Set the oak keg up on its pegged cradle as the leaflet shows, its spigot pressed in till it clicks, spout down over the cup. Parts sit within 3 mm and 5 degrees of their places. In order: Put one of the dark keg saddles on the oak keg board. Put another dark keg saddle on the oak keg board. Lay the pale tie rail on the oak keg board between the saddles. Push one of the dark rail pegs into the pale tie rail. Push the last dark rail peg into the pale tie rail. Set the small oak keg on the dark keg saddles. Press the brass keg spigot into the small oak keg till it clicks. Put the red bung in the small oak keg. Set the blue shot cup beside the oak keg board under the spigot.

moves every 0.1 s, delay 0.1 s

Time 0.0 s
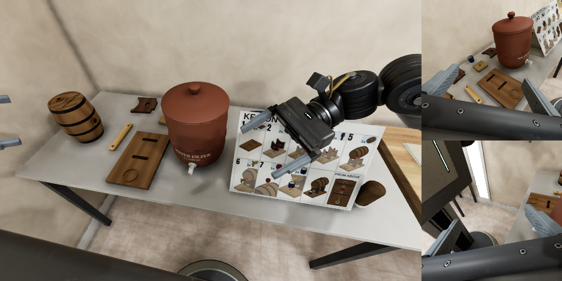C548 R528571305414540468462491592110e631571289 L388569330574532559546539420110e350542221

hold
L503498498501500499500
L507496494502501497500
L513491488504502495500
L520487482506503492500
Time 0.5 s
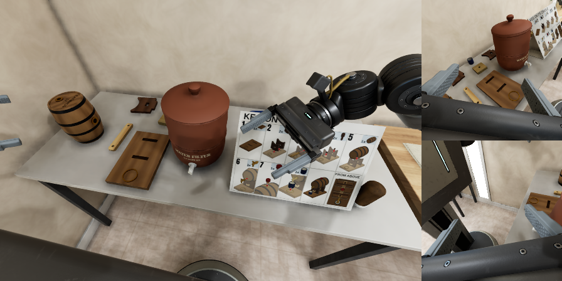C548 R528572305414540468462491592110e631571289 L390568328576529559546540421110e350542220

L525484478507503490500
L527483476507503489500
L523485480506503491500
L517489485505503493500
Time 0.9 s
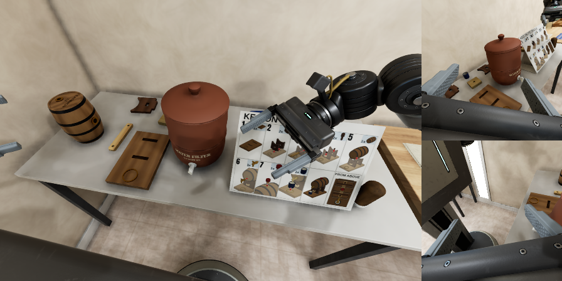C548 R528571305414540468462491592110e631571289 L398563321580516558548540422110e353549212

L510493491503502496500
hold
hold
hold
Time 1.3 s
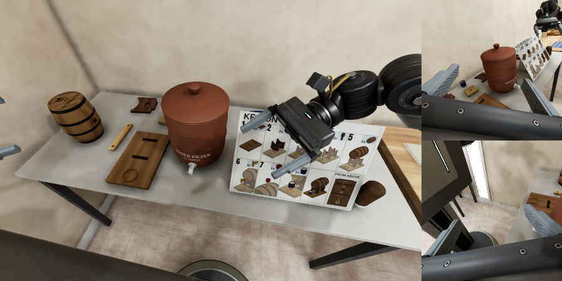C548 R528571305414540468462491592110e631571289 L403560316582508556549541423110e355552208

R500499500
R500495500e500495500 L500495500e500499500
R500487500e500487500 L500487500e500491500
R500478500e500479500 L500478500e500482500
R500472499e500475501 L500472500e500476500
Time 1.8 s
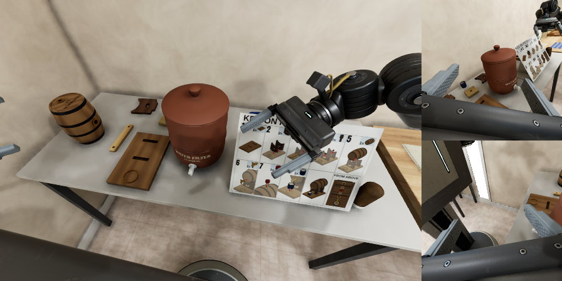C548 R528571305414540468462491592110e631572289 L403559317582508556549541423110e355554208

R501474499e500477501 L500474500e500478500
R501478500e500479500 L500478500e500480500
R500480500e500479500 L500480500e500480500
R499480500e500479500 L500480500e500479499
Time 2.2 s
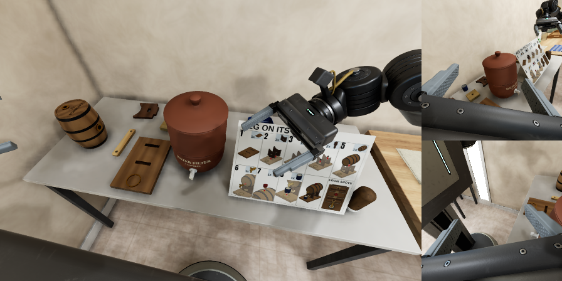C548 R528569305414540468462491592110e631571289 L402558317582508556549541423110e355554208

R500481500e500480500 L500481500e500480499
R501482500e500481499 L500482500e500480500
R501487500e500485498 L500488500e500482500
Le500489500
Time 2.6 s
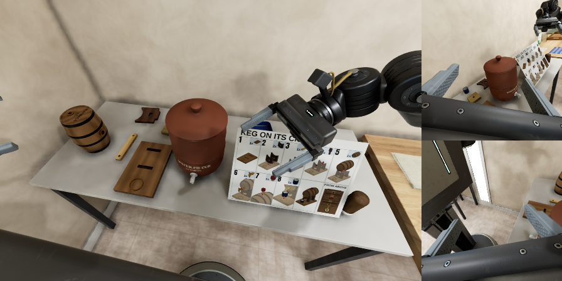C548 R528570305414540468462491592110e631571289 L402559317582508556549541423110e355554208

R500500500
hold
hold
hold
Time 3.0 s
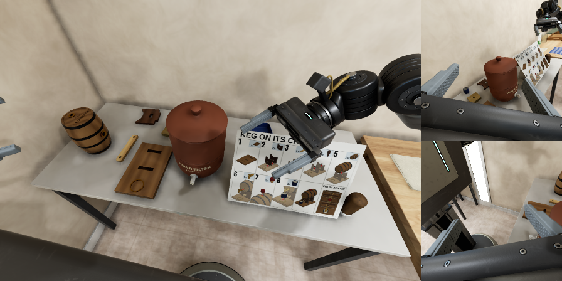C548 R528571305414540468462491592110e631571289 L402560317582508556549541423110e355553208

hold
B498500506
B494500516
L500499499 B490500529
R498499498 L498499497 B486499541
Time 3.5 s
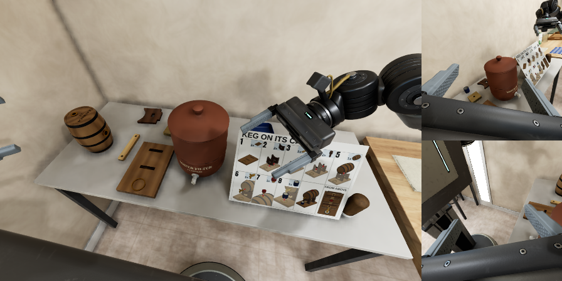C548 R528572305414540468462491592110e631571288 L402560317582508556549541423110e354553208

B482499553
R498499498 L498500497 B479499561
B477499566
B476498572
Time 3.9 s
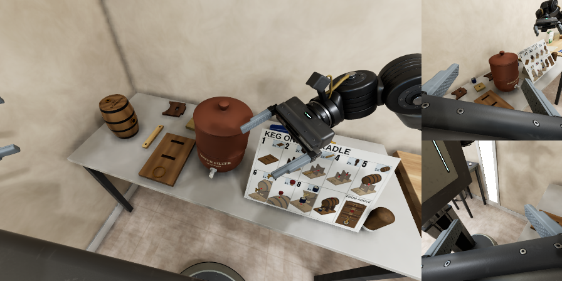C548 R527571305414540468462491592110e631571289 L402560316582508556549541423110e355553208

R500500500 L501499499 B474498576
B474498576
B474498574
L500499499 B475498572
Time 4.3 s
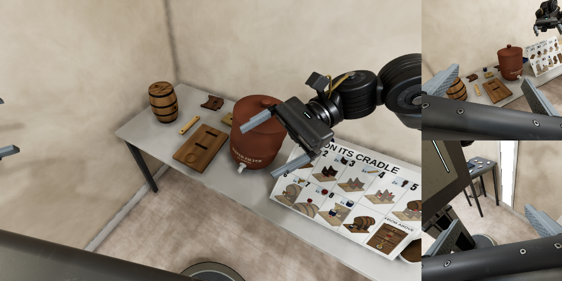C548 R527571305414540468462491592110e631571289 L402560316582508556549541423110e355553208

R502500500 B477498566
B480499558
L502500502 B483499549
L502500502 B486499539
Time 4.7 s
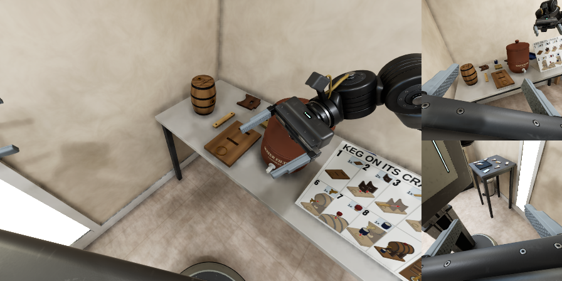C548 R527571306414540468462491592110e631571290 L402560316582508556549541423110e355553208

B490499528
B495499516
R502500500 L502500502 B501500505
L503500503500500500500 B509500499
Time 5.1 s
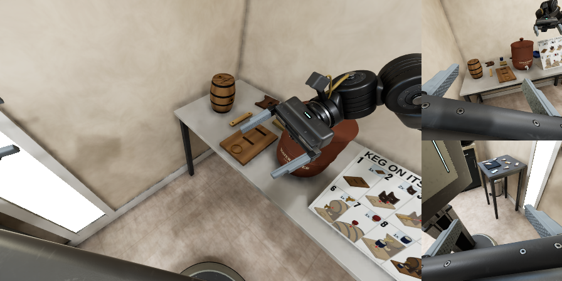C548 R527571306414540468462491592110e631571290 L402560316582508556549541423110e355553208

B519499495
B529499493
R501501504 B539499494
B548500493
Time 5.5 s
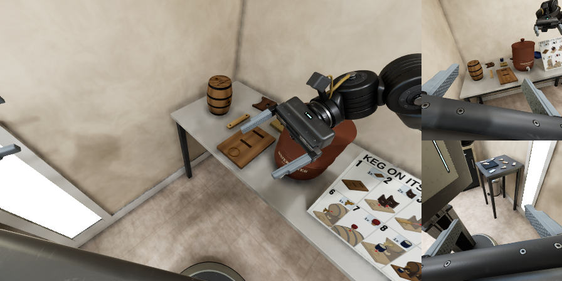C548 R528571305414540468462491592110e631571290 L403559317582508556549541423110e355553209

B555499489
B560499486
B565499485
B567499485
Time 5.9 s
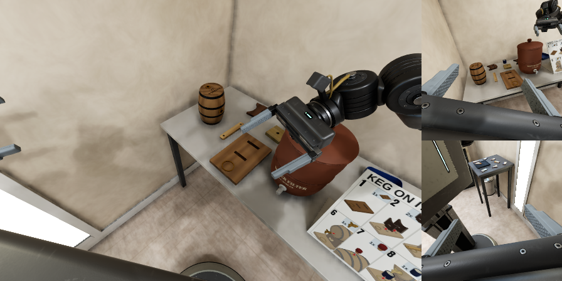C548 R528571305414540468462491592110e632571289 L403560317582508556549541423110e355553208

B567499483
B566499484
B563499485
B559499486
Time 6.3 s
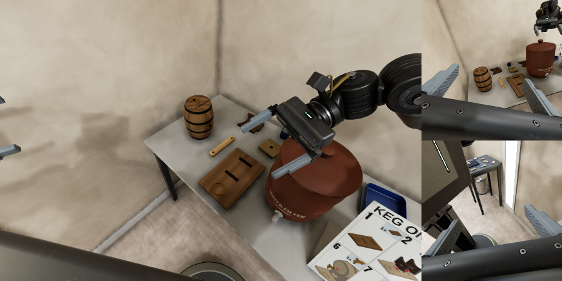C548 R528571305414540468462491592110e631571289 L403560317582508556549541423110e355553208

B553499488
B546500489
B538500491
B528500493
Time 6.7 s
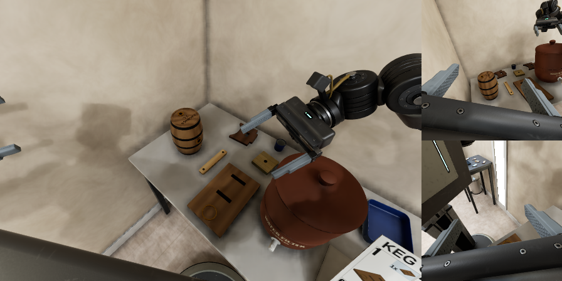C548 R528571305414540468462491592110e631571288 L403560316582508556549541423110e354553207

B517500495
hold
hold
hold
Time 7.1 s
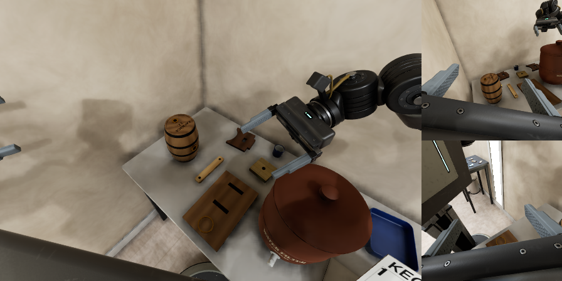C548 R528571305414540468462491592110e631571288 L403560316582508556549541423110e354553207

hold
hold
hold
hold
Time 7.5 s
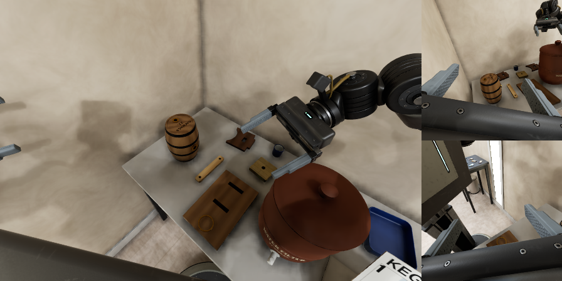C548 R528571305414540468462491592110e631571289 L403560317582508556549541423110e355553208

hold
hold
hold
hold
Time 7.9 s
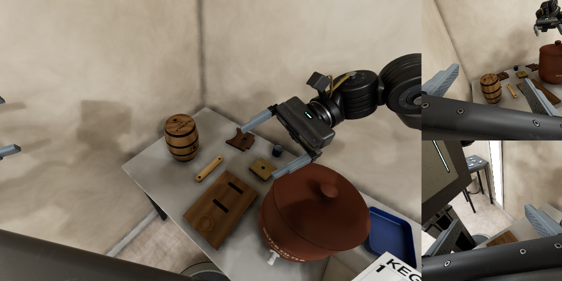C548 R528571305414540468462491592110e631571289 L403560317582508556549541423110e355553208

R499500505498502499500
R497501511496504498500
R494501520493508497500
R492502528490511495500
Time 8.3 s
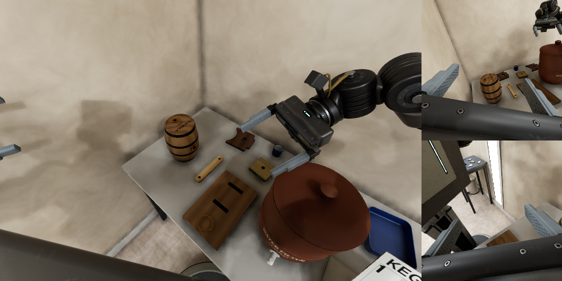C548 R527571306414540469463493593110e630571290 L403560317582508556549541423110e354553208

R491503534488513494500
R490503536487514493500
R490503536487515493500
R491503533487515494500
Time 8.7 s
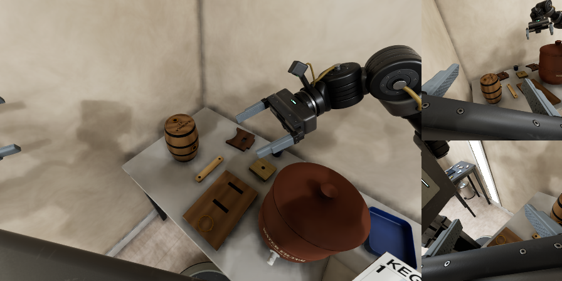C548 R524572319412542477479511597110e626569294 L403560317582508556549541423110e355553208

R493504529487514495500
R496504525486514495500
R497504522485513495500
R498504520485513495500
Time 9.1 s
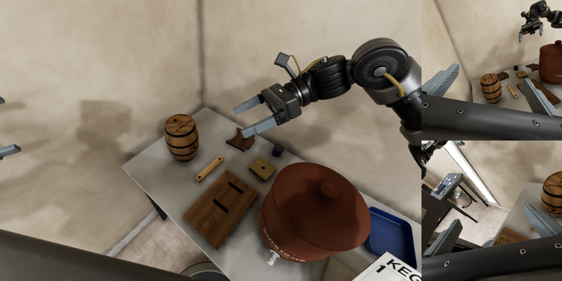C548 R521574331412545485500530595110e621567298 L403560317582508556549541423110e355553208

R498505519485513495500
R498505518485514495500
R498505518485514496500
R499505518486513496500e497491503
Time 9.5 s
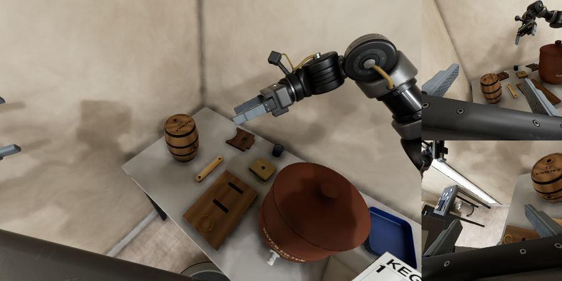C548 R520576339413549491519549585110e618565301 L403560317582508556549541423110e355553208

R500505516485513496500e497490504
R501505514485513496500e497494502
R501506513485514497500
R501506513485514497500
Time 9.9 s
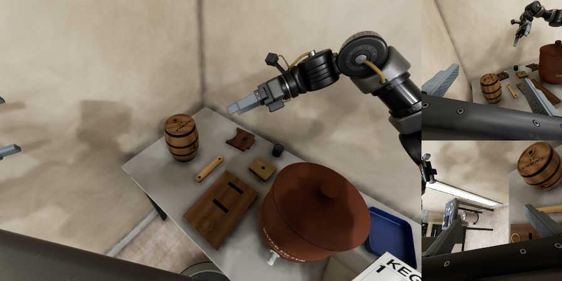C548 R520578346414552496535563569110e616563302 L403560317582508556549541423110e355553208

R502506512485514497500
R502506512485513496500
R502506512485513496500e496491504
R502506511485513497500e499489503
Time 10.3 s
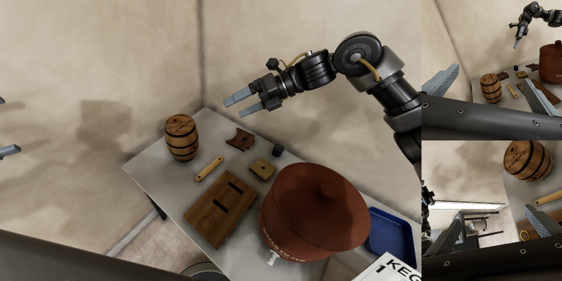C548 R521580351416555501549574546110e614563303 L403560317582508556549541423110e355553208

R503506510486514497500
R504506509486514497500
R504506509486514497500
R504507508485514498500e499496501
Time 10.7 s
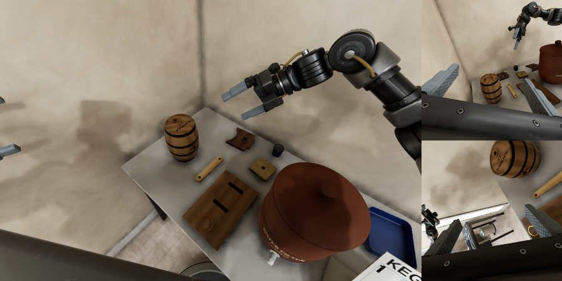C548 R522583355419559505559578521110e613560304 L403560317582508556549541423110e355553208

R504507508485514498500e501492500
R505507508486514497500
R505507507486514497500
R505507507486514498500
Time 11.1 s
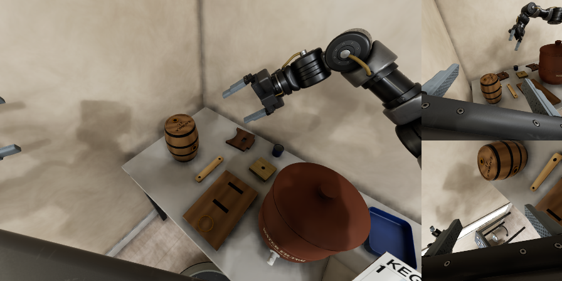C548 R524586358422563508562578493110e613558305 L403560317582508556549541423110e355553208

R506507507486515498500e500495501
R506507506486515498500e501492502
R507507505486515497500
R507508504486514498500
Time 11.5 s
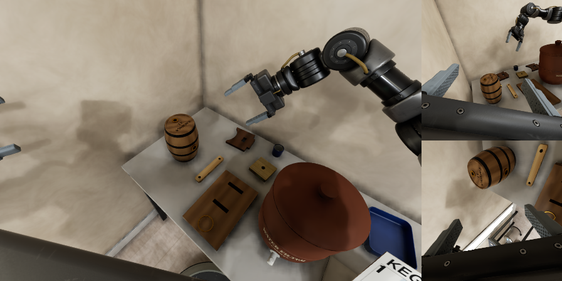C548 R525588360426566510561573469110e612556305 L403560317582508556549541423110e355553208

R507508504487514498500
R508508504487515498500e502494500
R508508504486515497500e501492500
R508508503486515498500e499495501 Le500500500
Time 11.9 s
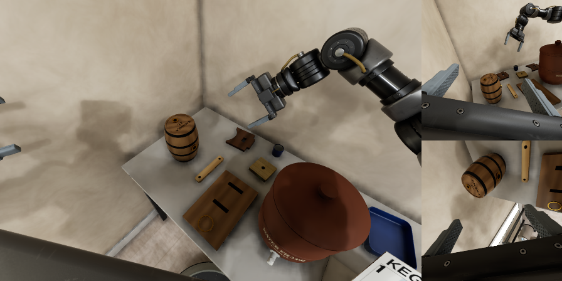C548 R529592362430571512553562442110e612555305 L403560317582508556549541423110e355553208

R508508503487515498500e499497500
R508507504487516498500e500493500
R510511502487516497500e500496499
R509507502488515498500e500497501
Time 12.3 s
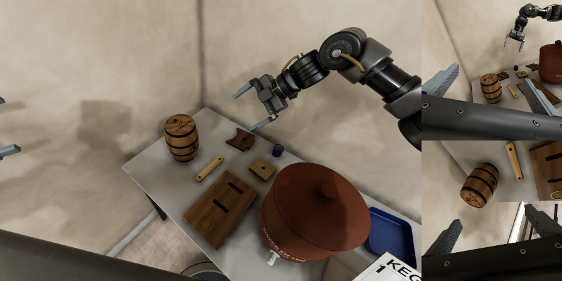C548 R532595364435575512540548421110e612553305 L403560317582508556549541423110e355553208

R506505501493510498500
R503502501497504499500
hold
hold
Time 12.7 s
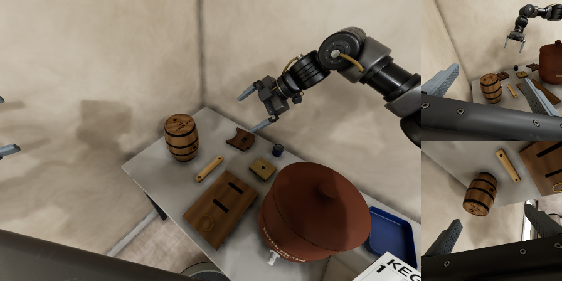C548 R534597364438578513528537412110e612552306 L403559317582508556549541423110e355553208

hold
R504503500496506499500e502496499
R508507500491512498500e502494499
R511509500488516498500e502496499
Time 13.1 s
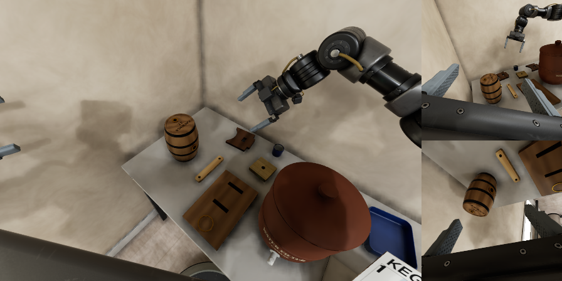C548 R534597364438578513528537411110e612552305 L403559317582508556549541423110e355553208

R511510501487517498500e500496500
R511510501488517498500e502493499
R511509501488516498500
R512509500488516498500
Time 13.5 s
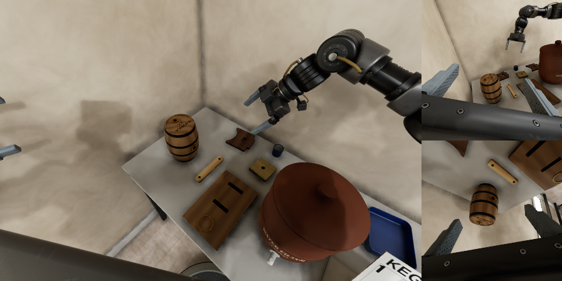C548 R539601365444582513506520402110e612550305 L403560317582508556549541423110e355553208

R513510499488516497500e500496501
R513511499489517497500e502494499
R514510498490517497500
R514510498490517497500e504496499
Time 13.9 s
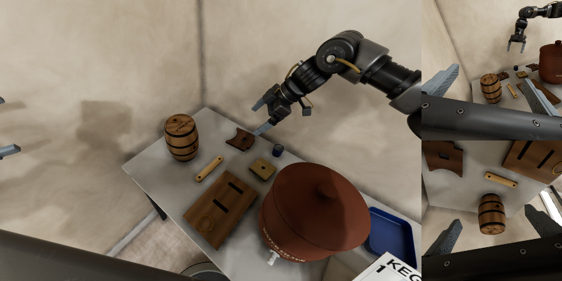C548 R544605364449585511484504401110e612548305 L403559317582508556549541423110e355553208

R515510498489517497500e502496500
R515510498489517497500e500496500
R514511497489517497500e501497500
R514511497490517497500e502495499
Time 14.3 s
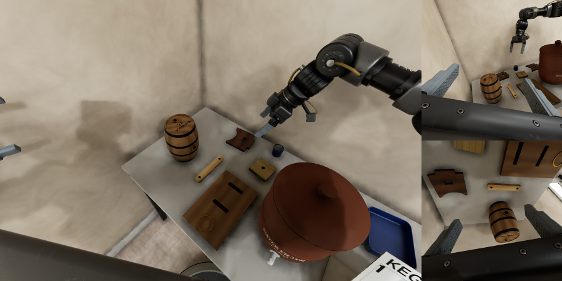C548 R549609364454588510464492407110e613547305 L403560317582508556549541423110e355553208

R515511497490517497500
R516511496490518497500
R517513496491518497500e504499498
R518513495491518497500e505496497
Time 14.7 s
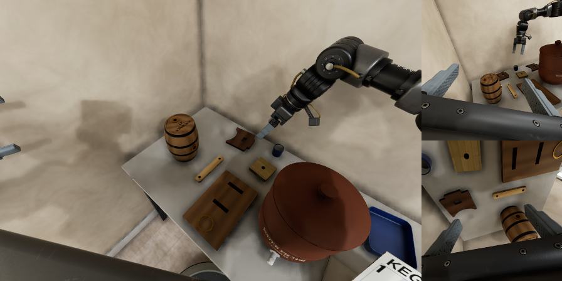C548 R554613363460591508443482420110e614546304 L403559317582508556549541423110e355553208

R519512495491518497500
R519512495491518496500e503500499
R519514495491518496500e502499499
R518513495491518496500e503500500
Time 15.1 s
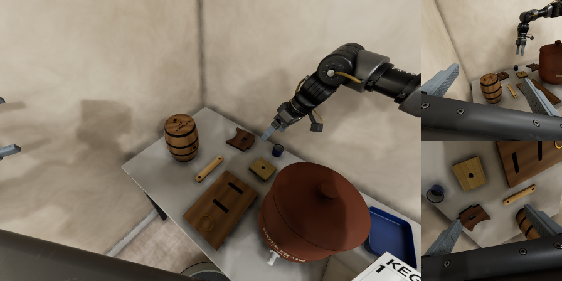C548 R562619360466594505422475442110e615546304 L403560317582508556549541423110e355553208

R519514494491518496500e503499499
R520514494492518496500e505498498
R521515493492518496500
R522514492493518496500
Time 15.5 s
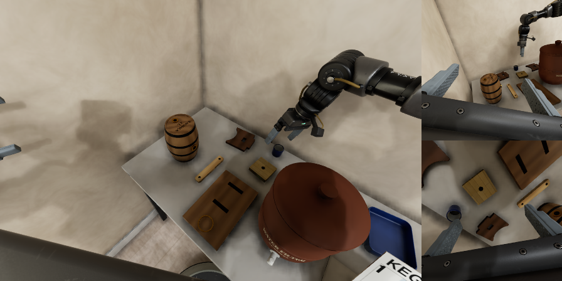C548 R570624358472596502409474466110e616545303 L403559317582508556549541423110e355553208

R523516492493518496500e508505497
R524516491493519496500e507500496
R524516492493519496500
R523516491493519496500
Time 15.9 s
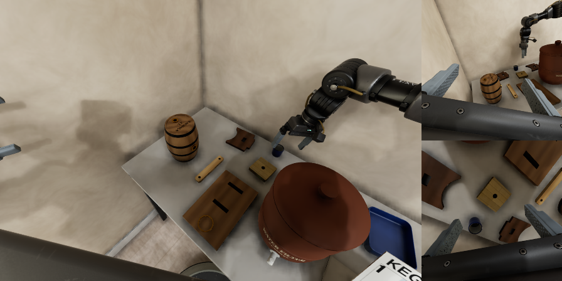C548 R579631355477597498403477493110e618547301 L403560317582508556549541423110e354553208

R523517491493518496500
R526518490493519496500
R529521489493519496500e507507496
R532523487493519496500e508506495
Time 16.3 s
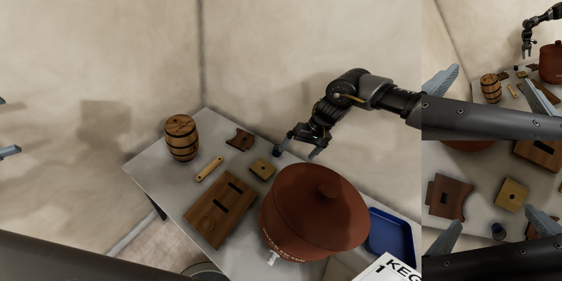C548 R588637351481598494404483520110e621551300 L403560317582508556549541423110e355553208

R532524486493519496500e508509495
R533525485494519496500
R534525485494519496500
R533524485494518496500
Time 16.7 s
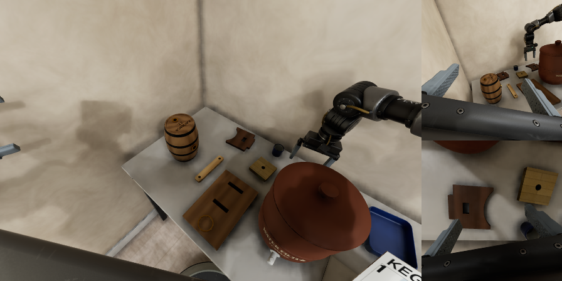C548 R601646346484598490412491546110e624554298 L403559317582508556549541423110e355553208

R530522486494516497500
R523518489496513497500
R516512493497509498500
R508506497
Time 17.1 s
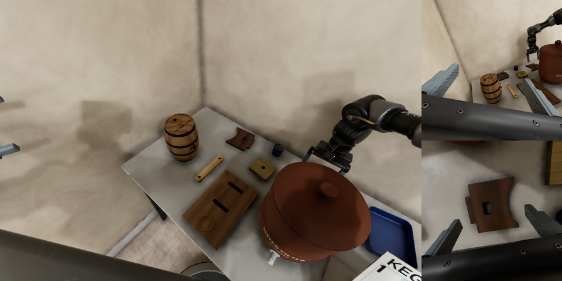C548 R612655340485598485424498565110e627560295 L403559317582508556549541423110e354553208

hold
hold
hold
R499504499
R499510498
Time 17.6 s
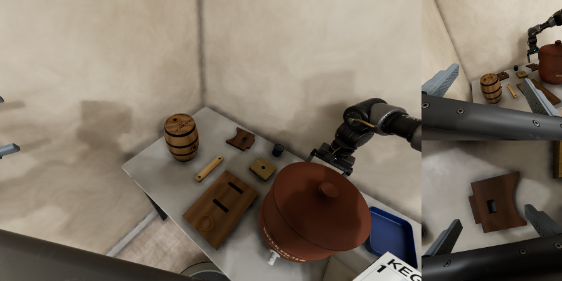C548 R614656339486598485426500568110e627561295 L403559317582508556549541423110e355553208

R498520497
R497527497
R497529497
R498527498500501499500
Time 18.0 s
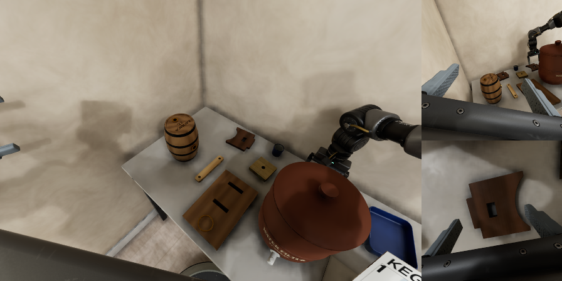C548 R613663338486598485426500568110e626566295 L403559317582508556549541423110e355553208

R499522498
R499516499
R500510500
R500507500
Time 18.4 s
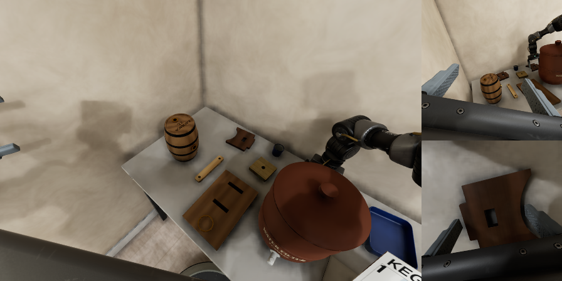C548 R613672338486598485427501568110e623572296 L403559317582508556549541423110e355553208

hold
hold
hold
R500499500501500500460
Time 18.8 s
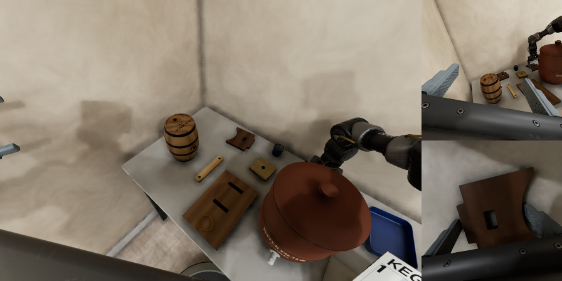C548 R613674338486598485427501568110e622573296 L403559317582508556549541423110e355553208

R500500500500500500460
R500500500500500500460
R500500500500500500460
R500500500500500500460
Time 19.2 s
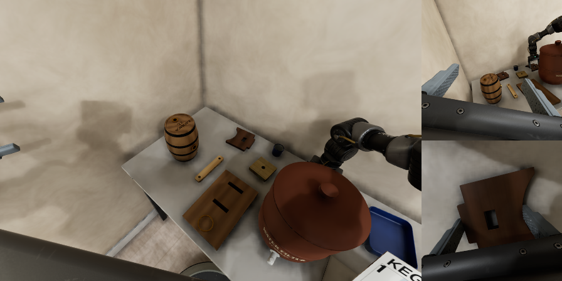C548 R613674338486598485427500568098e622573296 L403559317582508556549541423110e355553208

R500500500500500500490
R500500500500500500490
R500500500500500500490
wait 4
R500496500e501494500 L504500503498500502500
R500490500e504490498 L510500508496501505460
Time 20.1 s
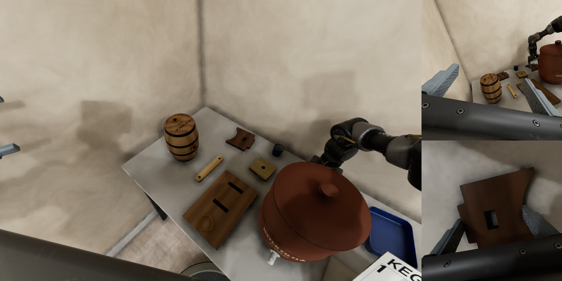C548 R613674338486598485427500568097e622573296 L403559317582508556549541423110e355553208

R500479501e508484497 L518500515494502509460
R498472502501499500500e511480497 L524500520491503512460
R490467511503498498500 L529501524489502514460
R481469518506497496500 L531503527487501514460
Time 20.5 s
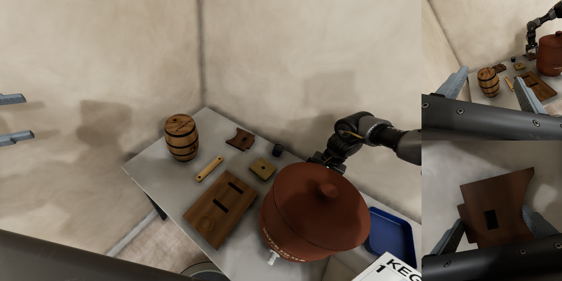C548 R612666339487598486426500568097e625568295 L410560323582524552541539418073e351547216

R468475527509496494500 L532508530486500513500
R459481532512494495500 L532512532485498511500
R451483534513492497500 L535517533484496508500
R449481532515491501500e488490511 L537521532484494505500
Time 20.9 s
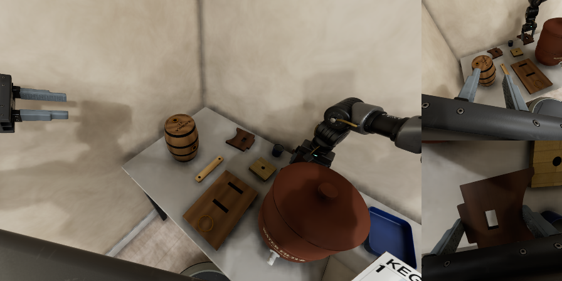C548 R599657349495600498422497562097e623562298 L423563334575547546536529411040e347540239

R447479529515491504500 L540526529485492500500
R446477526516491506500 L542529526487491496500
R446474524516492508500 L543531522489492491500
R445472521517492509500 L545532520489493488500
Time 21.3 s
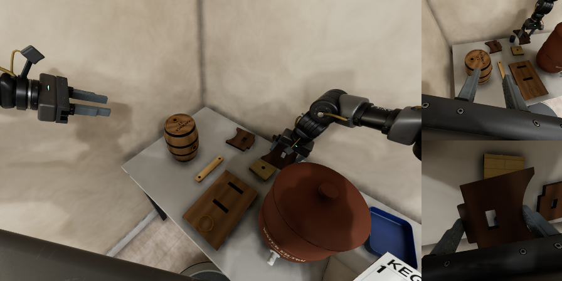C548 R579648361489598518416482550097e618558301 L439573346572555543545511411040e348545267

R446471519517493510500e499497501 L546531519490494486500
R447470518516494511500e500498500 L547529519491496485500
R448467517516495512500 L548527519492498484500
R449466514517496512500 L549526520492499483500
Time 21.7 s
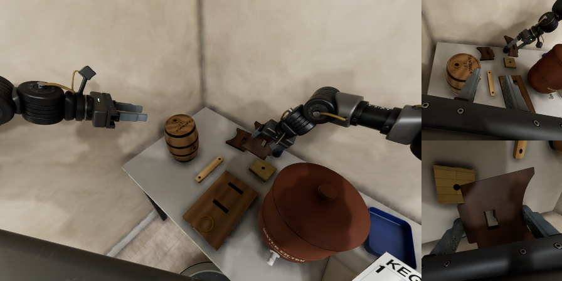C548 R557637369474589537416460536097e618558302 L458586353578547541551489414040e353555284

R451464512517497512500e500504499 L550522521492501484500e525533539
R451463510517497512500e497505501 L550521521493503485500
R452462509517498512500e495506502 L548517521495504488500
R452461507517499512500e493508503 L545516520496504490500
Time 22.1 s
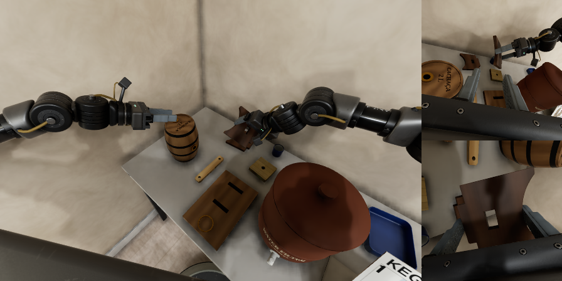C548 R538623374460573555422441521097e617559302 L477594361588534534544470416040e363568300

R454461505517499511500e491507504 L536512515497502493500
R457463504517499509500 L524508510
R467470502513499506500 L511503504500500499500
R477480500509500504500 L503501501
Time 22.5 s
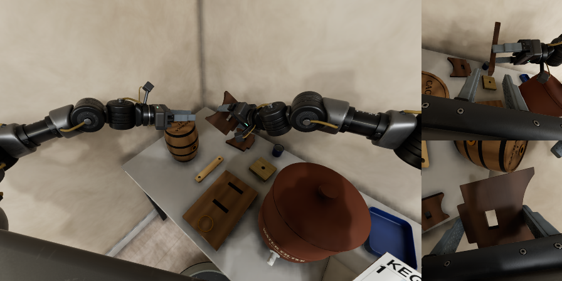C548 R520608376450553569430428505097e614562303 L490599366591528530539463416040e374578310

R488489500505500503500 L500500500
hold
hold
R501500499
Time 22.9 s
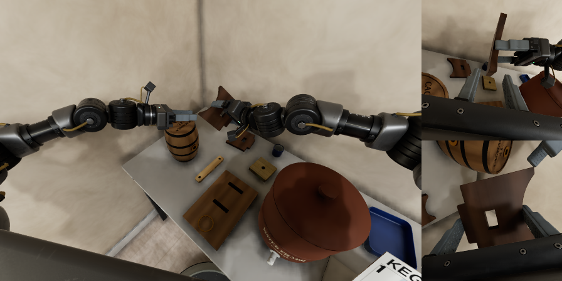C548 R516605377449547572433426501097e612564304 L491599367591528530539463416040e375578311

hold
L502500500
L505501501
L512503502501499500500
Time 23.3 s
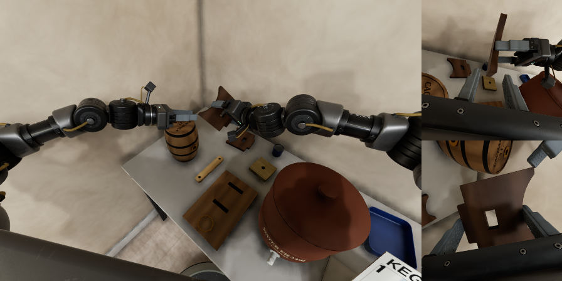C548 R516605377449548572433426501097e612564304 L491599367591528530539464416040e375578311

L518505504
L523507506
L524507508
L524507509
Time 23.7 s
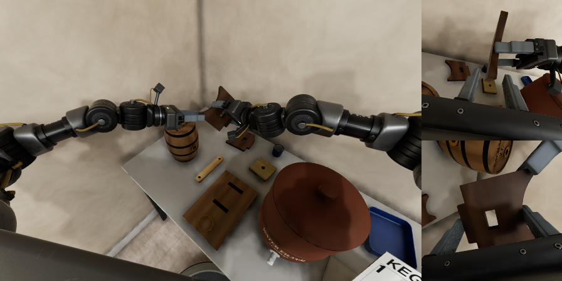C548 R516605377449548572433426501097e612564304 L498601369591528531540464416040e380581314

L523507509
L520506507
L515504504
L509502502
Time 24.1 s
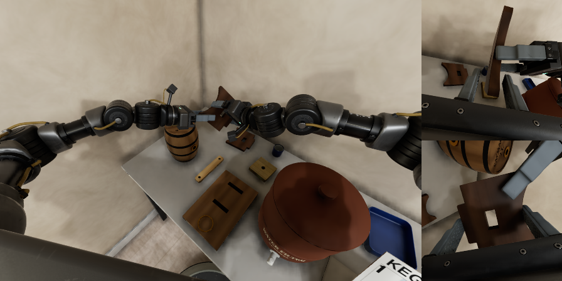C548 R516605377449548572433426501097e612564304 L507604372591528531540464416040e388585319

hold
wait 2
L500500500500500500460
hold
hold
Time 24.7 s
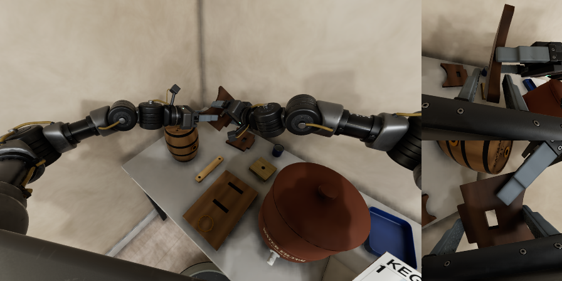C548 R516605377449548572433426501097e612564304 L508604372591528531540464416040e390586320

hold
hold
hold
L500500500
hold
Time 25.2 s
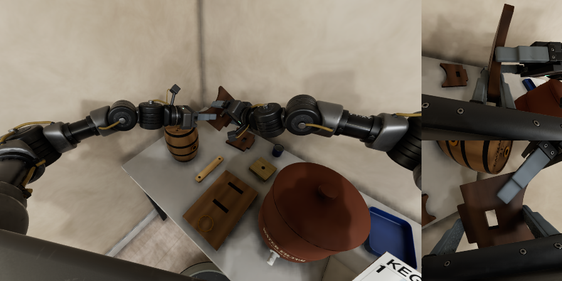C548 R516605377449547572433426501097e612564304 L508604372591528531540464416014e390586320

hold
hold
R500499500500500500513
hold
hold
R500500499
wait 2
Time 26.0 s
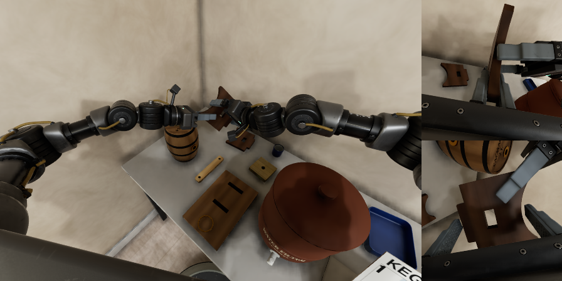C548 R516604377449547572433426501110e612564304 L508604372591528531540464416014e390586320

R501500498
R502498495
R506495490
R510491484
R515487478e518487491
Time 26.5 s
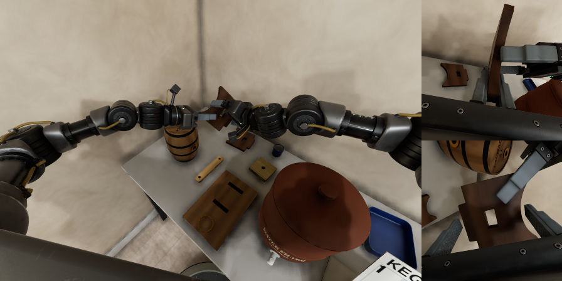C548 R517604375449547571433426501110e613564303 L508604372591528531540464416014e390586320

R518483473
R518484474
R514487479
R508492488
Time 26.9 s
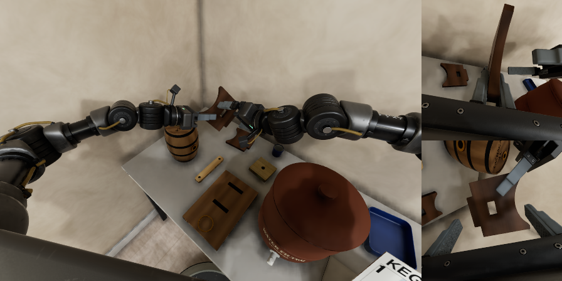C548 R523598365449547572433426501110e621559299 L508605372591528531540464416014e390586320

R503496495
hold
R500500500
hold
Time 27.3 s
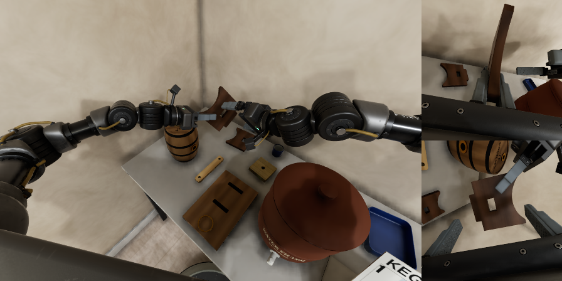C548 R525596362449547572433426501110e624558298 L508605372591528531540464416014e390586320

R501499500
R504496499500499500500 L501502497501502501500
R507492499500498501500 L503505495502505502500
R513487498500496503500 L506509491504509504500
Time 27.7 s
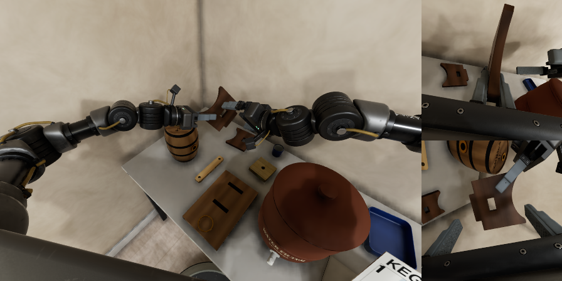C548 R526596362448547571433426501110e624557297 L509605372591529531540465415014e390586320

R517484498500495505500 L508512487505512506500
R516485498500496504500 L509515485506515508500
R511489498500497503500 L510516484506516508500
R505493499 L509517484506516508500
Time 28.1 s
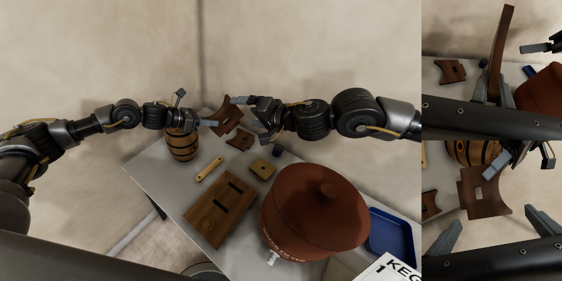C548 R531591361443545568436423497110e631556292 L511609367592534518528473408014e393584323

L508517484506516508500
L508517484506516509500
L509516484506516509500
L509517484506517509500
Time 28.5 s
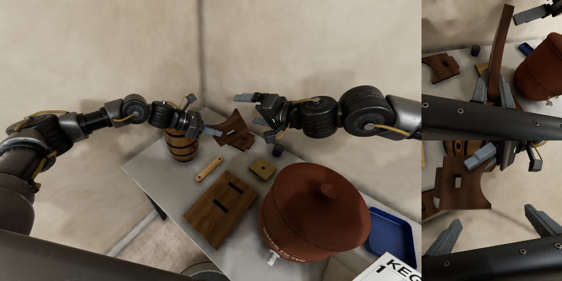C548 R533589361441544568437422496110e633556290 L515616361590543501510483402014e399581327

L508517484506517508500
L508517484506516508500
L507517484507516508500
L507517484507516509500
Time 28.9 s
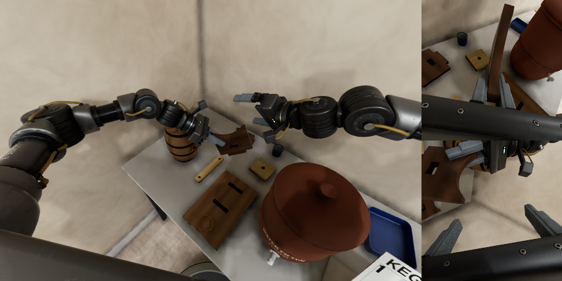C548 R532589361441544568437422496110e633556290 L518623355583554486489491401014e406577332

L508517484506517509500
L508517485506516509500
L507517485506516508500
L507517485506516508500
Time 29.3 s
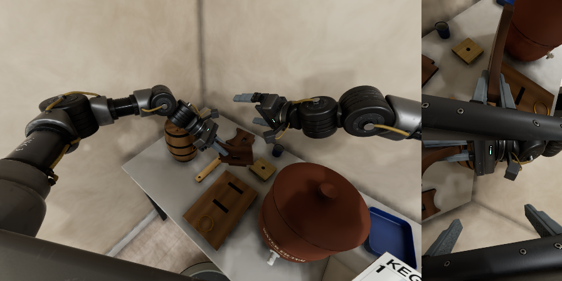C548 R532589361441544568437422496110e633556290 L521630349571565474467498406014e417573337

L507516486506516508500
L507517485506516509500
L506517486506516508500
L505518488506514507500
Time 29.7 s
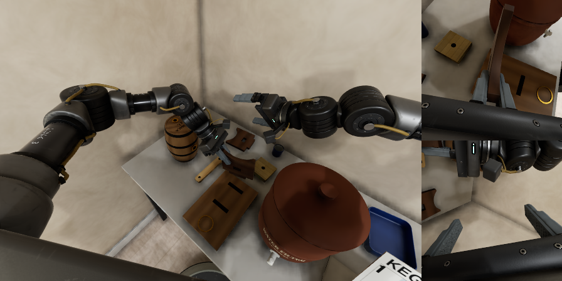C548 R532589361441544568437422496110e633556290 L523637343556575465447500415014e429569340

L504519491505511506500
L502522494503507504500
L501522497
L500519499
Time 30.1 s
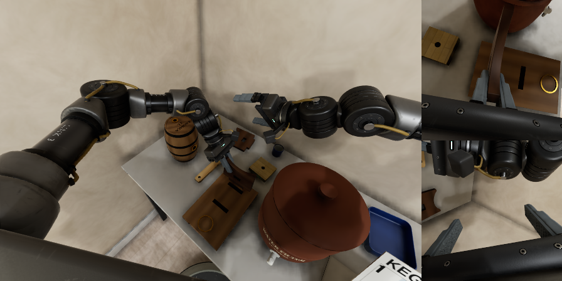C548 R532589361441544568437422496110e632556291 L525645339544582463434501425014e440568341

L500513500
hold
L500501500500500500500
hold
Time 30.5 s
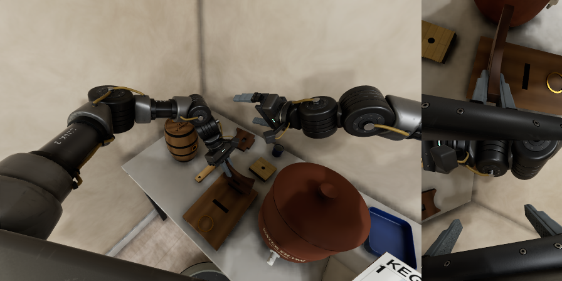C548 R532589361441544568437422496110e633556290 L525651339544582462434501425014e442571340

hold
L499501500
L499502499
L499504499499501500500
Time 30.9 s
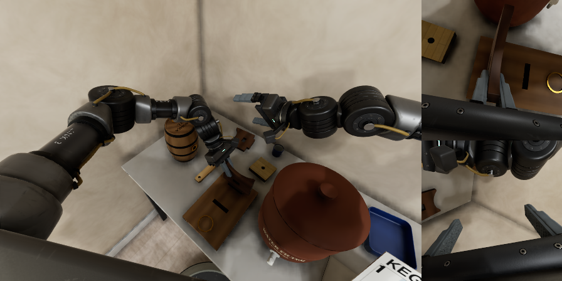C548 R532589361441544568437422496110e633556290 L525651339543582462434501425014e442571341

L499505498
L500507499
L500508499
L500508500
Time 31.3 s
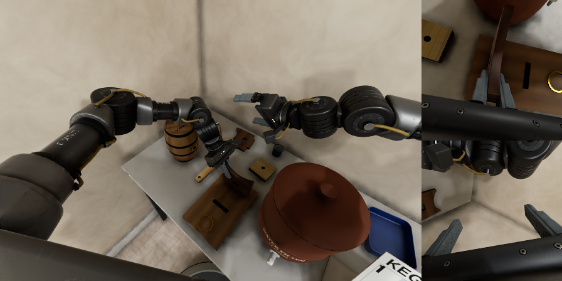C548 R532589361441544568437422496110e633556290 L525653339543582461433500426014e442572340

L500508499
L500507499
L500505499
hold
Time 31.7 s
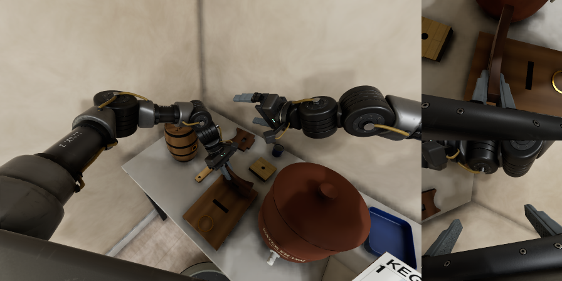C548 R533589361441544568437422496110e633556290 L525656339543581461433500426014e443574340

hold
R500500500
hold
hold
L499502500500500500518
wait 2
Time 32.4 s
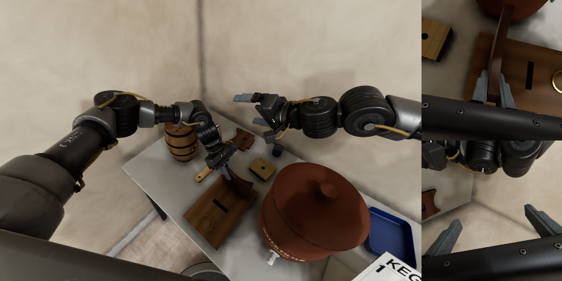C548 R532589361441544568437422496110e633556291 L525656339543581461433500426014e443574340

L500502500
hold
hold
L499497500
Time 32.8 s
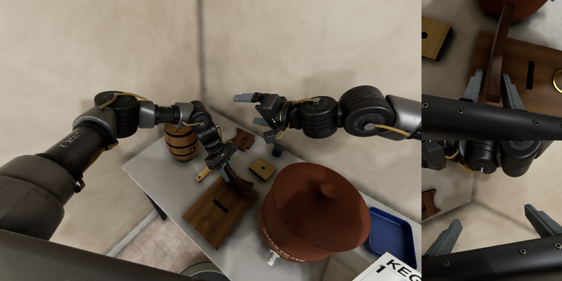C548 R533589361441544568437422496110e633556290 L525657339543581461433500426032e443574340

L496493502
L493486506
L489479510
L486474513
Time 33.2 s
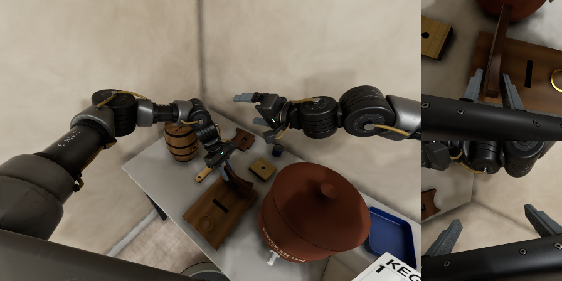C548 R532589361441544568437422496110e633556290 L524655339543581461433500426032e442573340

L485472513
L487475511
L490482508
L494489505
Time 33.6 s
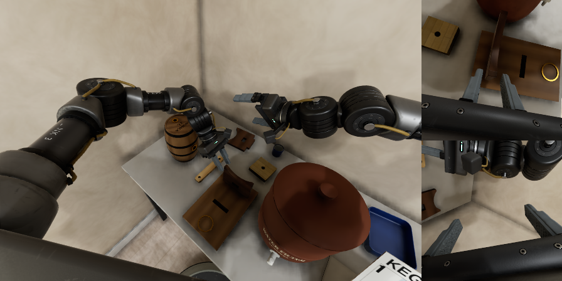C548 R532589361441544568437422496110e633556290 L519645344543582462433500425032e437565342

hold
hold
hold
L500495496500500499500
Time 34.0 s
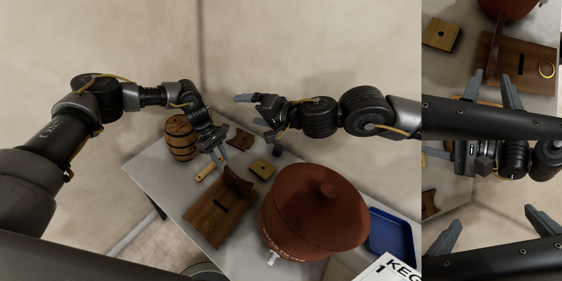C548 R532589361441544568437422496110e633556290 L517642346543581461433500426032e436563342

L499489491501500497500
L499481486502499495500
L498476482502499494500
L499477483501499494500
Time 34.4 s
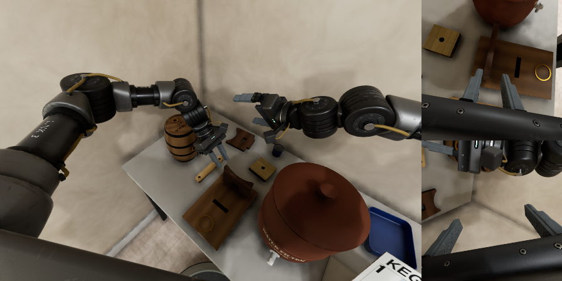C548 R532589361441544568437422496110e633556290 L516637342547580463434504425032e431563341

L499483487501499495500
L500491493
hold
hold
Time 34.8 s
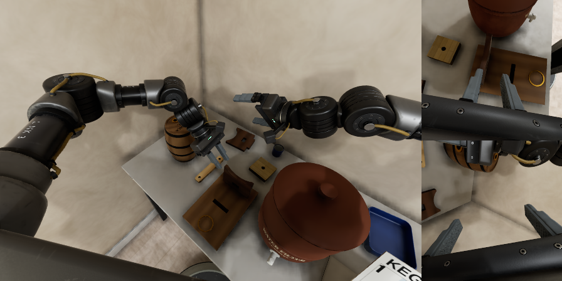C548 R533589361441544568437422496110e633556290 L516631338552578465435509424032e423562340

hold
hold
B498500500
B493500501
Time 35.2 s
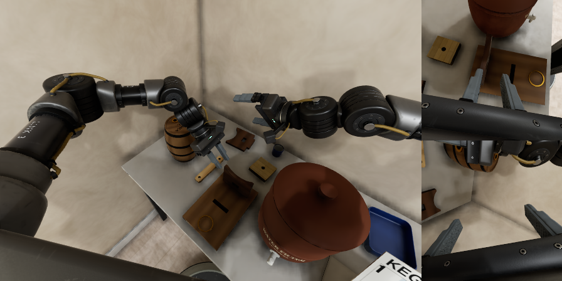C548 R533589361441544568437422496110e633556290 L516631338552578464435509424032e423562340

B491500502
B494500503
B499500509
B501500521
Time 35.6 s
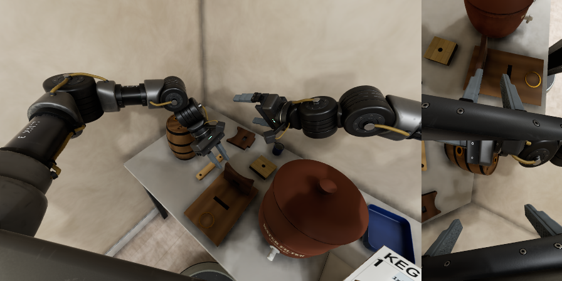C548 R532589361441544568437422496110e633556291 L516631338552578465435509425032e423562341

R499502504 B502500535
L498500501 B502500548
R496499499 B502500559
L497499498 B502500567
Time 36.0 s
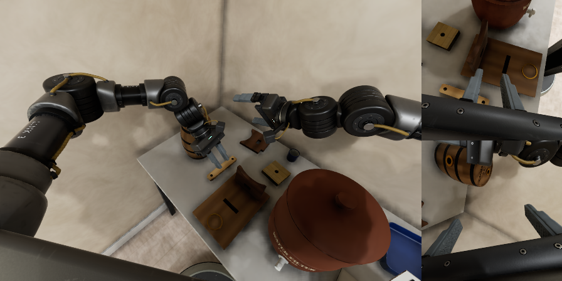C548 R532589361441544568438422496110e632556290 L516631338551578464435508425032e422562340

B502500572
B502500573
R500500500 B503500570
B503500566
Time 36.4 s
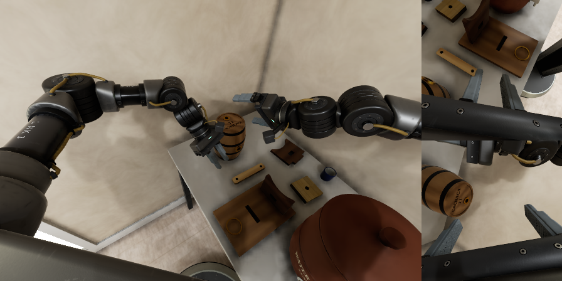C548 R532589361441544568437422496110e634556287 L516631338552578464435509424032e426562342

B502500558
B501500547
B501500534
L502499499 B501500520
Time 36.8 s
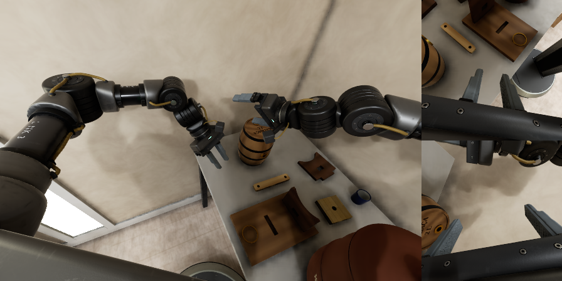C548 R532589361441544568437422496110e634556289 L516631338552578464435509424032e425562341

R503500500
L503500500
R502500499 L502500500
hold
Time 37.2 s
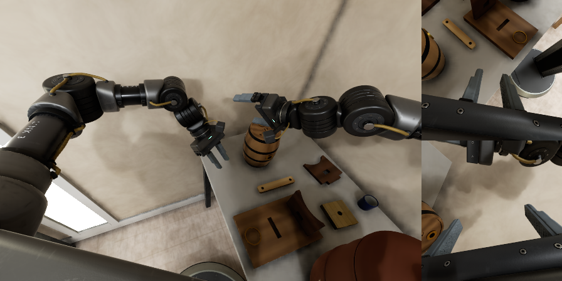C548 R532589361441544568437422496110e632556291 L516631338552578464435509425032e423562340

hold
hold
hold
hold
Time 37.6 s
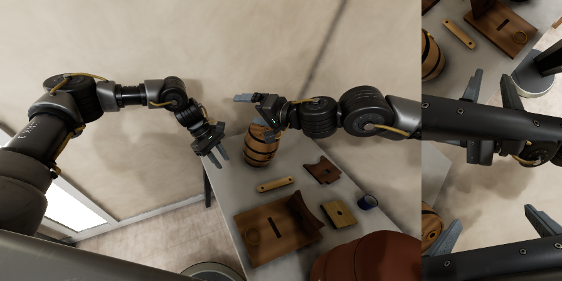C548 R532589361441544568437422496110e633556290 L516631338552578464435509425032e423562340

R503502499500498498500
R507505499500495496500
R513510498500491493500
R518515497500488490500
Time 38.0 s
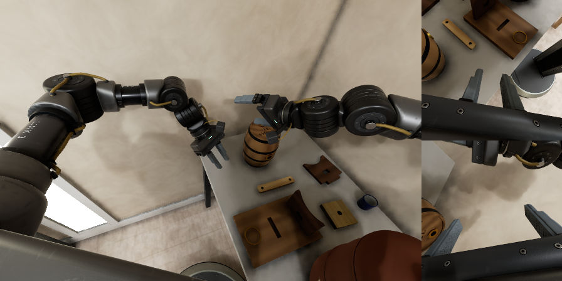C548 R534590361440546565435424493110e633556290 L516631338552578464435509425032e423562340

R522518496501486487500
R523519496501485486500
R523518496500485486500
R523518496500485486500
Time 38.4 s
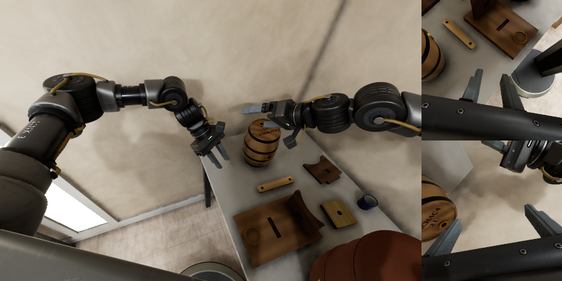C548 R542597359437556554425437479110e637554286 L516631338552578464435509425032e423562340

R524519496500485486500
R525520496500484486500e501488500
R525519497500484487500e500487501
R525519497500484486500
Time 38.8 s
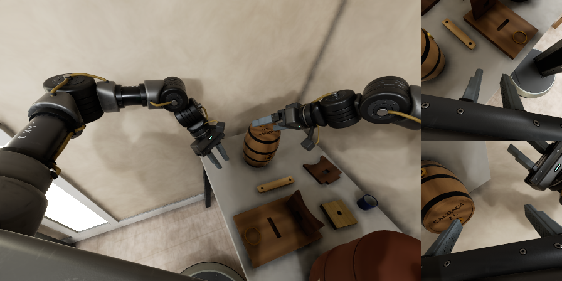C548 R552605358439568540421451463110e638551285 L516631338552578464435509424032e423563340

R524519496500485486500
R524518497500485486500
R525519496500485486500
R525518496500485486500
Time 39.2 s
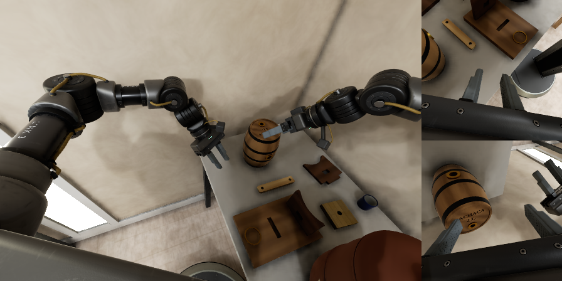C548 R562613356445579528423466446110e637546287 L516631338552578464435509425032e423562340

R525518496501485486500
R525519497500484486500
R526519497500484486500e489488509
R526518497500485486500
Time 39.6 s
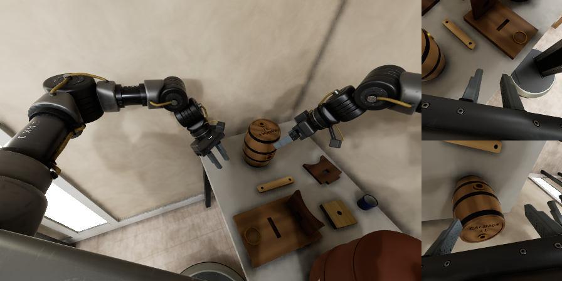C548 R572620355456588518431480430110e633542290 L516631338552578464435509425032e423562340

R527518497501485486500
R527518498501485486500
R526518498500485486500
R526517498500484486500
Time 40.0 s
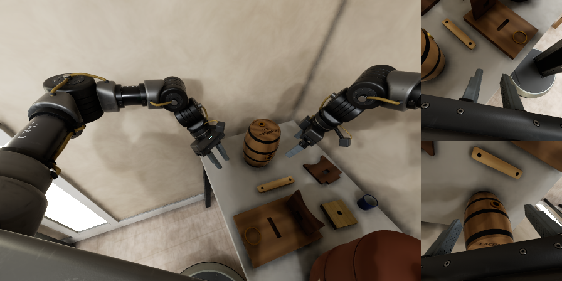C548 R582627354470595511445492417110e629539293 L516631338552578464435509425032e423562340

R526517498500484486500
R527517497501485486500
R527517498501485486500
R527517498501485486500
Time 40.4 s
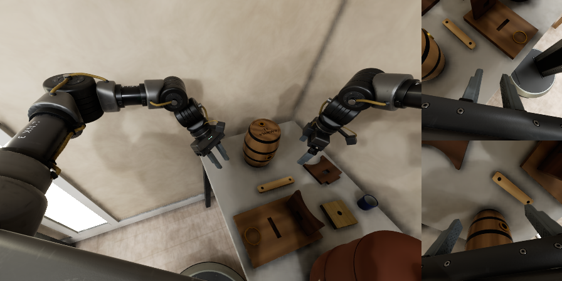C548 R593634353487599506463501407110e625538296 L516631338552578464435509425032e423562340

R527517498500485486500e491505507
R527517498500485486500e493508506
R527517499500484486500e495512505
R527516499501484486500e498513503
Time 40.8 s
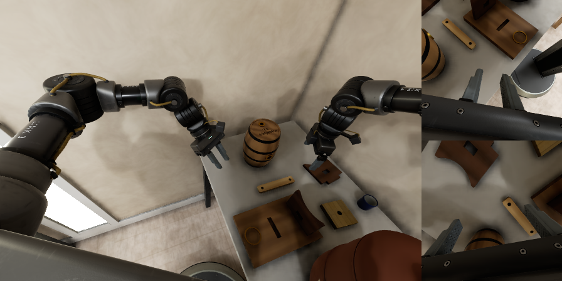C548 R602640352502600505481505402110e621539299 L516631338552578464435509425032e423562340

R527517499501484486500e501516501
R527516499501485486500e502518500
R527516500501485486500e505523498
R527516500501485486500e505523498
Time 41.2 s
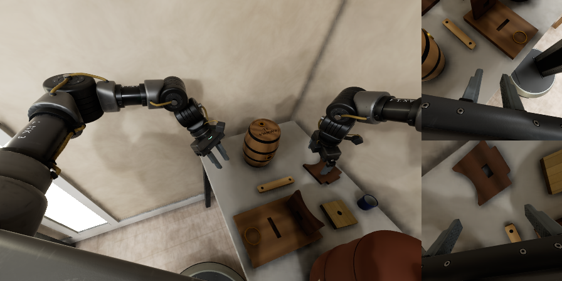C548 R614647352521597509507507401110e621545300 L516631338552578464435509425032e423562340

R527516499500485486500e503516498
R526516499500485486500e501513499
R524514500501485487500e502513498
R522513500501486488500e506515495
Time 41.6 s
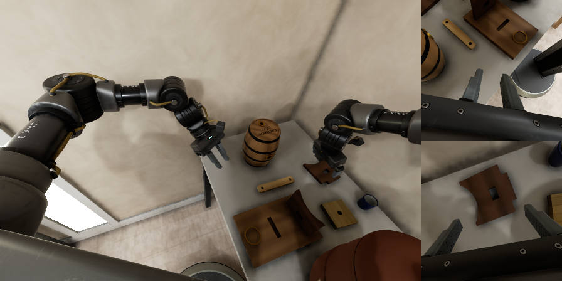C548 R625653351537592515529504404110e623552299 L516631338552578464435509425032e423562340

R518510500501489490500e506513495
R513507500501493493500e506511495
R506503501
R502501500500499499500
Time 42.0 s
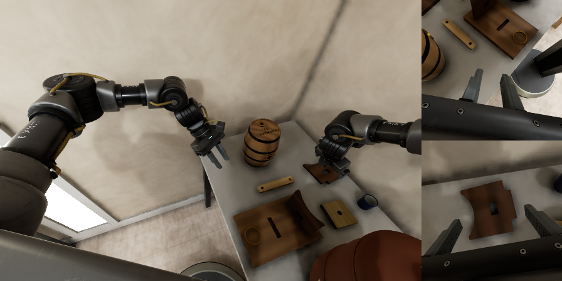C548 R631657352545587521542500409110e624557297 L516630338552578464435509425032e423562340

hold
hold
hold
R502505501
R504510502
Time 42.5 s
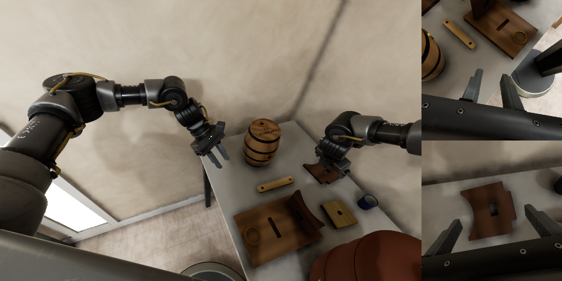C548 R631657352545587521542500409110e625558297 L516630338552578464435509425032e423562340

R507519503
R509524504500499499500
R510527504
R508525504
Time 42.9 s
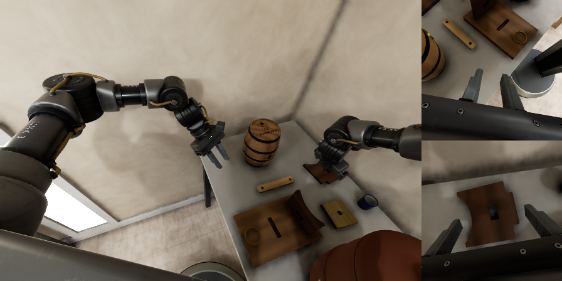C548 R634663353545587521542500409110e624563297 L516630338552578464435509425032e423562340

R505520503e496520498
R502516501e498517497
R501510500e499512498
R500507500
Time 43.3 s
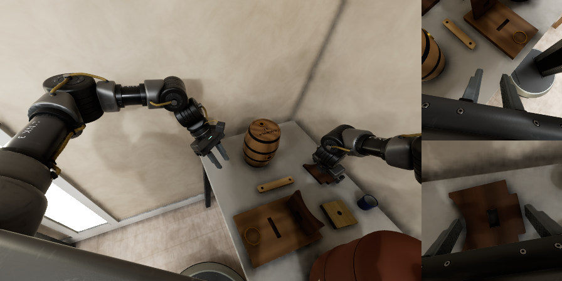C548 R636672354546586521542500409110e622571297 L516631338552578464435509424032e423562340

hold
R500501500
hold
hold
R500500500500500500460
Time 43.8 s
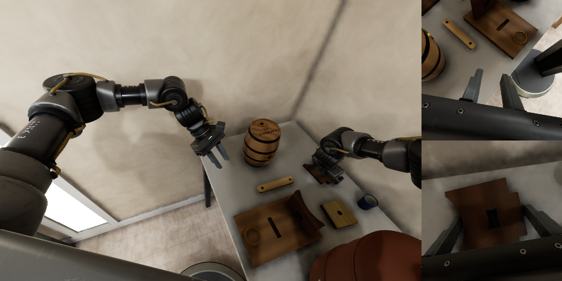C548 R636674354546586521543500409110e621572297 L516631338552578464435509425032e423562340

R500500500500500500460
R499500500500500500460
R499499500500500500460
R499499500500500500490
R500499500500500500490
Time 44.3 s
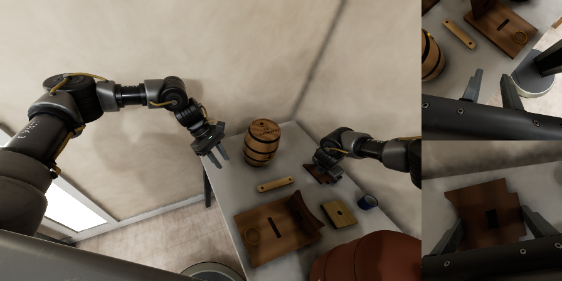C548 R636674354546586521543500409097e621572297 L516631338552578464435509425032e423562340

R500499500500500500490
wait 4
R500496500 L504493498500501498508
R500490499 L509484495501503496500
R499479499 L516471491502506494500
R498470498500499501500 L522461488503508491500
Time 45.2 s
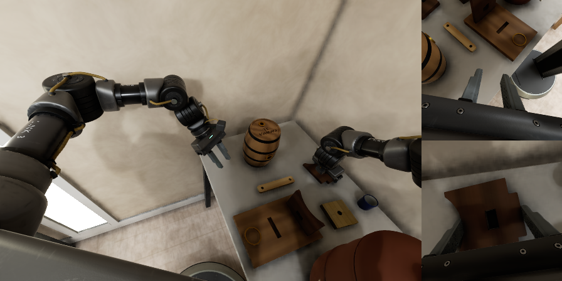C548 R636672354546586521543500410097e622571296 L518628337553577464434510426040e423561340

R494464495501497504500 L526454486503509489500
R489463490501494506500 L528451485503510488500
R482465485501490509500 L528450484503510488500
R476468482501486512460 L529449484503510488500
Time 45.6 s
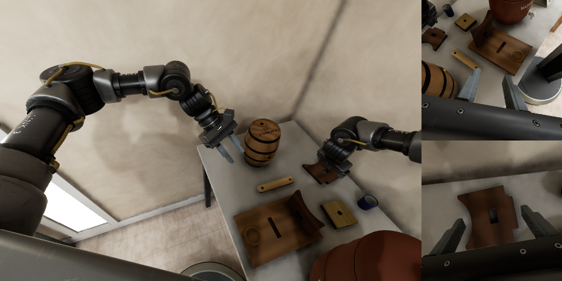C548 R634659352541588524546503411094e629561293 L527611332558571460428523434040e426556341

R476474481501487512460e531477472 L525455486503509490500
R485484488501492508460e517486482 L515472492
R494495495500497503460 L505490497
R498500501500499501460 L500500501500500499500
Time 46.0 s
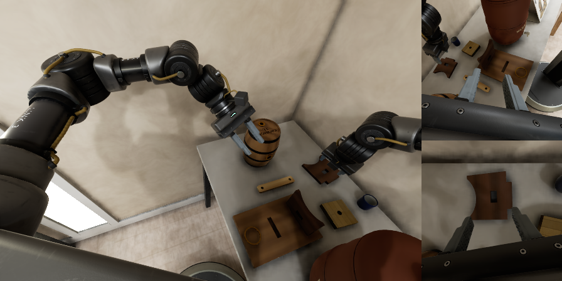C548 R626649346525592531558511420060e640553283 L536594327562565456425534444040e431550343

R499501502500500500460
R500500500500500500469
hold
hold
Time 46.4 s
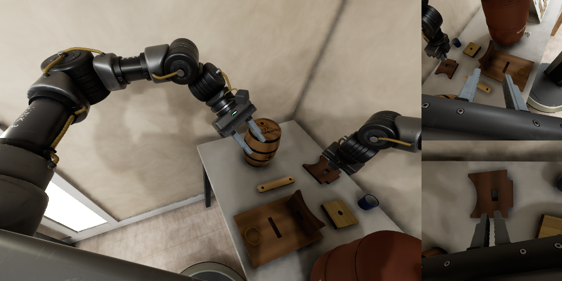C548 R626649346524592531559512420002e640552282 L537594327563564456425535444040e431550342

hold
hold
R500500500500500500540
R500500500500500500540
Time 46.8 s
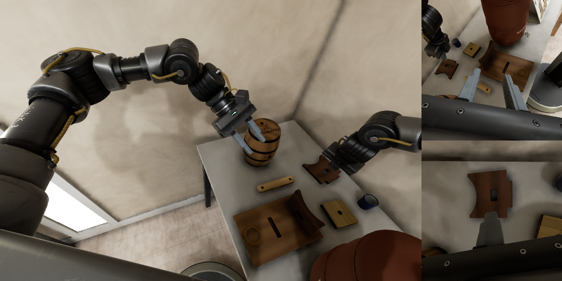C548 R626648346524592531559512420000e640552283 L537594327563564456425535444040e431550342

R500500499500500500540
R500500500500500500540
R500500500500500500540
R500499500500500500540
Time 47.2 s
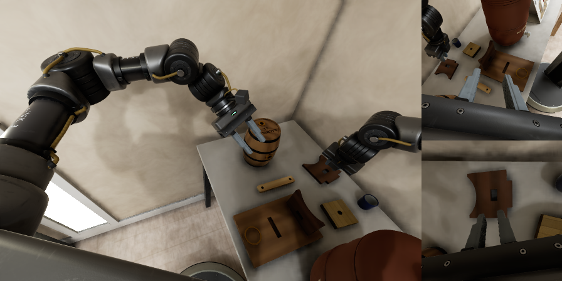C548 R626649346524592531559512420028e640552283 L537594327563564456425535444040e431550342

R500499500500500500540
R500499500500500500540
R500500500500500500539
hold
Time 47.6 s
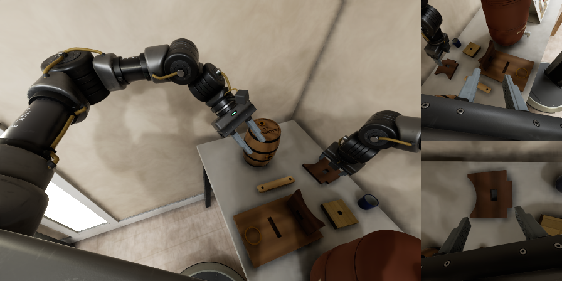C548 R626648346524592531559512420085e640552283 L537594327563564456425535444040e431550342

hold
hold
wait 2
R501502501500502499500
R502505503500503497500
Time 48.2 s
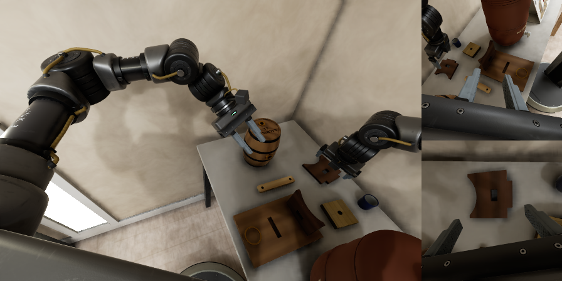C548 R626648346524592531559512420110e640552283 L537594327563564456425535444040e431550342

R504509507499506494500
R506512509499508492500
R508514510498510491500
R508514509498509491500
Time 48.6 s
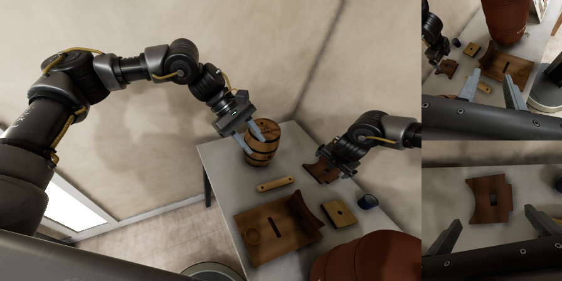C548 R627652348532590528553507416110e635554288 L537594327563564456425535444040e431550342

R506510508499507492500
R504507505500505494500
R502503502500503497500
hold
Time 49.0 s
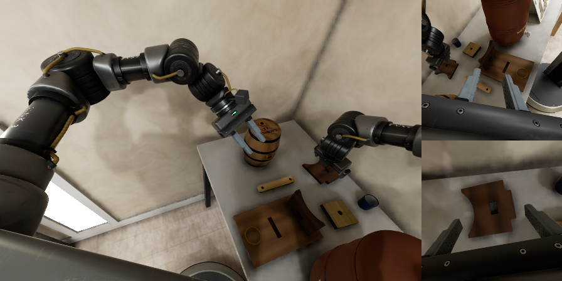C548 R630656351544587523545500411110e627559295 L537594327563564456425535444040e431550342

R500500500
hold
hold
R502504501
R504510502
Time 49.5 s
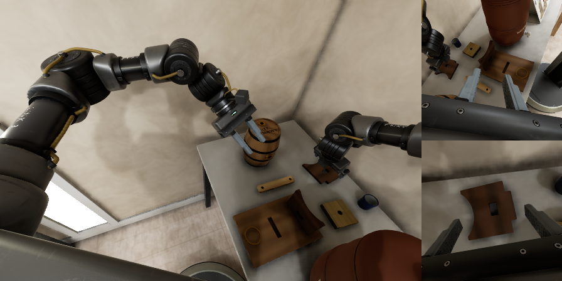C548 R630656352545587522544500410110e626560296 L537594327563564456425535444040e431550342

R508519504
R510525505
R511527505
R509525504
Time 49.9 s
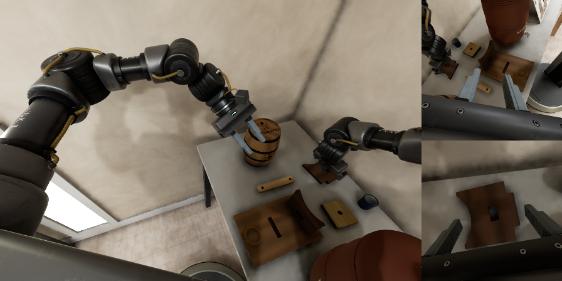C548 R633664353545587522544500410110e625564296 L537594327563564456425535444040e431550342

R505520503
R502515501
R501510500
R500507500
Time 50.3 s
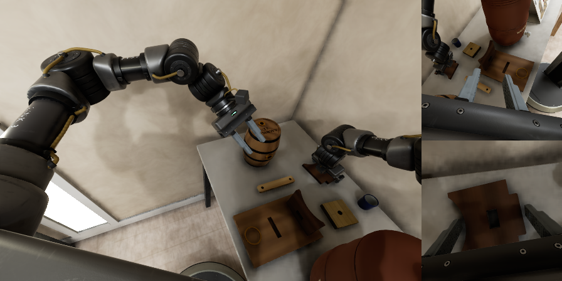C548 R635672354545587522544500410110e622570296 L537594327563564456425535444040e431550342

hold
R500501500
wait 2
R500499500500500500460
R500499500500500500460
R500500500500500500460
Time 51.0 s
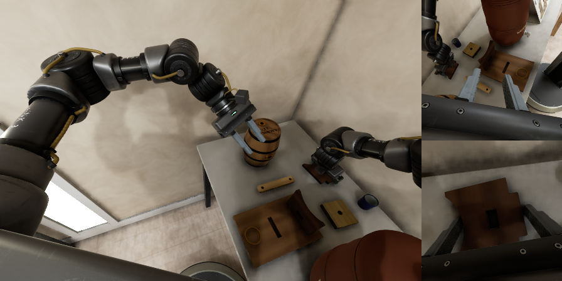C548 R635673354545587522544500410110e622572296 L537594327563564456425535444040e431550342

R500500500500500500460
R500500500500500500460
R500500500500500500490
R500500500500500500490
R500500500500500500490
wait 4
R500496500 L503494498500501499500
R500491500 L507487496501503497500
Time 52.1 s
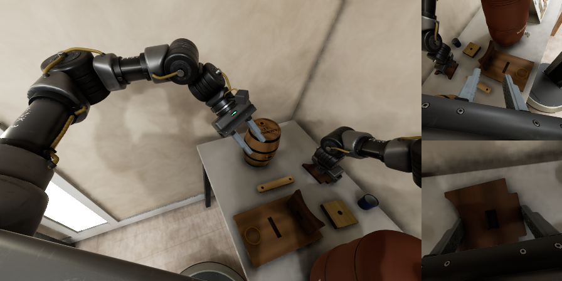C548 R635673354545587522544500410097e622572296 L537594327563564456425535444040e431550342

R499479500e506484500 L513476493502505494500
R498470498500499501500e510477498 L517468490502506492500
R494463495501497503500e518470492 L520462487502507491500
R488462490501494506500e525469485 L522462486503508491500
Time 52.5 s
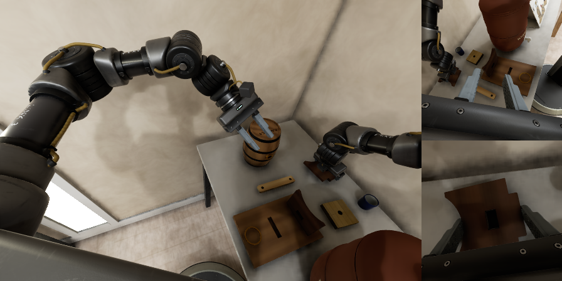C548 R635666354545587522544500410097e624566296 L541586324564561453424541449040e433547342

R482465485501490509500e532470477 L523470485502507492500
R477468481501487512500e534473471 L523481486502505494500
R474470479502486513500e533475468 L518492488
R472470478502485514500e533481465 L513500490500501498500
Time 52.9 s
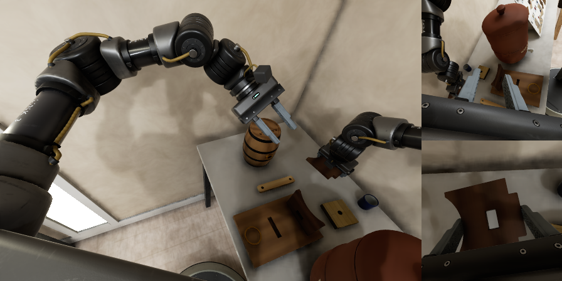C548 R629653349532590529554507416097e635555288 L550574319566555449425550457040e440543343

R471470478502484514500e529483465 L506502494
R471470478502484514500 L502501498
R471469478502484514500
R471470477502485514500
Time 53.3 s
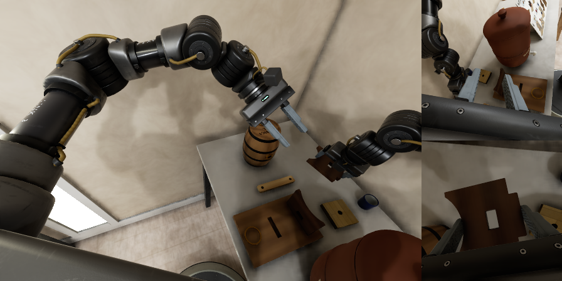C548 R618641341509593536568521430097e647547274 L553574316566554448425552458040e443544342

R471469477502485514500
R471469477502484515500
R472469477502484515500
R472469476502484514500
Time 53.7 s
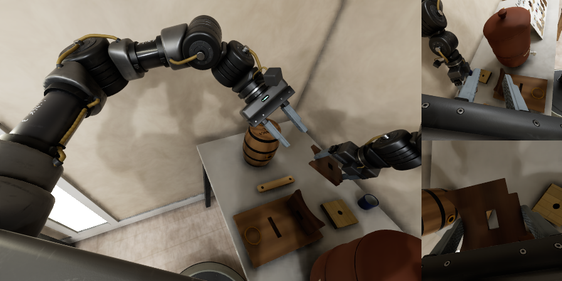C548 R606629332484591538576536445097e654544260 L553574316566554448425552458040e443544343

R471468476502484514500
R471468475502484514500
R472468475502485514500
R472467475502485514500e505496479
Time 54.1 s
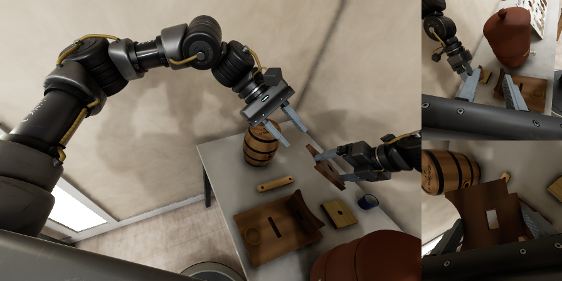C548 R596617322460585535577552463097e658543249 L553574316566554448425552458040e443544343

R472467475502484515500
R472467475502484515500
R473468475502484514500
R473468475502484514500
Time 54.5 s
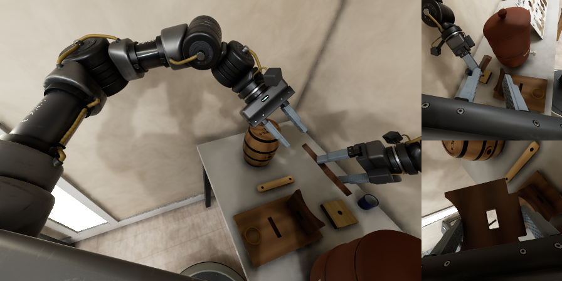C548 R585604313438574527572567480097e660543241 L553574316566554448425552458040e443544343

R474468476502485514500
R476470477501486513500
R482477482501489510500
R488484488501493507500
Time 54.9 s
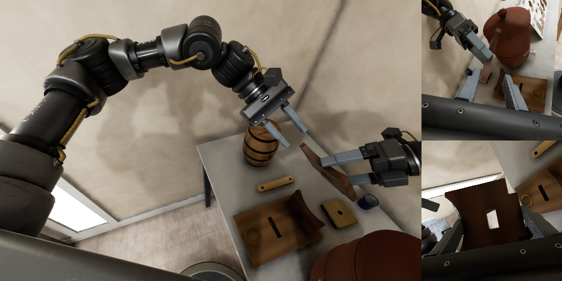C548 R576593304424563516563578494097e661543237 L553574316566554448425552458040e443544343

R494492494
R497497498500498501500
R499499499
hold
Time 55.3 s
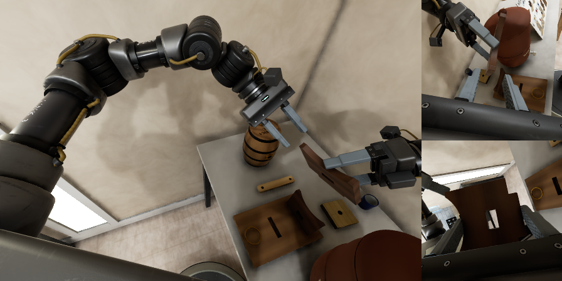C548 R571588300418556509557582501097e661543237 L553574316566554448425552458040e443544343

hold
L502502497
L506505494
L511510491501500499500
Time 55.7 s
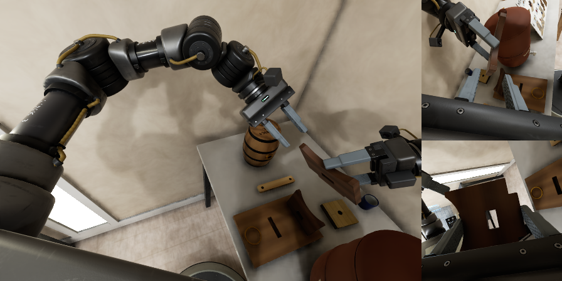C548 R571588300418557509557582501097e661543237 L553574316566554448425552458040e444544343

L515513488
L517515486
L518515485
L518514487
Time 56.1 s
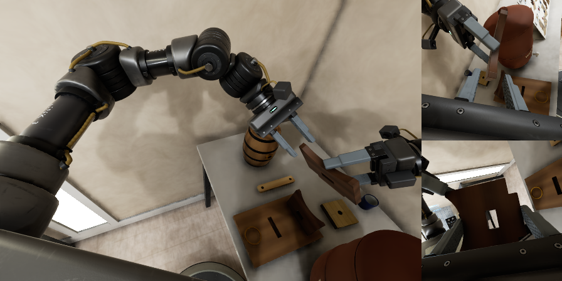C548 R571588300418557509557582501097e661543237 L559579312567554449426552458040e449548342

L517513487
L513510490
L509507493
hold
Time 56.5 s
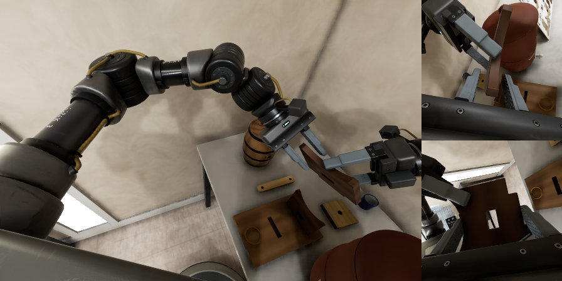C548 R571588300418557509557582501097e661543237 L565584307567554449426552458040e455551342

L501501499
hold
L500500500500500500460
hold
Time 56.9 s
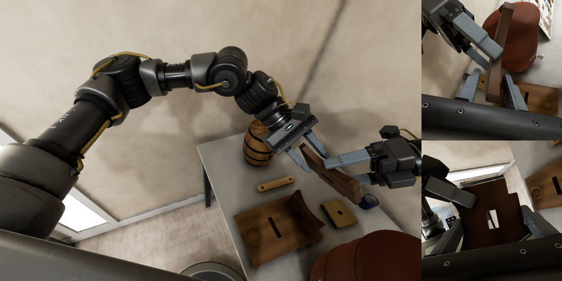C548 R571588300418557509557582501097e661543237 L566585306567554449426553458040e456552341

hold
hold
hold
R500500500500500501500
hold
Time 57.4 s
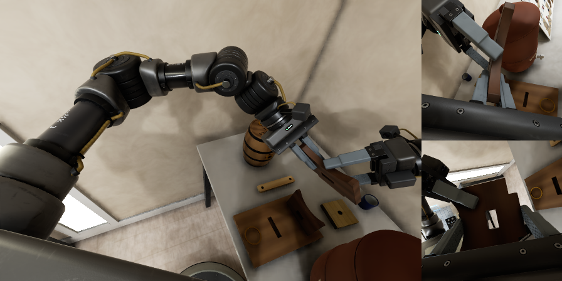C548 R571588300418557509557582501097e661543237 L566585306567554449426552458014e456552341

hold
hold
R499500500500501500513
hold
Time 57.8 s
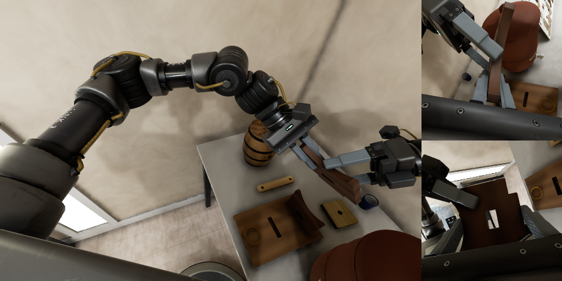C548 R571588300418556509557582501097e661543237 L567585306567554449425552458014e457551341

hold
hold
R501498500
R504497502
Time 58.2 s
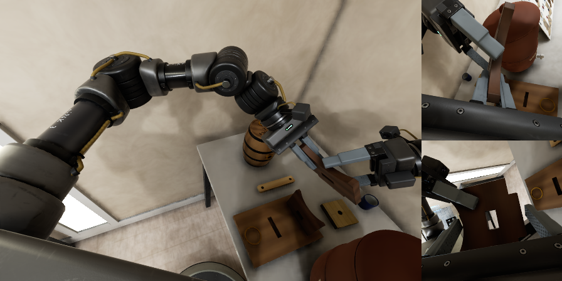C548 R571588300418556510557582501110e661543237 L566585306567554449426552458014e456552341

R509493503
R516489505
R523483504
R529479501
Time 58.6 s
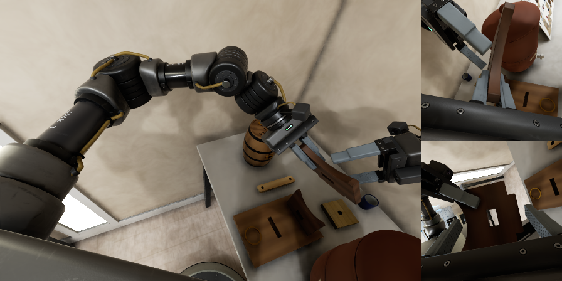C548 R576585302418556510557582501110e661543235 L566585306567554449426552458014e456552341

R528481499
R522484498e501494489
R513490499
hold
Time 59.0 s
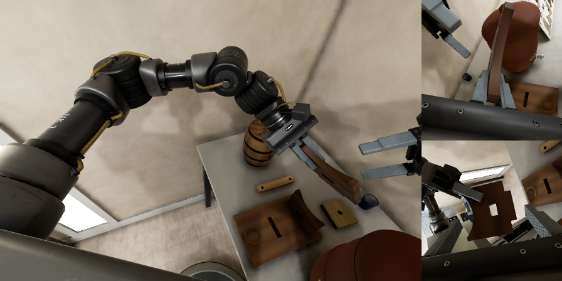C548 R586578301418556510557582501110e662542230 L566585306567554449426552458014e456552342

R501499500
hold
hold
L498507499500501502500
L497518498500501505500
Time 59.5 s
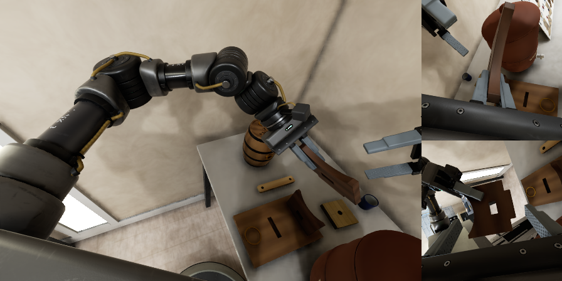C548 R587577301418556510557582501110e662541229 L566585306567554449426552458014e456552341

L496533497500502510500
L494545497500502514500
L494553496500503517500
L493557496501503518500
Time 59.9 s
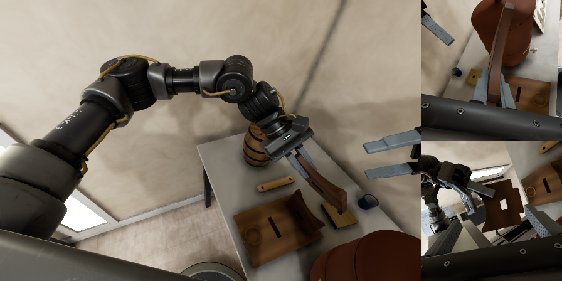C548 R587577301418556510557582501110e662541229 L565594305560560448420545460014e461553341

L492558495501503518500
L492558496501503518500
L492557496500503518500
L492556496501503517500
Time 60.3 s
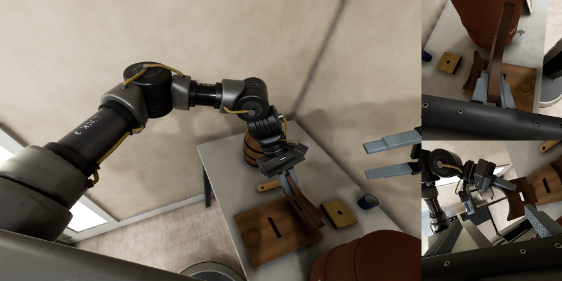C548 R587577301418556510557582501110e662541230 L562620303540574446409522464014e472556337

L493551496501503515500
L494546497501502512500
L496538499501501508500
L498531499
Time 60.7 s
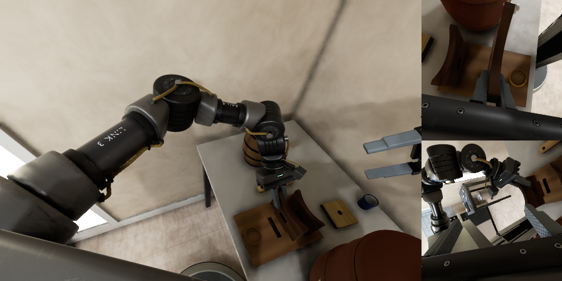C548 R587577301418556510557582501110e662541229 L560638302523581445405505468014e486561331

L499520500
L499513500
hold
hold
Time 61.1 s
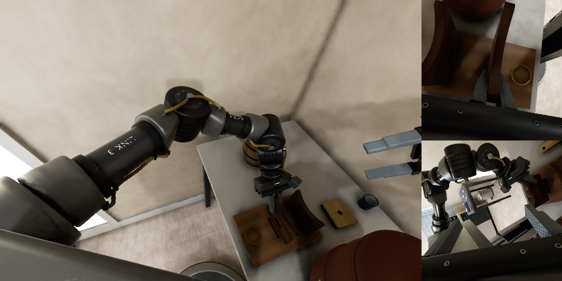C548 R587577301418556510557582501110e662541229 L559650302518582446405500469014e489566328

hold
L500500500
L500500500
hold
L500501500
L500503500
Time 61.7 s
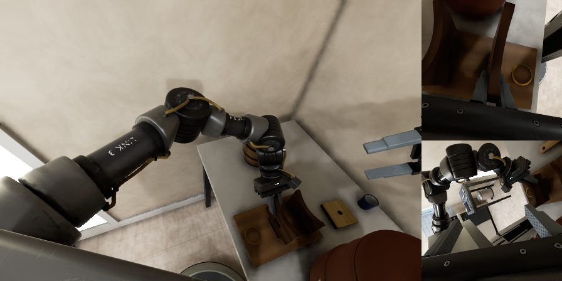C548 R587577301418556510557582501110e662541229 L559650302518582446405501468014e489566328

L499505500
L499507500499501500500
L499508500
L500509500
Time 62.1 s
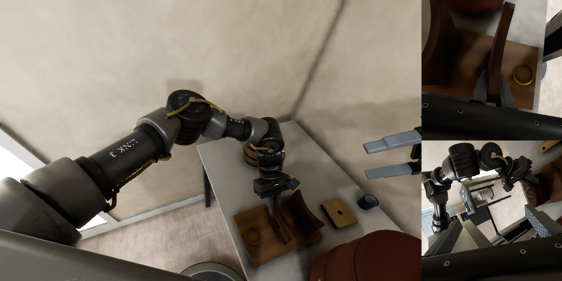C548 R587577301418556510557582501110e662541229 L559653302518582445405500469014e490567327

L500510500
L500509500
L500506500
L499504500
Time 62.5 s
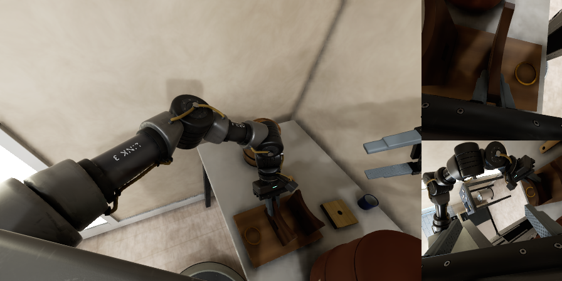C548 R587577301418556510557582501110e662541230 L559656302518582445405500469014e491570326

hold
hold
L500504500500499500518
hold
L500503499499500500500
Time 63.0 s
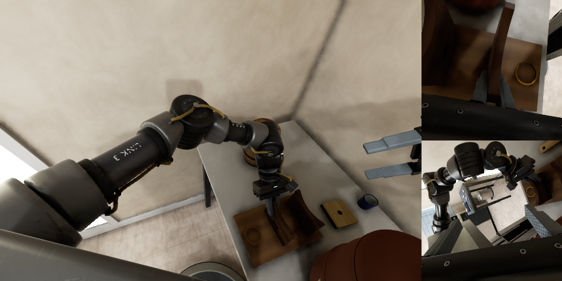C548 R587577301418556510557582501110e662541230 L559657303518582446405500469019e491570326

hold
L499498500
L498495503
L497490507
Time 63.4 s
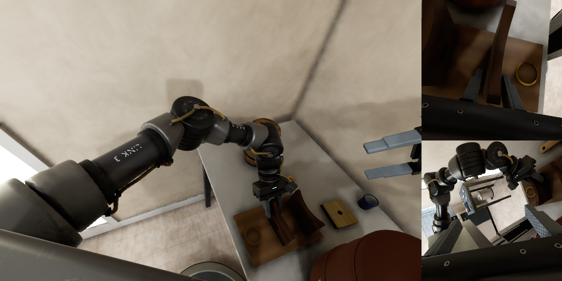C548 R587577301418556510557582501110e662541230 L559657302518582445405500469032e491570326

L496483512
L495476515
L494472518
L493473518
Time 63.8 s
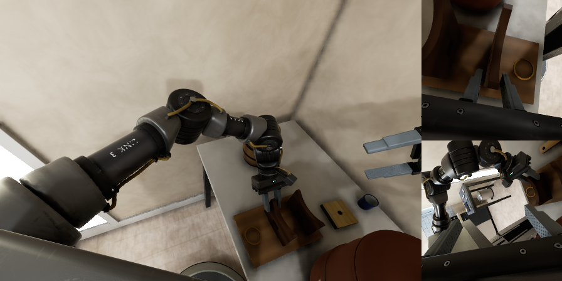C548 R587577301418556510557582501110e662541229 L558651306518582445405500469032e489566328

L495479514
L496485509
L498492505
hold
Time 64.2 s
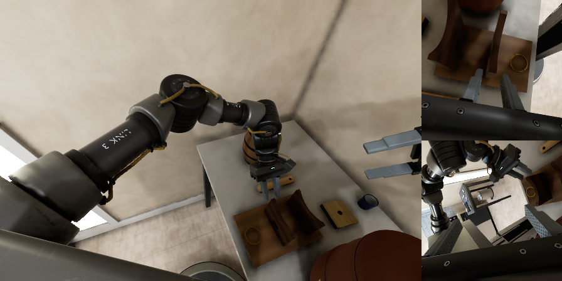C548 R587577301418556510557582501110e662541229 L556643312518582445405500469032e487559330

hold
hold
L500501501500497499516
L500502502500494499500
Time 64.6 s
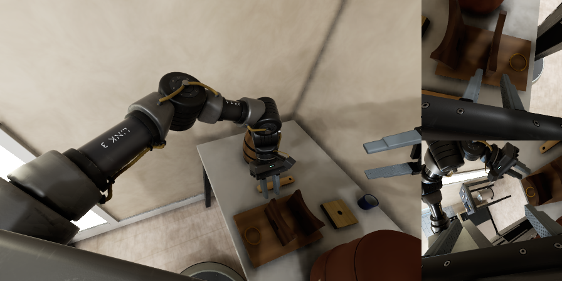C548 R587577301418556510557582501110e662541230 L556642312518582445405500469032e487558330

L499504503499489498500
L499506505499485498500
L499507507498482497500
L499507507498481496500e466526510
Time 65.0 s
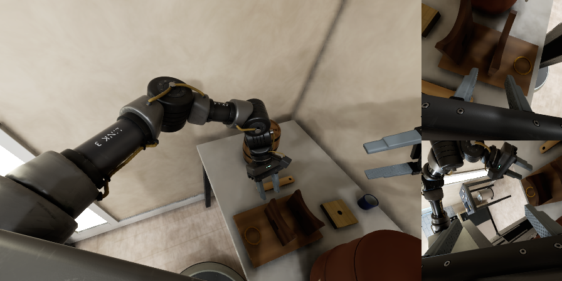C548 R587577301418556510557582501110e662541229 L556644314528581448411502454048e480562333

L499507507498481496500
L499507508499481497500
L499507508499480497500
L498507508498480496500
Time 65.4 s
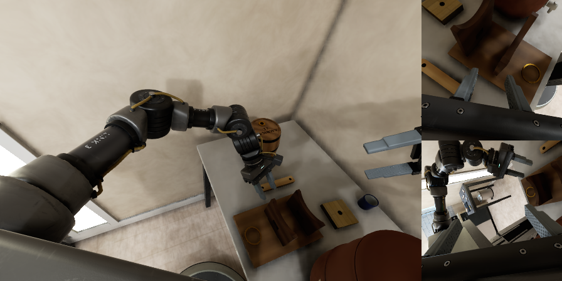C548 R587577301418556510557582501110e662541229 L556646317543578455424504435048e467572337

L498507508498480496500
L498507509498481496500
L498507508498481497500
L498507508498481497500
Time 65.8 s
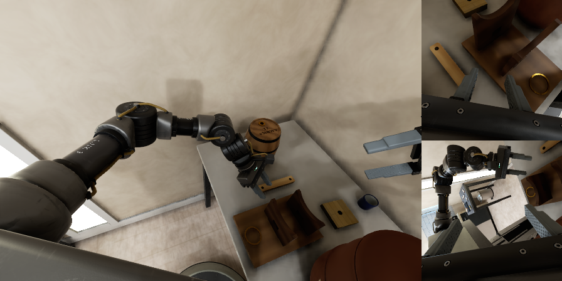C548 R587577301418556510557582501110e662541229 L555649320559574468447505415048e455580337

L498507508499480497500
L498507509499480496500
L497507509499480496500
L497508509498481496500
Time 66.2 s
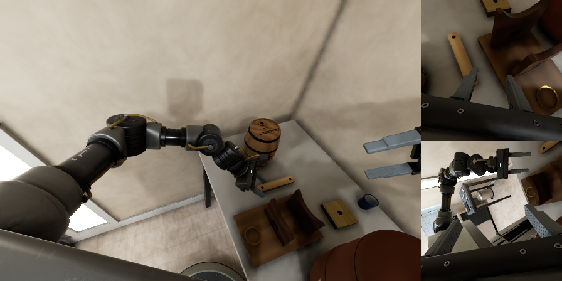C548 R587577301418556510557582501110e662541230 L554652324568571484472505404048e447588335

L497507509498481496500
L497507510499481497500
L496507509499480497500
L496507509499481497500
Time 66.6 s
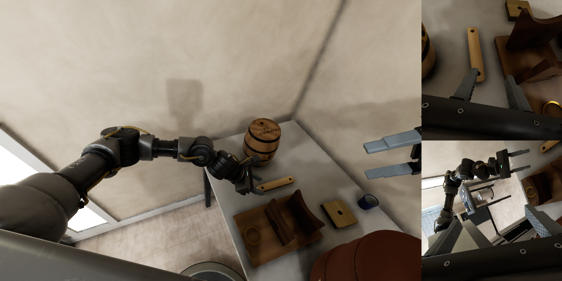C548 R587577301418556510557582501110e662541229 L553655327573568499495504400048e440597331

L496507508498481496500
L497506508499483497500
L497506506499486498500
L498503505499491498500
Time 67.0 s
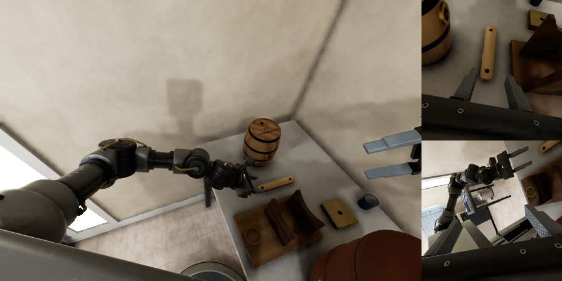C548 R587577301418556510557582501110e662541230 L552658331574565518523501403048e437604326

L499502502500495499500
hold
hold
hold
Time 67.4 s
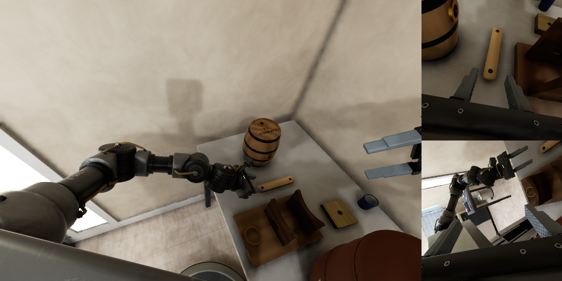C548 R587577301418556510557582501110e662541230 L551658332573564522529501404048e436607324

L503504501
L506508502
L512515503
L516520504
L516522505
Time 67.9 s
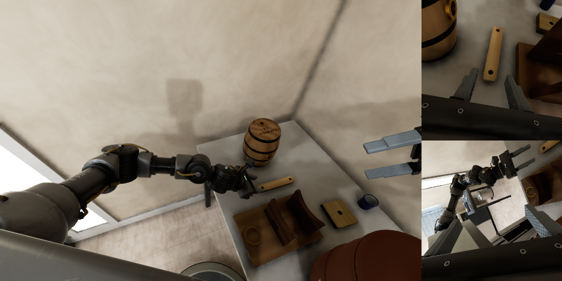C548 R587577301418556510557582501110e662541230 L554661332573564522529501404048e439608324

L513520504499500499500
L508517502
L503514501500500500500
L501510501
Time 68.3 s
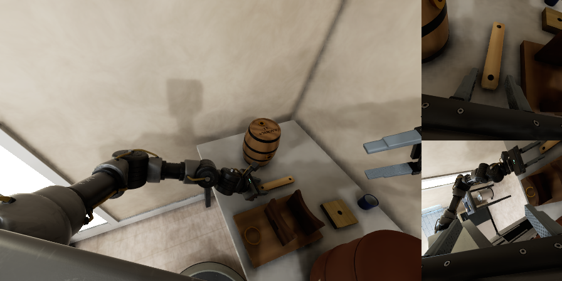C548 R587577301418556510557582501110e662541230 L559669334574564521529499404048e444611321

L500506500
L500503499
hold
hold
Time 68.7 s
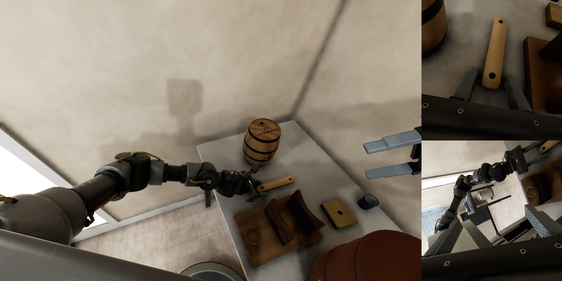C548 R587577301418556510557582501110e662541230 L559672334574564522529500404048e446612320

hold
L500500500500500500460
L500500500500500500460
L500500500500500500460
L500500500500500500461
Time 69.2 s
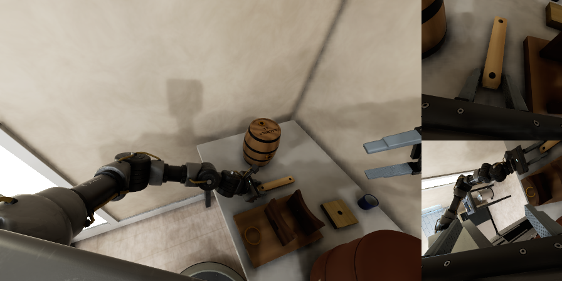C548 R587577301418556510557582501110e662541230 L559673334574564522529500404032e446612320

hold
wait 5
L499495500
L499490500
L499479500
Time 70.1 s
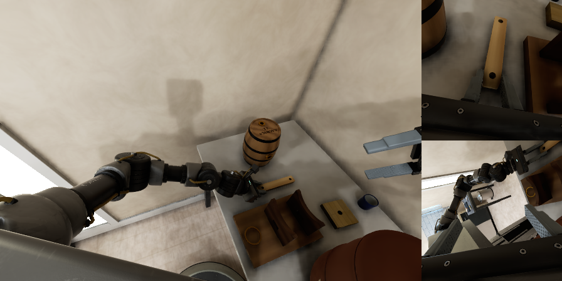C548 R587577301418556510557582501110e662541230 L559672334573564522529500404029e445612320

L498470500501500499500
L492463501503500496500
L484462500506499493500
L474463497509499489500
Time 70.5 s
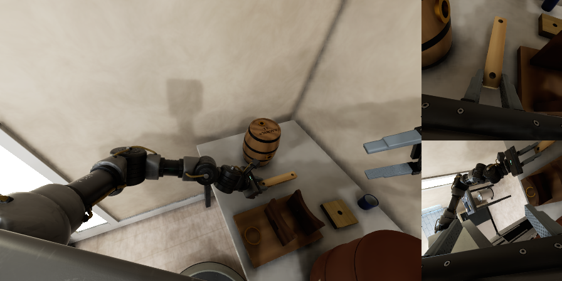C548 R587577301418556510557582501110e662541229 L558662334574563523529501404029e442609323

L465467493510499486500
L458470486509499485500
L455473479506499485500
L454476471502500487500
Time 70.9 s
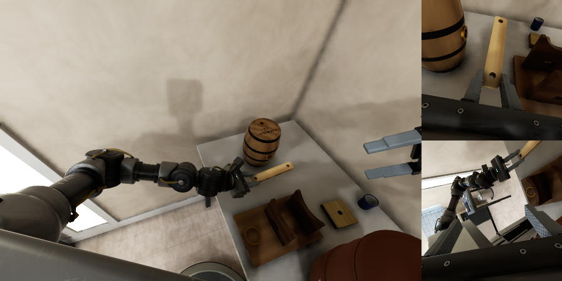C548 R587577301418556510557582501110e662541229 L546648332583547530531507405029e423610320

L455481465499500489500
L458488458495501492500
L462495453493501495500
L468502448491501500500
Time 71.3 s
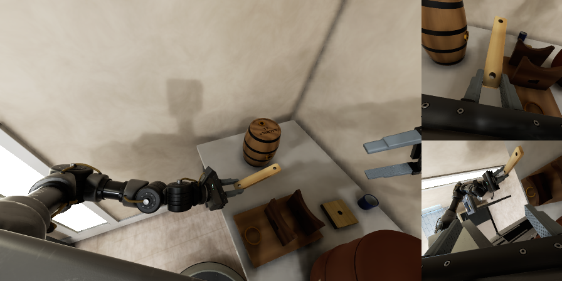C548 R587577301418556510557582501110e662541229 L528641319589534530532502405029e402613309

L475509445491501505500
L485517446492501510500e495514477
L493524448494501514500e508522478
L502527456497501517500
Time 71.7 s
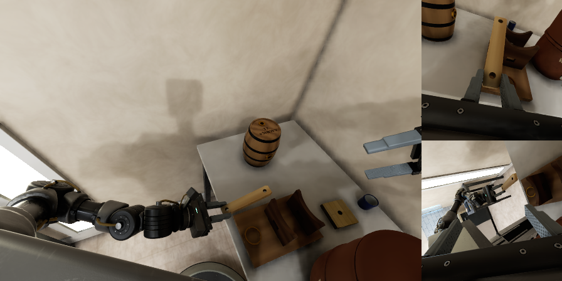C548 R587577301418556510557582501110e662541230 L517644298587543525531493405029e394616298

L508530463500500518500
L511529475501500514500
L510527483501500510500
L507520494
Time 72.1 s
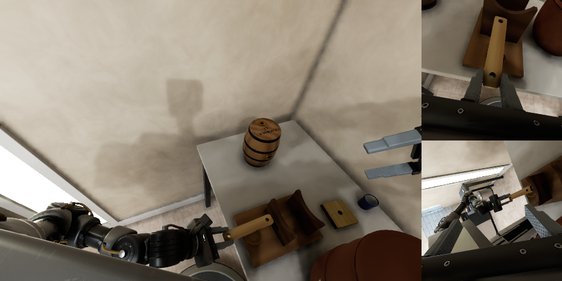C548 R587577301418556510557582501110e662541229 L519653284577559524532497405029e403629286

L504513499500500502500
L502507501
hold
L500500500
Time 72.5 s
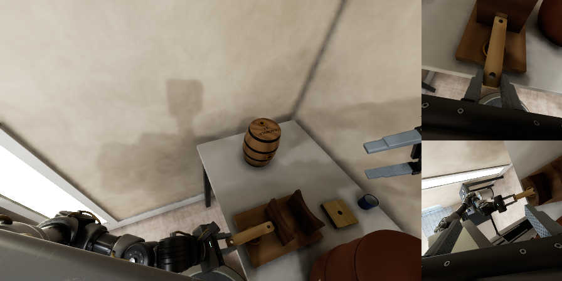C548 R587577301418556510557582501110e662541229 L521661282573564524531500405029e406632283

hold
hold
L501499501
L503499501
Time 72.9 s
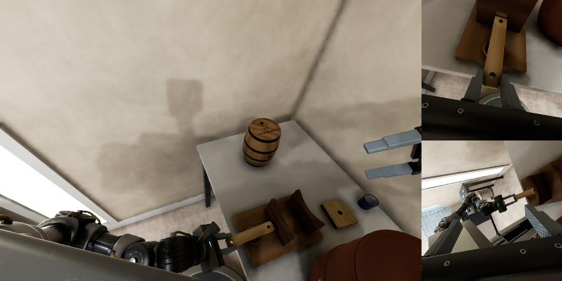C548 R587577301418556510557582501110e662541230 L521661282573564524531500405029e406632284

L505499502
L507499502
L510499504501501500500
L515500505
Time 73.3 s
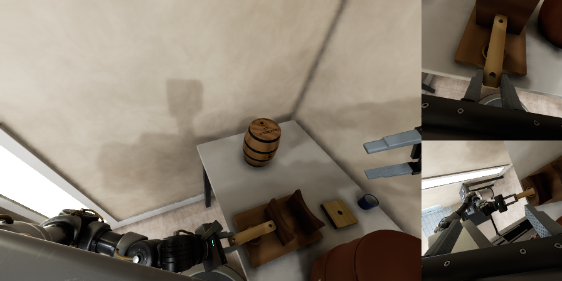C548 R587577301418556510557582501110e662541230 L524660283573564524531500405029e408632285

L521500507500500500500e522499518
L527500509
L530499511
L532499511
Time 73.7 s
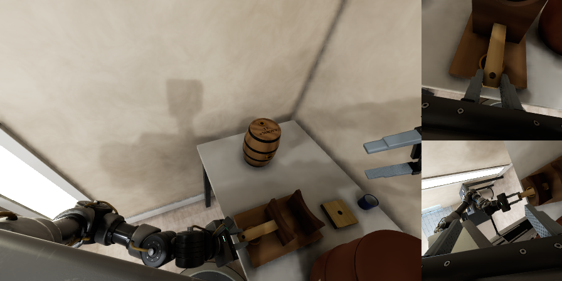C548 R587577301418556510557582501110e662541230 L533661286573564524531500405029e416632291

L531499510
L529499510
L525500509
L522500507
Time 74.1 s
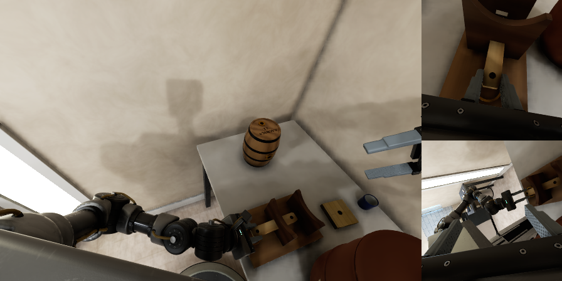C548 R587577301418556510557582501110e662541230 L544661290573564524531500405029e428631297

L521499507
L520499507
L519499507
L517500506
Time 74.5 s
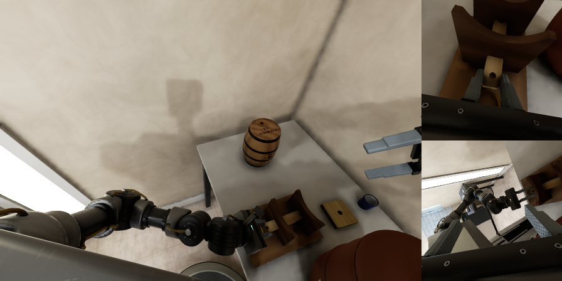C548 R587577301418556510557582501110e662541230 L553661292573564524531500405029e437631299

L513499504
L508499503
hold
hold
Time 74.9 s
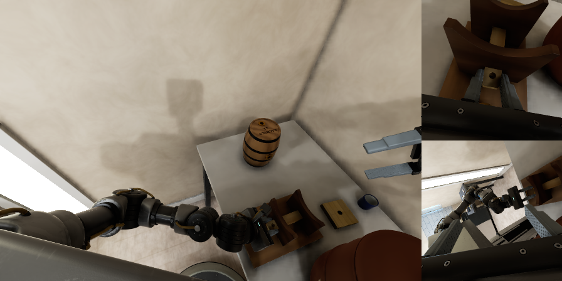C548 R587577301418556510557582501110e662541230 L558661294573564524531500405029e442630299

L500500500
hold
hold
L500500500500500500519
hold
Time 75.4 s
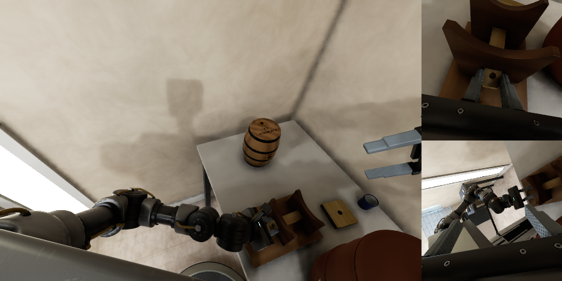C548 R587577301418556510557582501110e662541230 L558661294573564524531500405029e442630299

hold
hold
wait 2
L498498499
L494495498
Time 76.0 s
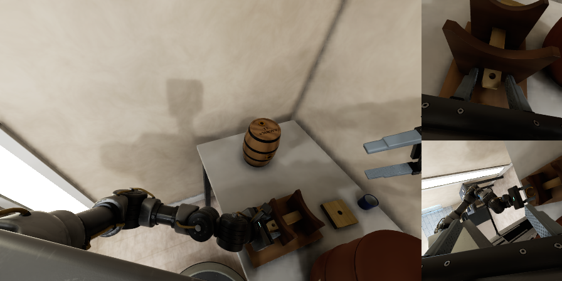C548 R587577301418556510557582501110e662541230 L558661294573564524531500405048e442630299

L489491496
L484486495
L481482493
L479481493
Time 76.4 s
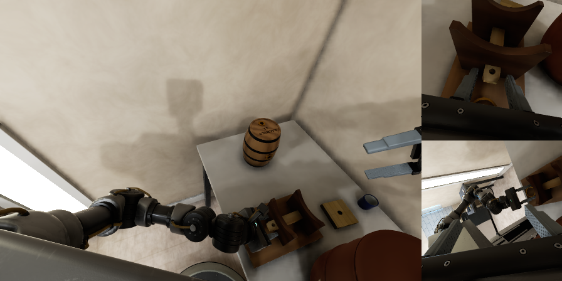C548 R587577301418556510557582501110e662541230 L554657293573564524531500405048e439630300

L481484493
L486488495
L492492497
hold
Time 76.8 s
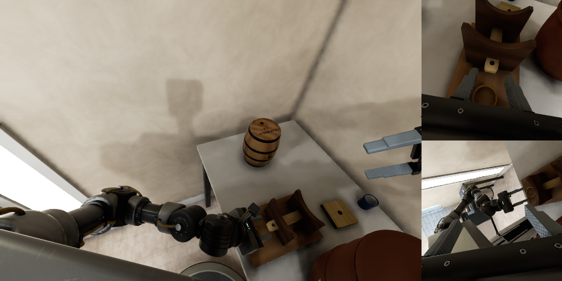C548 R587577301418556510557582501110e662541230 L547651290573564524531500405048e434629301

hold
hold
R500498500 L500498500
R500492500e500492501 L500492500e499493499
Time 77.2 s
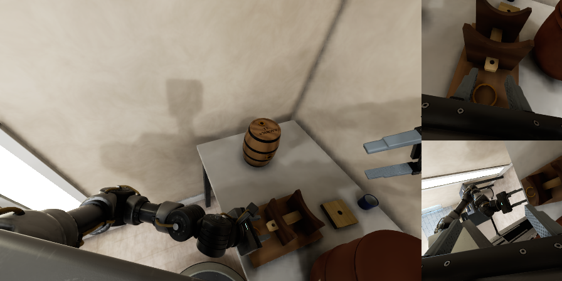C548 R587577301418556510557582501110e662541230 L546650290573564524531500405048e433629301

R500483500e500483501 L500484500e499484499
R499475500e500476501 L500476500e500477500
R499471499e500475500 L499471500e502474503
R499472499e500475500 L499471500e502474503
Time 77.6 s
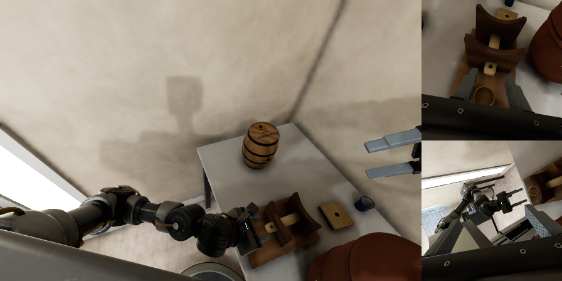C548 R587576301418556510557582501110e662542230 L546649290573564524531500405048e433630301

R500475500e500476500 L500475500e501476501
R500478500e500477501 L500478500e500477499
R500478500e500477501 L500477500e500477499
R500480500e500477500 L500479500e498477498
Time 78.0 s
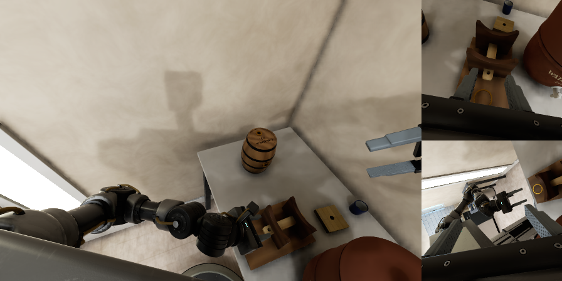C548 R587576301418556510557582501110e662542230 L546649290573564524531500405048e434630301

R500486500e500480500 L500486500e497481497
hold
hold
hold
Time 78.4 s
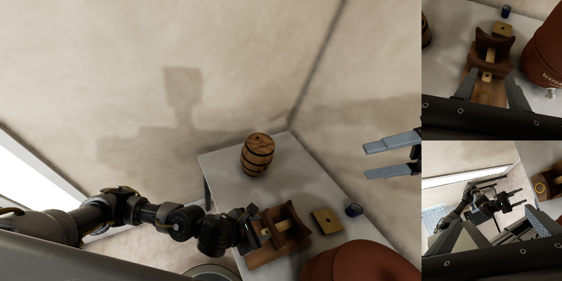C548 R587578301418556510557582501110e662541230 L546651290573564524531500405048e433629301

hold
hold
R503503493499501499460
R507508485498503498460
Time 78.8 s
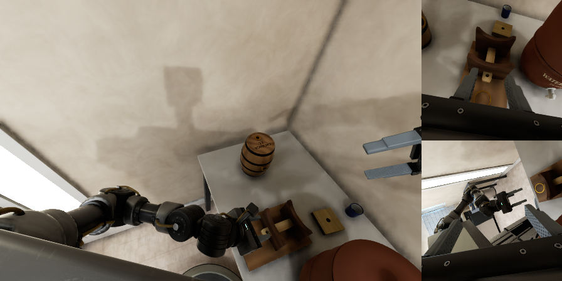C548 R587578301418556510557582500110e662541230 L546651290573564524531500405048e433629300

R514515473496507497460
R519521464495509496460 L500499499
R524526457493511494460
R525528454493511494460
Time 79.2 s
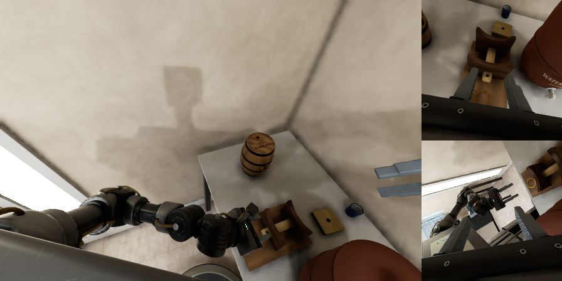C548 R592584290422561514560580490070e663545218 L546650290573564524531500405048e433629300

R525529453493512493462
R524529453493512493500
R525529453492511493500
R525529453492511494500
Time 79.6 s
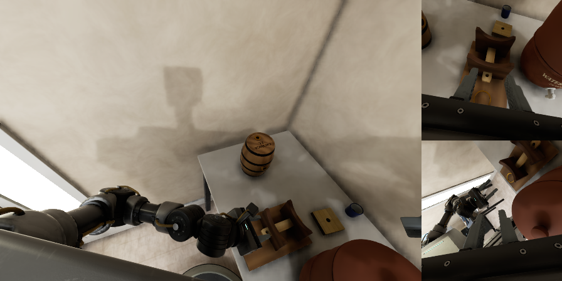C548 R602596272430569520563572473025e659554197 L546650290573564524531500405048e433629301

R526529453493511494500e479504448
R526529453493512493500e476490447
R526528453492512493500e474478452
R525528452492512493500e474472455
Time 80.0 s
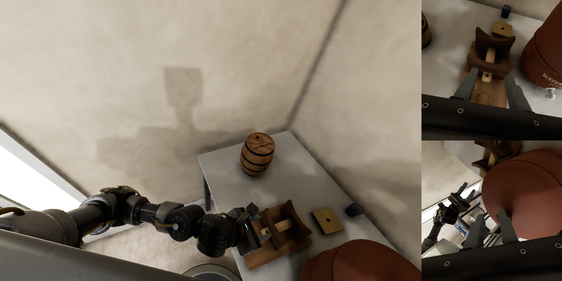C548 R612607253440576524563564456025e651557176 L546650290573564524531500405048e433629301

R525528453493511493500e473474461
R526529453493511493500e474473467
R527529453492512493500e476479471
R527528452492512493500
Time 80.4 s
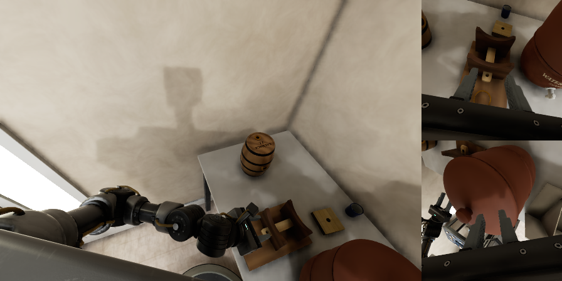C548 R622618234450583525560554440025e640547160 L546650290573564524531500405048e433629301

R526528452493512494500
R526528451493512494500
R526528451493512493500
R526528452492512493500e482502485
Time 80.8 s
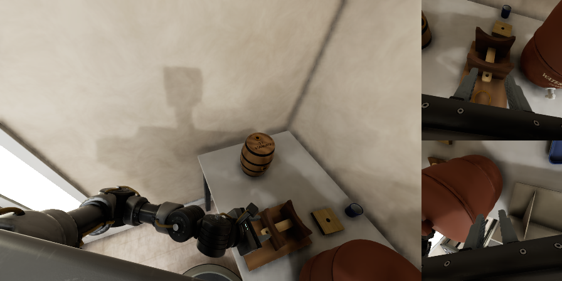C548 R632630215461589524552543426025e631543151 L546651290573564524531500405048e433629301

R525528452492512493500e483505486
R526528452493512493500e485506489
R526528452493512493500e487506490
R526528451493512493500e489508492
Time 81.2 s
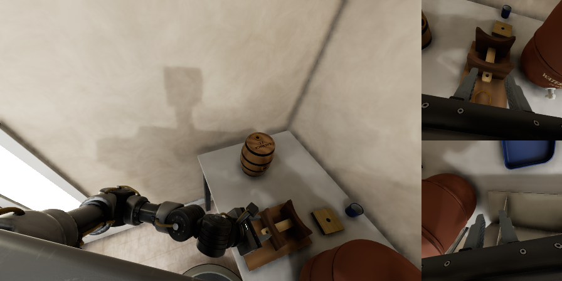C548 R642641196473594520542531415025e624543145 L546650290573564524531500405048e433629301

R526528451492512493500e491510493
R526528451492512493500e493511494
R526528452493512493500e494514496
R526527452493511493500e497514496
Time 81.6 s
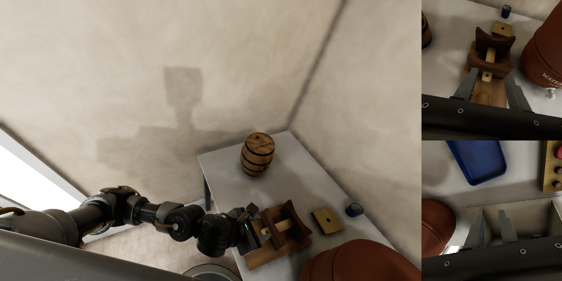C548 R652652176484598514530518406025e620547142 L546650290573564524531500405048e433629301

R526527452493511493500e500517498
R526527452493512494500e500520501
R525526454493512494500
R523524457493511494500
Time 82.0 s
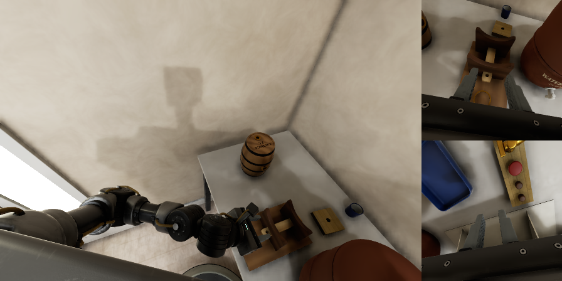C548 R662663157493600507515508401025e620554142 L546650290573564524531500405048e433629301

R518518467494508495500
R513512478496505496500
R507506490
R503502497499501499500
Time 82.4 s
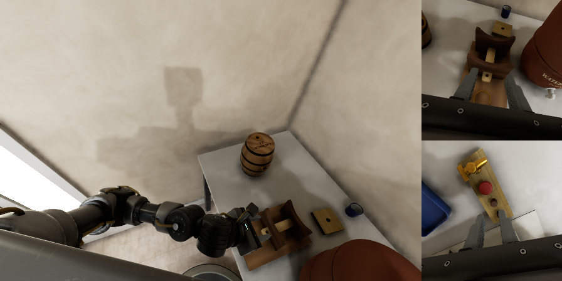C548 R668669145499600501506501400025e621560143 L546650290573564524531500405048e433629301

R500500500
hold
hold
R500505500
R499511500
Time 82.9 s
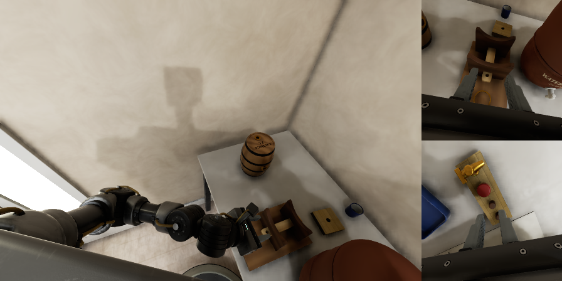C548 R669670144500600500505500400025e621561143 L546650290573564524531500405048e433629301

R499521501
R499528501
R500530501
R500528500500501499500
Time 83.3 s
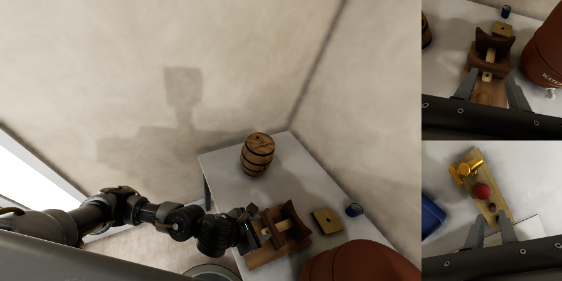C548 R668677144500600500505500400025e622566145 L546650290573564524531500405048e433629301

R500522500
R499516500
R499510500
R499507499
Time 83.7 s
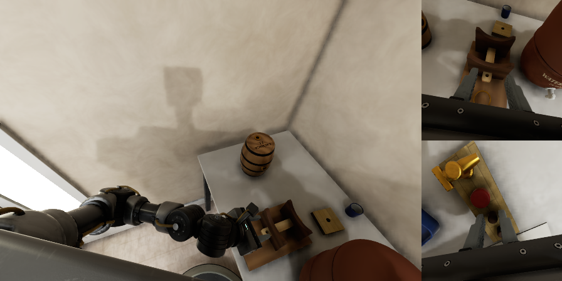C548 R668687144500600500504500400025e623574148 L546650290573564524531500405048e433629301

hold
R500501500
hold
hold
R500500500500500500475
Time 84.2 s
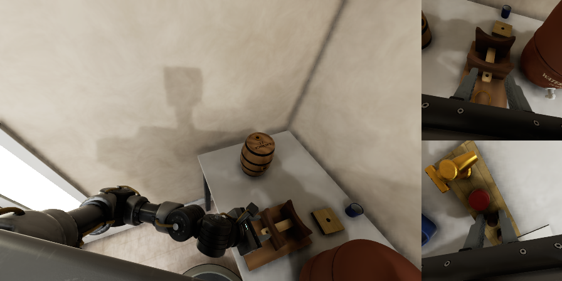C548 R668688144500600500504500400025e623576148 L546650290573564524531500405048e433629301

hold
hold
hold
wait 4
R499496500
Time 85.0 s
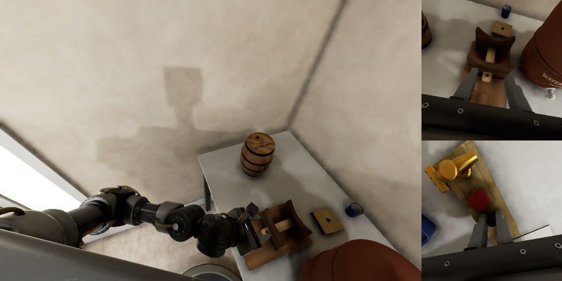C548 R668689144500600500504500400015e623576148 L546650290573564524531500405048e433629301

R499492500
R499486500
R500480500
R500473503e496481491
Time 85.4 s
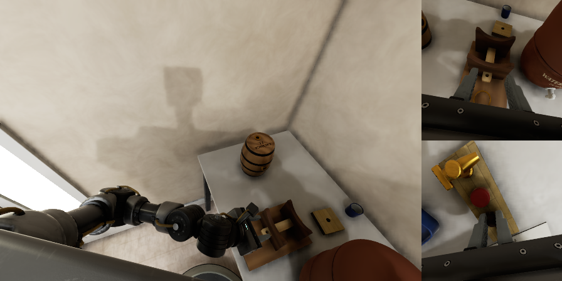C548 R668685144501600500504500400015e623573147 L546650290573564524531500405048e433629301

R501468508
R503468519
R504470532499499500500
R506475545498499500500
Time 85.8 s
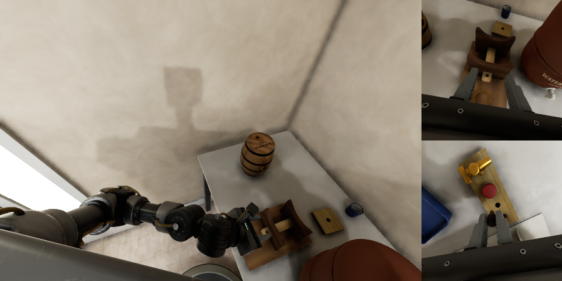C548 R669673149501600500504500400015e622564144 L546650290573564524531500405048e433629301

R506479554497500501500
R506483559497500501500e522494517
R505484559497499500500e523497519
R503484559e524498521
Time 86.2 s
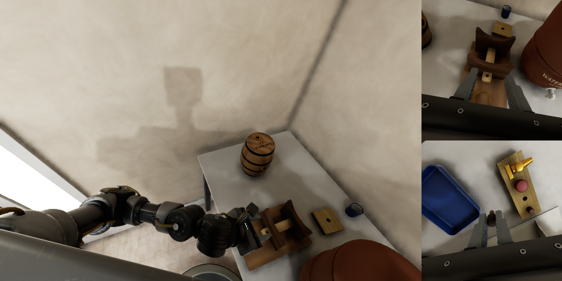C548 R671665170500600495505495400015e627559148 L546650290573564524531500405048e433629301

R501484559498499500500e525498524
R500485559e526499527
R498486560499499500500e528499532
R496487560499499500500e528496534
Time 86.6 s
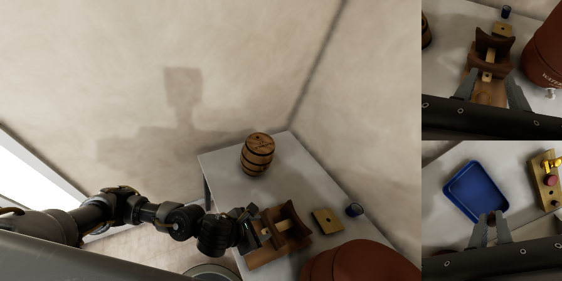C548 R672658193501600493506493400015e637558157 L546650290573564524531500405048e433629301

R495486560499498500500e530490540
R492487559e529489543
R490488560499498501500e528488547
R487490560499498501500
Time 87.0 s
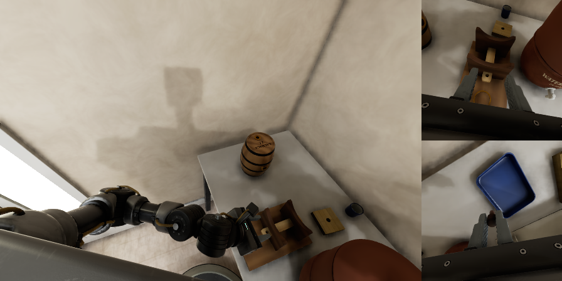C548 R670653217501600492508492401015e649554171 L546650290573564524531500405048e433629301

R485491559499498501500
R483491559500498500500
R480492558500497500500
R477493557500497501500
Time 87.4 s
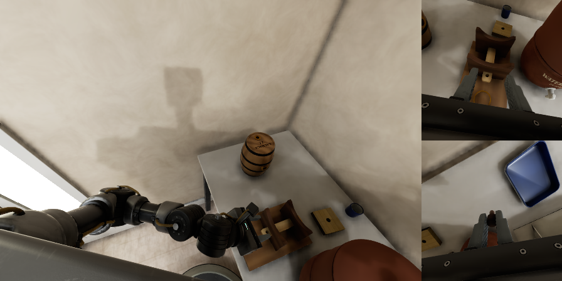C548 R665650240501600491511491401015e658553191 L546650290573564524531500405048e433629301

R475494556500497501500
R473496555501497501500
R470497554501497501500e505500556
R467498551501497501500e502497557
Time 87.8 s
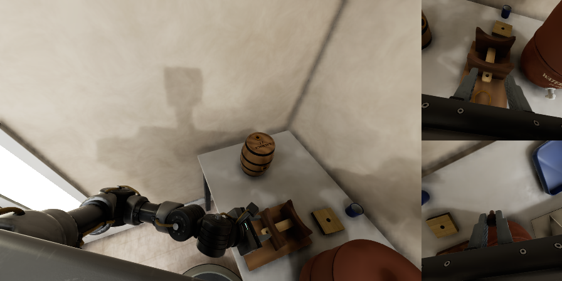C548 R655648262500600491515491402015e662554212 L546650290573564524531500405048e433629301

R464499550501497500500
R461501547501497500500
R458503545501496501500
R455505542502496501500
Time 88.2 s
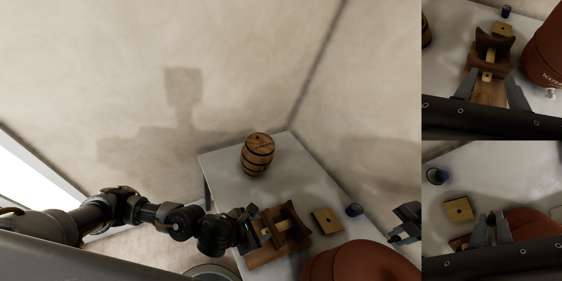C548 R641648282500600492520492402015e662553234 L546650290573564524531500405048e433629301

R452506539502496501500
R450508535502496501500
R448510531503496501500e479508549
R446514526503496500500e477508547
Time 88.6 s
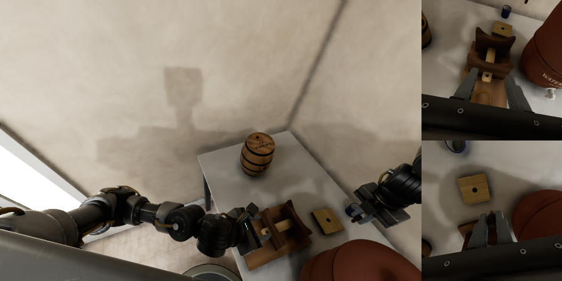C548 R622651297500600494525494403015e656555255 L546650290573564524531500405048e433629301

R445516520503497500500
R447519513503497500500
R451521509503497500500
R462525504503497500500
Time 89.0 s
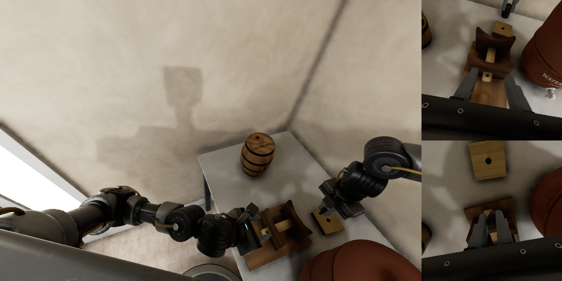C548 R601658304500600498529498404015e647560273 L546650290573564524531500405048e433629300

R474526501
R484527498
R490525498
R494520498
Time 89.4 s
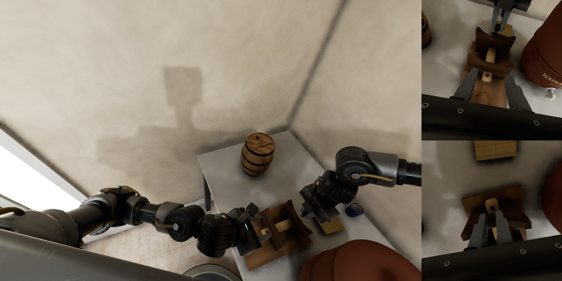C548 R591668305500600500531500405015e639569281 L546650290573564524531500405048e433629300

R496513498
R498506499
hold
hold
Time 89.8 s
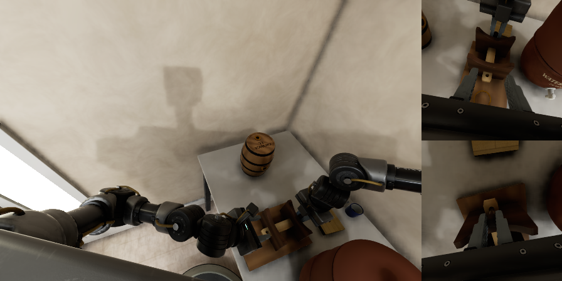C548 R590673305500600500531500405015e638573281 L546650290573564524531500405048e433629301

hold
R500501500
R500503500
R499505499
R499507499500501501500
R500509499
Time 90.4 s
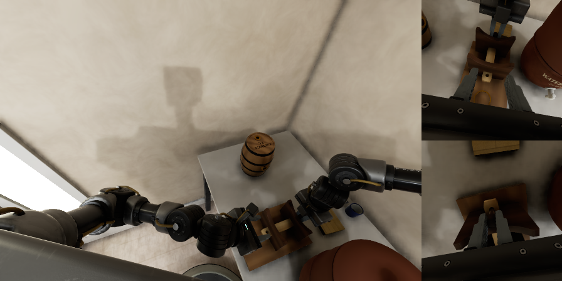C548 R590674305500600500531500405015e637574281 L546650290573564524531500405048e433629301

R501510500
R500512500
R500517499
R499521499
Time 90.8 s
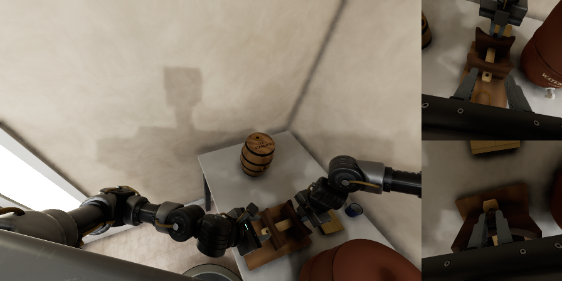C548 R590676305499600500530500405015e638576282 L546650290573564524531500405048e434629301

R499524499
R499523499
R497525498
R496527498
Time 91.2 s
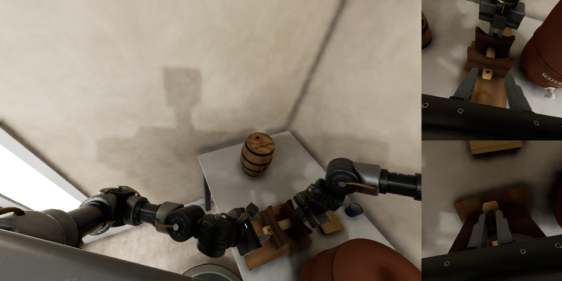C548 R590678306500600501530501405015e637578282 L546650291573564524531500405048e434629301

R498522499
R501501502500500500500 L501501502
hold
hold
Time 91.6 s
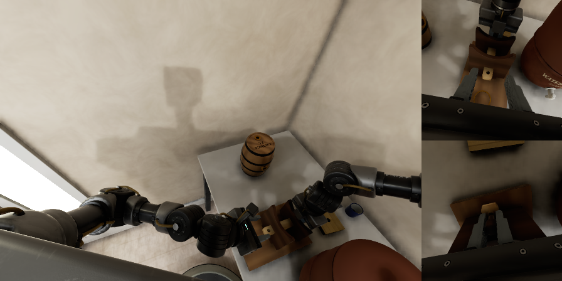C548 R590681305499600500531500405016e636579281 L546650290573564524531500405048e433629301

hold
hold
L502504500500500501500
R500499500 L504509501
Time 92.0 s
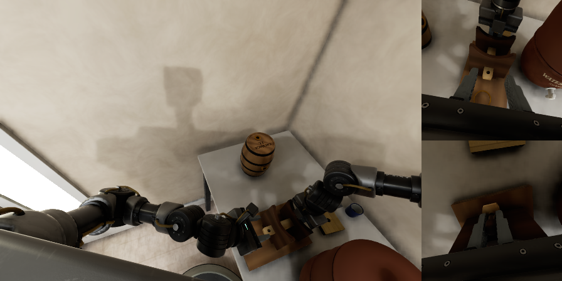C548 R590681305500600500530500405016e636579281 L546651290573564524531500405048e433629301

R500497500 L507517502499500502500
R500495500 L509523504498500504500
R499494500 L512527504498500504500
R500494500 L513528504498500505500
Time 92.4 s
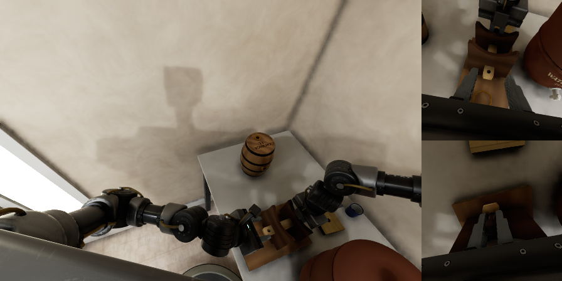C548 R590680305500600501530501405016e636579281 L548656291571567523531500405048e435630300

R500496500 L512529503498500505500
R500497500 L511526504498499504500
L508521503499500503500
L505514502499500502500
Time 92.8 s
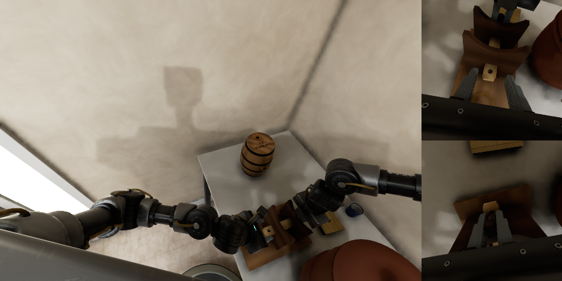C548 R590679305500600500530501405016e637578281 L553667292566572522532499405048e441631299

L502507501
hold
hold
hold
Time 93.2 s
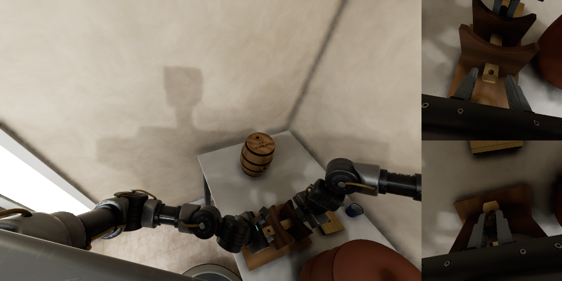C548 R590679305500600500530500405016e637578281 L555671293565573521532499405048e443631298

L501501500
L502504500
L503507501
L503509501
L504511502
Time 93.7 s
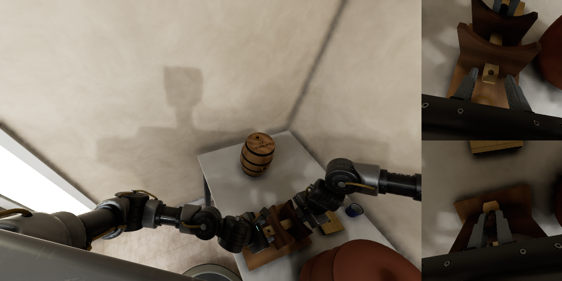C548 R590679305500600500530500405016e637578281 L555673293565573521532499405048e444631298

L505511501
L505512501501500500500
L505511501
L503508502
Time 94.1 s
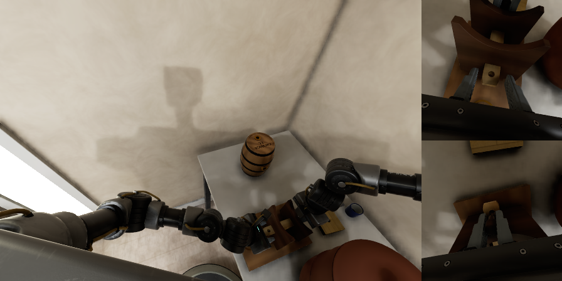C548 R590679305500600500530500405016e637578281 L557678294565573521532500405048e446631298

L502505501
hold
hold
hold
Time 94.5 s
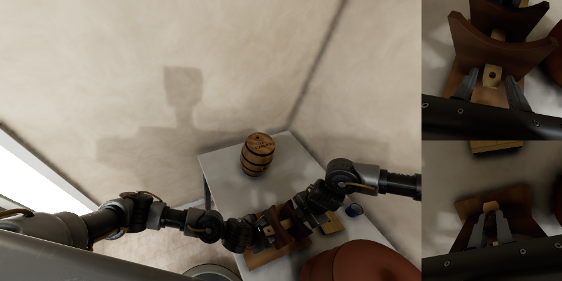C548 R590679305500600500530500405016e637578281 L558680294565573522532500405048e447631297

L500500500500500499460
L500500500500500499460
L500500500500500500460
L500500500500500500469
hold
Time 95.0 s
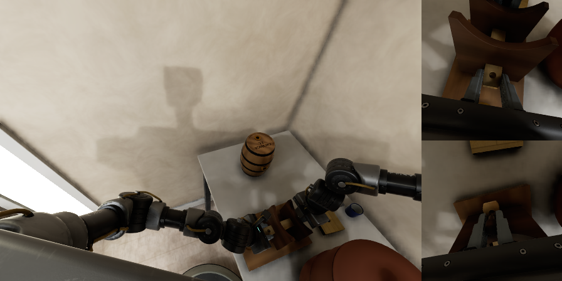C548 R590679305500600500530500405016e637578281 L558679294566572522532500405029e446631297

hold
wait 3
L500499500500500501500
hold
hold
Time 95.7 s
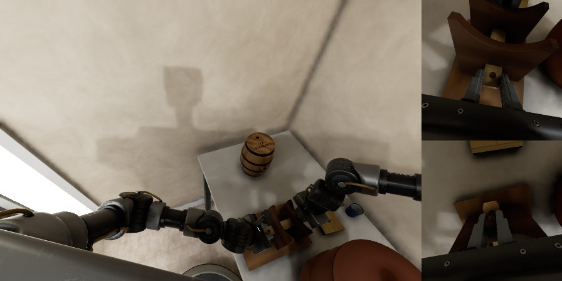C548 R590679305500600500530500405016e637578281 L558679294566572522532500405029e446631297

L500499500499500501500
hold
L501499500
L501499499500499501500
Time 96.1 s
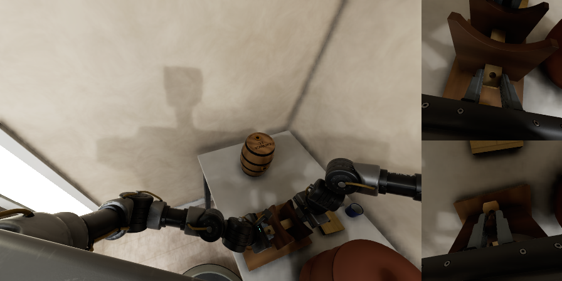C548 R590679305500600500531500405016e637578281 L558679294565573521531499405029e447631297

hold
L500500500
hold
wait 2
L499500500500500500500
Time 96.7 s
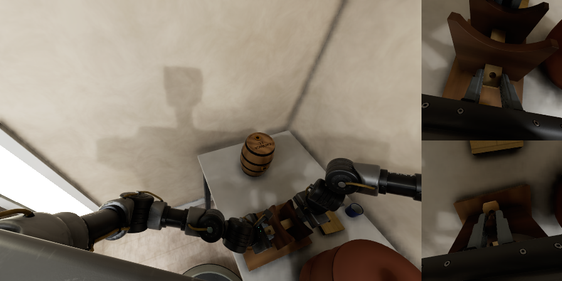C548 R590679305500600500531500405016e637578281 L559679294564573521532500405029e447631297

L498501499500500499500
L497502499501500498500
L496502499501500498500
L496502499501500498500
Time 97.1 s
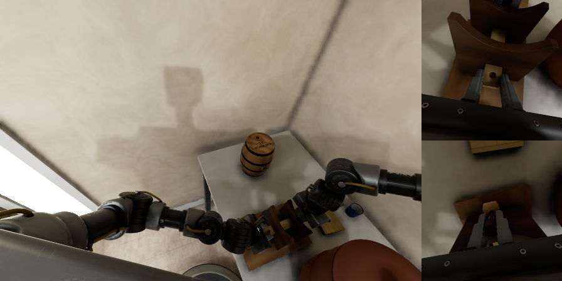C548 R590679305500600500530500405016e636578281 L558680294566572522532500405029e446631297

L496502498501500498500
L496503498501500497500
L496504498501500497500
L497504499501500497500
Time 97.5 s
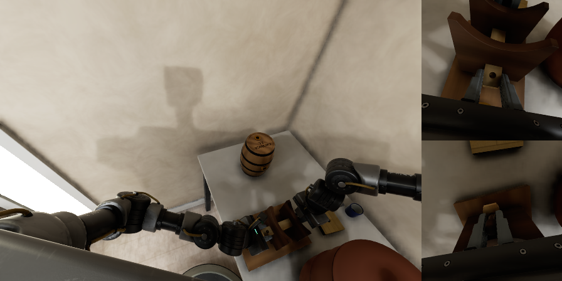C548 R590679305500600500531500405016e636578281 L557681294569568523532500405029e444632297

L497504499501500497500
L497504499501500498500
L498503499501500498500e496503494
L499503499
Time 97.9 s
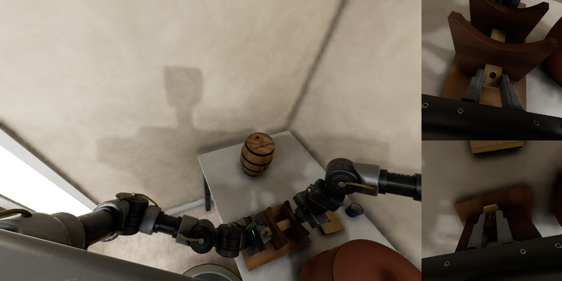C548 R590679305500600500530500405016e637578281 L557682294572565524532500405029e442632296

L501502499500500499500
L503501500
L503500501
L502500501
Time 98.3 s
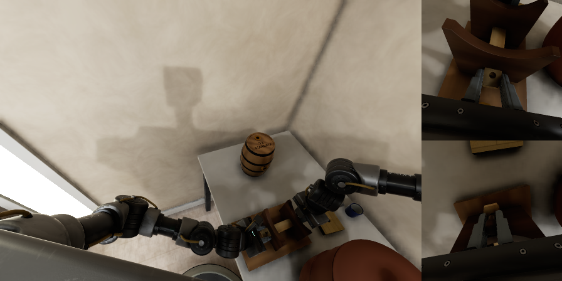C548 R590679305500600500530500405016e637578281 L557683294573564524532500405029e442633295

hold
hold
hold
hold
hold
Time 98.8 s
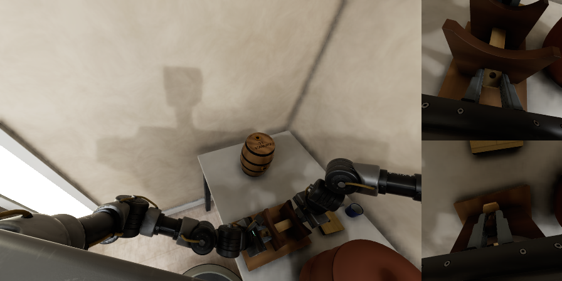C548 R590679305500600500530500405016e637578281 L558683294573564524532500405029e443633295

R500501500500500499500
R500502499501500498500
R500503499501500498500
R499503499501500498500
R499503500500500498500
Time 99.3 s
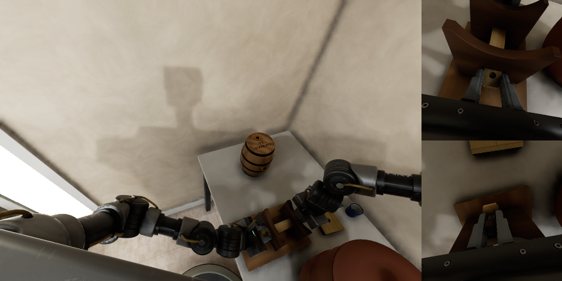C548 R590680305502600501530501405016e636578281 L558683294573564524532500405029e443633295

R500503500500500498500
R500503500
hold
hold
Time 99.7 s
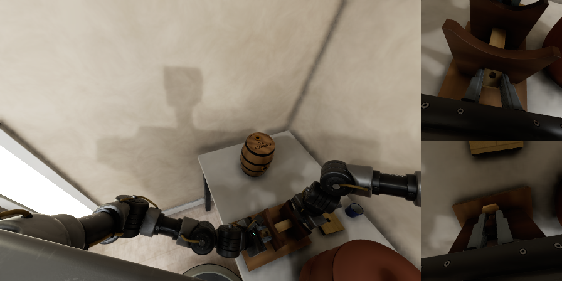C548 R590681305504600501530500405016e635579282 L558683294573564524532500405029e443633295

R500501500
hold
hold
hold
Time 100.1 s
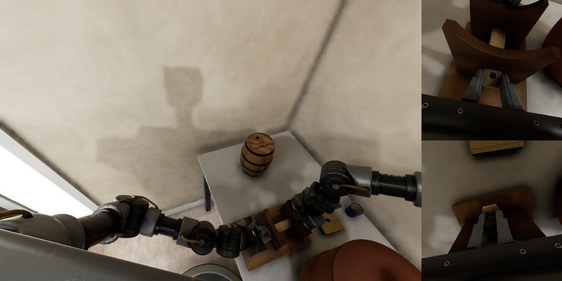C548 R590681305504600501530500405016e634580282 L558683294573564524532500405029e443633295

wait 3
R500501499
hold
R500500500500500500510
R500500500500500500504
hold
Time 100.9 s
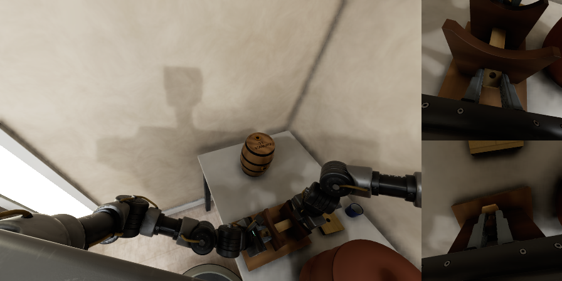C548 R590681305504600501530500405016e635580282 L558683294573564524532500405029e443633295

hold
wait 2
R500499500
R500497500500500501500
R501493500499500503500
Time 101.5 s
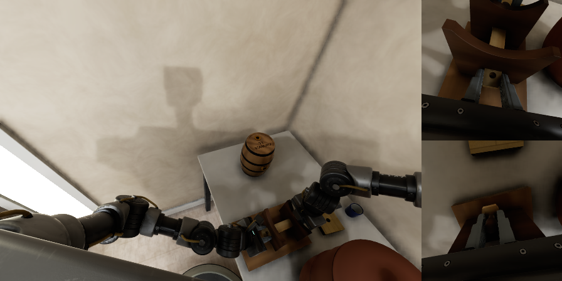C548 R590681305504600501530500405020e635580282 L558683294573564524532500405029e443633295

R501491500499500504500
R501490500498500504500
R501490500498500504500
R501492501499500503500
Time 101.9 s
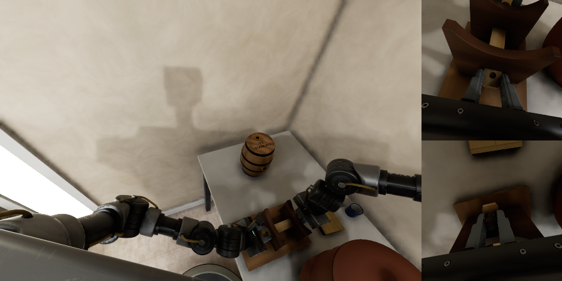C548 R590678305500600500530500405020e637578280 L558683294573564524532500405029e443633295

R501494501499500502500
hold
R500499500500500501500
hold
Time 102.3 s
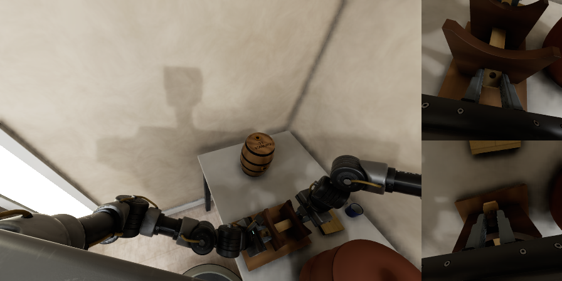C548 R590676305496600498530500405020e639576279 L558683294573564524532500405029e443633295

R500500499500500500480
hold
R500500500
hold
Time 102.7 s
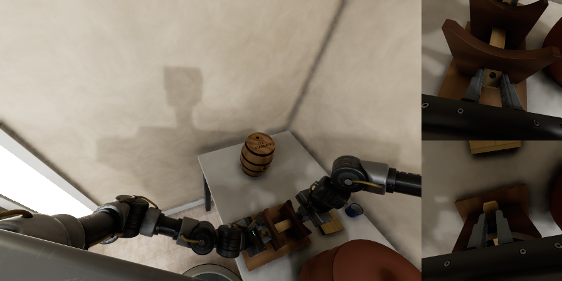C548 R590676305496600499530500405016e639576279 L558683294573564524532500405029e443633295

hold
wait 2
R499501500500500499500
R499503500501500498500
R499504500501500497500
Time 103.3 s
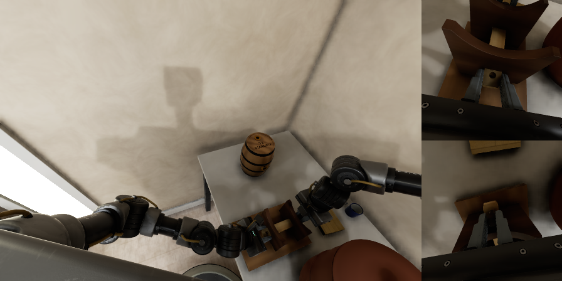C548 R590676305497600499530500405015e639576279 L558683294573564524532500405029e443633295

R499506499501500497500 L499500500
R498509499
R498511499 L498500500
R498512499
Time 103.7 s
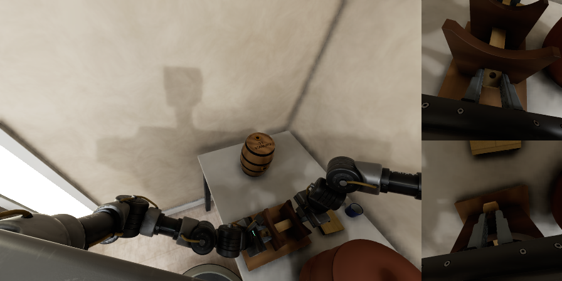C548 R590677305500600500530500405015e637577281 L558683294573564524532500405029e443633295

R498514499
R499515499
R499515499
R499515499
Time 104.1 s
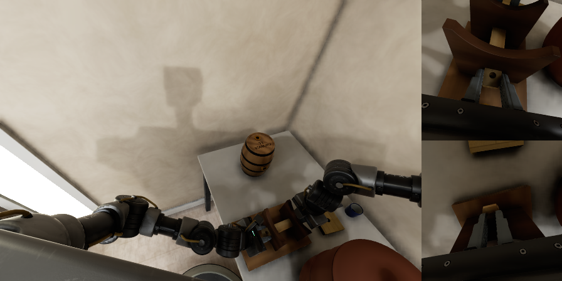C548 R590681305500600500530500405015e636580281 L557683294573564524532500405029e443633295

R499516499
R499516499
hold
hold
R499511499
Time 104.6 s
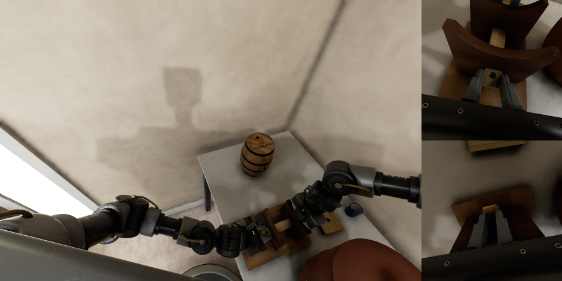C548 R590682306500600500531500405015e636580281 L558683294573564524532500405029e443633296

R499507499 L499500500
R500503499
R500500499500500500510 L499500500500500500519
R500499499500500500509
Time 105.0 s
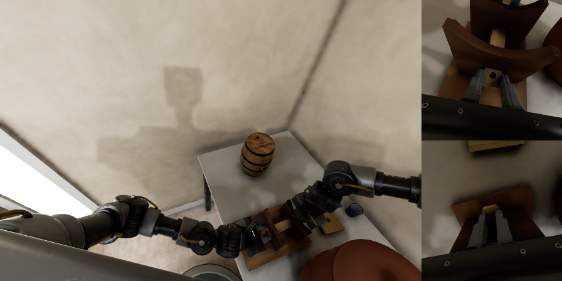C548 R590681305500600500530500405015e636580281 L557683294573564524532500405029e442633295

L499500500500500500500
hold
hold
R500496501 L497497499
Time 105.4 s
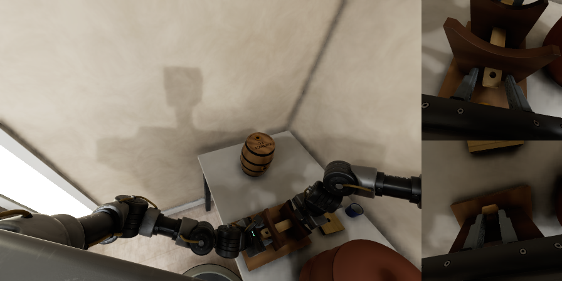C548 R590681304500600500530500405024e636580280 L557683294573564524532500405048e442633295

R500490501e501491503 L493494497
R501479501 L488488495
R502468500 L483483494
R504458501 L482475494
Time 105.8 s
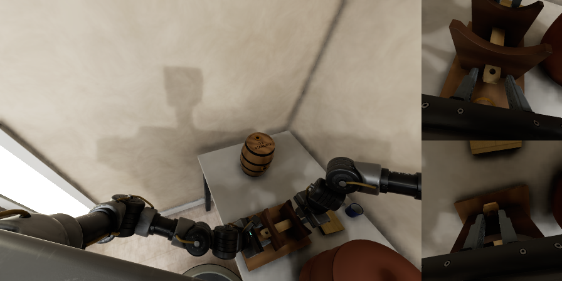C548 R590676305500600500530500405024e637577281 L554680292573564524532500405048e439633295

R506454502 L483470495
R506462502 L486467495
R505473502 L488467496
R502487501 L491474497
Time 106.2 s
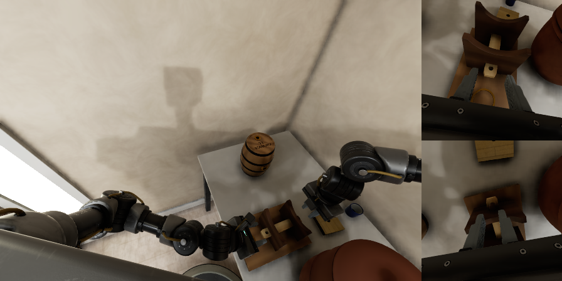C548 R592660305500600500530500405024e641567280 L547668290573564524532500405048e433631298

L494482498
R500500500 L497491499
hold
hold
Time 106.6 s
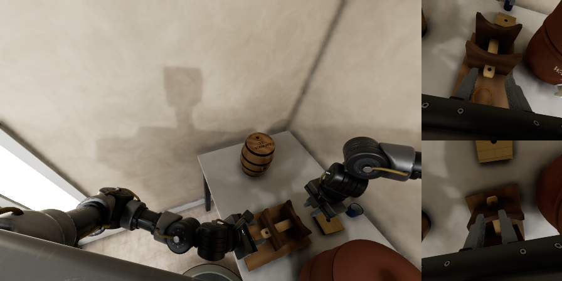C548 R592658305500600500530500405024e641565280 L545662290573564524532500405048e431630300

hold
R508501499498502499500
R518501498496504499500
R534502497493506498500e509490491
R546503495491509497500e510485490
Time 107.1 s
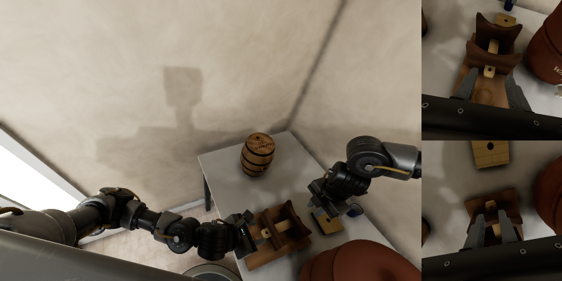C548 R596658305501600497528497404024e642564279 L545662290573564524532500405048e431630300

R554504494490511496500e509485491
R556504491490512496500
R556504485490513495500
R555504478492514493500 L500499500
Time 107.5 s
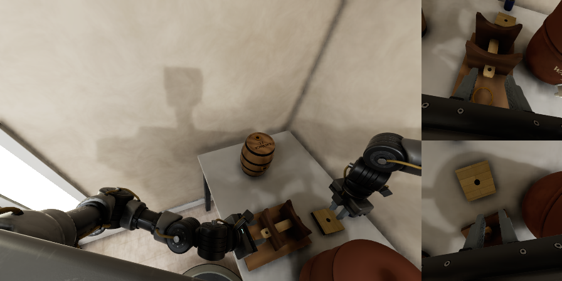C548 R618659302504598482512482402024e646559275 L545661290573564524532500405048e431629300

R553504471494515492500
R550505465495515492500
R546505460496515491500
R543506457497515490500e515500469
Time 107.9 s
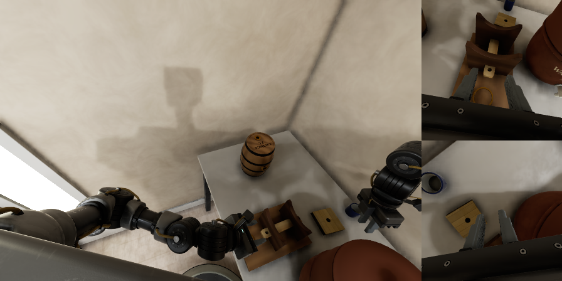C548 R638661290509596473490474404024e651560266 L545661290573564524532500405048e431630300

R538505455499515490500e515498467
R535505453500515491500
R532505450501515491500
R529506448502515491500
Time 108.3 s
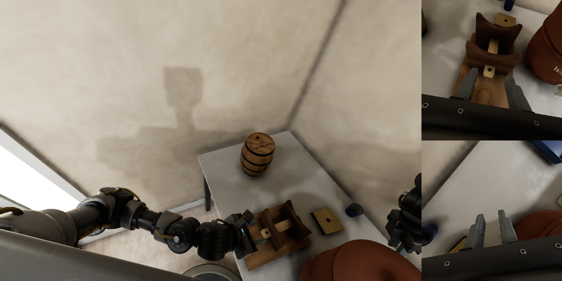C548 R653663272515594469467475409024e657560252 L545661290573564524532499405048e431629300

R525506447503514491500
R523505445503514491500
R521504445503515492500
R519504444503515492500
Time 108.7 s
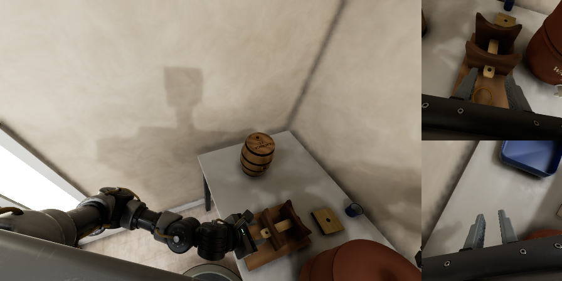C548 R663666251520593469447483417024e661560234 L545661290573564524532500405048e431630300

R516505444504514493500
R514505442504514493500
R511504442504515494500
R509504442504515494500
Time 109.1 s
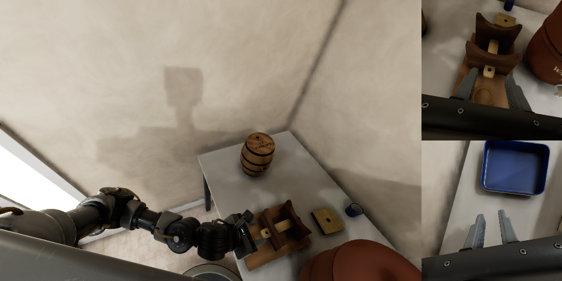C548 R669668228523592469430493429024e662558213 L545661290573564524532500405048e431630300

R507504442504515495500
R505504442504514495500
R503504441503515496500
R502503441502515496500
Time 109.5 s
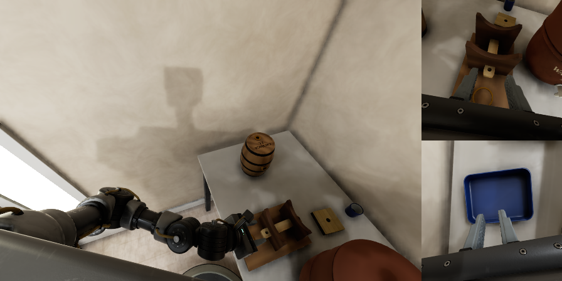C548 R671669205523592469417502444024e659553196 L545661290573564524532500405048e431630300

R500503440501515497500e493484482
R498503441501515498500e496484490
R495502441499516499500e499487499
R492501442497516499500e502493507
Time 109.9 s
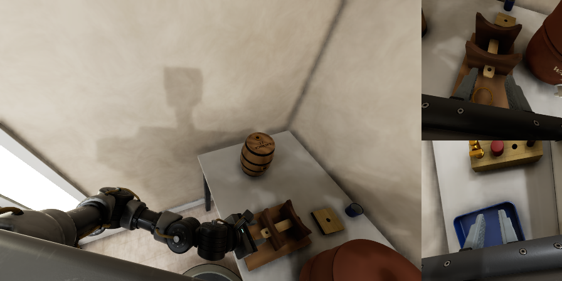C548 R671671181519592466407506463024e657547188 L545661290573564524532500405048e431630300

R488501443495515500500e505498516
R485500446493515500500e506504519
R482499451490514501500e506510518
R481498458489513502500e504514516
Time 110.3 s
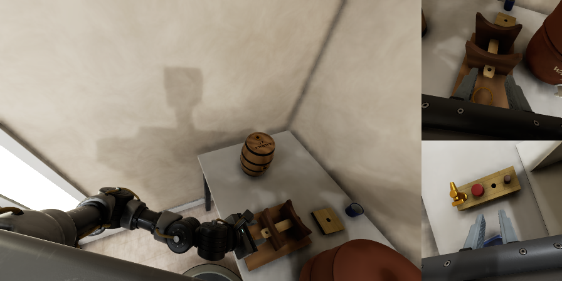C548 R666671160511589456402504483024e658545192 L545661290573564524532500405048e431629300

R483498468490510502500
R488499478493506501500
R494499489496503501500
hold
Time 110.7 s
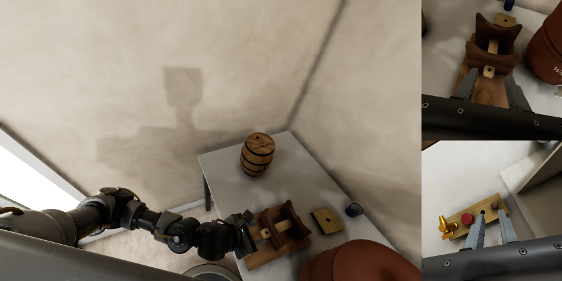C548 R660671148504583445400501494024e659550197 L545661290573564524532500405048e431630300

hold
hold
R500505499
R499510497
R499518493
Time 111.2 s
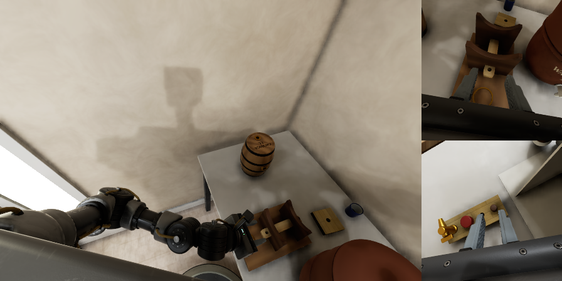C548 R660671147503583444400500495024e660552197 L545661290573564524532500405048e431630300

R500524490
R500527489
R500525490e498529507
R499520493e497523502
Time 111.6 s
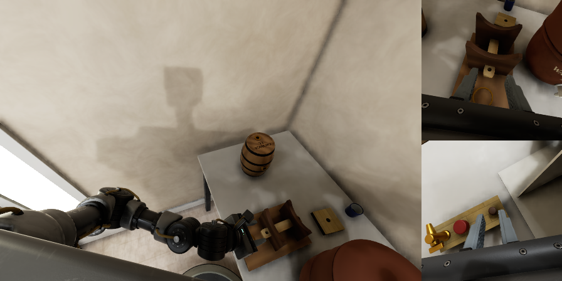C548 R659678145503583444400500495024e660562202 L545661290573564524532500405048e431630300

R499514495
R499509497
R500507498
hold
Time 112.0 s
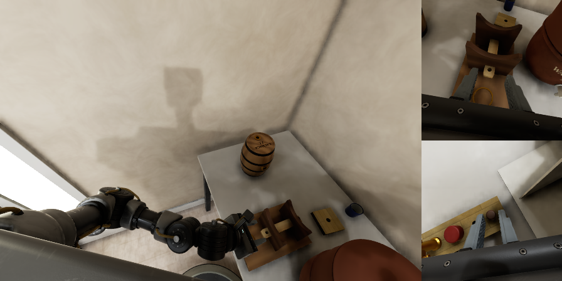C548 R659686142503583444400500495024e659569202 L545661290573564524532500405048e431629300

hold
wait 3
R500500500500500500476
hold
hold
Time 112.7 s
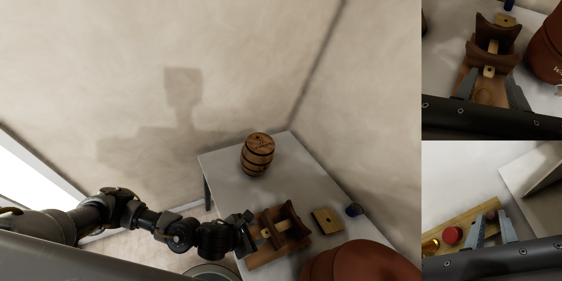C548 R659687141503583444400500495024e659570202 L545661290573564524532500405048e431629300

hold
hold
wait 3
R500496500
R500492500
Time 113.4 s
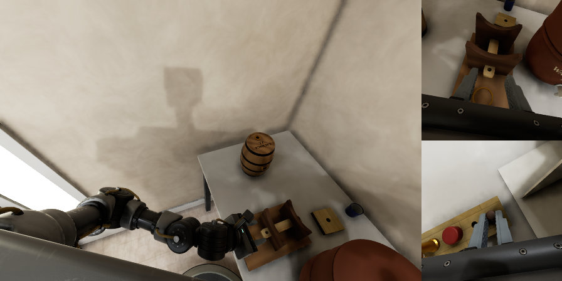C548 R659687141503583444400500495015e659570202 L545661290573564524532500405048e431629300

R500486500
R499480500
R500470499
R500462498
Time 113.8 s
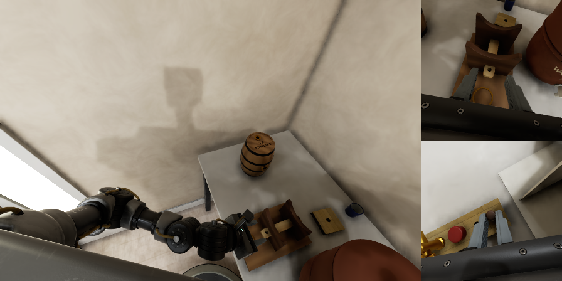C548 R659682141503583444400500495015e659565201 L545661290573564524532500405048e431629300

R502454494
R503448490
R505443486
R505441484
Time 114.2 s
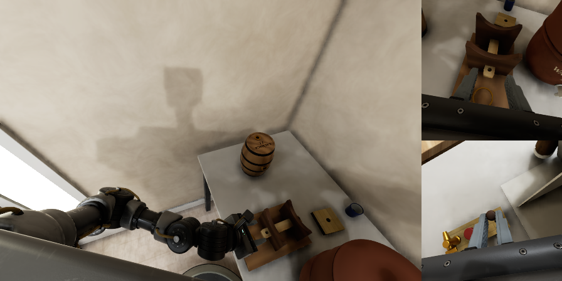C548 R660665139503583444400500495015e660547197 L545661290573564524532500405048e431629300

R506440482e487444489
R506441481e484446490
R505443482
R505447484
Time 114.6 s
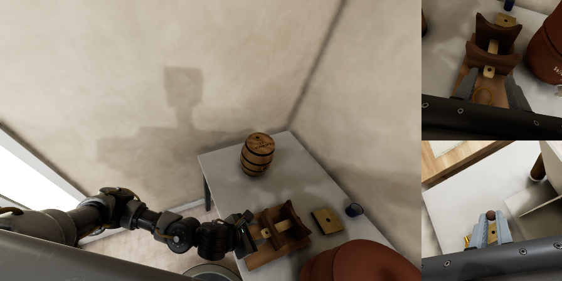C548 R662645134503583444400500495015e655525193 L545661290573564524532500405048e431629300

R504459488
R503472492
R502486495
hold
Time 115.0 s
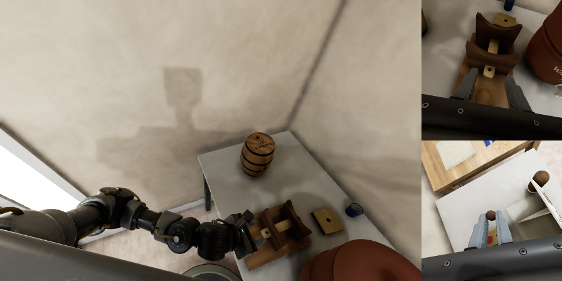C548 R664626128503583444400500495015e649511193 L545661290573564524532500405048e431630300

hold
hold
hold
B499500498
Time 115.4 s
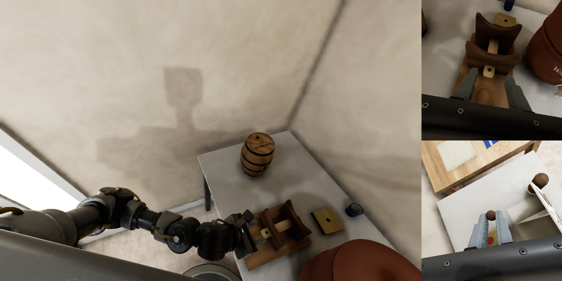C548 R664624127503583444400500495015e649510193 L545661290573564524532500405048e431630300

B497500492
B493500482
B489500472
R499501497 B486500463
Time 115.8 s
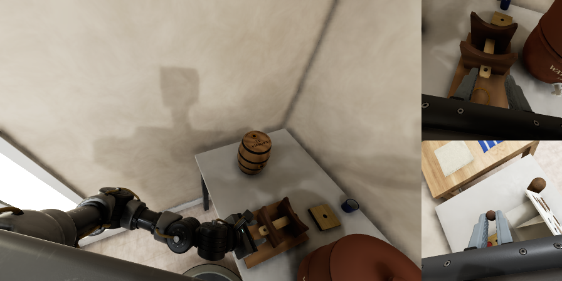C548 R664623127503583444400500495015e649510194 L545661289573564524532499405048e430629299

L500499497 B483501455
R499500498 B479501447
B476501442
L500500499 B474501436
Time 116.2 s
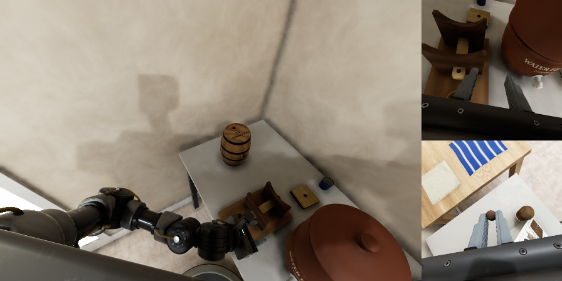C548 R664624127503583444400500495015e649510196 L545661289573564524532499405048e429630299

B472502429
R499500498 B471502425
B469502422
R498499499 B468503420
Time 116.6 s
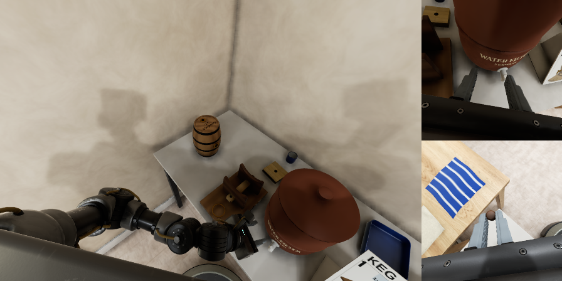C548 R664624126503583444400500495015e649510198 L545661289573564524532500405048e429630299

B468503418
B467503418
B468503421
R499499501500501500500 B468503423
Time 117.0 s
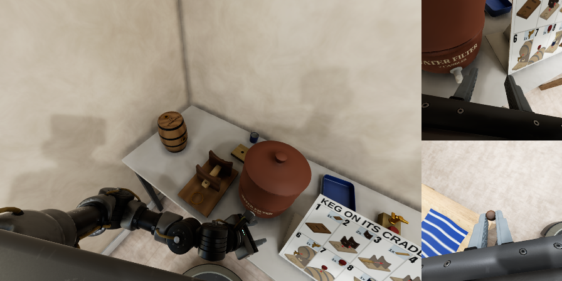C548 R664624126503583444400500495015e648510192 L545661289573564524532500405048e431630300

B470502425
B472502431
B473502433
B476502440
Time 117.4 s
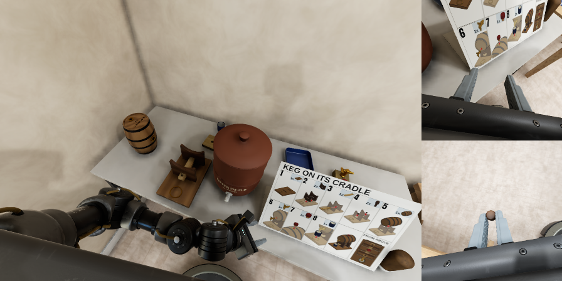C548 R664624127502583444400500496015e649510198 L545661290573564524532500405048e429630300

R500500501 B479502447
B481501454
B484501463
R500499502 L499500502 B488501471
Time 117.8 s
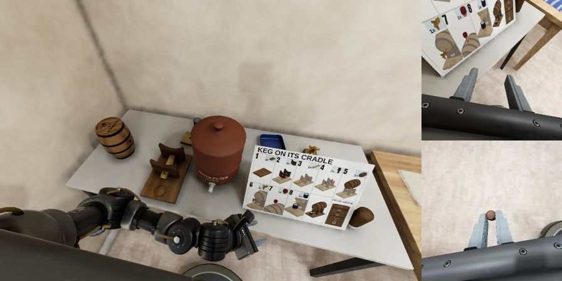C548 R664624127502583444400500496015e649510196 L545661290573564524532500405048e430630300

B492501479
R500499502 B496501488
R500499503 B499501498
B500501508
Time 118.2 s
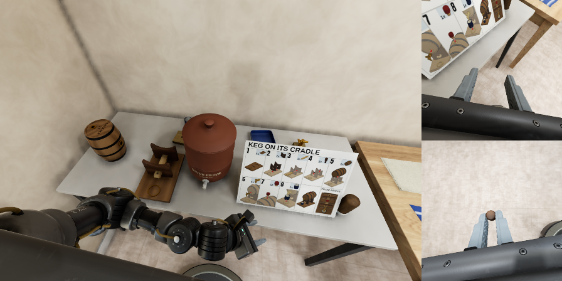C548 R664624127502583444400500496015e649510193 L545661290573564524532500405048e431630300

L499500501 B499501520
R500499500500499500500 B497501531
R500499500 B496501542
R500499501 B495501553
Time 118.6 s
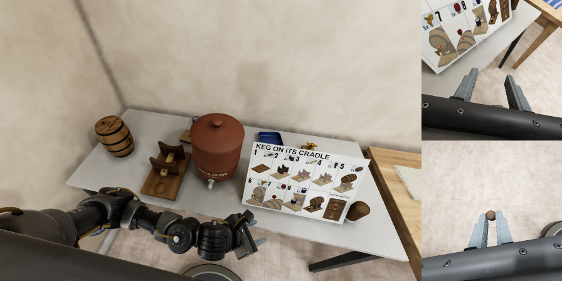C548 R664624127502583444400500495015e648510190 L545661290573564524532500405048e432629301

R500500502 L499500501 B495500561
B494500568
R500500501 B493500572
B493500576
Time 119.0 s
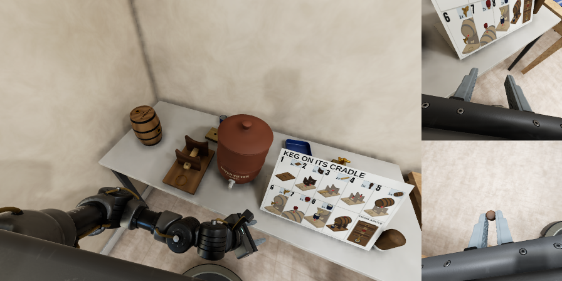C548 R664624127503583444400500495015e648510189 L545661290573564524532500405048e433629302

L499500499 B493500580
R500500501 B493500581
B493500580
B493500577
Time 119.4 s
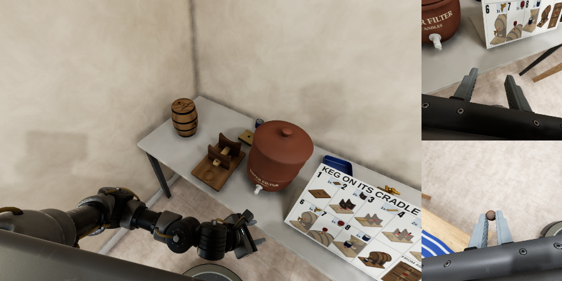C548 R664624128503583444400500495015e649510193 L545661290573564524532500405048e431629300

B493500572
R499499499 B494500564
B494501558
R500500499 B495501549
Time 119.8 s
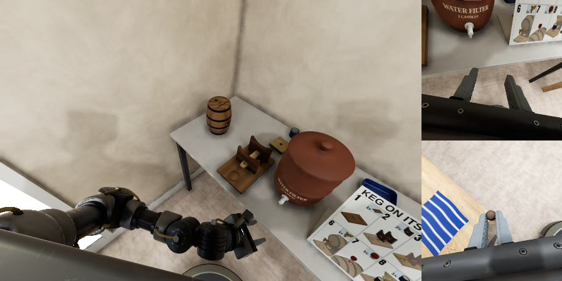C548 R664624128503583444400500495015e648510190 L545661290573564524532500405048e433629302

R500500499 B496501539
B497501528
R499500499 B498501515
R499500497 L501499499
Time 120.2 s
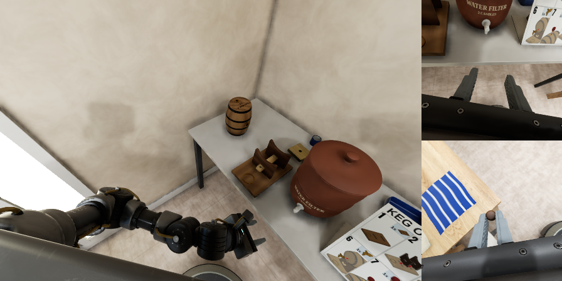C548 R664624128503583444400500495015e649510192 L545661290573564524532499405048e431629300

R499500498
hold
hold
hold
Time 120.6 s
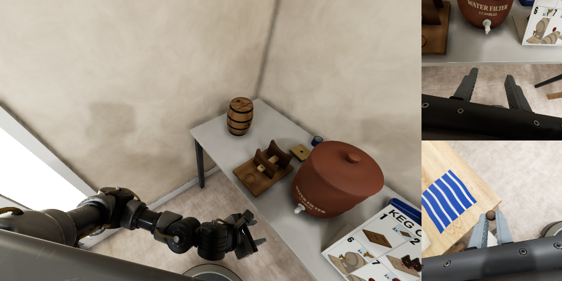C548 R664624127503583444400500495015e649510193 L545661290573564524532500405048e431629300

hold
hold
hold
R500505507502498501500
R500512516504496503500
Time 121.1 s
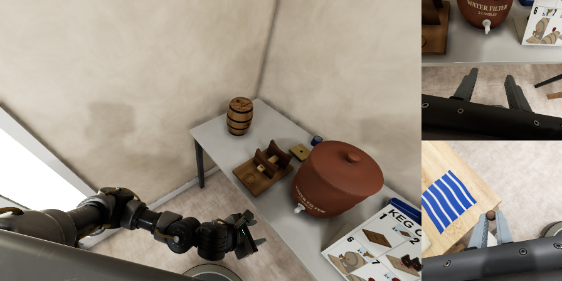C548 R664624127503583444400500495015e649510193 L545661290573564524532500405048e431630300

R501523529506492505500
R501532539508489507500
R500537546510487508500
R499538550511485508500
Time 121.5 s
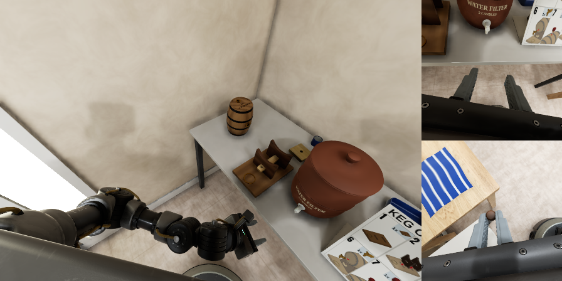C548 R665633139502588452402493483015e650513193 L545661290573564524532500405048e431630300

R497535552511484506500
R494533553511484505500
R490530553511483503500
R489529553511482502500
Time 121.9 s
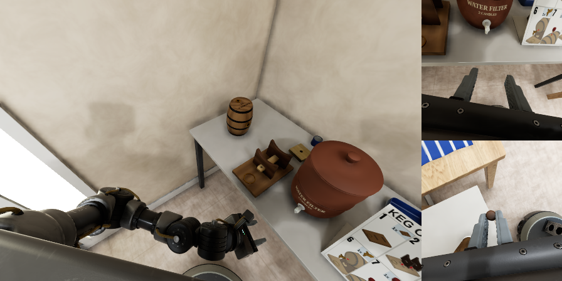C548 R663647160503594467408490461015e653519194 L545661290573564524532500405048e431630300

R487527555511482501500
R485525556511482500500
R483522558511482498500
R481520556511483498500
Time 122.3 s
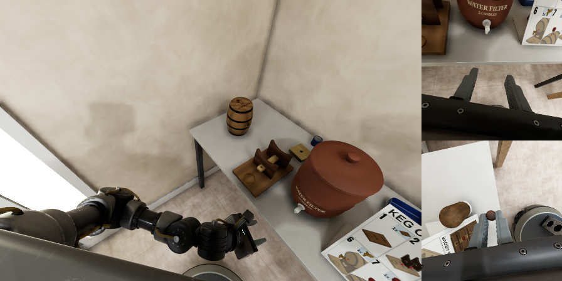C548 R658658181509598482421496439015e655526195 L545661290573564524532500405048e431630300

R479518557511483497500
R478516558510483497500
R476513558510483496500
R474511557509484495500
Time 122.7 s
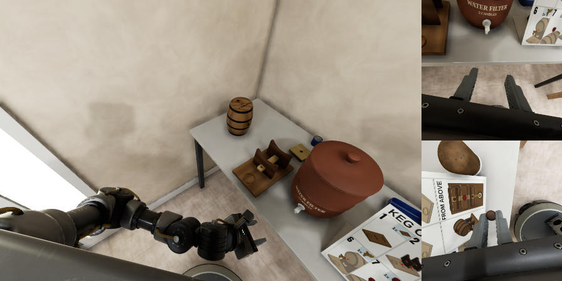C548 R650665204516599499438509422015e658534196 L545661290573564524532500405048e431630300

R473509557509484495500
R472508557509484495500
R471506557509485495500
R469504557508486494500
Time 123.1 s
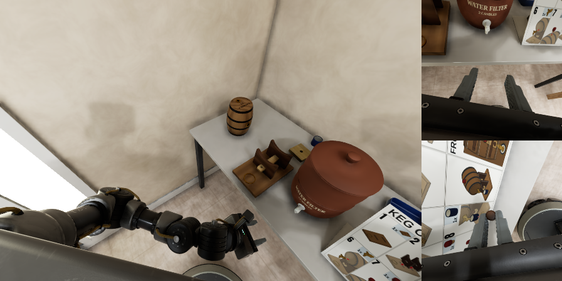C548 R640668227521597515457523412015e660545199 L545661290573564524532500405048e431630300

R468502556508486494500
R468500555507486494500
R468499554507486494500
R467498555507487494500
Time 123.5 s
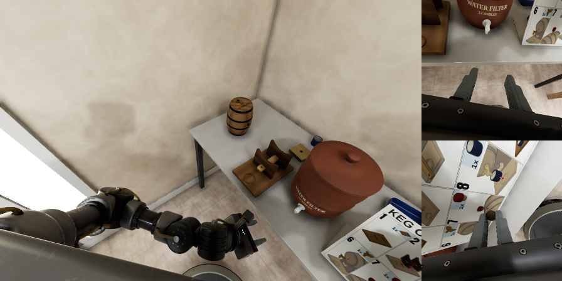C548 R628669249525593529477534409015e661560205 L545661290573564524532500405048e431630300

R466497554506488493500
R467495552505488493500
R475495538504491495500
R485497524503495497500
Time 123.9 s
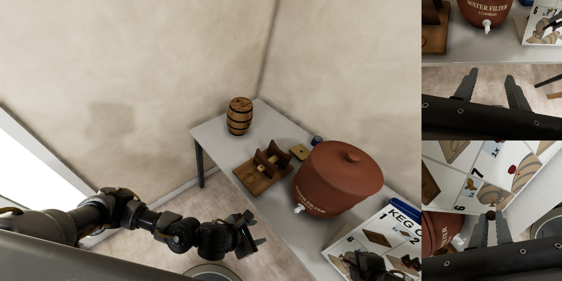C548 R616668267527588538494541409015e658578213 L545661290573564524532500405048e431629300

R492498514502497498500
R493499512e493518502
R491498513501497499500e490523495
R490499513501497499500e485530484
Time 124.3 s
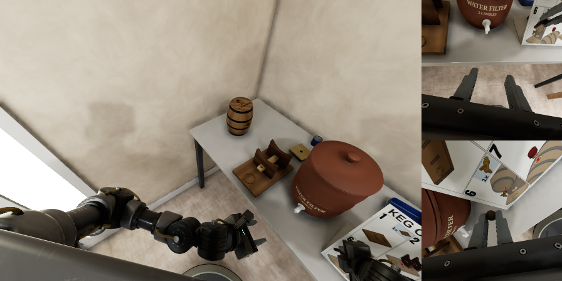C548 R612667275527587542500544410015e656586216 L545661290573564524532500405048e431630300

R490498514501497499500e481533474
R491498514502497499500e475536467
R494498513502497498500e471536462
R493497517501497497500e468537471
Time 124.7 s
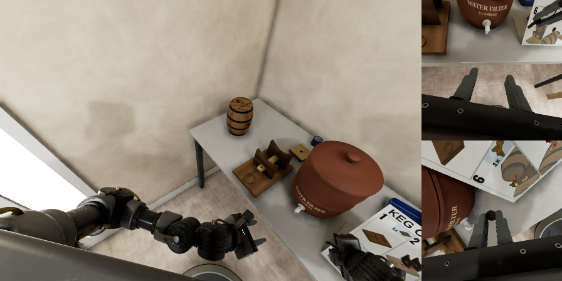C548 R607667281526586545505545411015e648599207 L545661290573564524532500405048e431630300

R490496522501496496500e474532492
R486494527502495495500e481527514
R481494530502494495500e484526527
R473494538501492495500e478530538
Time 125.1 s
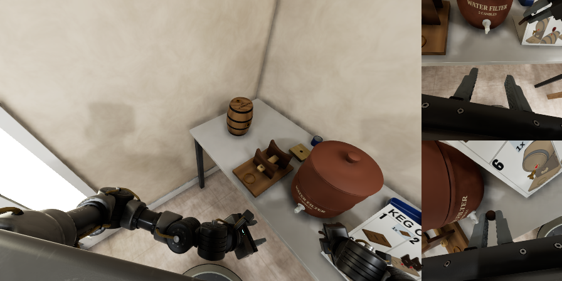C548 R603665290528583548513546412015e638612203 L545661290573564524532500405048e431630300

R466494545500490494500e472533546
R463491550500490493500e467532553
R464491550500490492500e465527554
R464491551499490492500e465520556
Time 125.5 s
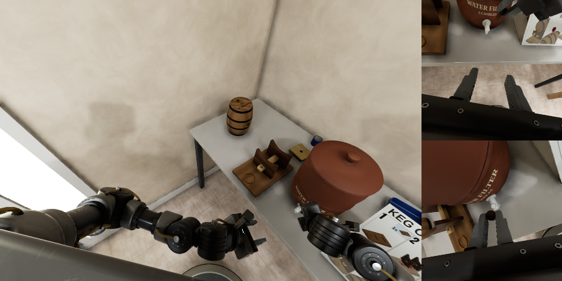C548 R590662307529581552528545415015e628624220 L545661290573564524532500405048e431629300

R465492550498491492500
R466493550496491492500
R467495551495492491500
R469497552493492491500
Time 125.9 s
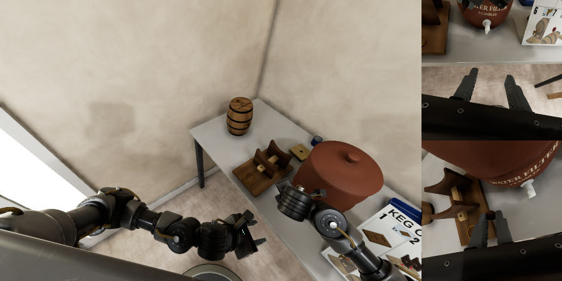C548 R577660327532579552543537418015e613631242 L545661290573564524532500405048e431630300

R472500552491493490500
R476506552488495490500
R481510551487497490500
R488514548486498491500
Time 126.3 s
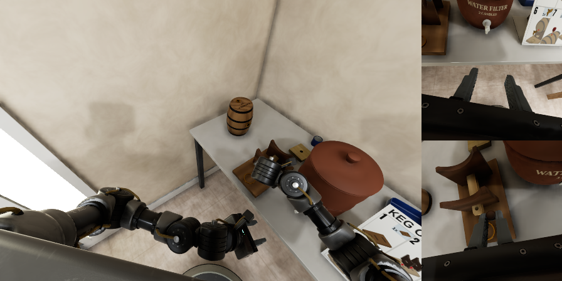C548 R566661348539581544554519418015e596630264 L545661290573564524532500405048e431630300

R494517541488499493500
R501520531491499495500
R506519520495500497500
R508516511
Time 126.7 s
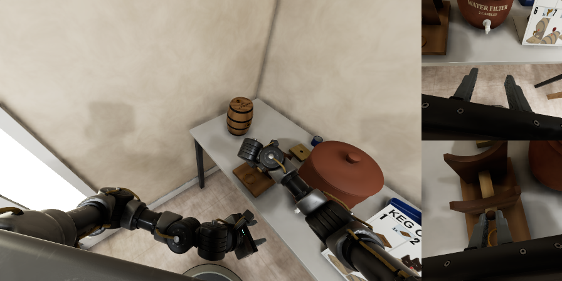C548 R565667363546583532556501417015e584621282 L545661290573564524532500405048e431630300

R507511505
hold
hold
hold
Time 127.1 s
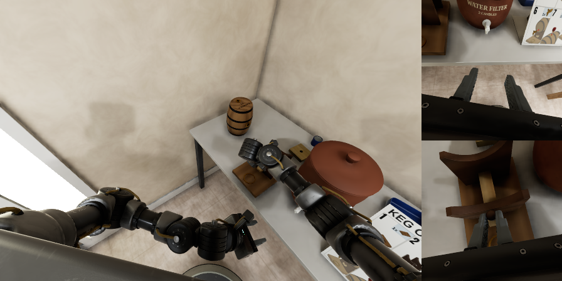C548 R567671366546583531556500417015e583619285 L545661290573564524532500405048e431630300

R500501500
R500503500
R500505500500499500500
R500506500
R500506500
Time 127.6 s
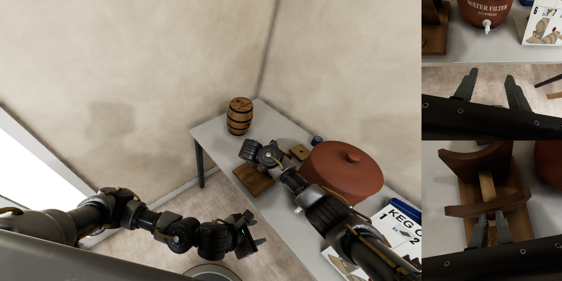C548 R566672366546583531556500417015e583619285 L545661290573564524532500405048e431629300

R500506500
R500505500
R500503499
R500502499
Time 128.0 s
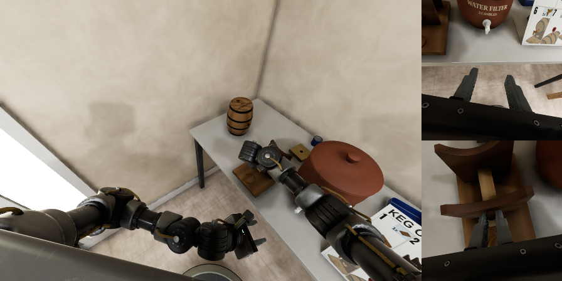C548 R567674366546583531556500417015e583619286 L545661290573564524532500405048e431629300

hold
hold
R501503500
R501504500
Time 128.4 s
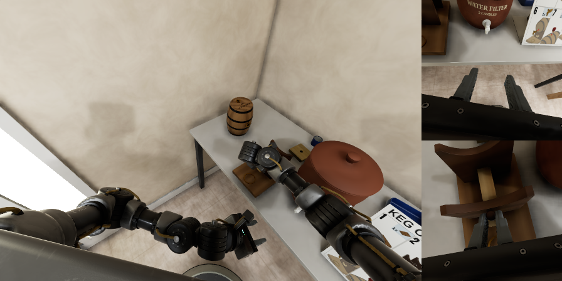C548 R566675366546583532556500417015e583619286 L545661290573564524532500405048e431630300

R500507499
R500510499499500501500
R501513500
R502515500
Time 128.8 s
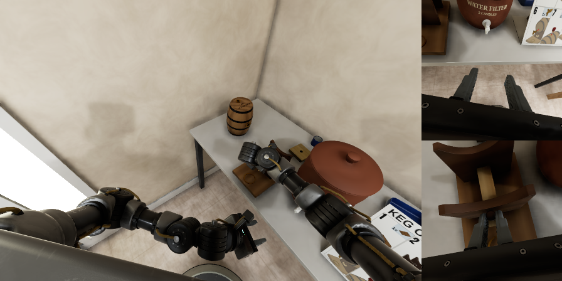C548 R567676366546583532556501417015e583619286 L545661290573564524532500405048e431630300

R503516501
R504516502
R506515502
R507514503
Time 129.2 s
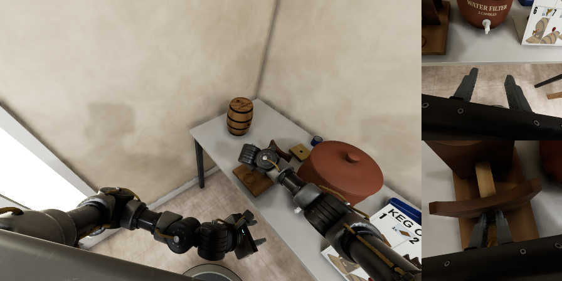C548 R567680367546583531556500417015e583618287 L545661290573564524532500405048e432630300

R507515503
R507516503
hold
hold
R505512501
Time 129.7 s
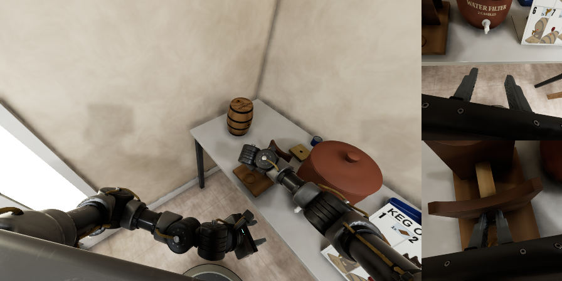C548 R568680368547582532556501417015e583618289 L546661290573563525532500405048e432630301

R503508500
R500504498
R499501497499500501510
R499500497
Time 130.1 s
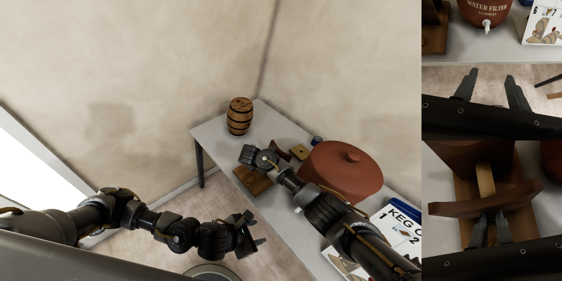C548 R567680367546583532556501417015e583618287 L545661290573564524532500405048e431630300

R499500497
hold
R499500499
R498496499
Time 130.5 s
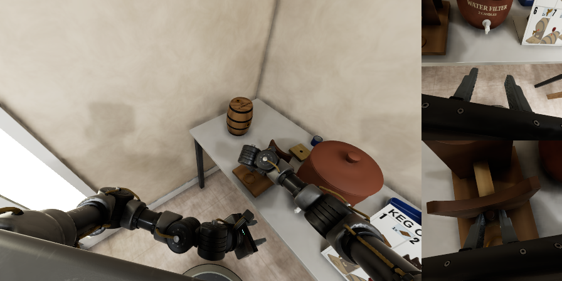C548 R567680365546583532556501417025e583619286 L545661290573564524532500405048e431629300

R496492497
R491485494
R488479492
R487476491
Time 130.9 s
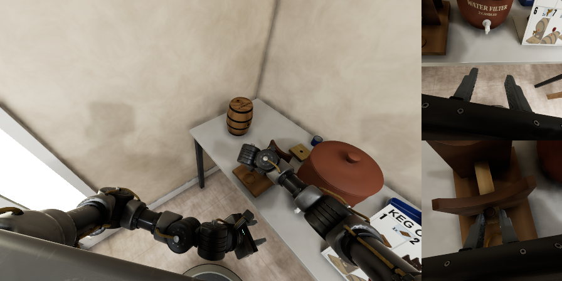C548 R565677364546583531556500417025e583619285 L545661290573564524532500405048e431629300

R488476491
R490482493
R493487495
R496494497
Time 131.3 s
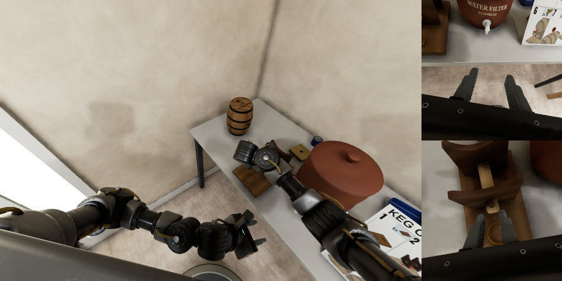C548 R560668361545583532556501417025e581622283 L545661290573564524532500405048e431629300

hold
R500500500
hold
hold
R501495499500500503500
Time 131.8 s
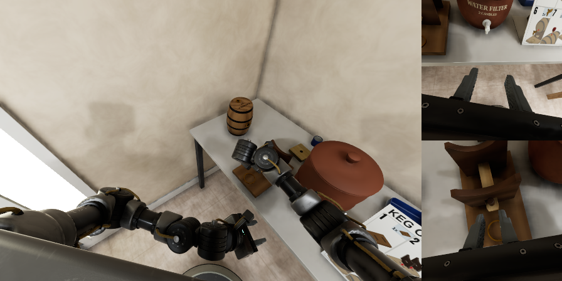C548 R559666360546583531556500417025e580622283 L545661290573564524532500405048e431629300

R502490498500500506500
R504481496500500511500
R506474494501501515500
R508470493501502517500
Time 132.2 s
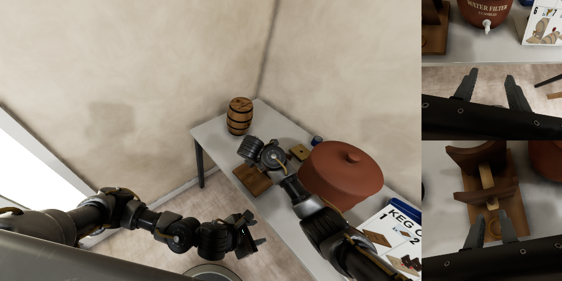C548 R560661359537588532556507417025e580625280 L545661290573564524532499405048e431629300

R508471493501501516500
R506477495501501513500
R504484497501501509500
R502492498
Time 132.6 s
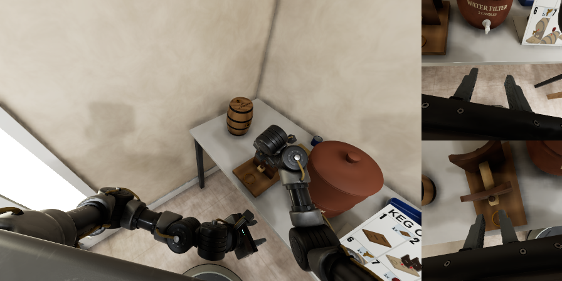C548 R563651357518593533552519417025e571630273 L545661290573564524532500405048e431630300

R501497499500500502500
hold
hold
hold
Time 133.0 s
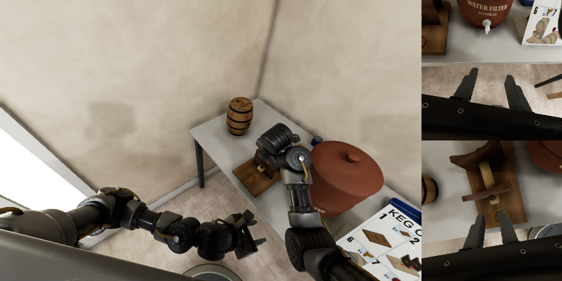C548 R563650357515593533551521417025e568631272 L545661290573564524532500405048e431629300

R500500500
B501500501
B506500508
B517500520
R498501502 B530501530
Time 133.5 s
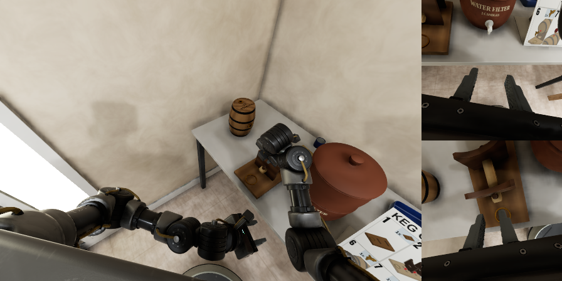C548 R563649357515593533551521417025e569631271 L545661290573564525532500405048e432630301

B541501535
B550501544
L500501503 B556501554
R499499500 B561502563
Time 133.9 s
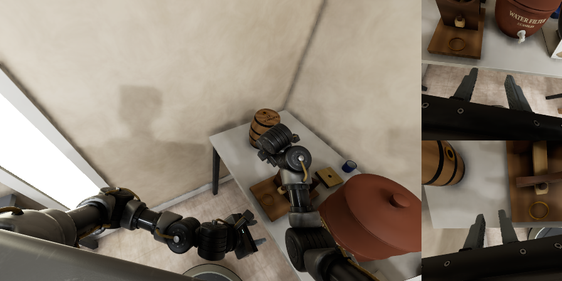C548 R563650357516593533551521417025e569631267 L545661290573564524532500405048e432630298

B563502568
B562502568
R499501501 B558502565
B551501559
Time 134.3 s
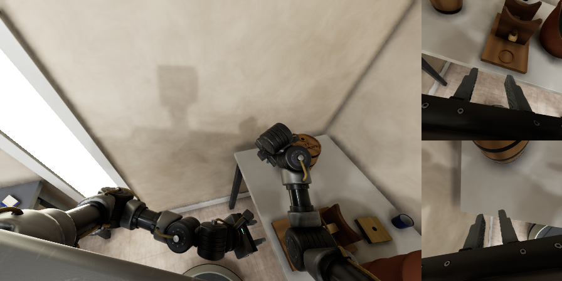C548 R563650356516593533551521417025e569631266 L545661289573564524532499405048e432629298

B544501551
B533500540
B522499527
R501498497 B510499514
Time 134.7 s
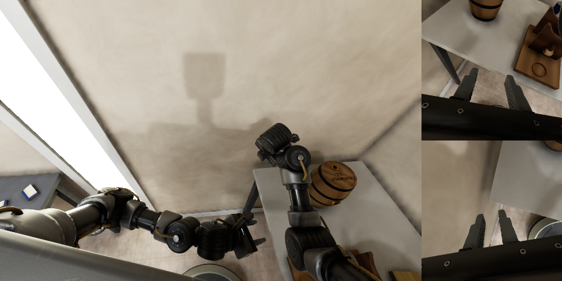C548 R563650356516593532551520416025e569631269 L545661289573564524532499405048e431629298

R502498496 L501499496
R502498496
hold
hold
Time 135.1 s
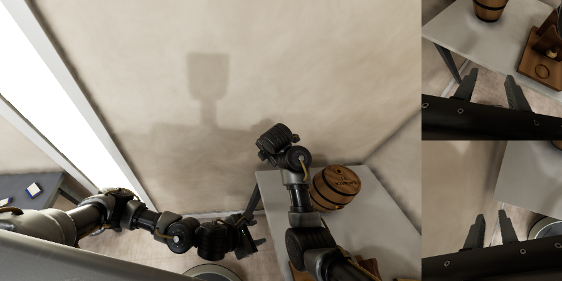C548 R563649357516593533551521417025e568631273 L545661290573564524532500405048e431630301

hold
hold
hold
hold
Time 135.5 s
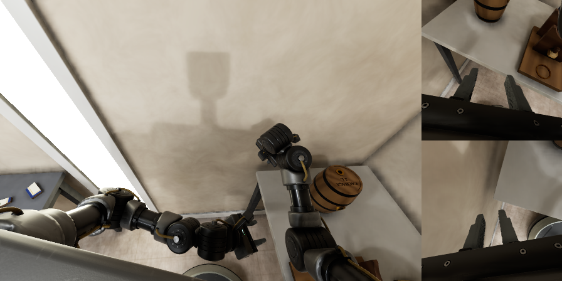C548 R563650357516593533551521417025e568631272 L545661289573564524532499405048e431630299

hold
L500500501
B500500500
R502499500502500500500
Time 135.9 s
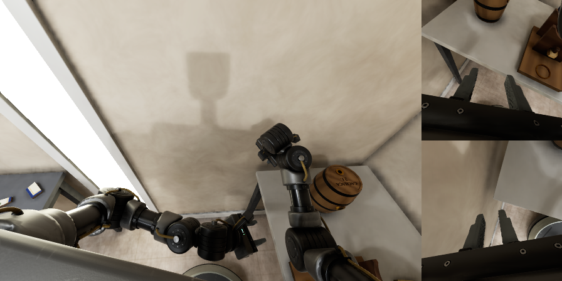C548 R563650357516593533551521417025e568631272 L545661290573564524532500405048e431630300

R505496500505501499500 L500500499
R509494500510501499500
R513491501515502498540
R515489501518502498540
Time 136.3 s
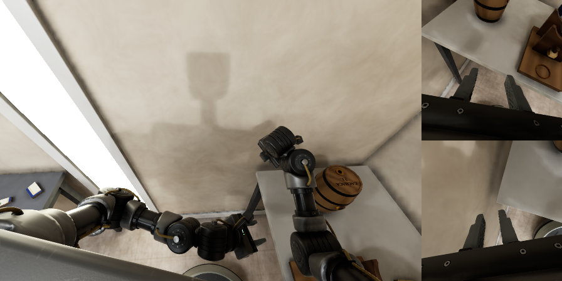C548 R566648357517590541550528418025e572632270 L545661290573564524532499405048e431630300

R516487500520502498540
R515486500521501499540
R512485501521500499540
R508485501518499501540
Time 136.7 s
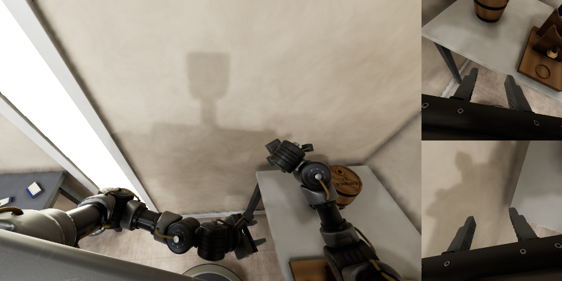C548 R571643357521575563549548427066e592632263 L545661290573564524532500405048e431630300

R503487501515498502527
R500488500513497503500
R501490497512496504500
R500491493510494507500e549435516
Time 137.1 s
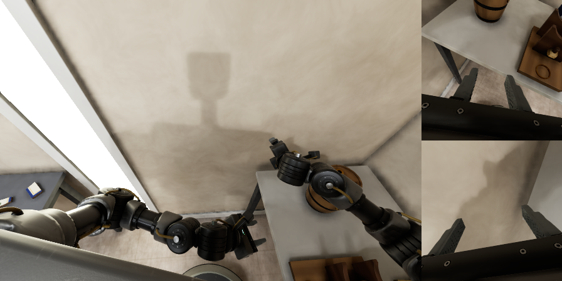C548 R572638357518560578550562440101e621615267 L545661290573564524532500405048e431630300

R501495490505493511500e532464497
R499499488499493513500
R501503487494496513500e506510482
R504506488490499511500e501501497
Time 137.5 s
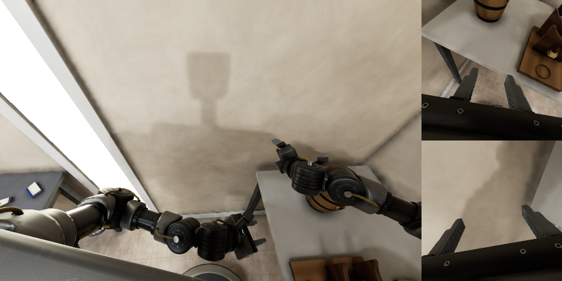C548 R572636353503558582545572447101e635599268 L545661290573564524532500405048e431630300

R508507490487501509500e500490510
R512508491484504509500
R516509490483506508500
R518508489482508508500
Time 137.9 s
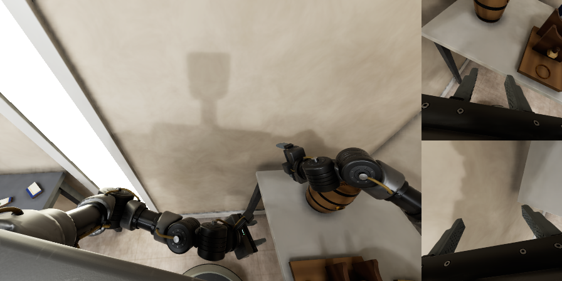C548 R575639349496569572535569437101e636598268 L545661290573564524532500405048e431630300

R520506489483510507500e504474517
R522505489483511506500e507467516
R523504490484512505500e509463514
R523503490484513505500e509464511
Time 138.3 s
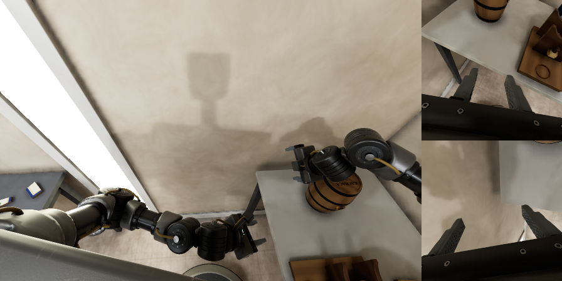C548 R584642344497585553518553417101e637588274 L545661290573564524532500405048e431630300

R525502490485514505500e507465509
R526500490486515505500e507467506
R526500490487515504500e506468505
R527499490487516503500e506469504
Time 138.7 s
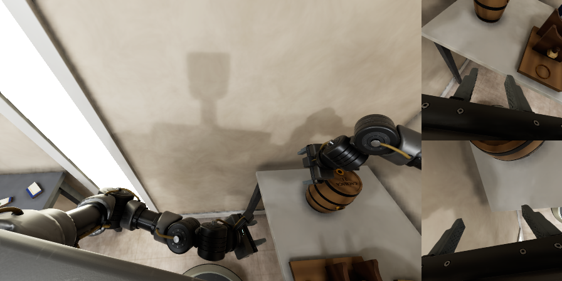C548 R593642340499593536497536407101e641575277 L545661290573564524532500405048e431630300

R529498490488516503500e505471502
R529497491488517503500e505472501
R530496491489517503500e503472502
R531495492490518502500e504473499
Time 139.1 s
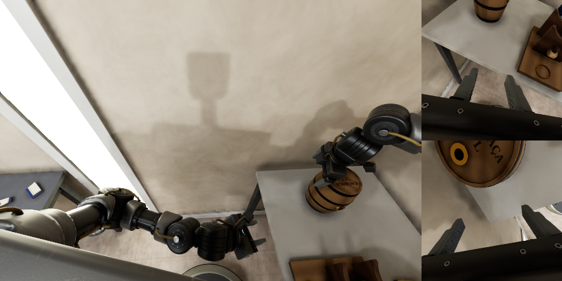C548 R605642336501598520474520405101e643563278 L545661289573564524532500405048e431629300

R532494493491518502500e503476499
R535493494492518502500e503475498 Le501499500
R535493495492518502500e502476498 Le501500501
R535493496493518502500e500477499
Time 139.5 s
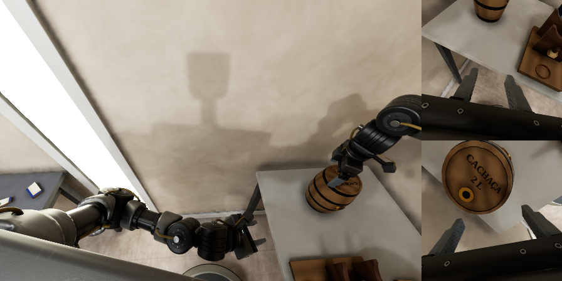C548 R618640333501600508452508413101e645553277 L545661290573564524532500405048e431630300

R531494496494516501500e498481501
R523495497496513501500e498486501
R515496498497508500500e500492500
R507498499499504500500e500497500
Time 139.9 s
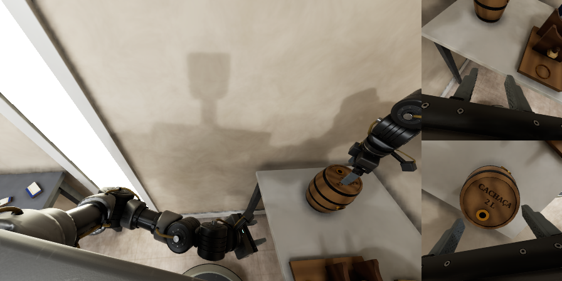C548 R628637331500600501436501423101e645545277 L545661290573564524532500405048e431629300

Re501499499
R500500500
hold
hold
R500502500
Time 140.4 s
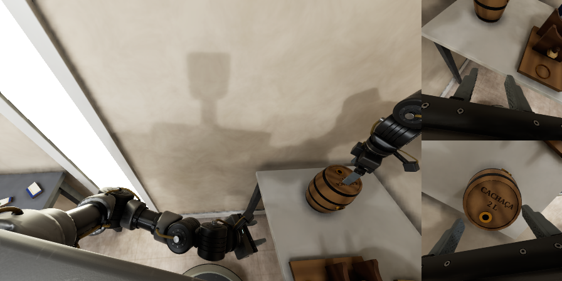C548 R630637331500600500433500426101e645545277 L545661290573564524532500405048e431629300

R500506499
R500512499
R500516499
R500516500
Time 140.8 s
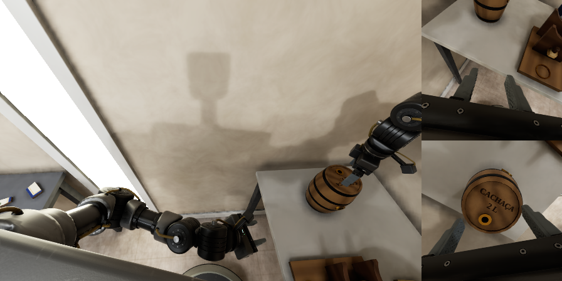C548 R630640331500600500433500426101e645546277 L545661290573564524532500405048e431629300

R500513499499500500500
R499507500
hold
hold
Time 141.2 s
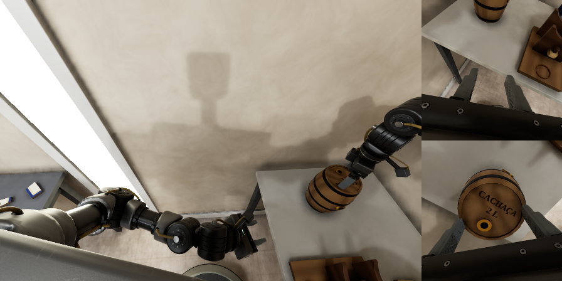C548 R630645331500600499433500426101e644549278 L545661290573564524532500405048e431629300

R500500499
hold
hold
R500501500
R500502500
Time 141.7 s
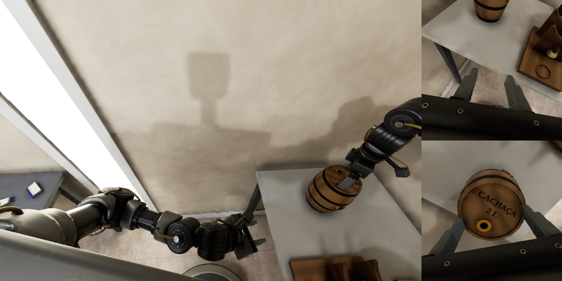C548 R630645331500600499433500426101e644549278 L545661290573564524532500405048e431629300

R500505500
R500507500
R500508500
R500508500
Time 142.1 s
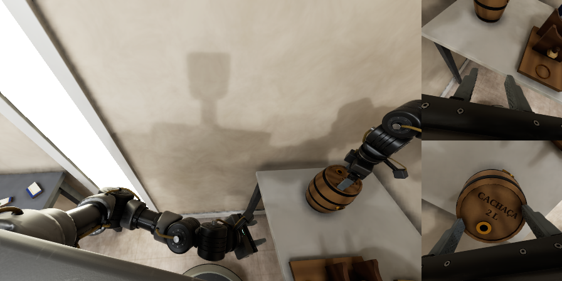C548 R630647331500600499433500426100e644550278 L545661290573564524532500405048e431629300

R499508500
R500509499500499500500
R499510499500497500500
R499510498500494500500
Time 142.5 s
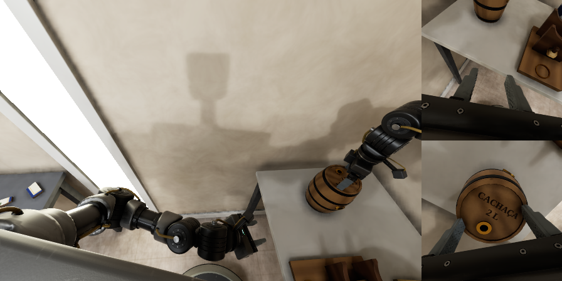C548 R630647332500600500433500425100e644551279 L545661290573564524532500405048e432629301

R499510497500488500500
R499510496500484500500
R500510495499481500500
R501510495500479500500
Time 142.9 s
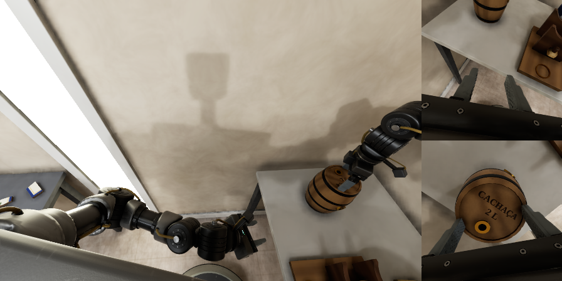C548 R630647331500600500445500416100e645550279 L546661290573564524532500405048e432629300

R501510495500478500500e501498499
R500510496500479500500
R499510496500479500500
R499510496500479500500
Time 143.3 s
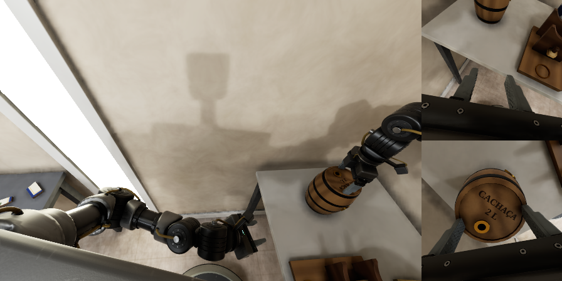C548 R629647330500600500470500405100e645549279 L545661290573564524532500405048e432629301

R500510495500479500500
R502510495500479500500
R502510496500479500500
R501510496500479500500
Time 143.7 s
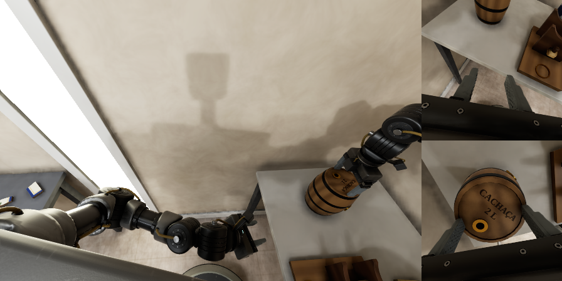C548 R628647328500600500497500400100e645548278 L545661290573564524532500405048e432629301

R499510496500479500500
R499510496500479500500
R500510496500479500500e499497501
R501510497500479500500e499498501
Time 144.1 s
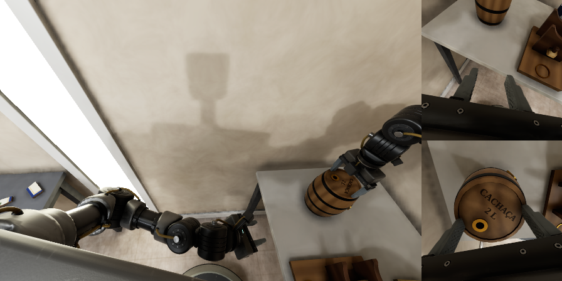C548 R627647327500600500521500402101e645547278 L546661290573564524532500405048e432629301

R501510496500479500500
R500510495500479500500
R500510495500480500500e504509496
R500510495499480500500
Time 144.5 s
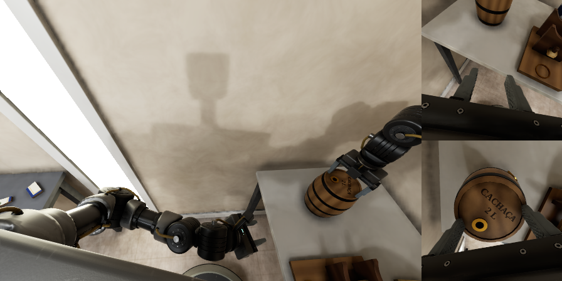C548 R627647326500600500547500412100e645544278 L545661290573564524532500405048e432629301

R500510495499480500500
R499510494500479500500
R500510495500478500500
R500510497499479500500
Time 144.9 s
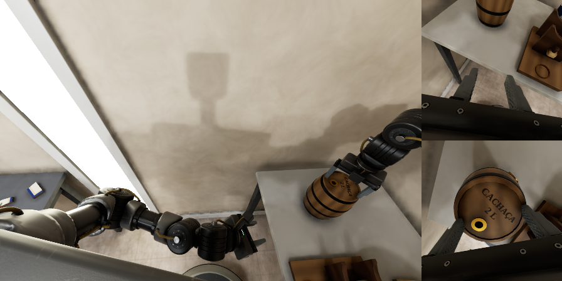C548 R626648324500600500571500430100e646546277 L545662290573564524532500405048e432630301

R500510496499479500500
R500510495499479500500e504509496
R501510494500479500500
R500510496500479500500
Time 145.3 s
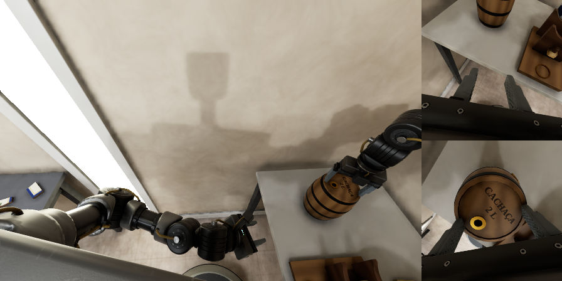C548 R625647323500600500587500451100e646545276 L545662290573564524532500405048e432629300

R500510496499478500500
R499510496499479500500
R499510496500479500500
R500510495500480500500
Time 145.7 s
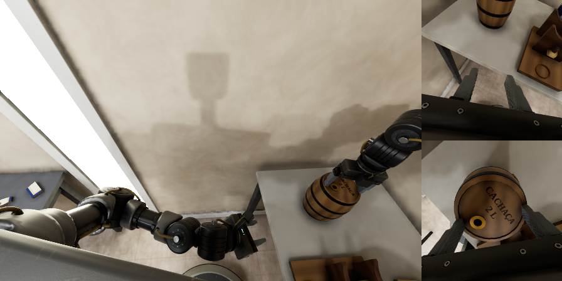C548 R624647322500600500597500477100e647545275 L545661290573564524532500405048e432629301

R502510495500480500500
R502510495499481500500e502508498
R501510497500485500500e502508498
R501510498499490500500e502506499
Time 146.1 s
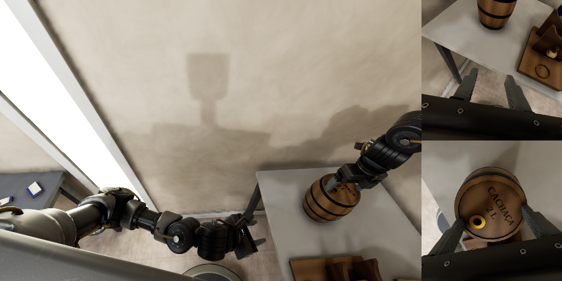C548 R624647321500600500600500500101e647545275 L545661290573564524532500405048e432629301

R501510498499494500500e501504500
Re501506500
hold
hold
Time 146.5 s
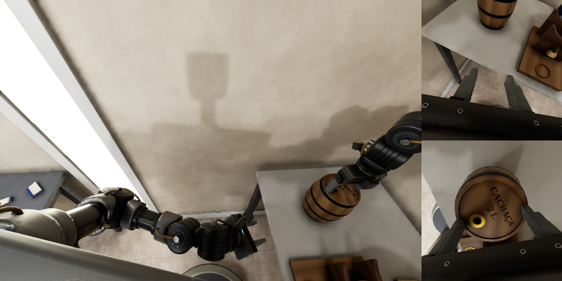C548 R624647320500600500600500508100e648546274 L545661290573564524532500405048e432630300

hold
R501508498
R501506498
R501500498
R501493499
R501483499500499500500
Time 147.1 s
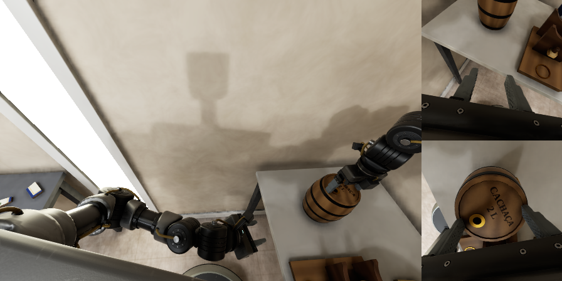C548 R623647320500600500600500508101e647546273 L545661290573564524532500405048e431629300

R500475500
R499476499
R499482500
R500490500
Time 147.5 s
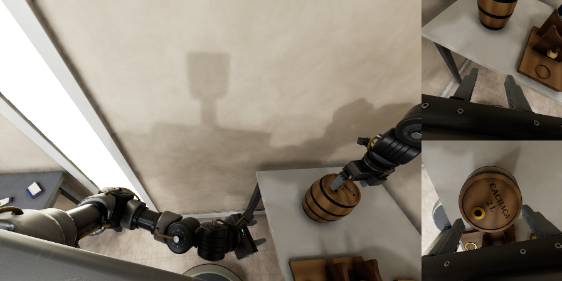C548 R623639319500600500600500509101e648542272 L545661290573564524532500405048e431629300

hold
hold
hold
hold
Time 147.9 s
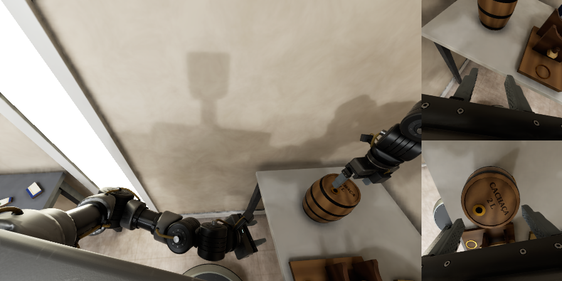C548 R623637319500600500600500509101e648540271 L545661290573564524532500405048e431629300

R499505501
R499511502
R499518503
R499522504
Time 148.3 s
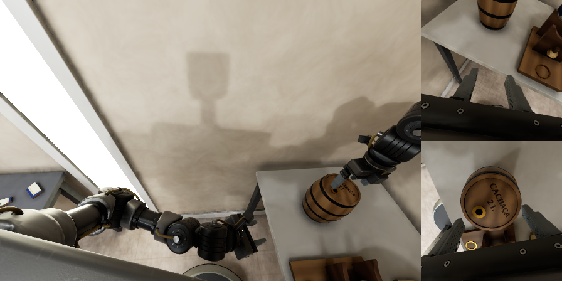C548 R623639320500600500600500509101e648542272 L545661290573564524532500405048e431629300

R499522503
R499519502
R500514501
R500511500e498504503
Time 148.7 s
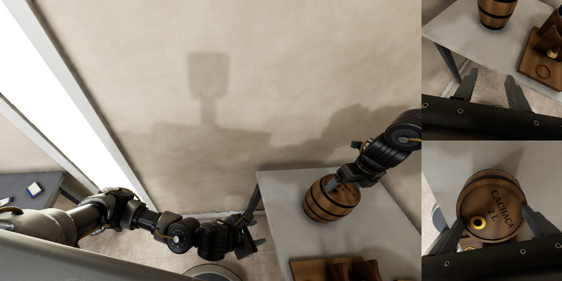C548 R623647321500600499600500509101e646546274 L545661289573564524532500405048e431629300

R500512500e497503504
R500513499
R500513499500498500500
R500514499500495500500
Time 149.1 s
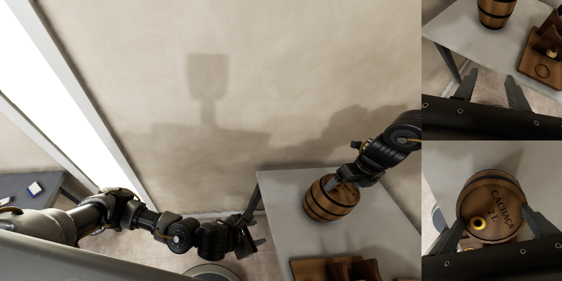C548 R623647322500600500600500509100e647546276 L545661290573564524532500405048e432629301

R500514498500489500500
R501514497500485500500
R501514496500482500500
R504514496500481500500
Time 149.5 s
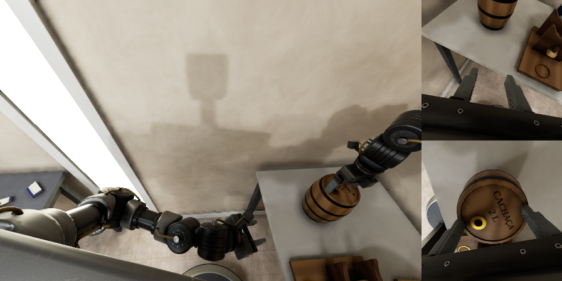C548 R623647322500600500598500520100e647546276 L546661290573564524532500405048e432629301

R505514496500480499500
R504514496499481499500
R503514496499482499500
R502514496500483499500e503512497
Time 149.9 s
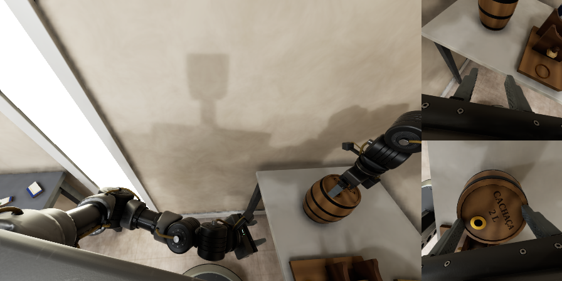C548 R623647321500600500589500546100e647545275 L545661290573564524532500405048e432629301

R503514496500485500500
R505514498500490500500
R505514499
hold
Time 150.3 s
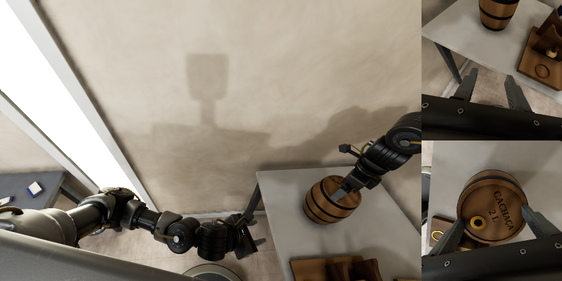C548 R623647320500600500580500559100e648546275 L546661290573563525532500405048e432629301

hold
R503512499500498500500
R503509499
R503504499
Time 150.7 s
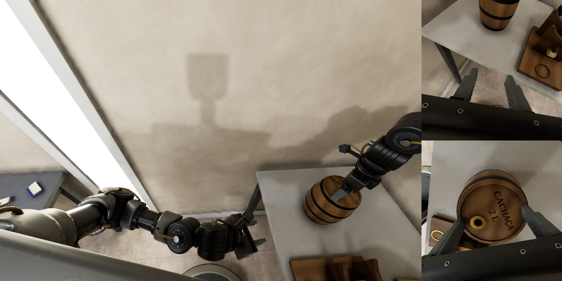C548 R623647320500600500580500560100e648546274 L546661290573564524532500405048e432629301

R503497499
R503486500
R501475500
R499473500
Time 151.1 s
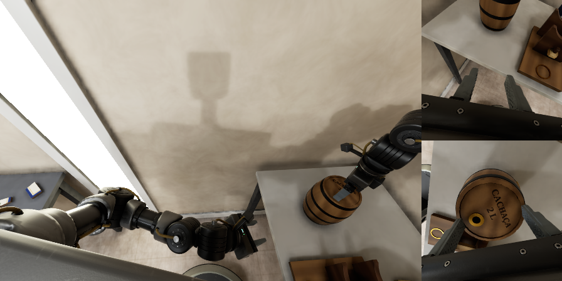C548 R623644319500600500579500561101e647545272 L545661289573564524532500405048e431629300

R498480499500503500500
R500489500500522500500
R501496501500543500500
R501500500500556500500e501503499
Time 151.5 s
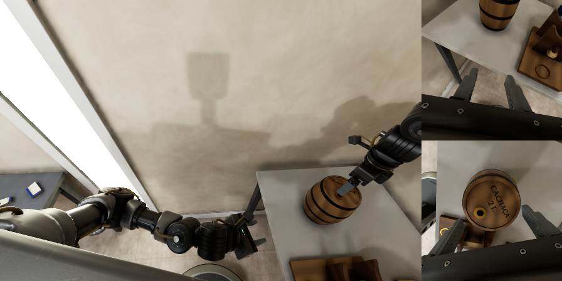C548 R623637319500600500589500545101e649541270 L545661290573564524532500405048e431629300

R500501500500559500500
R499500499500559500500
R499500500500559500500
R500500500500559500500
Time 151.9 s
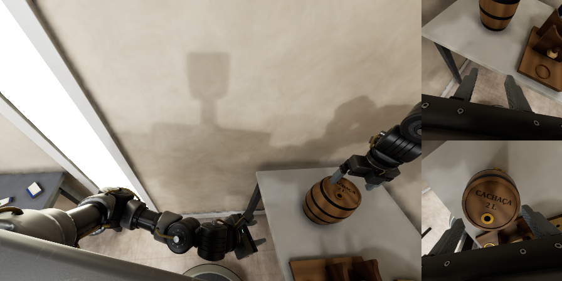C548 R623637319500600500595500468101e649543270 L545661290573564524532500405048e431629300

R501501500500559500500e500505500
R500501500500558500500
R499500500500559500500e499496501
R499500500500559500500
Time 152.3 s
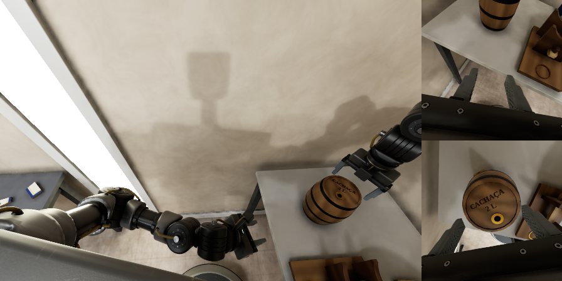C548 R623637319500600500543500410101e649545270 L545661289573564524532500405048e431629300

R500499500500555500500
R500500500500537500500
hold
hold
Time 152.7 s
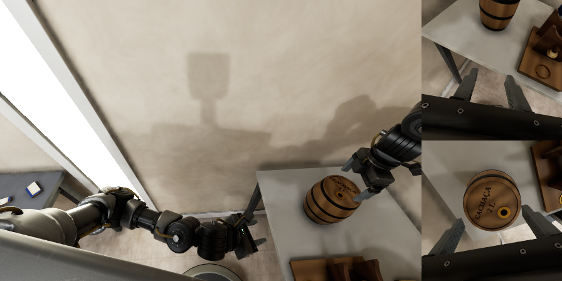C548 R623636319500600500482500402101e649545269 L545660290573564524532500405048e431629300

R500500500500500500500
hold
B500500497
B500500486
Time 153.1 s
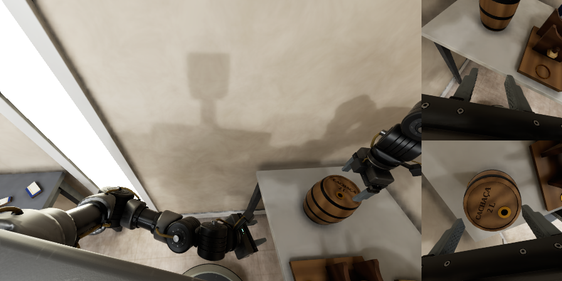C548 R623636319500600500482500402101e650545270 L545660290573564524532500405048e431629300

R500500499 B500500471
R501500498 B500500456
L502500499 B500500445
R502500498 B499500436
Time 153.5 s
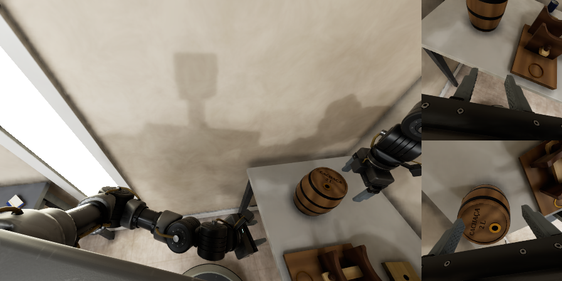C548 R623636319501600500482500402101e649545272 L545660289573564524532499405048e430629299

B499500430
B500500427
L500499499 B500500429
R500500500 B500500433
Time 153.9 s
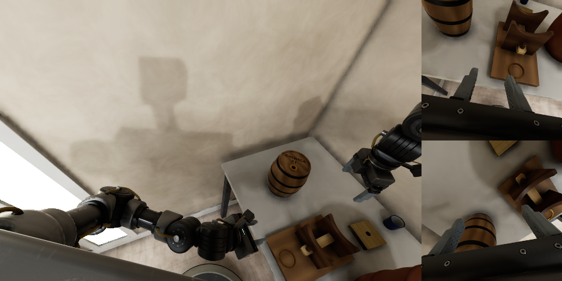C548 R623636319500600500482500402101e648545273 L545661290573564524532500405048e429629298

B500500441
B500500450
R498500501 B499500462
Re498496503 B499500477
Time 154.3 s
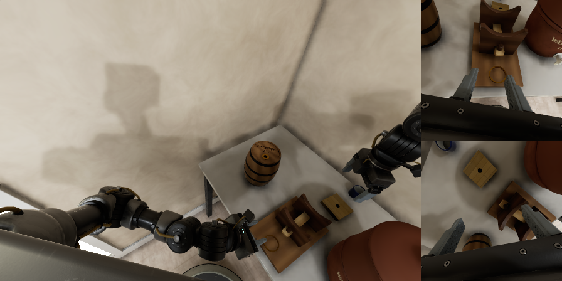C548 R623636318500600500482500402101e649545271 L545660289573564524532500405048e430629299

L498500500
R498499502
L498501501
hold
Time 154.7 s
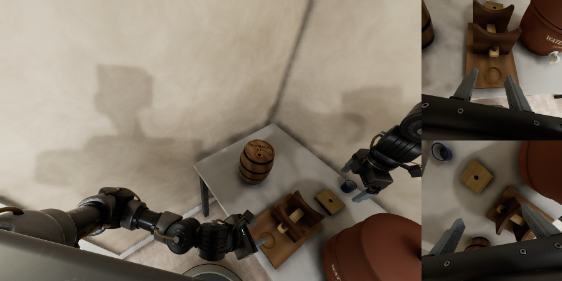C548 R623637319500600500482500402101e649545270 L545661289573564524532500405048e431629300

hold
hold
hold
hold
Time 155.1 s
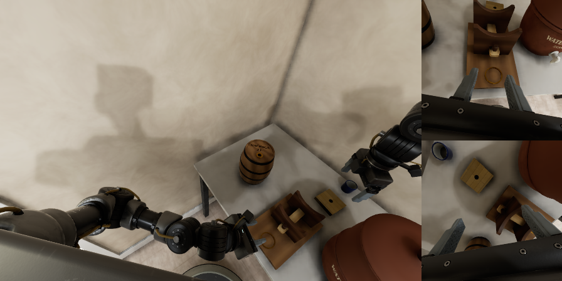C548 R623637319500600500482500402101e649545270 L545661290573564524532500405048e431629300

R499500501 L499500501
R497499504502501501500 L495500503498499500500
R494498508506502502500 L489500506495497501540
R489496514510503504500 L479499512490495502540
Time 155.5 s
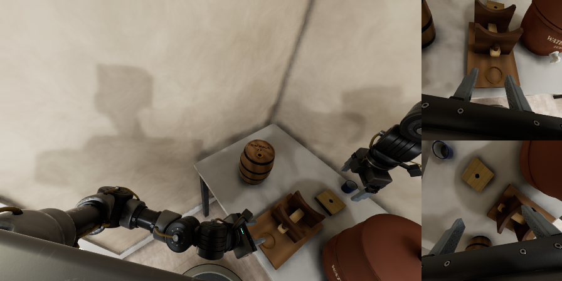C548 R622637320500600502481502402101e649545270 L544661290573564524533498406048e430629300

R484494520514504505500 L471499517486493503540
R481492524517505506500 L468499520485491504540
R480492525518506507510 L469500519484489505539
R480491526519506507500 L473498517485487506500
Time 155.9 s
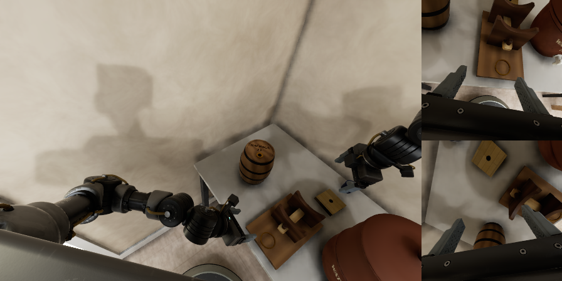C548 R616634328494597521475519405101e652546266 L534661297568571519543483411092e423623307

R480490526519507507500 L477498515486486506500
R480489527519507507500 L480498514487486506500
R480488527518507507500 L482498513487485506500
R480487527518508506500 L484497512487484507500
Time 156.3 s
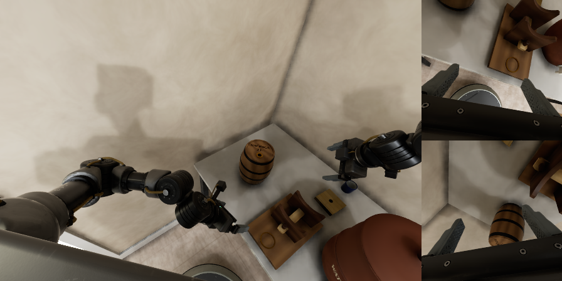C548 R608631339489588546464539416109e654550262 L524660303559579517560472425110e423614316

R481486527518509506500e501510500 L486496511488484507500
R481485527518509506500e499510503 L488496510489484507500
R482483527518509506500e497511505 L489496509490483507500e523470524
R482483526517510506500 L490497509490483507500e524465525
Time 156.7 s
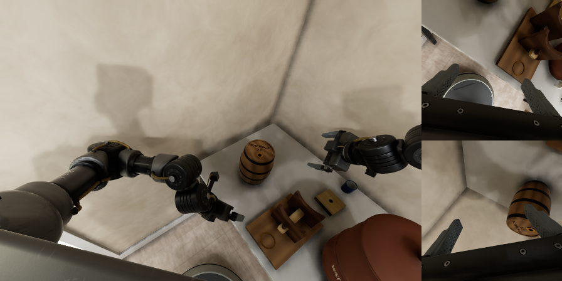C548 R601625350489573567451555432110e654554262 L519659307548586516577467445110e430605325

R484482525516511507500 L491496509491483506500e523463523
R485483524516511507500 L491496509491482506500e521464520
R486482523515512507500 L493496508492482506500e522465517
R487481522515513508500 L493496507492482506500e521466514
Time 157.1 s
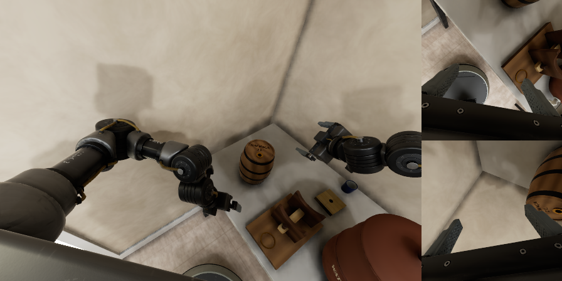C548 R595618359495556582437562454110e651559265 L516657311537592515590469469110e438591333

R488480522514513508500 L494496507492482506500e519468512
R491482521513514508500 L495496507492482505500e517469510
R493482520512514509500 L496496508493482505500e516470509
R495483518511515510500 L497495508493481505500e516472507
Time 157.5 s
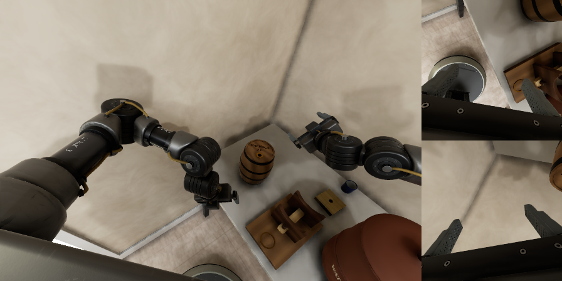C548 R591611368506540591424561478110e647566271 L513656313527595513596474495110e446579338

R497484517510515510500 L497495508493481505500e514472506
R499486515509515510500 L498496507493481504500e512475504
R500487514508516510500 L498497508494481503500e510481502
R502489513507516510500 L499497509494481503500e510483501
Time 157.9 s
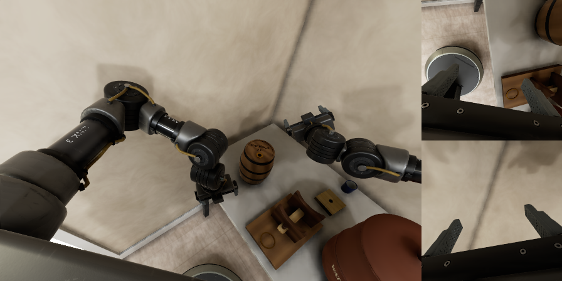C548 R590605375520530593414551502110e641571278 L512654317518598510595480523110e451568341

R503491512506516511500 L501497509494481503500e509481502
R505493511505516512500 L502496510495481503500
R506495510504516512500 L502497511495481502500
R507497509503516512500 L503498512495481501500
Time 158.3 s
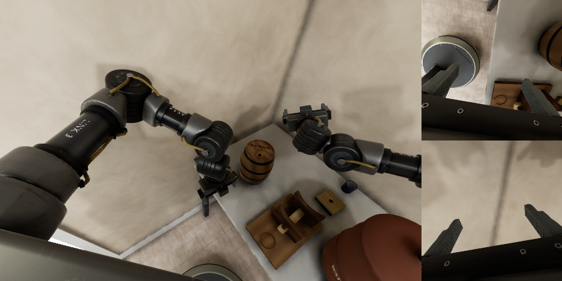C548 R592602379536527589410536525110e634573285 L513653320511599507587487548110e455562341

R507500508503516512500 L503499513495481501500
R507503506502516513500 L504500514495481501500
R508505505501516513500 L506500515496480500500
R509507504500516513500 L508500517496480498500
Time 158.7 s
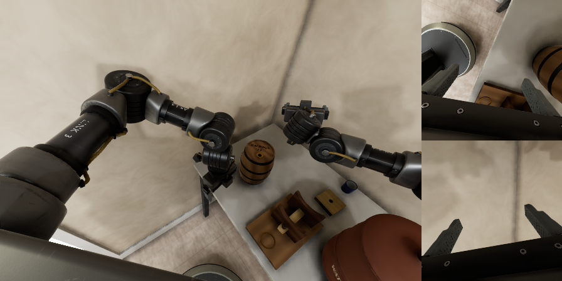C548 R595602382550532581413520546110e628579289 L515653326509600503571492570110e455562341

R508508504500516513500 L509501519496480497500
R507510503500515514500 L510503522495481496500
R506512502499515514500 L511504524495481495500
R506515500498515514500 L512506527495482493500
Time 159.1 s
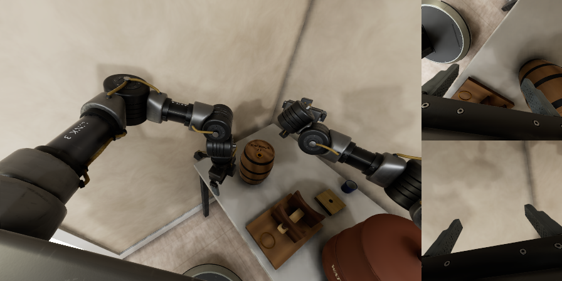C548 R598606384559542569423504563110e620587292 L518653334512599499550495587110e453564341

R505516499498514514500 L515507530495483491500
R505517499498514514500 L517510534495485489500
R505517498498514514500 L519511537495487487500
R503518498497514514500 L520514540495491485500
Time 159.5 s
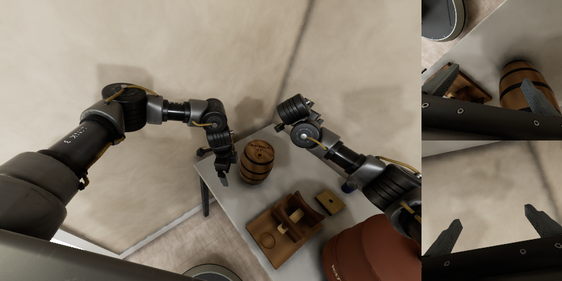C548 R600612383561556556437492577110e612594293 L525657346525597496528497596110e450569340

R502520497497513515500 L522515543495494483500
R499522495497513516500 L522517543495496482500
R499523494497513516500 L521516540496497483500
R498523494496512515500 L516512531498499486500
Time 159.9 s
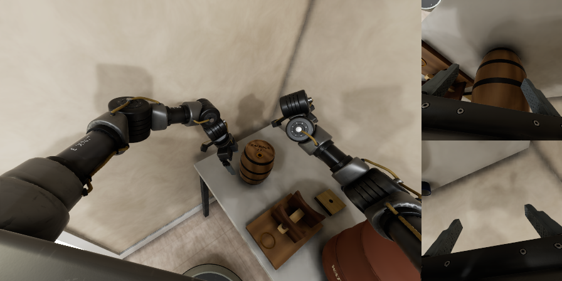C548 R601621382557571542455484588110e604600294 L533663362546588491520500598110e452577338

R498523494496512515500 L512507522499499490500
R496523493496512516500 L507504511500500494500
R494523492496511517500 L503501504
R492524491496511517500
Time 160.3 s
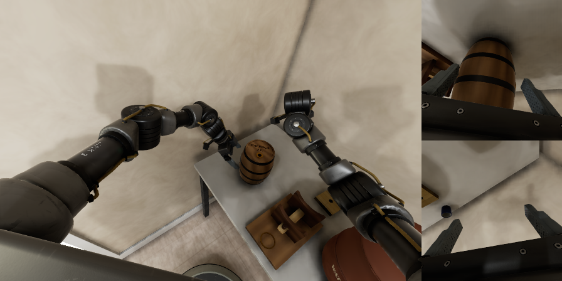C548 R599630379546584529474481595110e596604294 L537666370557582489519500598110e458582336

R491523491496510517500
R490524490496509517500
R490524490496509518500
R489525490496509518500
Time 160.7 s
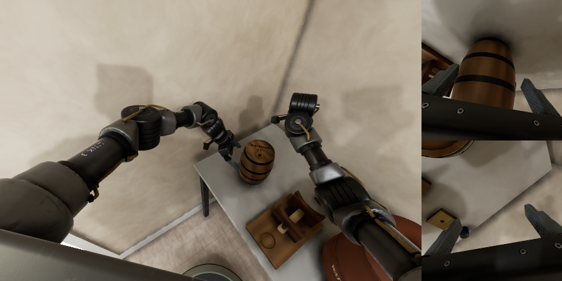C548 R596639376528594520491482598110e588608294 L537666370557582490519499598110e458582336

R488523490496509518500
R486523489496507518500
R485523488497506519500
R484523487497505519500
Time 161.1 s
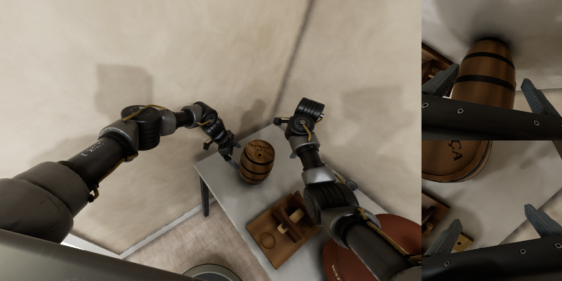C548 R591649372505599513506487599110e581611293 L537666370557582490519499598110e458582336

R483523486497504520500
R482521486497503520500
R483521486498502520500
R484520486498502519500
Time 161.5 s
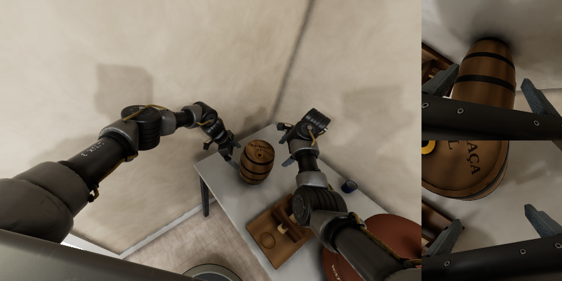C548 R584658367478597510514493599110e574614291 L537666370557582490519499598110e458582336

R485518488498503517500
R488514491498502514500
R491510494499501510500
R495505497
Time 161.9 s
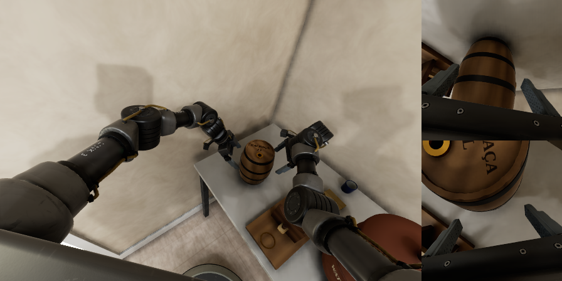C548 R579664362458590509518499598110e569615291 L537666370557582490519499598110e458582336

hold
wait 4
R501499500
hold
hold
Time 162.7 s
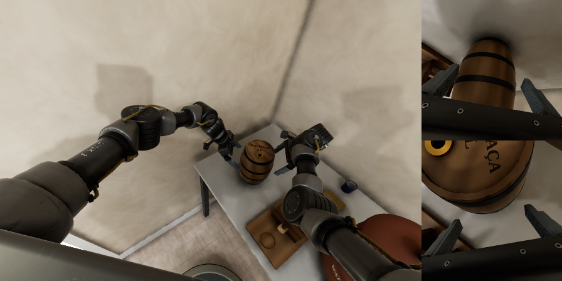C548 R578665362455589509518499598110e568615291 L537666370557582490519499598110e458582336

hold
R499502500 L501502500
R497505500 L503505499
R494510500499500500500 L506510498499500501500
R492514500 L508514497
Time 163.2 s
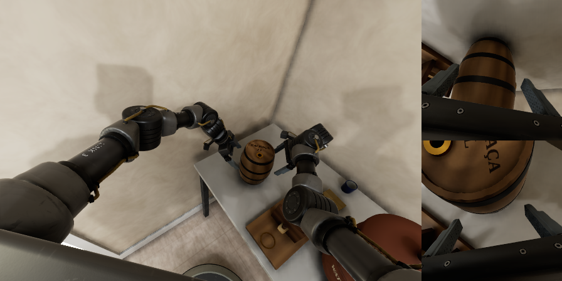C548 R577666362455589509518499598110e568615291 L538666370557582490519499598110e459583335

R491515500 L510515497
R491513500500501500500 L510514497
R490509501 L510509498
R491506501 L509506498
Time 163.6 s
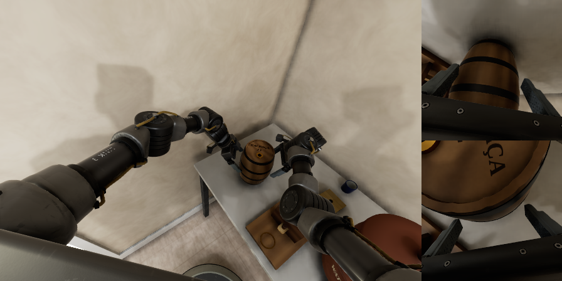C548 R574671362455589508519500598110e565615291 L541672369556582489519500598110e467586332

R491502501 L508502498500499500500
R492501501 L508501498
R491501501 L509500499
R490501501 L510500498
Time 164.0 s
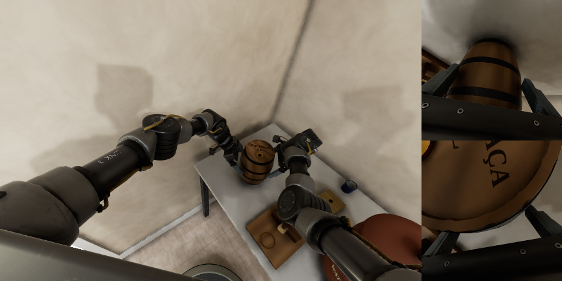C548 R572673363456589509520500598110e564615291 L543673368556582489519501598110e471586331

L511500498
hold
hold
R489499501 L511498498
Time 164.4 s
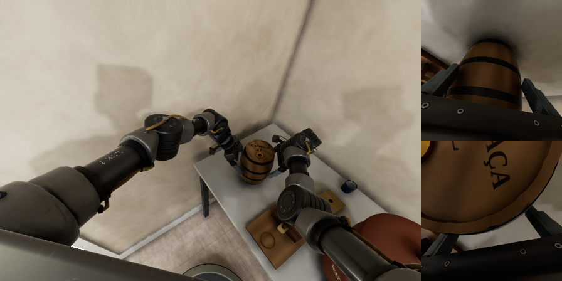C548 R572673363457590509520500598110e564615291 L544673369555583489519501598110e472586330

R489496501 L511495498
R489490500 L511489498
R490483500 L511482498
R491476499 L512472497501500496500
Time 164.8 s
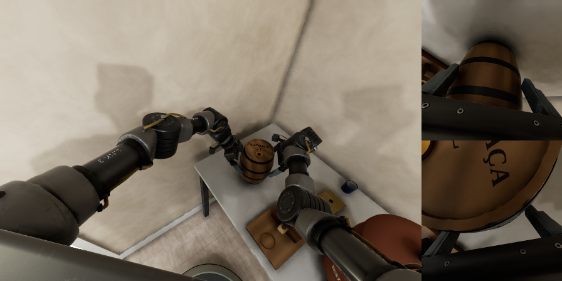C548 R572671363458590508520500598110e564615290 L543672368554584489518501598110e471585330

R491471499502500502500 L512467497502501495500
R494470500505501500500 L515468499504502493500
R497472501508502497500 L518472502507504491500
R500476501511504495500 L522476503510505489500
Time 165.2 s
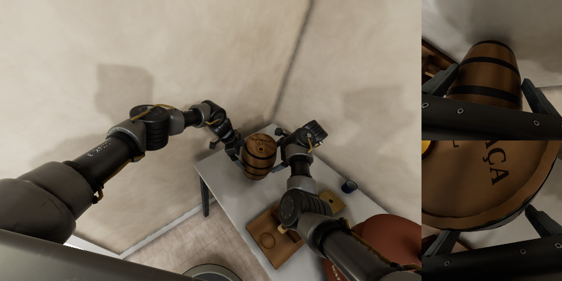C548 R573661363460591513521496598110e565617289 L544663369556583492520496598110e464581334

R502479500513505493500 L524478503512507487500
R502481498515505492500 L525480501514507486500
R502481497515505492500 L525481499514507486500
R502482494515505492500 L524482496513507486500
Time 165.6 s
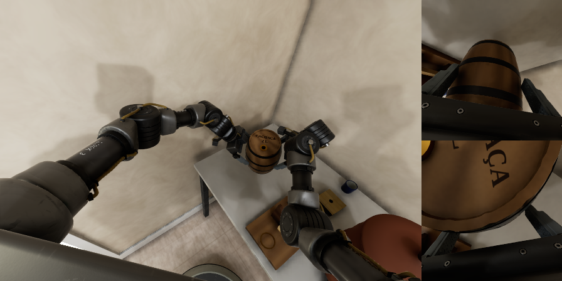C548 R577653363474591531527476593110e565623282 L549657372565576501526477594110e457582336

R502483493515505492500 L525481495513508486500e491506499
R503484491515505492500 L525482492513508486500e492507499
R503485490515504492500 L525482490514508486500
R503485487515504491500 L525482487514508486500
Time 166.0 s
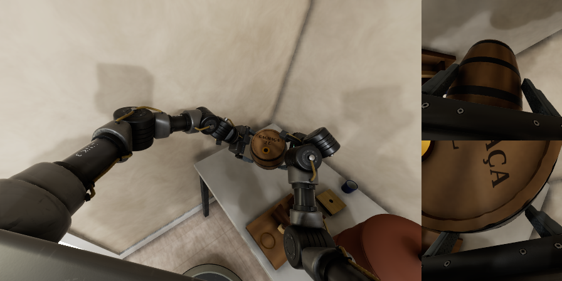C548 R581647360489587549530456585110e567631272 L555653372575565508529456585110e452584336

R502485486515504491500 L525482485514509487500
R502486484515504491500 L524482483513509487500
R502487483515504491500 L525483481513509487500
R502488481515504491500 L525484479514509487500
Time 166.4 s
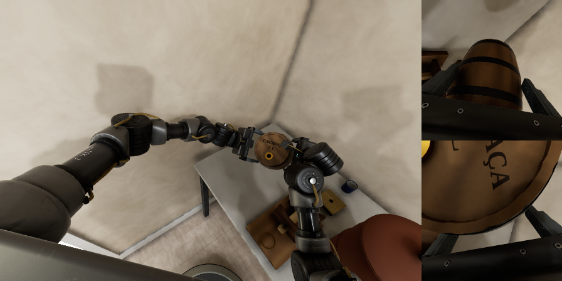C548 R585642354506576565529437572110e571637259 L561649369585552512528437572110e449588334

R502488480515504490500 L524484477514509487500
R501488478515504490500 L524484475514510487500
R500488476515504490500 L523484473513510487500
R499489473515503491500 L523485470513510488500
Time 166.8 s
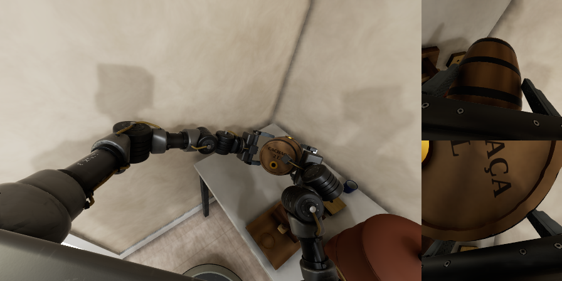C548 R589639345522561576525421556110e573642245 L567645363592537513524421556110e448593332

R500490471515503490500 L523485467513509488500
R501491469515503490500 L523486464514509488500
R501493467515503489500 L523487461514509488500
R501495464514503489500 L522489457514510488500
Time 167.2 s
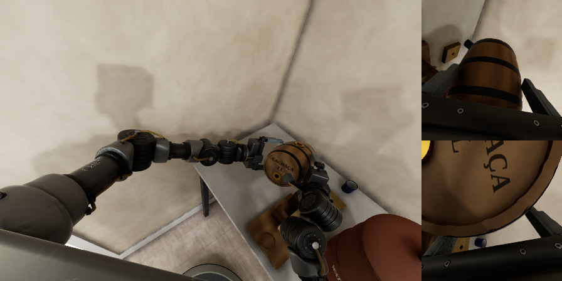C548 R592636333536541584517409538110e569645225 L573642354597522510517409538110e450599329

R501497462514503490500 L521490453513510488500e515514489
R501498461513503490500 L520491451512509489500
R501499460512502491500 L519492449512509490500
R500501459511502492500e513485450 L517495447510508491500
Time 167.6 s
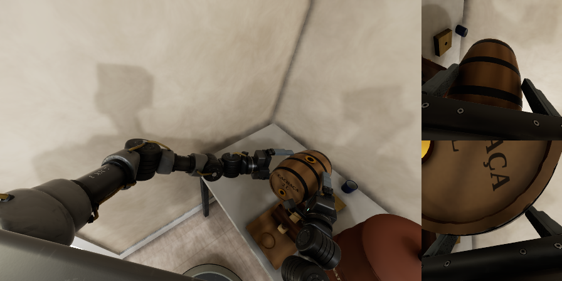C548 R595636316548521585507402520110e571643201 L578640340600508504507402520110e453604325

R499503460509501493500 L515498447509508492500
R498506466507500494500 L513502452507507494500
R497510475506499495500 L510507459505506495500
R496515487 L508513470503505497500
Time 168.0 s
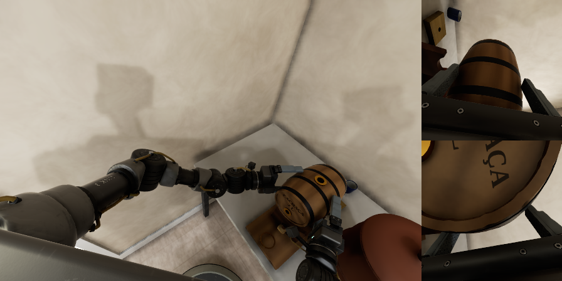C548 R596639300553507584499400509110e574637183 L581641325600499499499400508110e456610320

R496517496 L507516480502504498500
R495515503 L506514486
R495511505 L505509488
R495504506501498500500 L505503489
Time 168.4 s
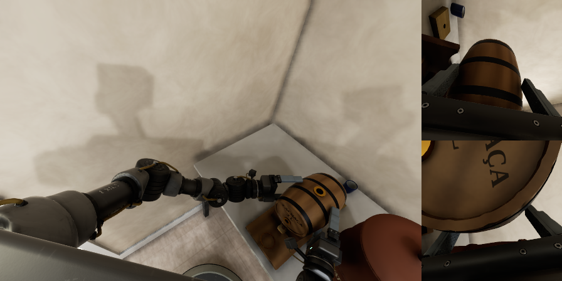C548 R596646296554504584497400507110e575635177 L582648321600497498497400507110e458615315

hold
R494498506
L505496489
hold
R495498506
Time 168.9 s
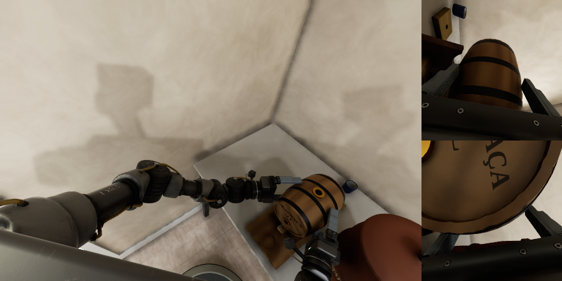C548 R597647296554504584497400507110e574635178 L582649321600497498497400506110e459616314

R495499505501497500500 L505498488
R495502504502496500500 L505500487501503500500
R495505504503496501500 L505502487502502500500
R495506504503496501500 L505503487502502500500
R494506504 L505503488502502500500
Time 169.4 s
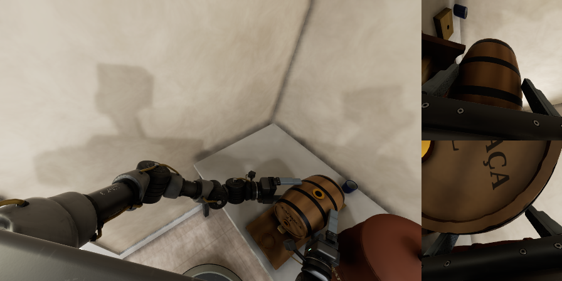C548 R597648295553503585498400506110e575635177 L582650320600498498498400505110e459617313

R494505505502497500500 L505503488
R494504506 L505503489
R495503506 L505502489
R495501506 L506500489
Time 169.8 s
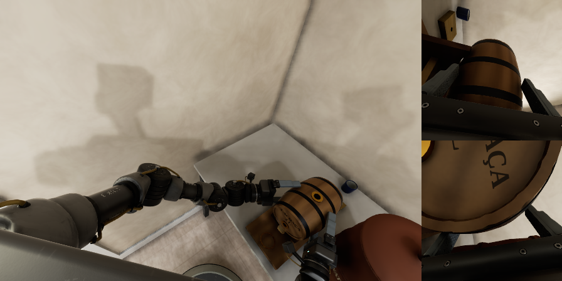C548 R597651295553502585498400504110e575635177 L582653320600498499498400503110e460618312

L505500489
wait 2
L505500491
R495500505 L504500492
R496500504500498500500 L503500494500502500500
R497500502500499500500 L501500497500501500500
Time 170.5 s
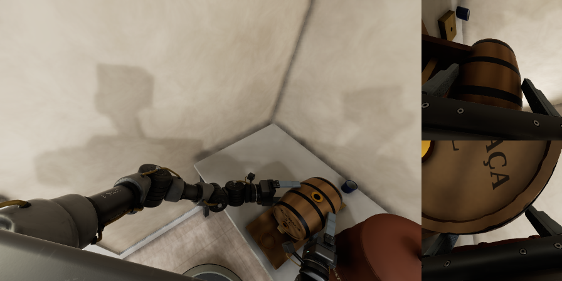C548 R597652295553502585498400503110e575635178 L582653320600498499498400503110e460618312

R499500500 L497501501
R501499497 L491501506
R503499491500498500500 L481502510500502501500
R503499484500498500500 L474501511e479493512
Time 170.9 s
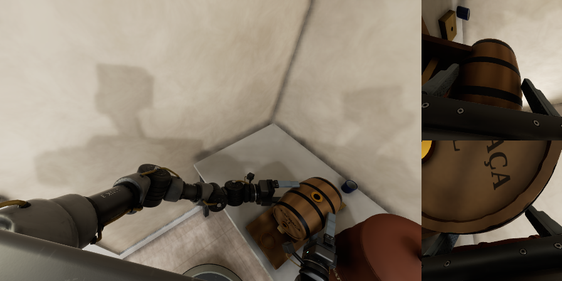C548 R597652295553502585498400503110e575634177 L580653321600498498498400503110e459618312

R499499478500498500500 L469501508e475494511
R495499474 L470500505
R491499472 L475500503
R489499473 L483500502
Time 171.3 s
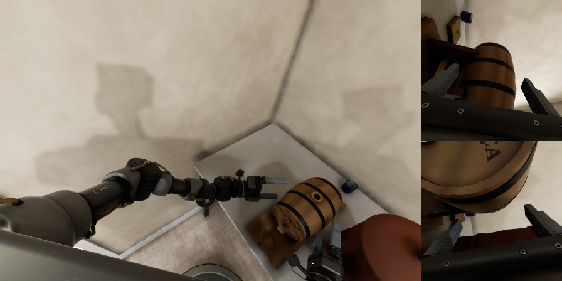C548 R597652287551502586498400503110e577630170 L570654324600499497499400503110e450616316

R491499479 L491500501
R494499487
R497500494
R499500498
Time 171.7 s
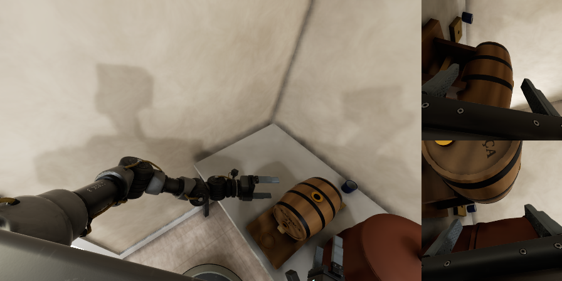C548 R593651278551502586498400503110e576626163 L565654325600498497498400503110e446616317

hold
hold
R496499497501499498500 L502492501
R491497494502498497500e502498497 L504481501500499500500
R483494490502497494500 L508466501500497501500
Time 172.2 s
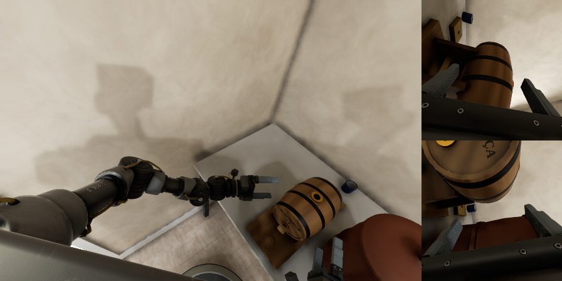C548 R592651277550501586497400503110e575625163 L565653325600498497498400503110e446615317

R477491487503496492500 L511454501500496502500
R473490485504496490500 L513444501500495502500e497471522
R472490485504495490500 L513441501500495503500e499468523
R478492488503496492500 L513441502499495503500e502468521
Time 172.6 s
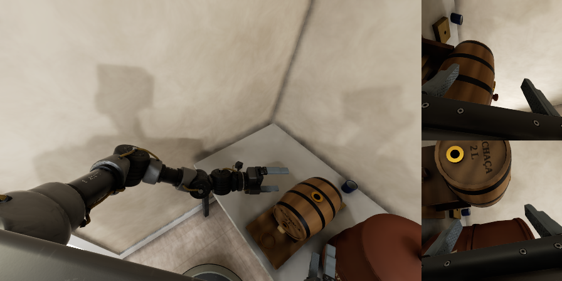C548 R584648273546493589487401499110e574623160 L569637325600500502500400503110e444607324

R485494492503497495500 L514440502499495502500e505469519
R493497496 L514440502500495502500e508468518
L514439501500494502500e511466517
L513442501500494503500
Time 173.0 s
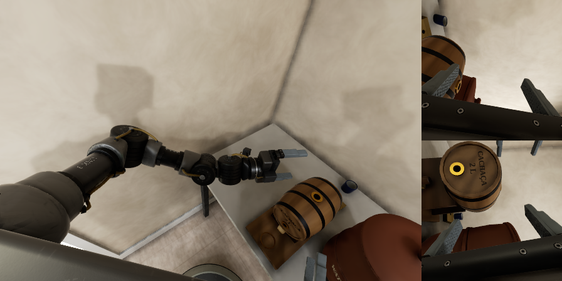C548 R578646269542486590479402495110e573621158 L574616326600504508503400504110e445595332

L512447501500495502500
L509459501500497502500
L506472501499498501500
L503485501
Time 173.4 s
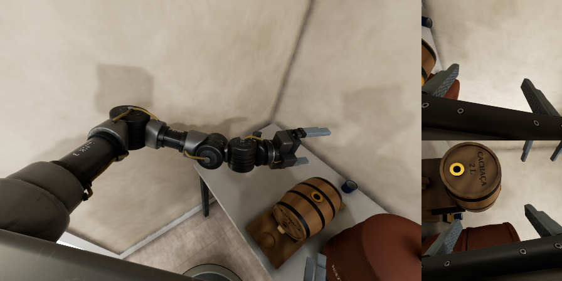C548 R577646269541486590479402494110e573621158 L579593326599507516507400504110e450582337

hold
hold
hold
hold
hold
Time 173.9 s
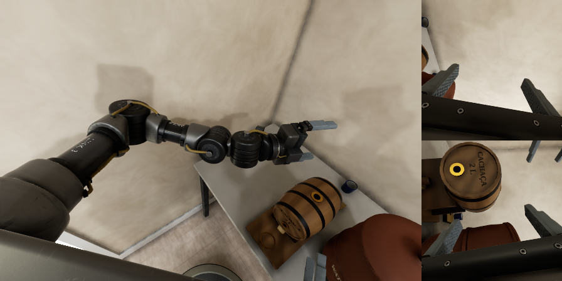C548 R577646269541486590479402494110e573621158 L580589327598508516507400505110e451579338

B499500494
B497500484
B495500473
L501499498 B493500462
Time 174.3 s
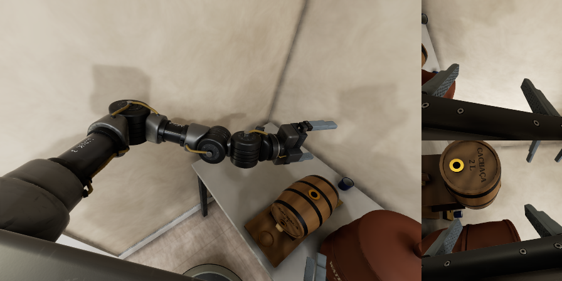C548 R578646269541486590479402495110e574621158 L580589327598508516507400505110e450579337

R501500498 L502499498 B491500452
B489501443
L501500499 B487501435
B487501431
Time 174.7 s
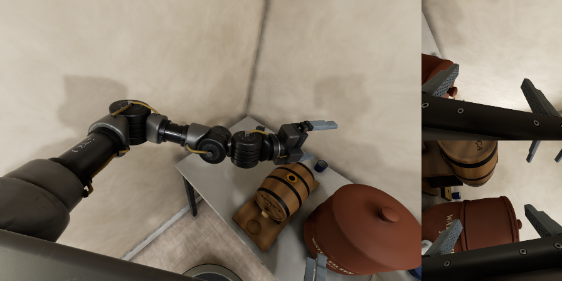C548 R578646269541486590479402494110e575621160 L580589326598508516507400505110e448579337

B486501426
B485501422
B484501421
B485501422
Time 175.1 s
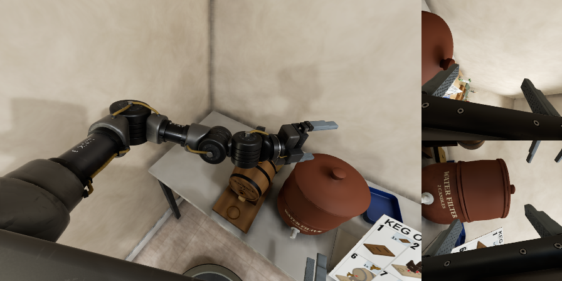C548 R578646269541486590479402494110e575621160 L580589326598508516507400505110e448579337

B485501423
B486501427
B487501432
B488501438
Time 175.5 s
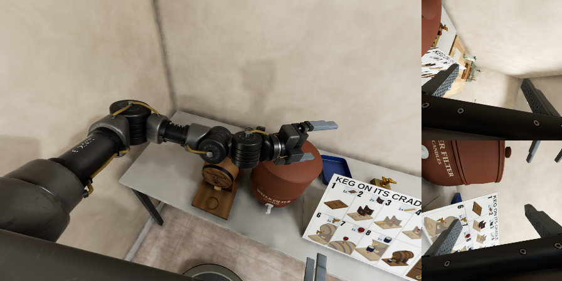C548 R577646269541486590480402494110e573621158 L580589326598508516507400505110e451580338

B490501446
B492501456
B493501466
B495500476
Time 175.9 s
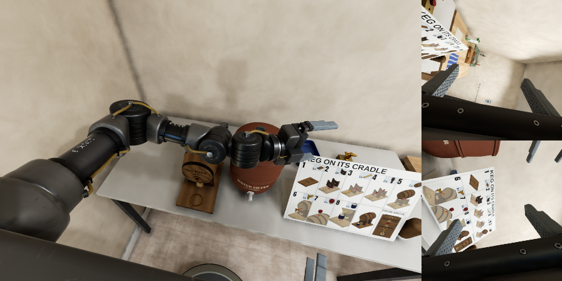C548 R577646269541486590480402494110e574621159 L580589326598508516507400505110e450580338

L498500501 B498500488
R499500501 B500500495
B502500493
B505500485
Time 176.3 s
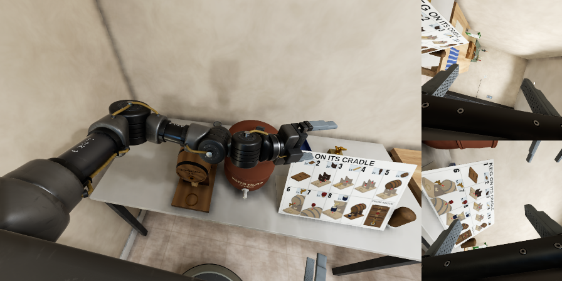C548 R577646269541486590479402494110e573621158 L580589327598508516507400505110e451580338

B509500476
B511500468
B514500461
R501500500 L501500500 B516500454
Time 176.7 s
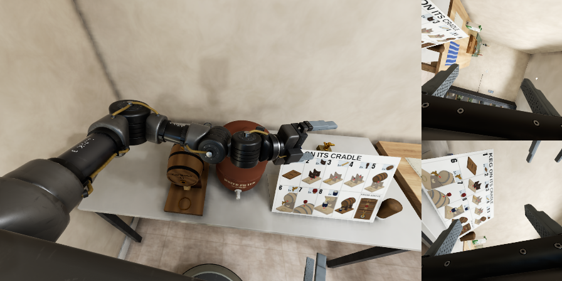C548 R577646269541486590479402494110e574621158 L580589327598508516507400505110e449580336

B518499447
B520499441
B522499437
B524499431
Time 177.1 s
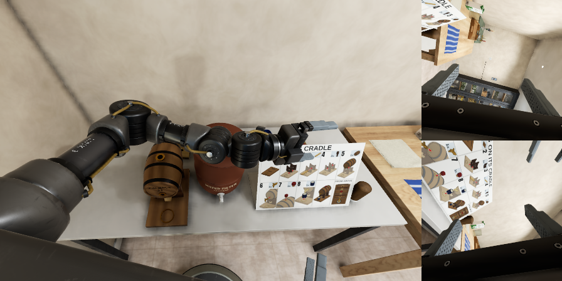C548 R578646269541486590479402494110e574621158 L580589326598508516507400505110e449580336

B526498425
L501500500 B527498422
B528498420
R501500499 B529498419
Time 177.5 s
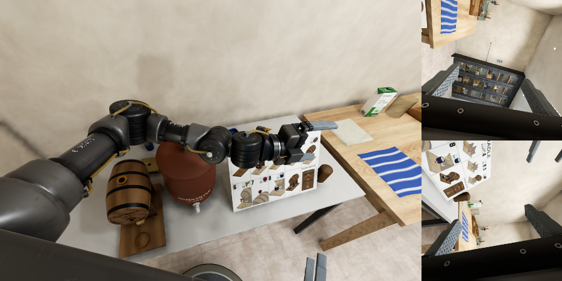C548 R578646269541486590479402494110e575621158 L580589326598508516507400505110e448579335

B530498416
B529498415
B529498414
B529497416
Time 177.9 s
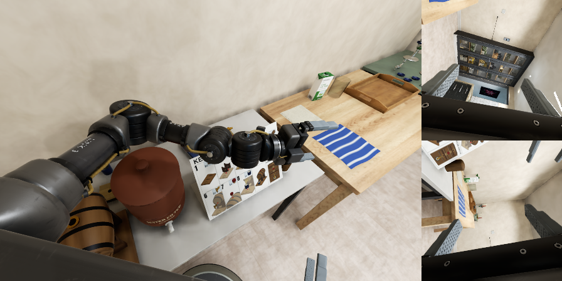C548 R578646269541486590479402494110e575621158 L580589326598508516507400505110e448579334

L501500499 B528498419
B528498422
B527498426
B525498429
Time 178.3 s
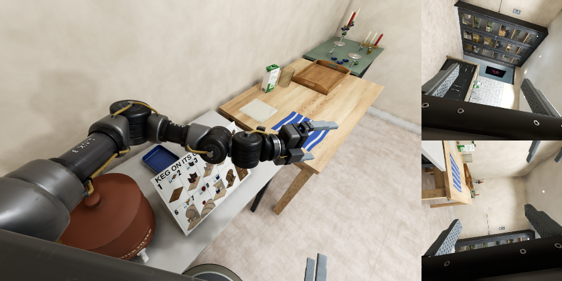C548 R578646269541486590479402494110e575621158 L580589326598508516507400505110e448580335

B523498434
B521498441
L499500499 B519498446
R499500500 L499500500 B516499454
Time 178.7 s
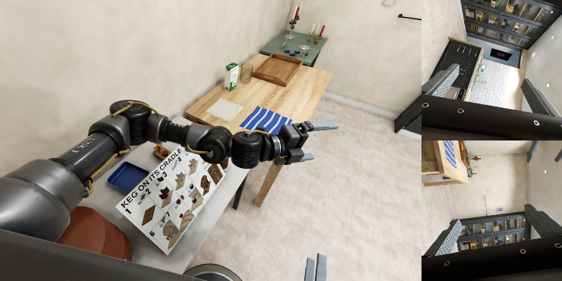C548 R578646269541486590480402494110e574621158 L580589326598508516507400505110e449580336

B514499461
B512499466
L499499500 B510499473
R500500500 B507499481
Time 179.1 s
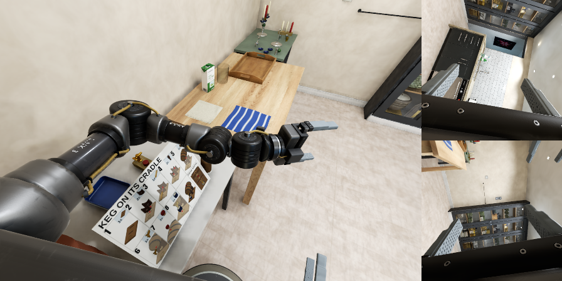C548 R577646269541486590479402494110e574621158 L580589326598508516507400505110e450580336

B504499490
R499499500 L498500499
hold
hold
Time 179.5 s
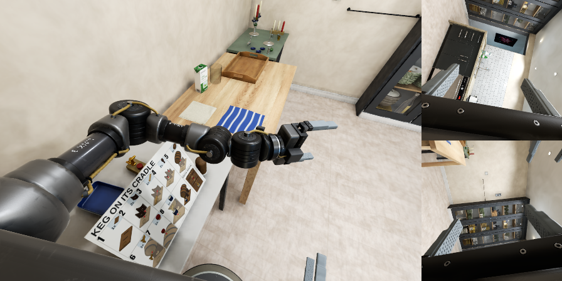C548 R577646269541486590479402494110e573621157 L580589326598508516507400505110e451580338

hold
hold
L492501503500500502500 B500500500
L482502505499500504500
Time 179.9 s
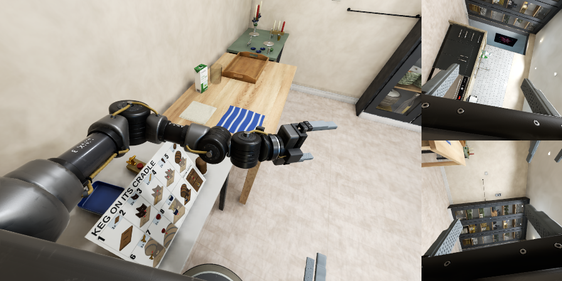C548 R577646269541486590480402494110e573621157 L580589326598508516507400505110e451580338

L467503509499500506500
L456504512498501508460e458475507
L447506516498502511460e449467506
L443508517498502512460e446463503
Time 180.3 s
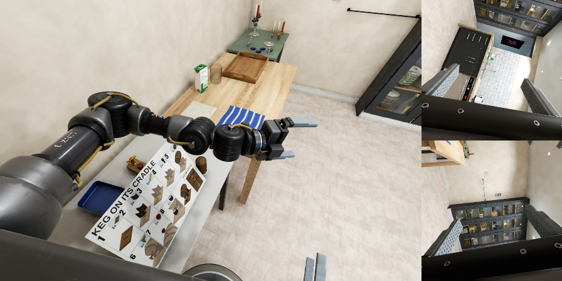C548 R577646269541486590479402494110e573621158 L569590330598515516514401506110e440574340

L442510516498502513460
L443511515497503513460
L443513515497503513463
L442514516497504514500
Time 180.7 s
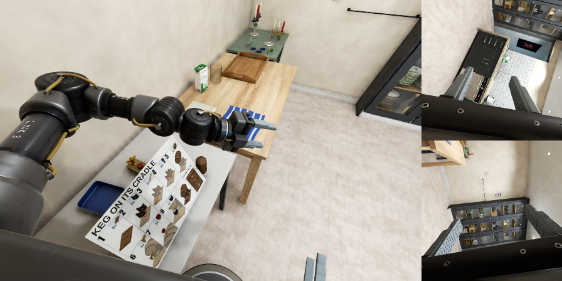C548 R577645269541486590479402494110e573621158 L544595337593534512533406509057e419561340

L442515516497505514500e458473486
L442516515497505515500e461473484
L442518515497505515500e465477484
L442518515497506515500e469481484
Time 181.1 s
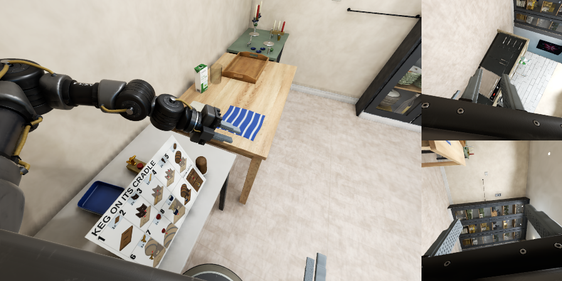C548 R577646269541486590479402494110e573621158 L521601343586551505550414509033e402551335

L442519515497506514500e474482485
L443519514498506514500
L443521514498507515500
L443523514497508515500
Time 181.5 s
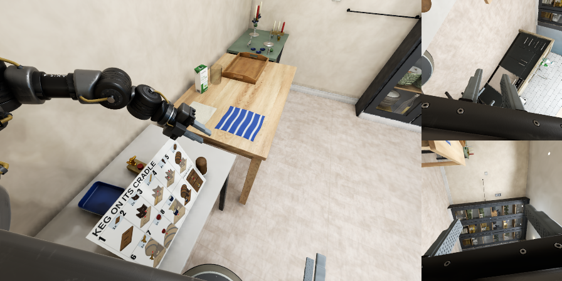C548 R577646269541486590480402494110e573621158 L501608349577564498564424508033e391545329

L444522515498508515500
L444524514498508515500
L444524514499508515500e502488499
L444525514499509514500e504488501
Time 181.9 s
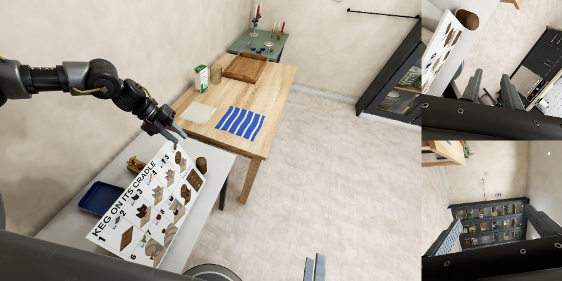C548 R577646269541486590479402494110e573621158 L476618355560579488580440501033e387542326

L444527515500509514500
L446528515500509514500
L447529515501510514500e511503508
L447531516502510514500e512511509
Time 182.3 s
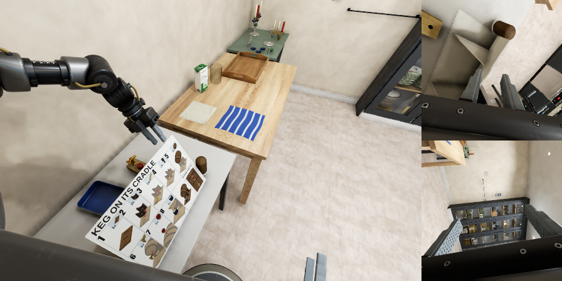C548 R577645269541486590479402494110e573621158 L454627361543589482589455491033e389538327

L448533516503510513500e509517508
L449534516504510513500e511518508
L450536516505510513500e510520507
L451537517506510513500e508522507
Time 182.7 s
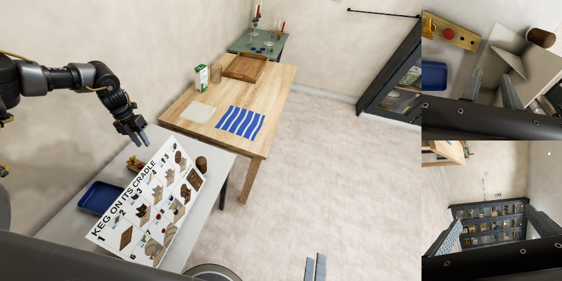C548 R577645269541486590479402494110e573621158 L434640367525595481593471478033e393543330

L454540517508511512500e505525505
L457542518509511511500e504529501
L460544517511510510500
L466541516511509508500
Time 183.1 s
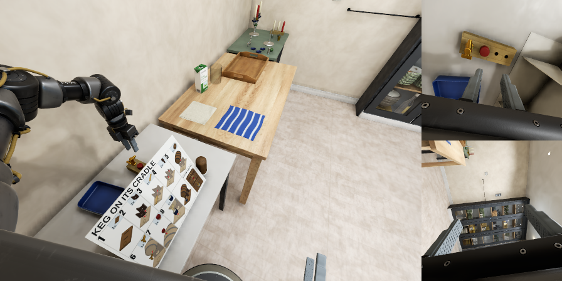C548 R577646269541486590480402494110e573621158 L418654373510599487592486465033e395553331

L474532513510507506500
L483523510508505504500
L492512506
L498504503502501501500
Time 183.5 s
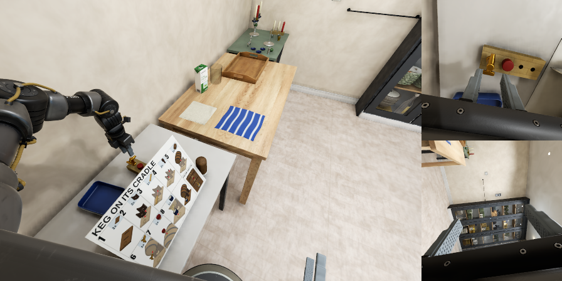C548 R577646269541486590479402494110e573621158 L407668378501600499589499454033e395561330

hold
L501500500
hold
hold
L500505499
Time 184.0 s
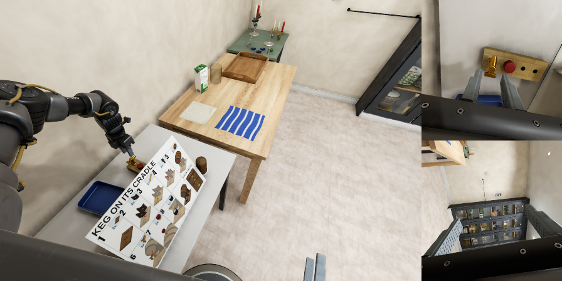C548 R577646269541486590479402494110e573621158 L406668379500600500589500454033e395562330

L500512499
L500520498500501500500
L500525498
L499525498
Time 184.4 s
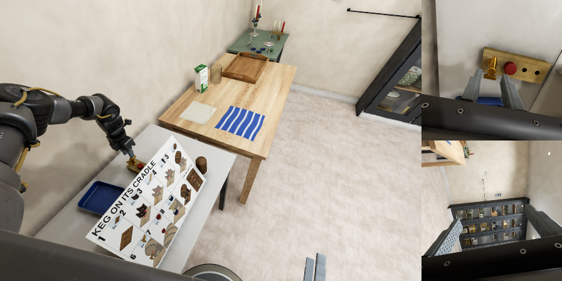C548 R577646269541486590479402494110e573621158 L406671379500600500589500454033e396564330

L500522499
L500517499
L500515500
L500514500
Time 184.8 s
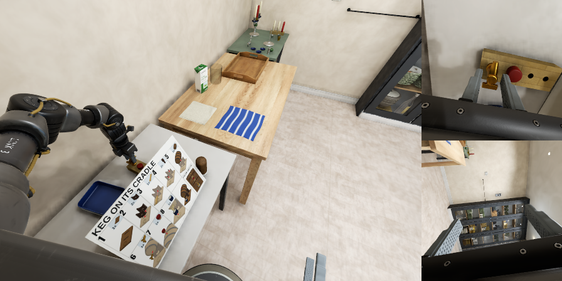C548 R577646269541486590479402494110e573621158 L406681378500600500588500453033e399571331

L500513500
L500510500
L500507500
hold
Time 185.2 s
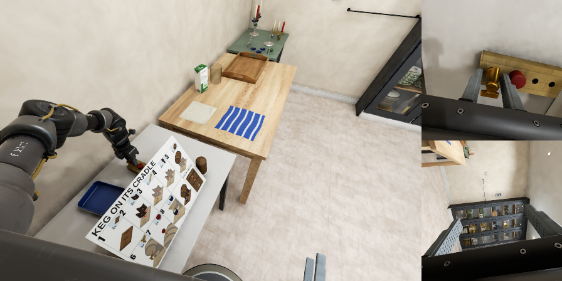C548 R577646269541486590479402494110e573621158 L406686378500600500588500453033e401575331

hold
hold
L500500500500500500468
hold
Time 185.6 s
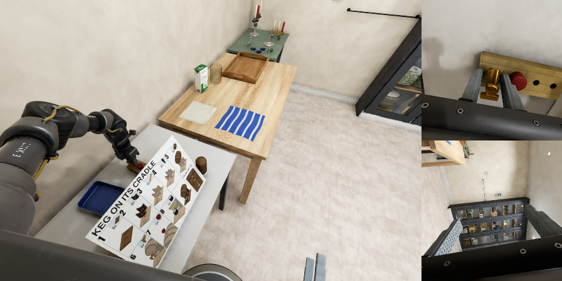C548 R577646269541486590479402494110e573621158 L406687378500600500588500453033e402576331

hold
hold
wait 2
R498495499501499499500 L500497500
R495489497502497499500 L500493500
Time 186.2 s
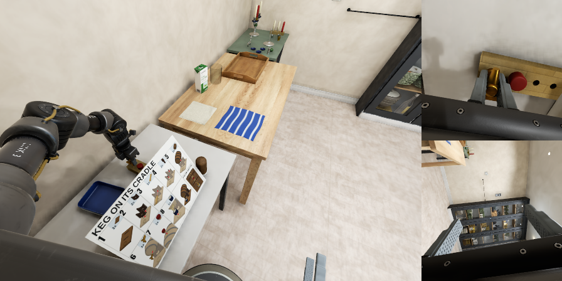C548 R577646269541486590479402494110e573621158 L406687378500600500588500453017e402576331

R490480494503495498500 L500485500
R487473492504493496500 L501478500
R485469492504492496500 L502469499501500500500
R485469492505492496500 L504463498502501500500
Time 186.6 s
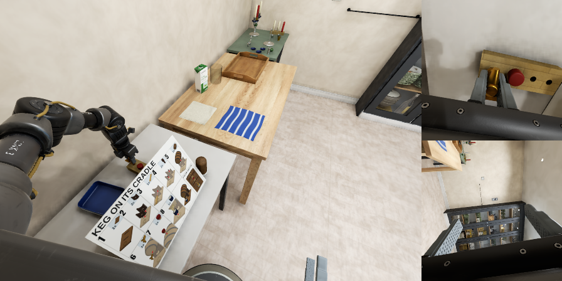C548 R574639267536482592477403490110e577618155 L406682378500600500588500453017e399572330

R489475493504494497500 L511460496505502499500
R492483495503496497500 L517463494507502498500
R496491498 L518471493508502498500
L515481494507502499500
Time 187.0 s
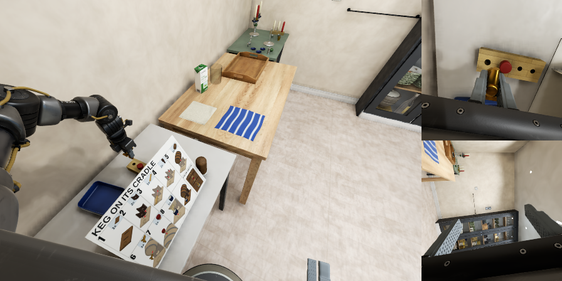C548 R569629265527476593474405483110e583614152 L410668376501600507587502452017e389561327

R500499500 L509490497504502499500
R500500500500499500500 L505497499
hold
hold
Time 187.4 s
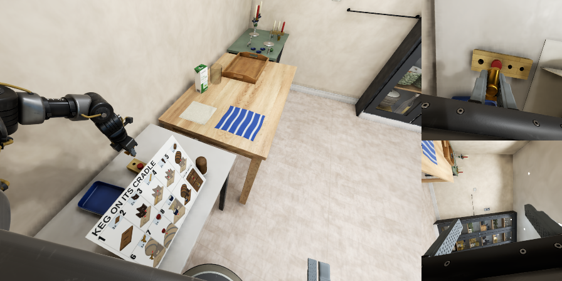C548 R569628265526475593473405482110e583614152 L414663375503599513586504450017e385557324

hold
hold
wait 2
R499500500
hold
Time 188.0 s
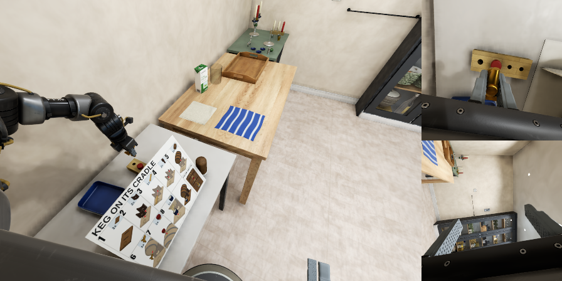C548 R569628265525475594473405482110e584613152 L414663375503599513586504450017e385558324

hold
hold
hold
B498500506
B495500517
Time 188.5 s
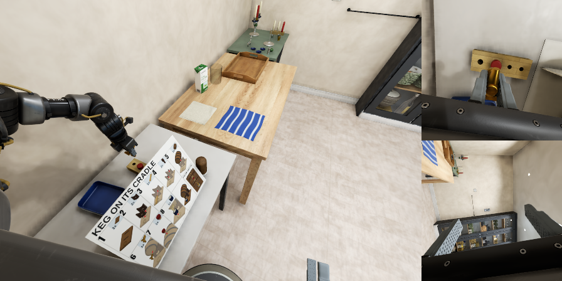C548 R569628265525475594473405482110e583614152 L414663375503599513586504450017e385558324

L499499499 B491500531
L497499498 B488500542
R499499499 B484499552
L498499498 B482499561
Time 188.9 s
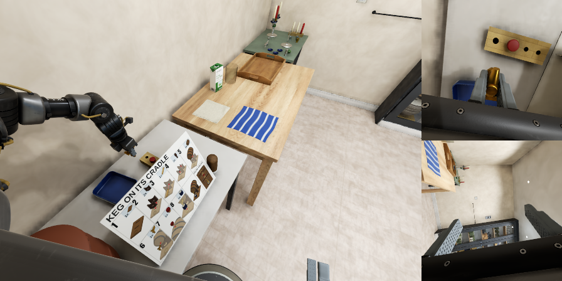C548 R569628265525475594473405482110e582614151 L414663375503599513586504450017e387557327

R500500500 B480499568
B479499572
B477498575
L500499499500499500500 B477498577
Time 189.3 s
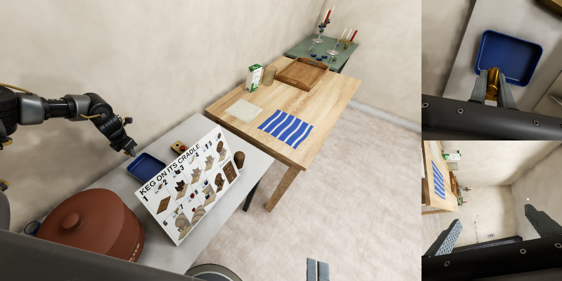C548 R568628265525475594473405482110e582614151 L414663374503599513586504450017e388557328

B477498575
B478499571
B480499567
B482499560
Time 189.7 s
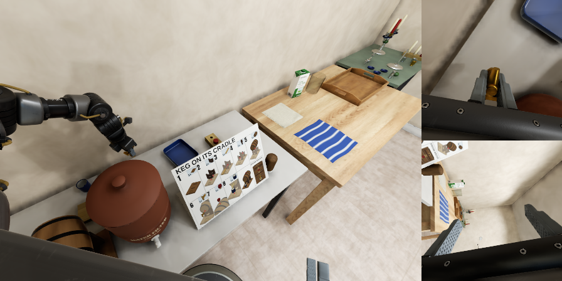C548 R569628265525475594473405482110e582614151 L414663375503599513587504451017e387558328

L502500501 B484499553
B488499541
B491499530
L502500502 B495500518
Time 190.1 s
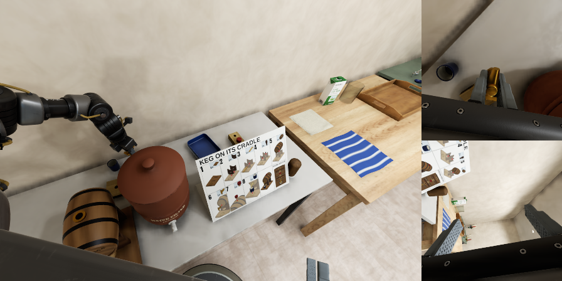C548 R569628265525475593473405482110e583614152 L414663375503599513587504451017e386558326

B498500508
R502500500 L503500502500501501500 B501500508
L501500501 B503500517
R500500500 L499500500500500500500 B504500529
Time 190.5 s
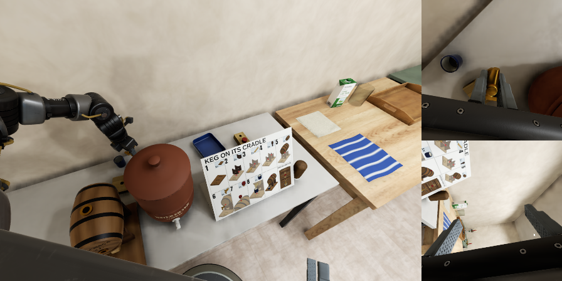C548 R568628265525475594473405482110e583614152 L414663375502599513587504450017e385558324

L497500499 B505500539
B507500549
B508500557
R500500501 L500500500 B509500565
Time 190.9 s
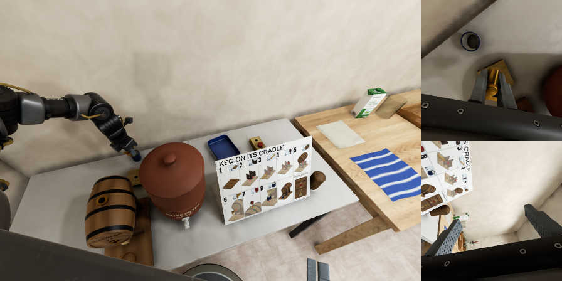C548 R569628265525475594473405482110e582614150 L414663375502599513587504450017e387558327

B510500570
B511500574
L499500499 B511500578
B511500581
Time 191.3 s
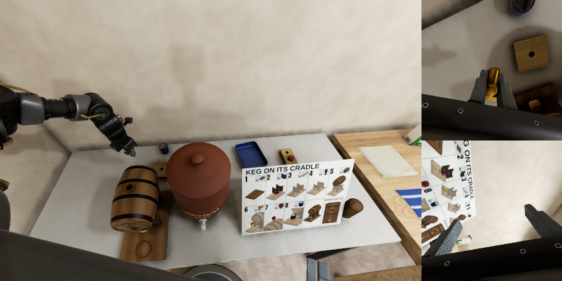C548 R568628265525475594473405482110e581614149 L414663375502599513587504450017e387558327

R500500500 B511501581
B511501579
B511500576
B510500571
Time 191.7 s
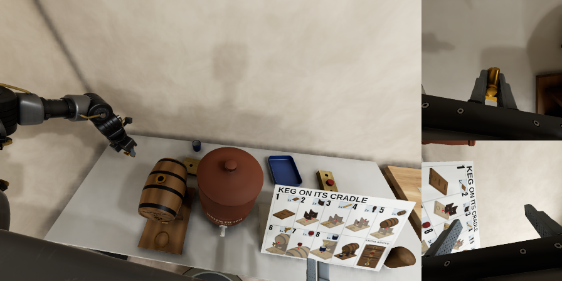C548 R568628265525475594473405482110e581614149 L413663374503599513587504450017e387558326

B509500566
B508500559
L501499500 B507500550
B506500540
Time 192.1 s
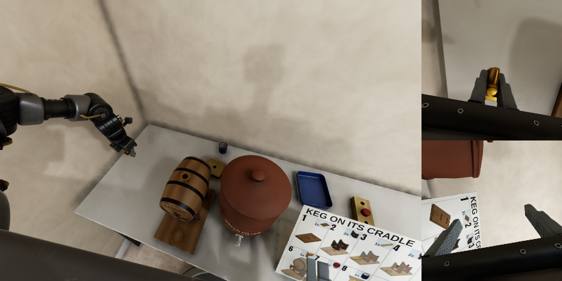C548 R568628265525475594473405482110e583614152 L413663374503599513587504450017e384558324

R501500499 B505500530
B503500519
R501500499 L501499501 B501500508
L502499500
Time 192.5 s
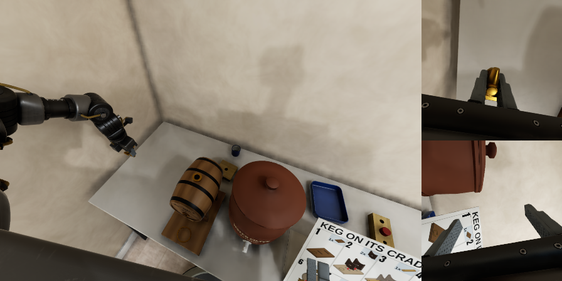C548 R569628265525475594473405482110e583614151 L414663374503599513587504450017e385558324

hold
hold
hold
R500500500
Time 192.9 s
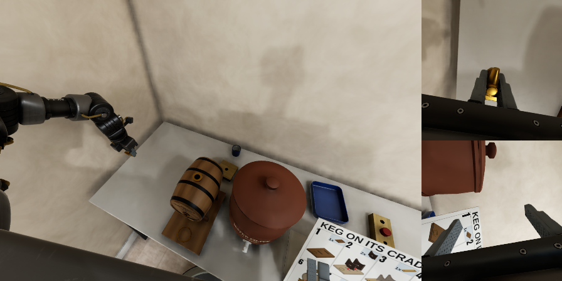C548 R569628265525475594473405482110e583614152 L414663375502599513587504450017e385558324

hold
hold
R501497500501498499500 L503502495498500498500
R502494501502495497500 L507504489496500495500
R505489502504490494500 L512509480493501491500
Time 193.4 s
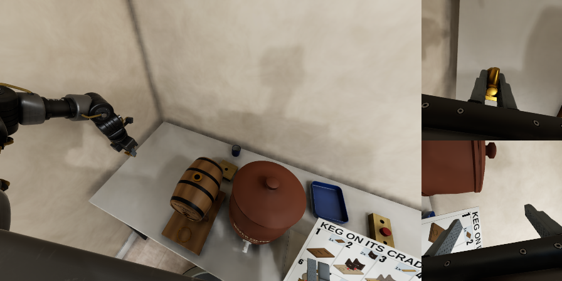C548 R569628265525475594473405482110e584613152 L414663375503599513587504450017e385558324

R507485502505487492500 L517512473490501488500
R508483502506484491500 L521514467487501486500
R508482503506484491460 L522514466486501485500
R508482503507483490460 L522515465486501484500
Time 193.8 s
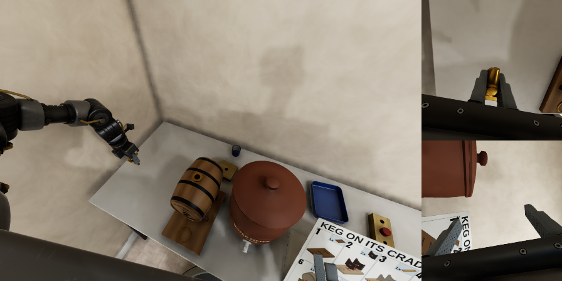C548 R571623265506468594468410471110e600610155 L420667364518598499585484450017e383561323

R507481504506483489460 L522515464487500484500
R506482507505484488460 L523513463487499484500
R505482511505484488460 L525511461487497484500
R505483515504485487460 L527510461486496484500
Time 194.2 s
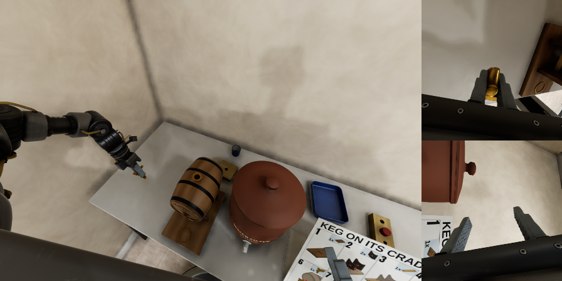C548 R574616267480462590463418457070e621602162 L429673350538591481579458455017e382568320

R505483518503485486460 L528509461486495485500
R503483521502486485460 L529508461487494485500
R503484524501486485466 L529506461487493485500
R502485526500487484500 L528503460487492485500
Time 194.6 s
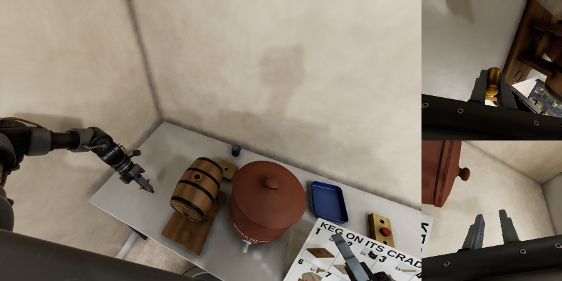C548 R575609274455464582459427445020e639593175 L440677335556576469571436470017e380576316

R501486529499487484500 L527501461487492486500
R501486532499487484500 L528499462487491487500
R500488534498488484500 L528497463487490488500
R499489536497488483500 L527494464487489488500
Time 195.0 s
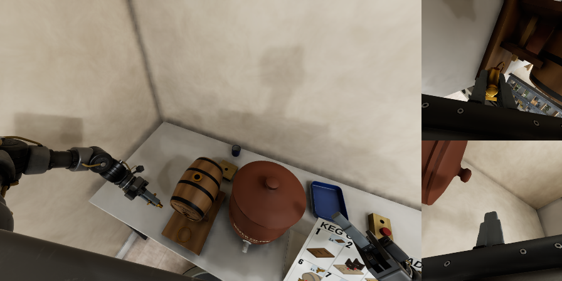C548 R576603285435477572455436438000e652582190 L451678319573558464559420490017e377585310

R498490538496489483500 L526492466487488488500e491516478
R497491540495489483500 L525490468487488488500
R496492541494490483500 L524488470487488489500
R495494542494490483500 L521487473487487490500
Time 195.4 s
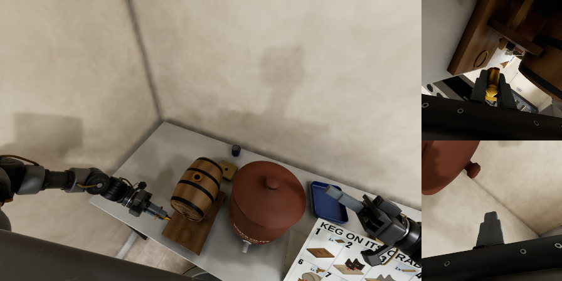C548 R575599300421496561451443434000e657577203 L461675306586539467546412514017e374592301

R494496541494490484500 L519486477488487490500
R492498542493490484500 L517486479488487490500
R491499542492490484500 L516485482489487490500
R488501543491490484500 L514485483488487491500
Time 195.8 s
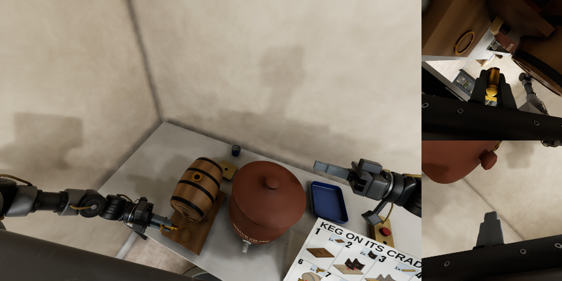C548 R574598315415516551449448432000e656586223 L468670297594524476532411533017e370598291

R486503543491490484500 L513484485488487491500
R483505542491489485500 L511484488488486490500
R480507542491488485500 L510484489489486490500
R477511540491488485500 L508485491489485490500
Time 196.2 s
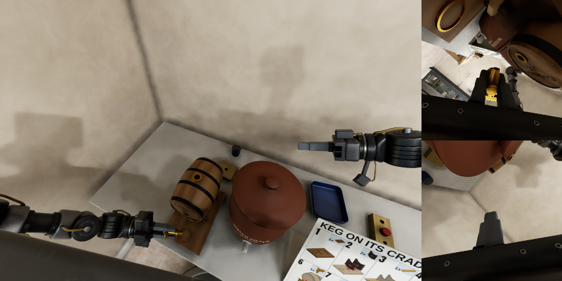C548 R569599331415538536448450431000e650586254 L474664290599510490513415551017e368602281

R473514538491488485500e463465574 L507485494489485490500
R470519536492487485500e459457568 L505487495488485490500
R467523534493487485500e453452564 L504488496488486490500
R465527529494487486500e446456557 L502489497489486490500
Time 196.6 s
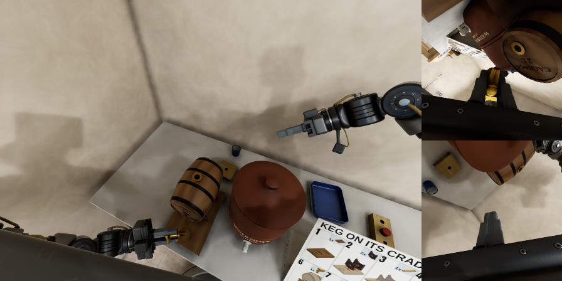C548 R558605349421560512452451428000e635574284 L477658287599495512488426566017e368607271

R462532525495487487500e436467552 L501490499489485490500
R460535519496487488500e429478545 L500492500489485490500
R458538514498487489500e427484537 L499493500489485491500
R457540508500488490500 L498495500489485491500
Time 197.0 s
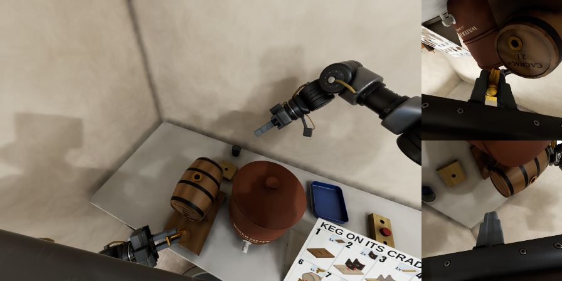C548 R543616359432573493458453423000e611560305 L478654287593486533465440572017e370613260

R457543502502489491500 L498497500488485491500
R458543496503490492500 L498498501488485491500
R458544494503491493500 L498498501488485491500
R460542492503492493500 L497500502488485491500
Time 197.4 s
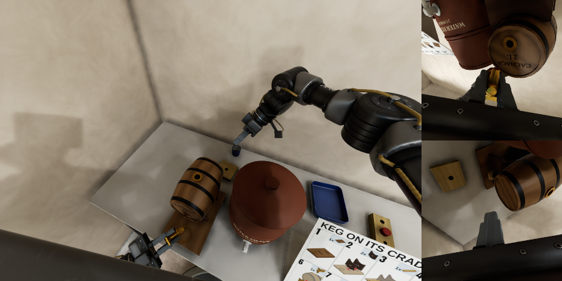C548 R527633361443580484465459416000e586560314 L477653287583482553445457571017e374618249

R463540492503492494500 L497502502488485492500
R470536491503494496500 L497504502488485493500
R478532490502497498500 L498506501487486493500e517510476
R485528488501499499500 L499507501486486494500
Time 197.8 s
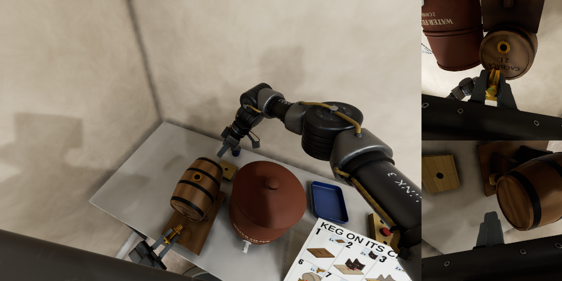C548 R512648358451585481471464411000e567567315 L476653288568485572427475564017e380622237

R489524489 L499508501486486494500
R492519490 L499508503487486495500
R494513493 L500508505489487495500
R496507496 L503508510492491496500
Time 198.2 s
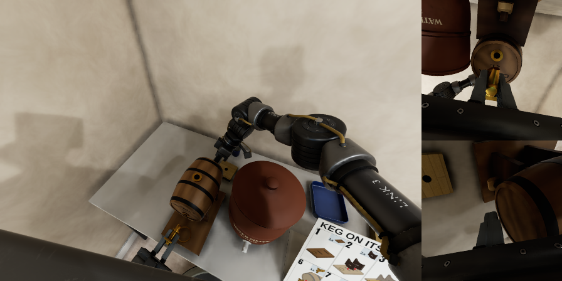C548 R507658354452586481472465411000e563574313 L475656289552494585415492552017e386626228

L506508515495495498500
L507507516497498499500
L507505513
L504503507
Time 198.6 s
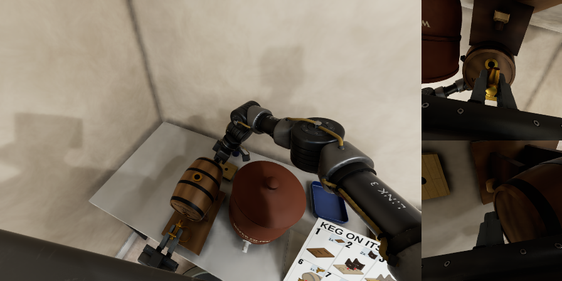C548 R506660353452586482472465411000e563575313 L477659294544500590410500544017e392629226

hold
L500500500
hold
hold
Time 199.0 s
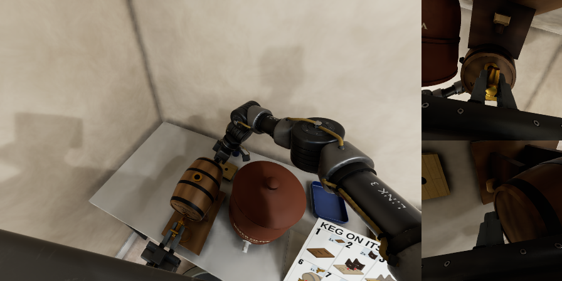C548 R506660353452586481472465411000e563575313 L478660296544500590410500544017e393630227

L501499500
R500500498 L501499501500499500500
R499499497 L502498502
R499499496500499500500 L503498503
R498499496 L503498504
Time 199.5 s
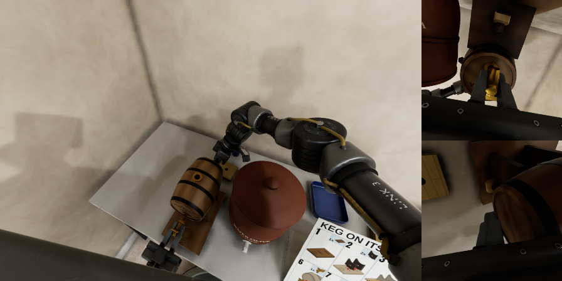C548 R506660352452586482472465411000e564575313 L478660296543500590410500543017e394630226

R498499496 L503499505
R499500497 L503499506
R500500498 L503499506
L503499504
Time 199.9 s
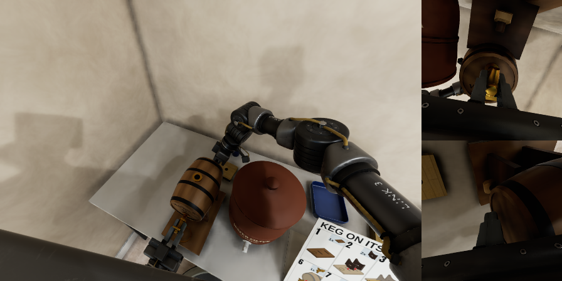C548 R505660351452586481473465410000e566575313 L480659298543500590410500543017e394631227

L502500503
R500500499
hold
hold
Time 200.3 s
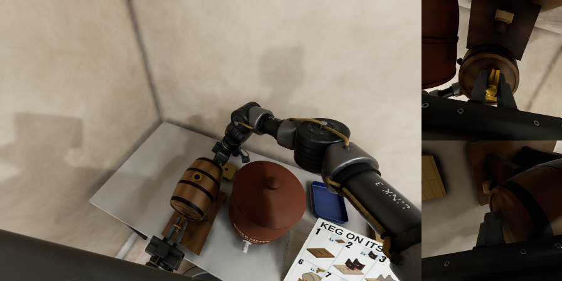C548 R505660351452586481473465410000e566576313 L480659299543500590410500543017e395631228

L500499499500499501500
hold
L500500500
hold
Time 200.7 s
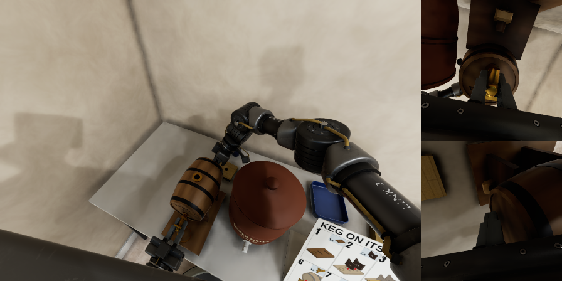C548 R505660351452586481473465410000e566576313 L480659299543501590410499543017e395632228

hold
L501500501
L502500503
R499500499 L502499505
R498500498 L503499506
R498500496 L503500506
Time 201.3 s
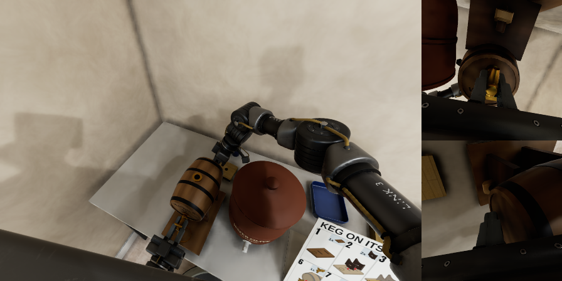C548 R505660350452586481473465410000e566576313 L481659300543501590410499543017e396632229

R497501494 L504500507
R495502491 L504500509
R493503488 L505499511
R491504486 L506499514
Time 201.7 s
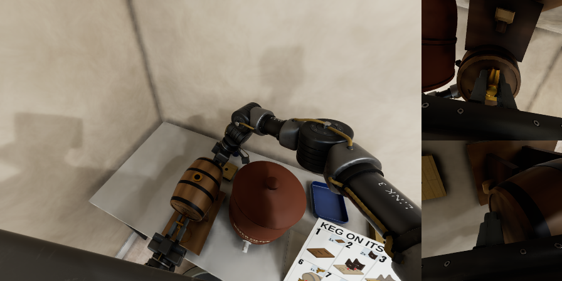C548 R505660350453586483471467410000e568576313 L481660302543501590410500543017e397633229

R491505484 L507499515
R490505483497498501500 L507499516
R490506483 L507499516
hold
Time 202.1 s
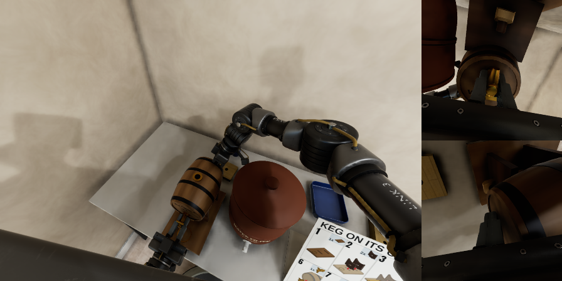C548 R505660350453587485470469410000e571576313 L482660302543501590410499543017e397633230

R490506483
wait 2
R491505485 L506499515
R492505487 L505499513
R494504491 L503499511501501500500e500503512
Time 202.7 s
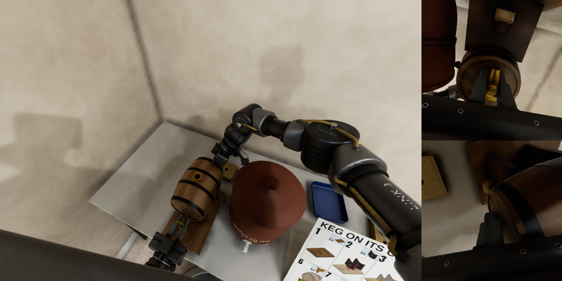C548 R505660350453587486469469410000e571577313 L482660303543501590410499543017e397633230

R497503495 L502499508
R499502499 L500499506
R501501502 L499499503501501500500
R501501503 L499499502
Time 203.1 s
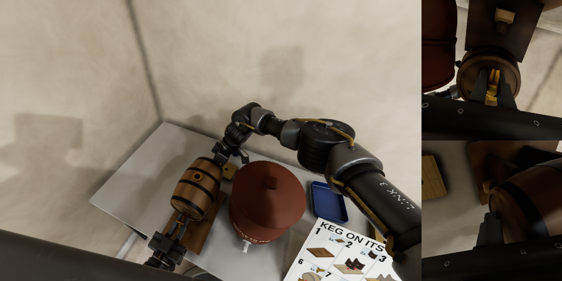C548 R505660351453587483471467410000e568576313 L481660303543501590410499543017e396633231

R501500503 L499499500
R502499503 L499499499500500500500
hold
hold
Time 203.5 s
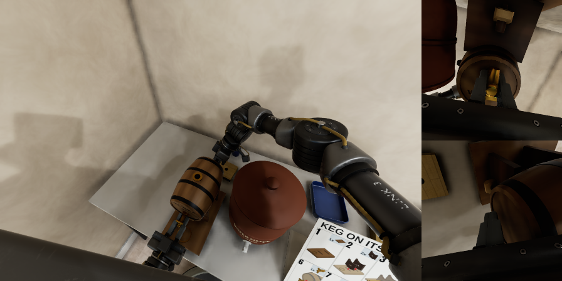C548 R505660352453586481472465410000e565575313 L481660303544501590410499544017e395632231

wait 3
L500500499
hold
L499500498
hold
hold
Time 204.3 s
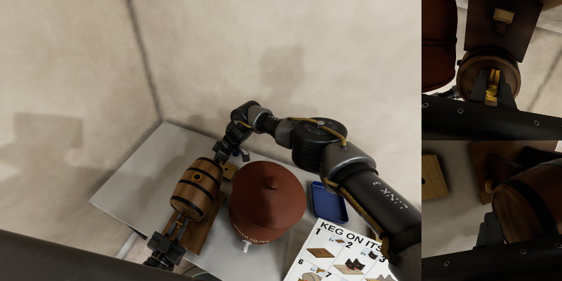C548 R506660352453586481472465410000e564575313 L481660302544501590410499544017e395632231

hold
L500500501
hold
hold
hold
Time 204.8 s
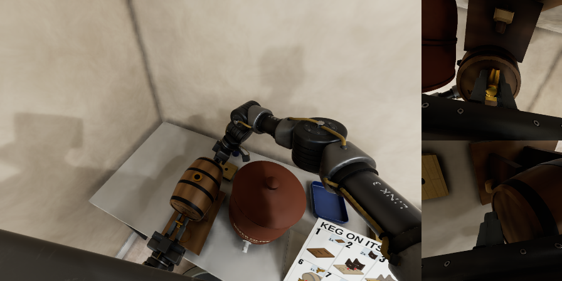C548 R505660352453586481472465410000e564575313 L481660302544501590410499544017e395632231

R501500502 L500500500500500500523
R502499504
R504498508 L498499496
R507494510500500500540 L496499491
R510484512500500500540 L492500483
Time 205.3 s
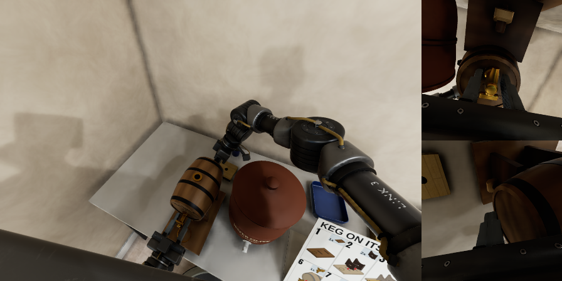C548 R506659353453586481472465410000e562575313 L481660302544501590410499544040e395632231

R512474512500500500540 L490500477
R513464511500500500540 L488500473
R514458509500500500540 L488499474
R513456508500500500540 L490499480
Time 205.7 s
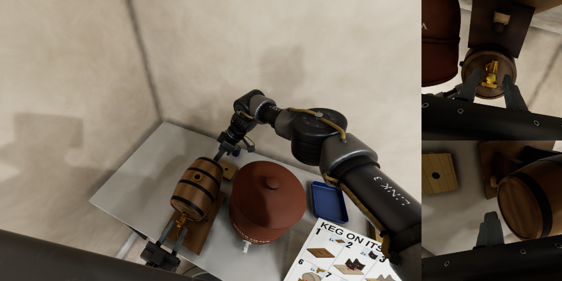C548 R511651358453586481472465410000e563568314 L477660294544501590410499544040e392629226

R512458507500500500535 L494500486
R508468505e510477502 L497500493
R506478504 L499500497
R503489502
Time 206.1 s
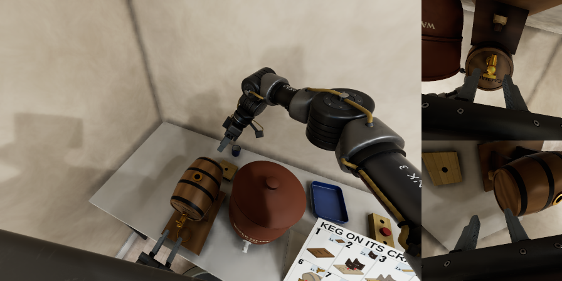C548 R515635361453586482472466410044e569558316 L474659288544501590410499544040e390626222

hold
hold
hold
R508501500501499498500
R519501502502499496500
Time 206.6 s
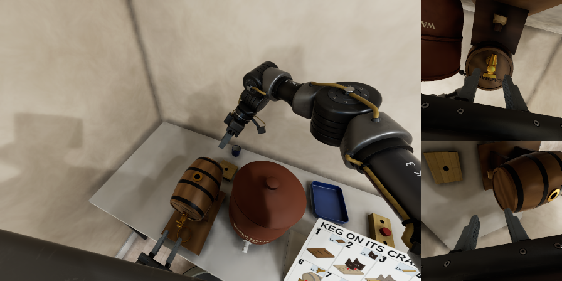C548 R516632361453586481472465410044e569556316 L474659288544501590410499544040e390626222

R537502504505499494500
R550503505506499491500
R561504505507498489500
R564505503507498488500
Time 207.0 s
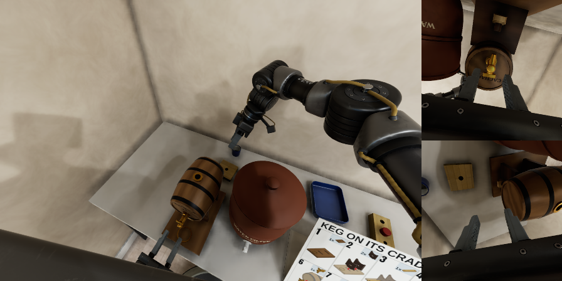C548 R529633363460590485471472408044e578554316 L474659288544501590410499544040e390626222

R564507501507498488500
R564509498506497488500
R564511496505497489500e536492490
R564512494505497488500
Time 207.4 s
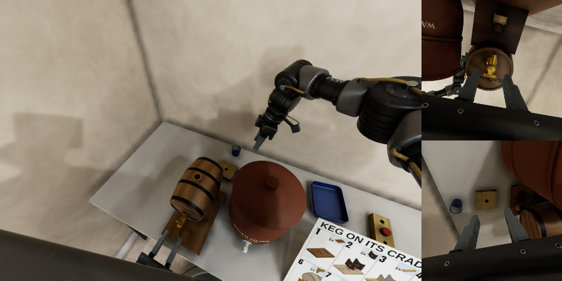C548 R553635363475597493471486405044e593551313 L474659288544501590410499544040e390626222

R563512491504497488500
R562512488504497488500
R562512486503496488500
R562512483503496488500
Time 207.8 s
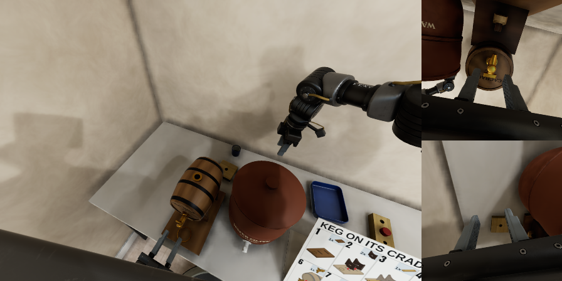C548 R578640359491600498473496404044e607549308 L474659288544501590410499544040e390626222

R560512481503496489500
R559513479502496489500
R558513476501496488500e529498483
R557513474501496488500e528499481
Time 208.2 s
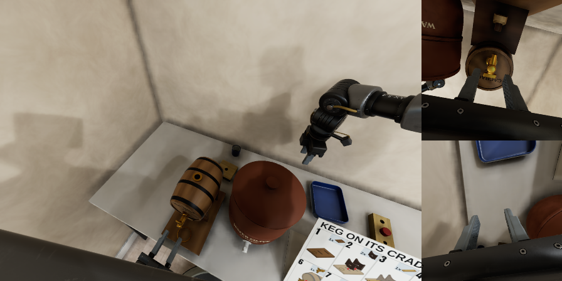C548 R602645352506600502479503402044e620550301 L474659288544501590410499544040e390626222

R555513472501496489500e528499479
R554514469500495489500
R552514467500495489500
R551515465499495489500e528511473
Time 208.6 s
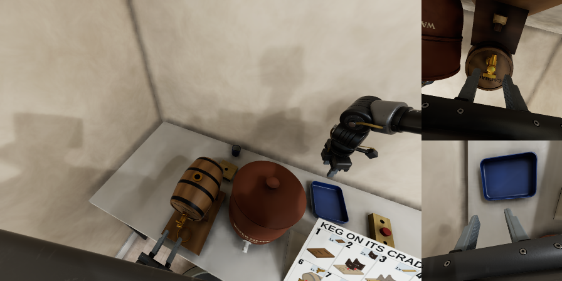C548 R624650341522598503485507401044e631549292 L474659288544501590410499544040e390626222

R549515462499495489500e528513471
R547515461499495489500e525514471
R545516459498495489500e525514469
R543517457498496490500e523515468
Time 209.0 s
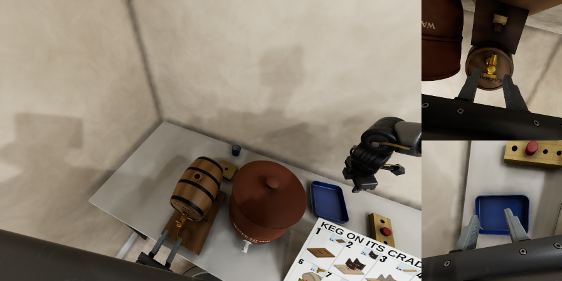C548 R643656326536593504493507400044e641554281 L474659288544501590410499544040e389626222

R541519455497496490500e522519466
R539520455497495490500e521519464
R535521456497495491500
R530520458498496491500e514518468
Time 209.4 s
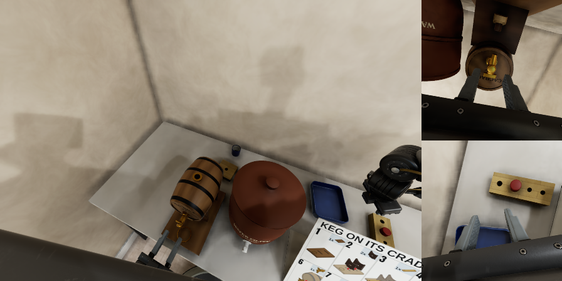C548 R660664309548588503500504400044e650561268 L474659288544501590410499544040e390626222

R522516467498497493500
R515511477499498495500
R508505489
R502502496
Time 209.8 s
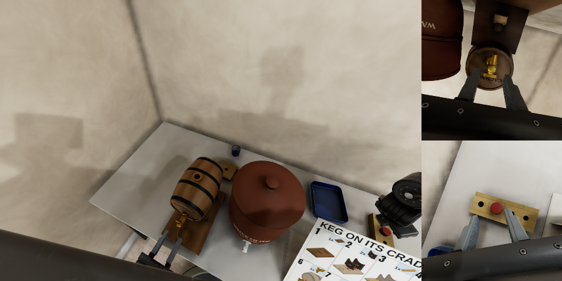C548 R669670295556583503505501400044e654566258 L474659288544501590410499544040e390627222

hold
hold
R502505500
R504510500
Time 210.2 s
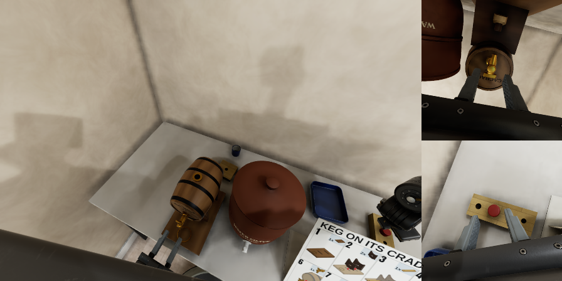C548 R670671294556583504505501400044e654567257 L474659288544501590410499544040e390626222

R507519500499500500500
R508525501
R509527500
R508524500
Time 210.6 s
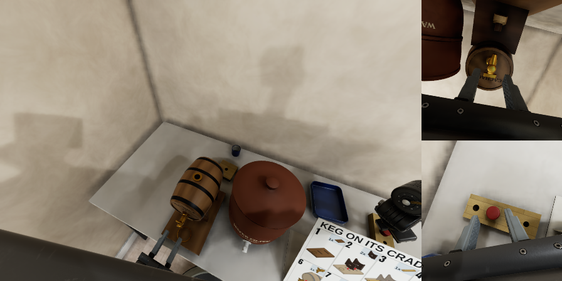C548 R672678294556583503505500400044e653570259 L474659288544501590410499544040e390627222

R507519500
R504515500500499501500
R503510500
R502506501
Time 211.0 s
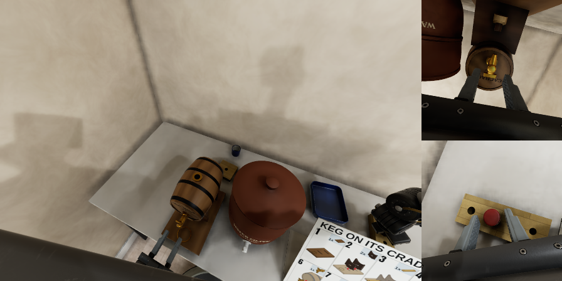C548 R675686294556583503506499400044e651575260 L474659288544501590410499544040e390626222

hold
R500501500
hold
hold
R500500500500500500460
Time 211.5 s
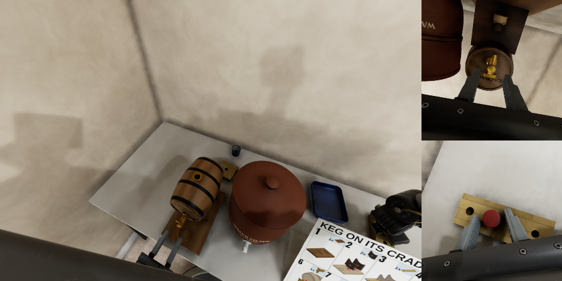C548 R676688294555583503506500400044e651576260 L474659288544501590410499544040e390626222

R500500500500500500460
R500500500500500500460
R499499500500500500467
hold
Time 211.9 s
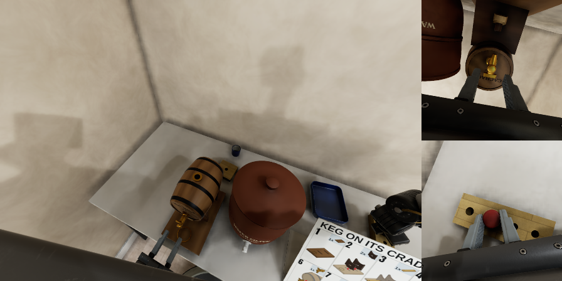C548 R676688294555583503506500400028e651576260 L474659288544501590410499544040e390626222

hold
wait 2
R500497500
R500493500
R500484500
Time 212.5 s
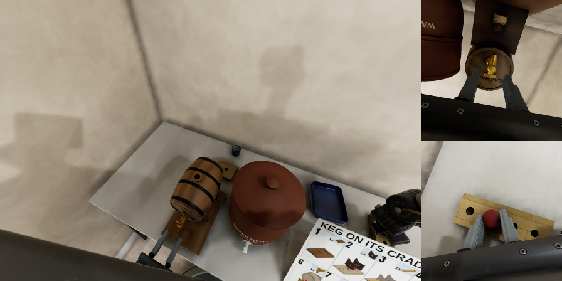C548 R675687294555583503506500400028e651576260 L474659288544501590410499544040e390626222

R500475501
R495468505500497499500
R489465510501494499500e507477496
R480465518502489499500
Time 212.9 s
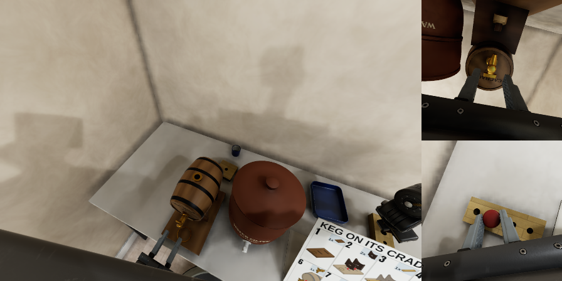C548 R674677295556583505509500400028e653571257 L474659288544501590410499544040e390627222

R473467524503485499500
R466470528503481498500
R462472530503480499500
R458472531502480500500
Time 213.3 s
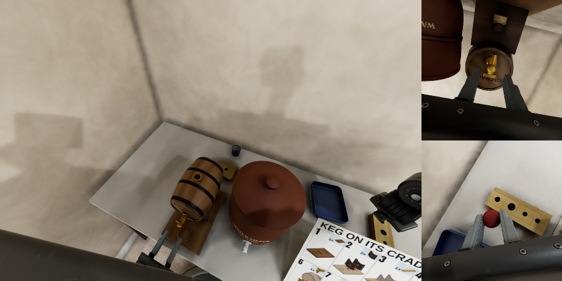C548 R663664305555581520530503405028e655563257 L474660288544501590410499544040e390627222

R456472530501480501500e496486512
R453472529501479501500e495486513
R452472528501479501500e494486514
R450473526501480502500e493487515
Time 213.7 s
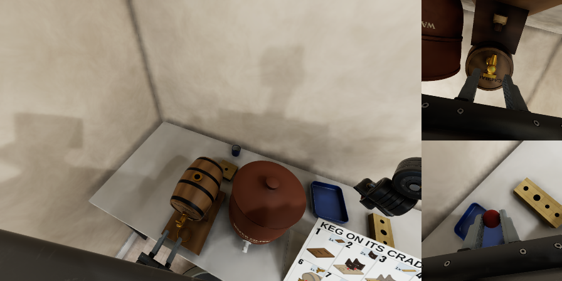C548 R646653317546581536555505417028e654558260 L474659288544501590410499544040e390627222

R449473525500480502500e491485519
R446472523500479502500e491486519
R446472521500479502500e489485518
R445473519500480502500e487485520
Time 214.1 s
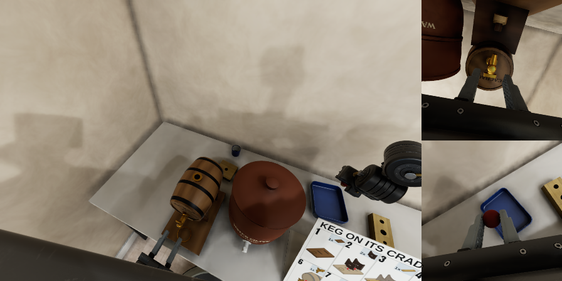C548 R625642326532582547576507435028e651553268 L474660288544501590410499544040e390626222

R444474518500480502500e486485521 Le501501502
R443475516501479502500e486486522
R443476514501479502500e485487519
R443476511501480502500e483486521
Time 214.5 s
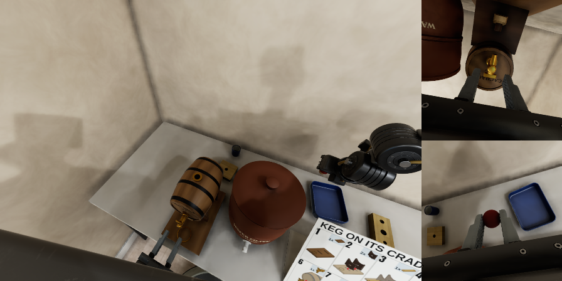C548 R606633333518582554589509456028e645547276 L474660288544501590410499544040e390627223

R442477509501480501500e480486522
R441479507502479501500e479489523
R440480506502479500500
R440482503502479500500
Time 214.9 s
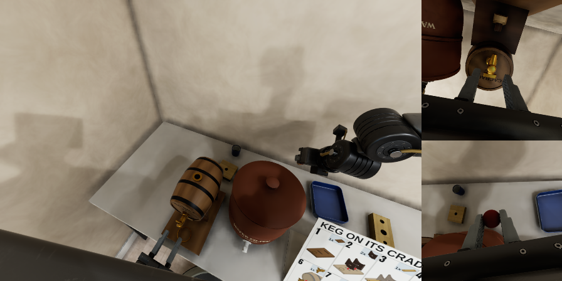C548 R581623337500581558598511485028e638541285 L474659288544501590410499544040e390627223

R440484501502479500500
R441486499502479499500
R442488498502480499500e470492522
R441490496502480499500
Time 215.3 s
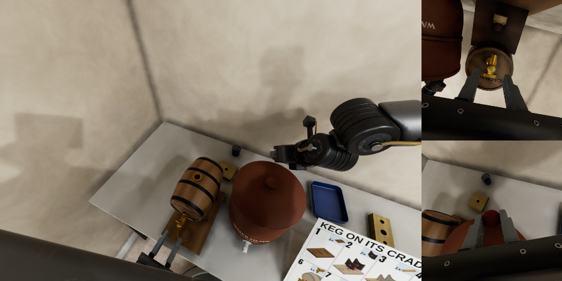C548 R557617338484580558599510514028e628539294 L474659288544501590410499544040e390627223

R441492495502480498500
R441494493502479498500
R442496491502479498500
R443499490501479498500e463502518
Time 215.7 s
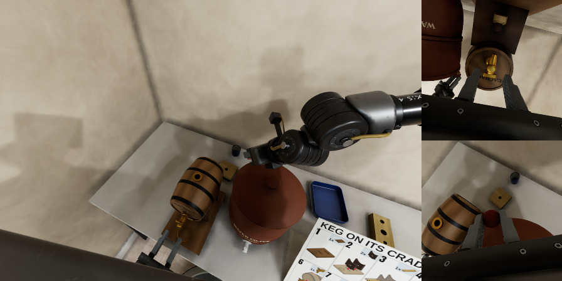C548 R534614336471579553591506541028e614537303 L474659288544501590410499544040e390627223

R443502489501480497500
R443506488500480497500
R443509486500480497500
R447512486499481497500
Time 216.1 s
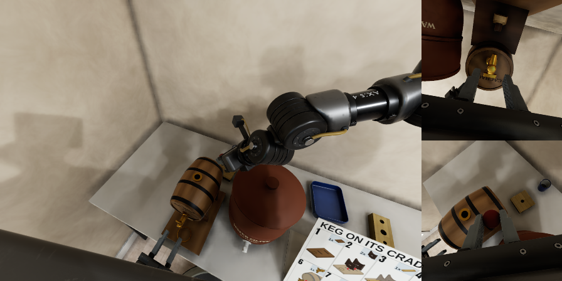C548 R511616332460580544577502564028e599538310 L474660288544501590410499544040e390627223

R452514487499482497500
R464517490499486497500
R476518493500491498500e479512504
R488516496500496500500
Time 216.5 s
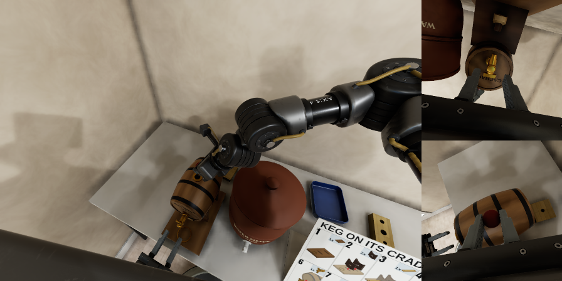C548 R494622328455583534561500579028e585544314 L474660288544501590410499544040e390627223

R496512498
R501507500
R502503500500500500500
hold
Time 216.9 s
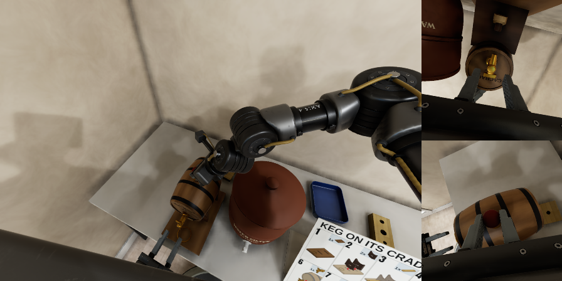C548 R492626327454583533559500581028e582548315 L474660288544501590410499544040e390627223

hold
hold
R500501500
R500502500
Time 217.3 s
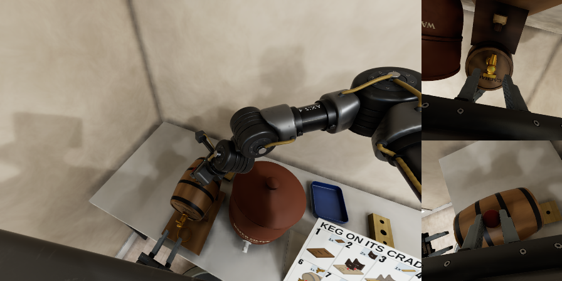C548 R492626327454583533559500581028e582548315 L474660288544501590410499544040e390627223

R501505500501500499500
R501507500
R500509499
R499510500
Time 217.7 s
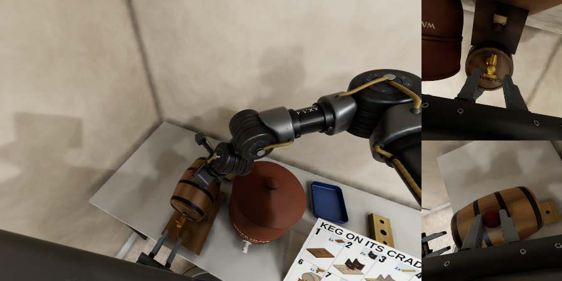C548 R492628327455583534559499581028e581549315 L474660288544501590410499544040e390627223

R499512500
R499513501
R498515501
R498514502
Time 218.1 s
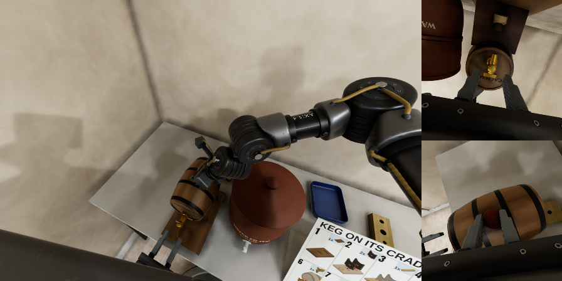C548 R492632327455583534559499581028e581553316 L474660288544501590410499544040e390627223

R498514502
R497516503
hold
hold
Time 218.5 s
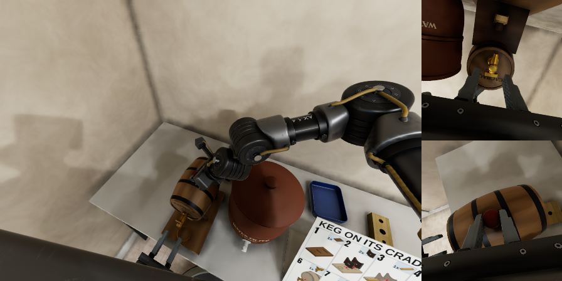C548 R491632328454582535559499581028e581555316 L474660288544501590410499544040e389627224

hold
R499512501
R500508501
R501504500
R501501499498499498516
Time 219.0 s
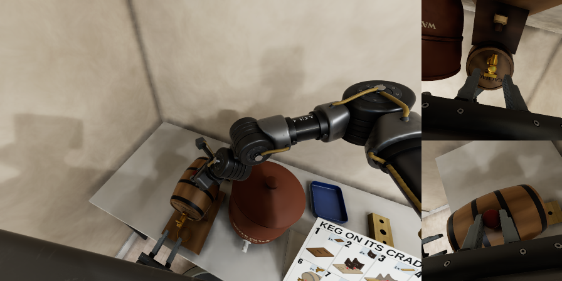C548 R492632328454582535559499581028e582555316 L474660288544501590410499544040e390627223

R501501499
hold
hold
R501498500
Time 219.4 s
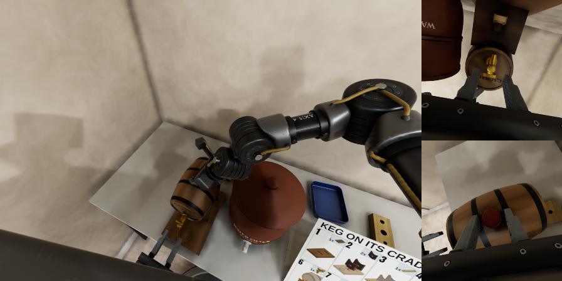C548 R492632327455583533559499581044e582554315 L474659288544501590410499544040e390627223

R502495499
R505491497
R508485494
R511480491
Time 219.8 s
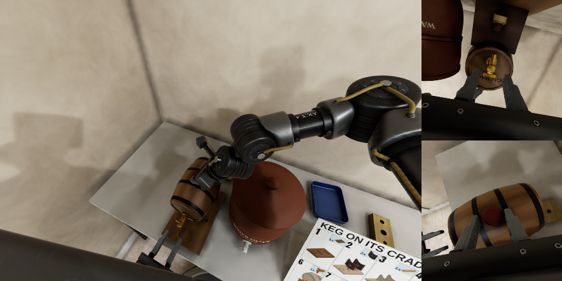C548 R494630326455583533559499581044e582552315 L474660288544501590410499544040e390627223

R513476490
R513477490
R511482493
R507487495
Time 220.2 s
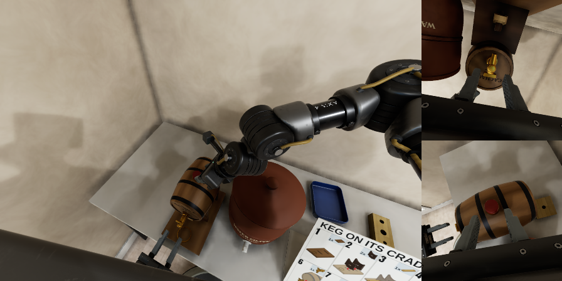C548 R498621322455583533559499581044e586545314 L474660288544501590410499544040e390627223

hold
R501498499
hold
hold
R502495503500499500500 L492501502498500501500
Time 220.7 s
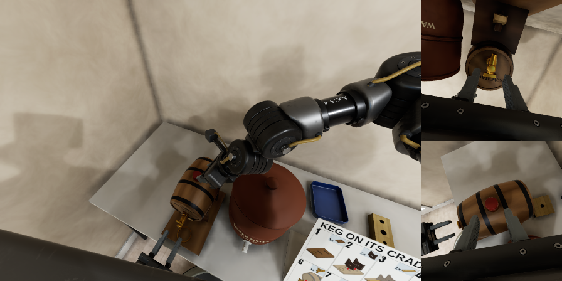C548 R500619321455583533559499581044e588541314 L474660288544501590410499544040e390627223

R505489508500498500500e512489496 L482502505496501503500
R510481515500495500500 L469504512492501505500
R513475520500493500500 L459505520489502506528
R516468524500492500500 L456506532486503507500
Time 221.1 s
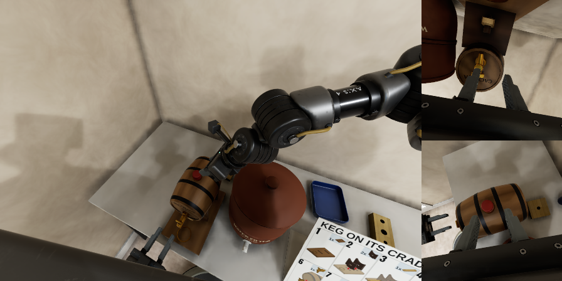C548 R502613325454583531555499584044e591537312 L466660291545510589411498545040e383623225

R518467526500491500500 L460508542485503508500
R518466527500491500500 L466508550485503509500
R518467527500491500500 L472508554485503509500
R517468525500491501500 L478508557485503508500
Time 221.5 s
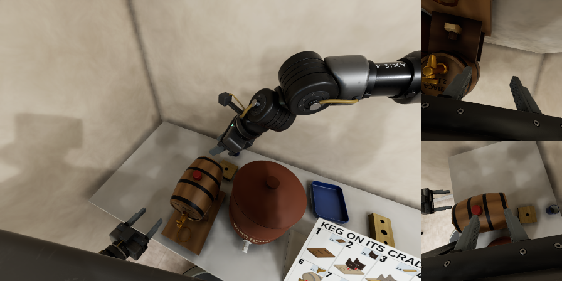C548 R508602334451583526546499589044e602531308 L452663305546529584413498549068e368611240

R516470523500492501500 L481508559485503508500e483470556
R512476517500494500500 L483508559485503509500
R508484512500496500500 L485507559485503509500
R504492506 L486507559484503509500
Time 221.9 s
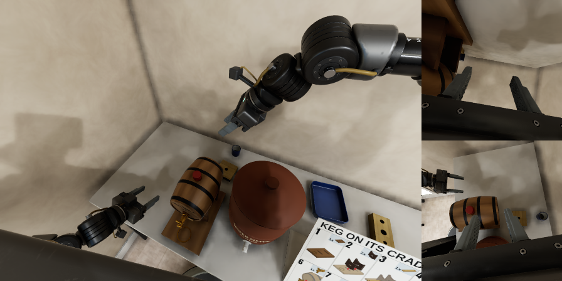C548 R515590343448583520535499594044e607526304 L444667331545552573416498554068e361600261

L486505559484503509500
L487505558484503509500
L487505558485503508500
L488505557484503508500
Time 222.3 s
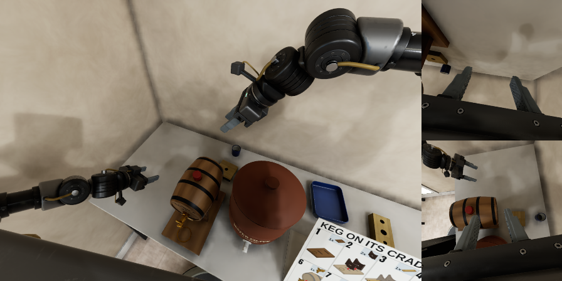C548 R515588344447583520534499594044e608525303 L439669355540570559418499557068e362593280

L488503557484503509500
L487501555484503509500
L487501550486503508500
L490500539489502506500
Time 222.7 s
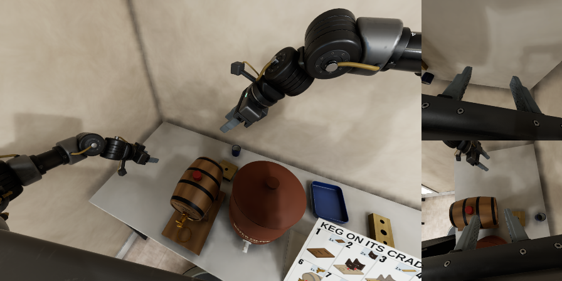C548 R515588344447583520534499594044e608525303 L434670377533585542420502560068e373593298

L493500526492501505500
L496499512
hold
L499500499
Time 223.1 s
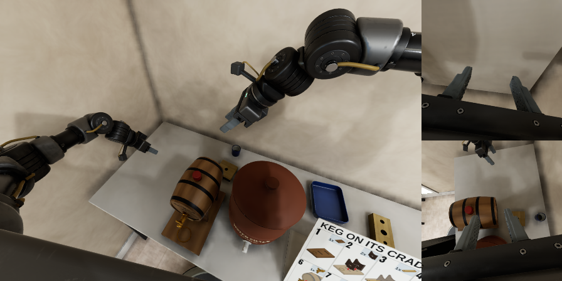C548 R515589344447583520534499594044e608525303 L432670387529590533421503561068e383592311

hold
hold
B500500496
B500500485
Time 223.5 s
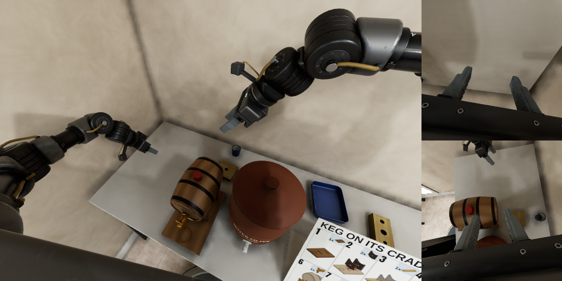C548 R515588344447583520534499594044e608525303 L432670387529590533421503561068e383592311

B500500468
R503500500 L503499501500501500500 B500500452
L504499501 B500500441
B500500435
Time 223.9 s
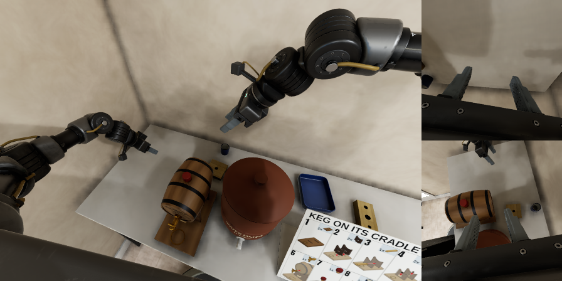C548 R516588344448583520534499594044e606525306 L432670387530590533421503561068e382592309

L502500500 B500500431
B500500431
B500500438
B500500449
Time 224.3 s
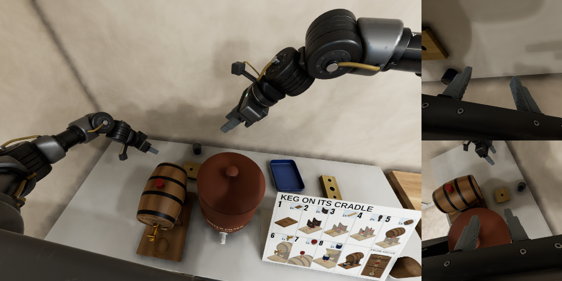C548 R516589344447583520534499594044e606525306 L432670387529590533421503561068e382592309

L499500499 B500500462
L498500499 B500500478
L497500499
R497500499 L496500499
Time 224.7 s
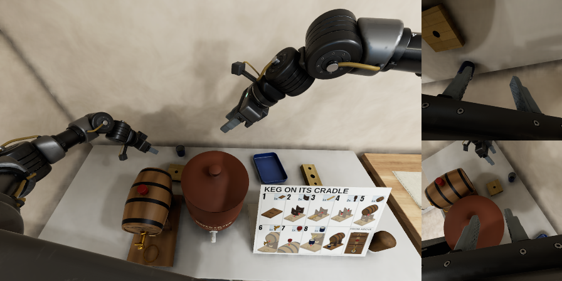C548 R516589344447583520534499594044e607525304 L432670387529590533421503561068e383592311

hold
R499500500
hold
hold
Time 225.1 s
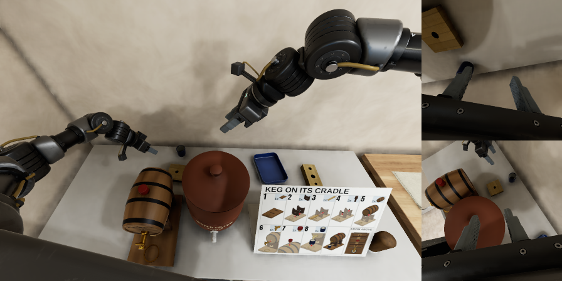C548 R515589344447583520534499594044e608525303 L432670387529590533421503561068e384592311

hold
hold
L505500502501501499500
L513501505503503498500
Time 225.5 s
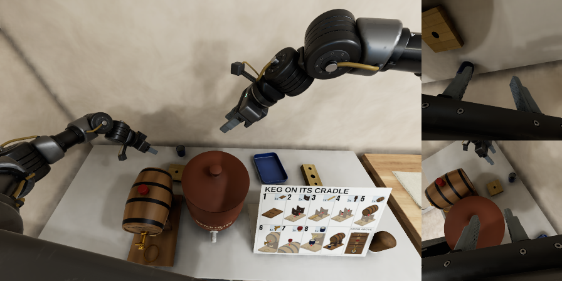C548 R515589344447583520534499594044e608525304 L432670387529590533421503561068e383592311

L524502509505505496500
L532503512507507495500
L538505513509508494500
L540507513510509493500
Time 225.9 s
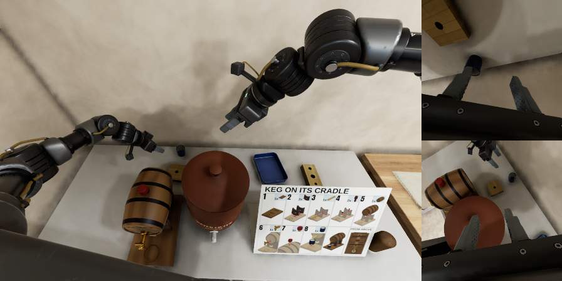C548 R515589344447583520534499594044e608525304 L441671391537585537426503567068e386594312

L539510512509509493500
L536511511509508493500
L528509508507506495500
L519507506505505496500
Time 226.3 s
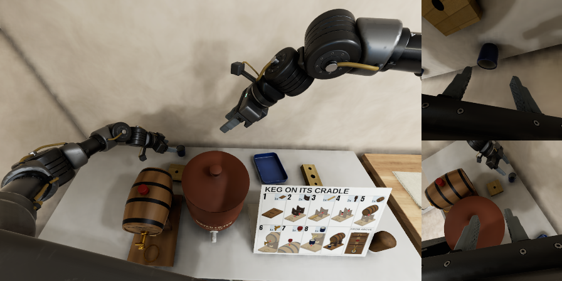C548 R515589344447583520534499594044e608525303 L456675395549576542435501576068e394601314

hold
L502501501
L500499500
hold
hold
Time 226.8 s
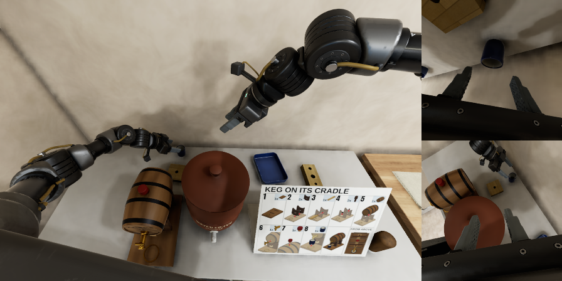C548 R515589344447583520534499594044e608525303 L460676396553574542437500578068e397603314

L502504501
L503510502
L506517503
L508521505
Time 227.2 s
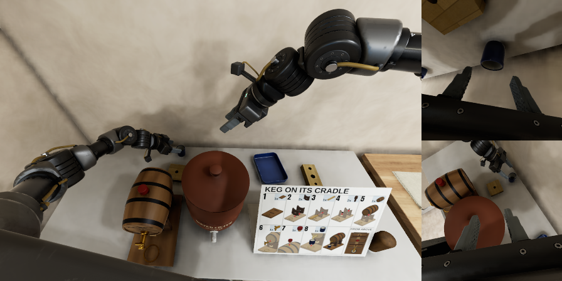C548 R515589344447583520534499594044e608525304 L461679397553574542437500578068e399603315

L508521506
L508518505
L507514505
L506511505
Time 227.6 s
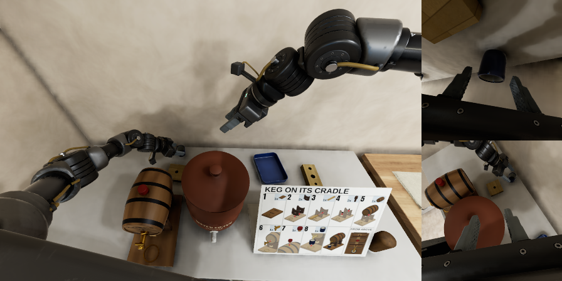C548 R515589344447583520534499594044e608525303 L463686398553574542437500578068e407606317

L505510505
L505509504
L504508503
L503505502
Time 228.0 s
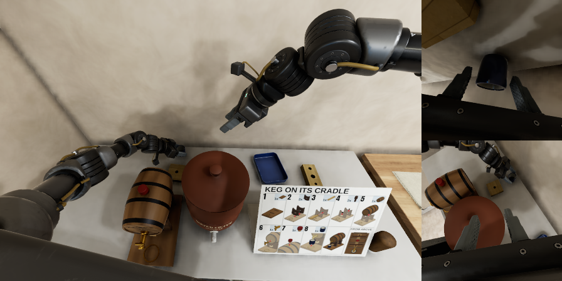C548 R515589344447583520534499594044e608525303 L466690401553574542437500578068e414608319

hold
hold
hold
L499500500500500500460
L500500500500500500460
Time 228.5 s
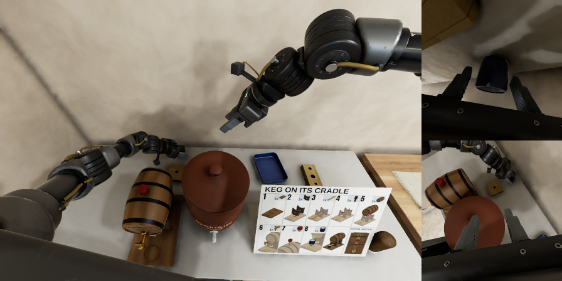C548 R515589344447583520534499594044e608525304 L466691401553574542437500578068e416608319

L500500500500500500460
L500499500500500500460
L500500500500500500460
L500500500500500500490
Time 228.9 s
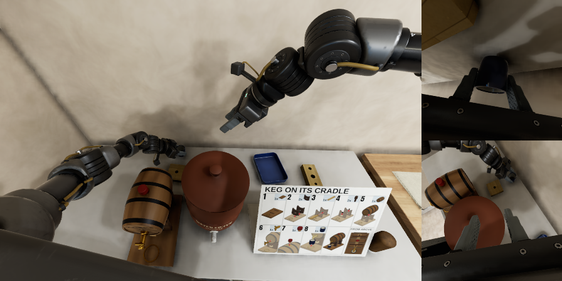C548 R515589344447583520534499594044e608525303 L466691401553574542437500578049e416608319

L500500500500500500490
L500500500500500500490
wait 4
L500495500
L500490500
L499480499
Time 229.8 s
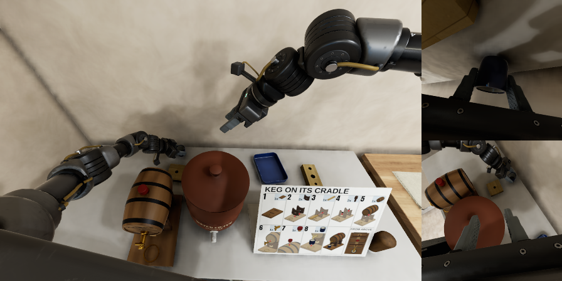C548 R515589344447583520534499594044e608525303 L466690401552574542437500578049e416608319

L496472498
L486468494500499500500
L475471490
L460480483500499500500e454488482
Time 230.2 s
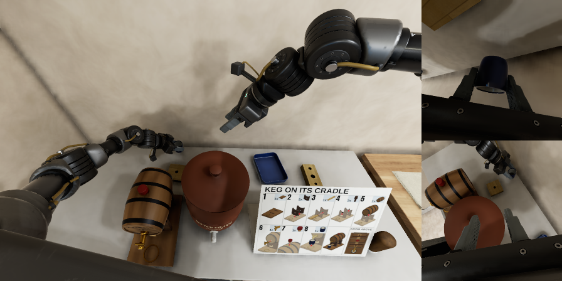C548 R515589344447583520534499594044e608525303 L464681400552574543437500577049e406605318

L450487479500499500500e452487477
L446493473500499500500e452488471
L447495468500498500500e454488467
L450496463
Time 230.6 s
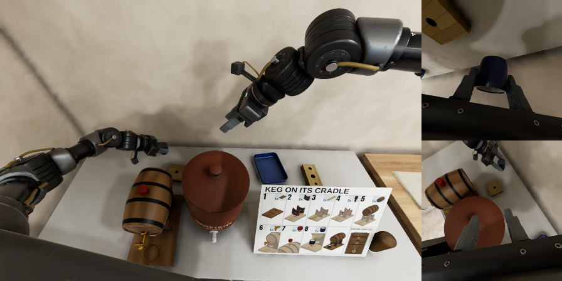C548 R515588344447583520534499594044e608525303 L444675391551574544435500576049e388600309

L453496460500499499500
L457497456500499499500
L461498452500498500500
L466499448500498500500
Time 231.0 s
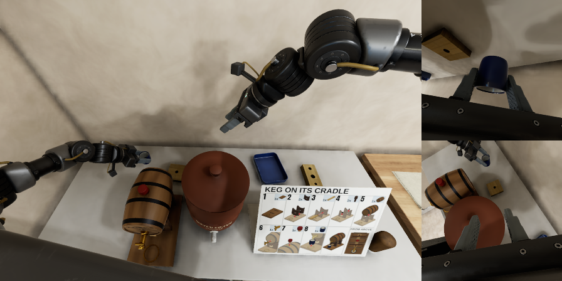C548 R515589344447583520534499594044e608525303 L425674375550574545433500574049e371595294

L470499445
L476500442500499499500
L482501441500498500500
L488503440500498500500
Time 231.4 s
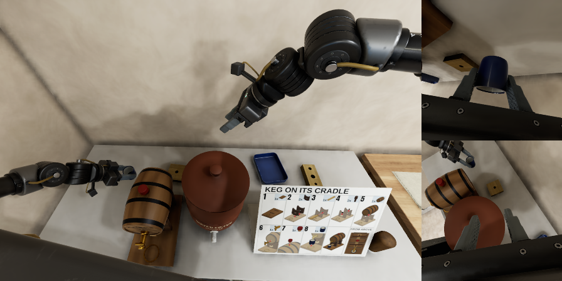C548 R515589344447583520534499594044e608525304 L414674353549574546432500573049e358585279

L492504439
L498504439500499500500
L503504438500498500500
L509505438
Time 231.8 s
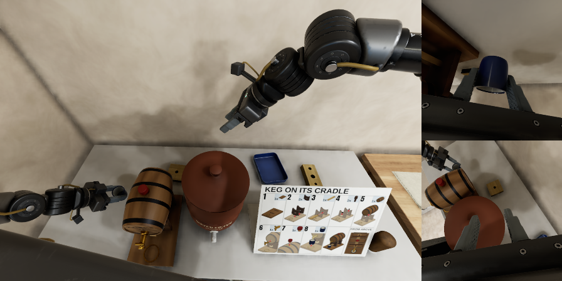C548 R515589344447583520534499594044e608525304 L411675330548574547430500571049e352574270

L513506440501498499500
L519506442
L523507442500498500500e501515485
L528507444
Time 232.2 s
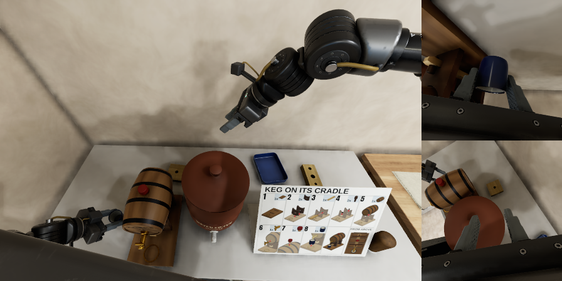C548 R515589344447583520534499594044e608525304 L417678306547574549428500570049e350573264

L531507447500498500500
L535507449500498500500
L537507452500498500500
L538507460
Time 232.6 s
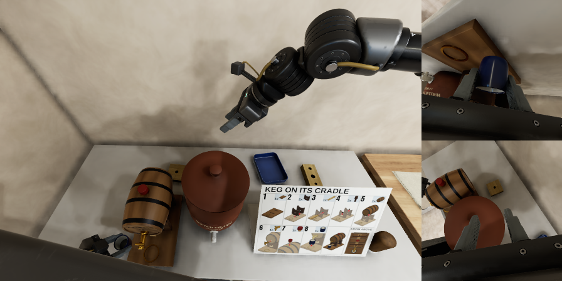C548 R515588344447583520534499594044e608525303 L427680287546574550427500568049e352583255

L537506470500499500500
L532506487500499500500
L527505501
L522504513
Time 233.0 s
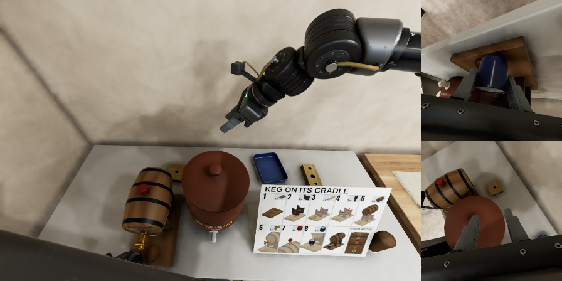C548 R515588344447583520534499594044e608525304 L441682275544574550425500567049e358597244

L519504518
L514503516
L509502511
L504500505
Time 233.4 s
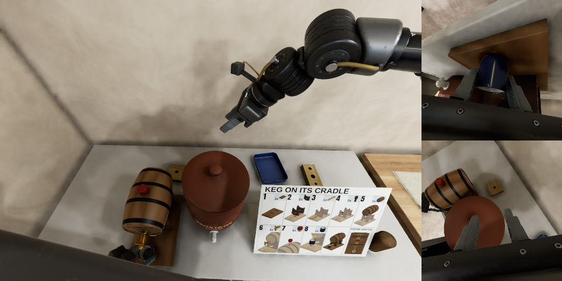C548 R515589344447583520534499594044e608525303 L449684280545574550425500567049e362603244

L502500501
hold
L500500500
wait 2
L500500500500500499500
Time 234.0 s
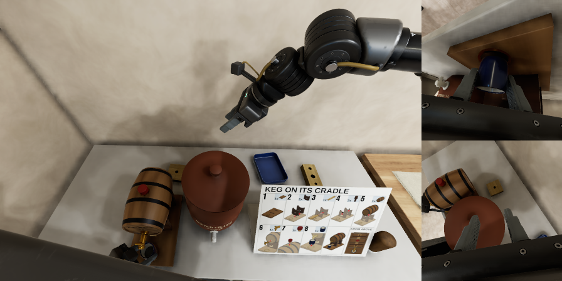C548 R515588344447583520534499594044e608525303 L450684282545574550425500567049e362604245

L501500500501500499500
L501501500501499499500
L501502500501499499500
L500504500501500499500
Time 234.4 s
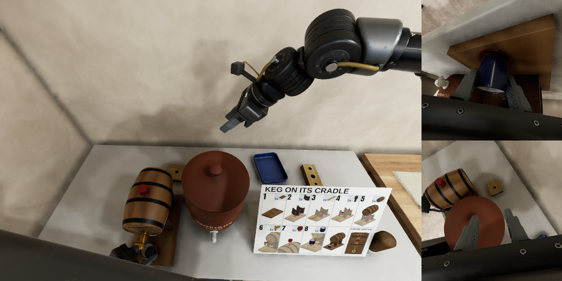C548 R515588344447583520534499594044e608525303 L450685282545573551425500566049e363605245

L500505499
L500504499
L500502500
hold
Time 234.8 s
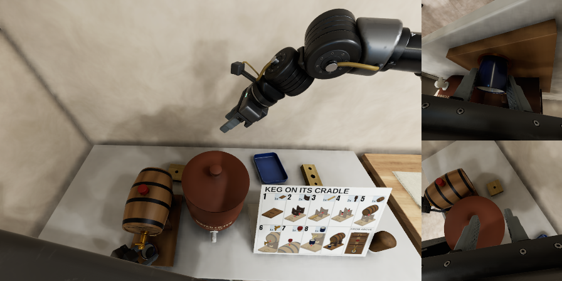C548 R515588344447583520534499594044e608525304 L450686282546572552425500566049e363605244

hold
L500501500500500500520
hold
hold
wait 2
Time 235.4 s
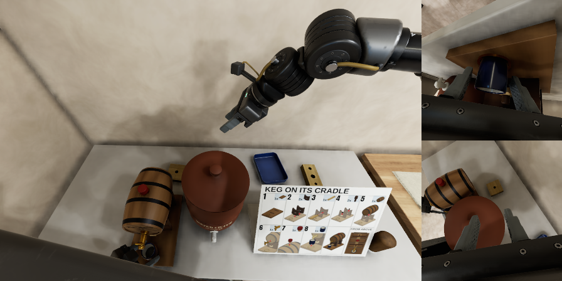C548 R515589344447583520534499594044e608525303 L450686282546572552425500566069e363605244

hold
L499498499
L497495497
L493490492
L488484486
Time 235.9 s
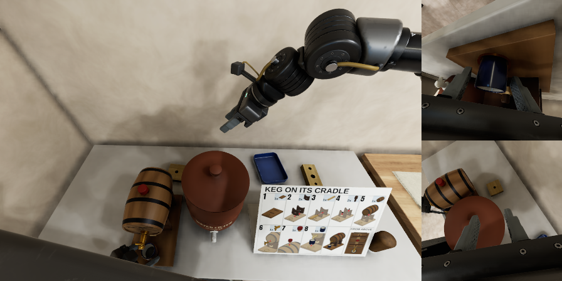C548 R515588344447583520534499594044e608525303 L449686281546572552425500566069e363605244

L483480479
L477479473
L474479469
L472480467
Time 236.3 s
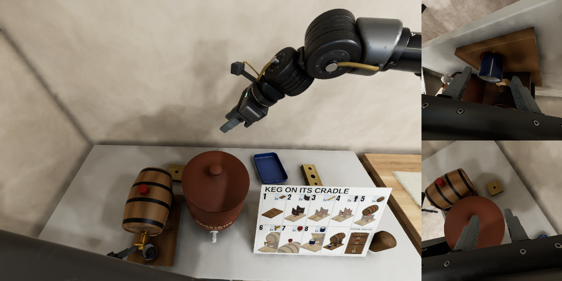C548 R515588344447583520534499594044e608525303 L443679274546572551425500566069e358596242

L475483471
L481488478
L489493487
L495497494
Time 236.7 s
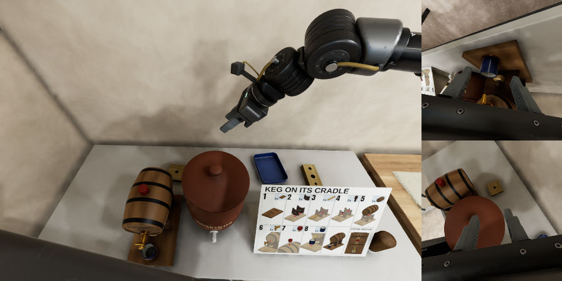C548 R515588344447583520534499594044e608525304 L433672263546572551425500566069e353586240

hold
hold
hold
hold
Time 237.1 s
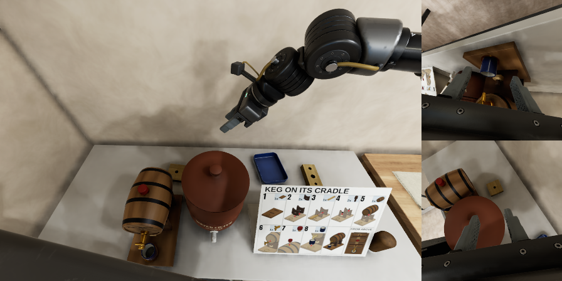C548 R515588344447583520534499594044e608525303 L432671261546572552425500566069e352585240

hold
hold
hold
hold
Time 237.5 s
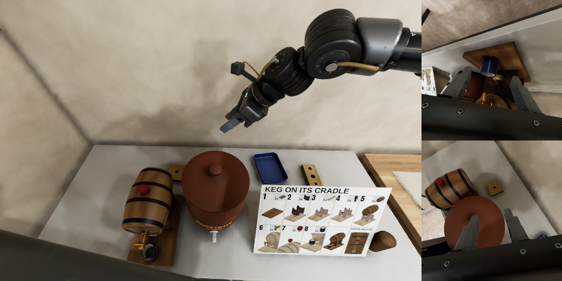C548 R515588344447583520534499594044e608525304 L432671261546572552425500566069e352585240

hold
hold
hold
hold
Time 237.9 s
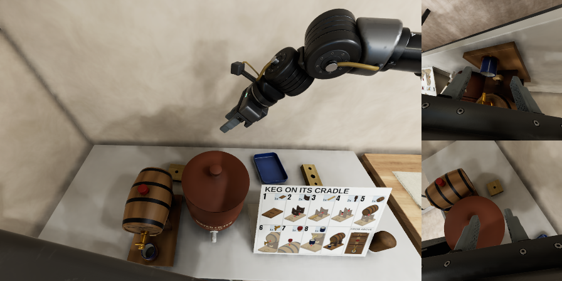C548 R515588344447583520534499594044e608525304 L432671261546572552425500566069e352585240

done
